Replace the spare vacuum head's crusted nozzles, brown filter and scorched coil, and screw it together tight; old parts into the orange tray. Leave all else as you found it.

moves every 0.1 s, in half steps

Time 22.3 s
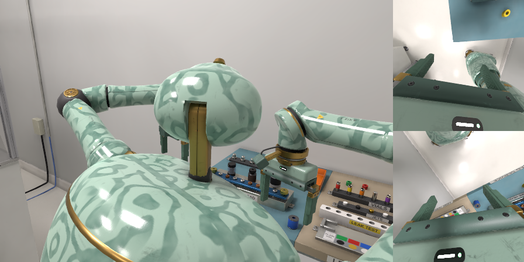C518 R552599399500600500439500579110e593544340 L480599475500600500562500422110e411549454

hold
L499498498 B501501500
B502502501
R500498500 L500500500 B504505503
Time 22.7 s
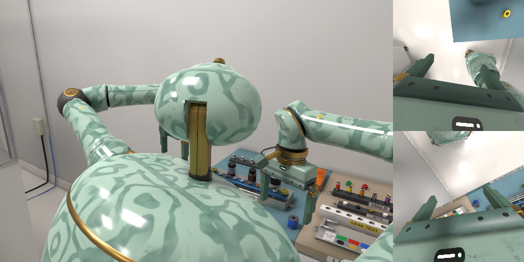C518 R552599400500600500438500579110e593544341 L480599476500600500562500422110e411549454

B507508505
B509510506
B511512507
R499500498 B513515508
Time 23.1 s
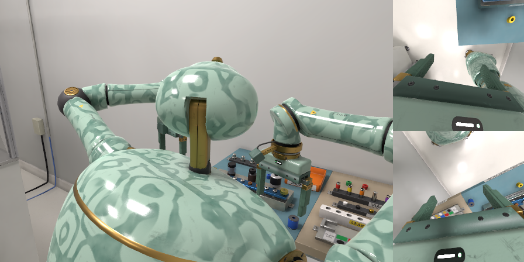C518 R551599408500600500437500578110e594544348 L478599482500600500564500423110e409549459

B515518510
B517520511
B519521512
B520523513
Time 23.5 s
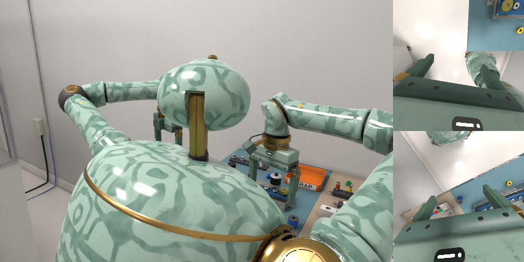C518 R549599422500600500434500575110e593544363 L473599494500600500566500425110e405549468

B521524514
B523526514
B524528515
B525529516
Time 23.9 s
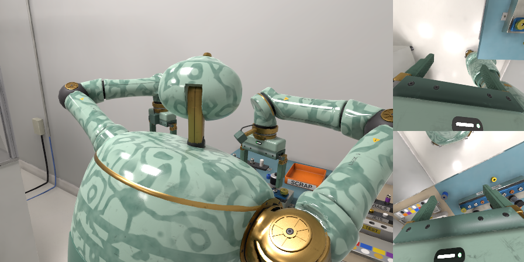C518 R545599441500600500431500572110e593544384 L466599510500600500570500428110e400549480

L498500501 B525529517
B526529517
B526530517
B526530517
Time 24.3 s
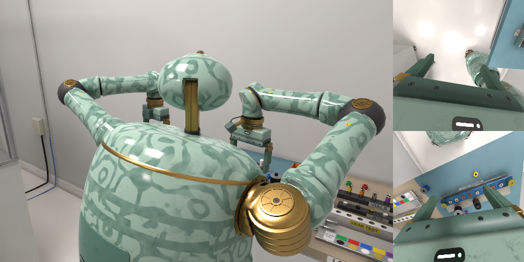C518 R540599462500600500427500569110e591544407 L458599526500600500573500432110e393549493

B526530517
B526530517
B526530516
B525529516
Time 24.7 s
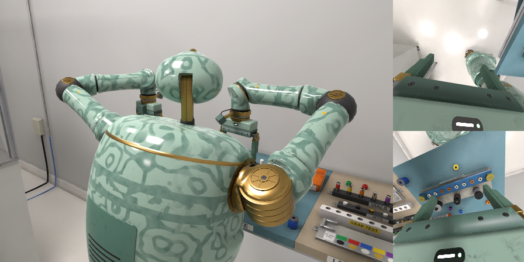C518 R534599482500600500424500565110e587544430 L449599543500600500577500436110e386549506

B524528516
B523527515
B522525514
B521523513
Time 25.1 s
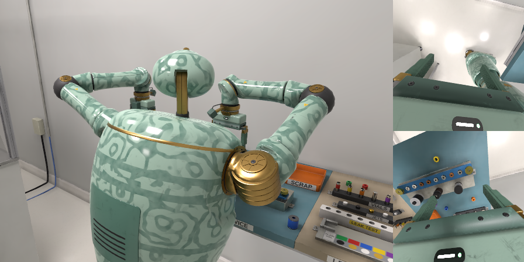C518 R528599500500600500421500561110e583544451 L440599556500600500580500439110e379549517

B520522513
B518520512
B516518510
B514516509
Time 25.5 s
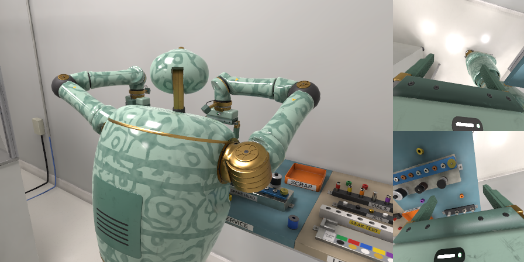C518 R523599513500600500419501559110e580544467 L433599567500600500582500442110e373549526

B511514508
B510511506
B508508505
B505506504
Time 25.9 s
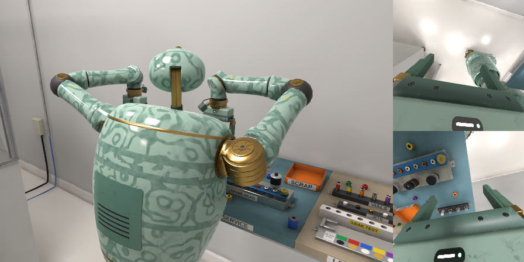C518 R520599520500600500418500557110e577544476 L429599572500600500583500444110e370549531

B503504502
hold
hold
hold
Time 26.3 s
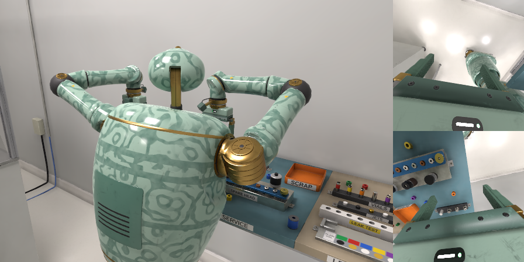C518 R520599521500600500418500557110e577544477 L429599572500600500583500444110e369549531

hold
hold
R499498498 L499496498
R499488498e497484495 L499488498e506458484
R499472496e491466488 L497474497e512420474
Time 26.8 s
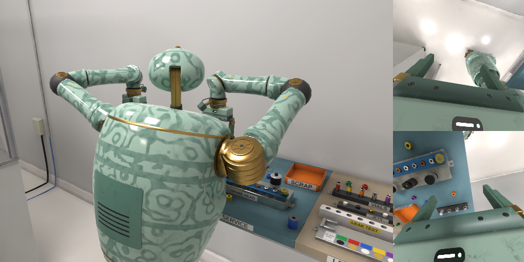C518 R520598521500600500418500557110e577543477 L429598573500600500583500444110e369545530

R497458495502500499500e488452485 L497458495502500499500e514406474
R497448497e485446481 L497448497e514406476
R499442498e483442482 L498442499e519410477
R500452500e486450485 L500452500e512430484
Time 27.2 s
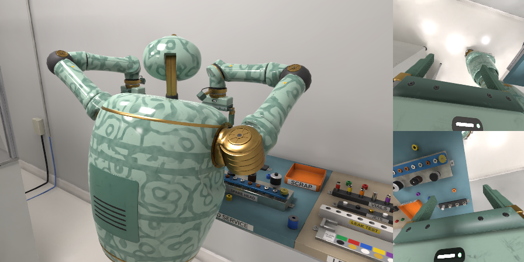C518 R519587521501600500418500557110e574531473 L428587572501600501583500444110e373525524

R500460500e489456488 L500458500e508442492
R500460500e489458488 L500458500e508444492
R499462498e489460490 L499462498e507448494
R499462498e489460490 L499462498e507448494
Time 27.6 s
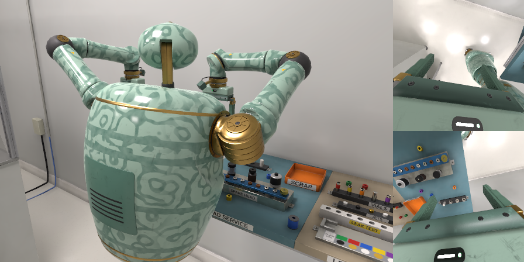C518 R519578521501600500418500557110e571522470 L428578572501600501583500444110e375513523

R500462500e489458490 L500460500e507448496
R500460500e487456491 L500458500e509446496
R500462500e487458491 L500462500e510448497
R501470502e490464494 L501470502e509452502
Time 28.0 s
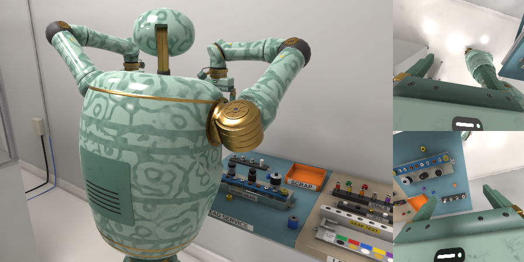C518 R519570521501600500418500557110e569512468 L428570572501600501583500444110e377501522

R501484502498500501500e493476498 L501484502498500501500e507466504
Le505486503
hold
hold
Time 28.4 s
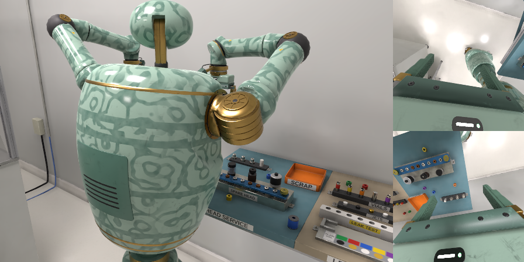C518 R520569521500600499418501557110e568510468 L428568573500600499583499444110e378497523

hold
L499498498
hold
R502500499500504500500
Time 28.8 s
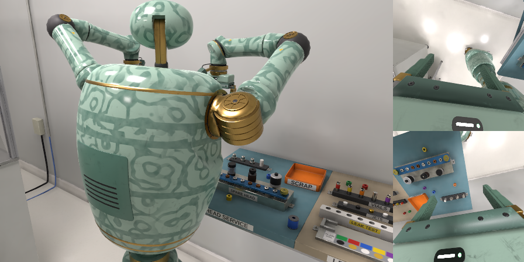C518 R519568521500600500418501557110e568510468 L428568573500600500583500444110e378497523

R503500497501508502500
R507500494501514502500
R508500492501522502500
R510502491499528502500e518512491
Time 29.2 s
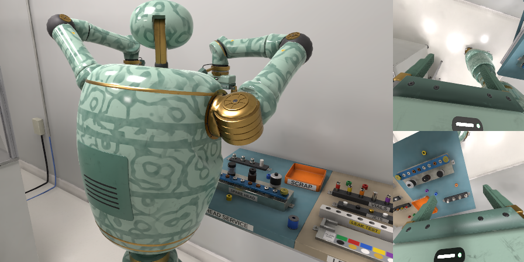C518 R521569520499600500424500566110e570510466 L429568572500600500583500444110e378497523

R514504490499532502500e521518492
R518506489499538502500e521518492
R519504487499546504500e524516488
R519504485497552505500e527520485
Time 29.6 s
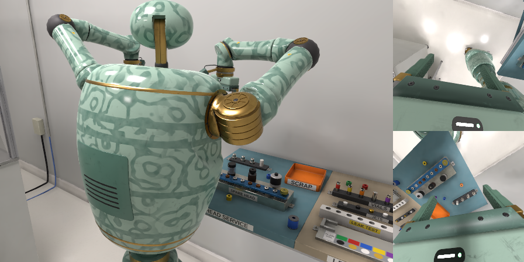C518 R524570518496600499447499585110e575514464 L429568573500600500583500444110e378496523

R523508484497556505500e530524482
R526510483497560505500e532526479
R527510478495566505500e531526477
R529510476493570504500e531526475
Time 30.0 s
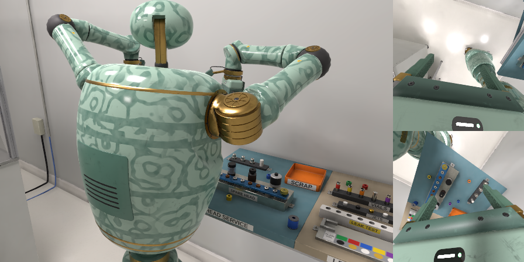C518 R530572514492600499490500599110e581520460 L428568573500600500583499444110e378497523

R531512475493574504500e532530473
R533514475493578504500e533536469
R533514475493582504500e533536467
R534516471491586504500e533534460
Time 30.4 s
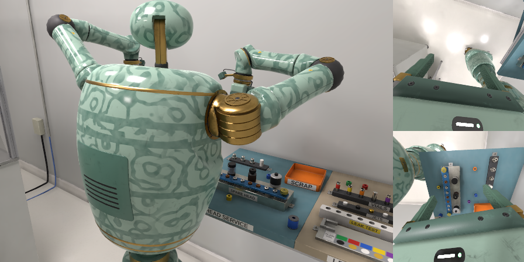C518 R537575509489599500547506588110e589527453 L429568572500600500583499444110e378497523

R535516468491590504500e530530457
R536518466490590503500e528536457
R536518466488594503500
R536520464488596503500
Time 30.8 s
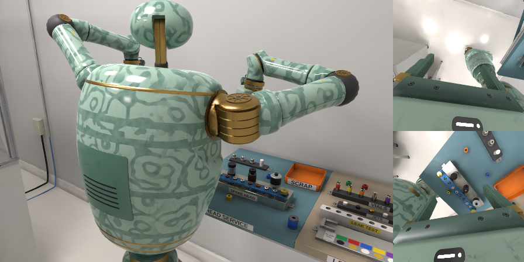C518 R545579502486599501592512538110e595535443 L428568572500600500583499444110e378497523

R536518464488596503500
R537520459488596503500 L499498498
R534520458486596502500e516534450
R533518458486596502500
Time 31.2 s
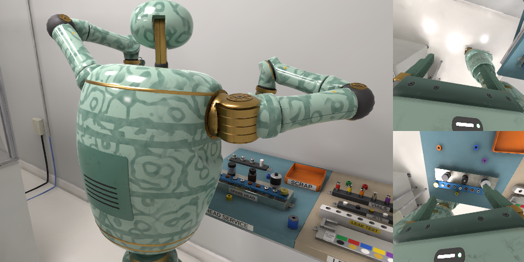C518 R553584493486599503593514466110e600541432 L429568572500600500583499444110e378497523

R533520458488594501500
R532520456487594499500
R530518455487592499500
R528516457489588499500
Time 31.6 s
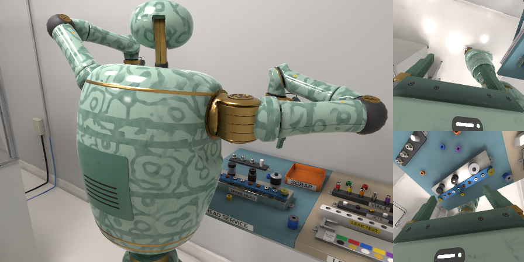C518 R560588484488599503548509413110e601546420 L429568572500600500583499444110e378496523

R526514458491584498500
R524514459491582498500
R520514460491578498500
R518512460491574496500
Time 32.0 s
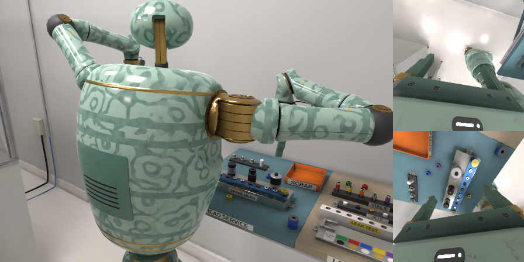C518 R565591475492600503488502401110e601549409 L429568572500600500583499444110e378496523

R517510462493568496500
R516508465495562497500
R514508467495556497500
R513506470495552497500
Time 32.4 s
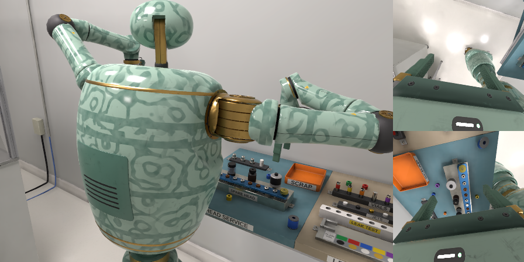C518 R569593467496600502443499418110e600550401 L429568572500600500583499444110e378496523

R510506475495546497500
R509504479497540497500
R508504481497532497500
R506502484497524497500
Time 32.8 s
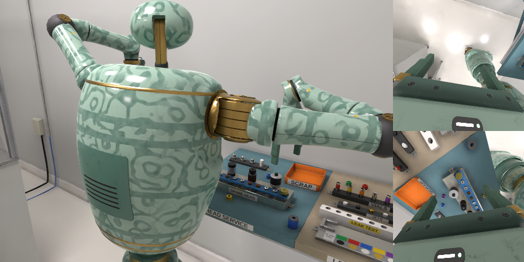C518 R571595462499600501421499439110e599550396 L429568572500600500583500444110e378496523

R503500489499518498500
R502500493499512498500
R501500496
hold
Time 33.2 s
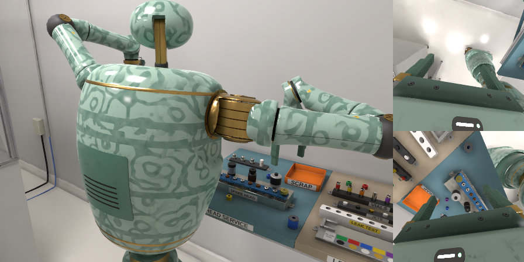C518 R572595461500600500415500447110e599550395 L429568572500600500583500444110e378496523

hold
hold
L498502499499502498500
L493506498497508497500
L488512495497514495500
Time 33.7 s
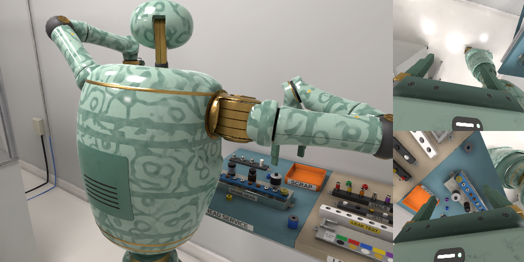C518 R572595461500600500415500447110e599550395 L428569572502600498580497440110e377498523

L486518493494520493500
L485524489491526490500
L488530487491532488500
L490538484490538484500
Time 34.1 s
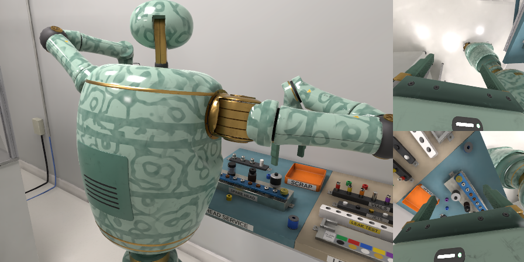C518 R572595461500600500416500446110e599550395 L425575570509599491565487425110e370507524

L495544481489546482500
L504548476490554478500e467584517
L516554473491560473500e472596520
L527558470492568471500e484606527
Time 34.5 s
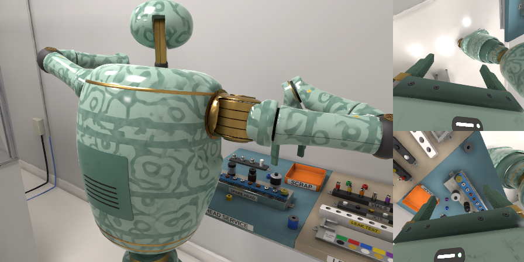C518 R571595461500600500416500446110e599550395 L426586565521595478525473407110e363525527

L541558467494576469500e495612530
L556558463497584464500e509614535
L570554459501590458500e526612537
L583548453505596455500e544612540
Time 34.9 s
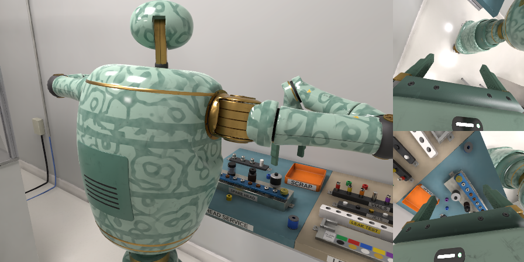C518 R571595461500600500416500446110e599550395 L440598557527588461456475414110e365550535

L595538450509602454500e564606545
L604532446512606451500e582598547
L611520444515610448500e597586547
L612508440519612447500e611572543
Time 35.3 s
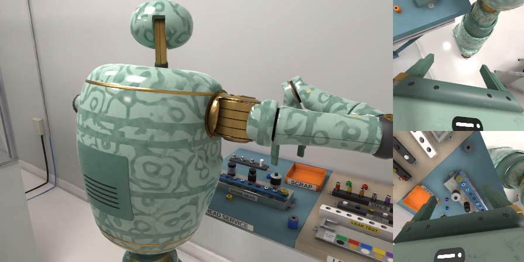C518 R572595461500600500416500447110e599550395 L463605545521583449404509475110e382571545

L611500436521614447500e622556538
L611492434523618446500e631540534
L606488431526620450500e636524529
L597484429527618452500e635510518
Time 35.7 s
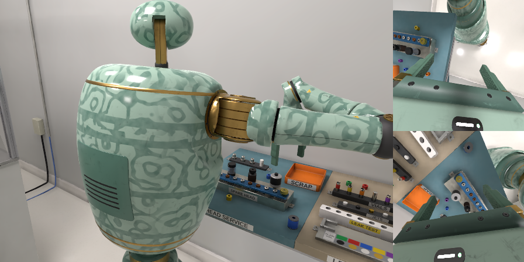C518 R572595461500600500416500446110e599550395 L486603531508587452431540561110e411580553

L588482427527620454500e631498509
L580480427528618457500e627486502
L571480430528614464500e618478494
L559482435527606470500e607474489
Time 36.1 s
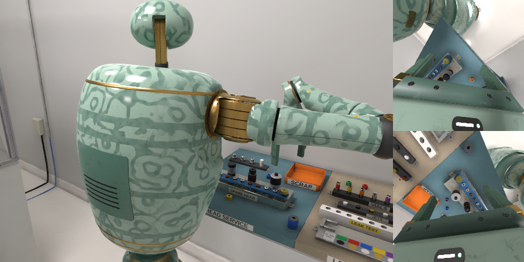C518 R572595461500600500416500446110e599550395 L503599515498595469517530594110e439577554

L551482441526598474500e597470483
L540484448524588481500e584470480
L533486452523580486500e571470479
L528488457520570489500e560472478
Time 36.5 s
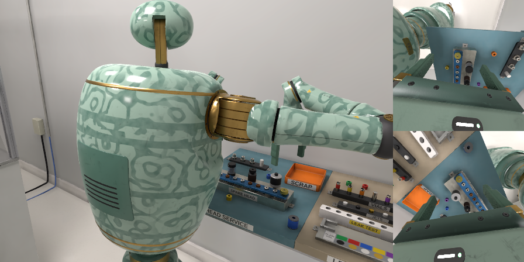C518 R572595461500600500416500446110e599550395 L512596504498599489575509566110e458570550

L522490467516556492500e548476479
L516492475513542495500e537482484
L509494481510530497500e526486487
L505496488506518498500e514492492
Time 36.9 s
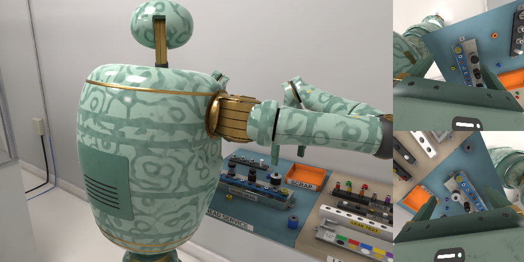C518 R572595461500600500416500446110e599550395 L516595499499600499591501542110e466566546

L503498495503508497500
hold
hold
hold
R498512499500502500460 L498510499498500501460
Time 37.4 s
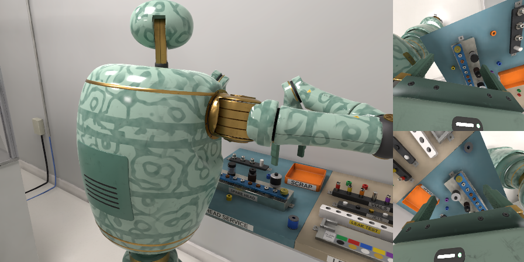C518 R572595461500600500416500446110e599550395 L516595499500600500592500540110e467566546

R498528499500502500460 L498526499498500501460e494516500
R499548498500502500460 L498546499500500500460e489528497
R499564498500504500460 L498562499500500500467e485552489
R498574499500504500500 L497570497e483568482
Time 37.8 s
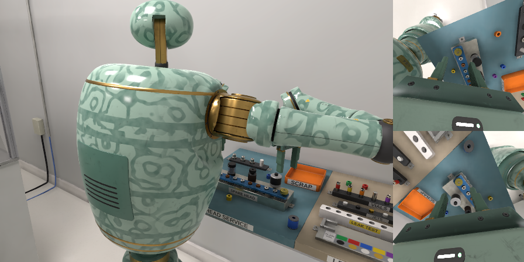C518 R571605460500600499414500448038e599553394 L516604499500600500592500540037e465573545

R498572499500504500500 L498570499e480570478
R499554498 L499552498e483552482
R499534498500502500500 L499532498e488534487
R499514498 L498514499
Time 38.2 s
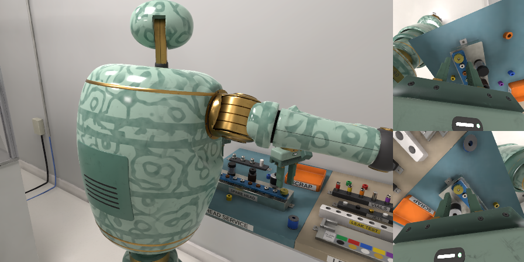C518 R571617460500600499413500450037e598557394 L516616499500600500592500540037e462584541

hold
hold
hold
hold
R500510500 L502510501
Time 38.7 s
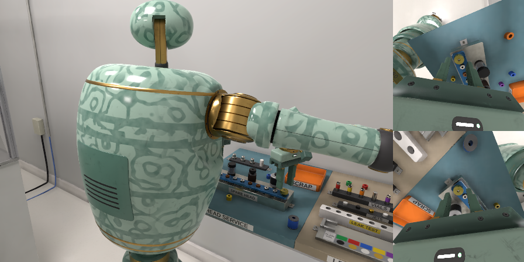C518 R571618460500600499413500450037e598557393 L515617499500600500592500540037e461585541

R500520500 L502520501
R499524498 L500524500
R499522498 L500522500
R499514498 L500514500
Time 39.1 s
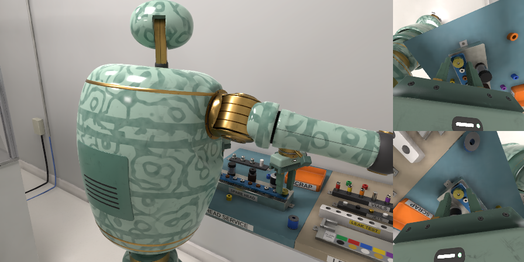C518 R572623460500600499413500450037e598559393 L516622499500600499592501540037e460590538

R498504501
hold
R500498500500500500463 L498498499500500500463
hold
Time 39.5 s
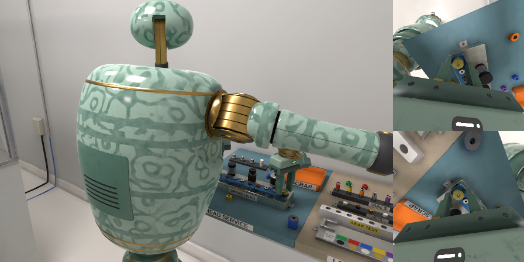C518 R571623460500600499413500450025e598559394 L516622499500600499592501540025e459590538

hold
hold
R500498500500492500500 L501498502499492498500
R500498500500454500500 L501498502499454498500
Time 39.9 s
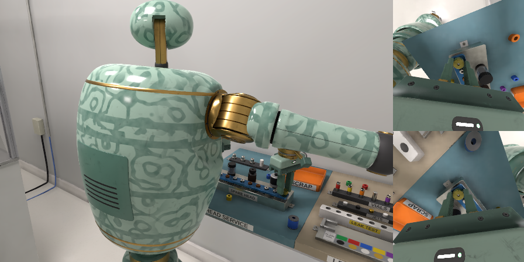C518 R571623460500600499417499445025e598559394 L516622499500600499589500546024e459590538

R500498500500412500500 L501500502500412500500e502478514
R500498500500394500500 L500500500500392500500
R500498500500390500500 L500500500500386500500
R500498500500390500500 L500500500500388500500e507468519
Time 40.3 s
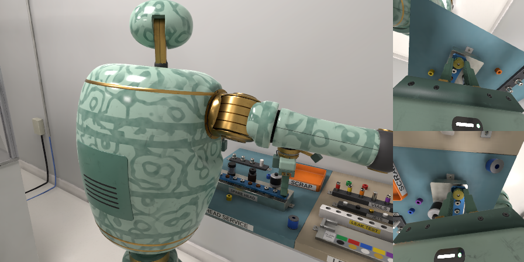C518 R571623460500600499480499402025e598558394 L516622499501600499529500596024e460584542

R500498500500388500500 L500500500500388500500
R500498500500390500500 L500500500498390501500e505470513
R501498502500388500500 L500500500498390501500
R501498502500390500500 L500500500498390501500
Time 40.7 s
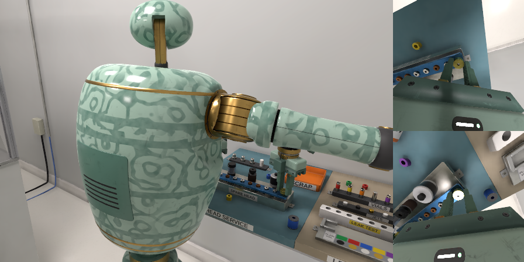C518 R571623460500600499560499420025e598557394 L516622499501600500449500586024e461577545

R501498502500388500500 L500500500498390501500e504474509
R501498502500390500500 L499500498498390501500
R501498502500390500500 L499500498498390501500
R499498502500390500500 L499500498498390501500e506474507
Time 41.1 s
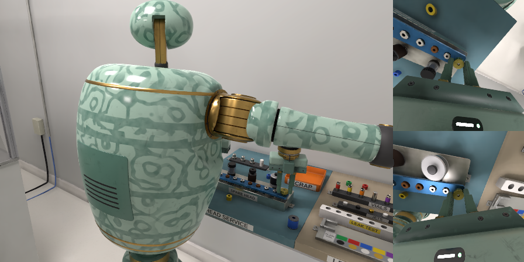C518 R572623459500600499599499490025e598555394 L516622499500600500402500520024e462570547

R499498502501388502500 L499500498498390501500
R499498502501388502500e502488501 L501500498498390501500
R499498502501390502500 L501500498500390500500
R499498502501390502500 L501500498500390500500
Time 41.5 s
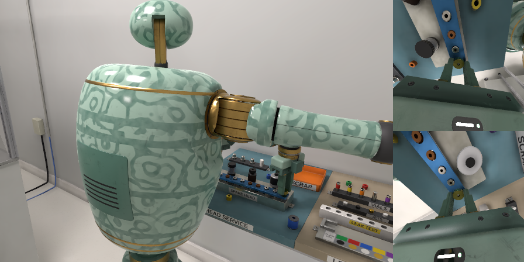C518 R572623460501600499575500567025e599553395 L516622499500600500419500441024e463564549

R497498503501388502500 L502500499498390499500e505478503
R497498503501390502500 L502500499498390499500
R497498503501388502500 L502500499499388498500
R496498501501388502500 L502500499500390500500
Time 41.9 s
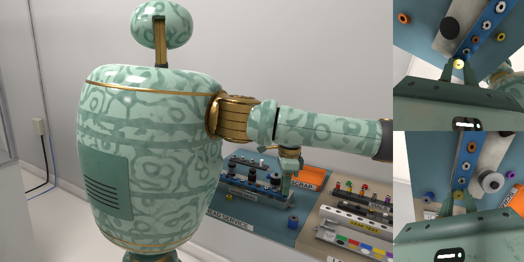C518 R572623460501600499501501600025e599552395 L516622499500600500489500401024e465557549

R496498501501388502500e501488504 L502500499500390500500e506478498
R496498501501390502500 L502500499499390498500
R496498501500388500500 L502500499499388498500
R496498501500388500500 L500500500499388498500
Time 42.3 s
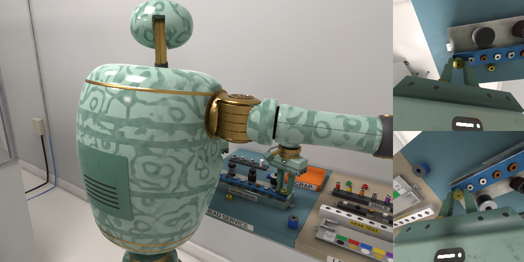C518 R572623460501600500427501568025e599550396 L516622499500600500566500425024e466551549

R496498501498396501500 L500500500500396500500
R498498499498436501500 L500500500500436500500
R498498499500476500500 L501502502500476500500
hold
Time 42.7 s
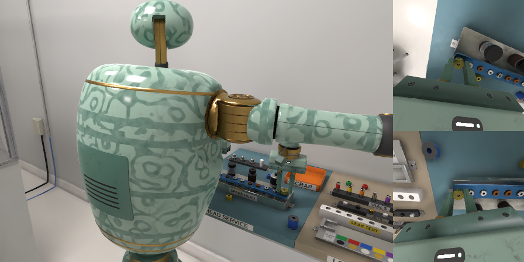C518 R572623460500600499406501535025e599550396 L516622498500600500590500456024e467546548

hold
R498498501500500500510 L501502502500502500511
hold
L500500500
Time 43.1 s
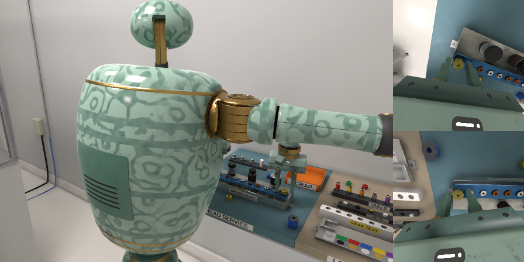C518 R572623460500600499406500534035e599550396 L516622499500600500590500456035e467547548

hold
R499500498500508500500 L499498498499508498500
R499500498500544500500 L500500500499546498500e495520503
R498500499500584500500 L500500500500586500500
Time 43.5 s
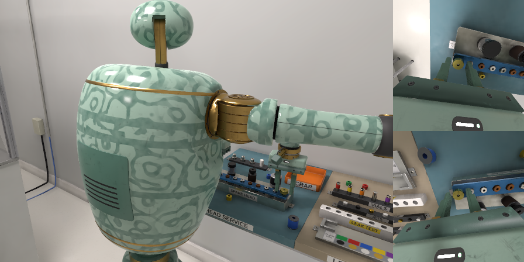C518 R571623460500600499416501554035e599550396 L516622499501600499577499436035e467548549

R498500501500602500500e500504500 L498500501502604499500
R500498500500606500500 L499498498502610499500e492532502
R499498498500604500500 L499500498500610500500
R499500498501604502500 L500500500500608500500
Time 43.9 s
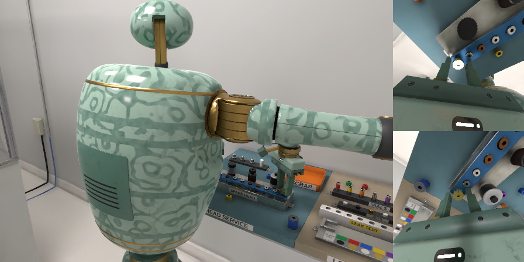C518 R571623460500600499480501598035e599551396 L516622499500600499506499400035e465555549

R500500500501604502500 L500500500502608499500e494530500
R500500500500604500500 L498500501502608499500
R500498500499604498500 L498500501502608499500
R498498501500606500500 L500500500502610499500e495530497
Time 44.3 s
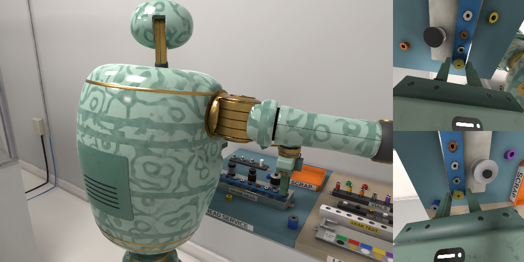C518 R572623460500600499555500583035e599553395 L516622499501600500431500428035e464561549

R498500501500606500500e501500498 L499500498502610499500
R499500498500604500500 L499498498500608500500
R500498500500604500500 L500498500500608500500e494530493
R500500500500604500500 L500500500502608499500
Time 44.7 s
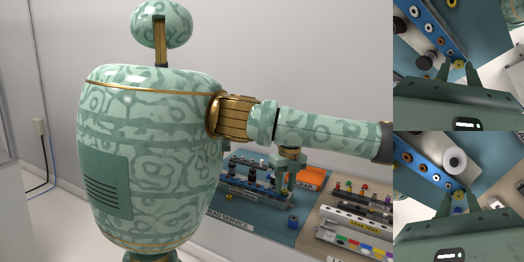C518 R571623460500600499598500520035e599554395 L516622499500600499400500501035e462568548

R500500500500604500500 L500500500502608499500
R499500498500606500500 L499500498502610499500e496532491
R499498498500606500500 L499500498500610500500
R498498501500604500500 L500500500500608500500
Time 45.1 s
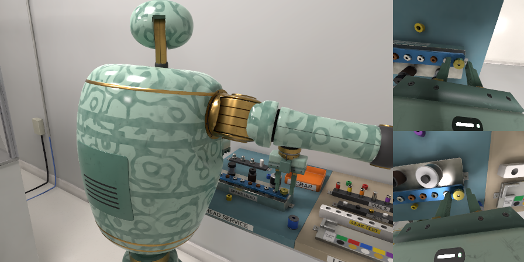C518 R572623460500600499583500444035e598555394 L516622499500600499433500574035e462574546

R498500501500606500500 L500500500502610499500e493532489
R500500500500604500500 L498500501502608499500
R499500498500606500500 L498498499500610500500
R499500498500606500500 L499498498500610500500e494534485
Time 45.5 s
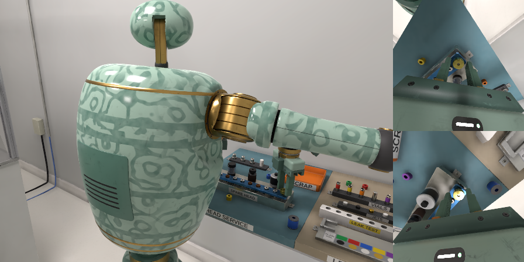C518 R571623460500600500518500402035e598557393 L516622499500600499509501600035e460580544

R500498500498604501500 L500500500500608500500
R500498500498604501500e501502504 L500500500502608499500
R498500501499604498500 L500500500502608499500
R498500501499604498500 L500500500500600500500e494532479
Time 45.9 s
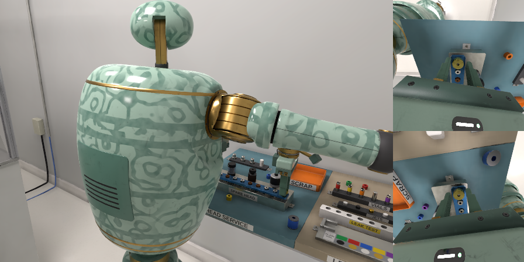C518 R571623460500600499443499418035e598558394 L516622499500600500578500562035e460587540

R499500498500606500500 L499500498500564500500
R499498498500598500500
R500498500500562500500
L498498501500500500500
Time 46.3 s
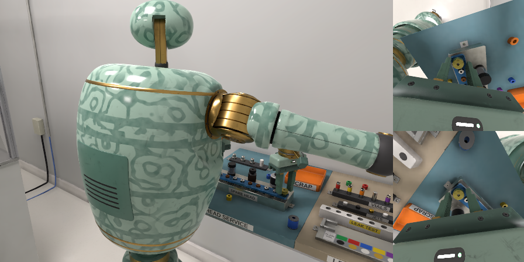C518 R572623460500600499408500461035e598560394 L516622499500600500589500546035e459590538

hold
R499500498500500500465 L500500500500500500465
L500500500
hold
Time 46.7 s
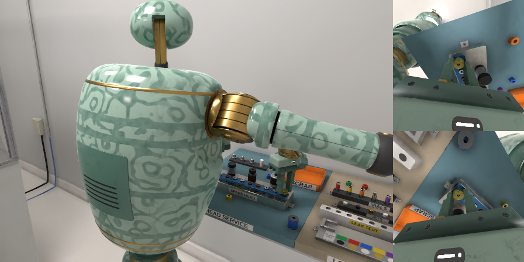C518 R571623460500600499408500462024e598560393 L516622499500600499589500546025e459590538

R500500500
R500500500500492500500 L501498502500492500500
R500500500500454500500 L501498502500452500500
R500500500500412500500 L501498502500412500500
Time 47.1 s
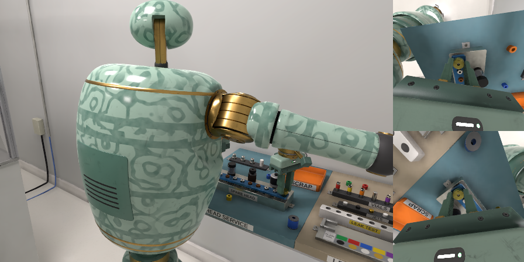C518 R571623460500600499419499441024e598559394 L516622499500600499575500566025e459588539

R500500500500394500500 L501498502500394500500e503472520
R500500500500390500500 L500500500500388500500
R500500500500390500500 L500500500500388500500
R500500500500390500500 L500500500500390500500e504468515
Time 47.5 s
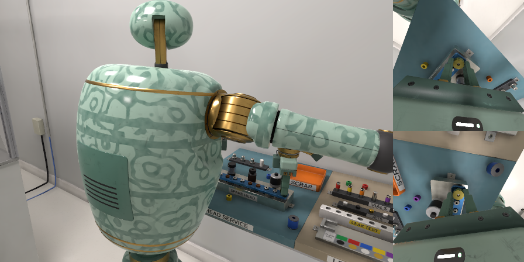C518 R571623460500600499489499401024e598558394 L516622499500600500502500600025e460581543

R500500500500388500500 L500500500500390500500
R500500500500390500500 L500500500498390501500
R501500502500388500500e503488503 L499500498498388501500e505472511
R501500502500388500500 L499500498498390501500
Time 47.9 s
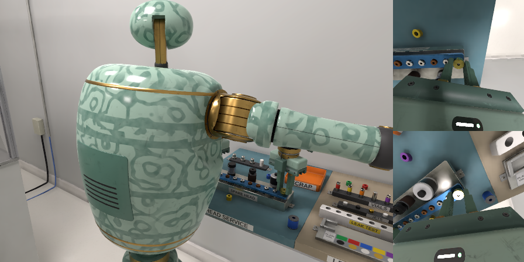C518 R571623460500600499566499425024e598556394 L516622499500600500428500569025e461575546

R501500502500390500500 L499500498498390501500
R501500502500390500500 L499500498498390501500e504474507
R499500502500390500500 L499500498498390501500
R499500502500388500500 L499500498498390499500
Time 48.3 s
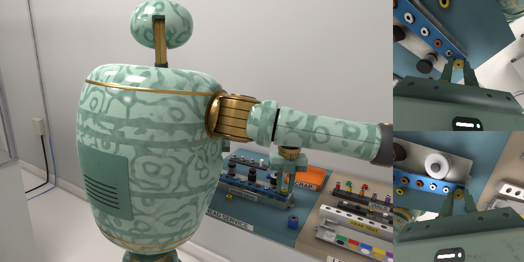C518 R572623460500600499600499498025e599555394 L516622499500600500400500493025e462568548

R499500502501388502500 L499500498499388498500e505474505
R499500502501390502500 L501500498500390500500
R499500502501390502500 L501500498500390500500
R499500502501390502500 L501500498499390498500
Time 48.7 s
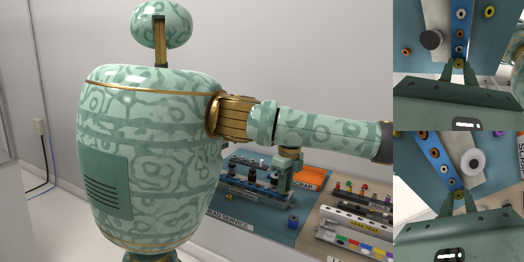C518 R572623460501600499569500572025e599554395 L516622499500600500438500422025e464561549

R499500502501388502500e503488503 L501500498498388499500e504478501
R498500501501388502500 L502500499498390499500
R496498501501388502500 L502500499499390498500
R496498501501390502500 L502500499500390500500
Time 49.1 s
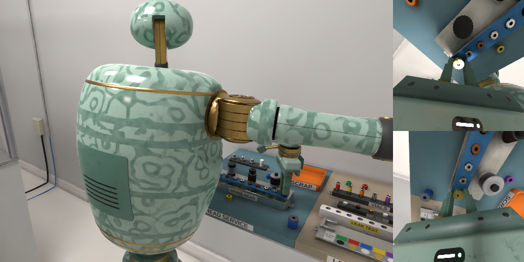C518 R572623460501600499492501600025e599552395 L516622499500600500516500401025e465555549

R496498501500388500500 L502500499500390500500e506476498
R496498501500388500500 L502500499500390500500
R498498501501388502500 L501500502499388498500
R498498501498396501500 L501500502499396498500
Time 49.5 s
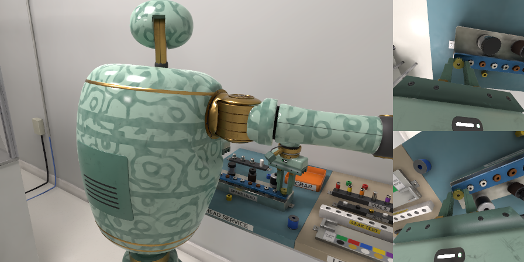C518 R572623460500600499421501562025e599550395 L516622498500600500584500445025e467548549

R498498501500436500500 L501500502500436500500
R498500501500478500500 L501500502500478500500
hold
hold
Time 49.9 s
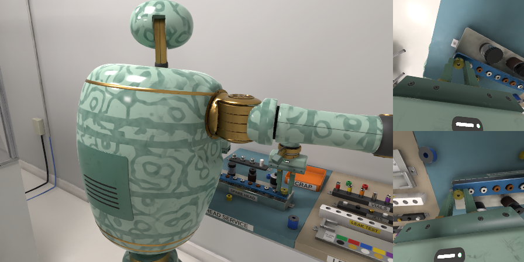C518 R572623460500600499411501546024e599550396 L516622498500600499593500462025e467546548

R498500501500500500510 L501500502500500500510
hold
hold
hold
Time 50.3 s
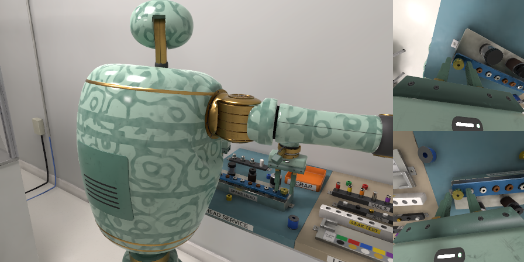C518 R571623460500600499411501546034e599550396 L516622499500600499593500462035e467546548

R499498498500508500500 L499500498502508499500
R499498498500544500500 L499500498502544499500
R500498500500582500500 L498500501500582500500e491528506
R500500500500600500500e501498502 L498498501500600500500
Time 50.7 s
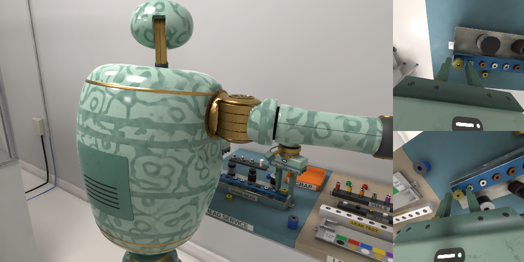C518 R572623460500600499437501577034e599551396 L516622499500600500570500428035e467549549

R498500501500602500500 L500500500500602500500
R498498501500602500500 L499500498500602500500
R499500498500602500500 L499500498500602500500e492532502
R499500498500602500500 L500498500500602500500
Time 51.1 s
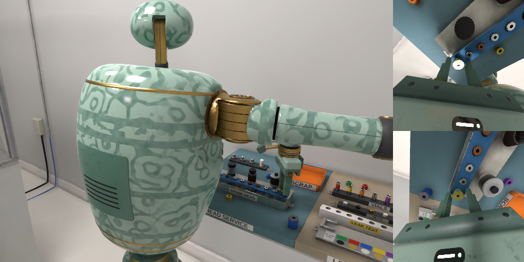C518 R572623460500600499509501600034e599551396 L516622499500600499499499400035e465555549

R500500500500604500500 L500500500502602499500
R500498500500602500500 L500500500502602499500
R499500498500602500500 L500500500500604500500e493532498
R499500498500604500500 L498498501500604500500
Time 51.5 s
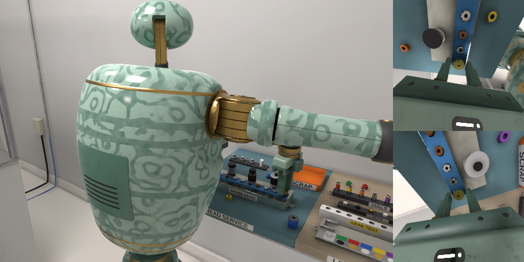C518 R572623460500600499576501565034e599553395 L516622499500600499430499429035e464561549

R500498500500602500500 L498500501502602499500
R498498501500602500500 L499500498502602499500e495530495
R498500501500602500500 L499500498500602500500
R500500500499602498500 L500498500500602500500
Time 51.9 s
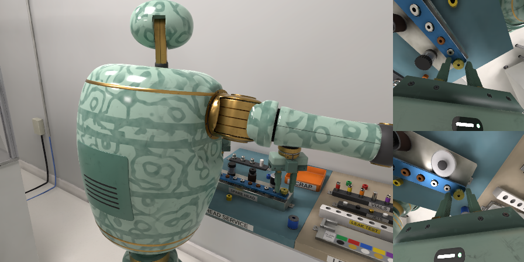C518 R571622460500600499600500494034e599555395 L516622499500600499400500498035e463567548

R500500500499602498500 L500498500502602499500e494528493
R499500498500604500500 L499500498502602499500
R499500498500602500500 L499500498500602500500
R500498500500602500500 L500500500500602500500e494530491
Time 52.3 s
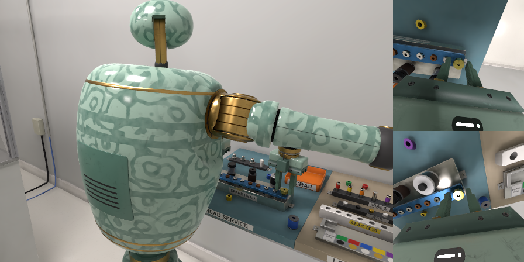C518 R572623460500600499567499426034e598556394 L516622499500600500427500569035e462573547

R498498501500602500500 L500500500500602500500
R498500501500602500500e501500502 L500498500500602500500
R499500498499602498500 L500498500501602498500
R499498498499602498500 L500500500501602498500e495534487
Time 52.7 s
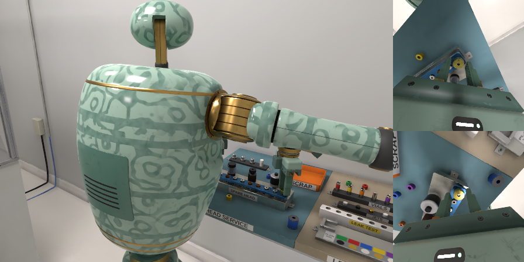C518 R572623460500600499496499400034e598557394 L516622499501600500496500600035e461579545

R498498499500604500500 L498500499500602500500
R500500500500602500500 L498500499501602502500e495530483
R500500500500602500500 L500498500502602499500
R500500500500602500500 L500498500502602499500
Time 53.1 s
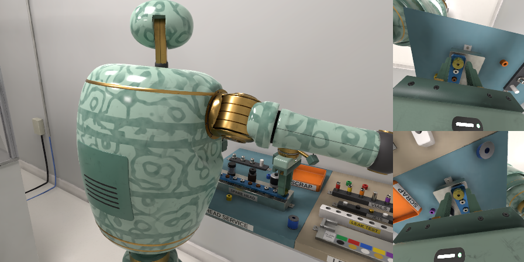C518 R571623460500600499427499431034e598558394 L516622499500600500566500575035e460586541

R500500500500596500500 L499500498500596500500e497530482
R500500500500560500500 L499500498500560500500
R498498501500520500500 L500500500500520500500
R498498499
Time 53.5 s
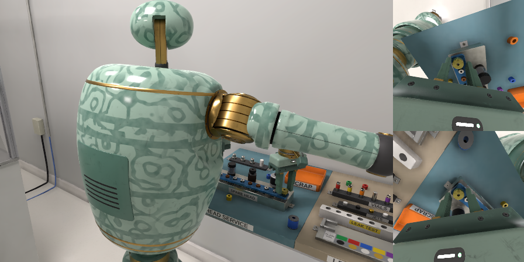C518 R571622460500600499408500462034e598560394 L516622499500600499589500546035e459590539

R499500498500500500465 L498500501500500500465
hold
hold
hold
R500500500500492500500 L501498502502490499500
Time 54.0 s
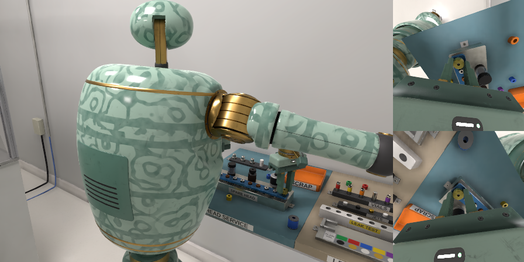C518 R571622460500600499408500462025e598560393 L516622499500600499589500545025e459590538

R500500500500454500500 L501498502500452500500
R500500500500412500500 L501500502500412500500e502476516
R500500500500394500500 L500500500500394500500
R500500500500390500500 L500500500500388500500
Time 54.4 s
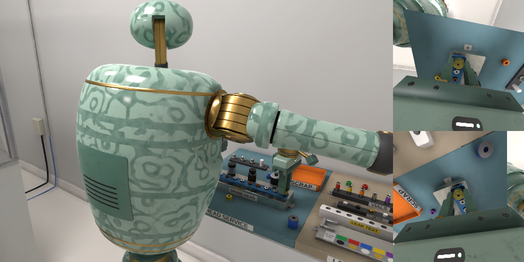C518 R571622460500600499441499420025e598559394 L516622499500600499553500585025e460585541

R500500500500390500500 L500500500500388500500e505468517
R500500500500388500500 L500500500500388500500
R500500500500388500500 L500500500498390501500
R500500500500388500500e503486503 L500500500498388501500e505470511
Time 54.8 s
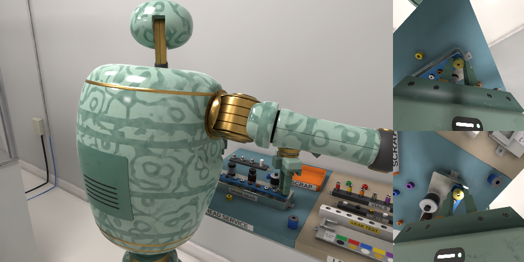C518 R571622460500600499519499402025e598557394 L516622499501600500473500596025e461578545

R501500502500388500500 L500500500498388501500
R501500502500388500500 L500500500498388501500
R501500502500390500500 L500500500498390501500e504472509
R501498502500390500500 L499500498498390501500
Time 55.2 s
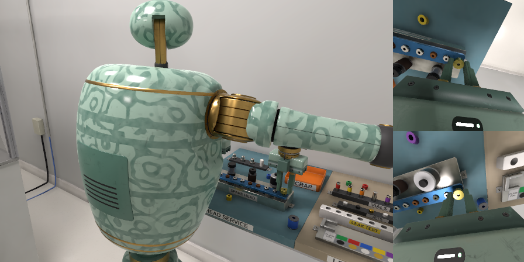C518 R571622460500600499585499448025e598555394 L516622499500600500410500544025e462571547

R501498502500388500500 L499500498500390500500
R499498502500390500500 L499500498500390500500e505474505
R499498502500388500500 L499500498500388500500
R499498502502388501500 L499500498498390499500
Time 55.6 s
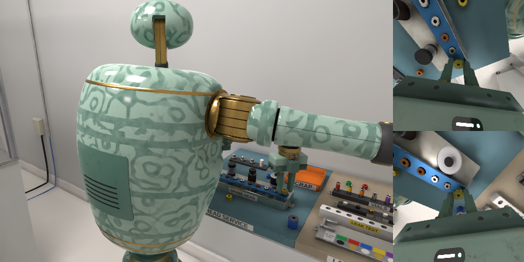C518 R572622459501600498596500529025e599554395 L516622499500600500407500463025e463564549

R499498502502390501500 L500500500498390499500
R499498502501388502500 L500500500500390500500e507476502
R497498503500388500500e503490505 L500500500500390500500
R497498503500388500500 L500500500498388501500
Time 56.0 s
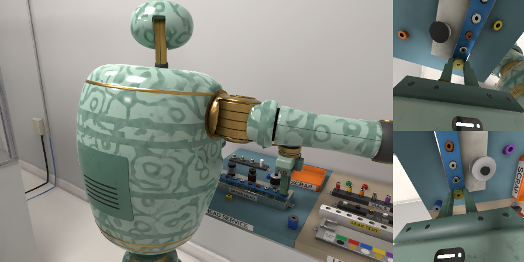C518 R572622460500600499543501590025e599552395 L516621499500600500464500407025e464558549

R496498501500390500500 L500500500500390500500
R496498501501390502500 L500500500500390500500
R496498501501388502500 L500500500500388500500e506474498
R496498501501388502500 L500500500500388500500
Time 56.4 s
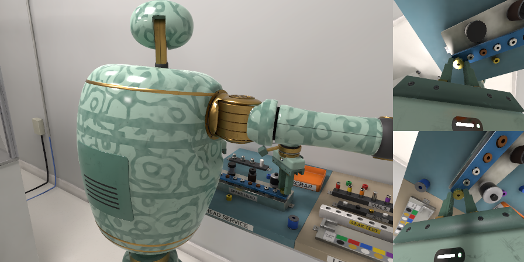C518 R572622460501600499462501593025e599551395 L516621499500600500546500411025e466551549

R496498501500390500500 L500500500499390498500
R496498501500396500500 L500500500500398500500
R498498501500434500500 L501500502500434500500
hold
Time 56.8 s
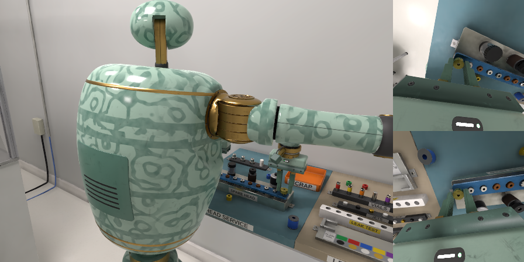C518 R572622460501600500412501548025e599550396 L516621498500600500592500460025e468545548

hold
R498498499500500500500
R498498499500500500510 L501502502500500500510
hold
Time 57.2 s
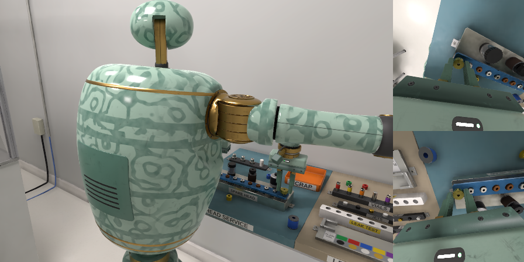C518 R572622460500600500411501546035e599550395 L516621499500600500593500462030e468545548

L498500501
R500500500
R500500500500508500500 L499498498499508498500
R500500500500544500500 L500500500499546498500e495520503
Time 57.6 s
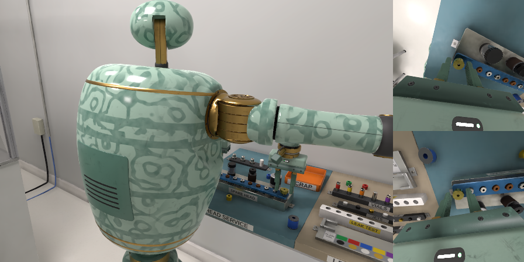C518 R572622460500600500412501548035e599550396 L516621499500600500592499460035e467545549

R498500501500584500500e501500502 L500500500500584500500
R498500501500602500500 L500500500502600499500
R500498500500606500500 L499500498502602499500
R499498498501606502500 L498500499500604500500e492532502
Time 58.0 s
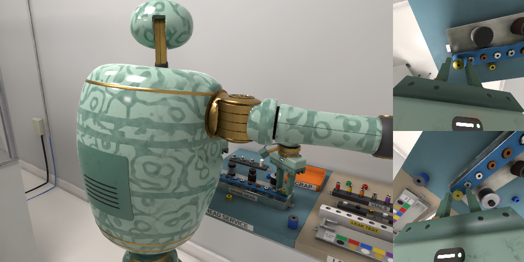C518 R571622460501600499464501593035e599551396 L516622499501600500545499411035e466551549

R499500498501606502500 L500498500500604500500
R500500500500608500500 L500498500502604499500
R500500500500608500500 L500500500502604499500e496530499
R500498500500606500500 L500500500500604500500
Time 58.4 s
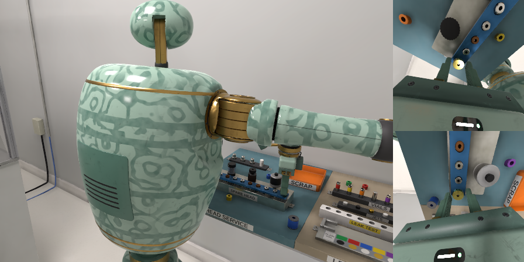C518 R572622460500600499543501590035e599553395 L516622499501600500469500405035e464557549

R498498501500604500500 L498500501500604500500
R498500499500606500500e500500500 L498498501502604499500e495530495
R499500498500608500500 L499500498502604499500
R500500500500606500500 L499500498502604499500
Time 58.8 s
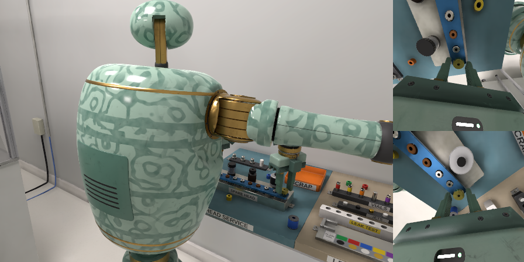C518 R571622460500600499594500533035e599553394 L516622499500600499411500454035e463564549

R500500500500606500500 L500500500502604499500e497528495
R500498500499606498500 L500498500500604500500
R498498499500606500500 L500498500500604500500
R498500499500606500500 L500500500502604499500e494532491
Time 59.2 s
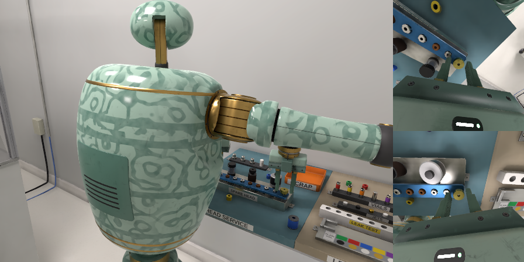C518 R571622460500600499590500455035e598555394 L516621499500600499405500530035e462569548

R500500500500608500500 L499500498502604499500
R500500500500606500500 L499500498500604500500
R500500500500606500500 L500500500500604500500e495530489
R500498500500606500500 L500500500500604500500
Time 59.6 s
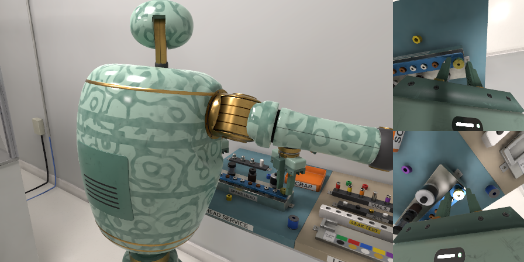C518 R572622460500600499530499405035e598557394 L516622499500600499454500589035e461576546

R500498500500606500500 L500498500502604499500e495532487
R499500498500606500500 L498498501502604499500
R498500499500606500500 L498500499500602500500
R498498501500608500500e501502502 L499500498500604500500e496532485
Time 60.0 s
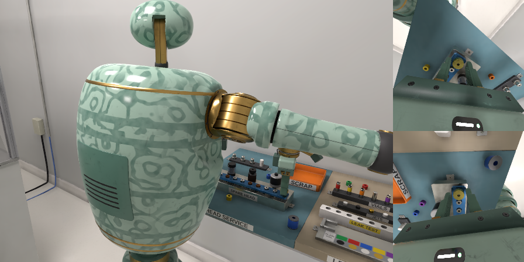C518 R571622460500600499453500412035e598559393 L516622499500600500530500595035e460582543

R500498500500600500500 L500500500500598500500
R500500500500560500500 L500500500500560500500
R499500498500522500500
hold
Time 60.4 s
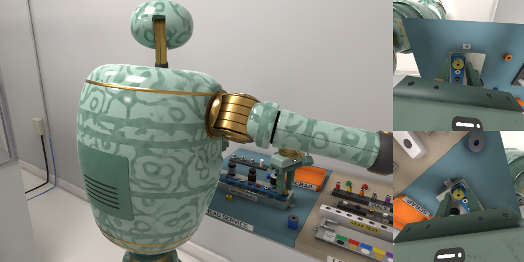C518 R572622460500600499417500444035e598559393 L516622499500600499570501571035e460586541

R500500500500500500465 L499498498500500500465
R498500501
hold
hold
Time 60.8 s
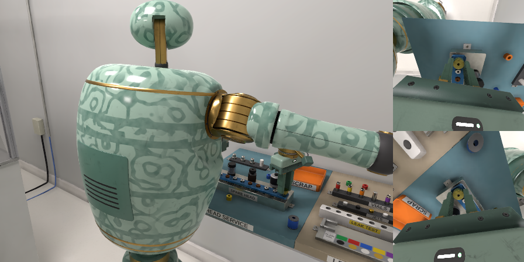C518 R571622460500600499417500444024e598559393 L516622499500600499570501571024e460586541

R500498500500492500500 L500500500500492500500
R500498500500452500500 L500500500500452500500
R500498500500412500500 L500500500500412500500e501478512
R500498500500392500500 L500500500500392500500
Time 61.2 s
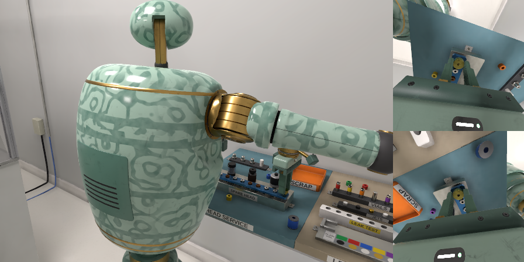C518 R571622460500600499441499419024e598558393 L516622499500600499542501591024e460583542

R500498500500390500500 L500500500500390500500
R500498500500390500500 L500500500500390500500e504472515
R500498500500390500500 L500500500500390500500
R500498500500388500500 L500500500500390500500
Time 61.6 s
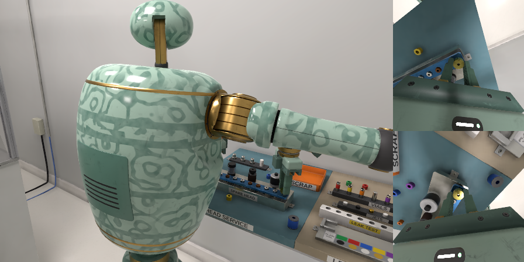C518 R571622460500600499519499402024e598557394 L516621499500600500462500592024e461577545

R500498500500388500500 L500500500500388500500e503472510
R501498502500390500500 L500500500500390500500
R501498502500390500500 L499500498498390501500
R501498502500390500500 L499500498498390499500
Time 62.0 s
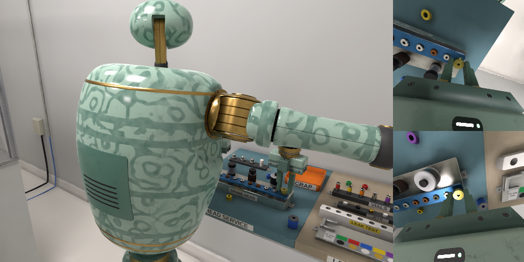C518 R571622460500600499586499448024e598556394 L516621499500600500406500534024e462569548

R499498502500388500500e503488503 L499500498500390500500e504474507
R499498502502388499500 L499500498500390500500
R499498502502390499500 L499500498499390498500
R499498502500390500500 L499500498499390498500
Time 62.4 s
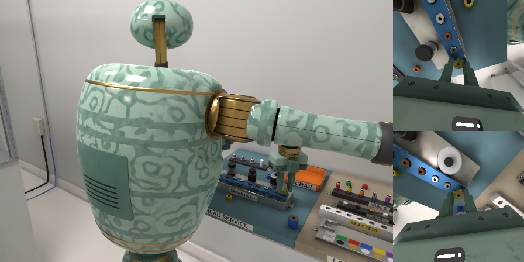C518 R572622460500600499596500528024e599554395 L516621499500600500412500453024e464563549

R499498502500388500500 L499500498499390498500e505476503
R499498502502390501500 L500500500499390498500
R498496501501390502500 L500500500499390498500
R498496501500390500500 L500498500500390500500
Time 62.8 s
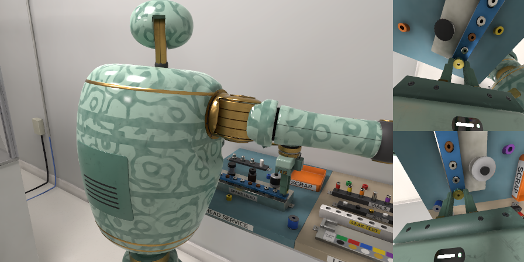C518 R572622460500600499543501590024e599553395 L516621499500600500475500403024e465556549

R498496501500390500500e503486503 L500498500500390500500e506474500
R498494501501388502500 L500498500500388500500
R498494501501388502500 L500496500500390500500
R498492501500388500500 L500496500500390500500
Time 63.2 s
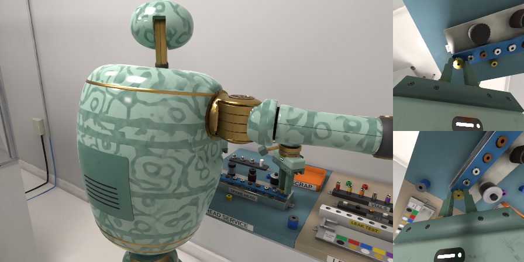C518 R572622460500600499463501593024e599551395 L516621499500600500555500416024e467550549

R498492501500396500500 L501496502499396498500e503472497
R498492501500436500500 L501496502499434498500
R498492501500476500500
hold
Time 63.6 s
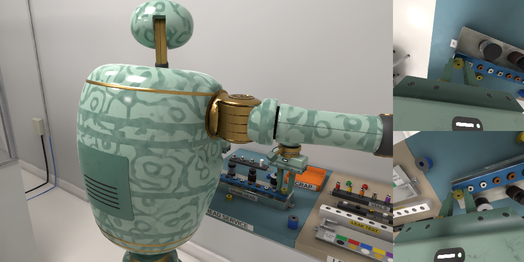C518 R572622460500600499423501563024e599550396 L516621498500600499588500453024e467546549

L499496502502500499500
hold
hold
R498492501500502500511 L501496502500502500511
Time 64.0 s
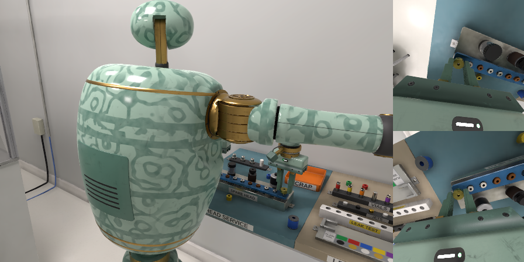C518 R572622460500600499423501563024e599550396 L516621498500600499589500453024e467545549

hold
L498496501
hold
R499500498500506500500 L499500498502508499500
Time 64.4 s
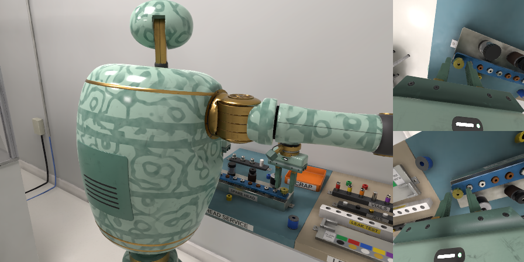C518 R572621460500600499423501564035e599550396 L516620499500600499588500453035e467545549

R499500498500546500500 L499500498502542499500
R498500499500588500500 L498500499500580500500
R498502499500606500500 L498500501500600500500e489534507
R500500500500610500500 L500500500500604500500
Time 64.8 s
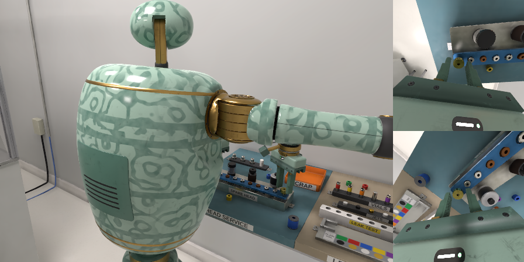C518 R571621460500600499467501594035e599551395 L516621499500600500554500416035e466549549

R500500500500612500500 L500500500500602500500
R499500498500612500500 L500500500500602500500
R499500498500610500500 L499500498500602500500e494532500
R500500500500610500500 L500500500500602500500
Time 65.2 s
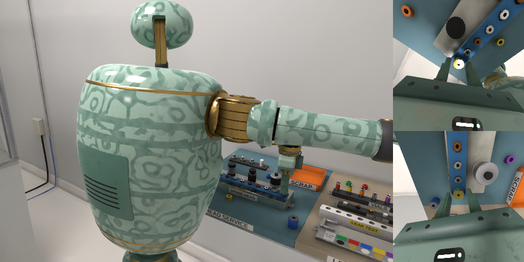C518 R571621460500600499548501588035e599553395 L516621499500600499480499402035e465556549

R500500500500610500500 L500500500500602500500
R498500501500610500500e500500500 L500500500502602499500e494530500
R498500501500610500500 L499500498501602498500
R500498500499608498500 L499500498500600500500
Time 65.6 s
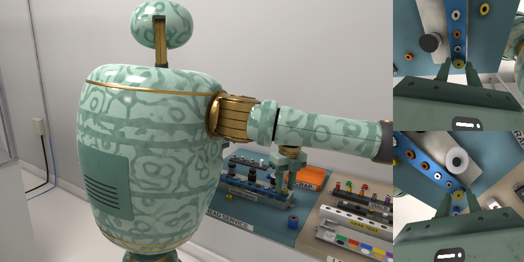C518 R571622460500600499597501524035e599553395 L516621499500600500418500443035e463562549

R499500498499610498500 L498500501500602500500e495528495
R499500498500612500500 L499498498500602500500
R498500501500610500500 L499500498502602499500e494530493
R500500500500612500500 L499500498502604499500
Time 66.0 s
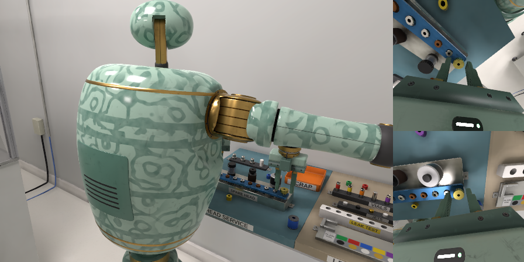C518 R571622460500600499583499444035e598555394 L516621499500600500401500517035e462568548

R500500500500610500500 L500500500500602500500
R499500498500610500500 L498500501500602500500e494532491
R499500498500610500500 L498500501500602500500
R498500499500612500500 L499500498500602500500
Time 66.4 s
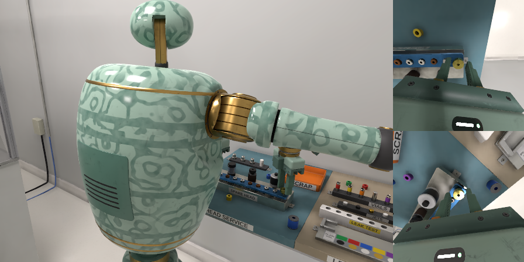C518 R572622460500600499515499401035e598557393 L515621499500600499441500581035e461575546

R498500501500612500500 L499500498500602500500e496532486
R500500500500610500500 L500500500500602500500
R500500500500610500500e499504502 L500500500499602498500
R500500500500602500500 L500500500501600498500
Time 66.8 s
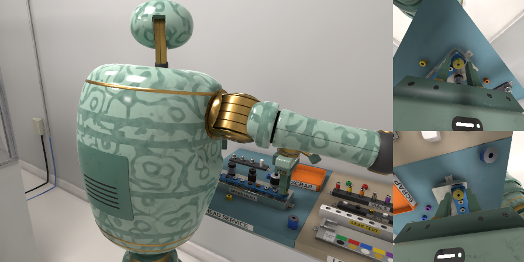C518 R571622460500600499437500422035e598558393 L516621499500600499514501599035e460581543

R500498500500564500500 L498500501502602499500e495532483
L499500498500596500500
L499500498500560500500
R498500501500500500500
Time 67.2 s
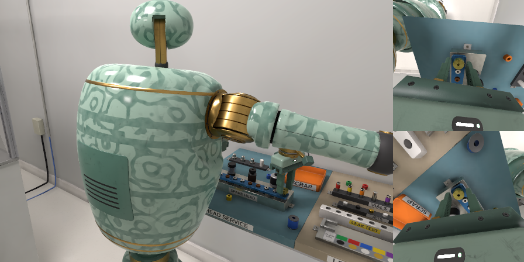C518 R572622460500600499418500443035e598559393 L515622499500600499570501571035e460587540

hold
R499500498500500500465 L500498500500500500465
R499498498
hold
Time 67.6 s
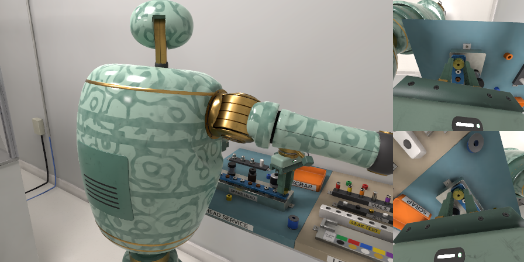C518 R571622460500600499417500444025e598559393 L516622499500600499571501570025e460587540

hold
R500498500500492500500 L500498500500492500500
R500498500500454500500 L500498500500452500500
R500498500500412500500 L500498500500412500500e504476514
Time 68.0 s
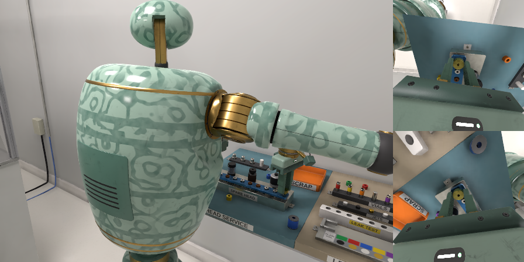C518 R571622460500600499427500432025e598559393 L516622499500600499560501580025e460585541

R500498500500392500500 L500498500500394500500
R500498500500390500500 L500498500500390500500
R500498500500390500500 L500498500500388500500e506468515
R500498500500388500500 L500498500500388500500
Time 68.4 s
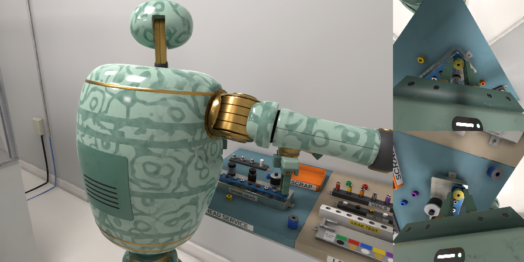C518 R571622460500600499499499400025e598557394 L516621499500600500483500599025e461579544

R500498500500388500500 L500498500500390500500
R500498500500390500500e503488503 L500500500500390500500e505470511
R500498500500390500500 L500500500500388500500
R499498502500390500500 L500500500498388501500
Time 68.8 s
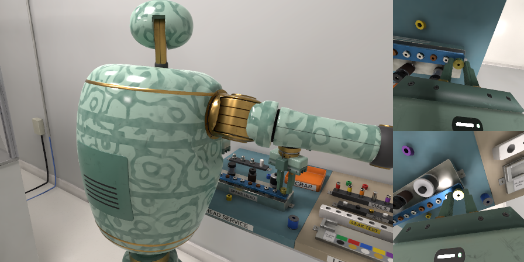C518 R571622460500600499573499432025e598555394 L516621499500600500415500553025e462572547

R499498502502388499500 L500500500498390501500e504472507
R499498502502388499500 L500500500500390500500
R498498501500388500500 L500500500500390500500
R498498501500390500500 L500500500500390500500e505474505
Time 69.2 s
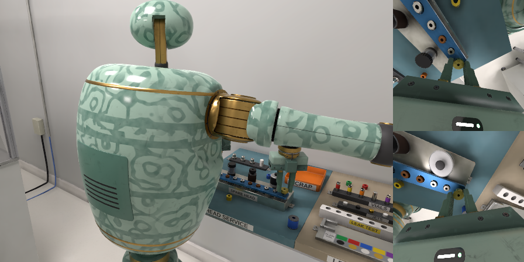C518 R572622460500600499600500508025e599554394 L516621499500600500403500474025e463564549

R499498502500390500500 L500500500500388500500
R499498502500388500500 L500500500500388500500
R498496501501388502500 L500500500500390500500
R498496501501388502500e501486502 L500498500500390500500e504474501
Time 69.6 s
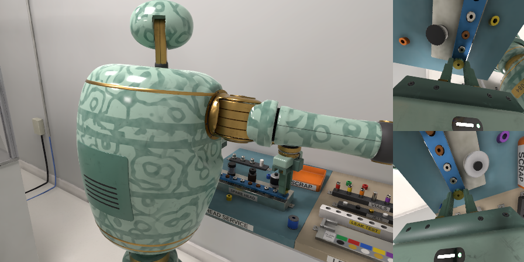C518 R572622460500600499561501579025e599553395 L516621499500600500454500411025e465558549

R498496501500388500500 L500498500500388500500
R498494501500388500500 L500496500500388500500
R498494501501390502500 L498496501500390500500
R498496501501390502500 L498496501500390500500e506472498
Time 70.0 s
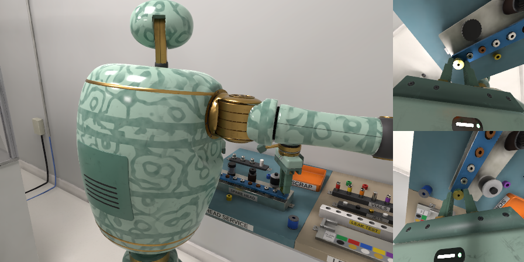C518 R572621460500600499482501598025e599551395 L516621499500600500535500406025e466551549

R498496501500390500500 L498496501500390500500
R498496501500396500500 L500498500500396500500
R498498501500434500500 L500498500499436498500
L498498501500476500500
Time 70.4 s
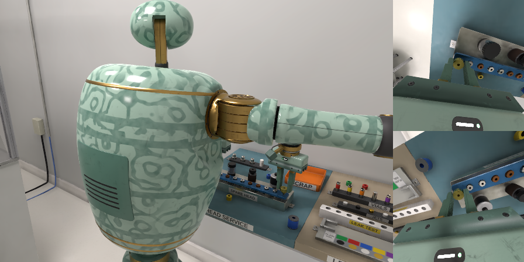C518 R572621460500600499424501565025e599550395 L516621499500600500587500450025e467545549

R500498500500496500500 L498498501500496500500
hold
hold
hold
hold
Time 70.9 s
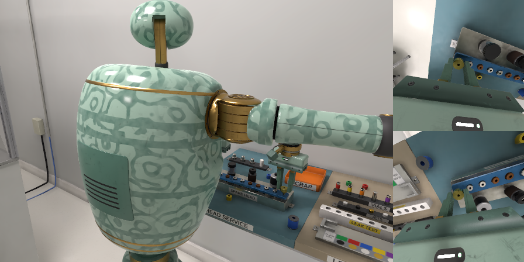C518 R572621460500600499422500563025e599550395 L516620499500600500587500452025e467545549

R498482499 L500480500
R500466500 L500462500
R507462504500502500500 L500458508
R516470512500504500500 L505468517
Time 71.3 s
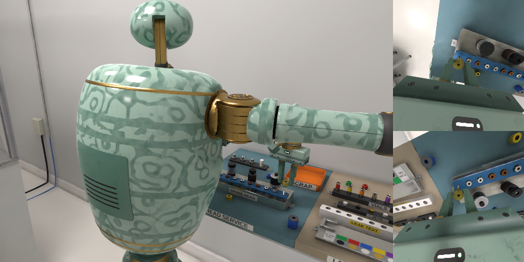C518 R573614461500600499423500564025e599548394 L516613500501600500587499451025e466540549

R528488522500508500500 L510486530
R541506531500510500500e505496519 L514506544
R556518541500510500500e507496533 L518520559
R569524550499508498500 L521530571
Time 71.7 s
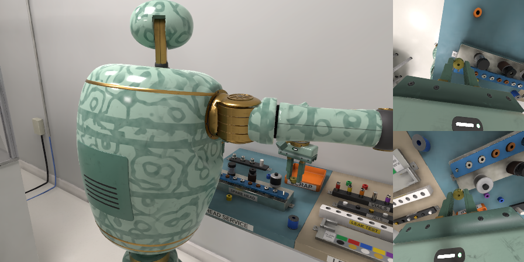C518 R583616468499600499428500569025e600547399 L520615511500600499587500451025e463542551

R569526550501510498500 L524534574e482540511
R561528544501510498500 L522536569e484540508
R548536535502510499500 L517538556
R536544526502508499500 L511538541
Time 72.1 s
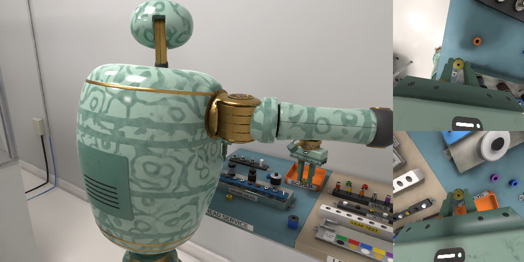C518 R595624477500600499433501574025e601549407 L524624525500600499587500452025e459550553

R521544515501508498500 L506536523
R505534505 L503528510501500498500
R500518500500502500500 L500516500
L499504498502500499500
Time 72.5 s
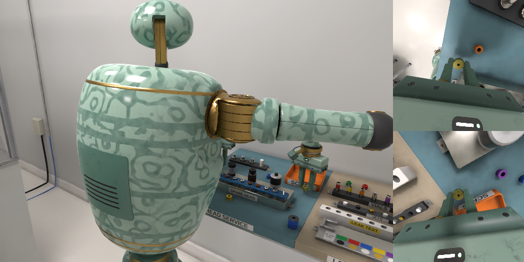C518 R597630478500600499435501576025e601552410 L524629527501600500587499451025e459555553

hold
hold
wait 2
R498498499
hold
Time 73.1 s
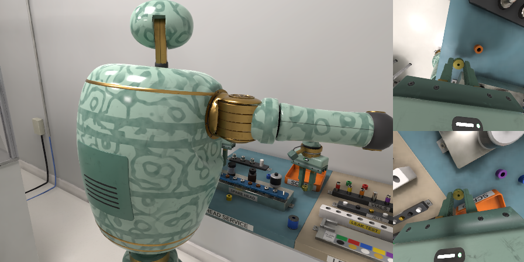C518 R597630478500600499435501576025e601552410 L524629527501600500587500451025e459554553

hold
hold
R499512498 L499512498
R501526498 L499524498
R500526500 L499526498498500501500
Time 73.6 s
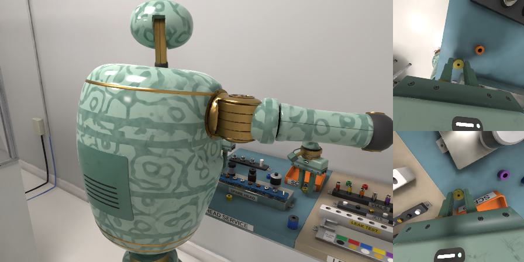C518 R597633478500600499435501576025e601553411 L524632527500600500587500452025e460556552

R500518500499500498512 L499518498498500501512
R499508498 L498508499
R498502499 L498502501
hold
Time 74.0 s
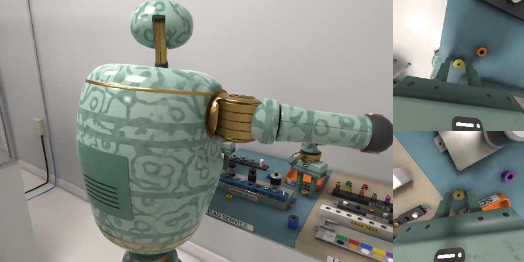C518 R597635478501600499435502576037e601554411 L524634526500600499587500451037e460558552

R500498500 L500498500
R500488500 L500486500
R499472498500504500500 L499470498500502500509
R503452497500518500500 L501446489500516500500
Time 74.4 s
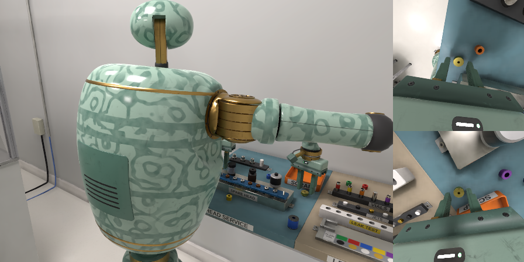C518 R597631478501600499437502578037e601553411 L524630526500600499586500450046e459556552

R509440496500538500500 L507428478500532500500
R522436490500560500500 L514426459500550500500
R535440483500578500500 L519432439500566500500
R548444477500584500500 L524450426500572500500
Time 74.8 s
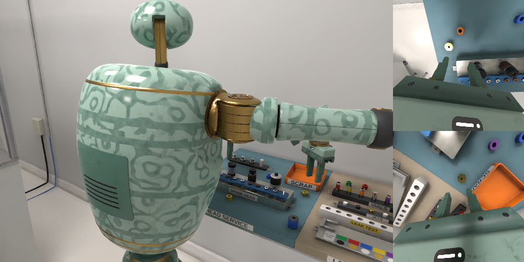C518 R603618476501600499481501598037e601549406 L528615516501600499559499419046e463548551

R552446478500586500500 L527468414500572500500
R544456480500586500500 L530484403500572500500e561514455
R533470483500584500500 L531496399500572500500
R522490490499568498500 L530500403500572500500
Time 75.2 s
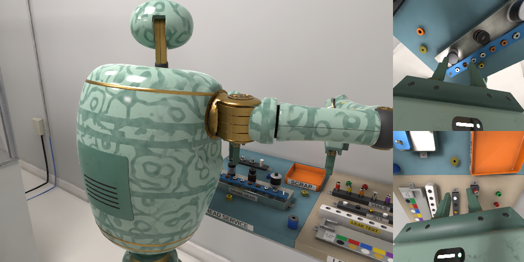C518 R612610472500600499543501590037e601547401 L535612495500600499508499400046e476550542

R513506495499548498500 L527500414500572500500
R506508498500526500500 L521510437499572498500
L512520460499568498500
L505528480499558498500
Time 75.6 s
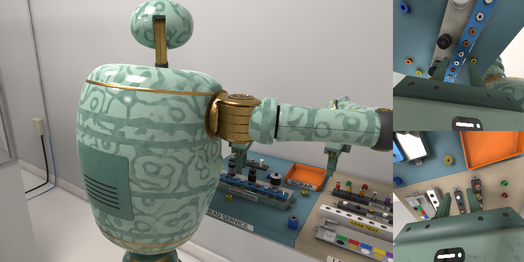C518 R613611471500600499557501582037e600548401 L539615483500600499456499410046e485555532

L500532494500542500500e498542492
L498522501500522500500e497530497
hold
R499498498
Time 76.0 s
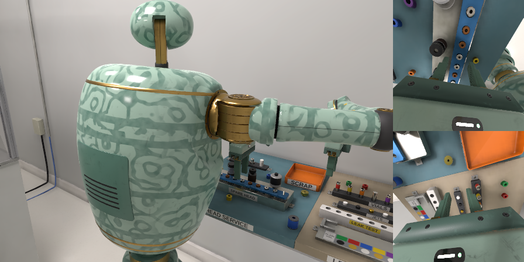C518 R613611471500600499557501582037e600548401 L539619483500600499444499417046e484561531

hold
L500502500
L498516501
L498530499502498499500
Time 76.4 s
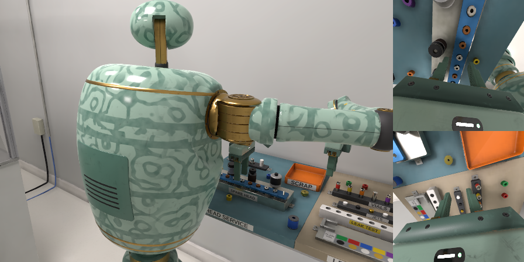C518 R613611471500600499557501582037e600548401 L539621483500600499444499417046e484562531

L498536501
L498534499
L498522501
hold
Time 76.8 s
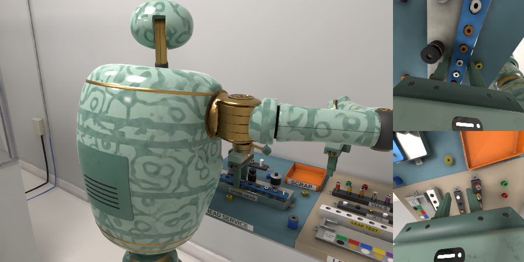C518 R613611471500600499557501582037e600548401 L538627483500600500445500417046e484566530

hold
L499498498500500500460
L499498498500500500460
L500500500500500500460
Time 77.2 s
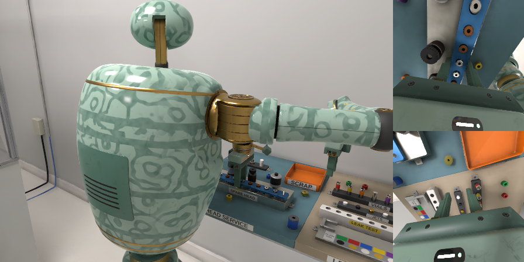C518 R613611471500600499557501582037e600548401 L539627483500600500445500417036e484566530

hold
L500498500
L498488501
L498478501
L500472500
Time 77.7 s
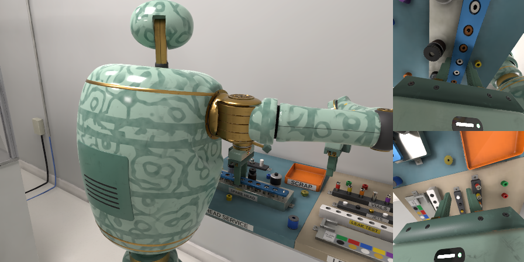C518 R613611471500600499557501582037e600548401 L538625483500600500445500417036e484565530

L499470498
L499470498
L499474498
L500484500
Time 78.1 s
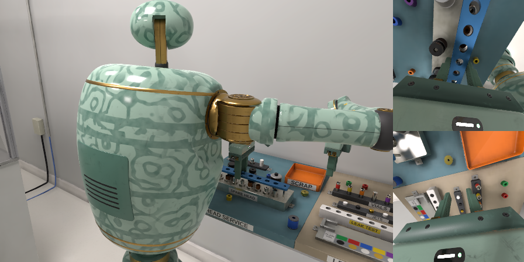C518 R613611471500600499557501582037e600548401 L539619483500600500445500417036e485561531

hold
hold
hold
R484498502500500500486 L487488507
R465498507 L474478517
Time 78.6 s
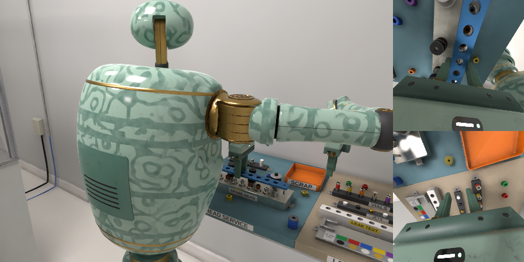C518 R612611471500600499557501582023e600548401 L538618484500600500445500417036e484560532

R438498514 L453470535e464484545
R416498518 L437468550
R404496521 L424476559
R400496522 L419486562
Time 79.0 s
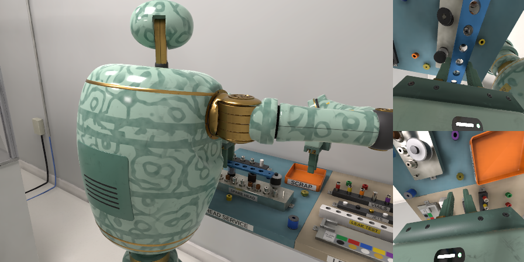C518 R596611475500600499557501582023e601549404 L525612493501600500445500417036e473555544

R398498521 L415492564e416496559
R398498521e504500547 L415494564e408500553
R400498522 L415496564e403500548
R398498522 L416496565e397498541
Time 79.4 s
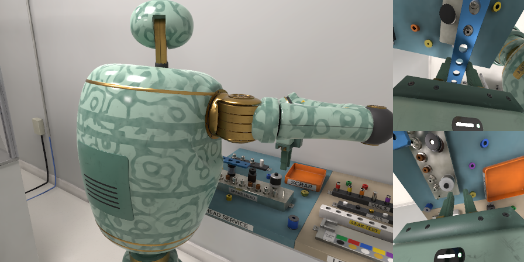C518 R574611480501600499557501582023e602549414 L507611507501600500445500417036e453555556

R398500521 L416496565e391498535
R398500522502500499500 L416494565e387498525
R398504521 L413496564
R400506520501500502500 L419496561
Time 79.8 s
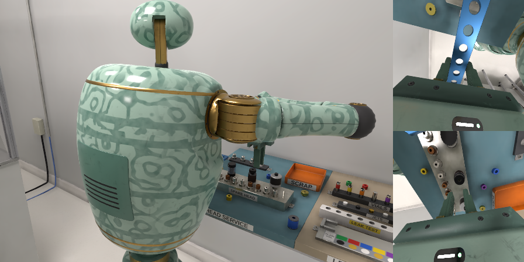C518 R552611485502600499557500582023e600552432 L489610521501600500444500417036e428555561

R404508521 L431496553
R412508519 L447500541
R427516515 L465510526
R445526510 L481516513
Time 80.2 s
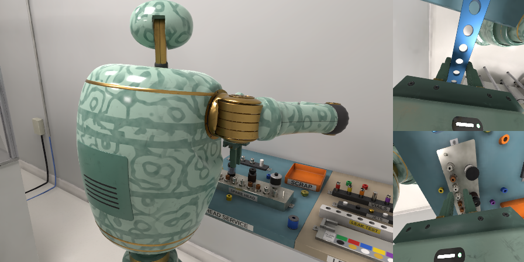C518 R533614489501600499557500582023e593557450 L477611530500600500445500417036e411555560

R467532507 L493512506
R486532502
R496520499
L499498498
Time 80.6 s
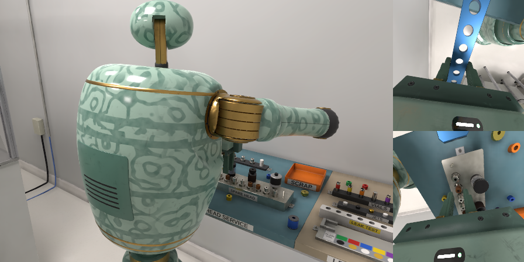C518 R528620490501600499557500582023e590561453 L476613531500600500445500417036e410556560

hold
hold
R499512498
R499524498
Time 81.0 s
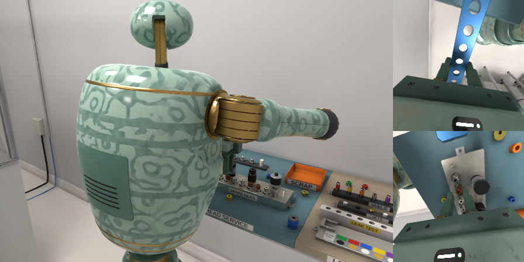C518 R528622490501600499557500582023e590562453 L476613531500600500445500417036e410556560

R500530500
R500528500
R499516498
hold
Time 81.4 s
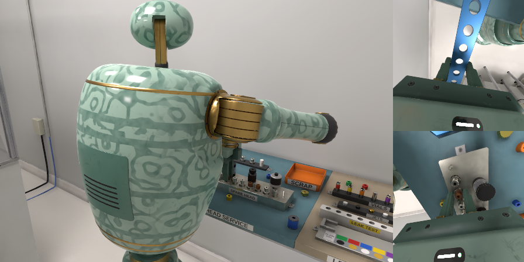C518 R528627490501600499557500582023e589565453 L476613531500600500445500417036e410556560

hold
R500498500500500500477
hold
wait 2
R499496498
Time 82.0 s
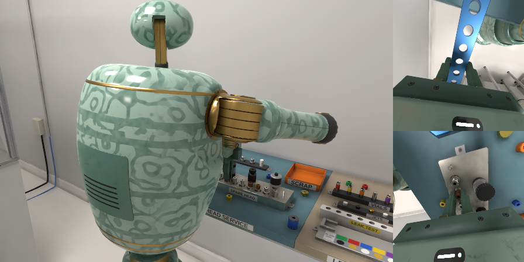C518 R528627490501600499557500582013e589565453 L476613531500600500445500417036e410556560

R499482498
R500464500
R500448500
R502440499
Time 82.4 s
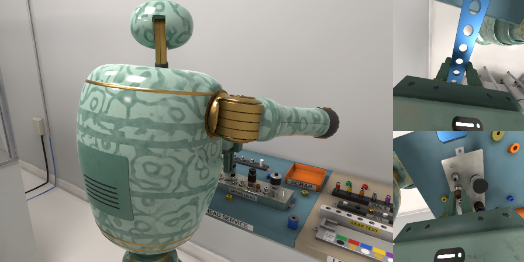C518 R529618490501600500557500582013e590561453 L476613531500600500445500417036e410556560

R508444500
R519452503
R539470508500500500500
R557486512
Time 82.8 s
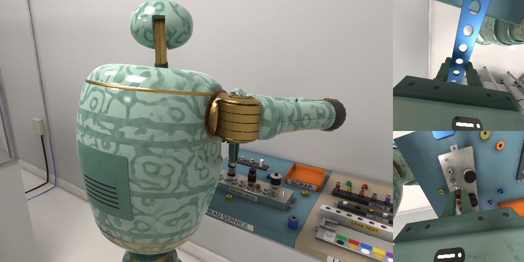C518 R535609492500600500557500582013e593554451 L476613531500600500445500417036e410556560

R574496516
R590498520
R597502522
R599504522
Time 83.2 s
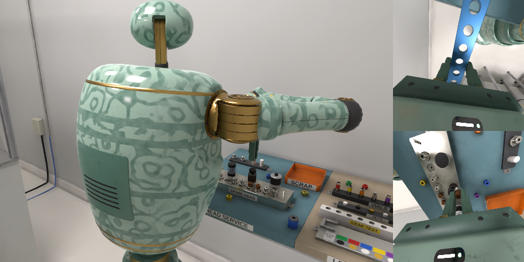C518 R554610496500600499557501582013e597551440 L476613531500600500445500417036e410556560

R597510522
R596516520
R596518520
R597520522
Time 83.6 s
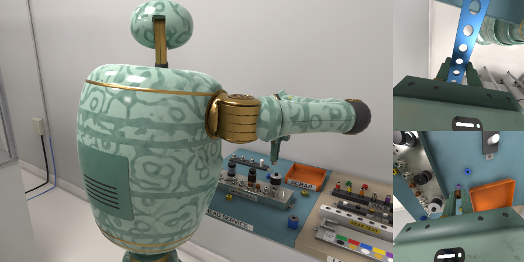C518 R576613501500600499557501582013e599550433 L476613531500600500445500417036e410556560

R595520523
R590520520
R577518517
R557516514
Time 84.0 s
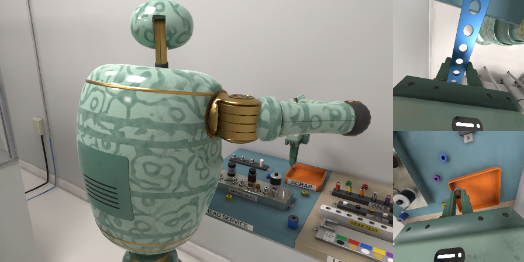C518 R594617505500600499557501582013e599551433 L476613531500600500445500417036e410556560

R534518510
R516522504
R506516500
hold
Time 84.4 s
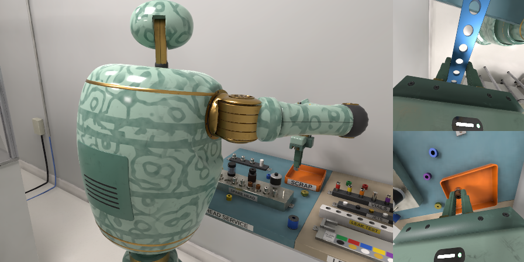C518 R598621505500600499557500582013e599553435 L476613531500600500445500417036e410556560

hold
hold
R498512501
R496528501
R496544499
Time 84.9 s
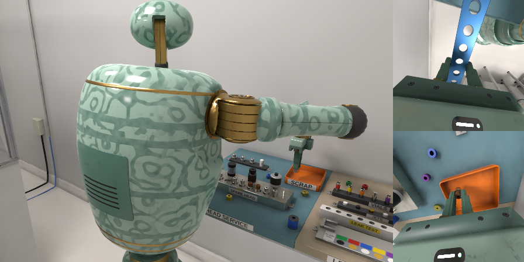C518 R597624506501600499557500582013e599555435 L476613531500600500445500417036e410556560

R498548499
R500538500
R500520500499500498510
R498508499
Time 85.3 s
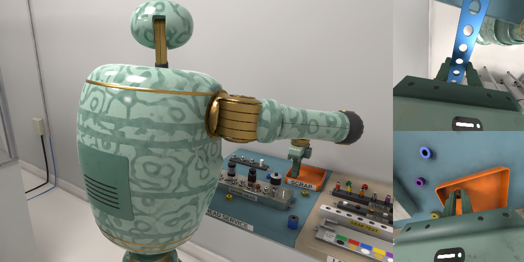C518 R597633506501600499557500582013e598559436 L476613531500600500445500417036e410556560

hold
R499500498
R499496498
R499482498
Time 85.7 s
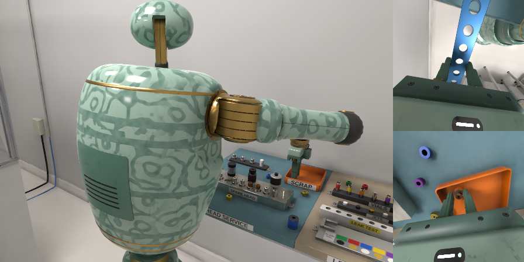C518 R597633506501600499557500582023e598559436 L476613531500600500445500417036e410556560

R498466501
R491460506
R484460517
R470474528
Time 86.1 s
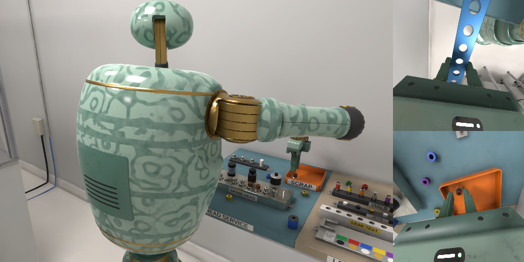C518 R595625507501600499557500582023e598555437 L476613531500600500445500417036e410556560

R459488540
R444496554
R433498567
R426498571
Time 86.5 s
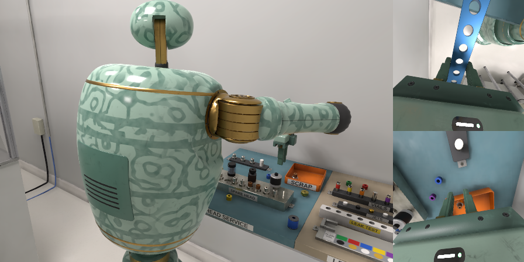C518 R584624519501600499557500582023e593555449 L476613531500600500445500417036e410556560

R425496569e457512571
R427496569
R431498568
R440498557
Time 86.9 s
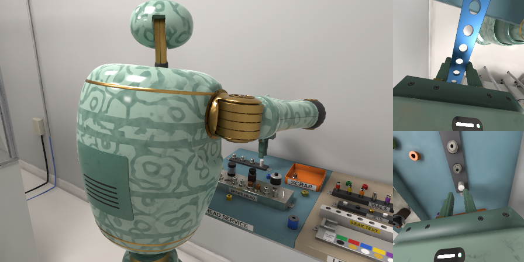C518 R568623534501600498557501582023e582557465 L476613531500600500445500417036e410556560

R453500543
R472510526
R485518514
R495514505
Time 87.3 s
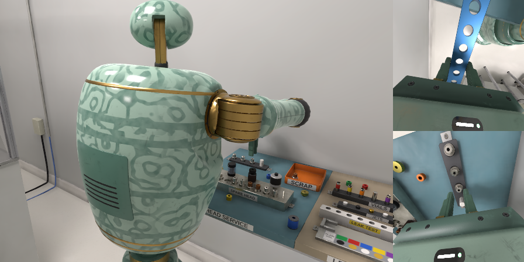C518 R561625541502600499557500582023e576558472 L476613531500600500445500417036e410556560

hold
hold
hold
R501510498501500502500
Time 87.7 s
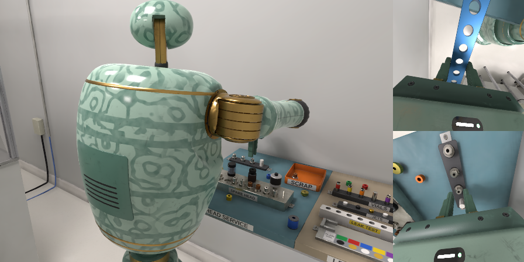C518 R561626541502600499557500582023e575559472 L476613531500600500445500417036e410556560

R503524497
R503530497
R499526498
R498516501502500501500
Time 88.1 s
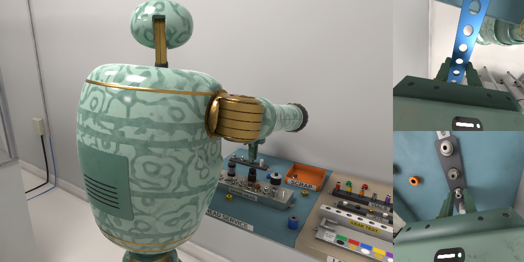C518 R562632541501600499557500582023e575562472 L476613531500600500445500417036e410556560

R500504500
R499498498500500500500
R499498498500500500477
hold
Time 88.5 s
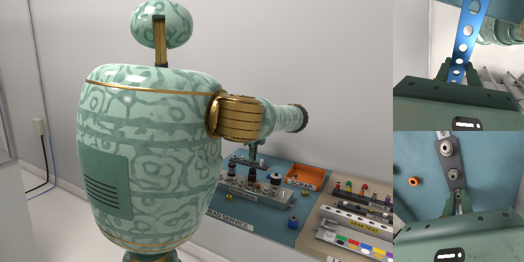C518 R562632541500600500557500582013e575563471 L476613531500600500445500417036e410556560

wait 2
R499496498
R499484498
R499468498
R493452489
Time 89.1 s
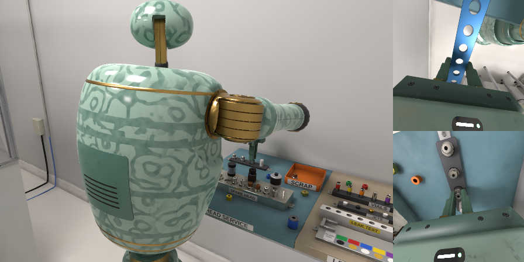C518 R562629541500600500557500582013e576561471 L476613531500600500445500417036e410556560

R486444477
R473450460
R462462442
R452466426e535490460
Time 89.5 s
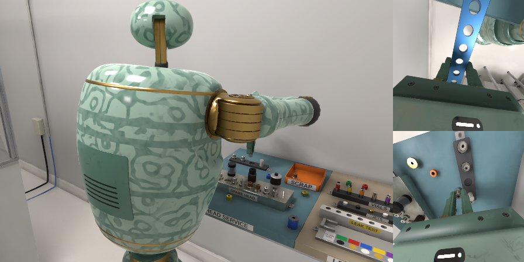C518 R556619533500600500557499582013e582555466 L476613531500600500445500417036e410556560

R447464415e533492460
R443462409e530488463
R441464410e523488469
R439472408e518494473
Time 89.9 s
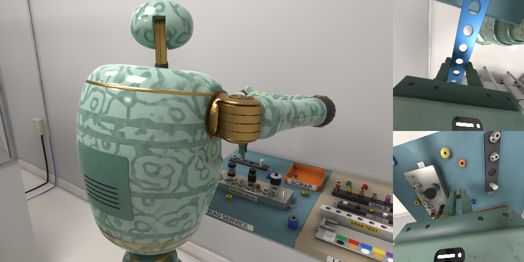C518 R544612514500600501557499582013e589553457 L476613531500600500445500417036e410556560

R441482408e511500479
R444492413e507506486
R449502422e504512493
R459520438e498522499
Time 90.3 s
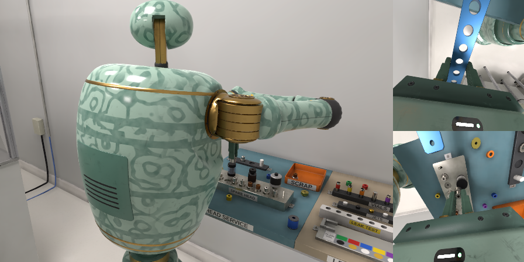C518 R532610496500600501557499582013e591554454 L476613531500600500445500417036e410556560

R471536454e497530497
R483542474
R494540491500498500500
R498524499
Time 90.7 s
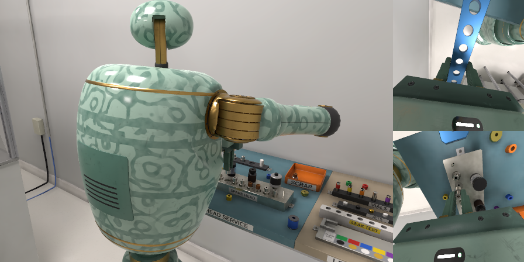C518 R528618490500600500557500582013e590560453 L476613531500600500445500417036e410556560

hold
hold
hold
R500510500
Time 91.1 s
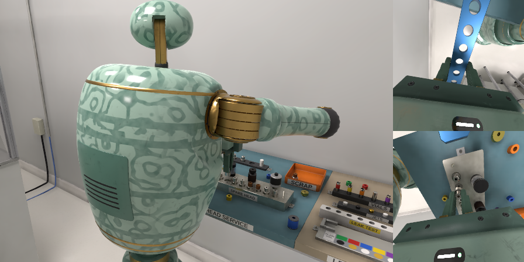C518 R528619490500600500556500583013e590560453 L476613531500600500445500417036e410556560

R500522500
R500528500
R500528500
R499522498
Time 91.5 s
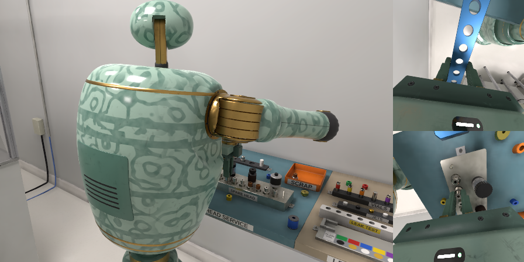C518 R528625490500600500556500583013e590563453 L476613531500600500445500417036e410556560

R500514500
R500506500499500498500
hold
hold
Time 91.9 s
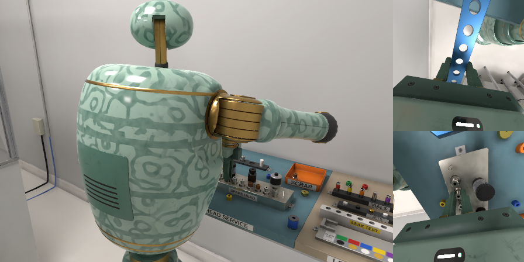C518 R528627490501600499556500583013e589564453 L476613531500600500445500417036e410556560

R499500498500500500510
hold
hold
hold
R500498500
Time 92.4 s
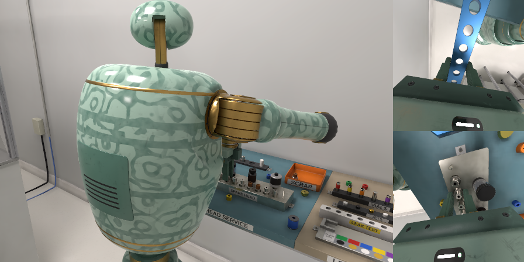C518 R528627490501600499556500583023e589564453 L476613531500600500445500417036e410556560

R500482500
R501466498
R510458491
R522462482500502500500
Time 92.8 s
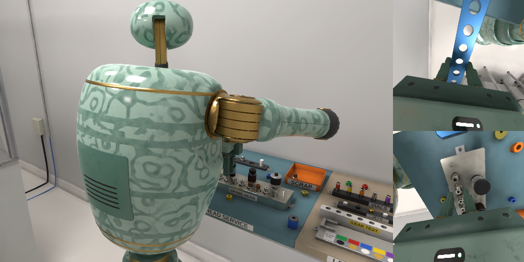C518 R529621489501600500556500583023e591561452 L476613531500600500445500417036e410556560

R541474469
R557488458
R565496454
R559500458
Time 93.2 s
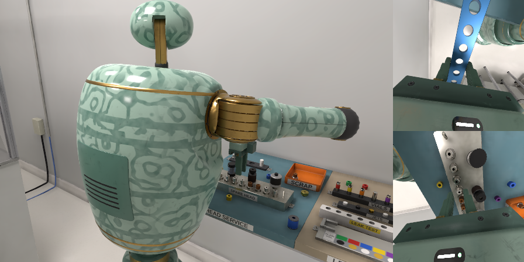C518 R541617481501600500557500582023e598556438 L476613531500600500445500417036e410556560

R542510470
R523518484
R509514494
hold
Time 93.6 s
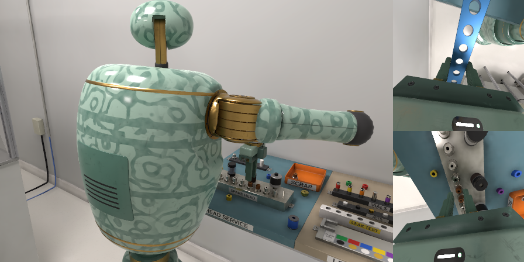C518 R547620477500600499557500582023e600557429 L476613531500600500445500417036e410556560

R499500498
hold
hold
hold
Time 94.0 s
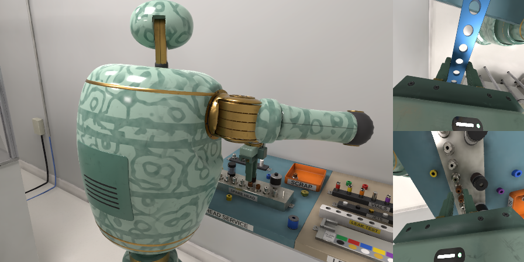C518 R547620477501600499557500582023e600557429 L476613531500600500445500417036e410556560

R500512500
R501524502
R500530500
R500526500
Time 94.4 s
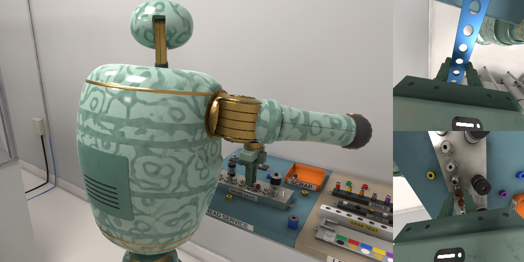C518 R547625477501600499557500582023e599559429 L476613531500600500445500417036e410556560

R499516498
hold
hold
R498498501500500500477
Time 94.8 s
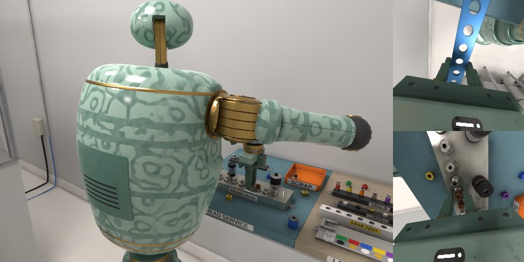C518 R547627477501600499557500582023e599560429 L476613531500600500445500417036e410556560

hold
R500498500
hold
R500496500
R500482500
R500464500
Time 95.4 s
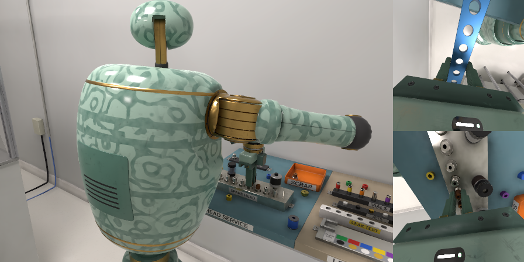C518 R547625477501600499557500582013e599559429 L476613531500600500445500417036e410556560

R499448498
R502440499
R511440503500500500500
R525446510
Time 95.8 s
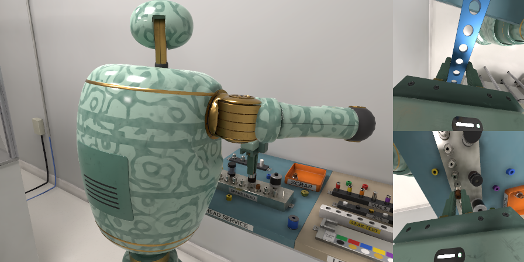C518 R548613478501600500557500582013e600553428 L476613531500600500445500417036e410556560

R544462517
R560476524
R577488532
R588494537
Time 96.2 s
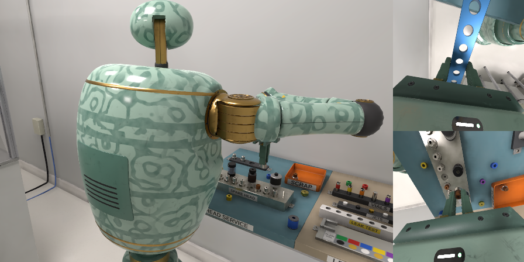C518 R561607483500600499557501582013e601548424 L476613531500600500445500417036e410556560

R593504538
R593514540
R593522538
R591528538
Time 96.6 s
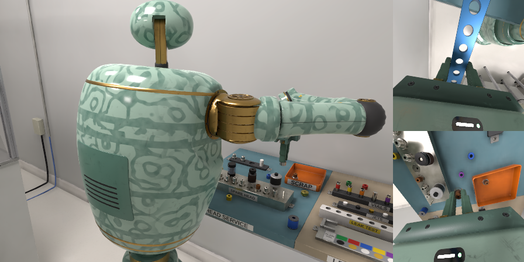C518 R581610491500600499557501582013e601548423 L476613531500600500445500417036e410556560

R591532538
R586532535
R574528530
R558524524
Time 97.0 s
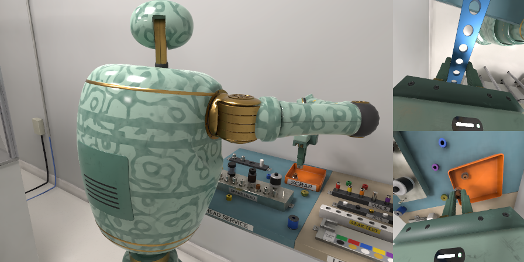C518 R599616499500600499557501582013e601550428 L476613531500600500445500417036e410556560

R535526514
R519526508
R507516502
hold
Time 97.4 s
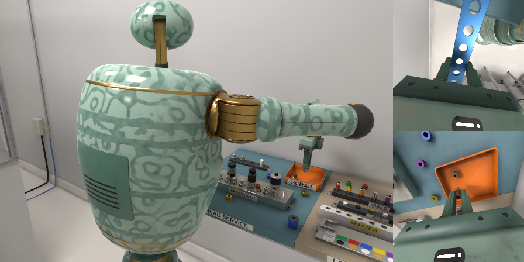C518 R605621501500600499557500582013e600552430 L476613531500600500445500417036e410556560

hold
hold
R498514501
R496532501
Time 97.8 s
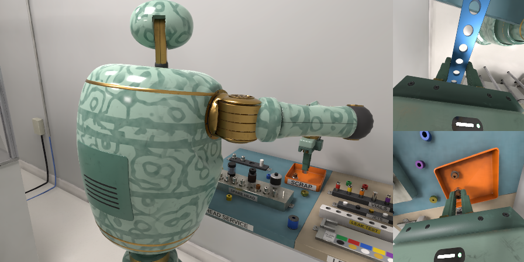C518 R604623501501600499557500582013e600553431 L476613531500600500445500417036e410556560

R498546501
R498550499
R498538499
R499520498500500500510
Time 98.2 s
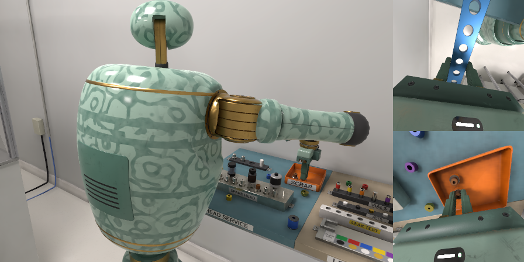C518 R604633501501600499557500582013e599558432 L476613531500600500445500417036e410556560

R500508500
hold
hold
R499494498
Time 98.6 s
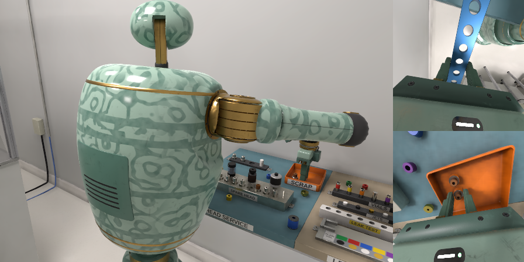C518 R604633501501600499557501582023e599559432 L476613531500600500445500417036e410556560

R499480498
R498466501
R489458507
R479460516
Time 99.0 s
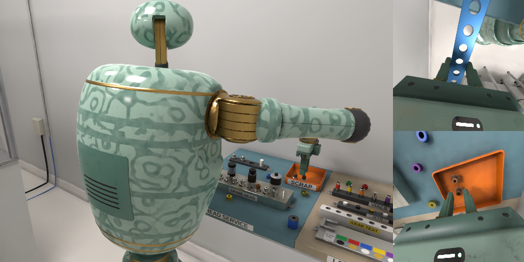C518 R603626502501600499557500582023e599555432 L476613531500600500445500417036e410556560

R463474532
R448488547
R433498559
R421498568
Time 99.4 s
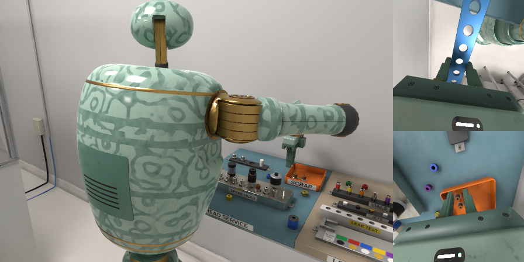C518 R591624513501600499557501582023e597555441 L476613531500600500445500417036e410556560

R418498573
R418498573
R417498571
R417498571
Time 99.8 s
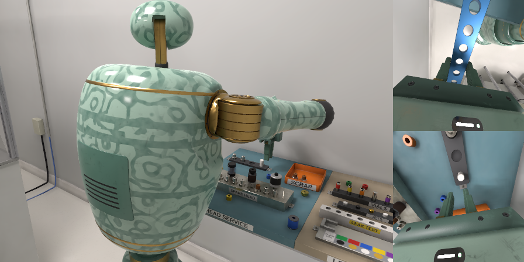C518 R573624530501600499557501582023e588556458 L476613531500600500445500417036e410556560

R416496574
R419498571
R429498562
R444500548
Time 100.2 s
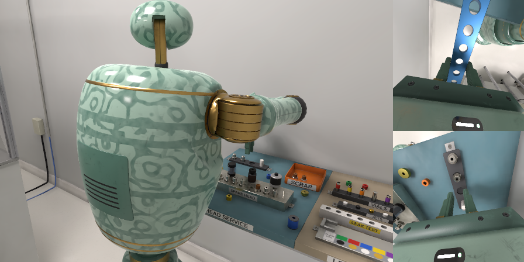C518 R556623544501600499557500582023e574556474 L476613531500600500445500417036e410556560

R464510530
R481520515
R493514506
hold
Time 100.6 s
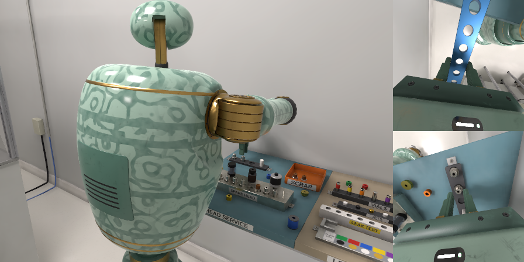C518 R553626547501600499557500582023e568558478 L476613531500600500445500417036e410556560

hold
hold
hold
R500512500
R499524498
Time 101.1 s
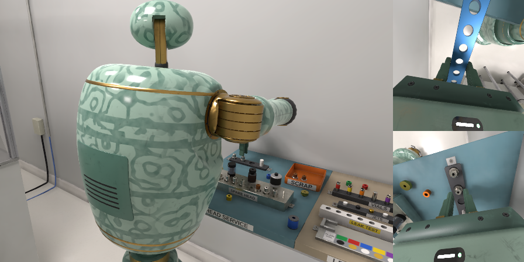C518 R553628547501600499557500582023e568559478 L476613531500600500445500417036e410556560

R499530498e494526500
R500526500
R499516498
hold
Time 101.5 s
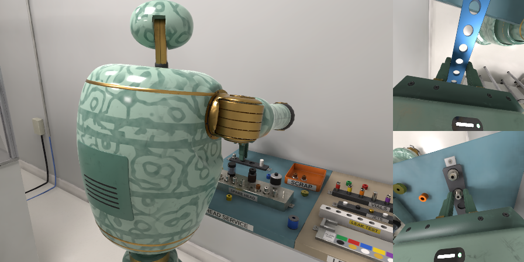C518 R553633547501600499557500582023e566563478 L476613531500600500445500417036e410556560

hold
R500498500500500500477
hold
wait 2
R499496498
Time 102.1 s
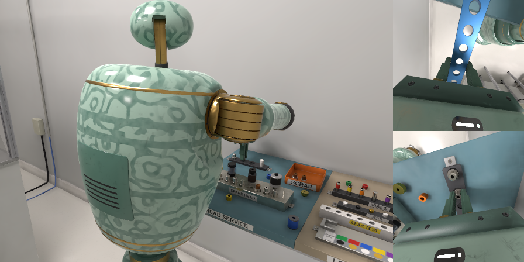C518 R553633547501600499557500582013e566563478 L476613531500600500445500417036e410556560

R499482498
R499466496
R499454488
R497448474
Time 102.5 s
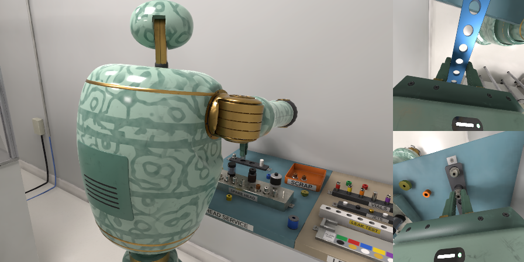C518 R552627546501600500557500582013e569559477 L476613531500600500445500417036e410556560

R496454453
R495468433
R494472415
R493472401
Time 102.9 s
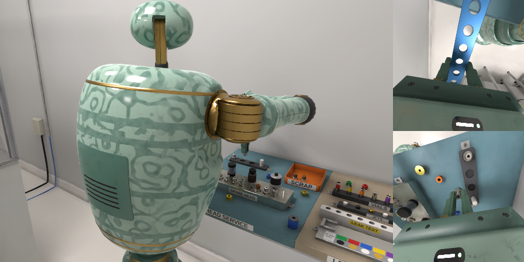C518 R552619533501600500557499582013e581555468 L476613531500600500445500417036e410556560

R491470395
R489470393
R491472393e542496431
R491474393e538496430
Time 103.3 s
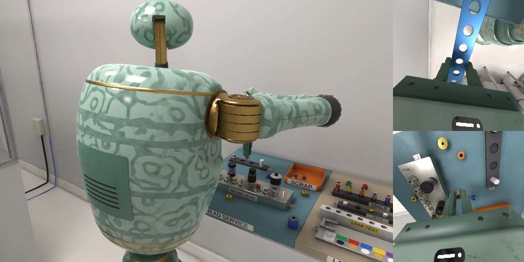C518 R550613511501600500557499582013e592552452 L476613531500600500445500417036e410556560

R491480393
R491486393
R492494399
R492502413
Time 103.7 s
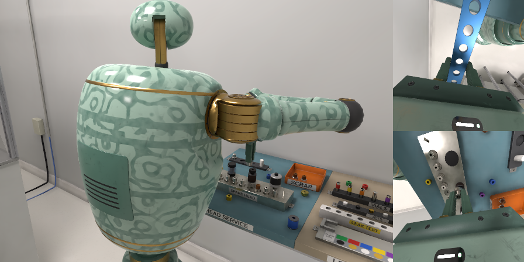C518 R548609488501600500557499582013e598551437 L476613531500600500445500417036e410556560

R492520432
R495538450
R497544472
R499538490
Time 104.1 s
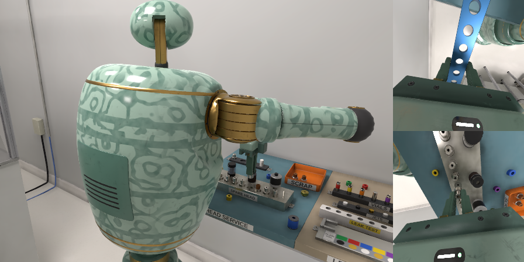C518 R547616477500600499557500582013e600555429 L476613531500600500445500417036e410556560

R499522498
hold
hold
hold
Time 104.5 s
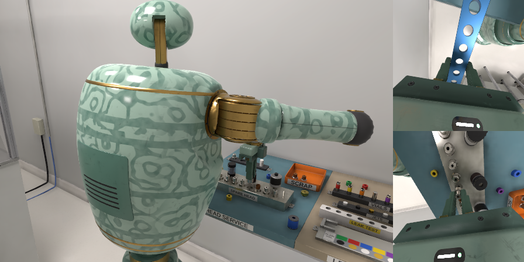C518 R547619477500600499557500582013e600556429 L476613531500600500445500417036e410556560

R500510500
R502522499
R499528498
R499526498
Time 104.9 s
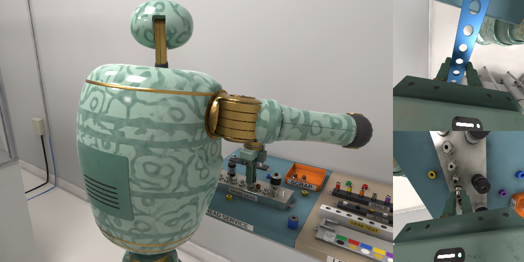C518 R547624477501600499557501582013e599559429 L476613531500600500445500417036e410556560

R500520500502500499500
R500514500
hold
hold
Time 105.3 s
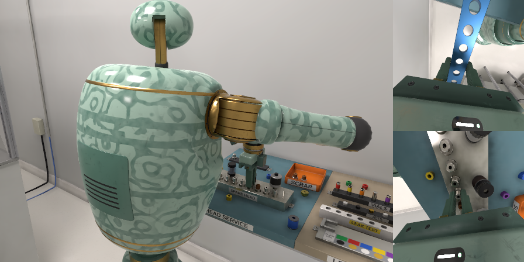C518 R547627477501600500557500582013e599560429 L476613531500600500445500417036e410556560

hold
R500498500500500500510
hold
hold
R498500499
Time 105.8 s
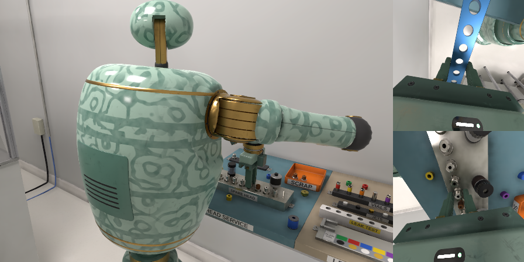C518 R547627477501600500557500582023e599560429 L476613531500600500445500417036e410556560

R498490499
R499474498
R503462497
R509460494
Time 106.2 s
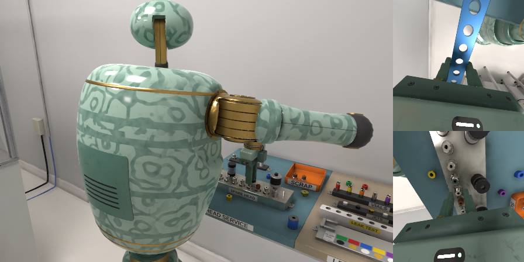C518 R547622477501600500557500582023e600558428 L476613531500600500445500417036e410556560

R515468488
R526482481
R526498481
R519512485
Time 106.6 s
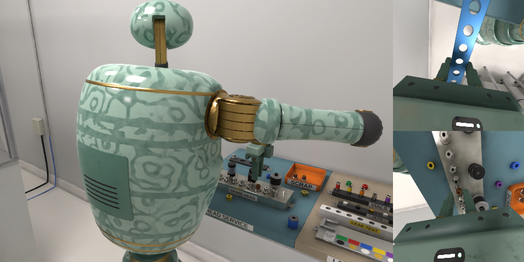C518 R552618474500600500557500582023e601555421 L476613531500600500445500417036e410556560

R508516492
hold
hold
hold
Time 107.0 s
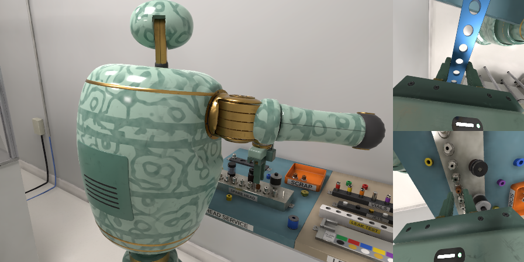C518 R553620473500600500557500582023e601555420 L476613531500600500445500417036e410556560

R500512500
R502526499
R502530499
R499526498
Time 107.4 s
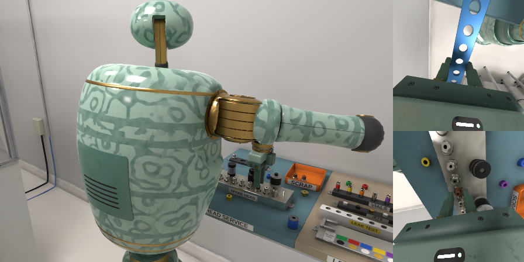C518 R553625473501600499557500582023e601558420 L476613531500600500445500417036e410556560

R498516499
hold
hold
R500498500499500498477
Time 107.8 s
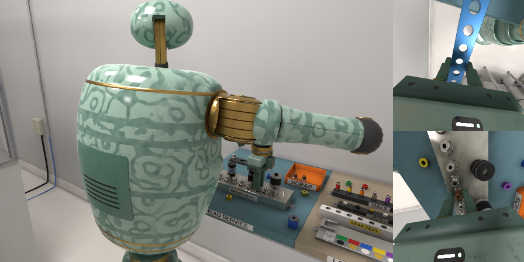C518 R553627473501600500557500582023e601559420 L476613531500600500445500417036e410556560

hold
hold
hold
R500496500
R500482500
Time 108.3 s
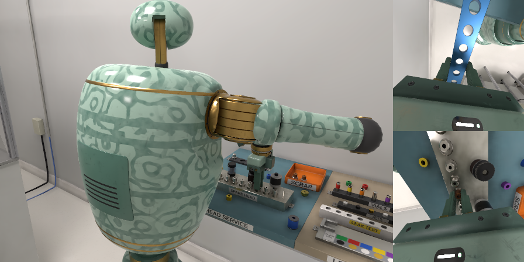C518 R553626473501600499557500582013e601559421 L476613531500600500445500417036e410556560

R500464500
R499446498
R501434498
R509434504
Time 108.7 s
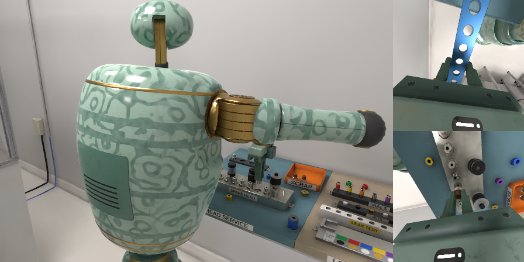C518 R553616473501600500557500582013e601553420 L476613531500600500445500417036e410556560

R521442509
R539462517
R558480524
R578492531
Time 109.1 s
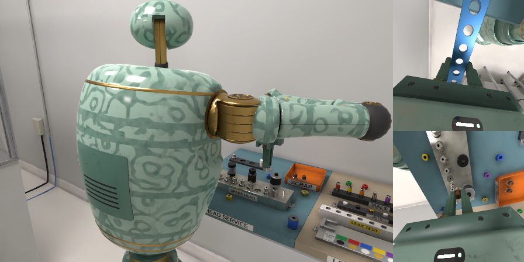C518 R562607476501600499557500582013e602548417 L476613531500600500445500417036e410556560

R590500536
R595506537
R597514539
R597522539
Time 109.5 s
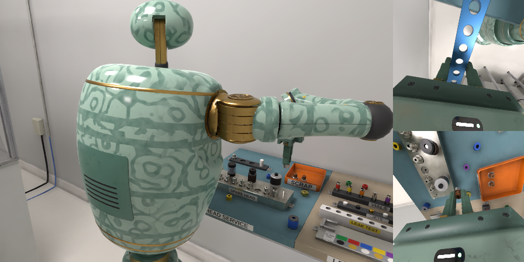C518 R582608485500600499557501582013e602547416 L476613531500600500445500417036e410556560

R595528537
R591530538
R590532536
R577528532
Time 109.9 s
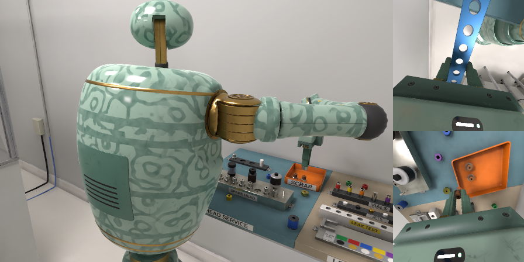C518 R602615493500600499557501582013e601550422 L476613531500600500445500417036e410556560

R560524526
R539526515
R519526508
R507518502500500500500
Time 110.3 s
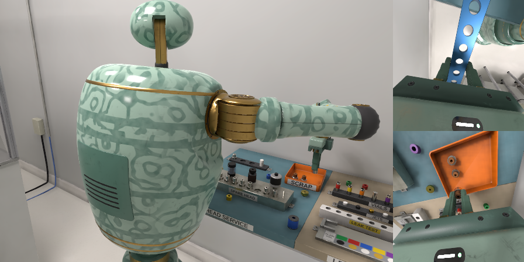C518 R611620496501600499557500582013e601552426 L476613531500600500445500417036e410556560

hold
hold
hold
R500512500
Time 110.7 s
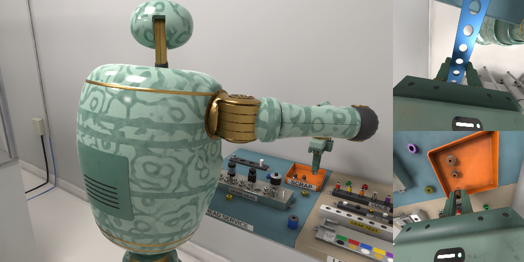C518 R612621497501600499557500582013e601552427 L476613531500600500445500417036e410556560

R500530500
R500544500
R500548500
R499536498
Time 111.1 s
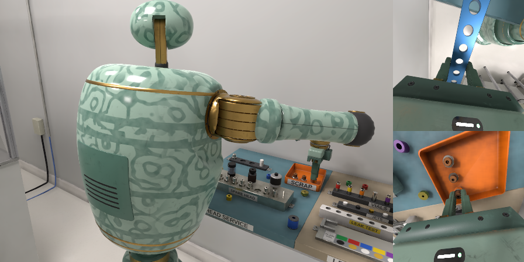C518 R612631497501600499557501582013e600557428 L476613531500600500445500417036e410556560

R498520499502500499510
R498508501
R500502500
hold
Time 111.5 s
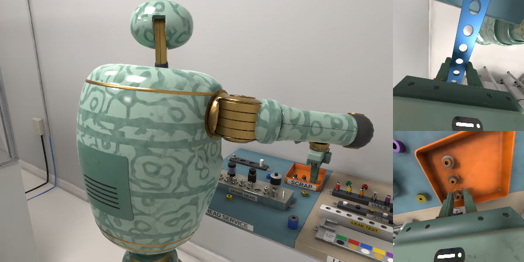C518 R612633497501600499557500582023e600558428 L476613531500600500445500417036e410556560

R499496498
R499482498
R498466501
R489458507
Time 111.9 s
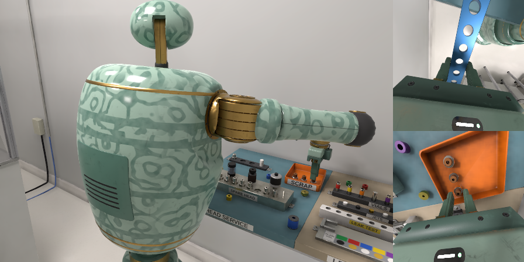C518 R611628497501600500557500582023e600556428 L476613531500600500445500417036e410556560

R479460516
R466474528
R450488540
R434496555
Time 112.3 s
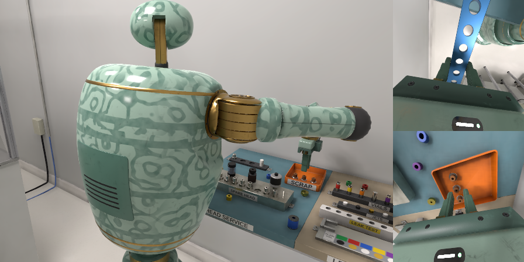C518 R603624504501600500557500582023e599554432 L476613531500600500445500417036e410556560

R422498564
R416498567
R418498567
R418498567
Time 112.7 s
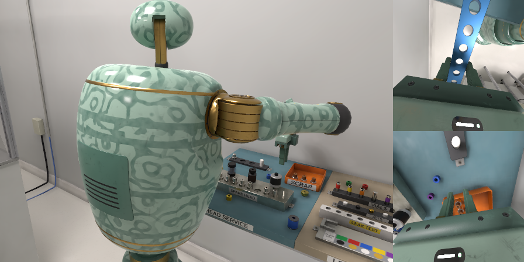C518 R585624519501600499557500582023e594555447 L476613531500600500445500417036e410556560

R416498567
R416498567
R418498567
R419498569
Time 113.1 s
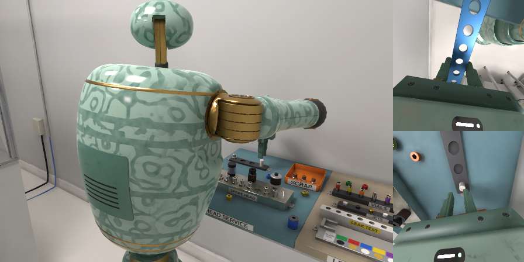C518 R567623534501600499557500582023e584556463 L476613531500600500445500417036e410556560

R418498567
R418498567
R422498564
R434498555
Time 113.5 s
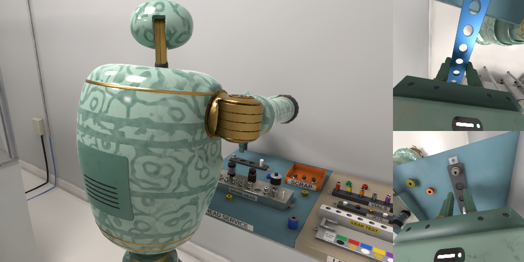C518 R550623548501600499557500582023e569557478 L476613531500600500445500417036e410556560

R447500543
R468510527
R483518515
R495514505500500500500
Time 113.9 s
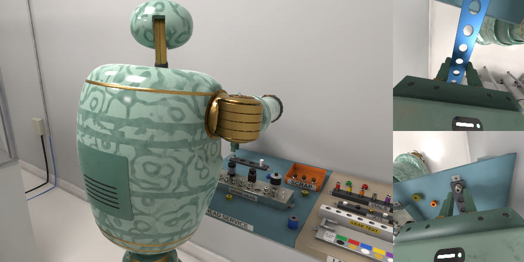C518 R544626554501600500557500582023e558558484 L476613531500600500445500417036e410556560

hold
hold
hold
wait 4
R499512498
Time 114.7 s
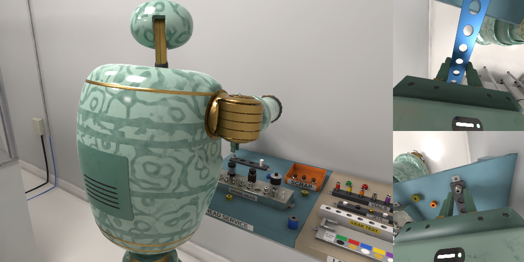C518 R544626554501600499557500582023e558559484 L476613531500600500445500417036e410556560

R499526496
R499530496
R500526500
R500516500
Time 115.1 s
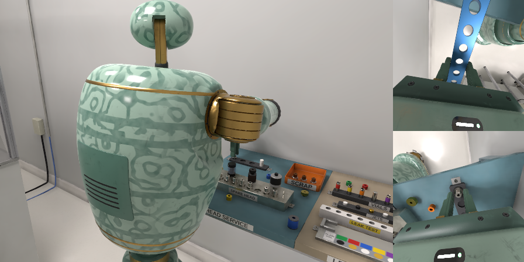C518 R544632553501600499557500582023e556562484 L476613531500600500445500417036e410556560

hold
hold
R499498498501500502477
hold
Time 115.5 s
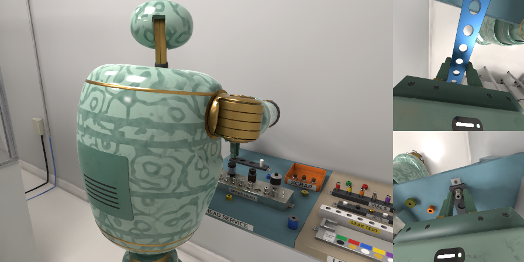C518 R544633553500600499557500582014e556562484 L476613531500600500445500417036e410556560

hold
hold
R500496500
R500484500
R499468498
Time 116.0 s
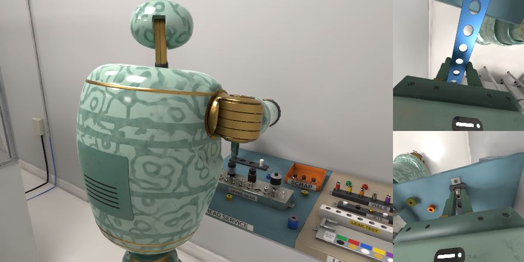C518 R544630554500600500557500582013e557562484 L476613531500600500445500417036e410556560

R501454487
R501448473
R504456453500500500500
R508468434e569490455
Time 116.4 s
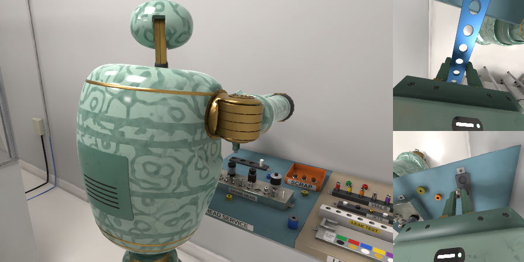C518 R544621546501600500557499582013e566556480 L476613531500600500445500417036e410556560

R511476415
R512476402
R512474396
R511472394
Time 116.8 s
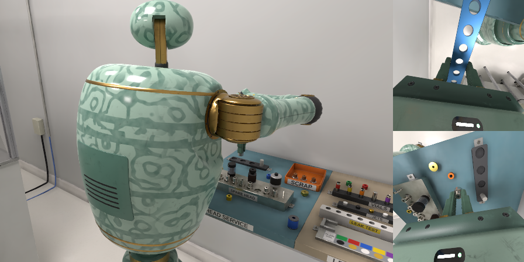C518 R547616526501600500557499582013e582554466 L476613531500600500445500417036e410556560

R511472394
R511474394
R511476394
R511480394
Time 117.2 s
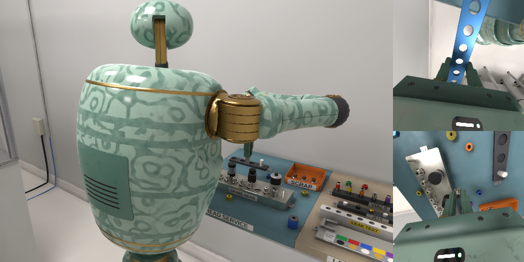C518 R549611503500600500557500582013e594551449 L476613531500600500445500417036e410556560

R513488391
R513494393
R512498402
R508504413499500498500
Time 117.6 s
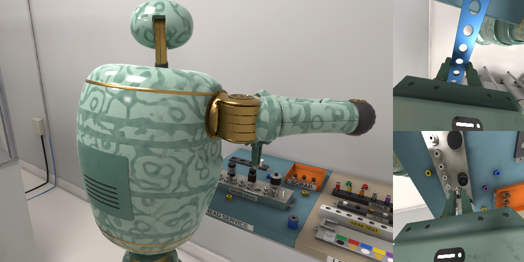C518 R552609482500600500557500582013e600550430 L476613531500600500445500417036e410556560

R505522433
R504538451498500501500
R503542472
R501538489
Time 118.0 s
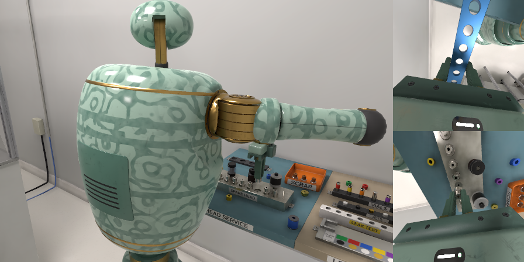C518 R553617473500600499557500582013e601553420 L476613531500600500445500417036e410556560

R499522498
R500506500
hold
hold
R500510500
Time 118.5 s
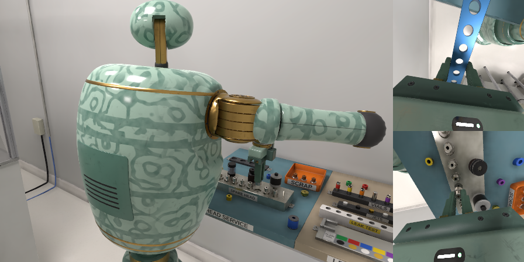C518 R553619473500600500557500582013e601554420 L476613531500600500445500417036e410556560

R500522500
R500528500
R500526500
R498520499
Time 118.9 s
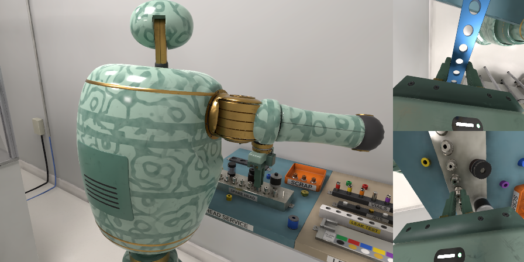C518 R553625473500600499557500582013e601557420 L476613531500600500445500417036e410556560

R498512499
R500506500
hold
hold
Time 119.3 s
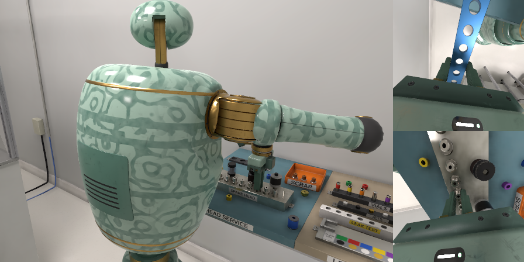C518 R553627473500600499557500582013e601558420 L476613531500600500445500417036e410556560

R498500501499500498510
hold
hold
hold
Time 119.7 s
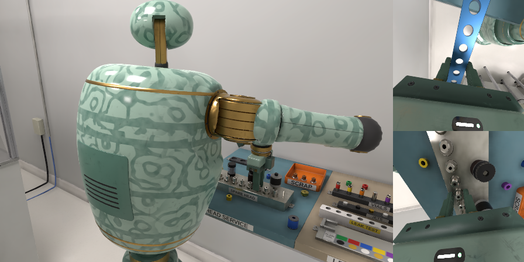C518 R553627473501600499557500582023e601558421 L476613531500600500445500417036e410556560

R501496498 L501498498
R499482498 L512498489
R500464500 L527498476
R502444499500492500500 L550496460
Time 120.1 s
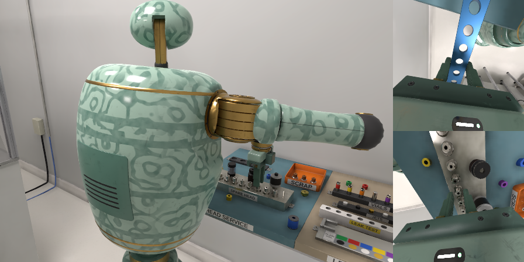C518 R553622473501600499556500583023e601556421 L481613528500600500445500417036e414556561

R508436498500484500500 L567496447
R528444497500474500500 L575496439
R549460498500468500500 L578498436e612508485
R570478498500466500500 L580496436e608506478
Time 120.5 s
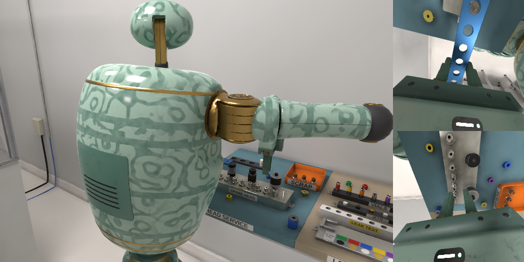C518 R561611473501600500538500592023e602549415 L497613515499600500445500417036e438556560

R584490497498464501500 L582496435
R596494496498464501500 L582496433
R605494497500464500500 L582496433
R605496497500464500500 L580498436
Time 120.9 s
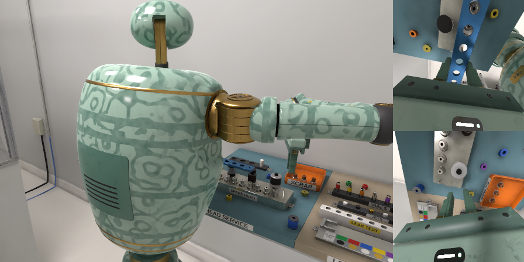C518 R582610472500600499513501599023e601546404 L515612501499600500445500417036e461555552

R605496497499462498500 L582498435e583506445
R607494497499462498500 L582502435e579514438
R602494496499464498500 L579506438
R586496498501464498500 L565512448
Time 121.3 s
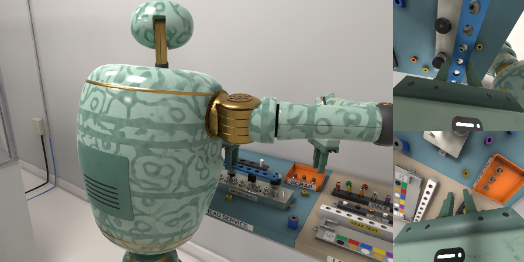C518 R605609471500600499485501599023e600545400 L532614487499600500445499417036e479556539

R566500499501464498500 L550518460
R543508499499470498500 L531524475
R523516500499480498500 L515524488
R508514500499490498500 L505516497
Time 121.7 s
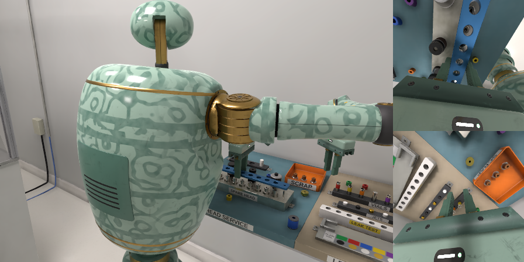C518 R613611471500600499466501594023e600545401 L538619483500600500445500417036e485560531

hold
hold
R498498501500500500500
hold
L500500500
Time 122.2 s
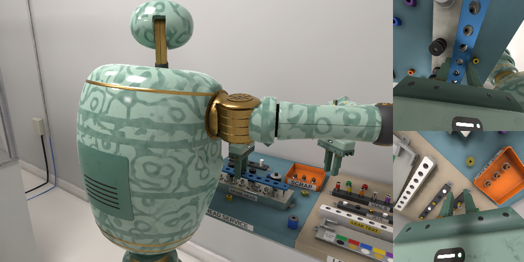C518 R613611471500600499466501594023e600545401 L538619483500600500445500417036e485561531

L500508500
L498520501
L500526500499500498500
L500528500
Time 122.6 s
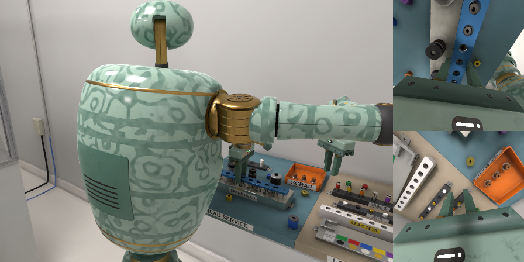C518 R613611471500600499466501594023e600545401 L539624483500600500445500417036e484564531

L498524501
L498516501
L500508500
hold
hold
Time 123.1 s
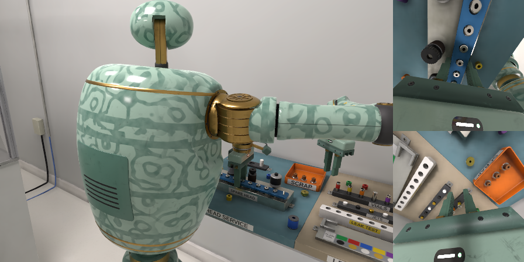C518 R613611471500600499466501594023e600545401 L539627483500600500445500417036e484566530

L499500498500500500510
hold
hold
hold
R498498501500500500514 L498496501
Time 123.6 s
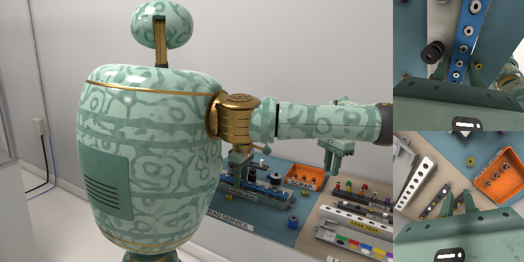C518 R613611471500600499466501594023e601545401 L539628483500600500445500417046e484566530

R496498501500498500500 L498476501
R492500502500496500500 L500452500500498500491
R485502506500494500500 L500440500500484500500e504460507
R479502508500492500500 L499442502500466500500
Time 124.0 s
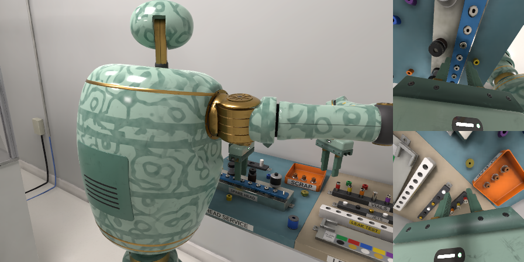C518 R612612472500600499463501593037e601545402 L539619483500600500449500414037e484561531

R474506511500492500500 L495454514500444500500
R470512512500492500500 L491472527500428500500
R470516512500492500500 L484488548498422501500
R472520511500492500500 L478496566498420501500
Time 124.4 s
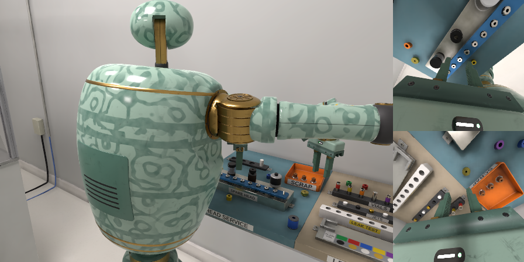C518 R606614474501600499458501591037e601546404 L537612489501600499496500400037e481551536

R474526511500492500500 L472500582500420500500e451480550
R474528511500492500500 L470500591500420500500e443484552
R476530510500492500500 L470504591498420501500
R478530510502492499500 L471510586498420501500
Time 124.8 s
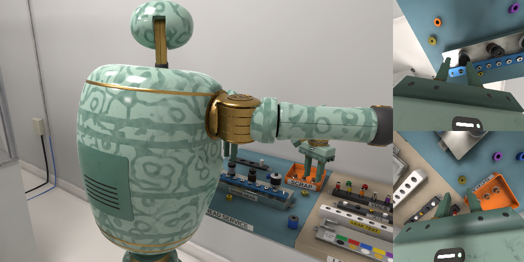C518 R600620477501600499452502588037e601548407 L531613508501600499554499416037e470547547

R481532507502492499500 L475526579501420502500
R486532504500494500500 L478542568501422502500
R492528502501492502500 L482552556500420500500
R494522502500492500500 L484554543500424500500
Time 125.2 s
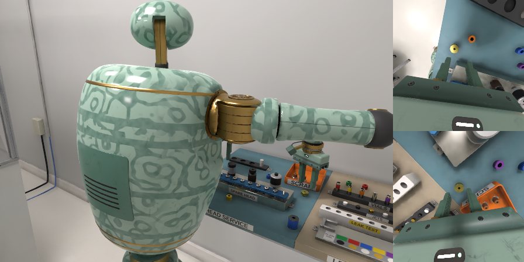C518 R598627478501600499447501585037e601551409 L526621523500600499592499461037e462548552

R496516499500494500500 L490546525500438500500
R499510498500496500500 L495536512502456499500
R502504499 L497520503502476499500
R500502500
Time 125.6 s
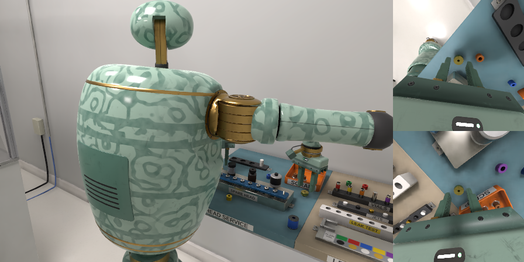C518 R597630478501600499444501583037e601552410 L524629527500600500600500496037e461550553

hold
L500498500
L500500500
R498508499 L501510498
R498518499 L501518498
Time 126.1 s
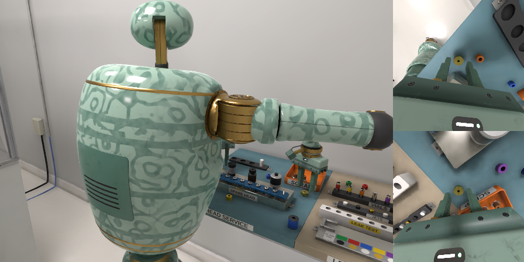C518 R597631478501600499444501583037e601552410 L524630527501600500600499496037e461551552

R500522500 L499522498
R500520500 L499520498
R498512501 L499512498
L500504500
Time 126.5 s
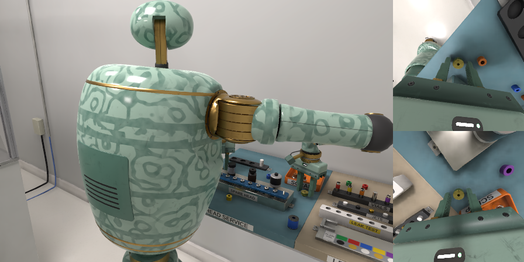C518 R597635478501600499444501583037e601554411 L525634526500600500600500496037e461554552

hold
R499498498500500500463 L499500498500500500463
hold
hold
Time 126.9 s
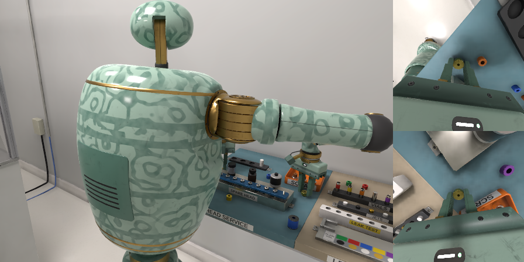C518 R597635478501600499444501583025e601554411 L525634526500600500600500496024e461554552

L498498501
hold
R500496500 L500496500
R500490500500498500500 L500490500
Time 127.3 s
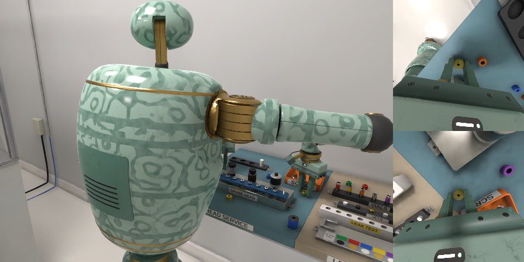C518 R597635478501600499444501583024e601554411 L525634527500600500600500496024e461554552

R498468501500496500500 L499472498
R495448497500492500500 L497452495500502500500
R487438491500486500500 L493442481500504500500
R477438481500482500500 L489442466500506500500e498466501
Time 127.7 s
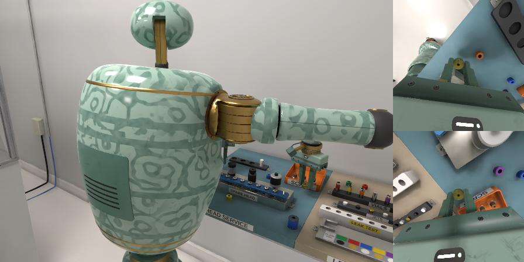C518 R596626478501600499439501579024e601550409 L524625525501600500600499494024e461548553

R458450467500478500500 L482448449500506500500
R441464457500478500500 L477456436500506500500
R429472448500480500500 L476464424
R423474444499480502500 L475470420499504502500
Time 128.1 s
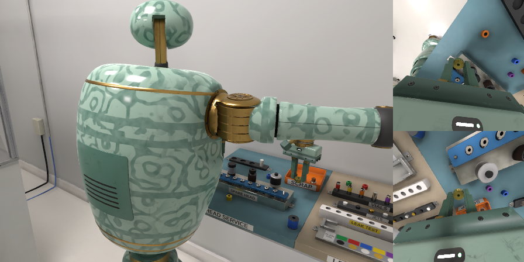C518 R584617469501600500427501569024e600547400 L520616512501600500599499490024e462540551

R431482448499480502500 L477480429499506502500
R446490458498480501500 L484492446500506500500
R464504474498484501500 L489506468500506500500
R480514487501490502500 L494514483
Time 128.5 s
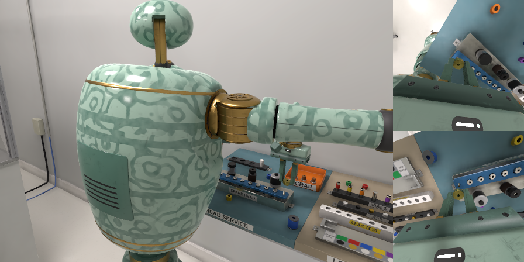C518 R573615460501600499419501558024e599547395 L516614500500600500599500486024e467537548

R490512494500494500500 L496512493498502501500
R495504497500498500500 L499504496
hold
hold
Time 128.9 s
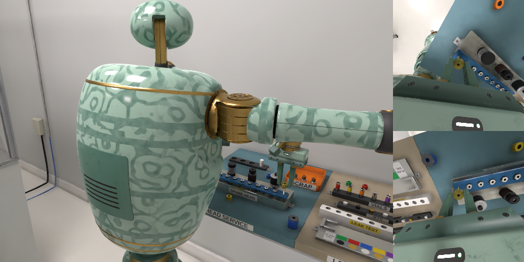C518 R571616460500600500417501556024e599547394 L516615499500600499599500485024e468538548

R502512501 L500512500
R502526501 L498524501
R500526500 L498526501
R500520500 L498520501
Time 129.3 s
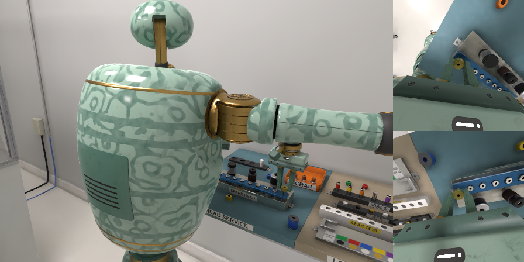C518 R572621460500600499417501556024e599549395 L516620499500600499599500485024e468541548

L499512498501500498500
R500502500
hold
hold
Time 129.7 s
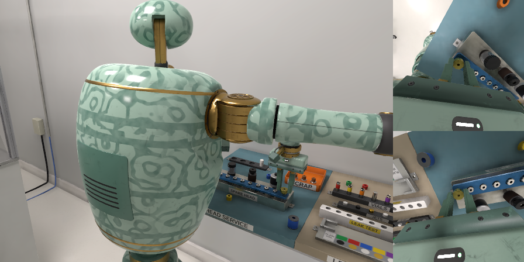C518 R572622460500600499417501556024e599549396 L516621499501600500599499485024e468542548

R500502500500546500500 L500502500500546500500e495522505
R500502500500592500500e501500502 L500502500500592500500
R500502500500610500500 L500502500500610500500
R500502500500612500500 L500502500500612500500
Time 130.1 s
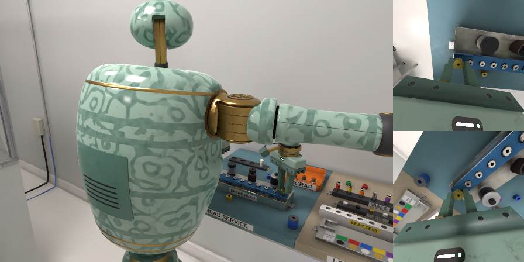C518 R572622460500600499467501594024e599549396 L516621499501600500570499429024e467547549

R502502499500612500500 L500502500500610500500e493536504
R502502499500612500500 L500502500502612499500
R502502499500612500500 L500502500502612499500
R502502499500612500500 L500500500502612501500e494534500
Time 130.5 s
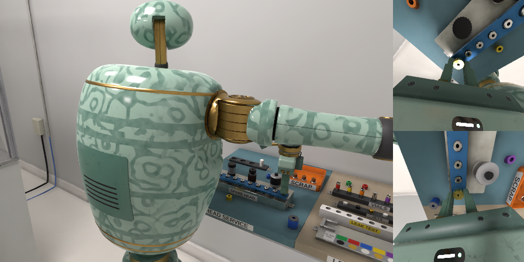C518 R572622460500600499547501588024e599551395 L516621499501600500495500400024e465553550

R500502500500612500500 L500500500502612501500
R500502500499612498500 L500500500502612499500
R500502500499612498500 L500500500502612499500
R500502500500612500500 L500500500502610499500e495534495
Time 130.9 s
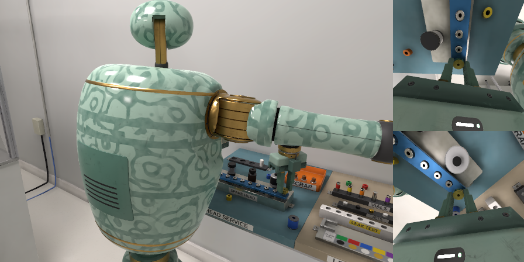C518 R572622460500600499597500524024e599553395 L516621499500600500422500437024e464560549

R500502500500614500500 L500500500502610499500
R500502500500612500500e500502500 L500500500502610499500
R500502500500612500500 L500500500502612499500
R500502500499612498500 L501500502502612499500e492536494
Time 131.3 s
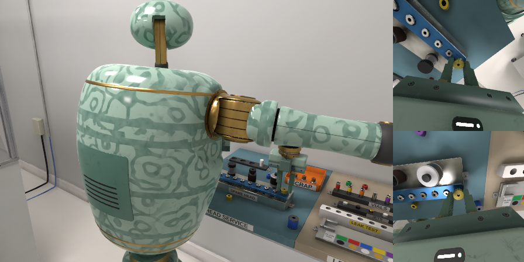C518 R572622460500600499583499445024e599554394 L516621499500600500401500515024e463566548

R500502500499612498500 L501500502502612499500
R500502500500614500500 L501500502500610500500
R500502500500612500500 L501500502500610500500
R500500500499612498500 L501498502502610499500e493534489
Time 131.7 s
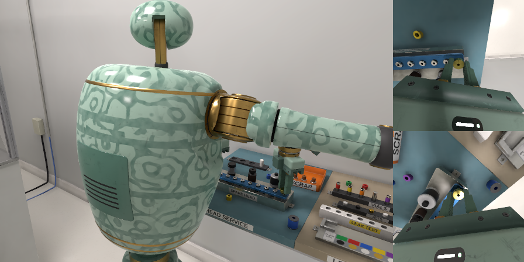C518 R572622460500600499515499401024e598556394 L516621499500600500445500583024e462573547

R500500500500612500500 L501498502502610499500
R500498500500612500500 L502496499502610499500
R500498500500612500500 L502496499502612499500e496530486
R500496500500610500500 L502494499500612500500
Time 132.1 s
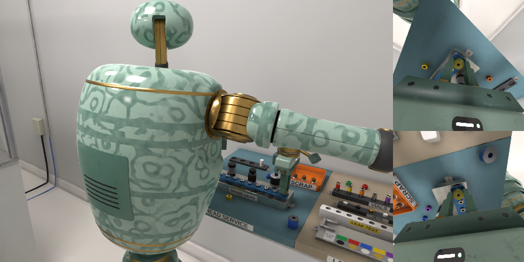C518 R572622460500600499436499423024e598557393 L515621499499600500525500597024e461580544

R500496500500610500500e500500500 L502494499499610498500
R500494500500604500500 L502492499501602498500
R500494500499566498500 L502492499501566498500
Le500508494
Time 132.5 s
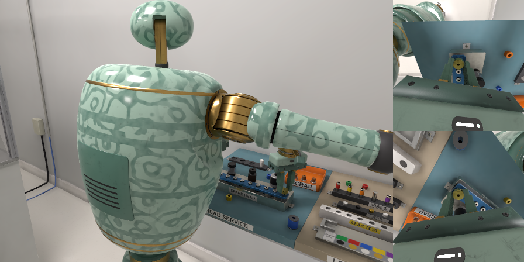C518 R571622460500600499404500472024e598558393 L515621499500600500575500566024e460586541

R500494500500504500500
hold
hold
R500494500500498500511 L502494499499500498511
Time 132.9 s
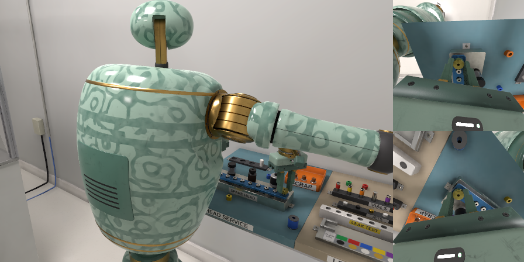C518 R572622460500600499404500473024e598558394 L515621499500600500575500566024e460587540

hold
R499496498500500500500
L499498498
R500500500500492500500 L498498499500492500500
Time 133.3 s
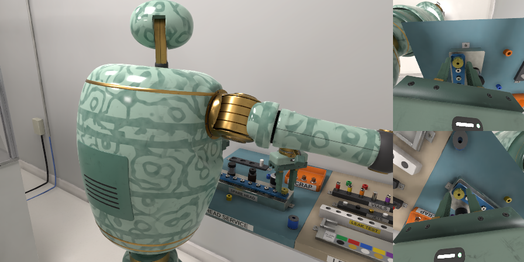C518 R572621460500600499404500472035e598558393 L516621499500600500575500566035e460586540

R498500501500456500500 L498500499500456500500
R498500499500416500500 L500500500500416500500
R499500498500398500500 L500500500500398500500e504470515
R500500500500396500500 L498500499500396500500
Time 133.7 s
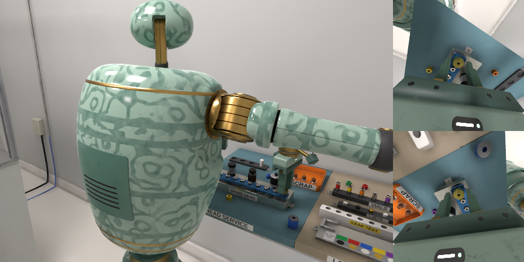C518 R572622460500600499437499422035e598557393 L516621499500600500523500597035e461581543

R500500500500396500500 L498500501500396500500
R498498501500394500500 L500498500498394499500e504472514
R498500499500394500500 L500498500498394499500
R500500500500394500500e502488501 L500500500500396500500
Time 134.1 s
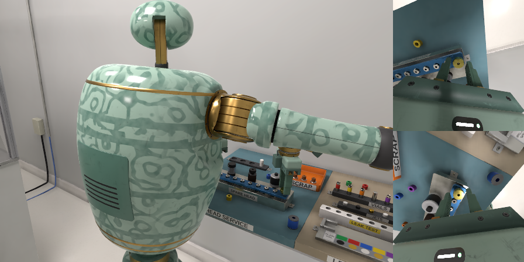C518 R572622460500600499512499401035e598556394 L516621499501600500446500584035e461575546

R500498500500394500500 L500500500500396500500
R500498500500394500500 L499500498500396500500e504474507
R498500499500394500500 L498500499498394501500
R499500498500394500500 L500498500498394501500
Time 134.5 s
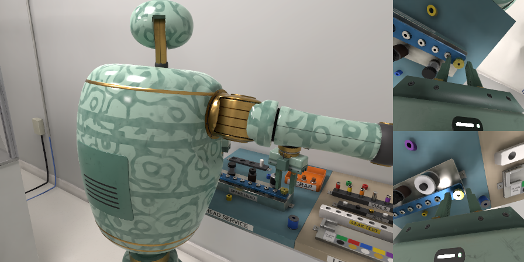C518 R572622460500600499579499439035e599554394 L516621499500600500402500521035e463568548

R499500498500396500500 L500498500500396500500e506472507
R500500500500396500500 L499500498500394500500
R498498501500394500500 L499500498499394498500
R498498501500394500500 L498498501499396498500
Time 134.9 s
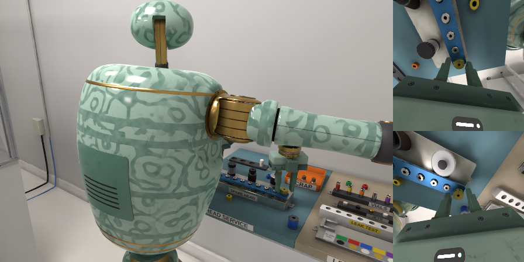C518 R572622460500600499599500514035e599553395 L516621499501600500416501445035e464562549

R499500498500394500500e501488502 L498498501498396501500e503474503
R500500500500394500500 L500500500498396501500
R500498500500394500500 L500500500498394501500
R500500500500396500500 L500498500500394500500e506474500
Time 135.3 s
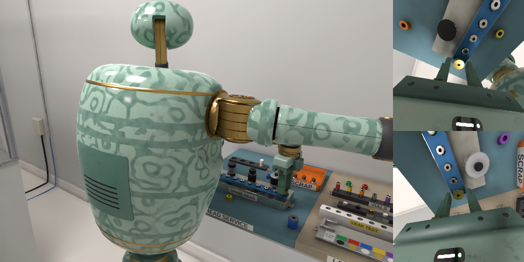C518 R572622460501600499559500581035e599552395 L516621499500600500480500402035e465555549

R500500500500394500500 L499498498500394500500
R499500498498394501500 L498500499500396500500
R498498499498394501500 L500500500499396498500
R498498501500394500500 L500500500498394499500
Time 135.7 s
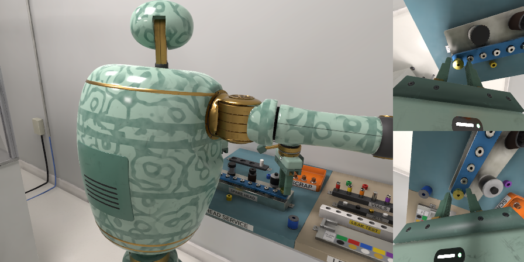C518 R572622460501600499484501599035e599551396 L516621499501600500555500417035e467549549

R500500500500396500500e501488502 L498500499498396499500e503476497
R500500500500396500500 L498500499500402500500
R499500498500396500500 L500498500500440500500
R499500498500400500500 L500498500500478500500
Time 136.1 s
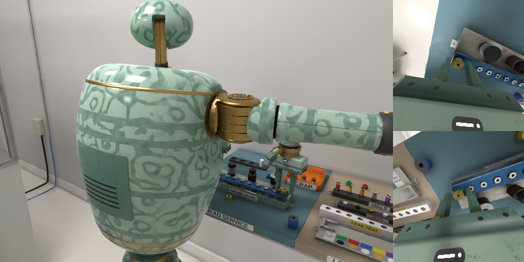C518 R572622460501600499419501559035e599549396 L516621499501600500592499460035e468544548

R500498500500438500500
R498498501500478500500
hold
R499500498500500500465 L499500498500500500465
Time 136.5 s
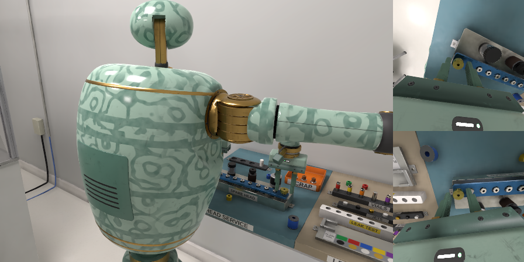C518 R572622460500600500409501542030e599549396 L516621499501600500592500460035e468544548

hold
hold
hold
R500500500500508500500 L500498500500508500500
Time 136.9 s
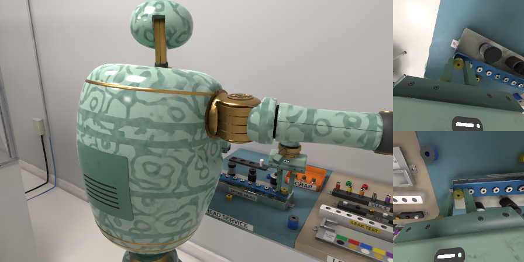C518 R572622460500600500410501543024e599549396 L516621499500600500591500459025e468544548

R500500500500548500500 L500500500500546500500
R500500500500588500500 L500500500500588500500e491530506
R500500500500606500500 L500500500500606500500
R500500500500610500500 L500498500500608500500
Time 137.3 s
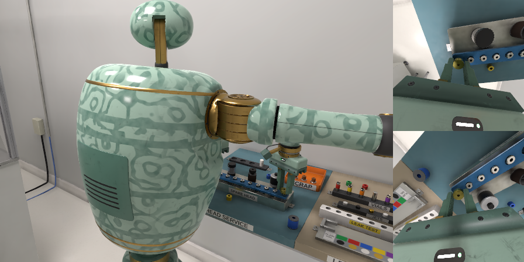C518 R572622460501600499454501589024e599550396 L516621499501600500549500413025e467548549

R500500500500612500500 L500498500500610500500e492534502
R500500500500610500500 L500498500502610499500
R500500500500610500500 L500498500502612499500
R500500500500610500500e500500500 L500498500502612501500e496530499
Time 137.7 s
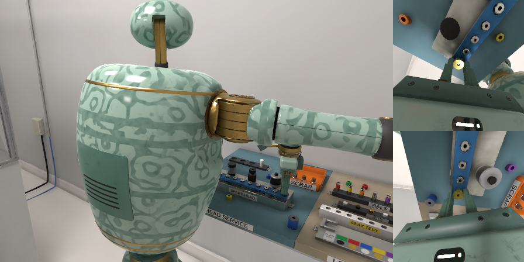C518 R572622460500600499534501594024e599552395 L516621499501600500468500405025e465555549

R500500500500610500500 L500498500502610499500
R500500500500612500500 L500498500502610499500
R500500500500612500500 L500498500502610499500
R500500500500610500500 L500498500502612499500e495532495
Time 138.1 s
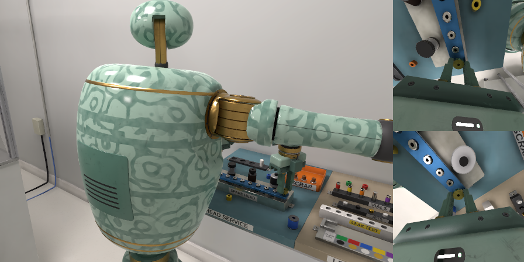C518 R572622460500600499593500538024e599552395 L516621499500600500409500459025e464561549

R500500500500612500500 L501498502502612499500
R500500500499610498500 L501498502502610499500
R500500500499610498500 L501500502502610499500e494532493
R500500500500610500500 L501500502502610499500
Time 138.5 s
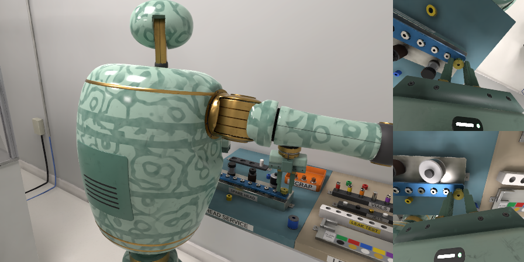C518 R572622460500600499590499457024e599554395 L516621499500600500409500541025e462568548

R500500500500612500500 L501500502500610500500
R500500500499610498500 L502500501500610500500e496532491
R500500500499610498500e502500499 L502498501502610499500
R500500500500612500500 L502498501502612499500
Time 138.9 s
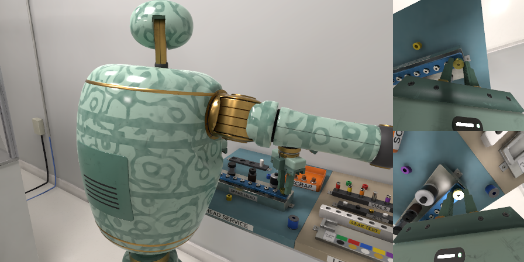C518 R571622460500600499529499404024e598555394 L516621499500600500468500595025e461575546

R502500499500612500500 L502498499501612498500e494534485
R502500499499612498500 L502498499501612498500
R502500499499610498500 L502498499502610499500e496534485
R502500499500610500500 L502498499502610499500
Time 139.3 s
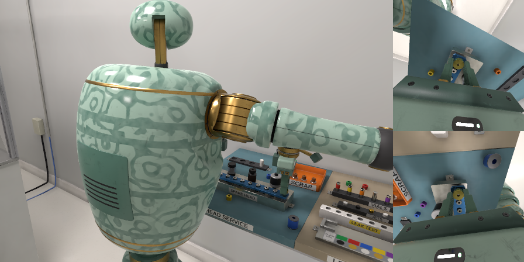C518 R571622460500600499449499414024e598557394 L515622499500600500549500587025e460582543

R502500499500612500500 L502498499500612500500
R502500499500602500500 L502498499500602500500e495532481
R502500499500566500500 L502498499502564499500
L502498499499522498500
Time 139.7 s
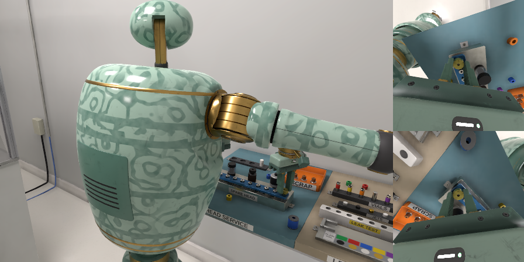C518 R571622460500600499409500458024e598558393 L515622499500600500589500545025e460588539

L502498499499504498500
hold
R502500499499500498510 L502498499500500500510
hold
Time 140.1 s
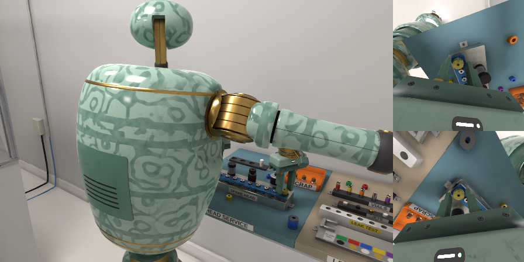C518 R572622460501600499409500459034e598558393 L516621499500600500590500544035e460588539

L499500498
hold
R498498499500492500500 L498500499500492500500
R498500499500454500500 L499500498500456500500
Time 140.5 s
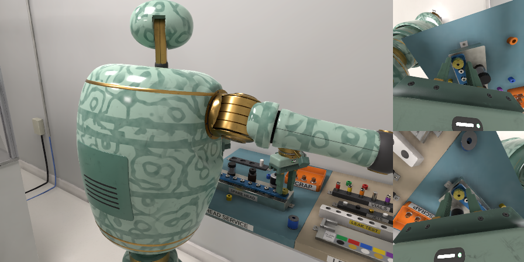C518 R572622460501600499412500453034e598558394 L516622499500600500587500550035e460588539

R500500500500412500500 L500500500500418500500
R500498500500392500500 L500498500499400498500e503472518
R498498501498390501500 L500498500499396498500
R498500501500390500500 L498498499500398500500
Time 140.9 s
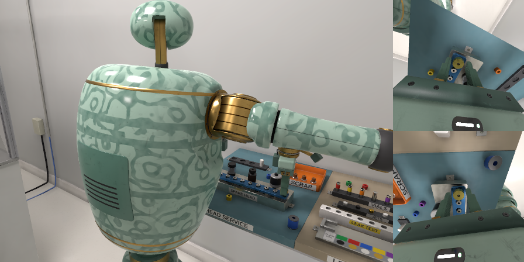C518 R572622460500600499471499404034e598557394 L516622499500600500531500595035e460582543

R500500500500388500500e502486501 L498498501500398500500e504472514
R499498498500388500500 L500498500499396498500
R499498498500390500500 L500500500498396499500
R500498500500390500500 L500500500498398501500
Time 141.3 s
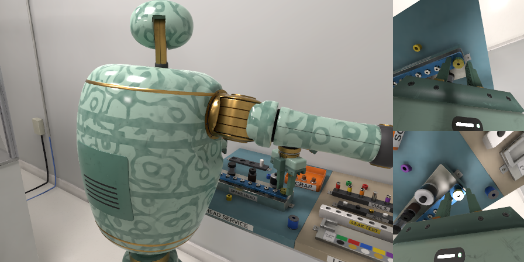C518 R572623460500600499552499414034e598555394 L516622499501600500455500589035e461575546

R500498500500388500500 L499498498498398501500e506472507
R498500501500390500500 L499498498500398500500
R498500499500390500500 L498500499500398500500
R500498500500390500500 L500498500500398500500e504476507
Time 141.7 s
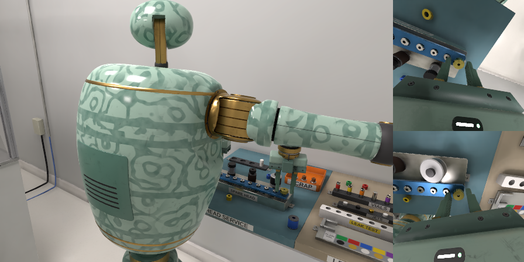C518 R572622460500600499598499481034e599554395 L516622499500600500406500533035e463569548

R500498500500390500500 L500498500499398498500
R500498500500390500500 L500500500499396498500
R498500499500390500500 L498498501498398501500
R499500498500390500500e501488504 L498498499498396501500
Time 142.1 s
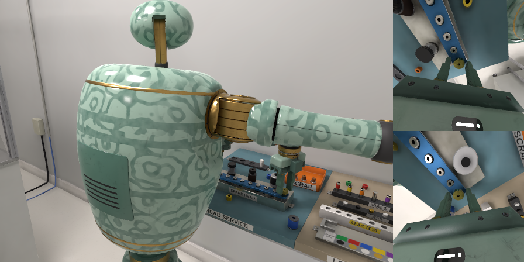C518 R572623460500600499580500560034e599553395 L516621499501600500410501457035e464563549

R500500500500390500500 L499500498498398501500
R500498500500390500500 L500500500500398500500e506478500
R498498499498390501500 L500498500500398500500
R498498501500390500500 L499498498499398498500
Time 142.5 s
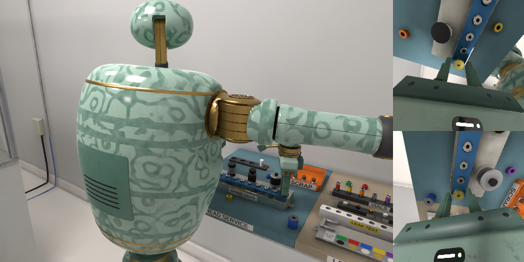C518 R572622460500600499510501600034e599551395 L516621499501600500466501406035e465557549

R500500500500390500500 L498498501498398499500
R499500498500390500500 L498498501498398501500
R500498500500390500500 L500500500498398501500e506476498
R500498500500390500500 L499500498500398500500
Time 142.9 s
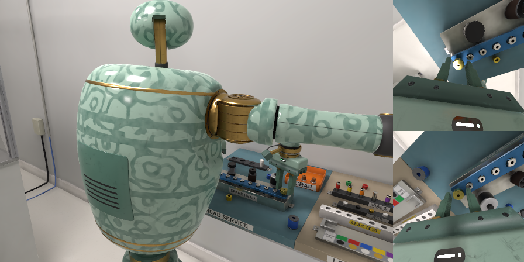C518 R572622460500600499433501575034e599550396 L516621499501600500541500409035e466551549

R500500500500398500500 L499498498500398500500
R500500500500436500500e502490506 L498498499500396500500e505474497
R498500499500476500500 L498498501499402498500
R498498499 L500498500499440498500
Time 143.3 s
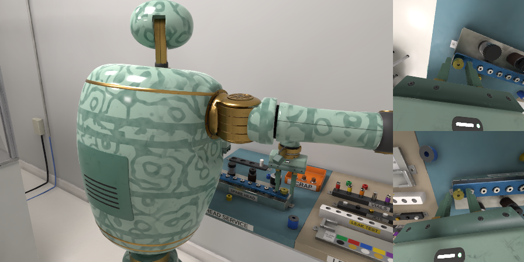C518 R572623460500600500410500543034e599548396 L516621499501600501591499459035e468545548

hold
hold
R500500500500502500465 L498500501500500500465
hold
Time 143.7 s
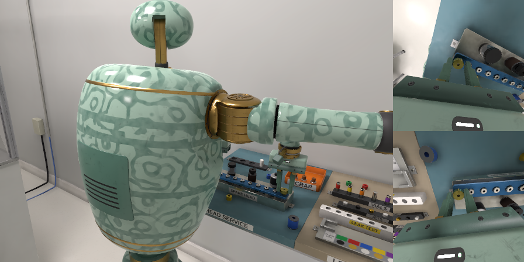C518 R572623460500600500410500544025e599548396 L516621499501600500593499462025e468544548

hold
R500498500
R500498500499506498500 L500500500500508500500
R500498500499546498500 L500500500500548500500
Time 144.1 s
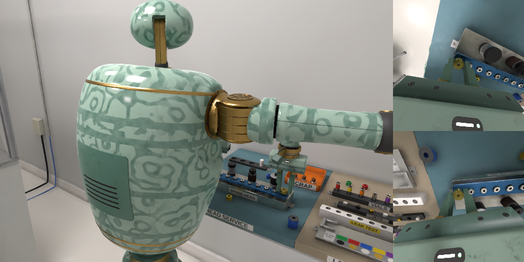C518 R572623460500600499413501549024e599548396 L516621499501600500590499456025e468544548

R500498500500588500500 L500500500500588500500
R500498500500606500500 L500500500500606500500e493534504
R500498500500610500500 L500500500501610502500
R500498500500610500500 L500500500501610502500
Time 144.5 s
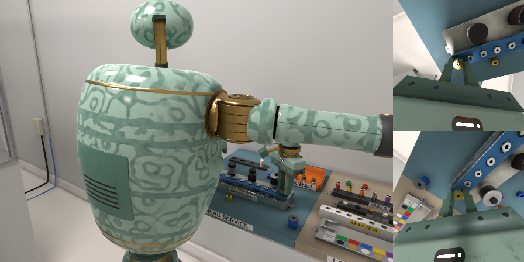C518 R572623460500600499474501597024e599550396 L516621499500600500531500405025e466550549

R500498500500612500500 L500500500502610499500e494532502
R500498500500612500500 L500500500502610499500
R500498500500610500500 L500500500502610499500
R500498500500610500500 L500500500502610499500e494532500
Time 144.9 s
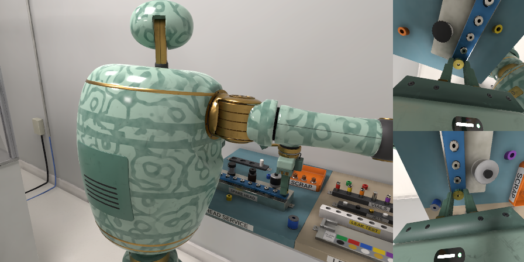C518 R572623460500600499554501584024e599552395 L516621499500600499451500413025e465556549

R500498500500612500500e500500500 L500500500502612499500
R500498500500610500500 L500500500502610499500
R500498500500610500500 L501500502502610499500
R500498500500610500500 L501500502502610499500e493532496
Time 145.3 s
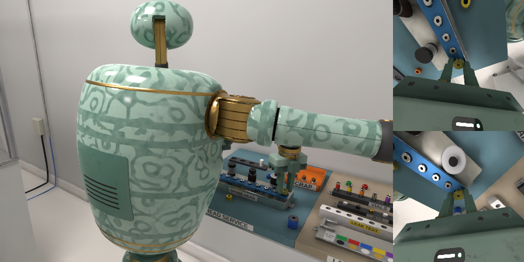C518 R572623460500600499599500517024e599553395 L516621499500600500403500477025e464563549

R500498500500612500500 L501500502502612499500
R500498500500610500500 L501500502502612499500
R500498500500612500500 L501500502502612499500e494534493
R500498500500612500500 L501500502502610499500
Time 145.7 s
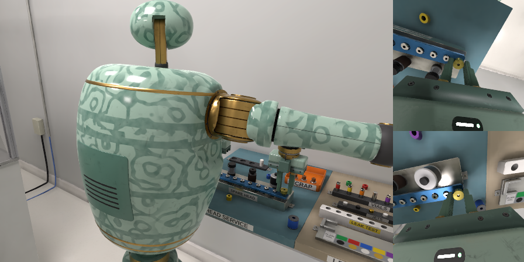C518 R572623460500600499578499438024e599555394 L516621499500600500418500557025e462570548

R500500500500610500500 L501500502502610499500
R500500500500610500500 L502500501502610499500e493532489
R500500500499610498500 L502500501502610499500
R500500500499610498500 L502500501502610499500
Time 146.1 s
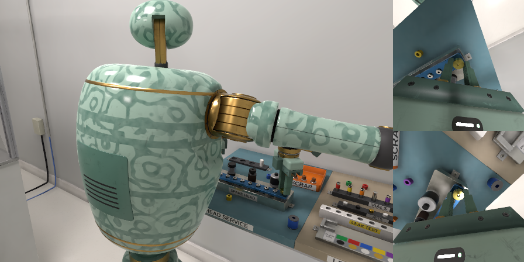C518 R571623460500600499507499400024e598556394 L515622499500600500487500599025e461576545

R500500500500610500500e500502500 L502500501502610499500e495534487
R500500500500610500500 L502500499502610499500
R500500500500610500500 L502500499502610499500
R502500499500610500500 L502500499502610499500e495536481
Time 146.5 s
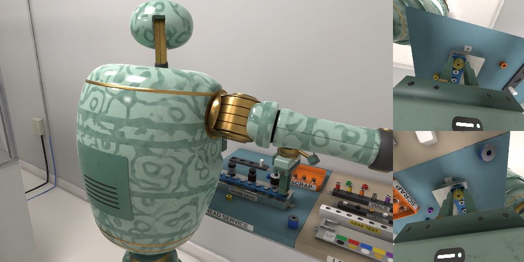C518 R571623460500600499431499427024e598557394 L515622499499600500564500577025e460583543

R502500499500602500500 L502500499499602498500
R502500499500566500500 L502500499499566498500
hold
hold
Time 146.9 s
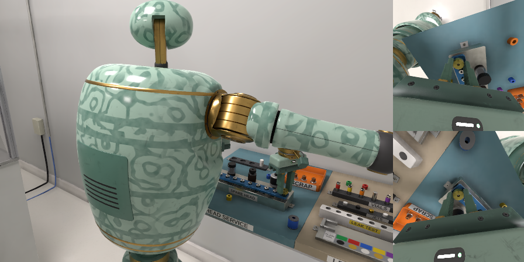C518 R571623460500600499409500459024e598559394 L515622499500600500589500546025e460588540

R500500500500500500500
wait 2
R500500500500498500511 L502500499502500499510
hold
R500500500500500500500 L499498498499500498500
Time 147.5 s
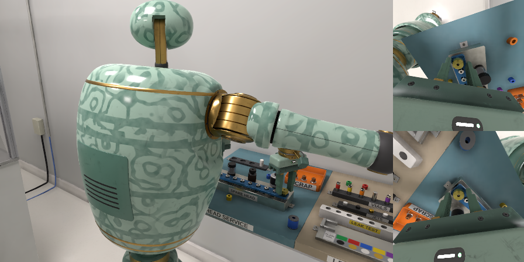C518 R572623460500600499409500459035e598559394 L516622499500600500589500546035e460587540

R500498500 L498498499
R499498498500492500500 L499500498500492500500
R499498498500456500500 L499500498500456500500
R500500500500420500500 L500498500500418500500e504478514
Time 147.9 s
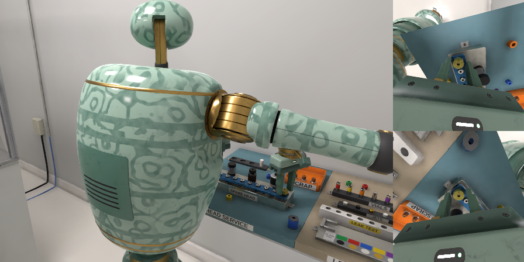C518 R572623460500600499415500447035e598558393 L516622499500600500582500558035e460586541

R498498501500402500500 L498498501500400500500
R498498501500398500500 L500500500498400499500
R500498500500396500500 L500500500498398499500
R500500500500396500500e502488501 L498500499500396500500e503472512
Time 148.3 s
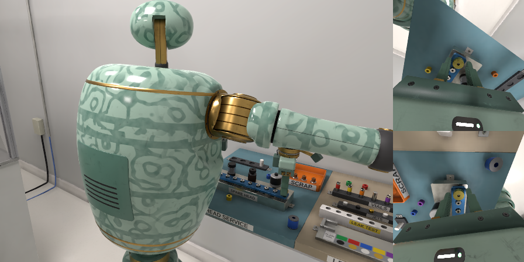C518 R572623460500600499474499403035e598557394 L516622499500600500520500598035e461580544

R499500498500396500500 L500498500500396500500
R499498498500398500500 L500498500499398498500
R500498500500398500500 L498500501498398501500e505474511
R498498501500398500500 L498498499498398501500
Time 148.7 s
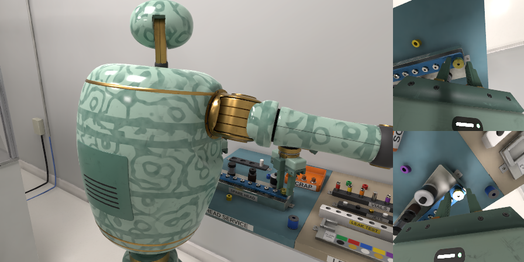C518 R572623460500600499549499413035e598555394 L516622499500600500445500584035e461574546

R498498501500398500500 L499498498500398500500
R499498498500396500500 L500498500500396500500e504472507
R499500498500396500500 L500500500499396498500
R500500500500398500500 L500500500499398498500
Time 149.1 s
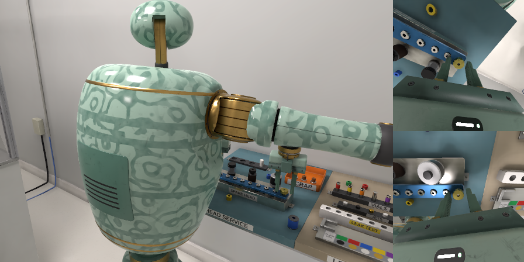C518 R572623460501600499596499472035e599554395 L516622499501600500402501522035e463567548

R500498500500398500500e502486501 L499498498498398501500
R500498500500398500500 L499498498498398501500
R498498501500398500500 L498498501500398500500e505476503
R498500499500396500500 L498498501500396500500
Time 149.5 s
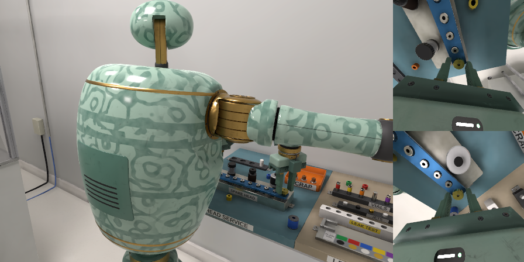C518 R572623460501600499588500547035e599552395 L516622499501600500415501448035e464561549

R500500500500396500500 L500500500498396499500
R500500500498398501500 L500500500498398499500
R500498500498398501500 L498498501498398501500
R499498498500396500500 L498498499500396500500e508476498
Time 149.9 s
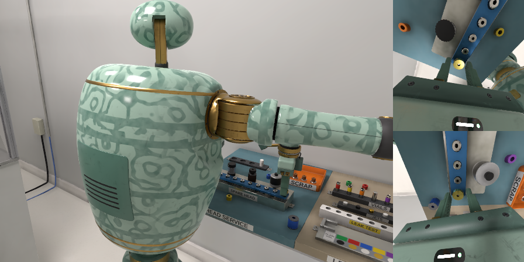C518 R572623460501600499530501595035e599551396 L516622499501600500476500403035e465555549

R499498498500398500500 L499498498500398500500
R498498499500398500500 L499500498498398501500
R498500501500398500500 L500500500498398501500
R500500500498398501500 L500498500499398498500
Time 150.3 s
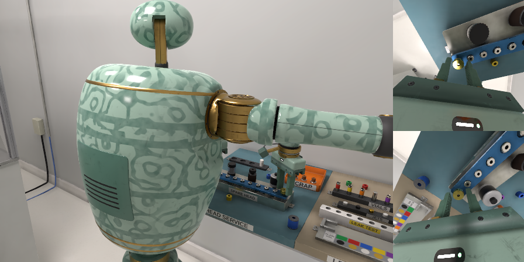C518 R572623460501600500455501589035e599550395 L516622499500600500551500414035e467549549

R500498500498398501500e502488506 L500498500499398498500e505476497
R499498498500404500500 L498500501498404501500
R498498501500442500500 L498500501498440501500
R498500501500480500500
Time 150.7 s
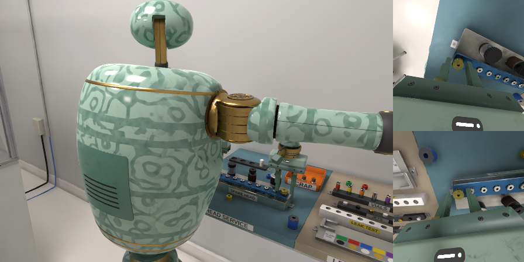C518 R572622460500600499411501545035e599548396 L516622499501600500592499462035e468544548

R500500500
R499500498500500500465 L499498498500500500465
hold
hold
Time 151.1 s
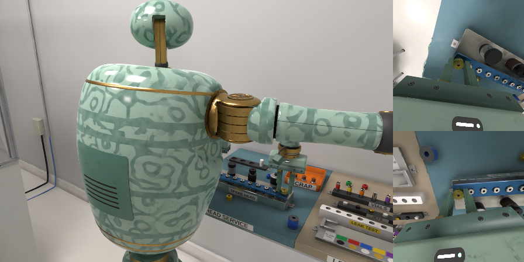C518 R572623460500600499410501543024e599549396 L516622499501600500593499463025e468544548

hold
R499498498500508500500 L500498500500508500500
R499498498500546500500 L500498500502548499500
R499498498500588500500 L500498500502588499500
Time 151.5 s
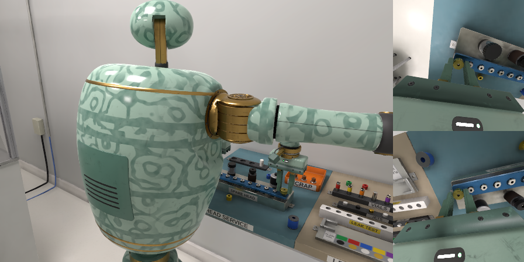C518 R572623460501600499422501563024e599549396 L516622499501600500581499442025e467545548

R499498498500606500500 L500498500502606499500e493532504
R499498498500612500500 L500498500502610499500
R500498500500612500500 L500498500502612499500
R498498501500612500500 L500498500502612499500e494532502
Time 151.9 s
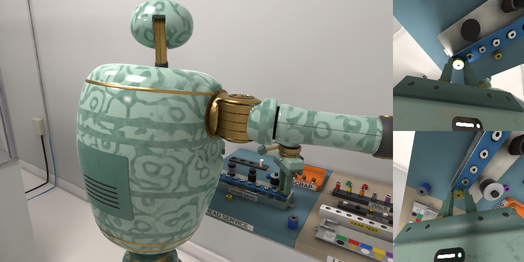C518 R572623460500600499495501600024e599551395 L516622499501600500512500401025e466552549

R498498501500610500500e501502502 L500498500502610501500
R498498501500610500500 L500498500502610499500
R498498501500610500500 L500498500502610499500
R500498500500610500500 L500498500502610499500e493530498
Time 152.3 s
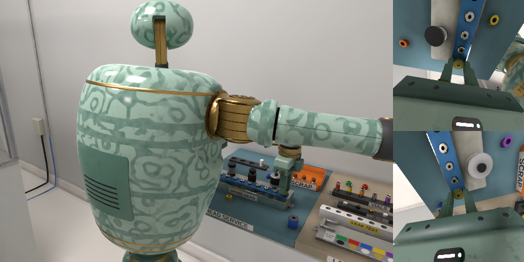C518 R572623460500600499570501571024e599552395 L516622499500600500435500424025e465558549

R500498500500610500500 L500498500502610499500
R500498500500610500500 L501498502502610499500
R501498502500610500500 L501498502502610499500e493530498
R501498502500612500500 L501498502502612499500
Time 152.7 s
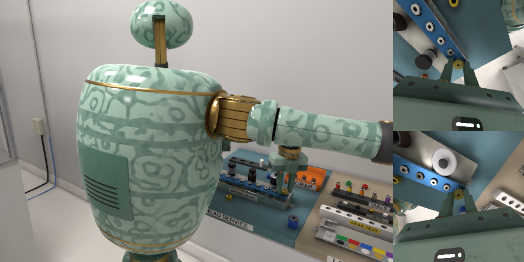C518 R572623459500600499600500497024e599553395 L516622499500600500400500497025e463565548

R501498502499610498500 L501498502502610499500
R501500502499612498500 L501498502502610499500e492530494
R501500502499612498500 L501498502502612499500
R501500502499612498500 L501498502502612499500
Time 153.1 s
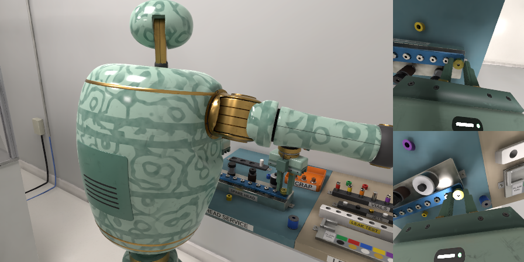C518 R571623460500600499564499423024e598555394 L515622499500600500431500572025e462571547

R502500501499610498500e500502500 L502498501502610499500e496532491
R502500501499610498500 L502498501502610499500
R502500499499610498500 L502498501502610499500
R502500499499610498500 L502498501502610499500e495532487
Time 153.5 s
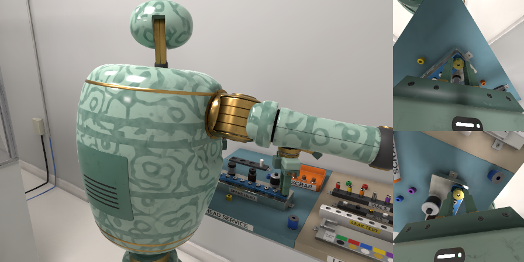C518 R571623460500600499487499401024e598556394 L515622499500600500506500600025e461578545

R502500499499612498500 L502498499502612499500
R502500499499610498500 L502498499502610499500
R502500499500610500500 L502498499500610500500e495532483
R502500499500604500500 L502498499500604500500
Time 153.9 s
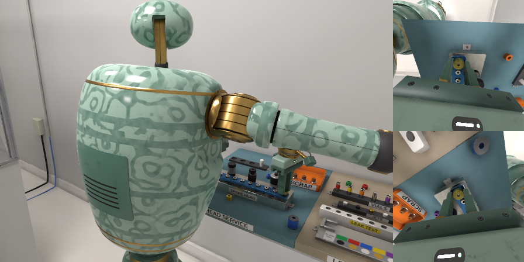C518 R571623460500600499418500442024e598558393 L515622499500600500578500563025e460585541

R502500499500566500500 L502498499499566498500
hold
hold
L502498499502500499500
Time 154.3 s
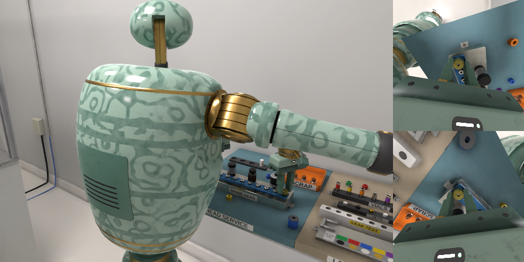C518 R571623460500600499409500459024e598559393 L515622499500600500588500547025e459587540

hold
hold
R502500499500500500511 L502498499499500498510
hold
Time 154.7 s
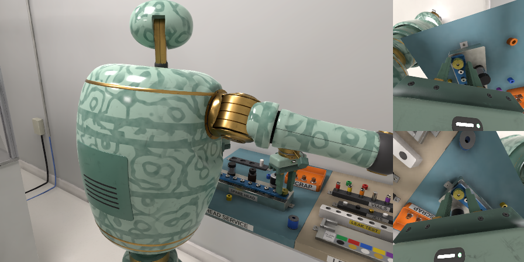C518 R572623460500600500409500459035e598559393 L516622499500600500588500547035e459587540

L499500498
hold
R498498499500492500500 L498500499500492500500
R498498499500454500500 L499500498500456500500
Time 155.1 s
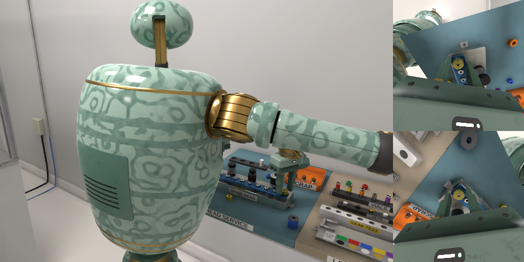C518 R572623460500600499412500453035e598559393 L516622499500600500585500553035e459587540

R499498498500412500500e503488505 L499498498500418500500e505476513
R500498500499392498500 L500498500500402500500
R500498500499390498500 L500498500500398500500
R498500501500390500500 L498500501498398501500e504472514
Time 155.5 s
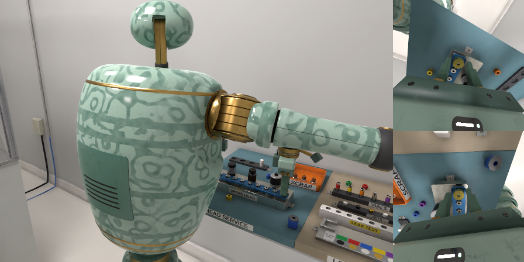C518 R572623460501600499471499404035e598557394 L516622499500600500528500596035e461581543

R500500500500390500500 L498500501498396499500
R499500498500388500500 L500498500499396498500
R498498499500390500500 L500498500500398500500e506472509
R498498501500390500500 L499498498498398501500
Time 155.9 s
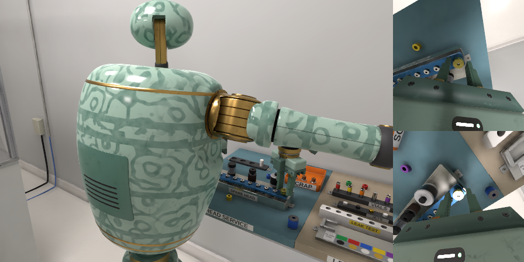C518 R572623460500600499551499414035e598556394 L516622499500600500453500588035e461575546

R500498500500388500500 L499500498500398500500
R500500500500388500500 L498500501500398500500e504474509
R500500500500392500500 L500498500499398498500
R498498501500390500500e503486503 L500498500499396498500
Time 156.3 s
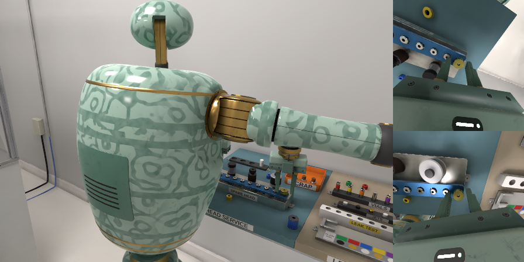C518 R572623460500600499598500480035e599555394 L516622499501600501405501530035e462569548

R500498500500390500500 L499498498498398501500
R499498498500388500500 L498500499498398501500
R499500498500390500500 L498498501498398501500e503476503
R500500500500390500500 L500498500500398500500
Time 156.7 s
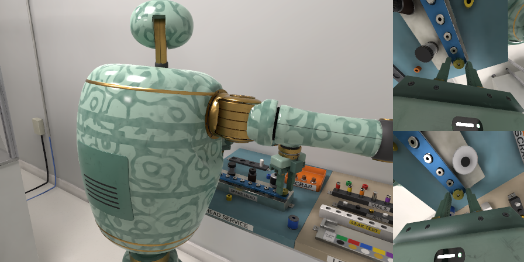C518 R572623460500600499581500559035e599552395 L516622499500600500411500455035e463563549

R498500501500390500500 L500500500500398500500
R499498498500390500500 L500498500499398498500
R500498500500390500500 L500498500498396499500e503478503
R498498501500390500500 L498500499498396501500
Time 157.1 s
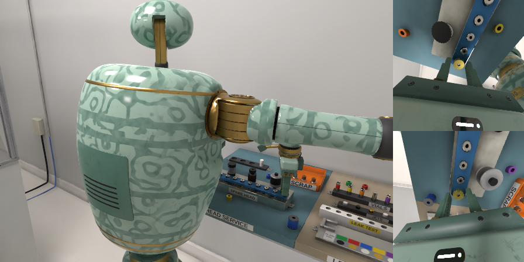C518 R572623460500600499511501599035e599551395 L516622499501600500468500405035e465557549

R498500501500390500500 L498500499498398501500
R499500498500390500500e501486504 L500498500500398500500
R499498498500388500500 L500498500500396500500
R500498500500390500500 L499498498499398498500e504478499
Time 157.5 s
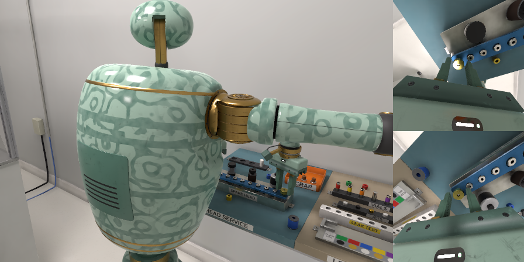C518 R572623460500600500434500575035e599549396 L516622499501600500543500410035e467550549

R500500500498396501500 L500498500499398498500
R500500500499436498500 L498500501498398501500
R498498501500478500500 L498498501498404501500
R498498499500496500500 L499498498500440500500
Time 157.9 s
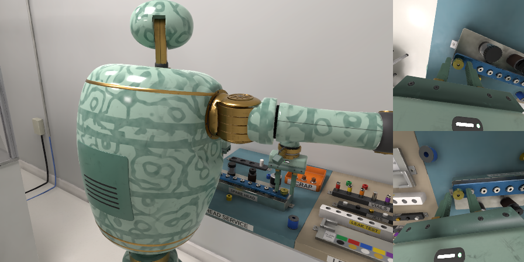C518 R572623460500600499410500544035e599548396 L516622499501600500592500460035e468545548

L499500498500480500500
hold
R500500500500502500465 L500498500499500498465
hold
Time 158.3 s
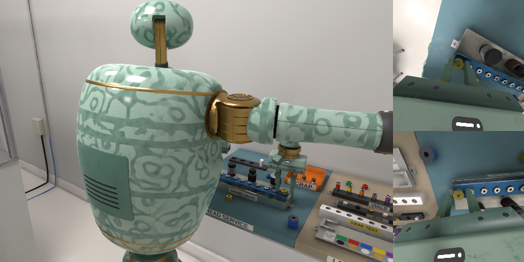C518 R572623460500600499410501544025e599548396 L516622499501600500593499464025e468544548

R500498500500500500500
hold
R500498500500508500500 L499498498500508500500
R500498500500546500500 L499498498500546500500
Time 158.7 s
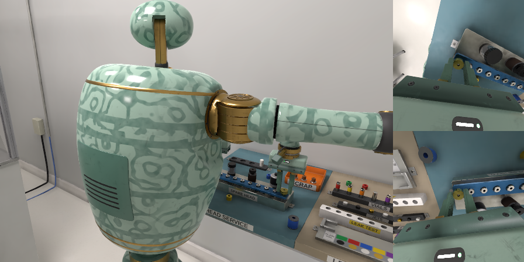C518 R572623460500600499413501550024e599549396 L516622499501600500591499458025e468544548

R500498500500588500500 L499498498500588500500e491528506
R500498500500606500500 L499498498500608500500
R500498500500608500500 L500498500502612499500
R500498500499612498500 L500498500502612499500e494532502
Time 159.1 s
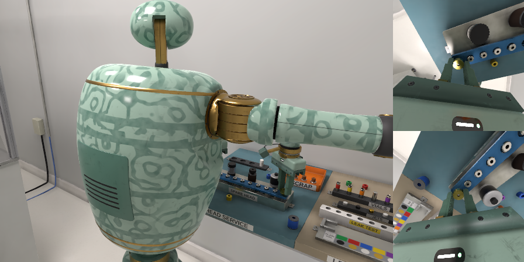C518 R572623460500600499474501596024e599550396 L516622499501600500534500406025e466550549

R500498500499612498500 L498498501502612501500
R500498500499612498500 L498498501502612501500
R500498500500610500500 L498498501502610501500e494530500
R500498500500610500500 L498498501502610499500
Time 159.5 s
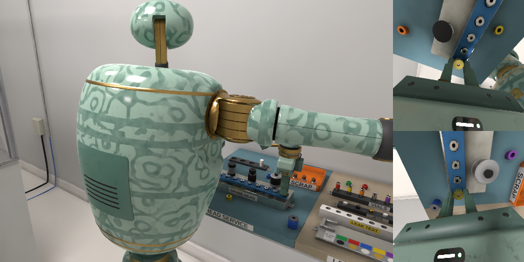C518 R572623460500600499554501584024e599552395 L516622499501600500453500412025e465557549

R500498500499612498500 L498498501502612499500
R500498500499612498500e501502502 L499498502502610499500
R500498500500610500500 L499498502502610499500e495530497
R501498502500610500500 L499498502504610499500
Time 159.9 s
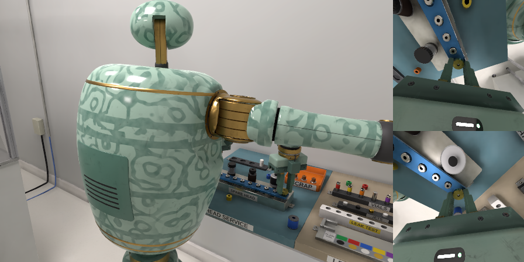C518 R572623460500600499599500517024e599553395 L516622499500600499403500475025e463563549

R501498502500610500500 L501498502504612499500
R501498502500610500500 L501498502502612499500e494530493
R501498502500612500500 L501498502502612499500
R501498502499612498500 L501498502502610499500
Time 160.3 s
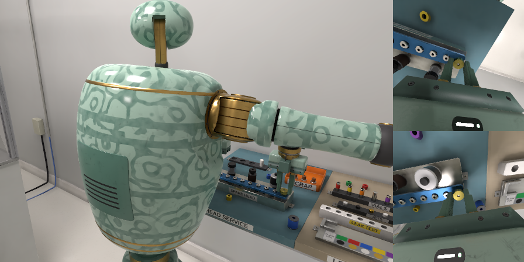C518 R572623460500600499580499439025e599555395 L516622499500600500416500555025e462569548

R499500498500614500500 L500498500502612499500e494534491
R499500498500614500500 L500498500500614500500
R498500499500614500500 L498500499500614500500
R498500499499614498500e501502502 L498500499500612500500e495532487
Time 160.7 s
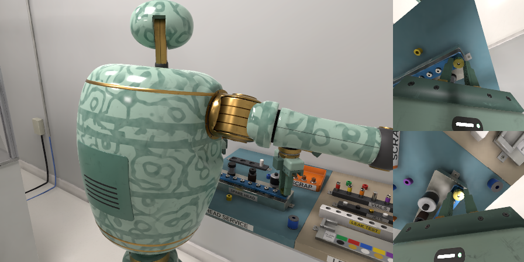C518 R572623460500600499508499400025e598556394 L516622499500600500484500599025e461576546

R498500501500614500500 L498500501502614499500
R500500500500612500500 L498500501502612499500
R500500500500610500500 L498500501502610501500e496534485
R500500500500596500500 L500500500501596502500
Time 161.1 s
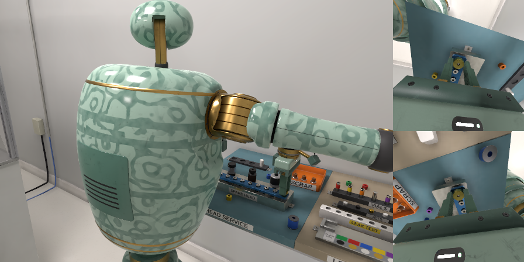C518 R572623460500600499434499425025e598557394 L516622499500600500560500580025e460583543

R500498500500578500500 L500500500500580500500
R500498500500562500500 L500500500500560500500
R501500502500548500500 L500500500502546499500
R501500502500526500500 L500500500502526499500
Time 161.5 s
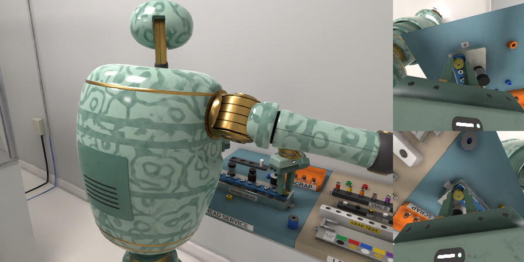C518 R571623460500600499409500458025e598559394 L516622499500600500587500550024e460586541

L500500500500510500500
hold
hold
R500500500500502500513 L500500500500502500513
hold
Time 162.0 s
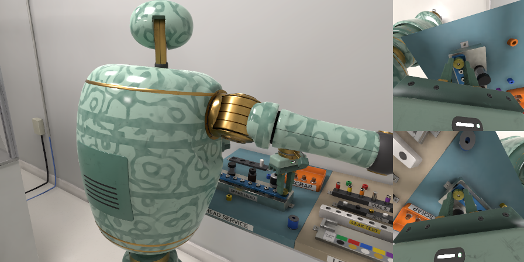C518 R572623460500600499409500459036e598559394 L516622499500600500588500548033e460587541

hold
hold
R499496498
R500486500 L500490500
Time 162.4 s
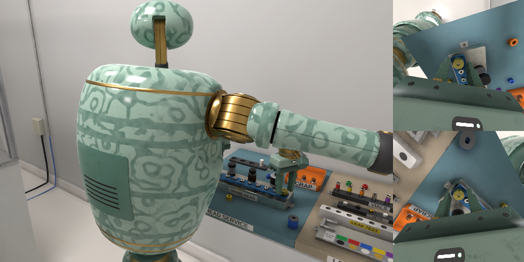C518 R572623460500600499409499460037e598559393 L516622499500600500588500547037e460587541

R500474500 L502476499500500500505
R509464504502494499500 L509460502
R524460506500486500500 L521452503
R546468511500480500500 L541460506e533470493
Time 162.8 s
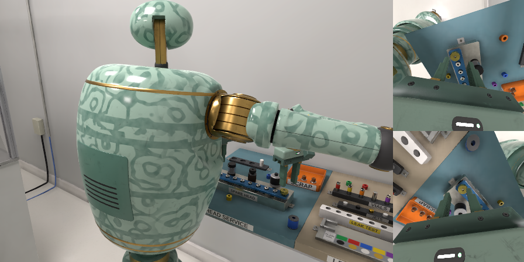C518 R575615461500600499412500453037e598556393 L519613500500600500588500547042e463579543

R565480518500474500500 L556474510e536486480
R583486524500472500500 L559484511
R596484527499472498500 L554492511
R602482527499470498500 L539506506
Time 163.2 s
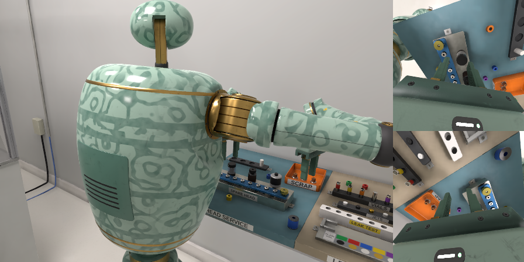C518 R594612466500600499423499436037e598554394 L531611502500600499588501547042e471577538

R598482528500470500500 L521516503
R585484523500472500500 L509512502
R567490520501472498500e506490523
R544504511501478498500
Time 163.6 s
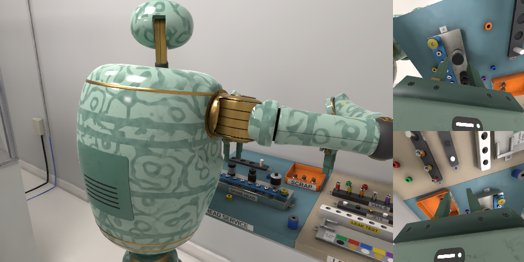C518 R611609471499600499439499421037e600553399 L533613502500600499588500547042e472579536

R524514506499484498500
R509514502499492498500
hold
hold
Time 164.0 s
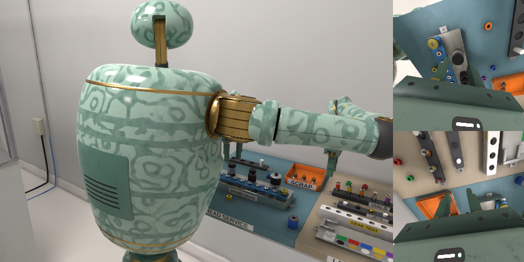C518 R613612471500600499443499418037e600553401 L533613502500600499588500547042e472579536

hold
R500498500
L500502500
L498514499
L498526499
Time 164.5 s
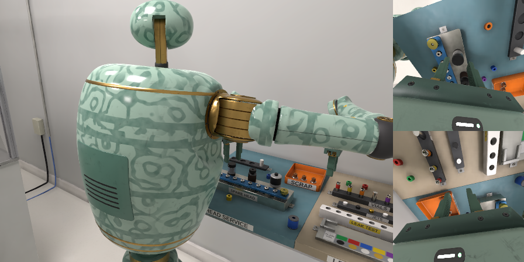C518 R613611471500600499443499418037e600553401 L533614502500600499588500547042e472580535

L498532499
L499530498
L500518500
hold
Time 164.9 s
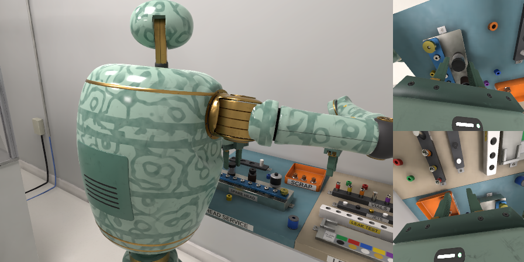C518 R613611471500600499443499418037e600553401 L533620502500600499588500547042e470585533

hold
L498500499502500499460
L498500499502500499460
L500498500500500500460
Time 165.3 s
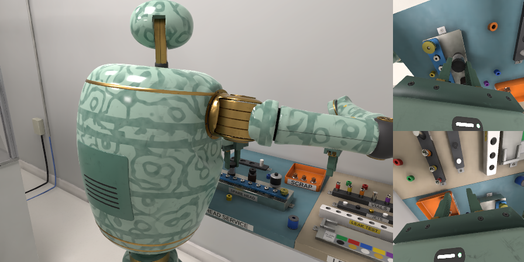C518 R613611471500600499443499418037e600553401 L533621502500600500588500547030e470585533

L500498500500500500490
L500498500500492500490
L500498500500452500490e502492506
L500498500500410500500
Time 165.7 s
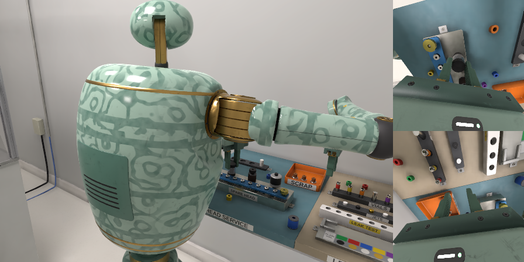C518 R613611471500600499443499418037e600553401 L533620502500600500581500559029e471585533

L500498500499392498500
L500498500499388498500
L500498500499388498500e502472516
L500498500499390498500
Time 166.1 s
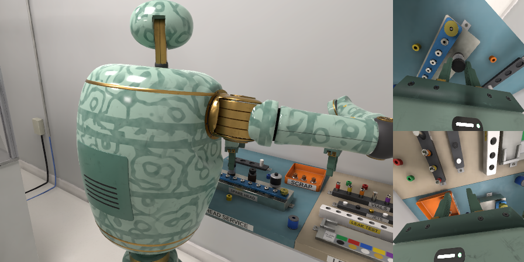C518 R613611471500600499443499418037e600553401 L533620502500600500511500599029e471578537

L500498500499390498500
L500498500499390498500
L500498500499390498500e503474510
L500498500499388498500
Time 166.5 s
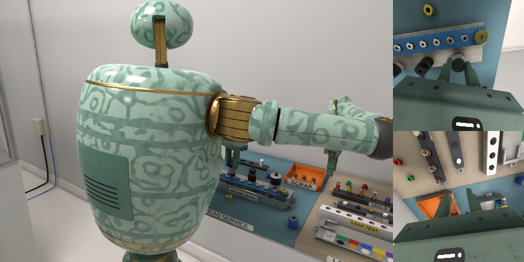C518 R613611471500600499443499418037e600553401 L533620502500600500434500575029e472572540

L500498500499390498500
L500498500499390498500
L500498500499390498500e500476508
L500498500499388498500
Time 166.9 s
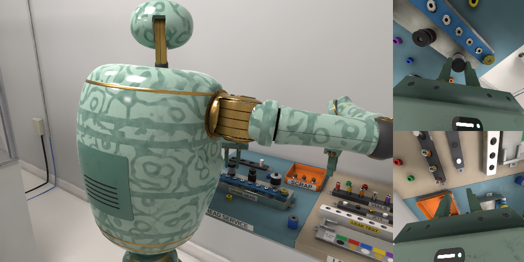C518 R613611471500600499443499418037e600553401 L533620502499600500400499502029e473565542

L500498500499388496500
L500498500499388496500
L500498500501390498500
L500498500501392498500
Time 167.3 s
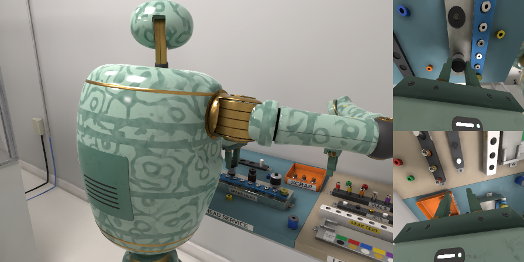C518 R613611471500600499443499418037e600553401 L533620502500600499432499427029e474558543

L498498501501390498500e502474501
L498498501502390499500
L498498501502390499500
L498498501502390499500
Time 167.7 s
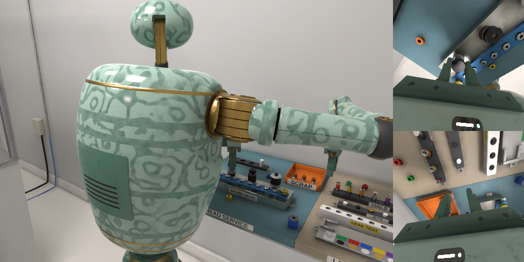C518 R613611471500600499443499418037e600553401 L533620502500600500508500400029e475552543

L498498501500390500500
L498498501500398500500
L498498501502436499500
L498498501502478499500
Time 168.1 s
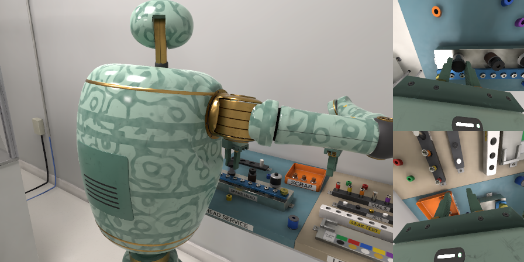C518 R613611471500600499443499418037e600553401 L533620502500600500569500428029e476546542

hold
hold
L500498500500500500511
hold
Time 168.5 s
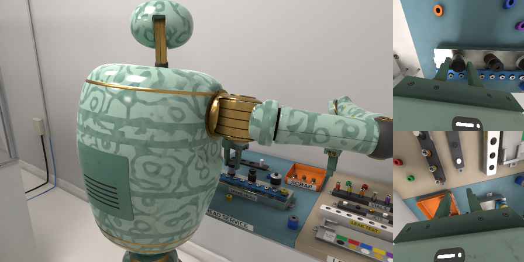C518 R613611471500600499443499418037e600553401 L533620502500600499571499429040e476545542

hold
hold
L498500499502508499500
L498500499502546499500
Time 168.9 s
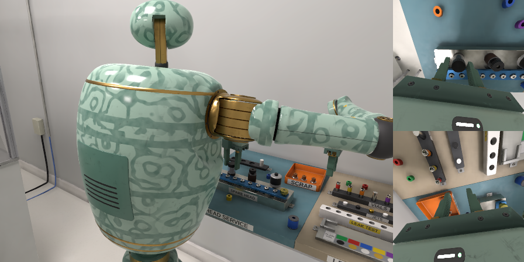C518 R613611471500600499443499418037e600553401 L533620502500600500566500425040e476545542

L500498500500586500500
L500498500500604500500e493538506
L498500501501606502500
L498500501501606502500
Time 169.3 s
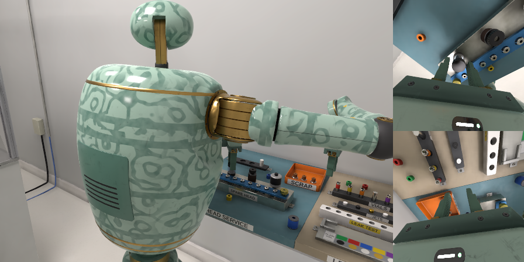C518 R613611471500600499443499418037e600553401 L533620502500600500495500400040e475552543

L499500498500608500500
L499500498502608499500
L500498500502608499500
L499498498500606500500e495534497
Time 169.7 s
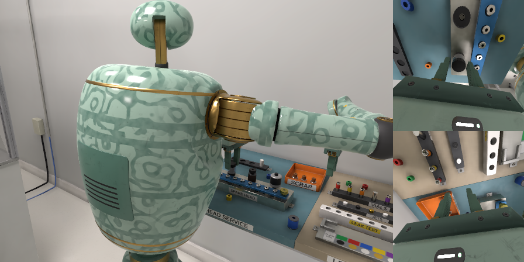C518 R613611471500600499443499418037e600553401 L533619502500600500424500435040e474558543

L499500498500606500500
L498500501502608499500
L498500501502608499500
L500500500502606501500e497532490
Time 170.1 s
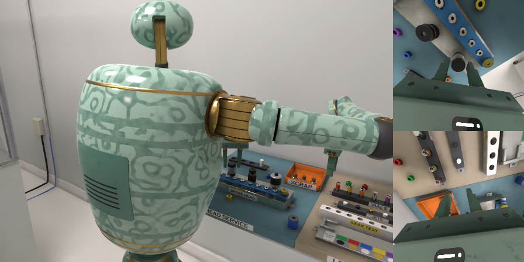C518 R613611471500600499443499418037e600553401 L533620502500600500400500510040e472565542

L500500500502608501500
L499498498500608500500
L499498498500608500500
L498500501500608500500e497532488
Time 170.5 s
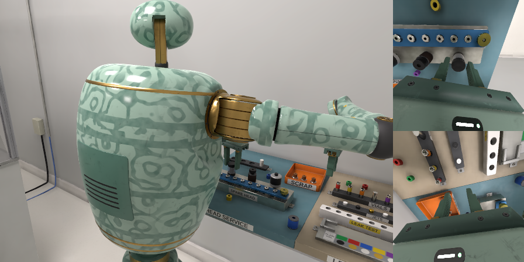C518 R613611471500600499443499418037e600553401 L533620502500600500439500579040e472571540

L499500498500606500500
L499500498502606499500
L500498500502606499500e498528486
L498498501502608501500
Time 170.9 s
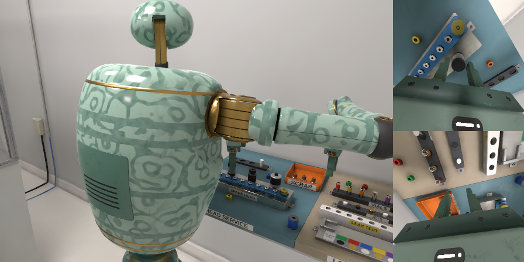C518 R613611471500600499443499418037e600553401 L533620502500600500515500599040e471578537

L498500501501600502500
L500500500500562500500
L499500498500522500500
hold
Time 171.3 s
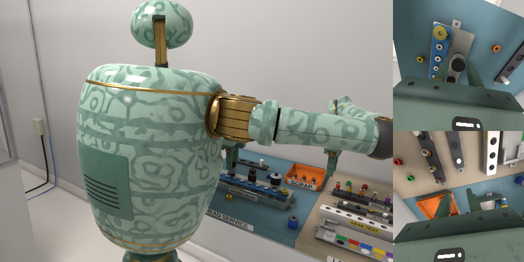C518 R613611471500600499443499418037e600553401 L533620502500600500551500586040e471581536

L500498500500500500460
L500498500
hold
hold
L500498500500492500500
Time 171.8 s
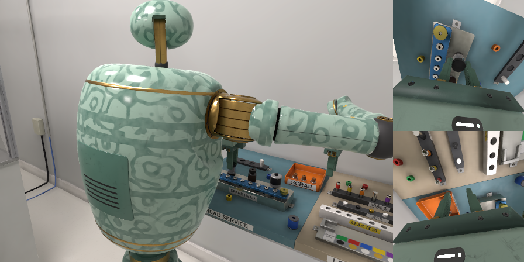C518 R613611471500600499443499418037e600553401 L533620502500600500551500586029e471581536

L500498500499454498500e499494504
L500498500499412498500
L500498500499394498500
L500498500499388498500
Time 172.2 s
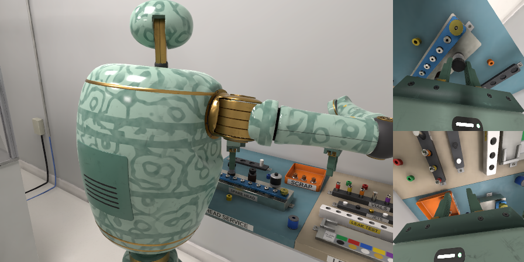C518 R613611471500600499443499418037e600553401 L533620502500600500499500600029e471577538

L500498500500388500500e503474512
L500498500500390500500
L500498500499390498500
L500498500499388498500
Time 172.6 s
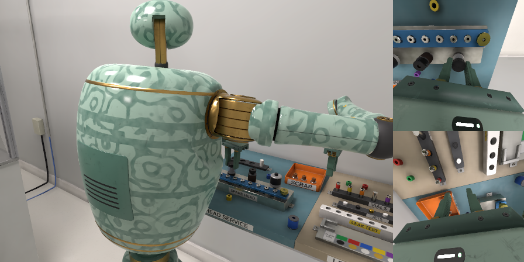C518 R613611471500600499443499418037e600553401 L533620502500600500425500566029e472570540

L500498500499390498500
L500498500499390498500e502476508
L500498500499390498500
L500498500499390498500
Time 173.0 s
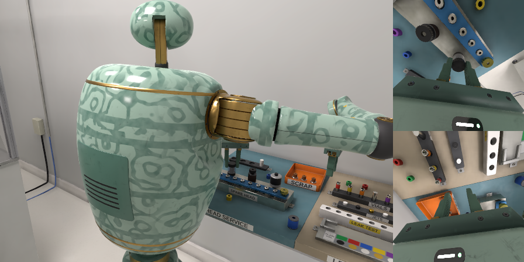C518 R613611471500600499443499418037e600553401 L533620502499600500401499489029e473564542

L500498500499388498500
L500500500499388498500
L500500500501390498500
L500500500501390498500e502474501
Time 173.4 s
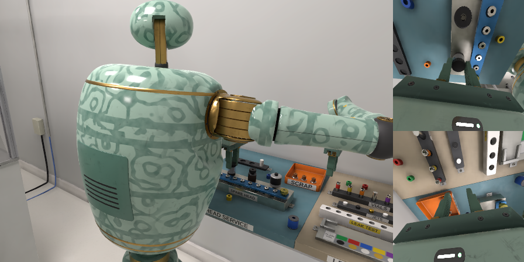C518 R613611471500600499443499418037e600553401 L533619502500600500441499419029e474557543

L500500500501388498500
L500500500501388498500
L500500500501390498500
L500500500501390498500
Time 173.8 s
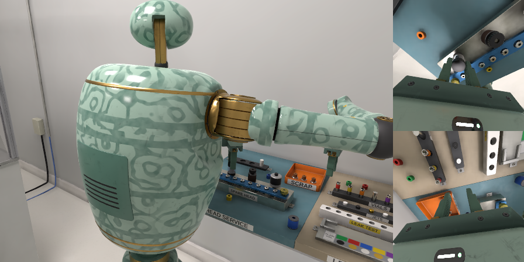C518 R613611471500600499443499418037e600553401 L533619502500600500520499402029e475550543

L500500500502390499500
L500500500500390500500
L500500500499390498500
L498500501500396500500e503470495
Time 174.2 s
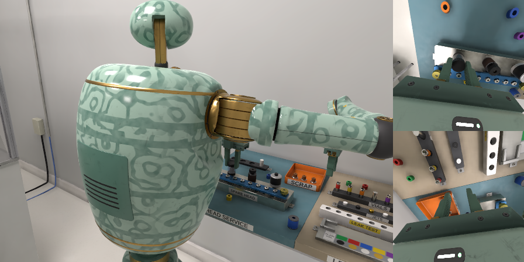C518 R613611471500600499443499418037e600553401 L533619502500600500586499449029e476542541

L500500500500436500500
hold
hold
hold
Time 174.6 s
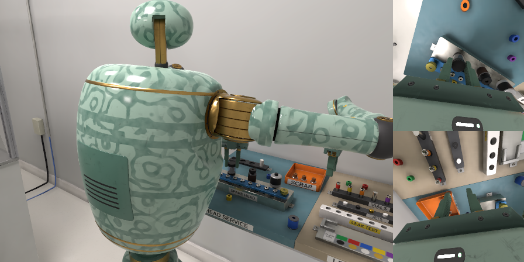C518 R613611471500600499443499418037e600553401 L533619502500600500597500475029e477540541

L498500501500500500511
hold
hold
hold
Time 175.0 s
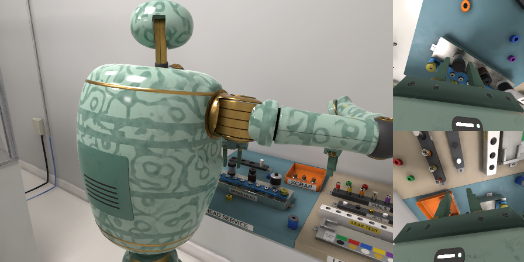C518 R613611471500600499443499418037e600553401 L533619502500600500597500475040e477540541

L500498500502506499500
L500498500502542499500
L499498498500582500500
L499500498500598500500
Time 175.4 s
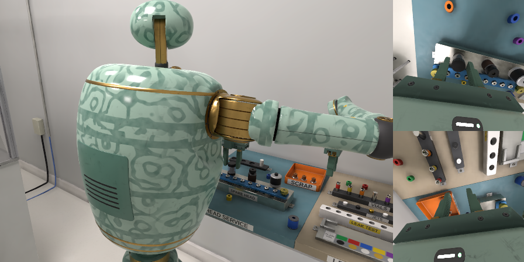C518 R613611471500600499443499418037e600553401 L533619502501600500579500439040e476543541

L500500500500602500500
L500500500500604500500e493538506
L500500500501602502500
L498500501502600501500
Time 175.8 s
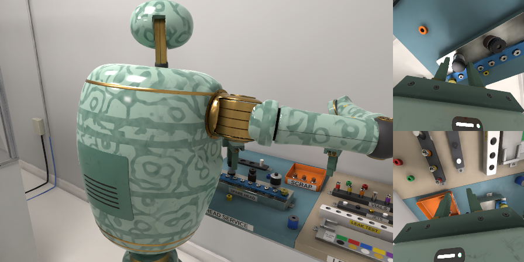C518 R613611471500600499443499418037e600553401 L533619502500600500514500401040e475550543

L498498499502602499500
L499498498500602500500
L500500500500602500500e494536500
L500500500500602500500
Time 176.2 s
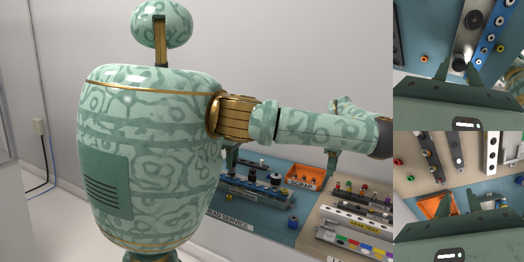C518 R613611471500600499443499418037e600553401 L533619502500600500441500419040e474556543

L498500499502602501500
L498500499502602501500
L499498498500602500500e497532497
L500500500500600500500
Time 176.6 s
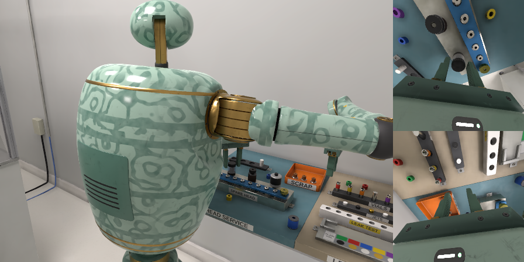C518 R613612471500600499443499418037e600553401 L533619502500600500401500483040e473563542

L500500500502602499500
L500498500502602499500
L499500498500602500500e496530491
L498500499501602502500
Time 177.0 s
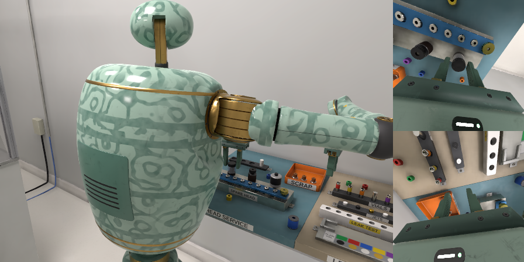C518 R613611471500600499443499418037e600553401 L533619502500600500417500556040e472569541

L498500501502602499500
L500498500502602499500e497532490
L499500498501602502500
L499500498501602502500
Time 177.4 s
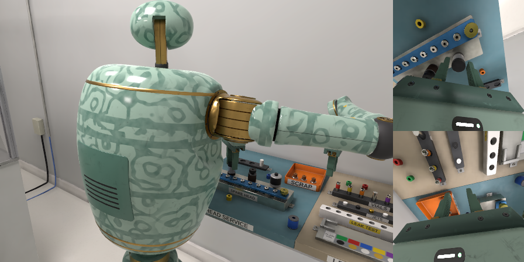C518 R613611471500600499443499418037e600553401 L533619502500600500480500598040e472575539

L500498500500602500500
L498500501500602500500e494530485
L498500501502596499500
L500500500502560499500
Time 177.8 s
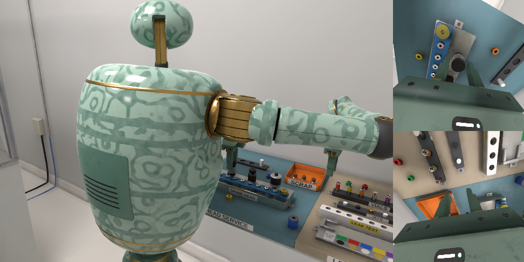C518 R613611471500600499443499418037e600553401 L533620502500600500549500587040e471581536

L499498498500520500500
hold
L500500500500500500460
hold
hold
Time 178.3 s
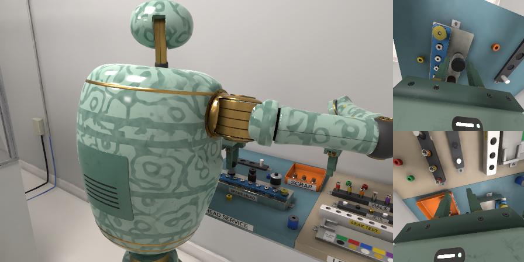C518 R613611471500600499443499418037e600553401 L533620502500600500552500585040e471581535

hold
L498498499
hold
hold
hold
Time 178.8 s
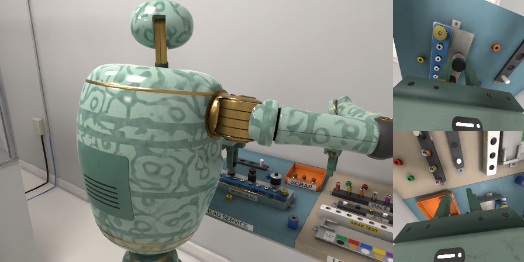C518 R613611471500600499443499418037e600553401 L533620502500600500552500585029e471581536

L498498501500492500500
L498498501500454500500
L498498501500412500500e503480512
L498498501500392500500
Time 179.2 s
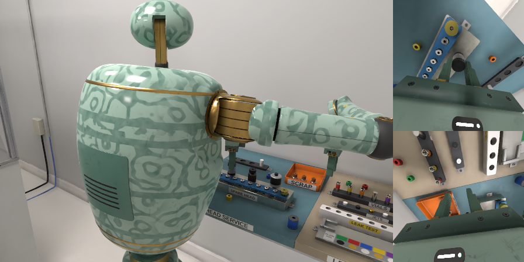C518 R613611471500600499443499418037e600553401 L533620502500600500510500599029e471579537

L498498501499388498500
L498498501499388498500
L498498501499390498500e503472512
L498498501499390498500
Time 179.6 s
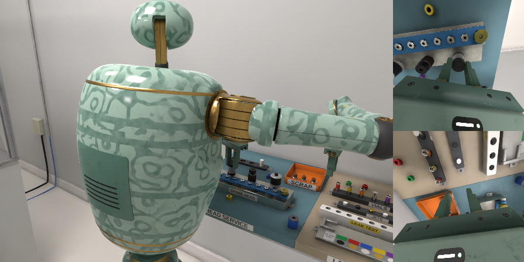C518 R613611471500600499443499418037e600553401 L533619502500600500433500575029e472572540

L498498499499388498500
L499498498499390498500
L499498498499390498500e503474505
L499498498499390498500
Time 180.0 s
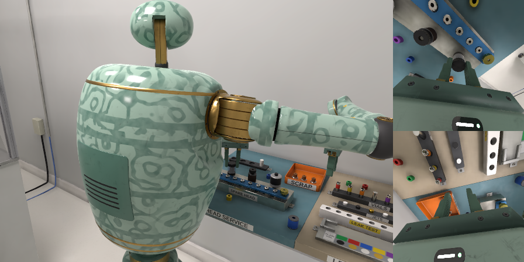C518 R613611471500600499443499418037e600553401 L533619502499600500400499501029e473565542

L500498500499390498500
L500498500499388496500
L500498500499388496500
L500498500499390498500
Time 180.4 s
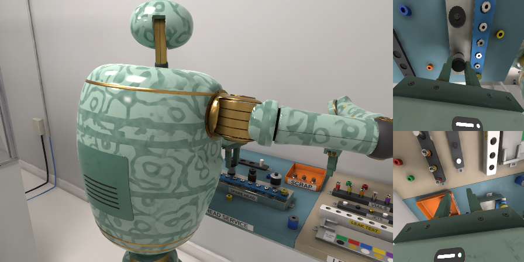C518 R613611471500600499443499418037e600553401 L533619502500600500433500426029e473558543

L500498500501390498500
L500498500501390498500e504472501
L500498500499390498500
L500496500499390498500
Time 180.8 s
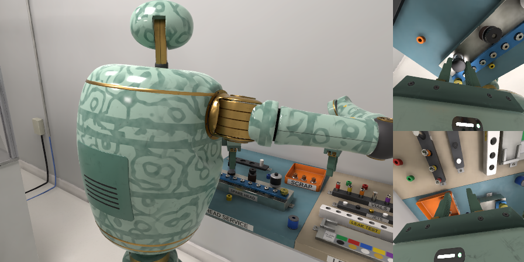C518 R613611471500600499443499418037e600553401 L533619502500600500509500400029e474552543

L500496500500390500500
L500494500500390500500
L500494500501390498500
L500494500499390498500
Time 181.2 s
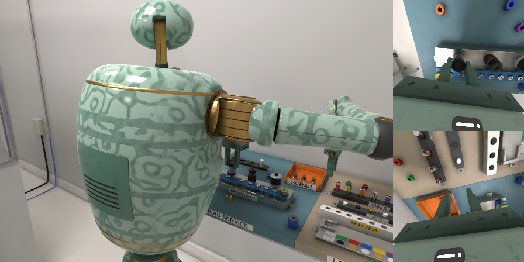C518 R613611471500600499443499418037e600553401 L533619502500600500579500439029e476544542

L500492500499396498500e504468493
L500492500499436498500
L500492500499478498500
hold
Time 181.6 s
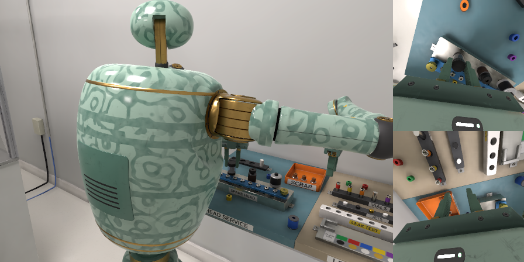C518 R613611471500600499443499418037e600553401 L533619502500600500597500474029e477540541

hold
L498492501501500498511
hold
L498494501500500500500
hold
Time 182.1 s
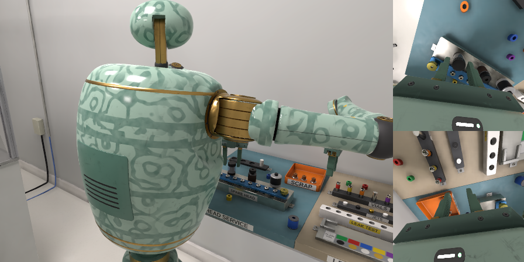C518 R613611471500600499443499418037e600553401 L533618502501600500597500474040e477539541

L500502500500506500500
L499500498500542500500
L499500498500582500500
L498500501500600500500
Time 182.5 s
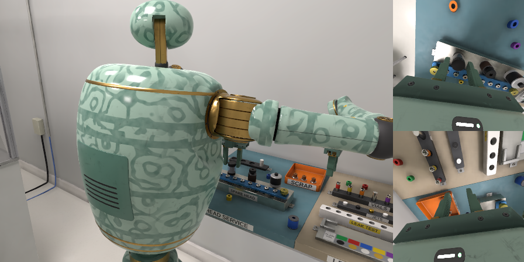C518 R613611471500600499443499418037e600553401 L533618502501600500584499446040e476542541

L498500501500602500500
L499500498502602501500
L499500498502600501500
L500500500500602500500e493538504
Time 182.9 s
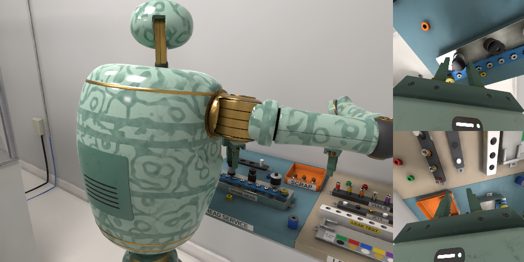C518 R613611471500600499443499418037e600553401 L533618502500600500523500403040e475548542

L498500501500604500500
L498500501500602500500
L499500498502602499500
L499500498502602499500e498532499
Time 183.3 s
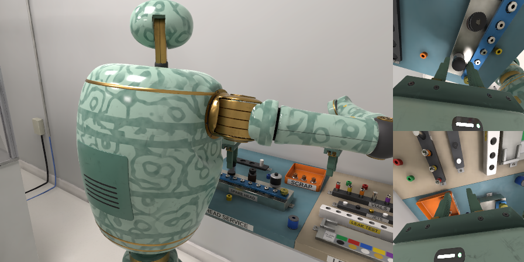C518 R613611471500600499443499418037e600553401 L533618502501600500449500414040e474556543

L499500498502602501500
L498500501501600502500
L500500500500602500500
L500500500500602500500e495534495
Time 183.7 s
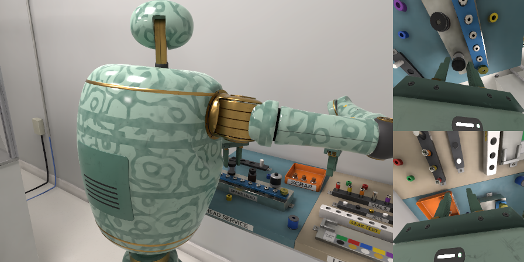C518 R613611471500600499443499418037e600553401 L533619502500600500403500474040e473562543

L498500499502602499500
L498500499502602499500
L500500500502602499500
L500500500502602501500e497532488
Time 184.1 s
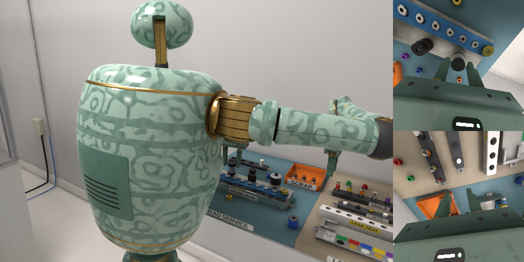C518 R613611471500600499443499418037e600553401 L533619502500600500413500549040e472568541

L500500500501602502500
L499500498500602500500
L499500498500600500500
L498500501502602499500e497530488
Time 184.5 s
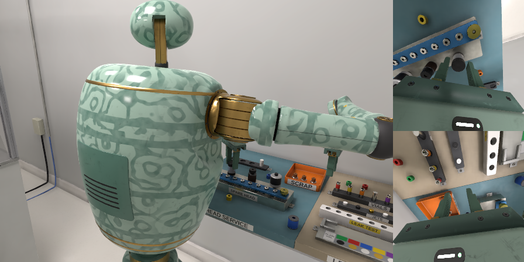C518 R613611471500600499443499418037e600553401 L533619502500600500471500596040e471575539

L498500501502602499500
L500500500500602500500
L499500498501594502500e500528484
L499500498500560500500
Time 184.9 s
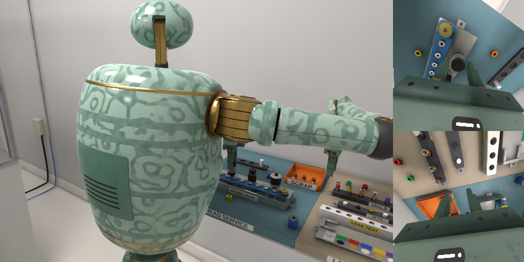C518 R613611471500600499443499418037e600553401 L533619502500600500544500590040e471581536

hold
L498498501502502499500
L498498501502500499460
hold
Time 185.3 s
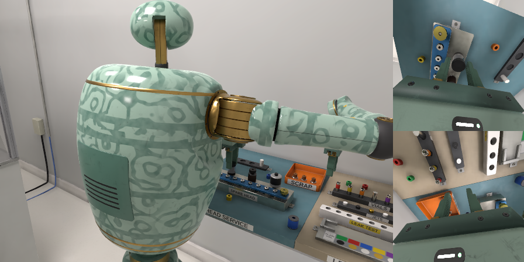C518 R613611471500600499443499418037e600553401 L533619502500600500552500585030e471582535

hold
hold
L500500500500492500500
L500500500500452500500
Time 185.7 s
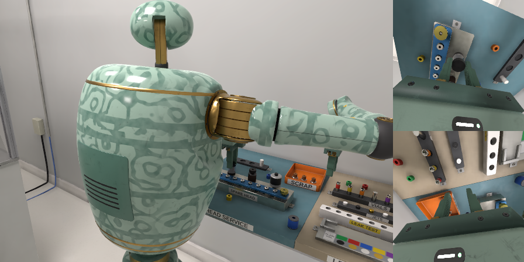C518 R613611471500600499443499418037e600553401 L533619502500600500547500588029e471582535

L500500500500412500500
L500500500500392500500
L500500500499390498500e501474512
L500500500499388498500
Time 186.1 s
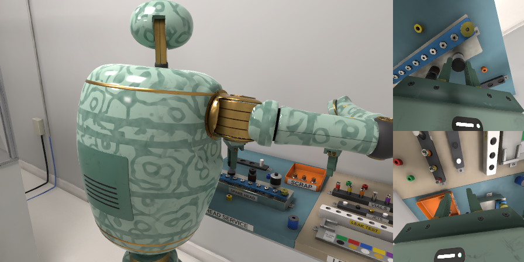C518 R613611471500600499443499418037e600553401 L533619502500600500470500595029e472575539

L500500500499390498500
L500500500499390498500
L500500500499390498500e501476510
L500500500499390498500
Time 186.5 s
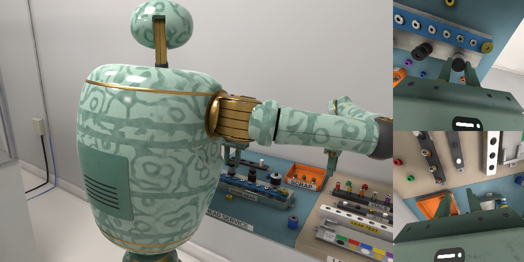C518 R613611471500600499443499418037e600553401 L533619502499600500409499542029e472569541

L500500500499388498500
L500500500499388496500
L500500500499390496500
L498500501499390498500e502476506
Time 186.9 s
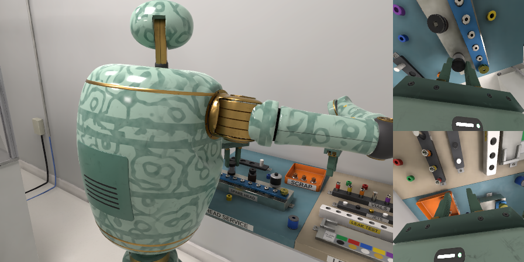C518 R613611471500600499443499418037e600553401 L533619502500600500408500460029e473561542

L498500501499390498500
L498500501501390498500
L498500501501390498500
L498498501501390498500
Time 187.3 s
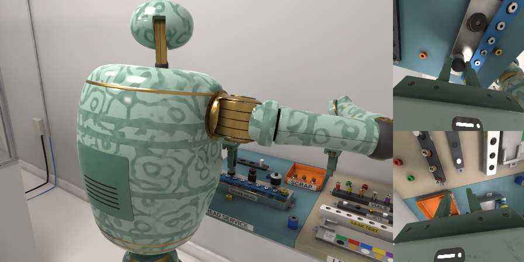C518 R613611471500600499443499418037e600553401 L533619502500600500468500405029e474555543

L498498501502390499500
L498498501500390500500e505470497
L498496501499390498500
L498496501500390500500
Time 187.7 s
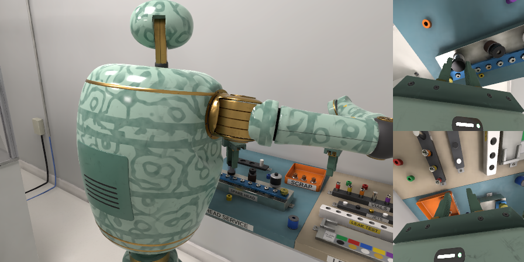C518 R613611471500600499443499418037e600553401 L533618502501600500548499412029e475548543

L498496499500390500500
L498496499500390500500
L499496498500398500500
L500498500500438500500
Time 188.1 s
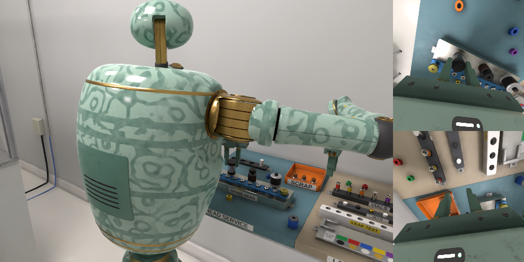C518 R613611471500600499443499418037e600553401 L533618502500600500595500470029e477539541

L500498500500476500500
hold
hold
R483498505500500500489 L498484499
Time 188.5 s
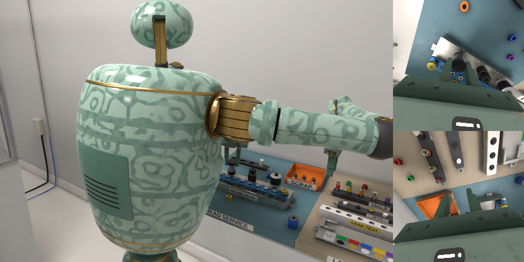C518 R613611471500600499442499418035e600553401 L533617502500600500597500474029e477538540

R462498514 L498466499e493484504
R434498525 L498456501
R412498533 L499452502
R402498536 L491454504
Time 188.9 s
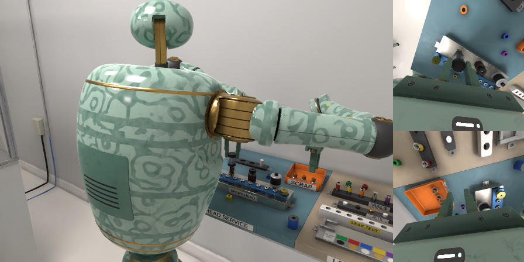C518 R598611477500600499443499418026e601554405 L533608502501600500597500474029e475533541

R396498538 L480458509
R395498540 L463474518
R395498540 L447486528
R399498539 L430492539
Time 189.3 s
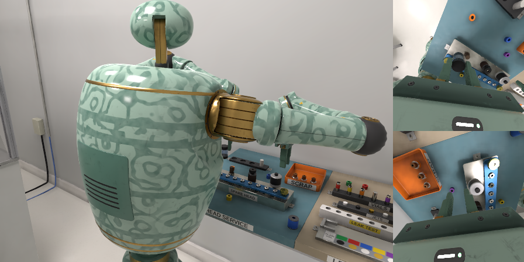C518 R575611486501600499442499418026e601558417 L524603507501600500597499474029e468528545

R398500537 L417494545
R394504538 L409494549e411496546
R397508539e478516589 L409492549e403502542
R399510539 L409494549e401498534
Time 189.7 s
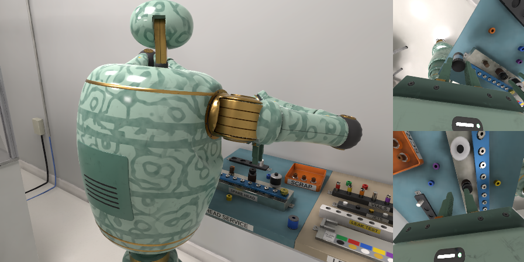C518 R553612495501600499443499418026e597562436 L505601517501600500597499474029e449527555

R402508536 L409494549e397500527
R413508531 L409494549e392502520
R430508526 L413492548500500500500
R455516516 L428496540
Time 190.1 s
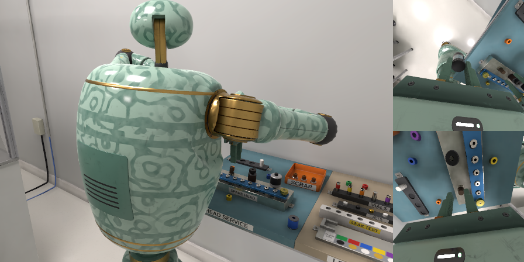C518 R535615501501600498443499418026e589565453 L486600528502600500597498474029e425527559

R477522508 L445500529
R492514502 L465510517
L480516509
R500500500 L491512504
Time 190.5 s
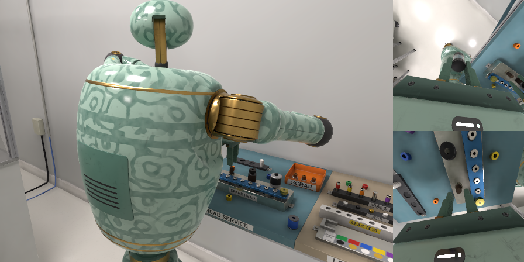C518 R534617502501600499443499418026e587568455 L479603531501600500597499474029e414530559

hold
hold
hold
R499514496
R499528496502500499500
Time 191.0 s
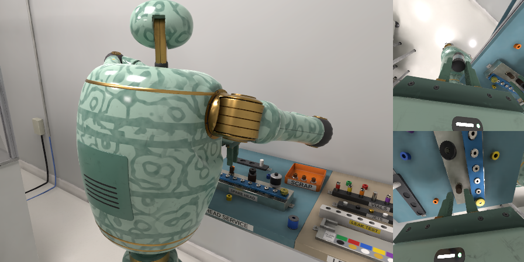C518 R533619502501600499443499418026e587568454 L479603531501600500597499474029e414530559

R501532498
R499530498
R500518500
hold
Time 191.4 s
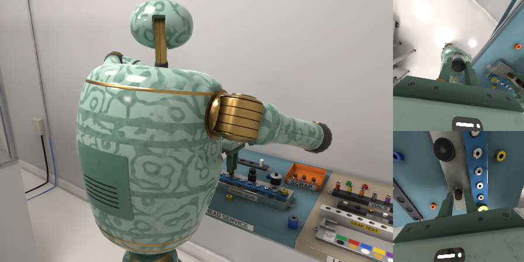C518 R534625501501600499443500418026e587572453 L479603531501600500597499474029e414530559

hold
R499500498500500500486
hold
hold
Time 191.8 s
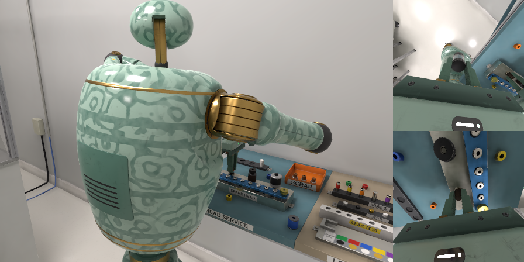C518 R534625501501600500443500418015e587572453 L479603531501600500597499474029e414530559

hold
R499496498500500500497
R499478498
R500460500
R509456502
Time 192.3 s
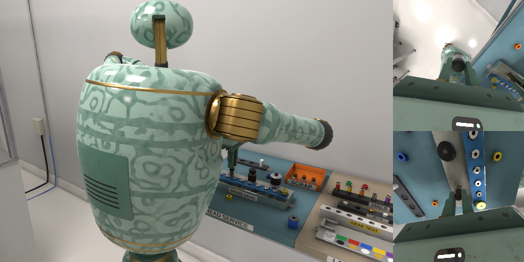C518 R534619501501600500443500418015e587570454 L479603531501600500597499474029e414530559

R522462505
R541478508
R560492509
R582500514
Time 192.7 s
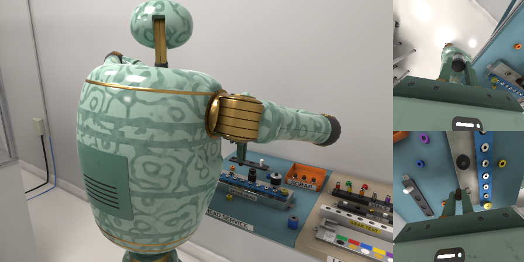C518 R544615503501600499443500418015e591565450 L479603531501600500597499474029e414530559

R595502516
R600502517
R602504519
R602504519
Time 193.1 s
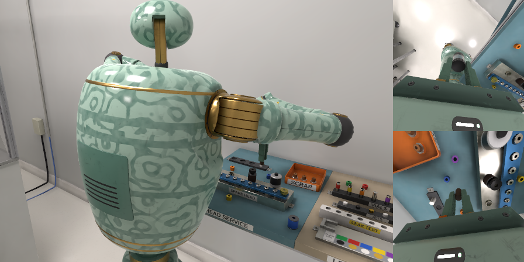C518 R566616507500600499443499418015e595562442 L479603531501600500597499474029e414530559

R602502517
R602502517
R602504519 L499500498498500501500
R600504519
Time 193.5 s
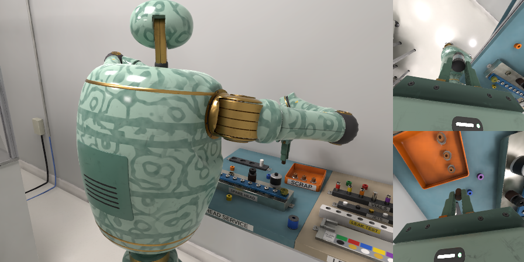C518 R589617511500600499443499418015e596560440 L479603531501600500597499474029e414530559

R598502518
R583502516
R563504510
R539512506
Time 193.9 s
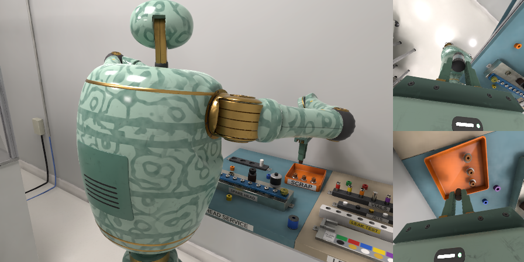C518 R605618514500600499443499418015e596558443 L479603531501600500597499474029e414530559

R520520505
R507514502
hold
hold
hold
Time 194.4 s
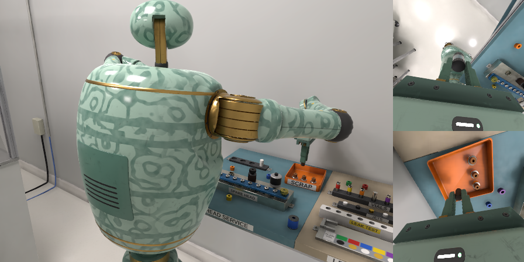C518 R607620515501600499443500418015e595560444 L479603531501600500597499474029e414530559

hold
R498516501
R498532501
R498544499
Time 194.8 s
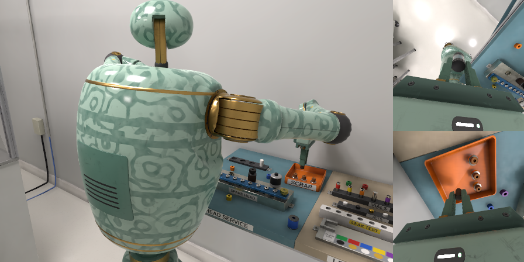C518 R607625515501600499443500418015e594561444 L479603531501600500597499474029e414530559

R498550499
R499538498
R500522500500500500511
hold
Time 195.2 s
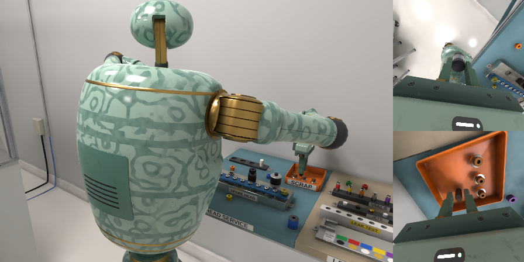C518 R607633515501600499443500418026e593566445 L479603531501600500597499474029e414530559

R498502499
hold
R499496498
R500478500
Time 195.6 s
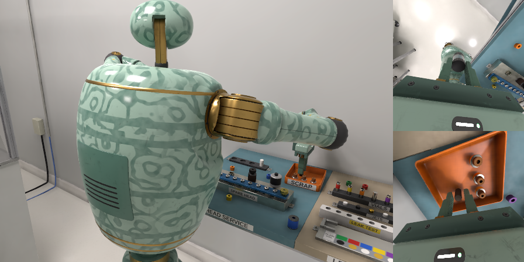C518 R607632515501600499443500418026e593566445 L479603531501600500597499474029e414530559

R498460501
R491454504
R480458509
R462474520
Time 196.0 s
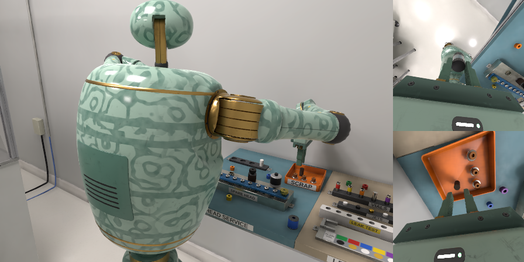C518 R604623516501600499443500418026e594561445 L479603531501600500597499474029e414530559

R444488531
R426496540
R415496545
R407496549
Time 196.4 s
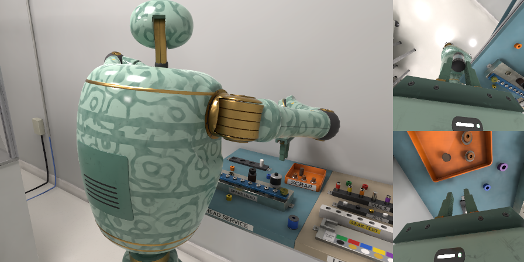C518 R587622526501600499443500418026e590562452 L479603531501600500597499474029e414530559

R409496549
R426498540
R442500532
R464510520 L500498500
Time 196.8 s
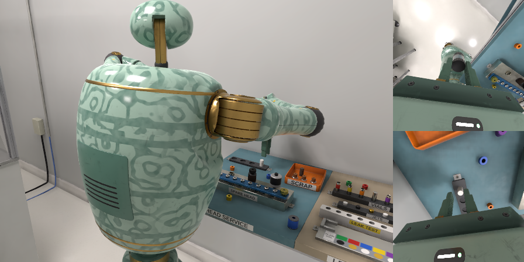C518 R572622534501600499443500418026e583562462 L479603531501600500597499474029e414530559

R480518509
R490514503
hold
hold
hold
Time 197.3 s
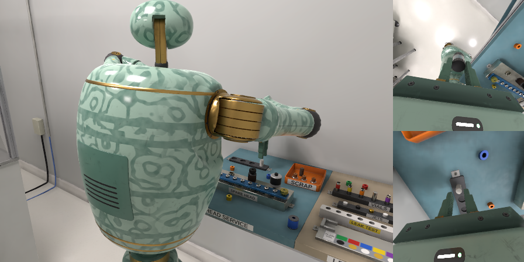C518 R571625535501600499443500418026e582564464 L479603531501600500597499474029e414530559

R499514498
R499528498
R499534498
R500530500
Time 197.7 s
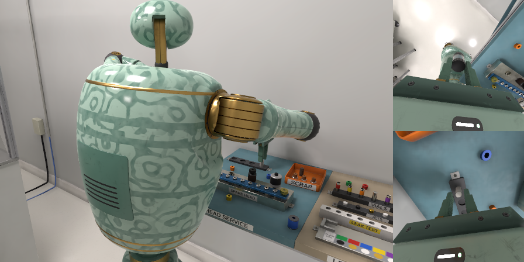C518 R571630534501600499443500418026e581567464 L479603531501600500597499474029e414530559

R500518500501500502500
hold
R499500498
R499498498500500500486
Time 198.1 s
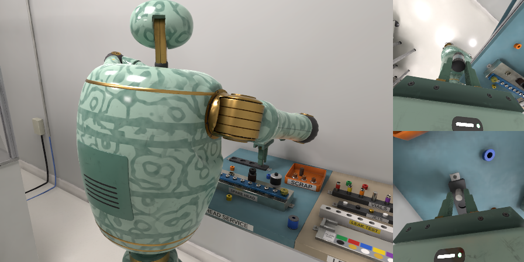C518 R571632534500600499443499418026e580568464 L479603531501600500597499474029e414530559

hold
hold
hold
hold
R500484500
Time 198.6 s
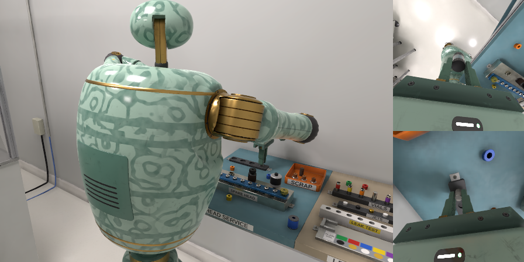C518 R571632534500600499443499418015e581568464 L479603531501600500597499474029e414530559

R498468499
R492456492
R483452484
R470464473
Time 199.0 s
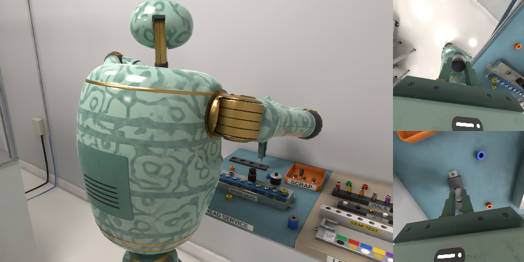C518 R569624533500600499443500418015e583564462 L479603531501600500597499474029e414530559

R456478460
R440486445
R430486438
R426486432
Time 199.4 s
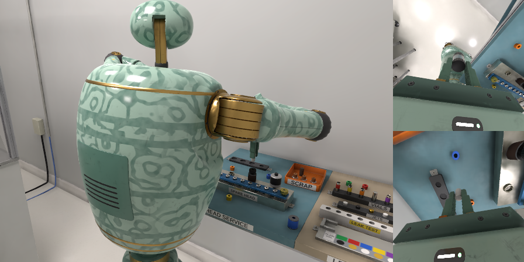C518 R557620522500600500443500418015e587564457 L479603531501600499597499474029e414530559

R424486431
R425486433
R427488434
R438490446
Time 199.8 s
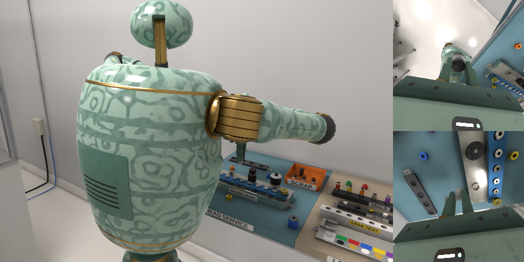C518 R541617508500600500443500418015e589565454 L479603531501600499597499474029e414530559

R452494459
R470506473
R483516484
R492514494
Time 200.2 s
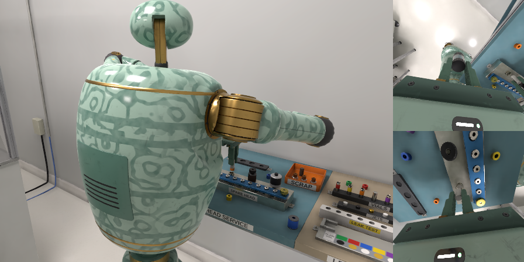C518 R534618502500600500443500418015e588568454 L479603531501600500597499474029e414530559

hold
hold
hold
R499508498
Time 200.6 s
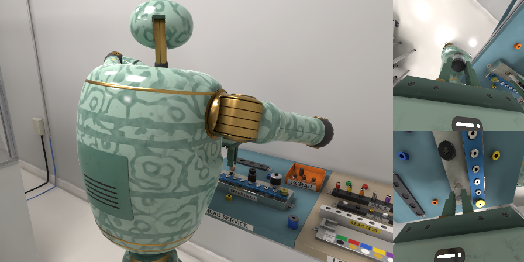C518 R534619502500600499443499418015e588568454 L479603531501600500597499474029e414530559

R498518499499500498500
R500522500
R500520500
R500518500
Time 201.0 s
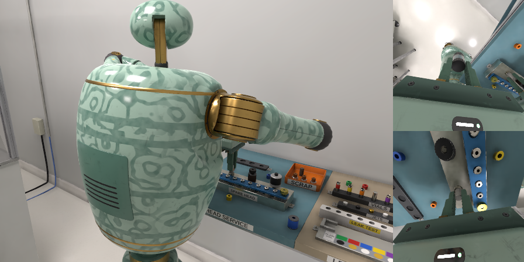C518 R533623501501600499443500418015e587570454 L479603531501600500597499474029e414530559

R500514500
hold
hold
R499500498501500498511
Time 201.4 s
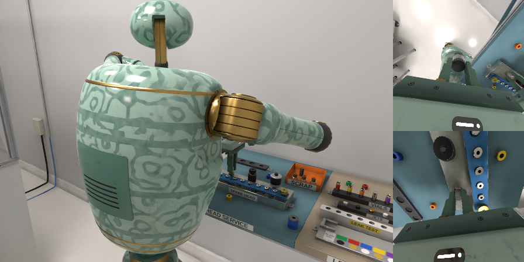C518 R534625502501600499443500418015e587571453 L479603531501600500597499474029e414530559

hold
R500500500500500500500
hold
R500494500 L501500498
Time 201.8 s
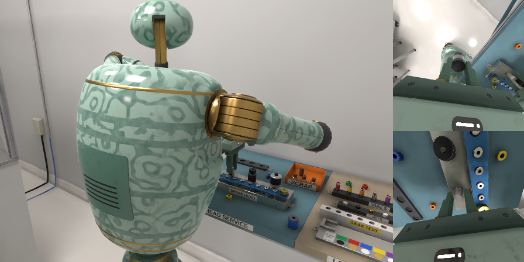C518 R534625502501600499443500418026e587571454 L479603531501600500597499474029e414530559

R499478498 L514500490500498500500
R501460498 L534500481500494500500
R509454496 L561500465500490500500
R520458491 L583502453500486500500
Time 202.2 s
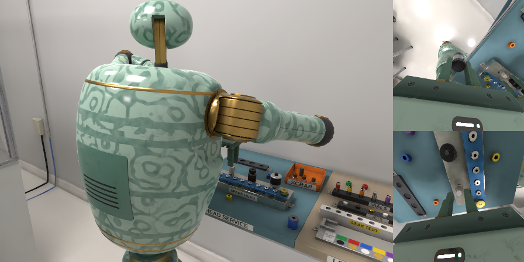C518 R535617501501600500443500418026e588567454 L489603526500600500598500479029e424529560

R539470484 L594504449502486499500
R558482477 L597504446499486498500
R577488470 L597502444499486498500e608502470
R588488467 L597504444499486498500
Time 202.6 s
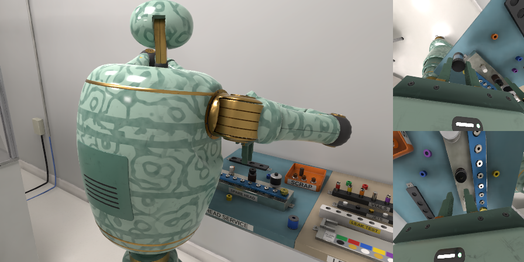C518 R549613496501600499443500418026e594563443 L510604515500600500599500490029e450527555

R594488463 L597504446499486498500
R596488463 L595504446499486498500
R596490463 L581504454499486498500
R596492463 L565504464499486498500
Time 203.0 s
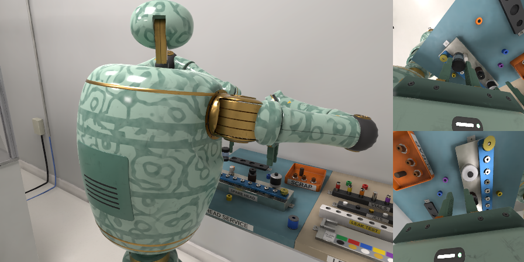C518 R570611488500600499443500418026e600558425 L529605504500600499600500501029e470528544

R596494463 L541512477499488498500
R594494463 L523520486499492498500
R596494463 L509514496499496498500
R596494463
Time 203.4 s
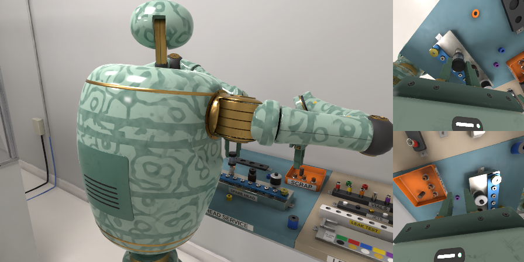C518 R591610480500600499443500418026e601555410 L533608501501600499600499506029e476530540

R594494463
R590494466
R577494472
R560498476
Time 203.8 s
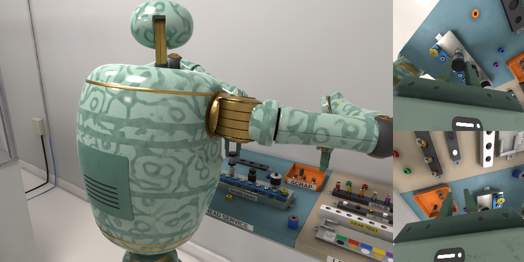C518 R609609473500600499443500418026e600553402 L533608502501600499600499506029e475530540

R535510485
R519518493
R508512498
hold
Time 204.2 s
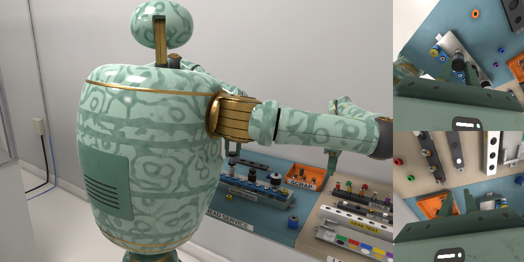C518 R613611471500600499443500418026e600553400 L533608502501600499600499506029e475530540

R498500499
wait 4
R498498501
hold
hold
hold
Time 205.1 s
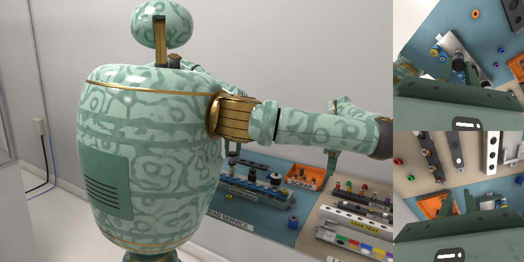C518 R613611471501600499443500418026e600553400 L533608502501600499600499506029e475530540

L500510500
L502522499
L502526499
L499526498502500499500
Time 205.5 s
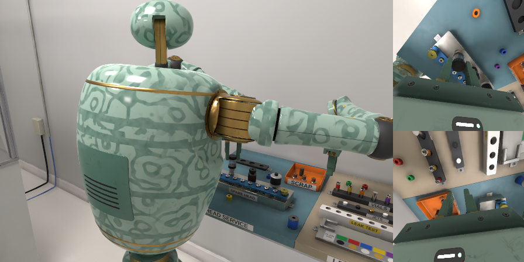C518 R613611471501600499443500418026e600553400 L534612502501600499600499506029e476533540

L498526499
L498526499
L500522500
L500514500
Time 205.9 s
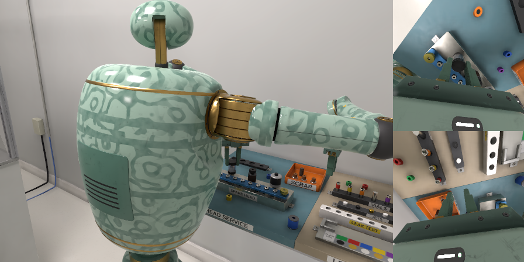C518 R613611471501600499443500418026e600553400 L533618502500600500600500506029e478536539

L500508500
hold
hold
L502502499500546500500
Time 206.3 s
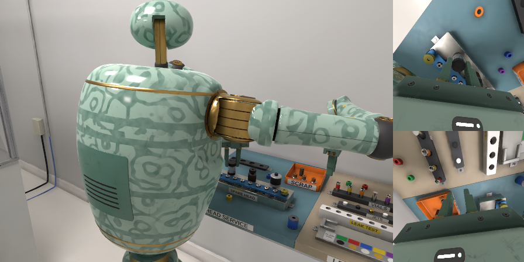C518 R613611471501600499443500418026e600553400 L533618502500600500600500502029e478536539

L502502499500592500500e493540512
L501502498500610500500
L501502498500610500500
L501502498500612500500
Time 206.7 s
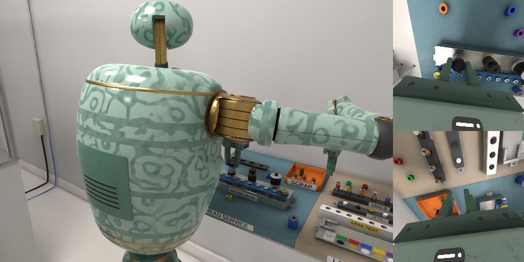C518 R613611471501600499443500418026e600553400 L533619502501600500570499429029e476544542

L499502498501612502500
L499502498501612502500
L499502498501612502500
L499502498502612499500e494540502
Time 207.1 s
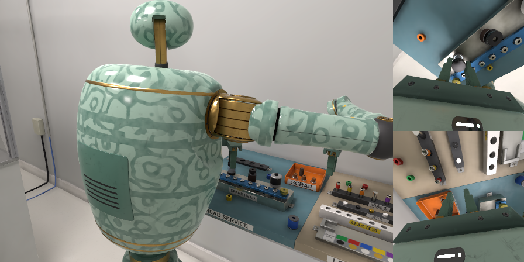C518 R613611471501600499443500418026e600553400 L533619502500600499495499400029e475551543

L499502498502612499500
L499502498502612499500
L499502498502612499500
L499502498502612499500e495538495
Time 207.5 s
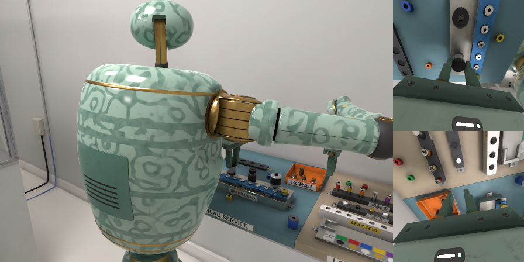C518 R613611471501600499443500418026e600553400 L533619502500600499423500436029e474558543

L498502499502612499500
L498502499502612499500
L498502499502614499500
L498502501500612500500e496538493
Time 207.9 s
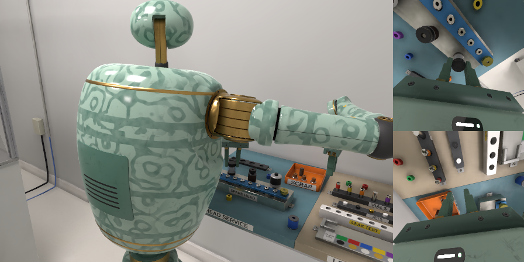C518 R613611471501600499443500418026e600553400 L533619502500600500401500514029e473565542

L498502501500612500500
L498502501500612500500
L498500501500612500500
L500500500502612499500e496534486
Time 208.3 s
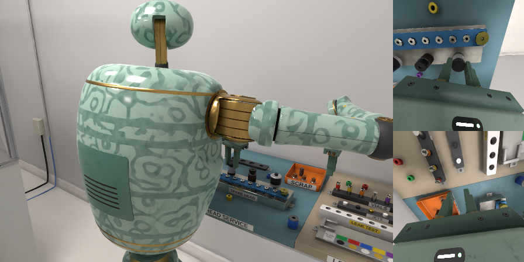C518 R613611471501600499443500418026e600553400 L533619502500600500444500583029e472572540

L500498500502612499500
L500498500500612500500
L500496500500612500500e498532484
L500496500502610499500
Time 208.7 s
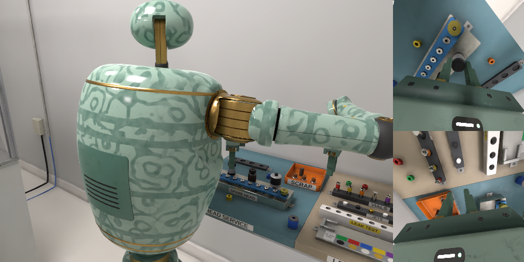C518 R613611471501600499443500418026e600553400 L533619502500600499524501597029e471579537

L500494500502604499500
L500494500500564500500
L500494500500524500500
hold
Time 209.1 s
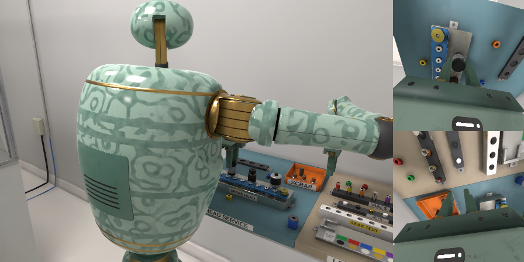C518 R613611471501600499443500418026e600553400 L533619502499600499560501580029e471582535

hold
L500494500502500499511
hold
hold
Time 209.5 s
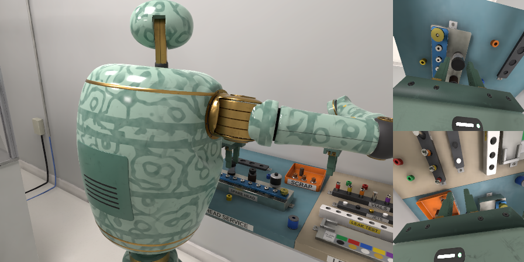C518 R613611471501600499443500418026e600553400 L533618502500600500560500580040e471581535

hold
L498500501500492500500
L498500499500456500500e499496504
L499500498500416500500
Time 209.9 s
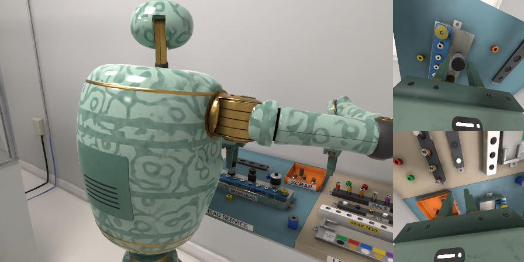C518 R613611471501600499443500418026e600553400 L533619502500600500541500591040e471581536

L500500500500398500500
L500500500499394498500
L498500501499392498500e499476513
L498500501499392498500
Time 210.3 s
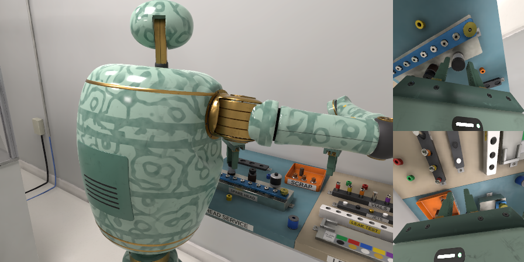C518 R613611471501600499443500418026e600553400 L533619502500600500462500593040e472575539

L499500498500394500500
L499498498498396501500
L500498500499394498500
L498500501500392500500e502476508
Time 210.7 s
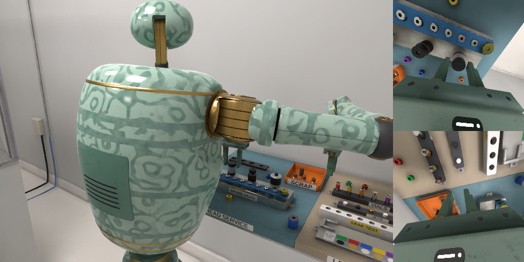C518 R613611471501600499443500418026e600553400 L533619502500600500407500537040e472568541

L498500499500396500500
L499500498500396500500
L500498500499394498500
L500498500499394498500
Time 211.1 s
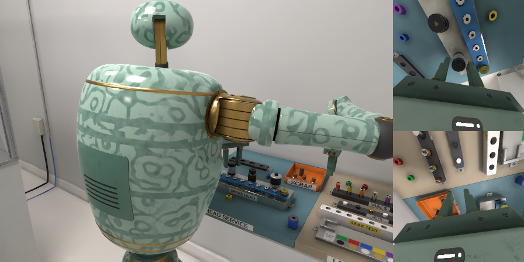C518 R613611471501600499443500418026e600553400 L533619502500600500408500460040e473562542

L500500500500394500500
L499500498498394501500e504476501
L499498498498394499500
L498498501500394500500
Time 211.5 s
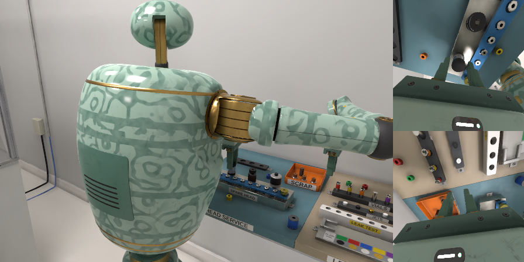C518 R613611471501600499443500418026e600553400 L533619502500600500465500406040e474556543

L498500499500396500500
L499500498499394498500
L500498500499394498500
L498498501498394501500
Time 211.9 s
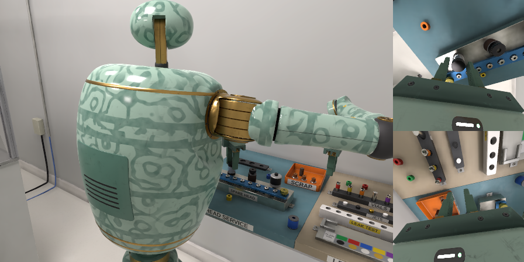C518 R613611471501600499443500418026e600553400 L533619502500600500542500409040e475548542

L498500499498396501500e507474494
L499500498500394500500
L500500500500394500500
L500498500499400498500
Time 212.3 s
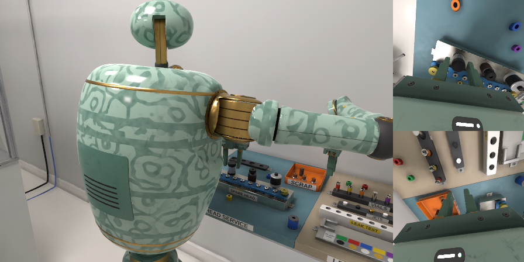C518 R613611471501600499443500418026e600553400 L533619502500600500594500466040e477541541

L500498500499438498500
L498500499500478500500
hold
L500498500500502500460
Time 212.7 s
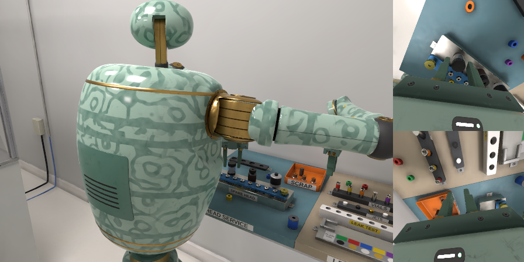C518 R613611471501600499443500418026e600553400 L533619502500600500599500484040e477539540

L500498500
hold
hold
L499500498500508500500
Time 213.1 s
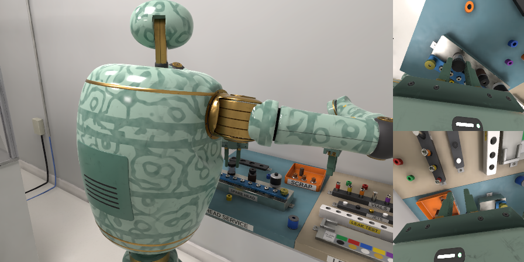C518 R613611471501600499443500418026e600553400 L533619502500600500599500483029e477539540

L499500498500546500500
L499500498500588500500
L499500498500608500500e492542510
L499500498500612500500
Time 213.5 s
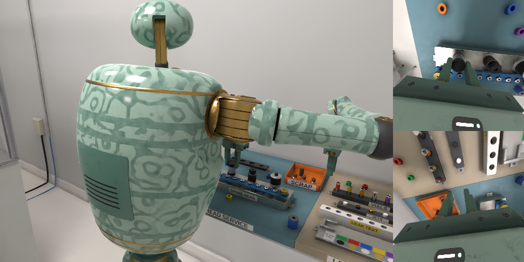C518 R613611471501600499443500418026e600553400 L533619502500600500569500428029e476544542

L499500498500612500500
L499500498501610502500
L499500498501610502500
L499500498500610500500
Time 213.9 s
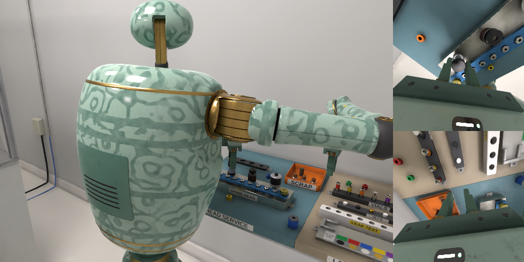C518 R613611471501600499443500418026e600553400 L533619502500600499493499400029e475551543

L500500500502610499500e494538502
L500500500502612499500
L500500500502612499500
L499500498502612499500
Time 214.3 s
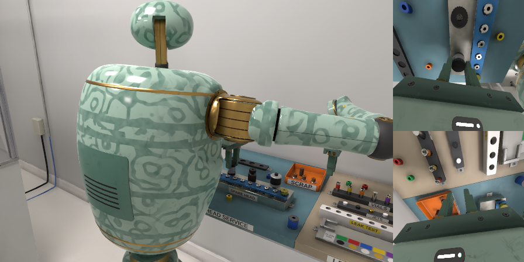C518 R613611471501600499443500418026e600553400 L533619502500600499421500439029e474559543

L499500498502610499500e497534495
L499500498502610499500
L499500498500612500500
L500500500500612500500
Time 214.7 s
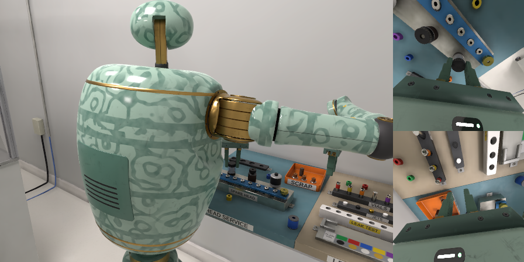C518 R613611471501600499443500418026e600553400 L533619502500600500401500516029e473565542

L499500498500612500500e496536491
L500500500500610500500
L500500500500610500500
L499500498500612500500e496532486
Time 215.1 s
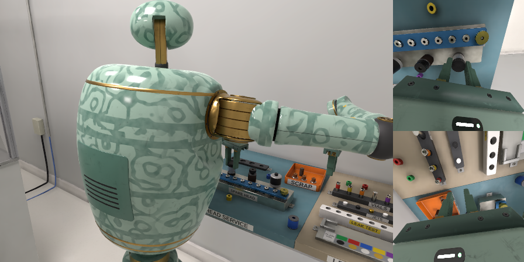C518 R613611471501600499443500418026e600553400 L533619502500600500445500584029e472572540

L499500498500610500500
L499500498500612500500
L499500498500610500500e498532484
L500500500502612499500
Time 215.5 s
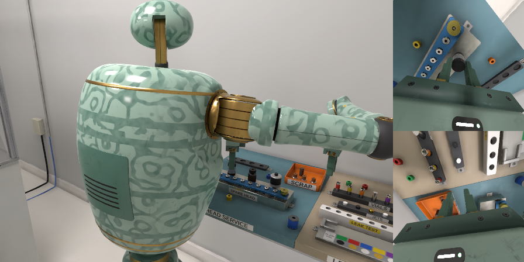C518 R613611471501600499443500418026e600553400 L533620502500600499526501597029e471579537

L499500498500610500500
L499500498500602500500e499530482
L499500498502566499500
hold
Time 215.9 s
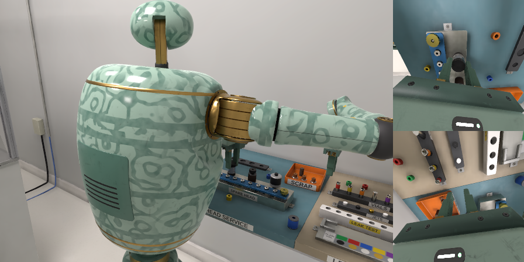C518 R613611471501600499443500418026e600553400 L533620502499600500576501565029e471584534

hold
hold
L499500498500500500511
hold
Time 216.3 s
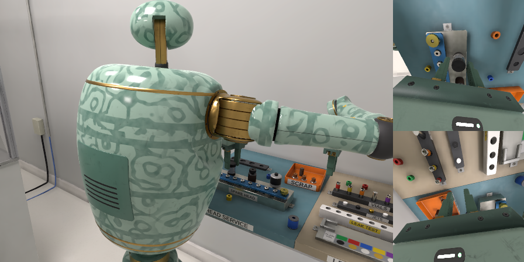C518 R613611471501600499443500418026e600553400 L533620502499600500576501565040e471584534

L500498500
hold
L498498501499492498500
L498500501499456498500
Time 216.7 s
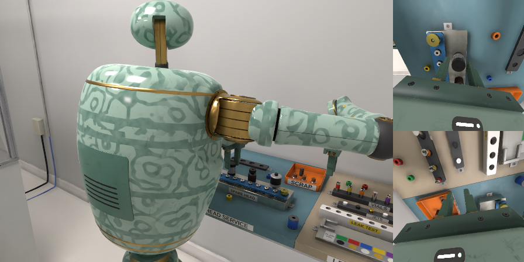C518 R613611471501600499443500418026e600553400 L533620502500600499572501570040e471584534

L500500500500418500500
L500500500500400500500e504474514
L499498498500396500500
L499498498500396500500
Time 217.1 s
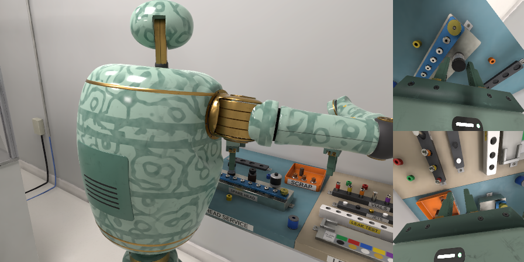C518 R613611471501600499443500418026e600553400 L533620502500600500506500600040e471579537

L498498501500398500500
L498500501500398500500e501478510
L500500500500398500500
L500498500499396498500
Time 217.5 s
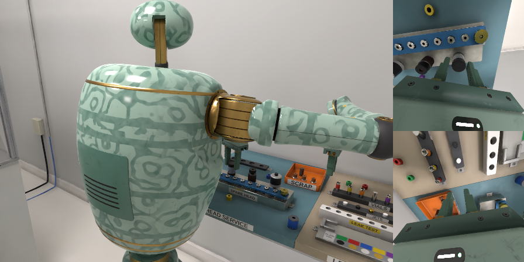C518 R613611471501600499443500418026e600553400 L533620502500600500434500575040e472573539

L498498499499396498500
L498498499500398500500
L499498498500396500500e505474505
L499498498500396500500
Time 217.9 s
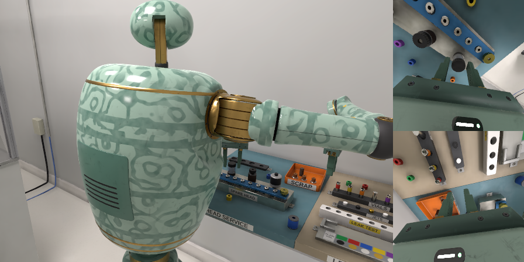C518 R613611471501600499443500418026e600553400 L533620502500600500400500507040e473566541

L500500500500396500500
L500498500499398498500
L500498500499398498500
L500498500498398501500
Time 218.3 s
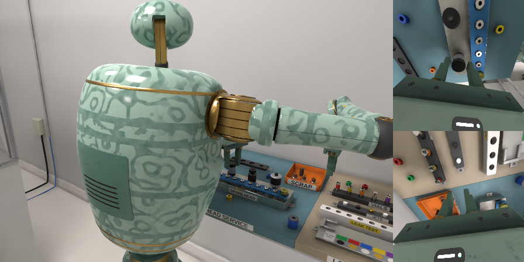C518 R613611471501600499443500418026e600553400 L533619502500600500424500435040e473559543

L499498498498396501500e504476501
L498500499500396500500
L498500501500396500500
L498498501499396498500
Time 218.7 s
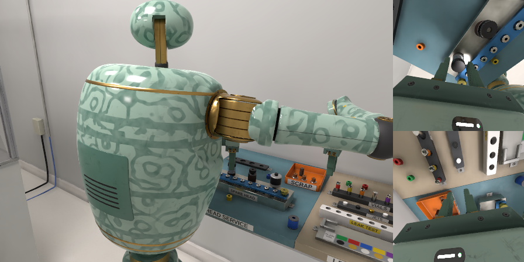C518 R613611471501600499443500418026e600553400 L533619502500600500492500400040e475553543

L500498500499396498500
L500498500500398500500
L500498500500396500500
L499498498500398500500e507474494
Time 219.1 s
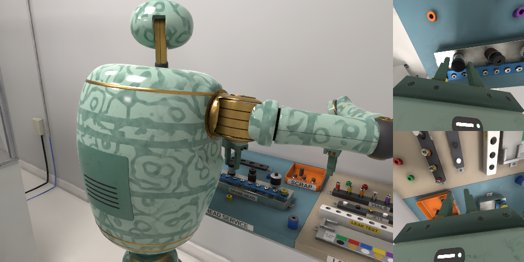C518 R613611471501600499443500418026e600553400 L533619502500600500564500423040e476546542

L498500499499404498500
L498500501499440498500
L500498500500478500500
hold
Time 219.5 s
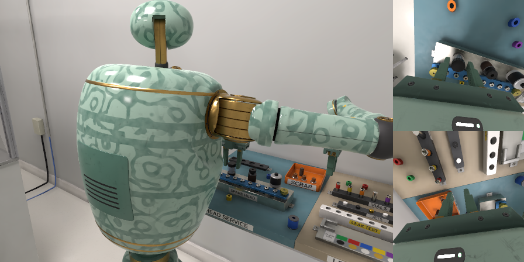C518 R613611471501600499443500418026e600553400 L533619502500600500588500452040e477543541

L498500499498502501460
hold
L500498500500500500500
hold
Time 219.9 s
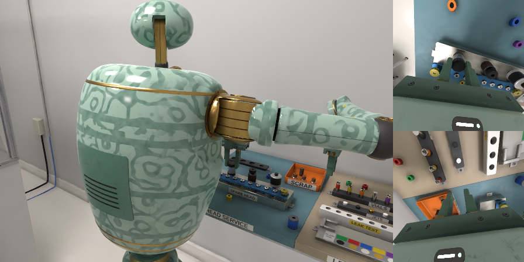C518 R613611471501600499443500418026e600553400 L533619502500600500587500451029e477543541

L500500500500508500500
L500500500500546500500
L500500500500588500500
L500500500500608500500
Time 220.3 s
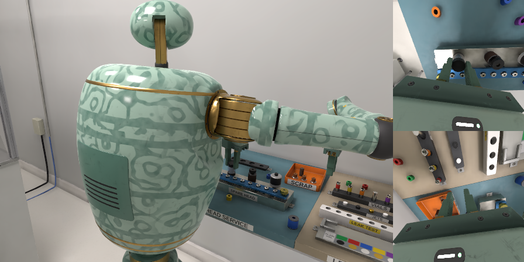C518 R613611471501600499443500418026e600553400 L533619502500600500558500419029e476546542

L499500498500610500500
L499500498500610500500
L499500498500610500500e494538502
L499500498500610500500
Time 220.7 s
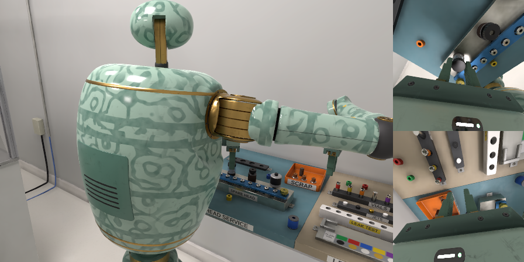C518 R613611471501600499443500418026e600553400 L533619502500600500479500402029e474553543

L499500498500610500500
L499500498500610500500
L499498498500610500500
L499500498502612499500e497536495
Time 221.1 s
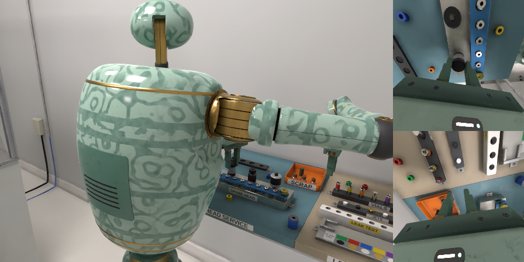C518 R613611471501600499443500418026e600553400 L533620502500600499414500449029e473559543

L499500498502612499500
L499500498500610500500
L499500498500610500500
L499500498500610500500e497534490
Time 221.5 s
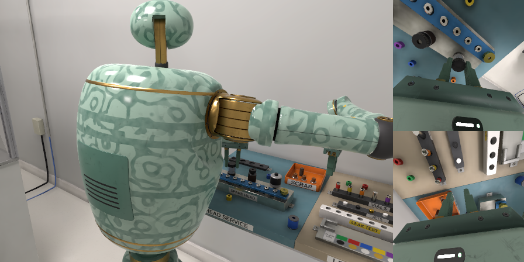C518 R613611471501600499443500418026e600553400 L533620502500600500404500529029e472566542

L499500498500612500500
L499500498500612500500
L499500498500610500500e497532488
L499500498502610499500
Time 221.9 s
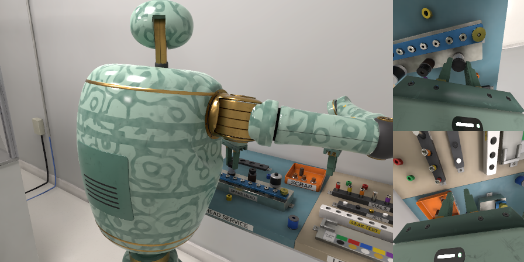C518 R613611471501600499443500418026e600553400 L533620502500600499458500591029e472573539

L499500498502612499500
L499500498502612499500e498532484
L499500498502610499500
L500500500502610499500e499532482
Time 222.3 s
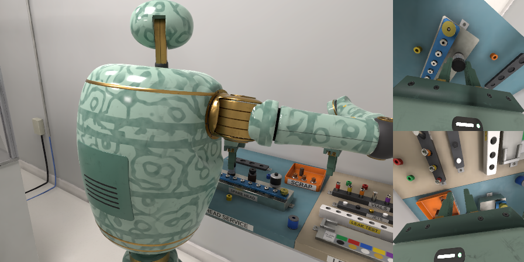C518 R613611471501600499443500418026e600553400 L533620502500600499539501592029e471580536

L500500500500604500500
L500500500500564500500
L500500500502524499500
hold
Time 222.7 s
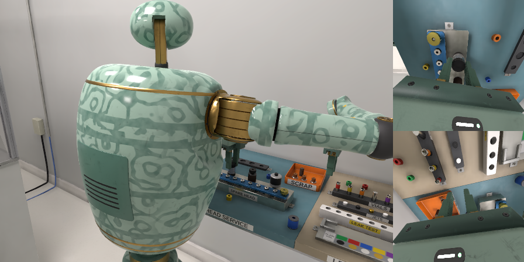C518 R613611471501600499443500418026e600553400 L533620502499600500571501570029e471583534

hold
L500498500500500500511
hold
hold
hold
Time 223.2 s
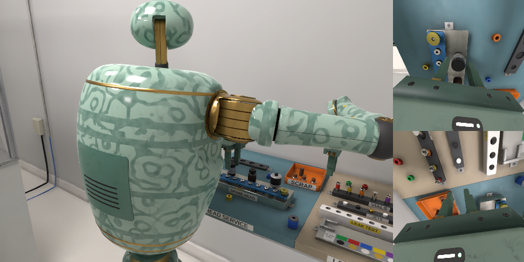C518 R613611471501600499443500418026e600553400 L533620502499600499572501570040e471583534

L498500499502476499500
L498500499502434499500e500486508
L500498500499406498500
L500498500499398498500
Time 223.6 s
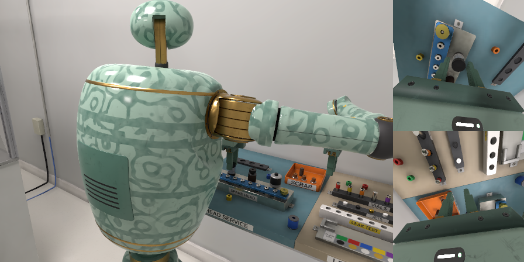C518 R613611471501600499443500418026e600553400 L533620502500600500537500593040e471580536

L500500500500398500500
L498500499500400500500e503476512
L498498499498398499500
L500498500498396499500
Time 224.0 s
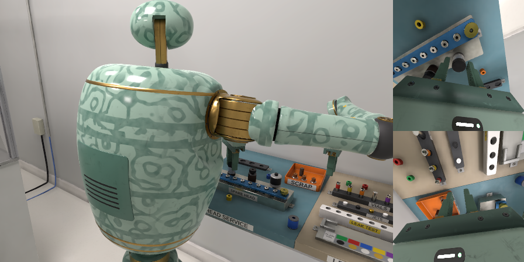C518 R613611471501600499443500418026e600553400 L533620502500600500462500593040e471575539

L500498500500398500500
L499500498500398500500
L499498498500398500500e503478505
L498498501500398500500
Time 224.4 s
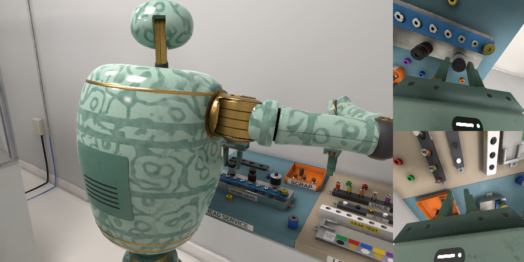C518 R613611471501600499443500418026e600553400 L533620502500600500408500539040e472568541

L498498501500398500500
L500498500500398500500
L500498500499398498500
L499500498499396498500
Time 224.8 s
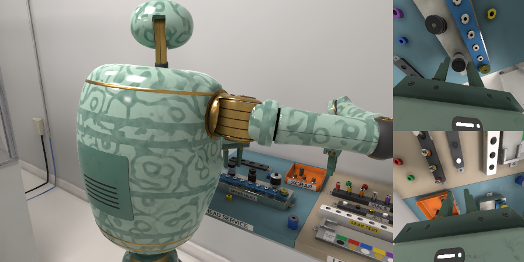C518 R613611471501600499443500418026e600553400 L533620502500600500407500464040e473562542

L498500499500398500500
L500498500500398500500e504476501
L500498500500396500500
L498498499498398499500
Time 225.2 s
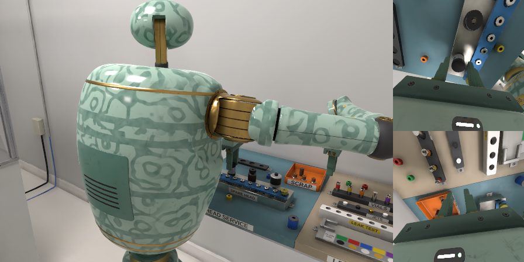C518 R613611471501600499443500418026e600553400 L533620502500600500458500409040e474556543

L498498499499398498500
L500498500500396500500
L500500500500396500500
L500500500499398498500
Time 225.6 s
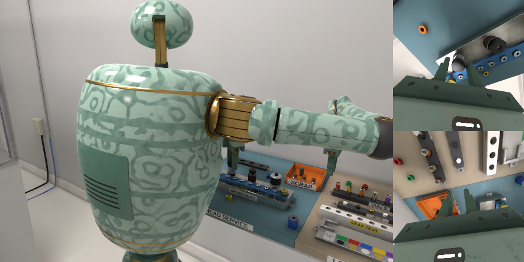C518 R613611471501600499443500418026e600553400 L533620502500600500534500406040e476549542

L498498499499398498500
L498498499498398501500
L500498500498422501500e503484497
L500498500500462500500
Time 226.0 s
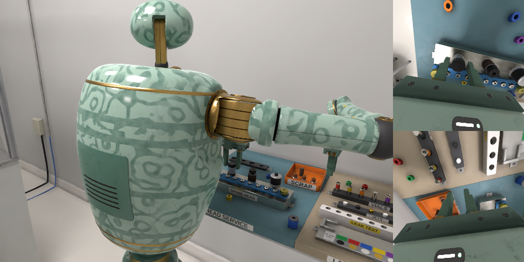C518 R613611471501600499443500418026e600553400 L533619502500600500587500450040e477543541

L500500500500490500500
hold
L498500499500500500460
hold
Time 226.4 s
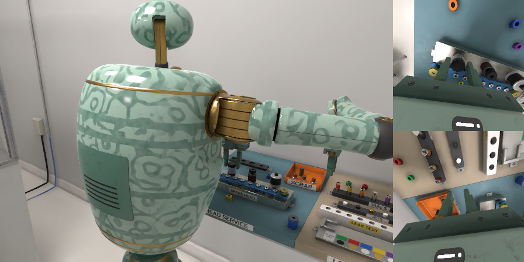C518 R613611471501600499443500418026e600553400 L533620502500600500589500454030e477543541

L500498500
hold
L500498500499526498500
L500498500500570500500
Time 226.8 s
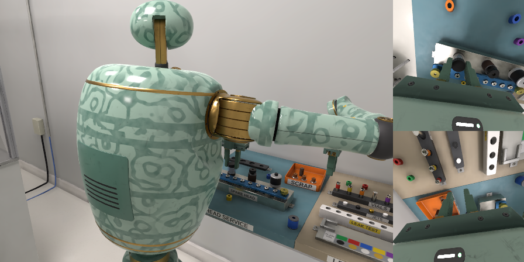C518 R613611471501600499443500418026e600553400 L533620502500600500581500442029e476543541

L500498500500600500500
L500498500500610500500
L500498500500612500500
L500498500500612500500
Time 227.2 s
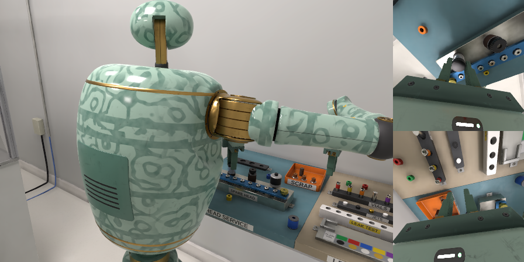C518 R613611471501600499443500418026e600553400 L533620502500600500513500401029e475550543

L499498498500610500500
L499498498500610500500e494538500
L499498498500612500500
L499498498500612500500
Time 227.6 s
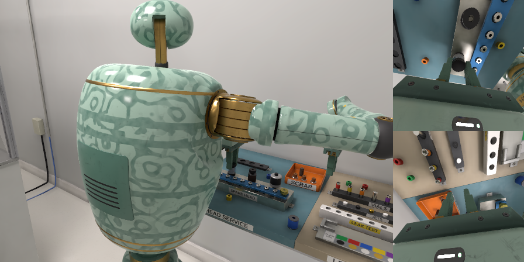C518 R613611471501600499443500418026e600553400 L533620502500600500435500424029e474558543

L499498498500610500500
L499498498500610500500
L499498498500612500500e498534494
L499498498502610499500
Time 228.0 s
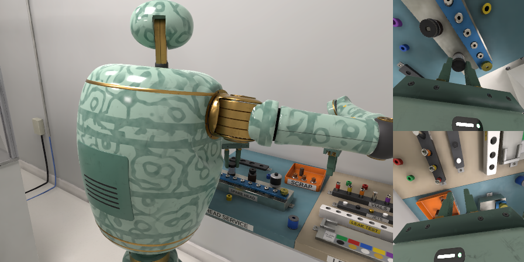C518 R613612471501600499443500418026e600553400 L533620502500600500400500496029e473564542

L499498498502610499500
L499498498501612502500e497532488
L499498498501612502500
L499498498500614500500
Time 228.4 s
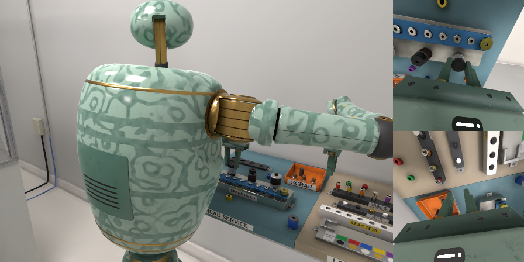C518 R613611471501600499443500418026e600553400 L533620502499600500429500570030e472571540

L500498500500616500500
L500500500500614500500e497532488
L499500498500616500500
L498500499500614500500
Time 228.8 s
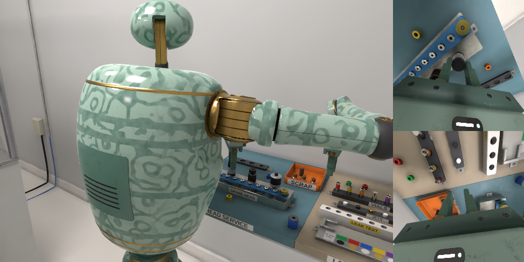C518 R613611471501600499443500418026e600553400 L533620502500600500504500600030e471577538

L498500499500606500500e496532485
L498500501500588500500
L500500500500572500500
L500500500500558500500
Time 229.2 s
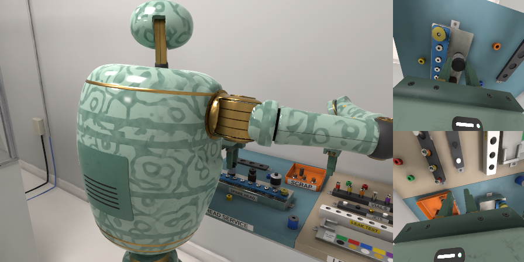C518 R613611471501600499443500418026e600553400 L533620502500600499559501581030e471582535

L500500500500540500500
hold
hold
hold
L500500500502502499513
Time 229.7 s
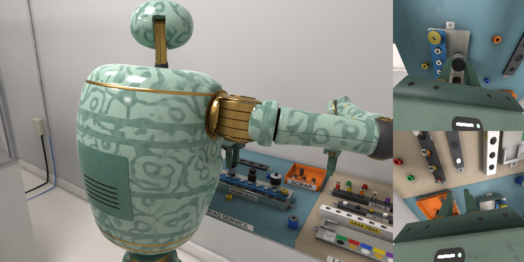C518 R613611471501600499443500418026e600553400 L533620502500600499568501573029e471583535

hold
L500500500500502500500
hold
L498488499
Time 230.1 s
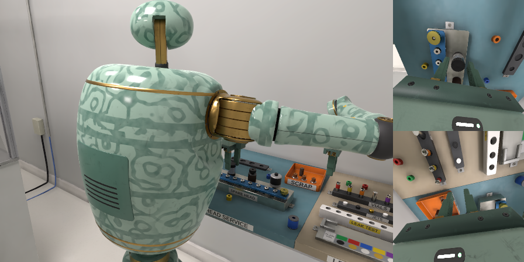C518 R613611471501600499443500418026e600553400 L533620502500600500569500572042e471583534

L498470499
L505458495500500500495
L513458488
L529466478e534476479
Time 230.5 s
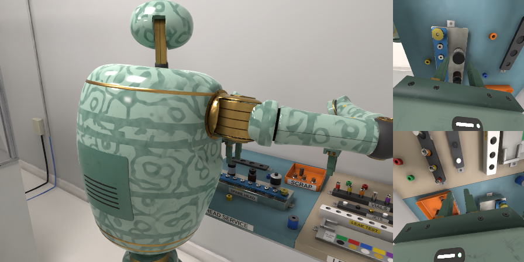C518 R613611471501600499443500418026e600553400 L534613501500600500569500572042e474576536

L549482466
L559492458
L559498458
L547504465e536488457
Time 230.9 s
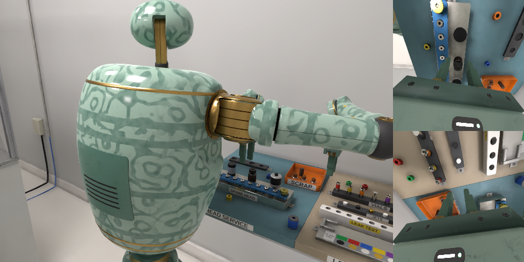C518 R613611471501600499443500418026e600553400 L546610493499600499569501572037e484574525

L529516478e520494474
L514518490
L505510497
hold
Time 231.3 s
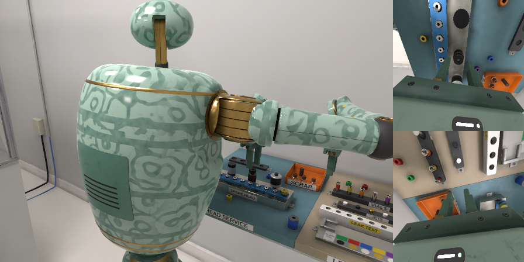C518 R613611471501600499443500418026e600553400 L550613490499600499569501572037e487573521

hold
hold
L498512501
L499524502
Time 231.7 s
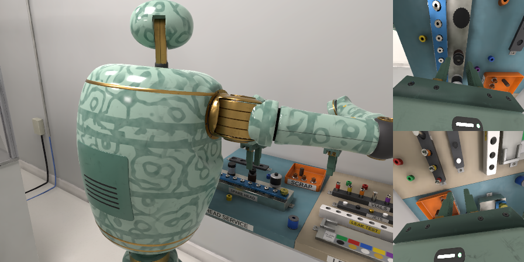C518 R613611471501600499443500418026e600553400 L550615490499600500569501572037e487574521

L501530502
L500526500
L499514498
L498506499
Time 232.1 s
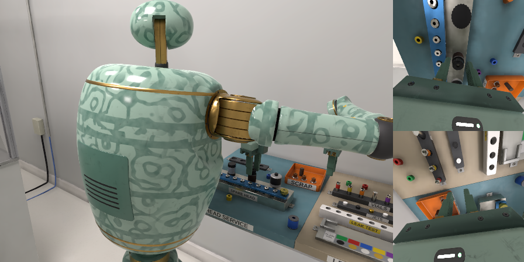C518 R613611471501600499443500418026e600553400 L550620490499600499569501572037e486578520

hold
L498498501499500498463
L500498500
hold
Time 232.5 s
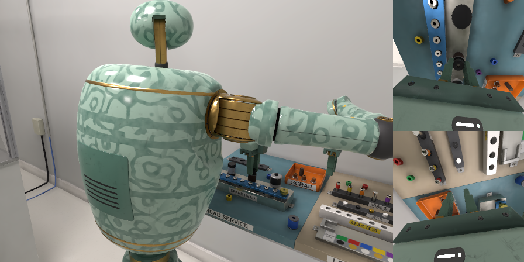C518 R613611471501600499443500418026e600553400 L550620490500600499569501572024e486578520

hold
L500500500500494500500
L500500500500454500500
L500500500500412500500
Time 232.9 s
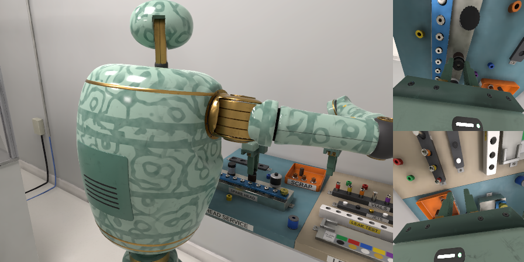C518 R613611471501600499443500418026e600553400 L550620490500600499551501586024e486577521

L500498500500394500500
L500498500500388500500
L500498500500388500500
L501498502500390500500
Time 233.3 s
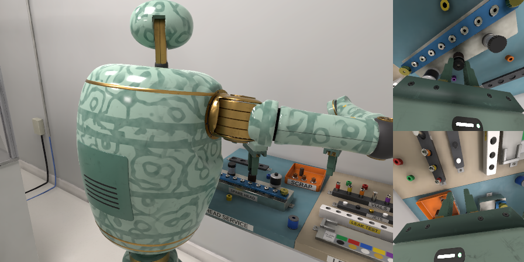C518 R613611471501600499443500418026e600553400 L550619490500600500471500596024e486572523

L501498502500390500500
L501498502499388498500e502484508
L501498502499390498500
L501498502499390498500
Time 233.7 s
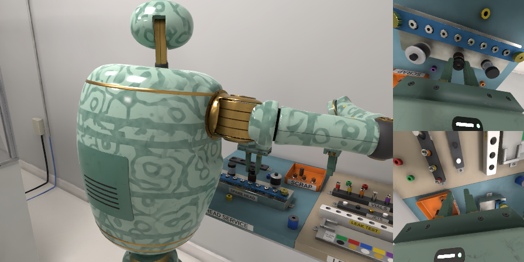C518 R613611471501600499443500418026e600553400 L550619490499600500410500543024e487568525

L501498502499388498500
L501498502499388498500
L501498502499388498500
L501498502499388498500
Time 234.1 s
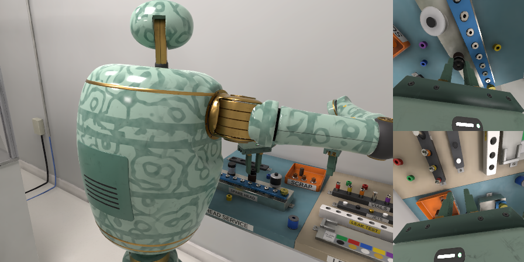C518 R613611471501600499443500418026e600553400 L550619490499600499408499462024e488562526

L501498502499388498500
L501498502499390498500
L499498502499390498500
L499498502499388498500
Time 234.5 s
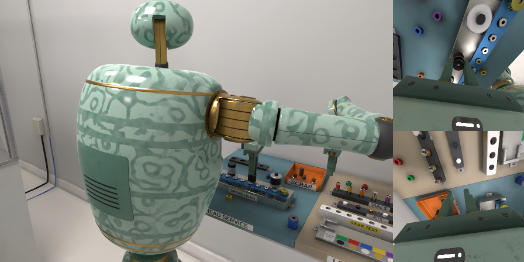C518 R613611471501600499443500418026e600553400 L551619490500600499466499406024e488557527

L499498502500388500500
L498498501500390500500
L498498501500390500500
L498498501500390500500
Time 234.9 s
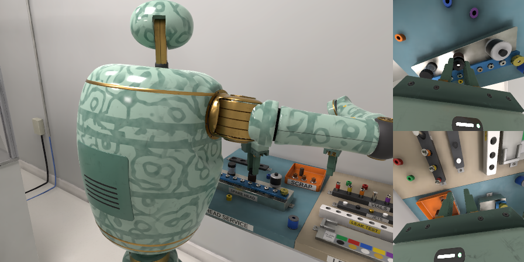C518 R613611471501600499443500418026e600553400 L551619490500600499547499412024e489550526

L498498501500388500500
L498498501500396500500
L500498500500436500500
L500498500500478500500
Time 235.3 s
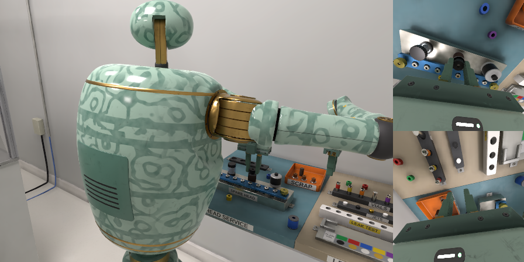C518 R613611471501600499443500418026e600553400 L551619490500600500589500454024e490544525

hold
hold
L500498500500500500511
hold
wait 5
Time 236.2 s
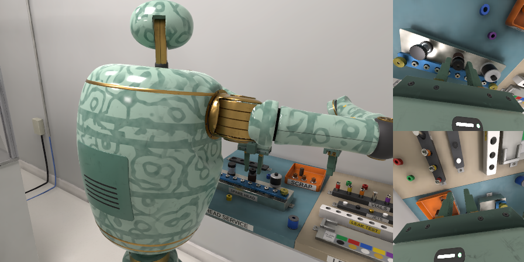C518 R613611471501600499443500418026e600553400 L551619490500600500589500454035e490544525

hold
L498500501500524500500
L498500501500564500500
L498500499500594500500
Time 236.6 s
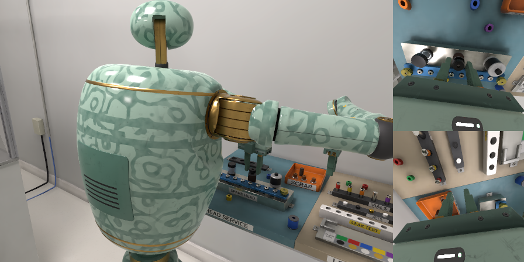C518 R613611471501600499443500418026e600553400 L551619490500600499570499429035e490546526

L498500499500604500500
L500500500500602500500
L500500500502604499500
L498500501502604499500
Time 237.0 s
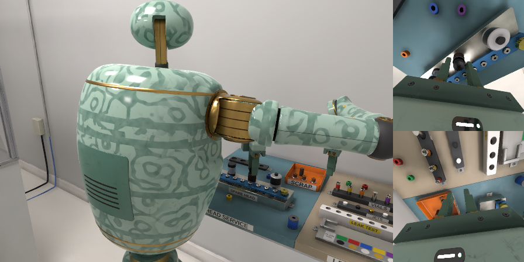C518 R613611471501600499443500418026e600553400 L551619490500600500499500400035e489553527

L498500501500604500500
L499500498500602500500
L499500498502602499500
L498498499502602499500
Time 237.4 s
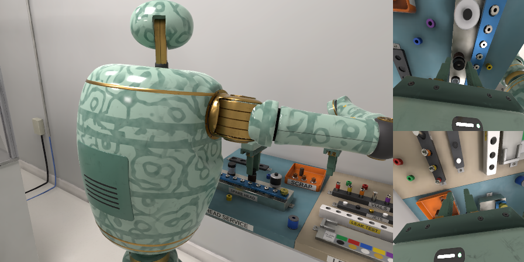C518 R613611471501600499443500418026e600553400 L550619490500600499430500429035e488558527

L498498501502602499500
L500500500501604502500
L500500500501602502500
L499500498500602500500
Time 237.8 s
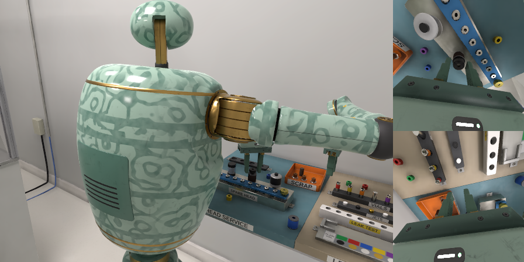C518 R613611471501600499443500418026e600553400 L550619490499600499400499498035e488563526

L499500498501604498500
L498500499502604499500
L498498501502602499500e496528491
L500498500500604500500
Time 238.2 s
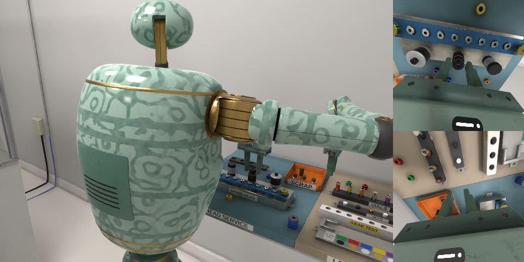C518 R613611471501600499443500418026e600553400 L550619490500600499428500569035e487569525

L500500500500604500500
L499500498500604500500
L499500498500602500500
L498500501502602499500
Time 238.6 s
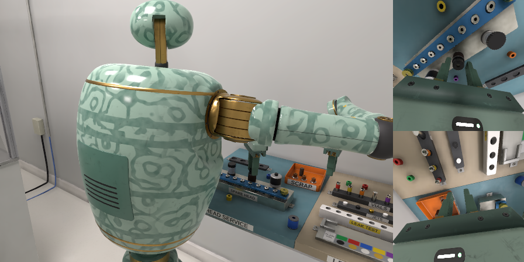C518 R613611471501600499443500418026e600553400 L550619490500600499497501600035e486573523

L498500501502604499500
L500498500500580500500
L500498500500538500500
hold
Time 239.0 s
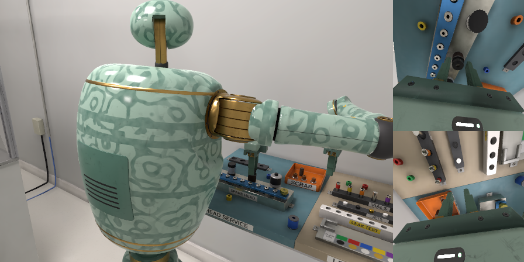C518 R613611471501600499443500418026e600553400 L550619490500600499543501590035e486576521

hold
L498500499500500500465
hold
hold
hold
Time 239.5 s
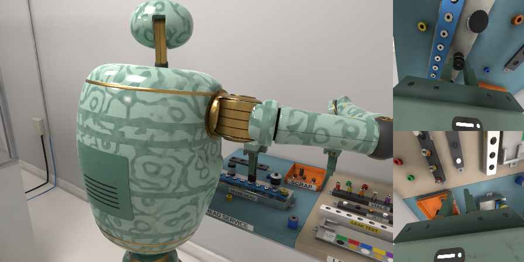C518 R613611471501600499443500418026e600553400 L550619490500600499543501590024e486576521

L501500502500474500500
L501500502500430500500e501494504
L501500502500400500500
L501500502500390500500
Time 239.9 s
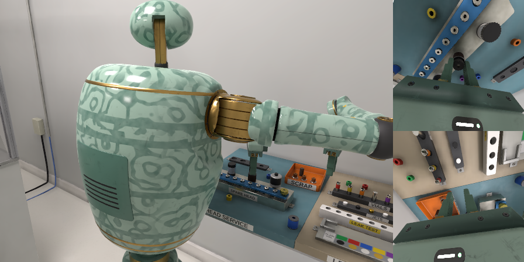C518 R613611471501600499443500418026e600553400 L550619490500600499500501600024e486574522

L501500502500388500500
L501500502500388500500
L501500502499386498500
L501500502499388498500
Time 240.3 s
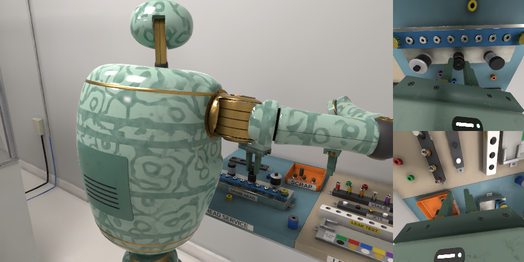C518 R613611471501600499443500418026e600553400 L550619490500600500426500568024e487569524

L501500502499388498500
L501500502499386498500
L501500502499386498500
L501500502499388498500
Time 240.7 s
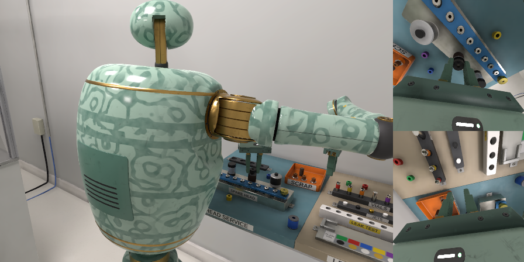C518 R613611471501600499443500418026e600553400 L550619490500600499400500491024e488563526

L501500502499388498500
L499498502499388498500
L499498502500388500500
L499498502500388500500
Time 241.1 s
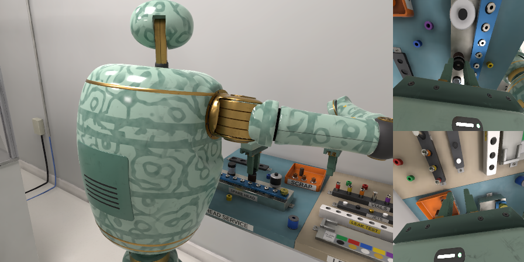C518 R613611471501600499443500418026e600553400 L550619490500600499440499420024e488558527

L499498502500388500500
L499498502500388500500
L498500501500388500500
L498500501500388500500
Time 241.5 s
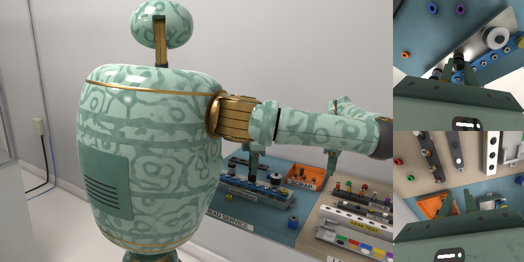C518 R613611471501600499443500418026e600553400 L551619490500600499518499402024e489551526

L498500501500388500500
L498500501499388498500
L498500501499388498500
L498500501499388498500
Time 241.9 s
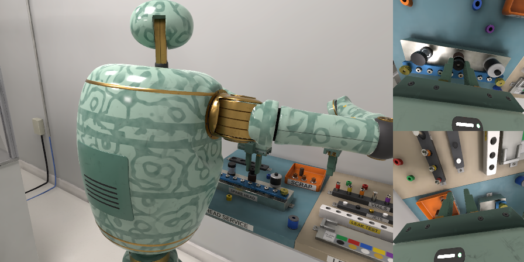C518 R613611471501600499443500418026e600553400 L551619490500600499585500448024e490544525

L498500501500414500500
L498500501500456500500
hold
hold
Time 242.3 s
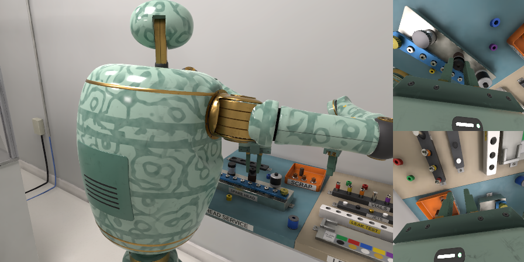C518 R613611471501600499443500418026e600553400 L551619490500600499599500485024e491541524

L500500500500500500511
hold
hold
hold
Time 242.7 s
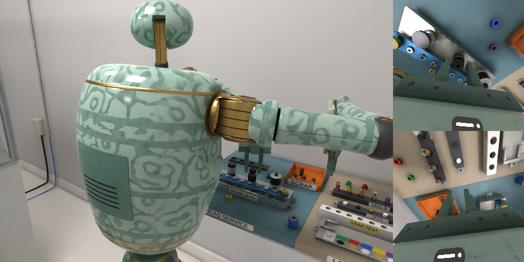C518 R613611471501600499443500418026e600553400 L551619490500600499599500485035e491541524

L498498499499508498500
L498498501500544500500
L500498500500582500500
L500500500500598500500
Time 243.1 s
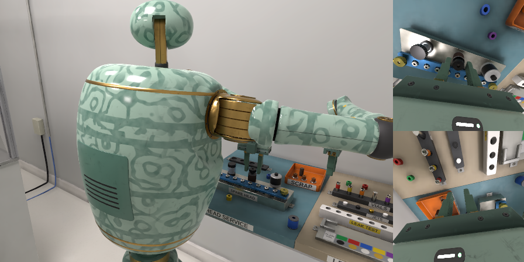C518 R613611471501600499443500418026e600553400 L551619490500600499584499446035e490544525

L498500501502600499500
L498500499502602499500
L499500498500604500500
L500500500500602500500
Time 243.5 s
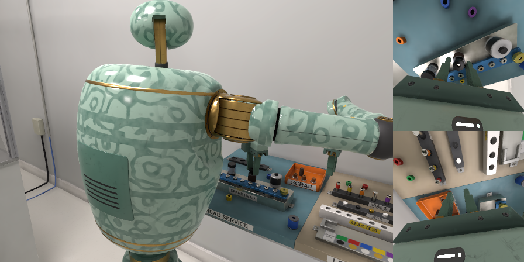C518 R613611471501600499443500418026e600553400 L551619490500600499523499403035e489550527

L500498500500602500500
L499498498502600499500
L498500499502602501500
L498500501501604502500
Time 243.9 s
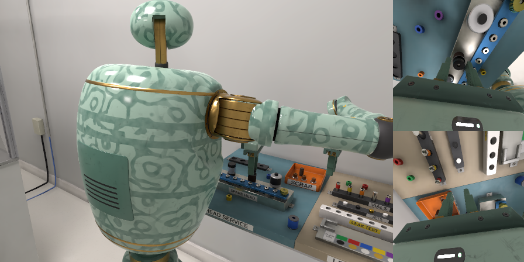C518 R613611471501600499443500418026e600553400 L550619490500600500449500414035e488556527

L500500500500604500500
L500500500500602500500
L499500498502600499500
L499500498500600500500
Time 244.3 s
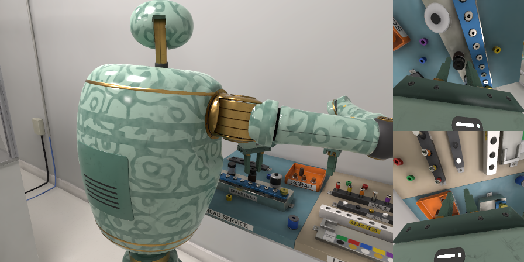C518 R613611471501600499443500418026e600553400 L550619490500600499404500474035e488561526

L500498500500602500500e497530495
L498498501502602499500
L498500499502604499500
L499500498500602500500
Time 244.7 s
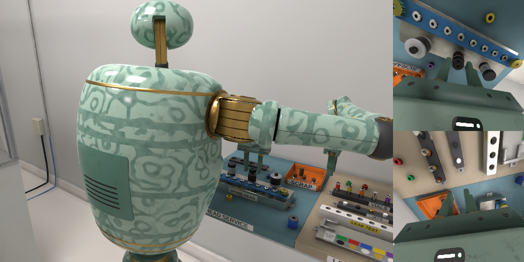C518 R613611471501600499443500418026e600553400 L550619490500600500413500549035e487567525

L499500498500602500500
L500500500500602500500
L500498500500602500500
L498500501502602499500
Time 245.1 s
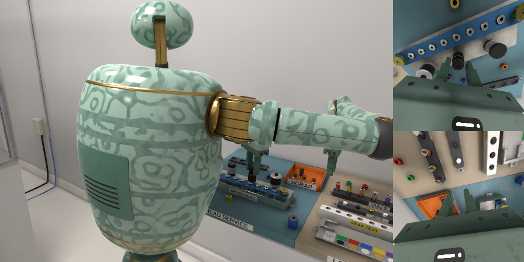C518 R613611471501600499443500418026e600553400 L550619490500600499471501596035e486571523

L498500499502602499500e497524488
L499500498500602500500
L500498500500594500500
L500498500500558500500
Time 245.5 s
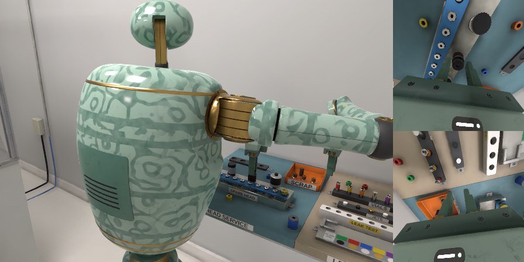C518 R613611471501600499443500418026e600553400 L550619490500600499540501592035e486576521

L498500501500520500500
hold
L500500500500500500465
hold
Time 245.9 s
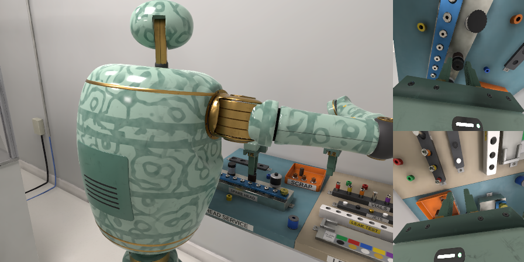C518 R613611471501600499443500418026e600553400 L550619490500600499544501590025e486576521

L499498498
hold
L499498502500492500500
L499498502500454500500
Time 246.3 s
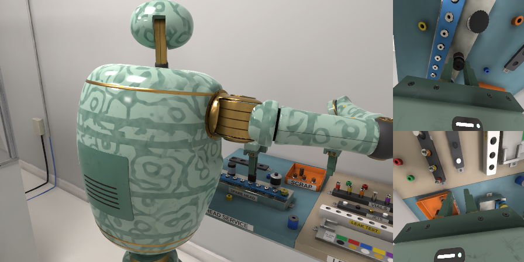C518 R613611471501600499443500418026e600553400 L550619490500600499538501593025e486576521

L501498502500412500500
L501498502500392500500
L501498502500388500500
L499498502500388500500e501482510
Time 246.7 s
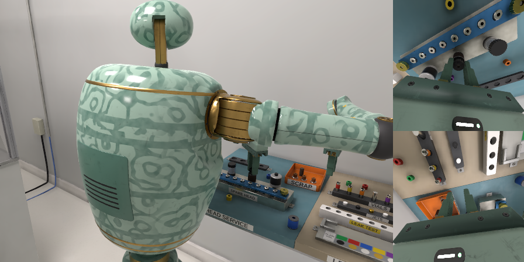C518 R613611471501600499443500418026e600553400 L550619490500600499462501592025e486572523

L499498502500388500500
L499498502500388500500
L501498502500388500500
L501498502500388500500
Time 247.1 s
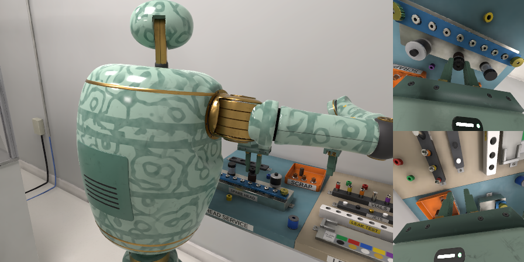C518 R613611471501600499443500418026e600553400 L550619490500600499406500534025e487567525

L499498502500386500500
L499498502500386500500
L499498502500388500500
L499498502500388500500
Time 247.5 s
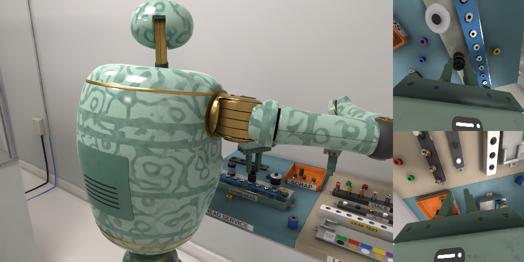C518 R613611471501600499443500418026e600553400 L550619490500600499412499453025e488561526

L499498502499388498500
L499498502502388499500
L499498502502388499500
L499496502500386500500
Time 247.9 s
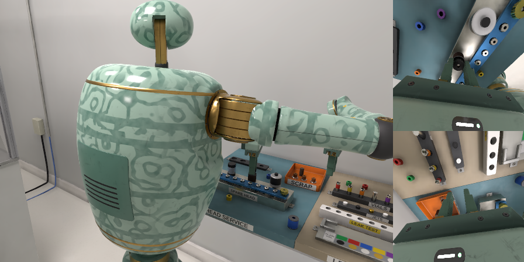C518 R613611471501600499443500418026e600553400 L551619490500600499476499403025e488555527

L499496502500388500500
L499496502500388500500
L498494501500388500500
L498494501500388500500
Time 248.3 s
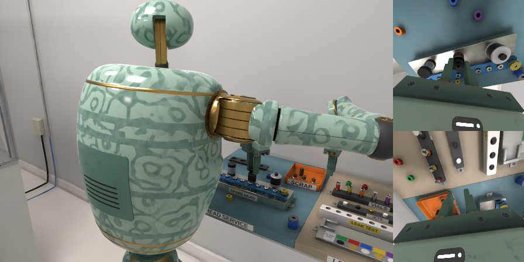C518 R613611471501600499443500418026e600553400 L551619490500600499555499417025e489549526

L498494501500388500500
L498492501500388500500
L498492501500394500500
L498492501500434500500
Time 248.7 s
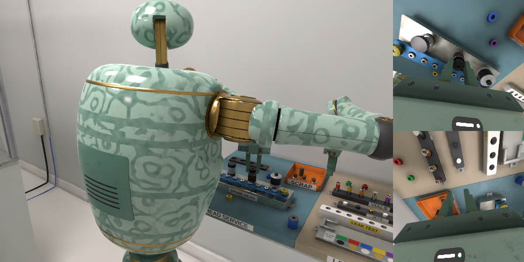C518 R613611471501600499443500418026e600553400 L551619490500600499598500479025e490542524

hold
hold
hold
L498492501500500500510
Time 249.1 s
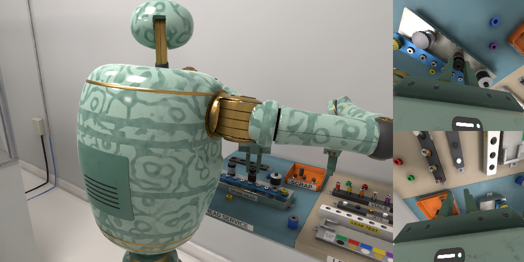C518 R613611471501600499443500418026e600553400 L551618489500600499599500483026e491541524

hold
hold
hold
L500500500500522500500
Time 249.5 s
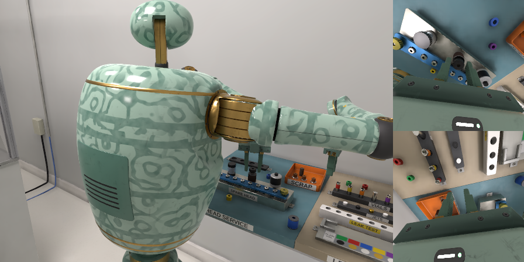C518 R613611471501600499443500418026e600553400 L551618490500600499598500481035e490540524

L500500500500564500500
L498500501500592500500
L498500501502602499500
L499500498502602499500
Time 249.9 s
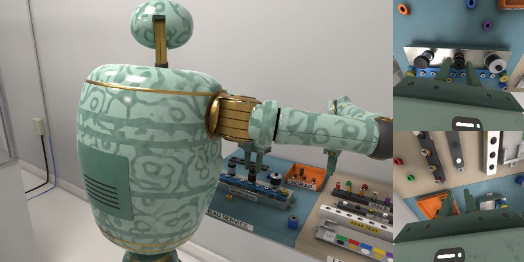C518 R613611471501600499443500418026e600553400 L551618490500600499564499424035e490546526

L499500498500602500500
L498500501500602500500
L498500501500602500500
L499500498502602501500
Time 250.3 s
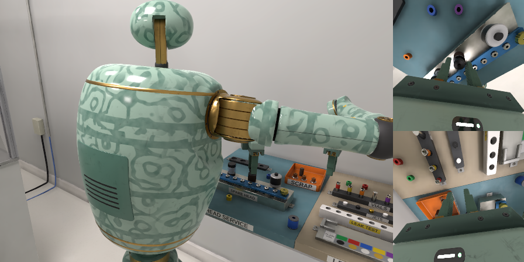C518 R613611471501600499443500418026e600553400 L550618490500600499494499400035e489552527

L499500498502600499500
L499500498500602500500
L498500501500602500500
L498500501502602499500
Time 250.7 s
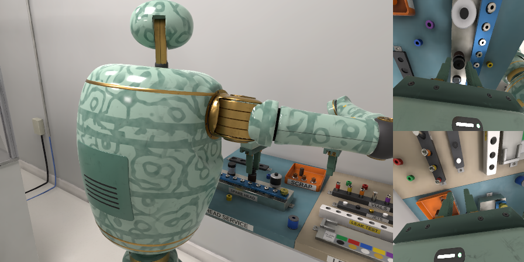C518 R613611471501600499443500418026e600553400 L550618490500600499426499433035e488558527

L499500498502602499500e497532495
L500500500500602500500
L500500500500602500500
L500500500502600499500
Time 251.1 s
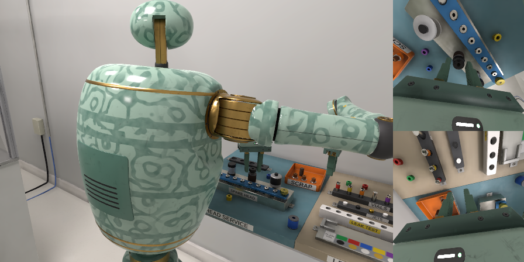C518 R613611471501600499443500418026e600553400 L550618490500600499400500503035e487564526

L498500499502600499500
L499500498500602500500
L500500500500602500500
L498500501502602499500
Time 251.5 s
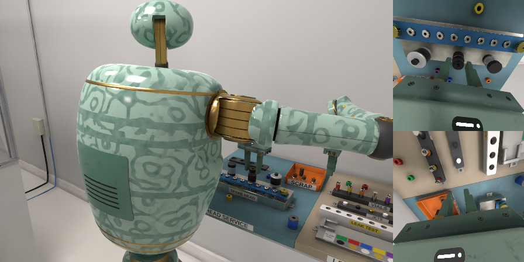C518 R613611471501600499443500418026e600553400 L550619490500600499430501572035e487569525

L498498499502602499500e497526490
L499500498500602500500
L500500500500602500500
L500500500502602499500
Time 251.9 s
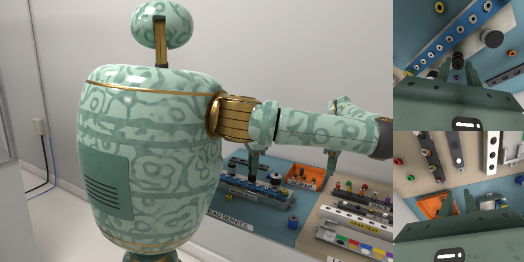C518 R613611471501600499443500418026e600553400 L550619490500600499500501600035e486574523

L499500498502602499500
L499498498500578500500
L498500501500538500500
hold
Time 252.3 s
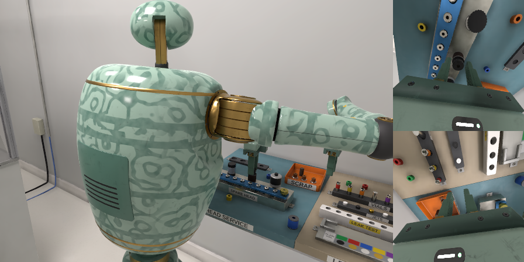C518 R613611471501600499443500418026e600553400 L550619490500600499545500589035e486576521

hold
L500498500500498500465
hold
hold
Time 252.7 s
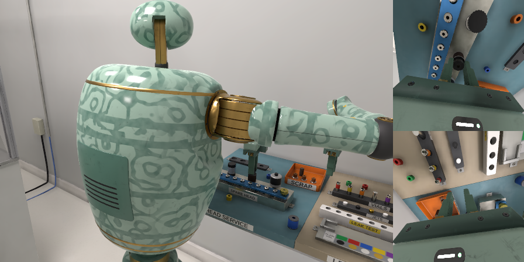C518 R613611471501600499443500418026e600553400 L550619490500600499544501590024e486577521

hold
L501498502500476500500
L501498502500432500500
L501498502500398500500e502484508
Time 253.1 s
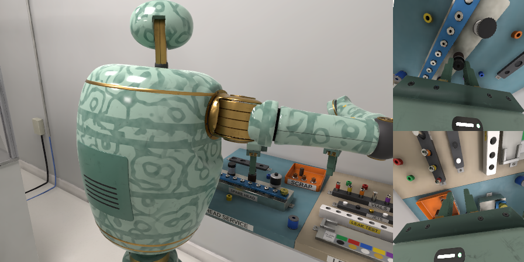C518 R613611471501600499443500418026e600553400 L550619490500600499513501599024e486575522

L501498502500388500500
L499498502500388500500
L499498502500388500500
L499498502500388500500
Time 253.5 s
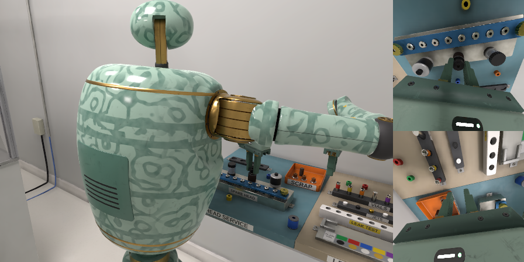C518 R613611471501600499443500418026e600553400 L550619490500600499435500576024e487571524

L499498502500386500500
L499498502500388500500
L499498502499388498500
L499498502499386498500
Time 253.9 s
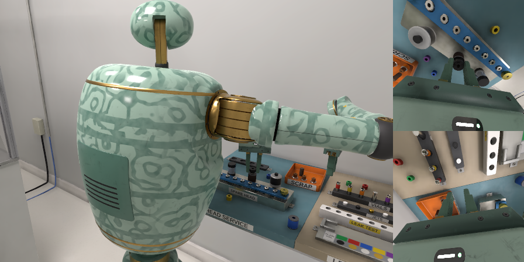C518 R613611471501600499443500418026e600553400 L550619490500600499400500503024e487565526

L499498502500388500500
L499498502500388500500e501482504
L499498502500386500500
L499498502500388500500
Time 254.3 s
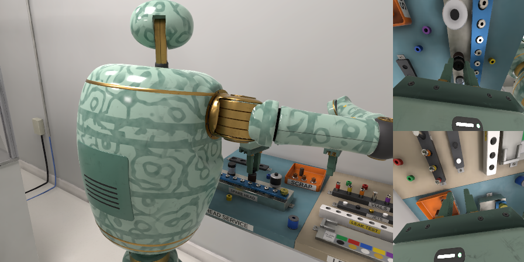C518 R613611471501600499443500418026e600553400 L550618490500600499430499428024e488560526

L497498503500388500500
L497498503500388500500
L497496503500386500500
L497496503500386500500
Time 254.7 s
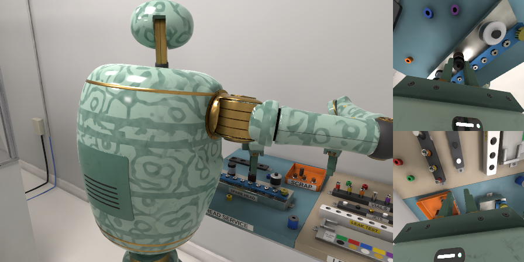C518 R613611471501600499443500418026e600553400 L551618490500600499506499400024e489554527

L496496501500388500500
L496494501500388500500
L498496501500388500500
L498498501500388500500
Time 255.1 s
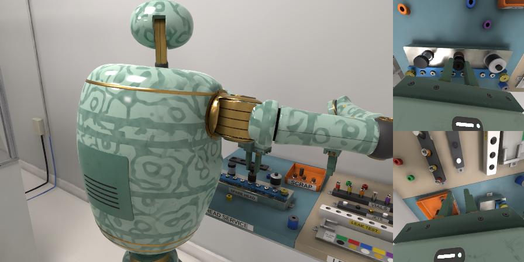C518 R613611471501600499443500418026e600553400 L550618490500600499578500438024e490547526

L498496501500388500500
L498496501500414500500
L498498501500460500500
hold
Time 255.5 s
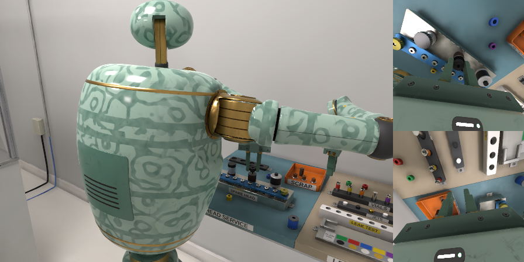C518 R613611471501600499443500418026e600553400 L550617490500600499598500483024e490542525

hold
R485498504500500500516 L498482501500500500500
R467498509 L498466501
R440498516 L489458505
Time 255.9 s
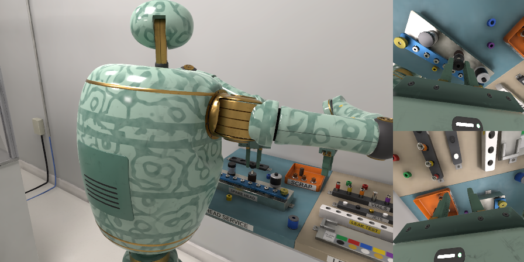C518 R608611473501600499442500418042e600553401 L550613490500600499598500483024e490539525

R421498523 L480460509
R410496526 L463470518
R406496527 L447482528500500500500
R402498528 L430486539
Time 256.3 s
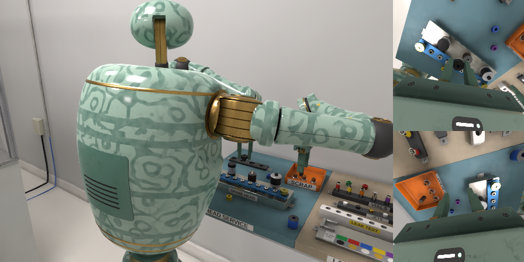C518 R589611478501600499443500418042e601555406 L541607495501600500598499482024e484533532

R402498530 L417486545
R402498528 L411484548
R404500527e498510565 L409486549
R406500527 L409486549
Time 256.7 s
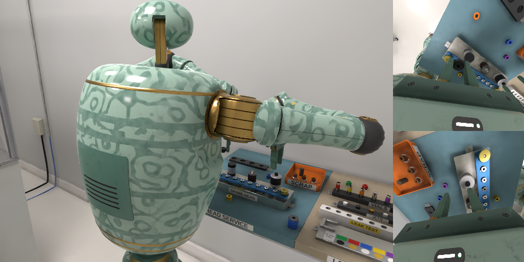C518 R568611485501600499442500418042e601558419 L522604505501600500598498482024e468527545

R408500526 L409484549
R423502520 L409484549
R442506515 L413486548e410494536
R463514510 L428490540
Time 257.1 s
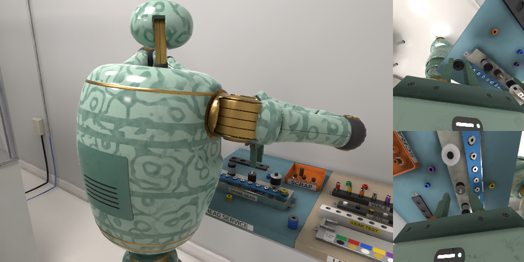C518 R552612489501600499443500418042e598561433 L504601515502600500598498482024e448524554

R481520505 L444494529
R492514502 L465506517
L482516509
L491514504
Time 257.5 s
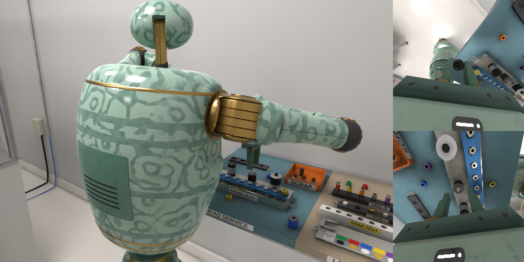C518 R551615489501600499443500418042e597563435 L497603519501600500598499482024e439525557

hold
hold
hold
R501510498
R501522498
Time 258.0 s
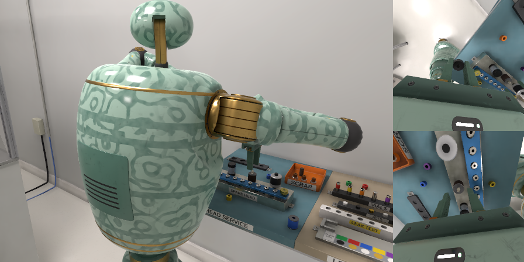C518 R551615489501600499443500418042e597564435 L497603519501600500598499482024e439525557

R499534498
R500540500
R500534500
R500524500
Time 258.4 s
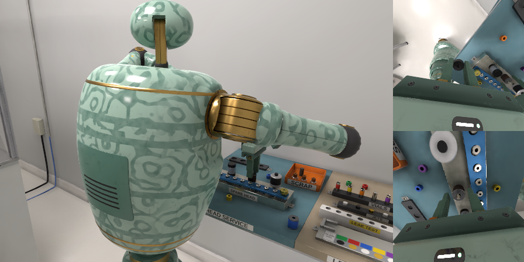C518 R551623489501600499443500418042e596568434 L497603519501600500598499482024e439525557

hold
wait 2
R500500500500500500460
R500500500500500500460
R498500499500500500460
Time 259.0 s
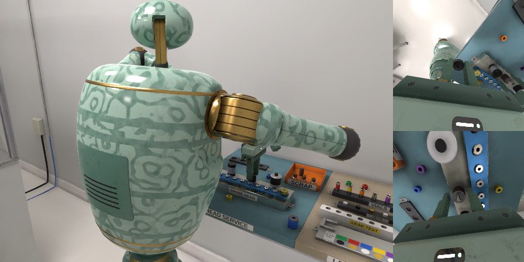C518 R551625489501600499443500418042e596569433 L497603519501600500598499482024e439525557

hold
hold
hold
R500498500500500500490
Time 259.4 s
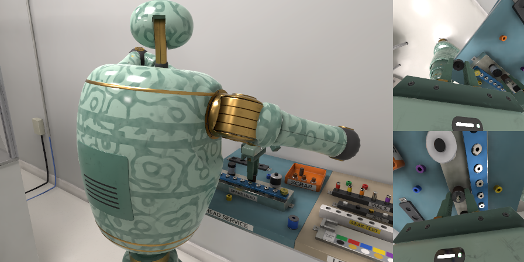C518 R551625489501600499443500418029e596569434 L497603519501600500598499482024e439525557

R500498500500500500490
R500490500500500500490
R499476498
R499464498
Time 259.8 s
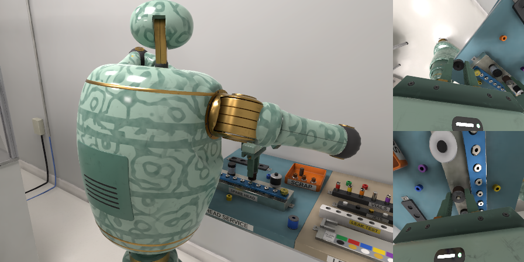C518 R551622489501600499443500418029e596568434 L497603519501600500598499482024e439525557

R499456498
R500452500
R499452498
R504456501
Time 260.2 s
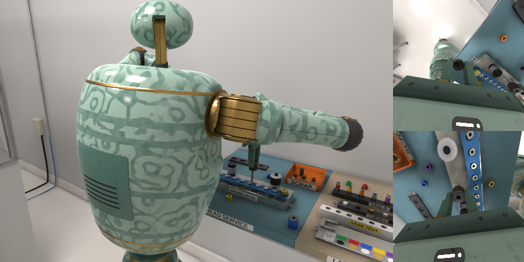C518 R551612489501600499443500418029e597563435 L497603519501600500598499482024e439525557

R516460506
R536474511
R554494517
R574510522
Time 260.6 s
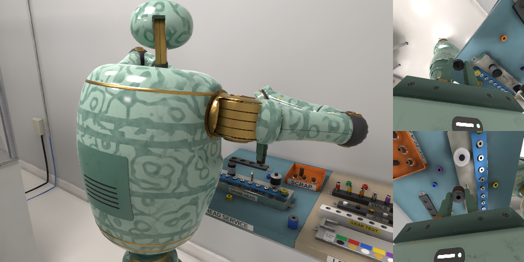C518 R560608492500600499443499418029e599559433 L497603519501600500598499482024e439525557

R592514528
R601516529
R603518531
R604518533
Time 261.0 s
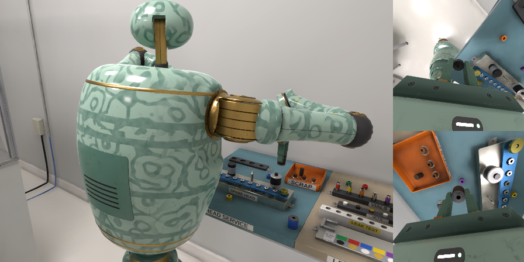C518 R582612499500600499443499418029e600558429 L497603519501600500598499482024e439525557

R604516533
R606516532
R604518533
R594516529
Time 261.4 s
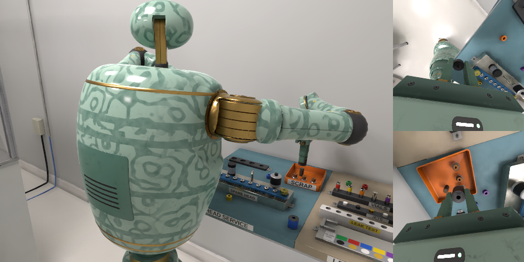C518 R605616506500600499443499418029e599558433 L497603519501600500598499482024e439525557

R579514525
R556516518
R534522512
R516520504500498500500
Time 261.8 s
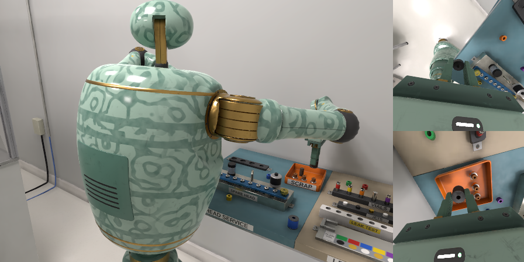C518 R616620509500600499443499418029e597559440 L497603519501600500598499482024e439525557

hold
R498500501
hold
hold
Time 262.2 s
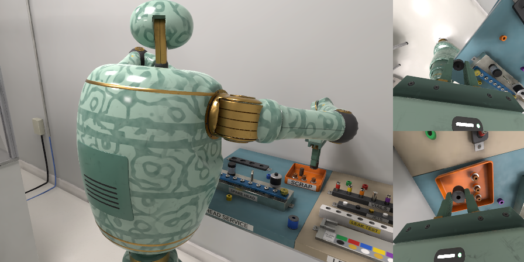C518 R616621509500600499443499418029e596559440 L497603519501600500598499482024e439525557

R500514500
R501530502
R499544502
R498548501
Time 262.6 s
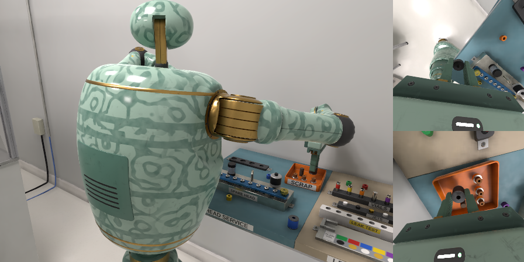C518 R616628509500600498443499418029e595562441 L497603519501600500598499482024e439525557

R499536498501500498500
R499520498502500499513
R500508500
hold
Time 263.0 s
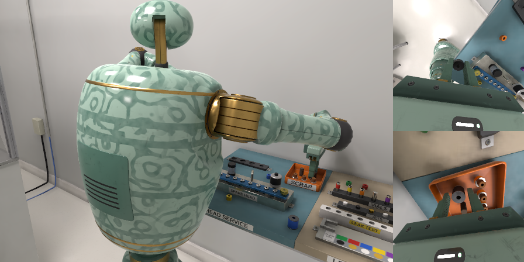C518 R616632510500600499443499418042e595565442 L497603519501600500598499482024e439525557

hold
R499496498
R499480498
R497462497
R491454490
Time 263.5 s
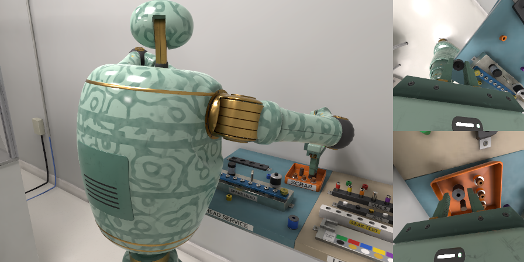C518 R616629509500600499443500418042e595563441 L497603519501600500598499482024e439525557

R482454480
R468462463
R453472446
R441476431
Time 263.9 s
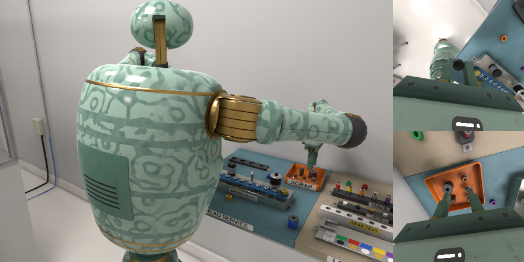C518 R609621502501600500443500418042e599560431 L497603519501600500598499482024e439525557

R432476421
R427474420
R427474418498500501500
R427474418
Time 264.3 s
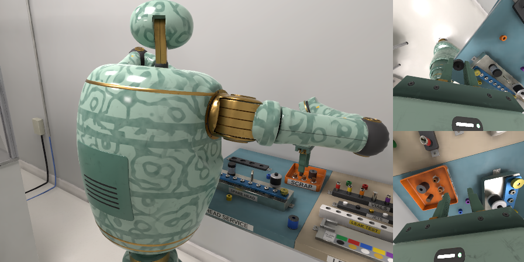C518 R594615485501600500443501418042e601557413 L497603519501600500598499482024e439525557

R427474418
R427474418
R429476419
R439480431
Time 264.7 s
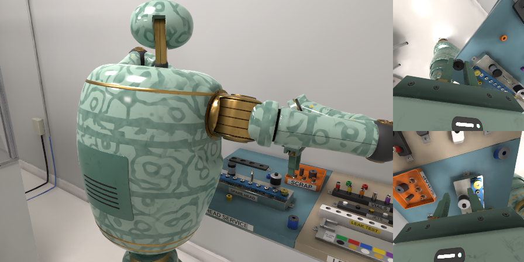C518 R579610468501600500443500418042e600554399 L497603519501600500598499482024e439525557

R450486445
R468502463
R480514480
R492512492
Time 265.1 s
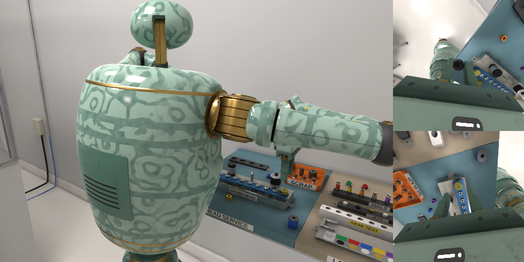C518 R571609459501600499443500418042e598553393 L497603519501600500598499482024e439525557

R497504497500500500500
hold
hold
R501500502
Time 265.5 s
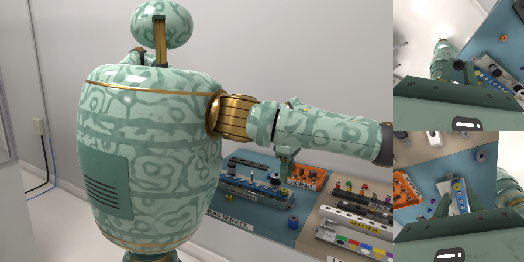C518 R571610459501600499443500418042e598553392 L497603519501600500598499482024e439525557

R500500506 L499500502 B499500498
R499498513500498500500 L496498507500498500500 B498500495
R501498518500496500500 L490498511500496500500 B496500491
R501498527500494500500e509500527 L489498513500494500500 B495500488
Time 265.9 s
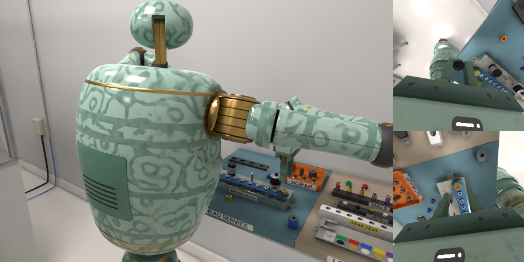C518 R571610459500600499443500418042e598554393 L497603519501600500598499482024e438525557

R500500533500494500500 L488500518500494500500 B494500485
R500498539500494500500 L487500520500492500500 B493499482
R499498544502492499500 L483500523500492500500 B492499480
R500498546502492499500 L483498523502492499500 B491500479
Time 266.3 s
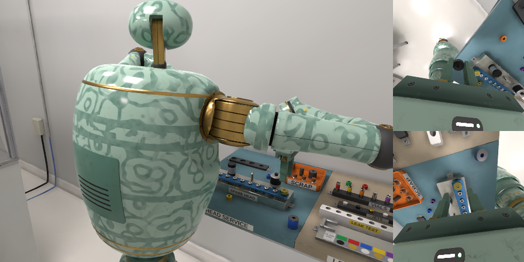C518 R571610459500600499443500418042e596555392 L497603519501600500598499483024e438526557

R500500548500492500500 L483498523502492499500 B491500478
R500500546500492500500 L481498523500492500500 B491500478
R501500543500492500500 L483500523500492500500 B491499479
R500498541502492499500 L485500522500492500500 B492499481
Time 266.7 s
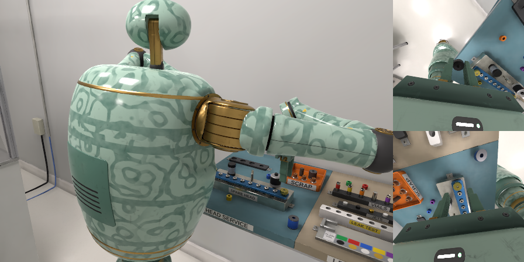C518 R571610459500600499443499418042e593557391 L497603519501600500598499482024e438526556

R501498537502492499500 L486500518501492502500 B493500483
R500500531500494500500 L489500515501494502500 B494500486
R498500525500496500500 L491498513500496500500 B495500489
R500498516 L494498508 B497500492
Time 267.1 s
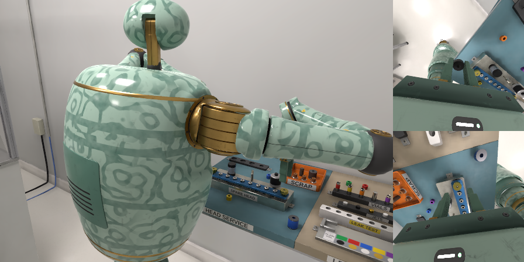C518 R571610459500600499443499418042e590557390 L497603519500600500598500483024e438526556

B499500495
R501498502500498500500 L499500502
hold
R498500501
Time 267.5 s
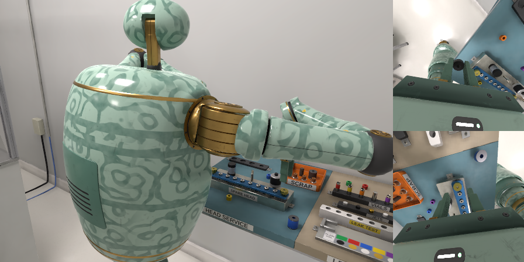C518 R571610459500600499443499418042e590557389 L497603519500600500598500482024e438527556

hold
hold
hold
R500500485
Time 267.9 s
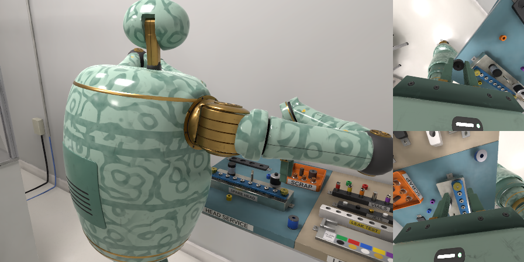C518 R571610459500600499443500418042e590557389 L497603519500600500598500482024e438526556

R501502471
R501512450
R501526434
R502538427
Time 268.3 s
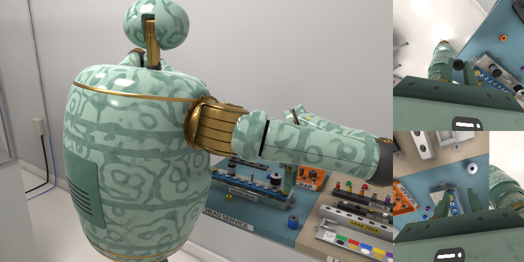C518 R572614447500600500443500418042e588558379 L497603519501600500598500482024e438527556

R502544429
R500542438
R499536451
R501532471
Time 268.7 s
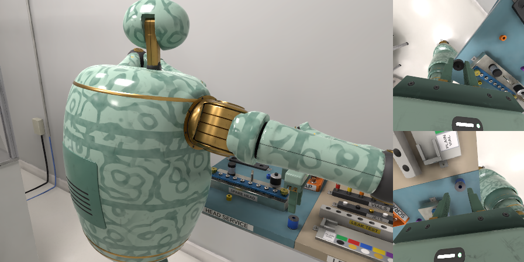C518 R572623435500600499443500418042e584558365 L497603519501600500598500482024e438527556

R500528485
R500516494
R499504498
hold
hold
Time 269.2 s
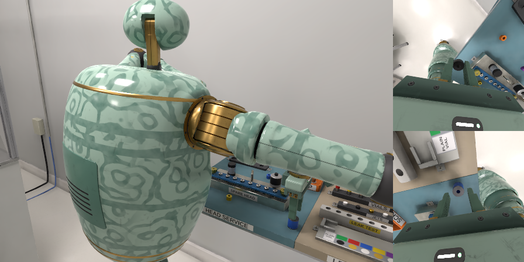C518 R572626434500600499443499418042e583559364 L497603519500600500598500482024e438526556

R499512502
R499526502
R498532501
R500528500
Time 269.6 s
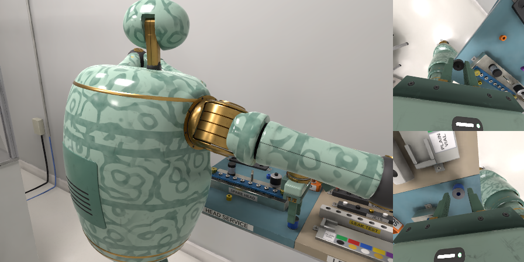C518 R572631434500600499443499418042e583561364 L497603519500600500598500482024e438526556

R499518498
hold
hold
R500498500500500500460
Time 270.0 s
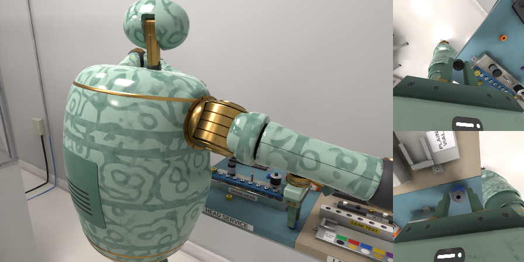C518 R572633434500600499443499418042e583562365 L497603519500600500598500482024e438526556

R500498500500500500460
R500498500500500500467
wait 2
R498496501
R498490501
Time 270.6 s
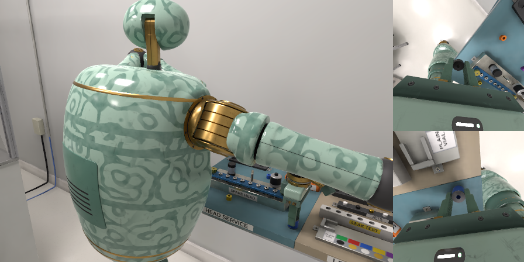C518 R572633434500600499443499418029e583562365 L497603519500600500598500482024e438526556

R499468502
R498446507
R489436521
R482436542
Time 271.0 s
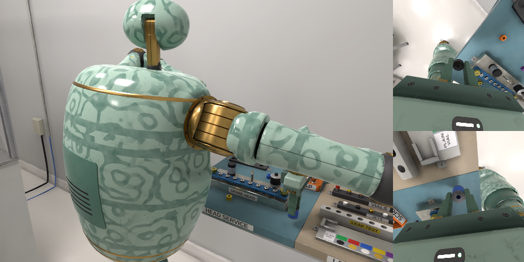C518 R571623436500600499443500418029e584559366 L497603519500600500598500482024e438526556

R475442564
R471450578e527494594
R465456588
R465462594
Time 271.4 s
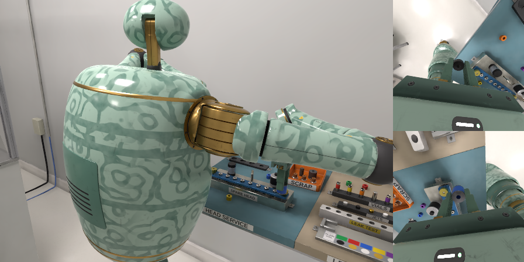C518 R565612453500600499443499418029e589558385 L497603519500600500598500482024e438527556

R463466596
R463472595
R463486596
R463498595
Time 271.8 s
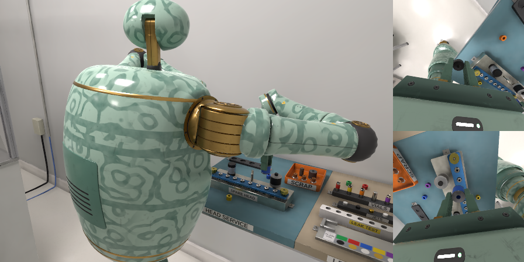C518 R557607474500600499443499418029e589558410 L497603519500600500598500482024e438526556

R468504583
R474510565
R484518541
R493522520
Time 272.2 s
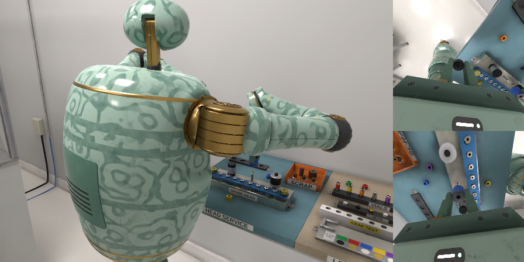C518 R551609489501600499443499418029e584559425 L497603519500600500598500482024e438526556

R498516507
hold
hold
hold
hold
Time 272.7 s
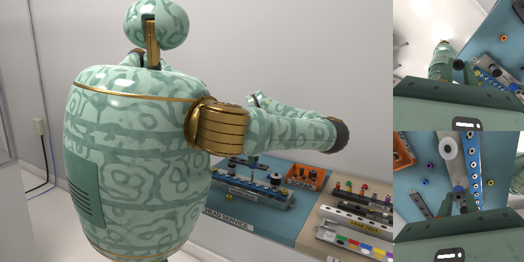C518 R551611490501600499443500418029e583560426 L497603519501600500598500482024e438527556

R499510498
R501520498
R501526498
R499528498
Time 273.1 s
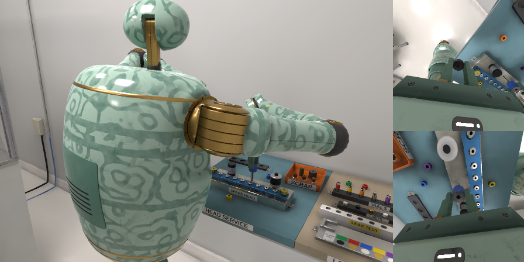C518 R551615489500600499443500418029e583563425 L497603519500600500598500482024e438527556

R500528500
R500528500
R500528500
R499526498
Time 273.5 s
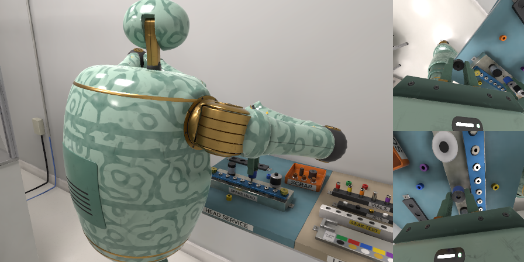C518 R551621489501600499443500418029e582566425 L497603519501600500598500482024e438527556

R499520498
R499514498
R499508498
hold
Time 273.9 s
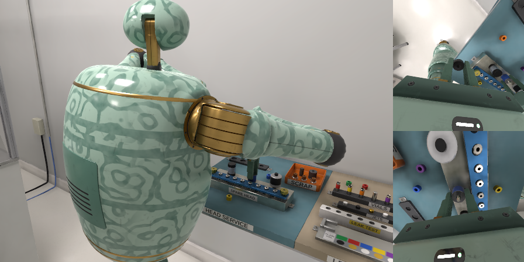C518 R551625489501600499443500418029e582569424 L497603519501600500598500482024e438527556

hold
R500500500498500501513
hold
hold
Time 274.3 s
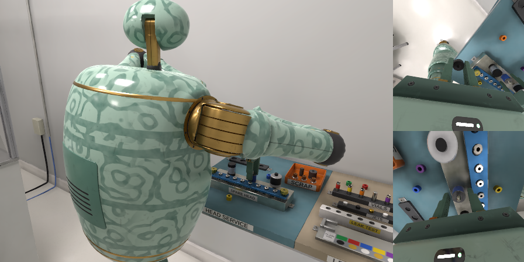C518 R551625489500600498443499418042e582568425 L497603519500600500598500482024e438527556

hold
R499490498 L507500494
R499472498 L523500486
R504456499 L547502473
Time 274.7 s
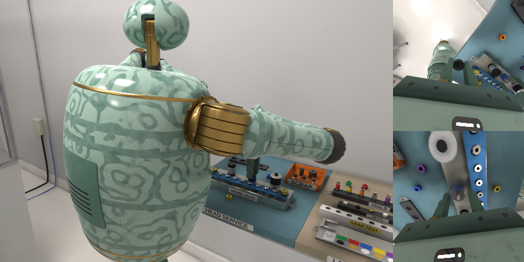C518 R551622489500600498443499418042e582567425 L499603518500600500598500482024e441526555

R512446497 L572506460
R529450490 L588510450
R550464485 L594512447
R571476477 L595514446
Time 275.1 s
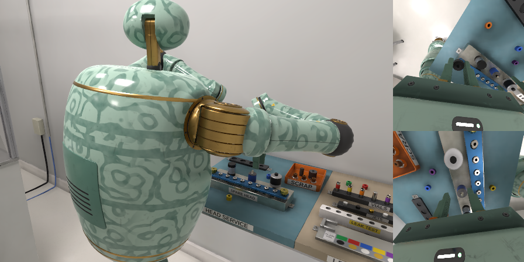C518 R557612487500600499443499418042e585560421 L517605508500600500598500482024e462527549

R588486473 L597514446
R598490470 L597516444
R602494469 L597514446
R602494469 L590514450
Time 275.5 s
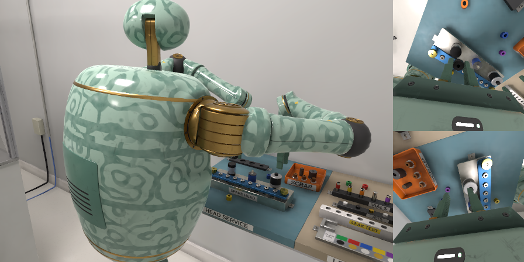C518 R578610481500600498443499418042e589557411 L538608497499600500598501482024e481531536

R602494469 L574512458
R602494471 L554514469
R600494472 L531520484
R592494472 L515520494
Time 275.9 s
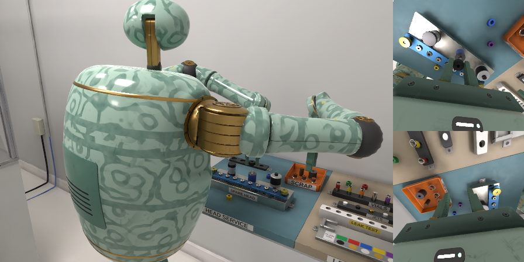C518 R600609475499600498443498418042e590554404 L550612490500600500598500482024e491536526

R573496479
R552504484 L500502500
R529514490
R513516495
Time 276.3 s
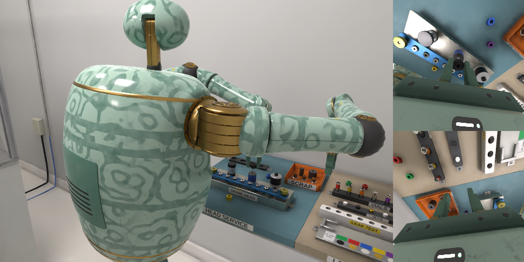C518 R613610471500600498443498418042e590553403 L551614489500600499598500482024e491537525

R504510499
hold
hold
hold
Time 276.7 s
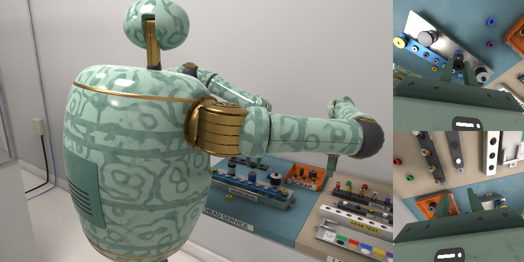C518 R613612471500600498443499418042e590554403 L551614490500600499598500482024e491537525

L498510501
L498520499
L498522499
L499518498
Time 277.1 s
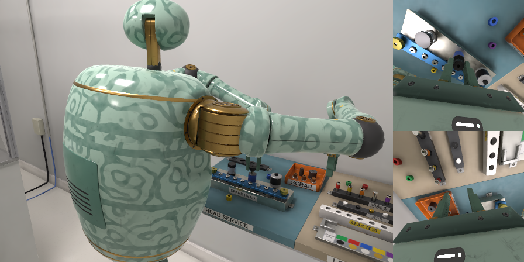C518 R613612471500600498443499418042e590554403 L551617490500600500598500482024e492539525

hold
L500502500
hold
hold
L499500498498546501500
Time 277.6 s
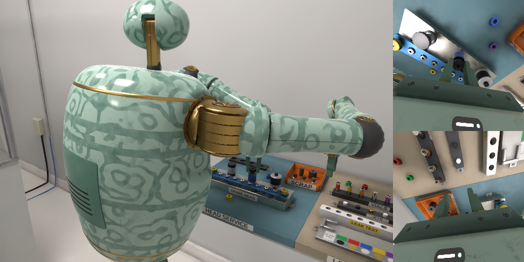C518 R613612471500600498443499418042e590554403 L551618490500600500597500478024e492540525

L499500498500592500500
L499500498500610500500
L500500500500612500500
L498500501500612500500
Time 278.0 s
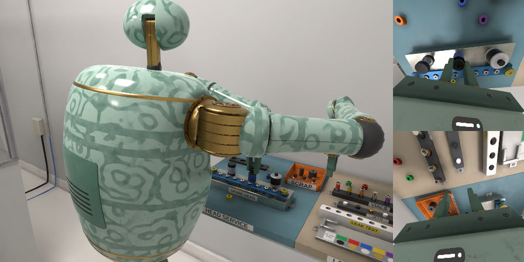C518 R613612471500600498443499418042e590554403 L551618490500600499551499414024e491547527

L498500501500610500500
L498500501500612500500
L498500501500610500500
L498500501500610500500
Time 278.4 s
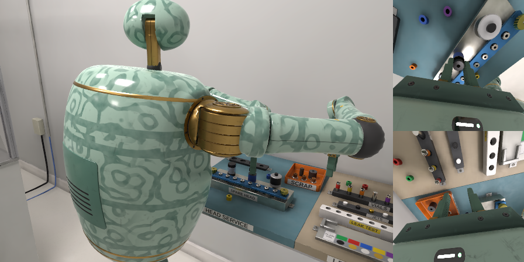C518 R613612471500600498443499418042e590554403 L551618490500600499470499405024e490553528

L498500501500610500500
L498500501500610500500
L498500501500608500500
L498500501500610500500
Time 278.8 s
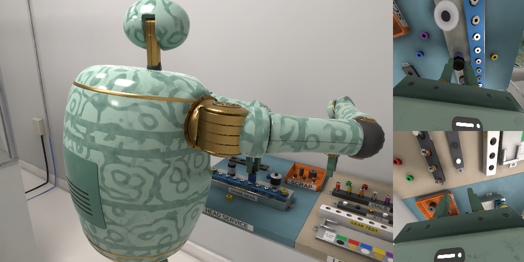C518 R613612471500600498443499418042e590554403 L550619490500600499410499457024e489559528

L498500501502612499500
L498500501502610499500
L498500501500610500500e496532493
L498500501500610500500
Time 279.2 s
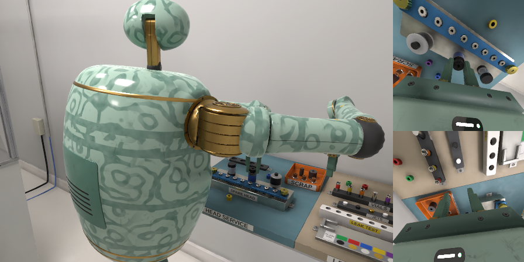C518 R613612471500600498443499418042e590554403 L550619490499600499408500538024e488565527

L500500500500612500500
L500500500500610500500
R500498500 L500498500499612498500
L500498500499610498500
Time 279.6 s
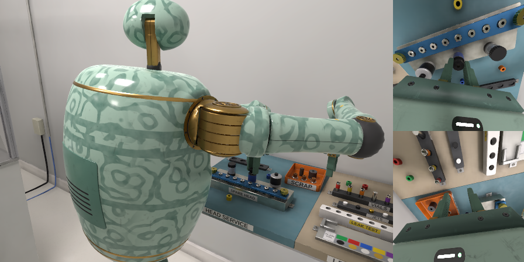C518 R613611471500600498443499418042e590554404 L550619490499600499466501594024e487570525

L500496500500610500500
L500496500500610500500e497526488
L500494500499610498500
L500494500499612498500
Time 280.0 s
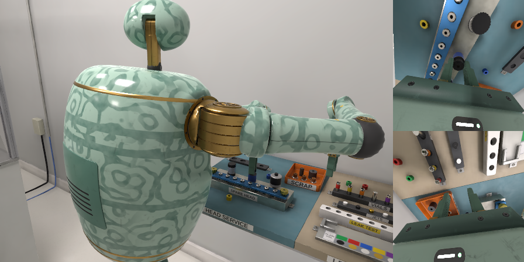C518 R613612471500600498443499418042e590554403 L550619490499600499547501588024e487576523

L500492500499604498500
L500492500499566498500
hold
hold
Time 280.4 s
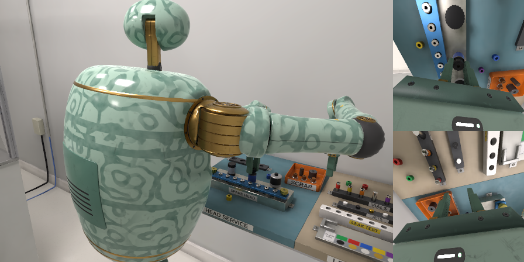C518 R613611471500600498443499418042e590554403 L550619490499600499577501563024e487578521

hold
L500492500500500500511
hold
hold
hold
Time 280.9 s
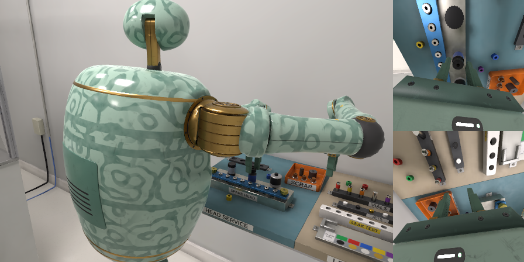C518 R613611471500600498443499418042e590554403 L550618490499600499578501563035e487578521

L498500499500476500500
L498500499500434500500
L499500498500404500500e500486508
L500500500500396500500
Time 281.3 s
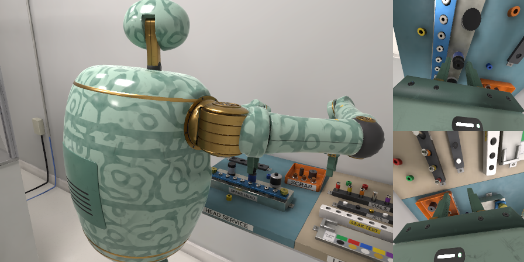C518 R613611471500600498443499418042e590554403 L550618490499600499545501589035e487576523

L500500500500394500500
L498500501500394500500
L498498499500396500500
L498498499500396500500
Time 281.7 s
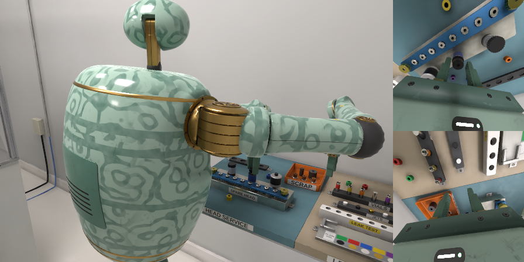C518 R613611471500600498443499418042e590554403 L550618490499600499468500595035e488571525

L500500500500396500500
L500500500500396500500
L498498501500396500500
L498498499500396500500
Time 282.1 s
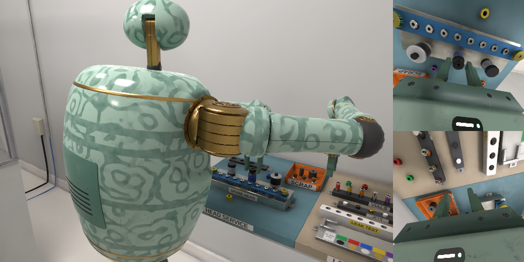C518 R613611471500600498443499418042e590554403 L550618490499600499410500544035e488565527

L499500498500396500500e501482504
L500500500500396500500
L500498500500396500500
L498498501500394500500
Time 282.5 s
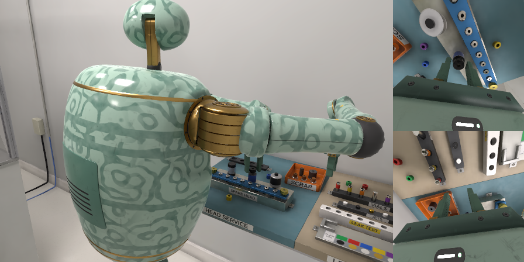C518 R613611471500600498443499418042e590554403 L550618490500600499405499467035e489561528

L498498499500396500500
L499500498500396500500
L499500498500396500500
L500498500500394500500
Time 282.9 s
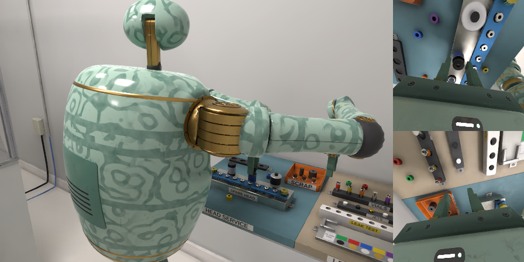C518 R613611471500600498443499418042e590554403 L550618490500600500457500410035e490555528

L498498501500396500500
L498500501498396501500
L499500498499396498500
L499498498500396500500
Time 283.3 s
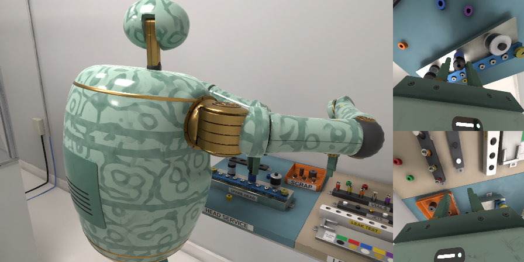C518 R613611471500600498443499418042e590554403 L551618490500600499533499406035e490549527

L499498498500396500500
L500500500500396500500
L498500501500396500500
L498498501499394498500
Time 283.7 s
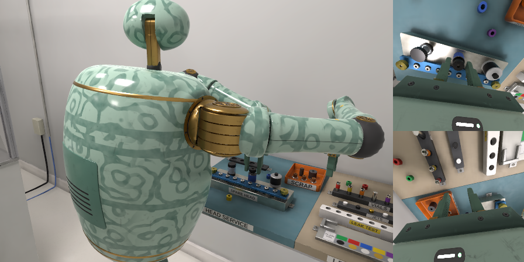C518 R613611471500600498443499418042e590554403 L551619490500600499590500457035e491543526

L499498498499418498500
L499498498500462500500
hold
hold
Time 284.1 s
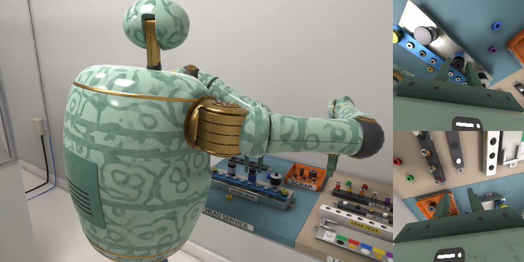C518 R613611471500600498443499418042e590554403 L551618489500600499600500493035e492539525

L498500501500500500465
hold
hold
hold
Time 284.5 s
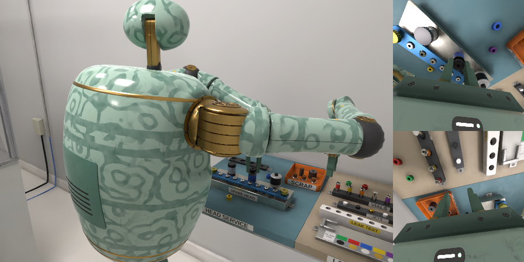C518 R613611471500600498443499418042e590554403 L551618489500600499600500493024e492539525

L500500500500526500500
L500500500500570500500
L500500500500600500500
L500500500500610500500
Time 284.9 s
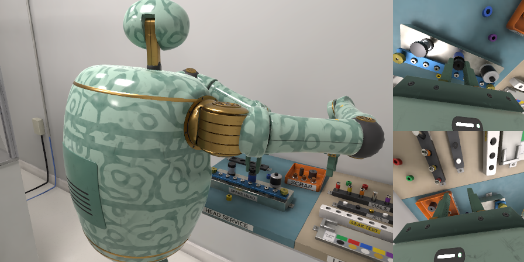C518 R613611471500600498443499418042e590554403 L551618490500600499587500451024e491543526

L498500501500610500500
L498500501500610500500
L498500501500612500500
L498500501500610500500
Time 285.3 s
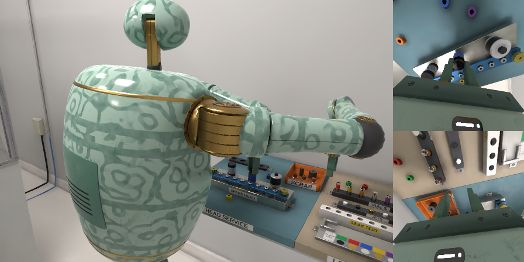C518 R613611471500600498443499418042e590554403 L551619490500600499522499402024e490550528

L498500501500610500500
L498500501500610500500
L498500501500610500500
L498500501500612500500
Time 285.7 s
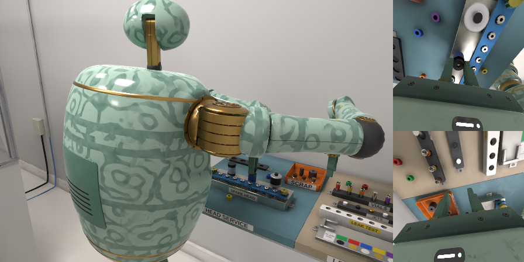C518 R613611471500600498443499418042e590554403 L551619490500600499443499418024e489556528

L498500501500610500500
L498500501500610500500
L498500501502612499500
L498500501500612500500
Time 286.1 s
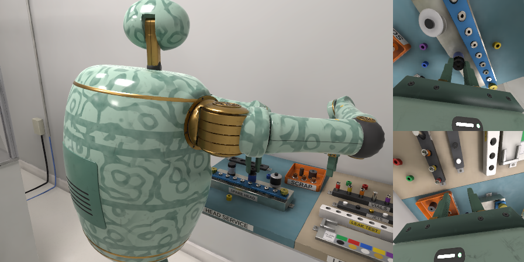C518 R613611471500600498443499418042e590554403 L550619490500600499401499487024e488562527

L498500501500612500500
L498500501500610500500
L498500501500610500500
L498500501499610498500e496532491
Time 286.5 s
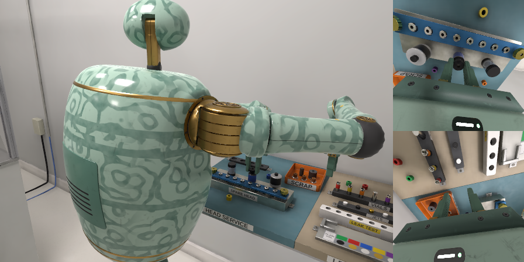C518 R613611471500600498443499418042e590554403 L550619490499600499424500564024e488567526

L500500500499610498500
L500500500500612500500
L500500500500610500500
L500500500499612498500
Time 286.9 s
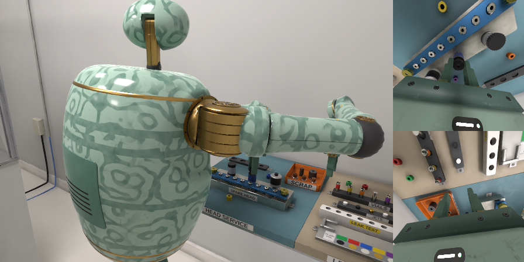C518 R613611471500600498443499418042e590554404 L550619490499600499496501600024e487573524

L500500500499612498500
L500500500500612500500e496528486
L500500500500584500500
L500500500500542500500
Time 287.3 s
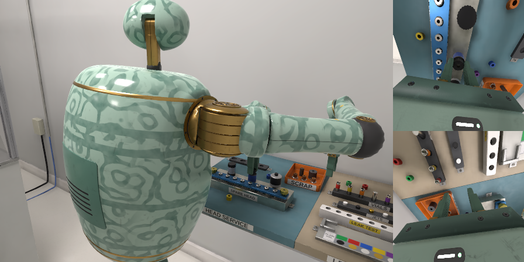C518 R613611471500600498443499418042e590554404 L550619490499600499566501575024e487578522

hold
hold
L498500501500500500511
hold
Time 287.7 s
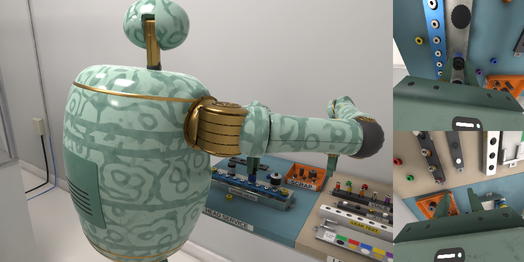C518 R613611471500600498443499418042e590554403 L550619490499600499570501571035e487578522

hold
L499498498
L499498498500492500500
L500498500500456500500
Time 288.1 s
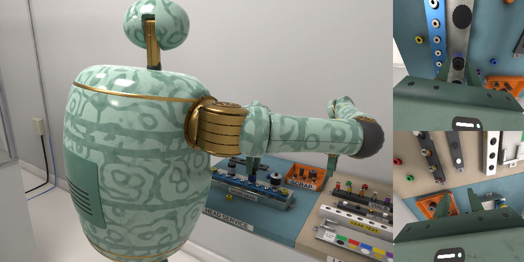C518 R613611471500600498443499418042e590554403 L550619490499600499565501576035e487578522

L500500500500416500500
L498500499500398500500
L498498499500396500500
L500498500499396498500
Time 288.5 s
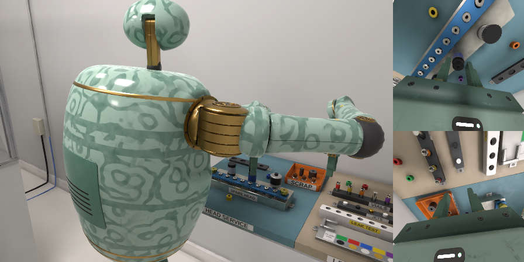C518 R613611471500600498443499418042e590554403 L550619490499600499496501600035e487573524

L500498500499396498500
L499498498500396500500
L500498500500396500500e503482505
L498498501500396500500
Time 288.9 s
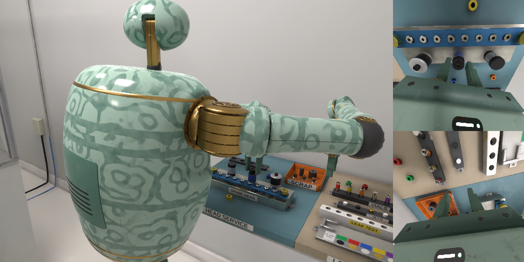C518 R613611471500600498443499418042e590554403 L550619490500600500427500568035e488569526

L498500499498396501500
L500500500500396500500
L500500500500394500500
L499498498500396500500
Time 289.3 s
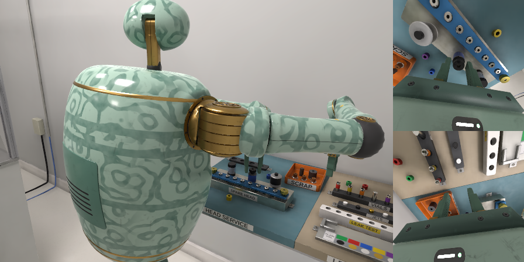C518 R613611471500600498443499418042e590554403 L550619490500600499400500496035e488564527

L498498501500396500500
L498498501500396500500
L498498501498396501500
L499498498498396501500
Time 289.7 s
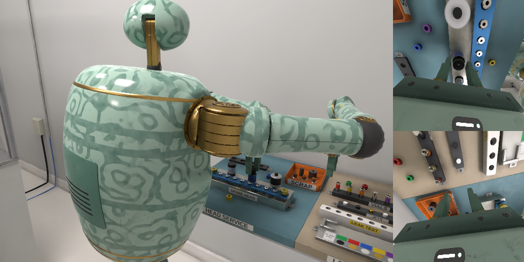C518 R613611471500600498443499418042e590554403 L550619490500600499432499426035e489558528

L500498500500396500500
L499500498500394500500
L498500499500396500500
L498498501500396500500
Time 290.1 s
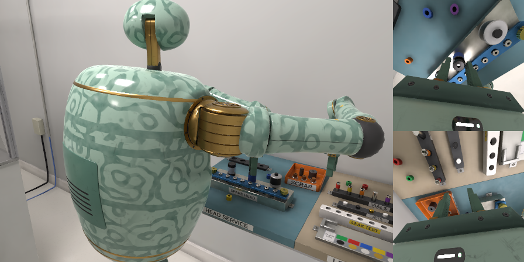C518 R613611471500600498443499418042e590554403 L550619490500600499505499400035e490552528

L500498500500396500500
L500498500500396500500
L498498499498396501500
L498498499500396500500
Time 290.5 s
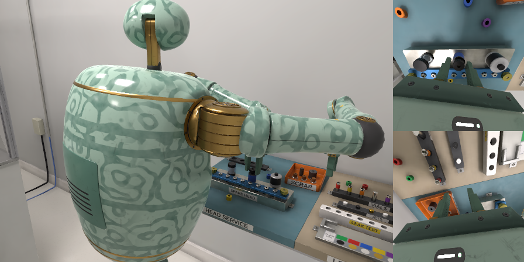C518 R613611471500600498443499418042e590554403 L550619490500600499574500433035e491546527

L499500498500404500500
L500500500500440500500
L500498500500478500500
hold
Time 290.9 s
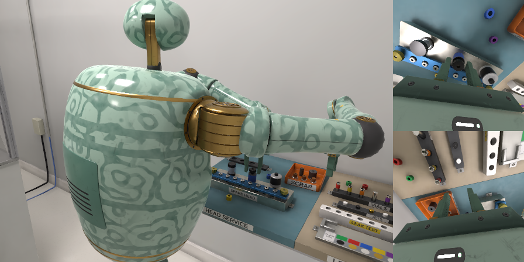C518 R613611471500600498443499418042e590554403 L551619490500600499593500464035e492543526

L498498499500500500465
hold
hold
hold
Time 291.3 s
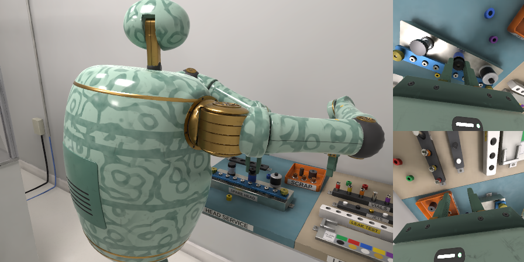C518 R613611471500600498443499418042e590554403 L551619490500600499593500464025e491542526

L500500500500508500500
L500500500500548500500
L498500501500588500500
L498500501500608500500
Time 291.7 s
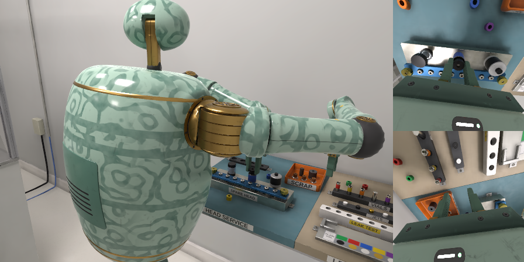C518 R613612471500600498443499418042e590554403 L551619490500600499569500428025e491545527

L498500501500610500500
L498500501500610500500
L498500501500610500500
L498500501500612500500
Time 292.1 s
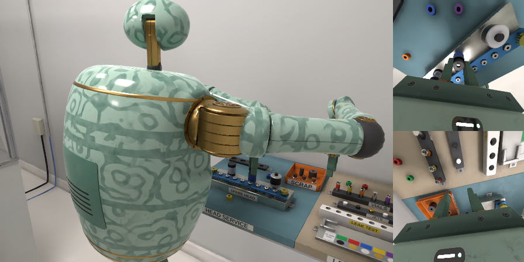C518 R613611471500600498443499418042e590554403 L551619490500600500493499400025e490552528

L498500501500612500500
L498500501500610500500
L498500501500610500500
L498500501500612500500
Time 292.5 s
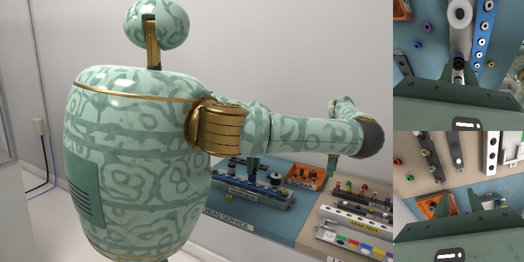C518 R613611471500600498443499418042e590554403 L550619490500600499421500438025e489558528

L498500501500612500500
L498500501500610500500
L498500501500610500500
L498500501500610500500
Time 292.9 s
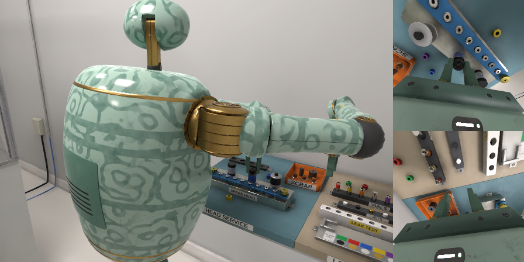C518 R613611471500600498443499418042e590554403 L550619490500600499401500516025e488564527

L498500501500610500500e497532490
L498500501500612500500
L498500501500612500500
L498500501500610500500
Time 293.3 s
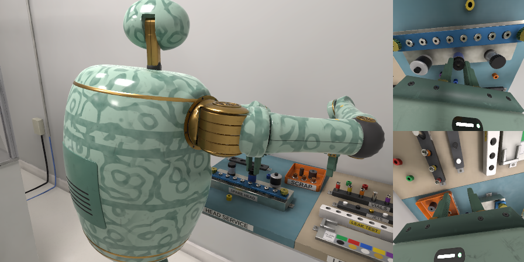C518 R613611471500600498443499418042e590554403 L550619490500600499446501584025e487570526

L498500501500610500500
L498500501500610500500
L498500501500610500500
L498500501500612500500
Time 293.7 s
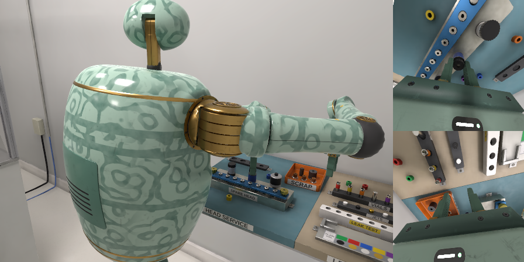C518 R613611471500600498443499418042e590554403 L550619490499600499526501597025e487574524

L500500500500604500500e498526486
L500500500500564500500
hold
hold
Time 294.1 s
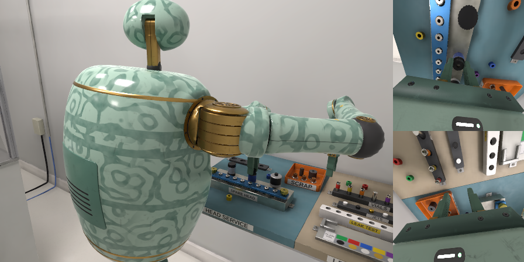C518 R613611471500600498443499418042e590554403 L550620490499600499561501579025e487577522

L498500501500500500500
L498500501500500500510
hold
hold
L499498498
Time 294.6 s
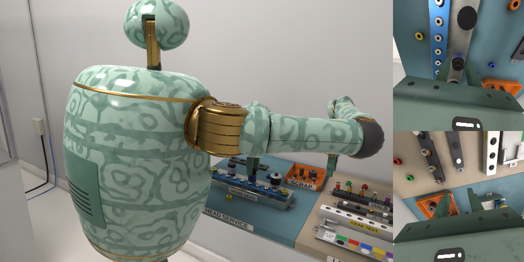C518 R613611471500600498443499418042e590554403 L550620490499600499561501579035e487578522

L499498498500492500500
L499498498500456500500
L500500500500420500500
L500500500500402500500
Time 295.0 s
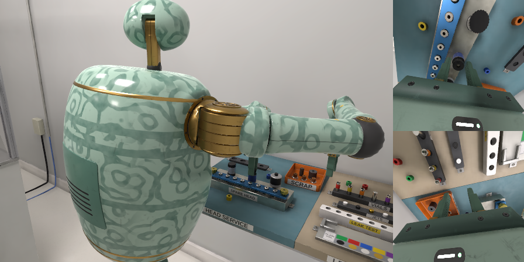C518 R613611471500600498443499418042e590554403 L550620490499600499533501594035e487576523

L498498501500398500500
L498498499502396499500
L499498498502398499500
L500498500500398500500
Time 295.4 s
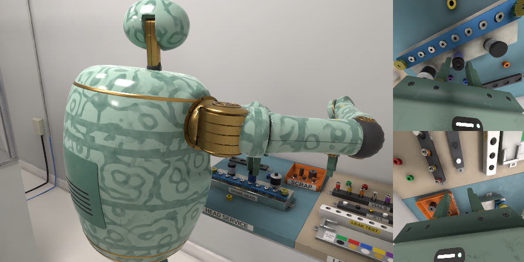C518 R613611471500600498443499418042e590554403 L550620490499600500459500591035e488570525

L498498501498396501500e500484506
L498498501500398500500
L499498498500398500500
L500500500500398500500
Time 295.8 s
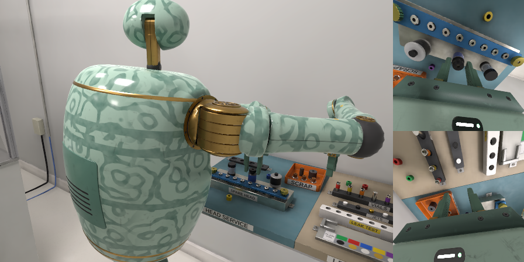C518 R613611471500600498443499418042e590554404 L550619490500600499407500536035e488566526

L498500501500398500500
L498498501500398500500
L499498498500398500500
L499498498500396500500
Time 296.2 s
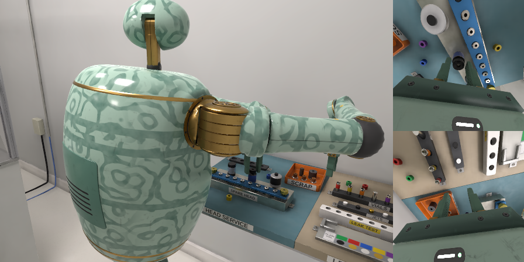C518 R613611471500600498443499418042e590554404 L550619490500600499408499461035e489561528

L499498498500398500500
L498498501500398500500
L498498501500396500500
L500498500500396500500
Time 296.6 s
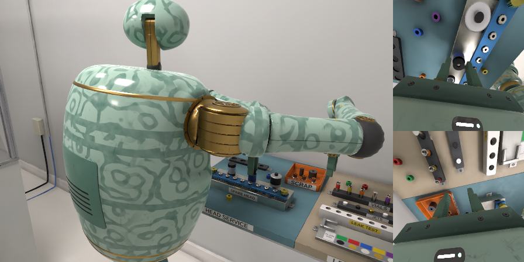C518 R613611471500600498443499418042e590554404 L550619490500600500462500408035e489555528

L499500498498398501500
L498498501498400501500
L498498501500398500500
L499498498500398500500
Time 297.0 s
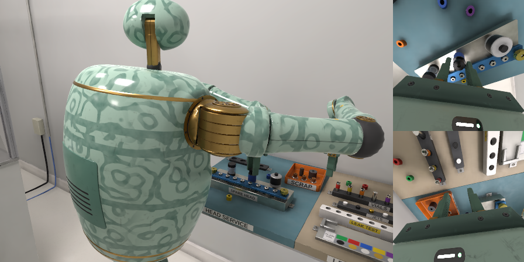C518 R613611471500600498443499418042e590554403 L550619490500600499537499407035e490550528

L499498498500398500500
L500498500500396500500
L498500501500406500500
L498500501500440500500
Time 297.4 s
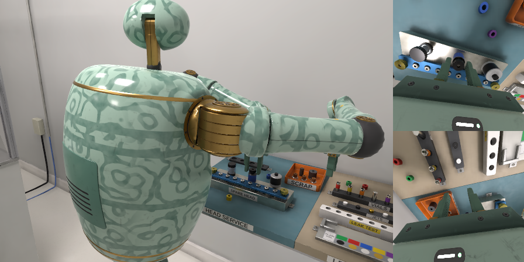C518 R613611471500600498443499418042e590554403 L551619490500600499590500457035e491544526

L499498498
L499498498
L499498498500500500465
hold
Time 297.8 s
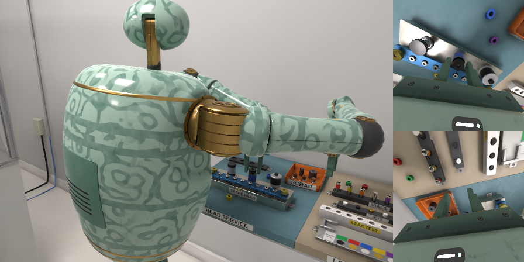C518 R613611471500600498443499418042e590554404 L551619490500600499594500466029e491543526

hold
L498500501
L498500501500508500500
L498500501500548500500
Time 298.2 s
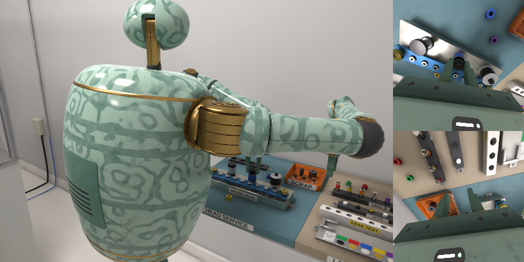C518 R613611471500600498443499418042e590554403 L551619490500600499593500464024e491543526

L498500501500588500500
L498500501500606500500
L498500501500610500500
L498500501500610500500
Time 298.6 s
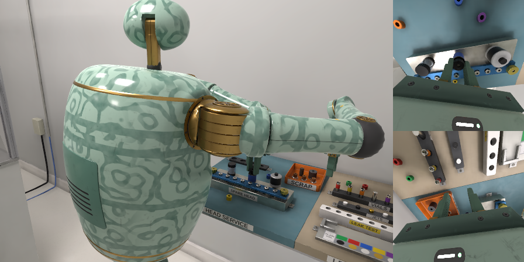C518 R613611471500600498443499418042e590554403 L551619490500600499545500411024e490549527

L498500501500610500500
L498500501500612500500
L498500501500612500500
L498500501500612500500
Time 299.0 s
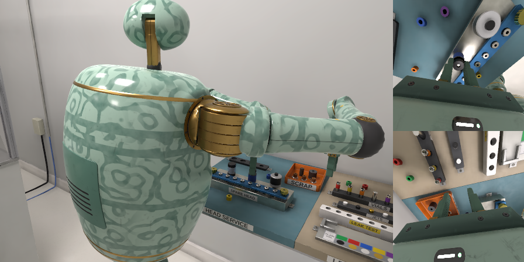C518 R613611471500600498443499418042e590554403 L551619490500600499464499407024e489555528

L498500501500610500500
L498500501500608500500
L498500501500610500500
L498500501500612500500
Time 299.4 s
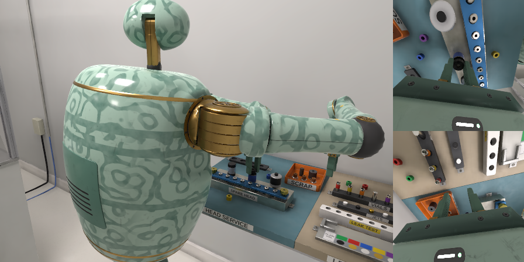C518 R613611471500600498443499418042e590554403 L550619490500600499407500463024e489561528

L498500501500610500500
L498500501500610500500
L498500501500610500500e496530493
L498500501500612500500
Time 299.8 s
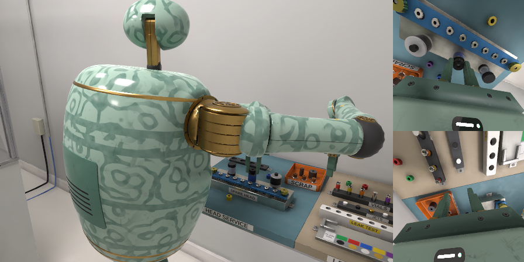C518 R613611471500600498443499418042e590554403 L550619490500600499410500543025e488567527

L498500499500612500500
L498500499500614500500
L498500499500616500500
L498500501500614500500
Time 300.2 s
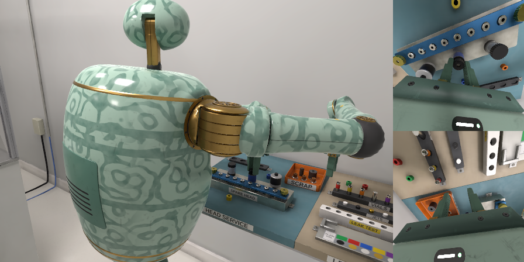C518 R613611471500600498443499418042e590554404 L550620490499600499471501596025e487572525

L498500501500612500500e497528488
L498500501500598500500
L498500501499580498500
L498500501499562498500
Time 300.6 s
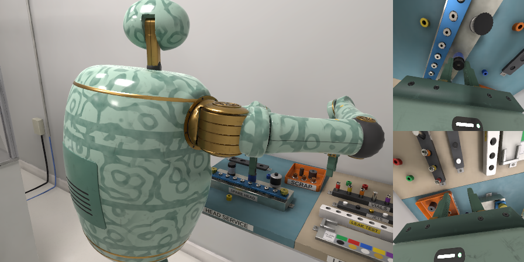C518 R613611471500600498443499418042e590554403 L550620490499600499540501592025e487576523

L498500501500548500500
L500500500500528500500
hold
hold
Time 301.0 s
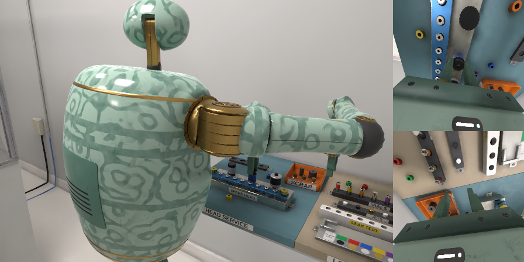C518 R613611471500600498443499418042e590554403 L550620490499600499559501581024e486577522

R500500500500500500528 L500500500500502500513
hold
hold
R498498499
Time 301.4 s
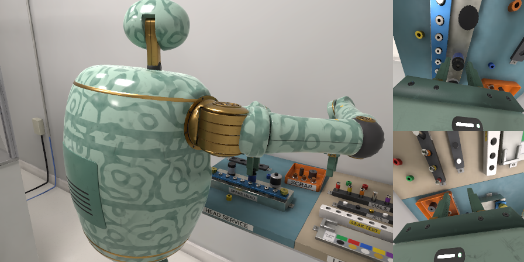C518 R614612471500600498443499418042e590554404 L550620490499600499559501581037e487577522

hold
hold
L498496499
L498480499
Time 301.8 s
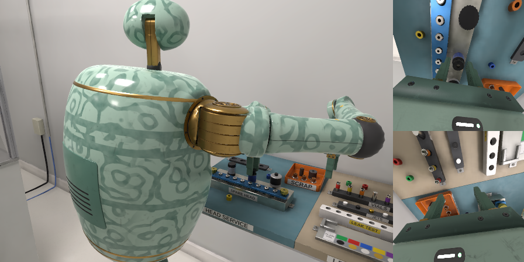C518 R613612471500600498443499418070e590554403 L550620490499600499559501580037e487577522

L498464501502500499533
L488454503
L473448507
L450448513
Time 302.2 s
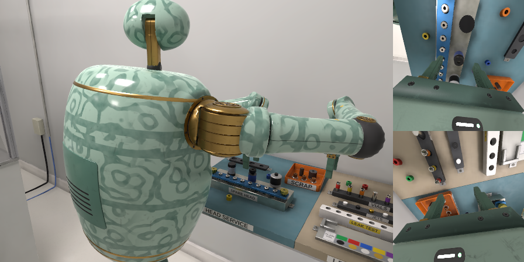C518 R613612471500600498443499418070e590554403 L547610491500600500559500580070e486571527

L430454516
L412452521
L407450522
L414456520499500502500
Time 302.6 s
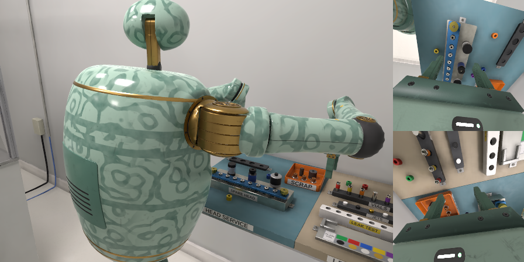C518 R613612471500600498443499418070e590554403 L530599495501600500559499580070e476562540

L430466516
L453486508
L472506505e482508511
L486510502e492514502
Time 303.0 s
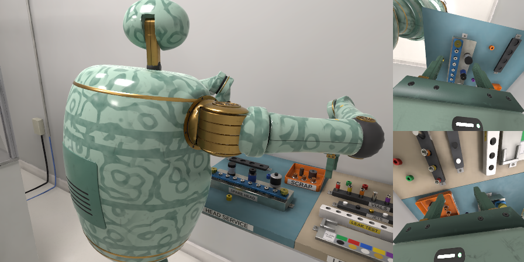C518 R613611471500600498443499418070e590554403 L520596497501600499560500580070e469559546

hold
hold
hold
hold
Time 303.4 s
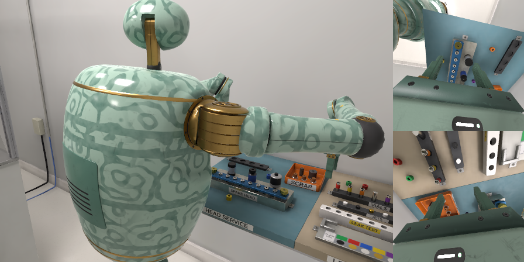C518 R613611471500600498443499418070e590554403 L519597497500600499559501580070e469559546

hold
hold
hold
hold
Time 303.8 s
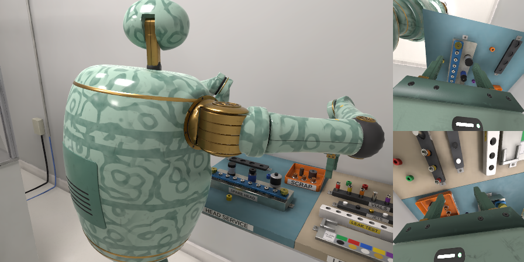C518 R613611471500600498443499418070e590554403 L519597497500600499559501580070e469559546

done
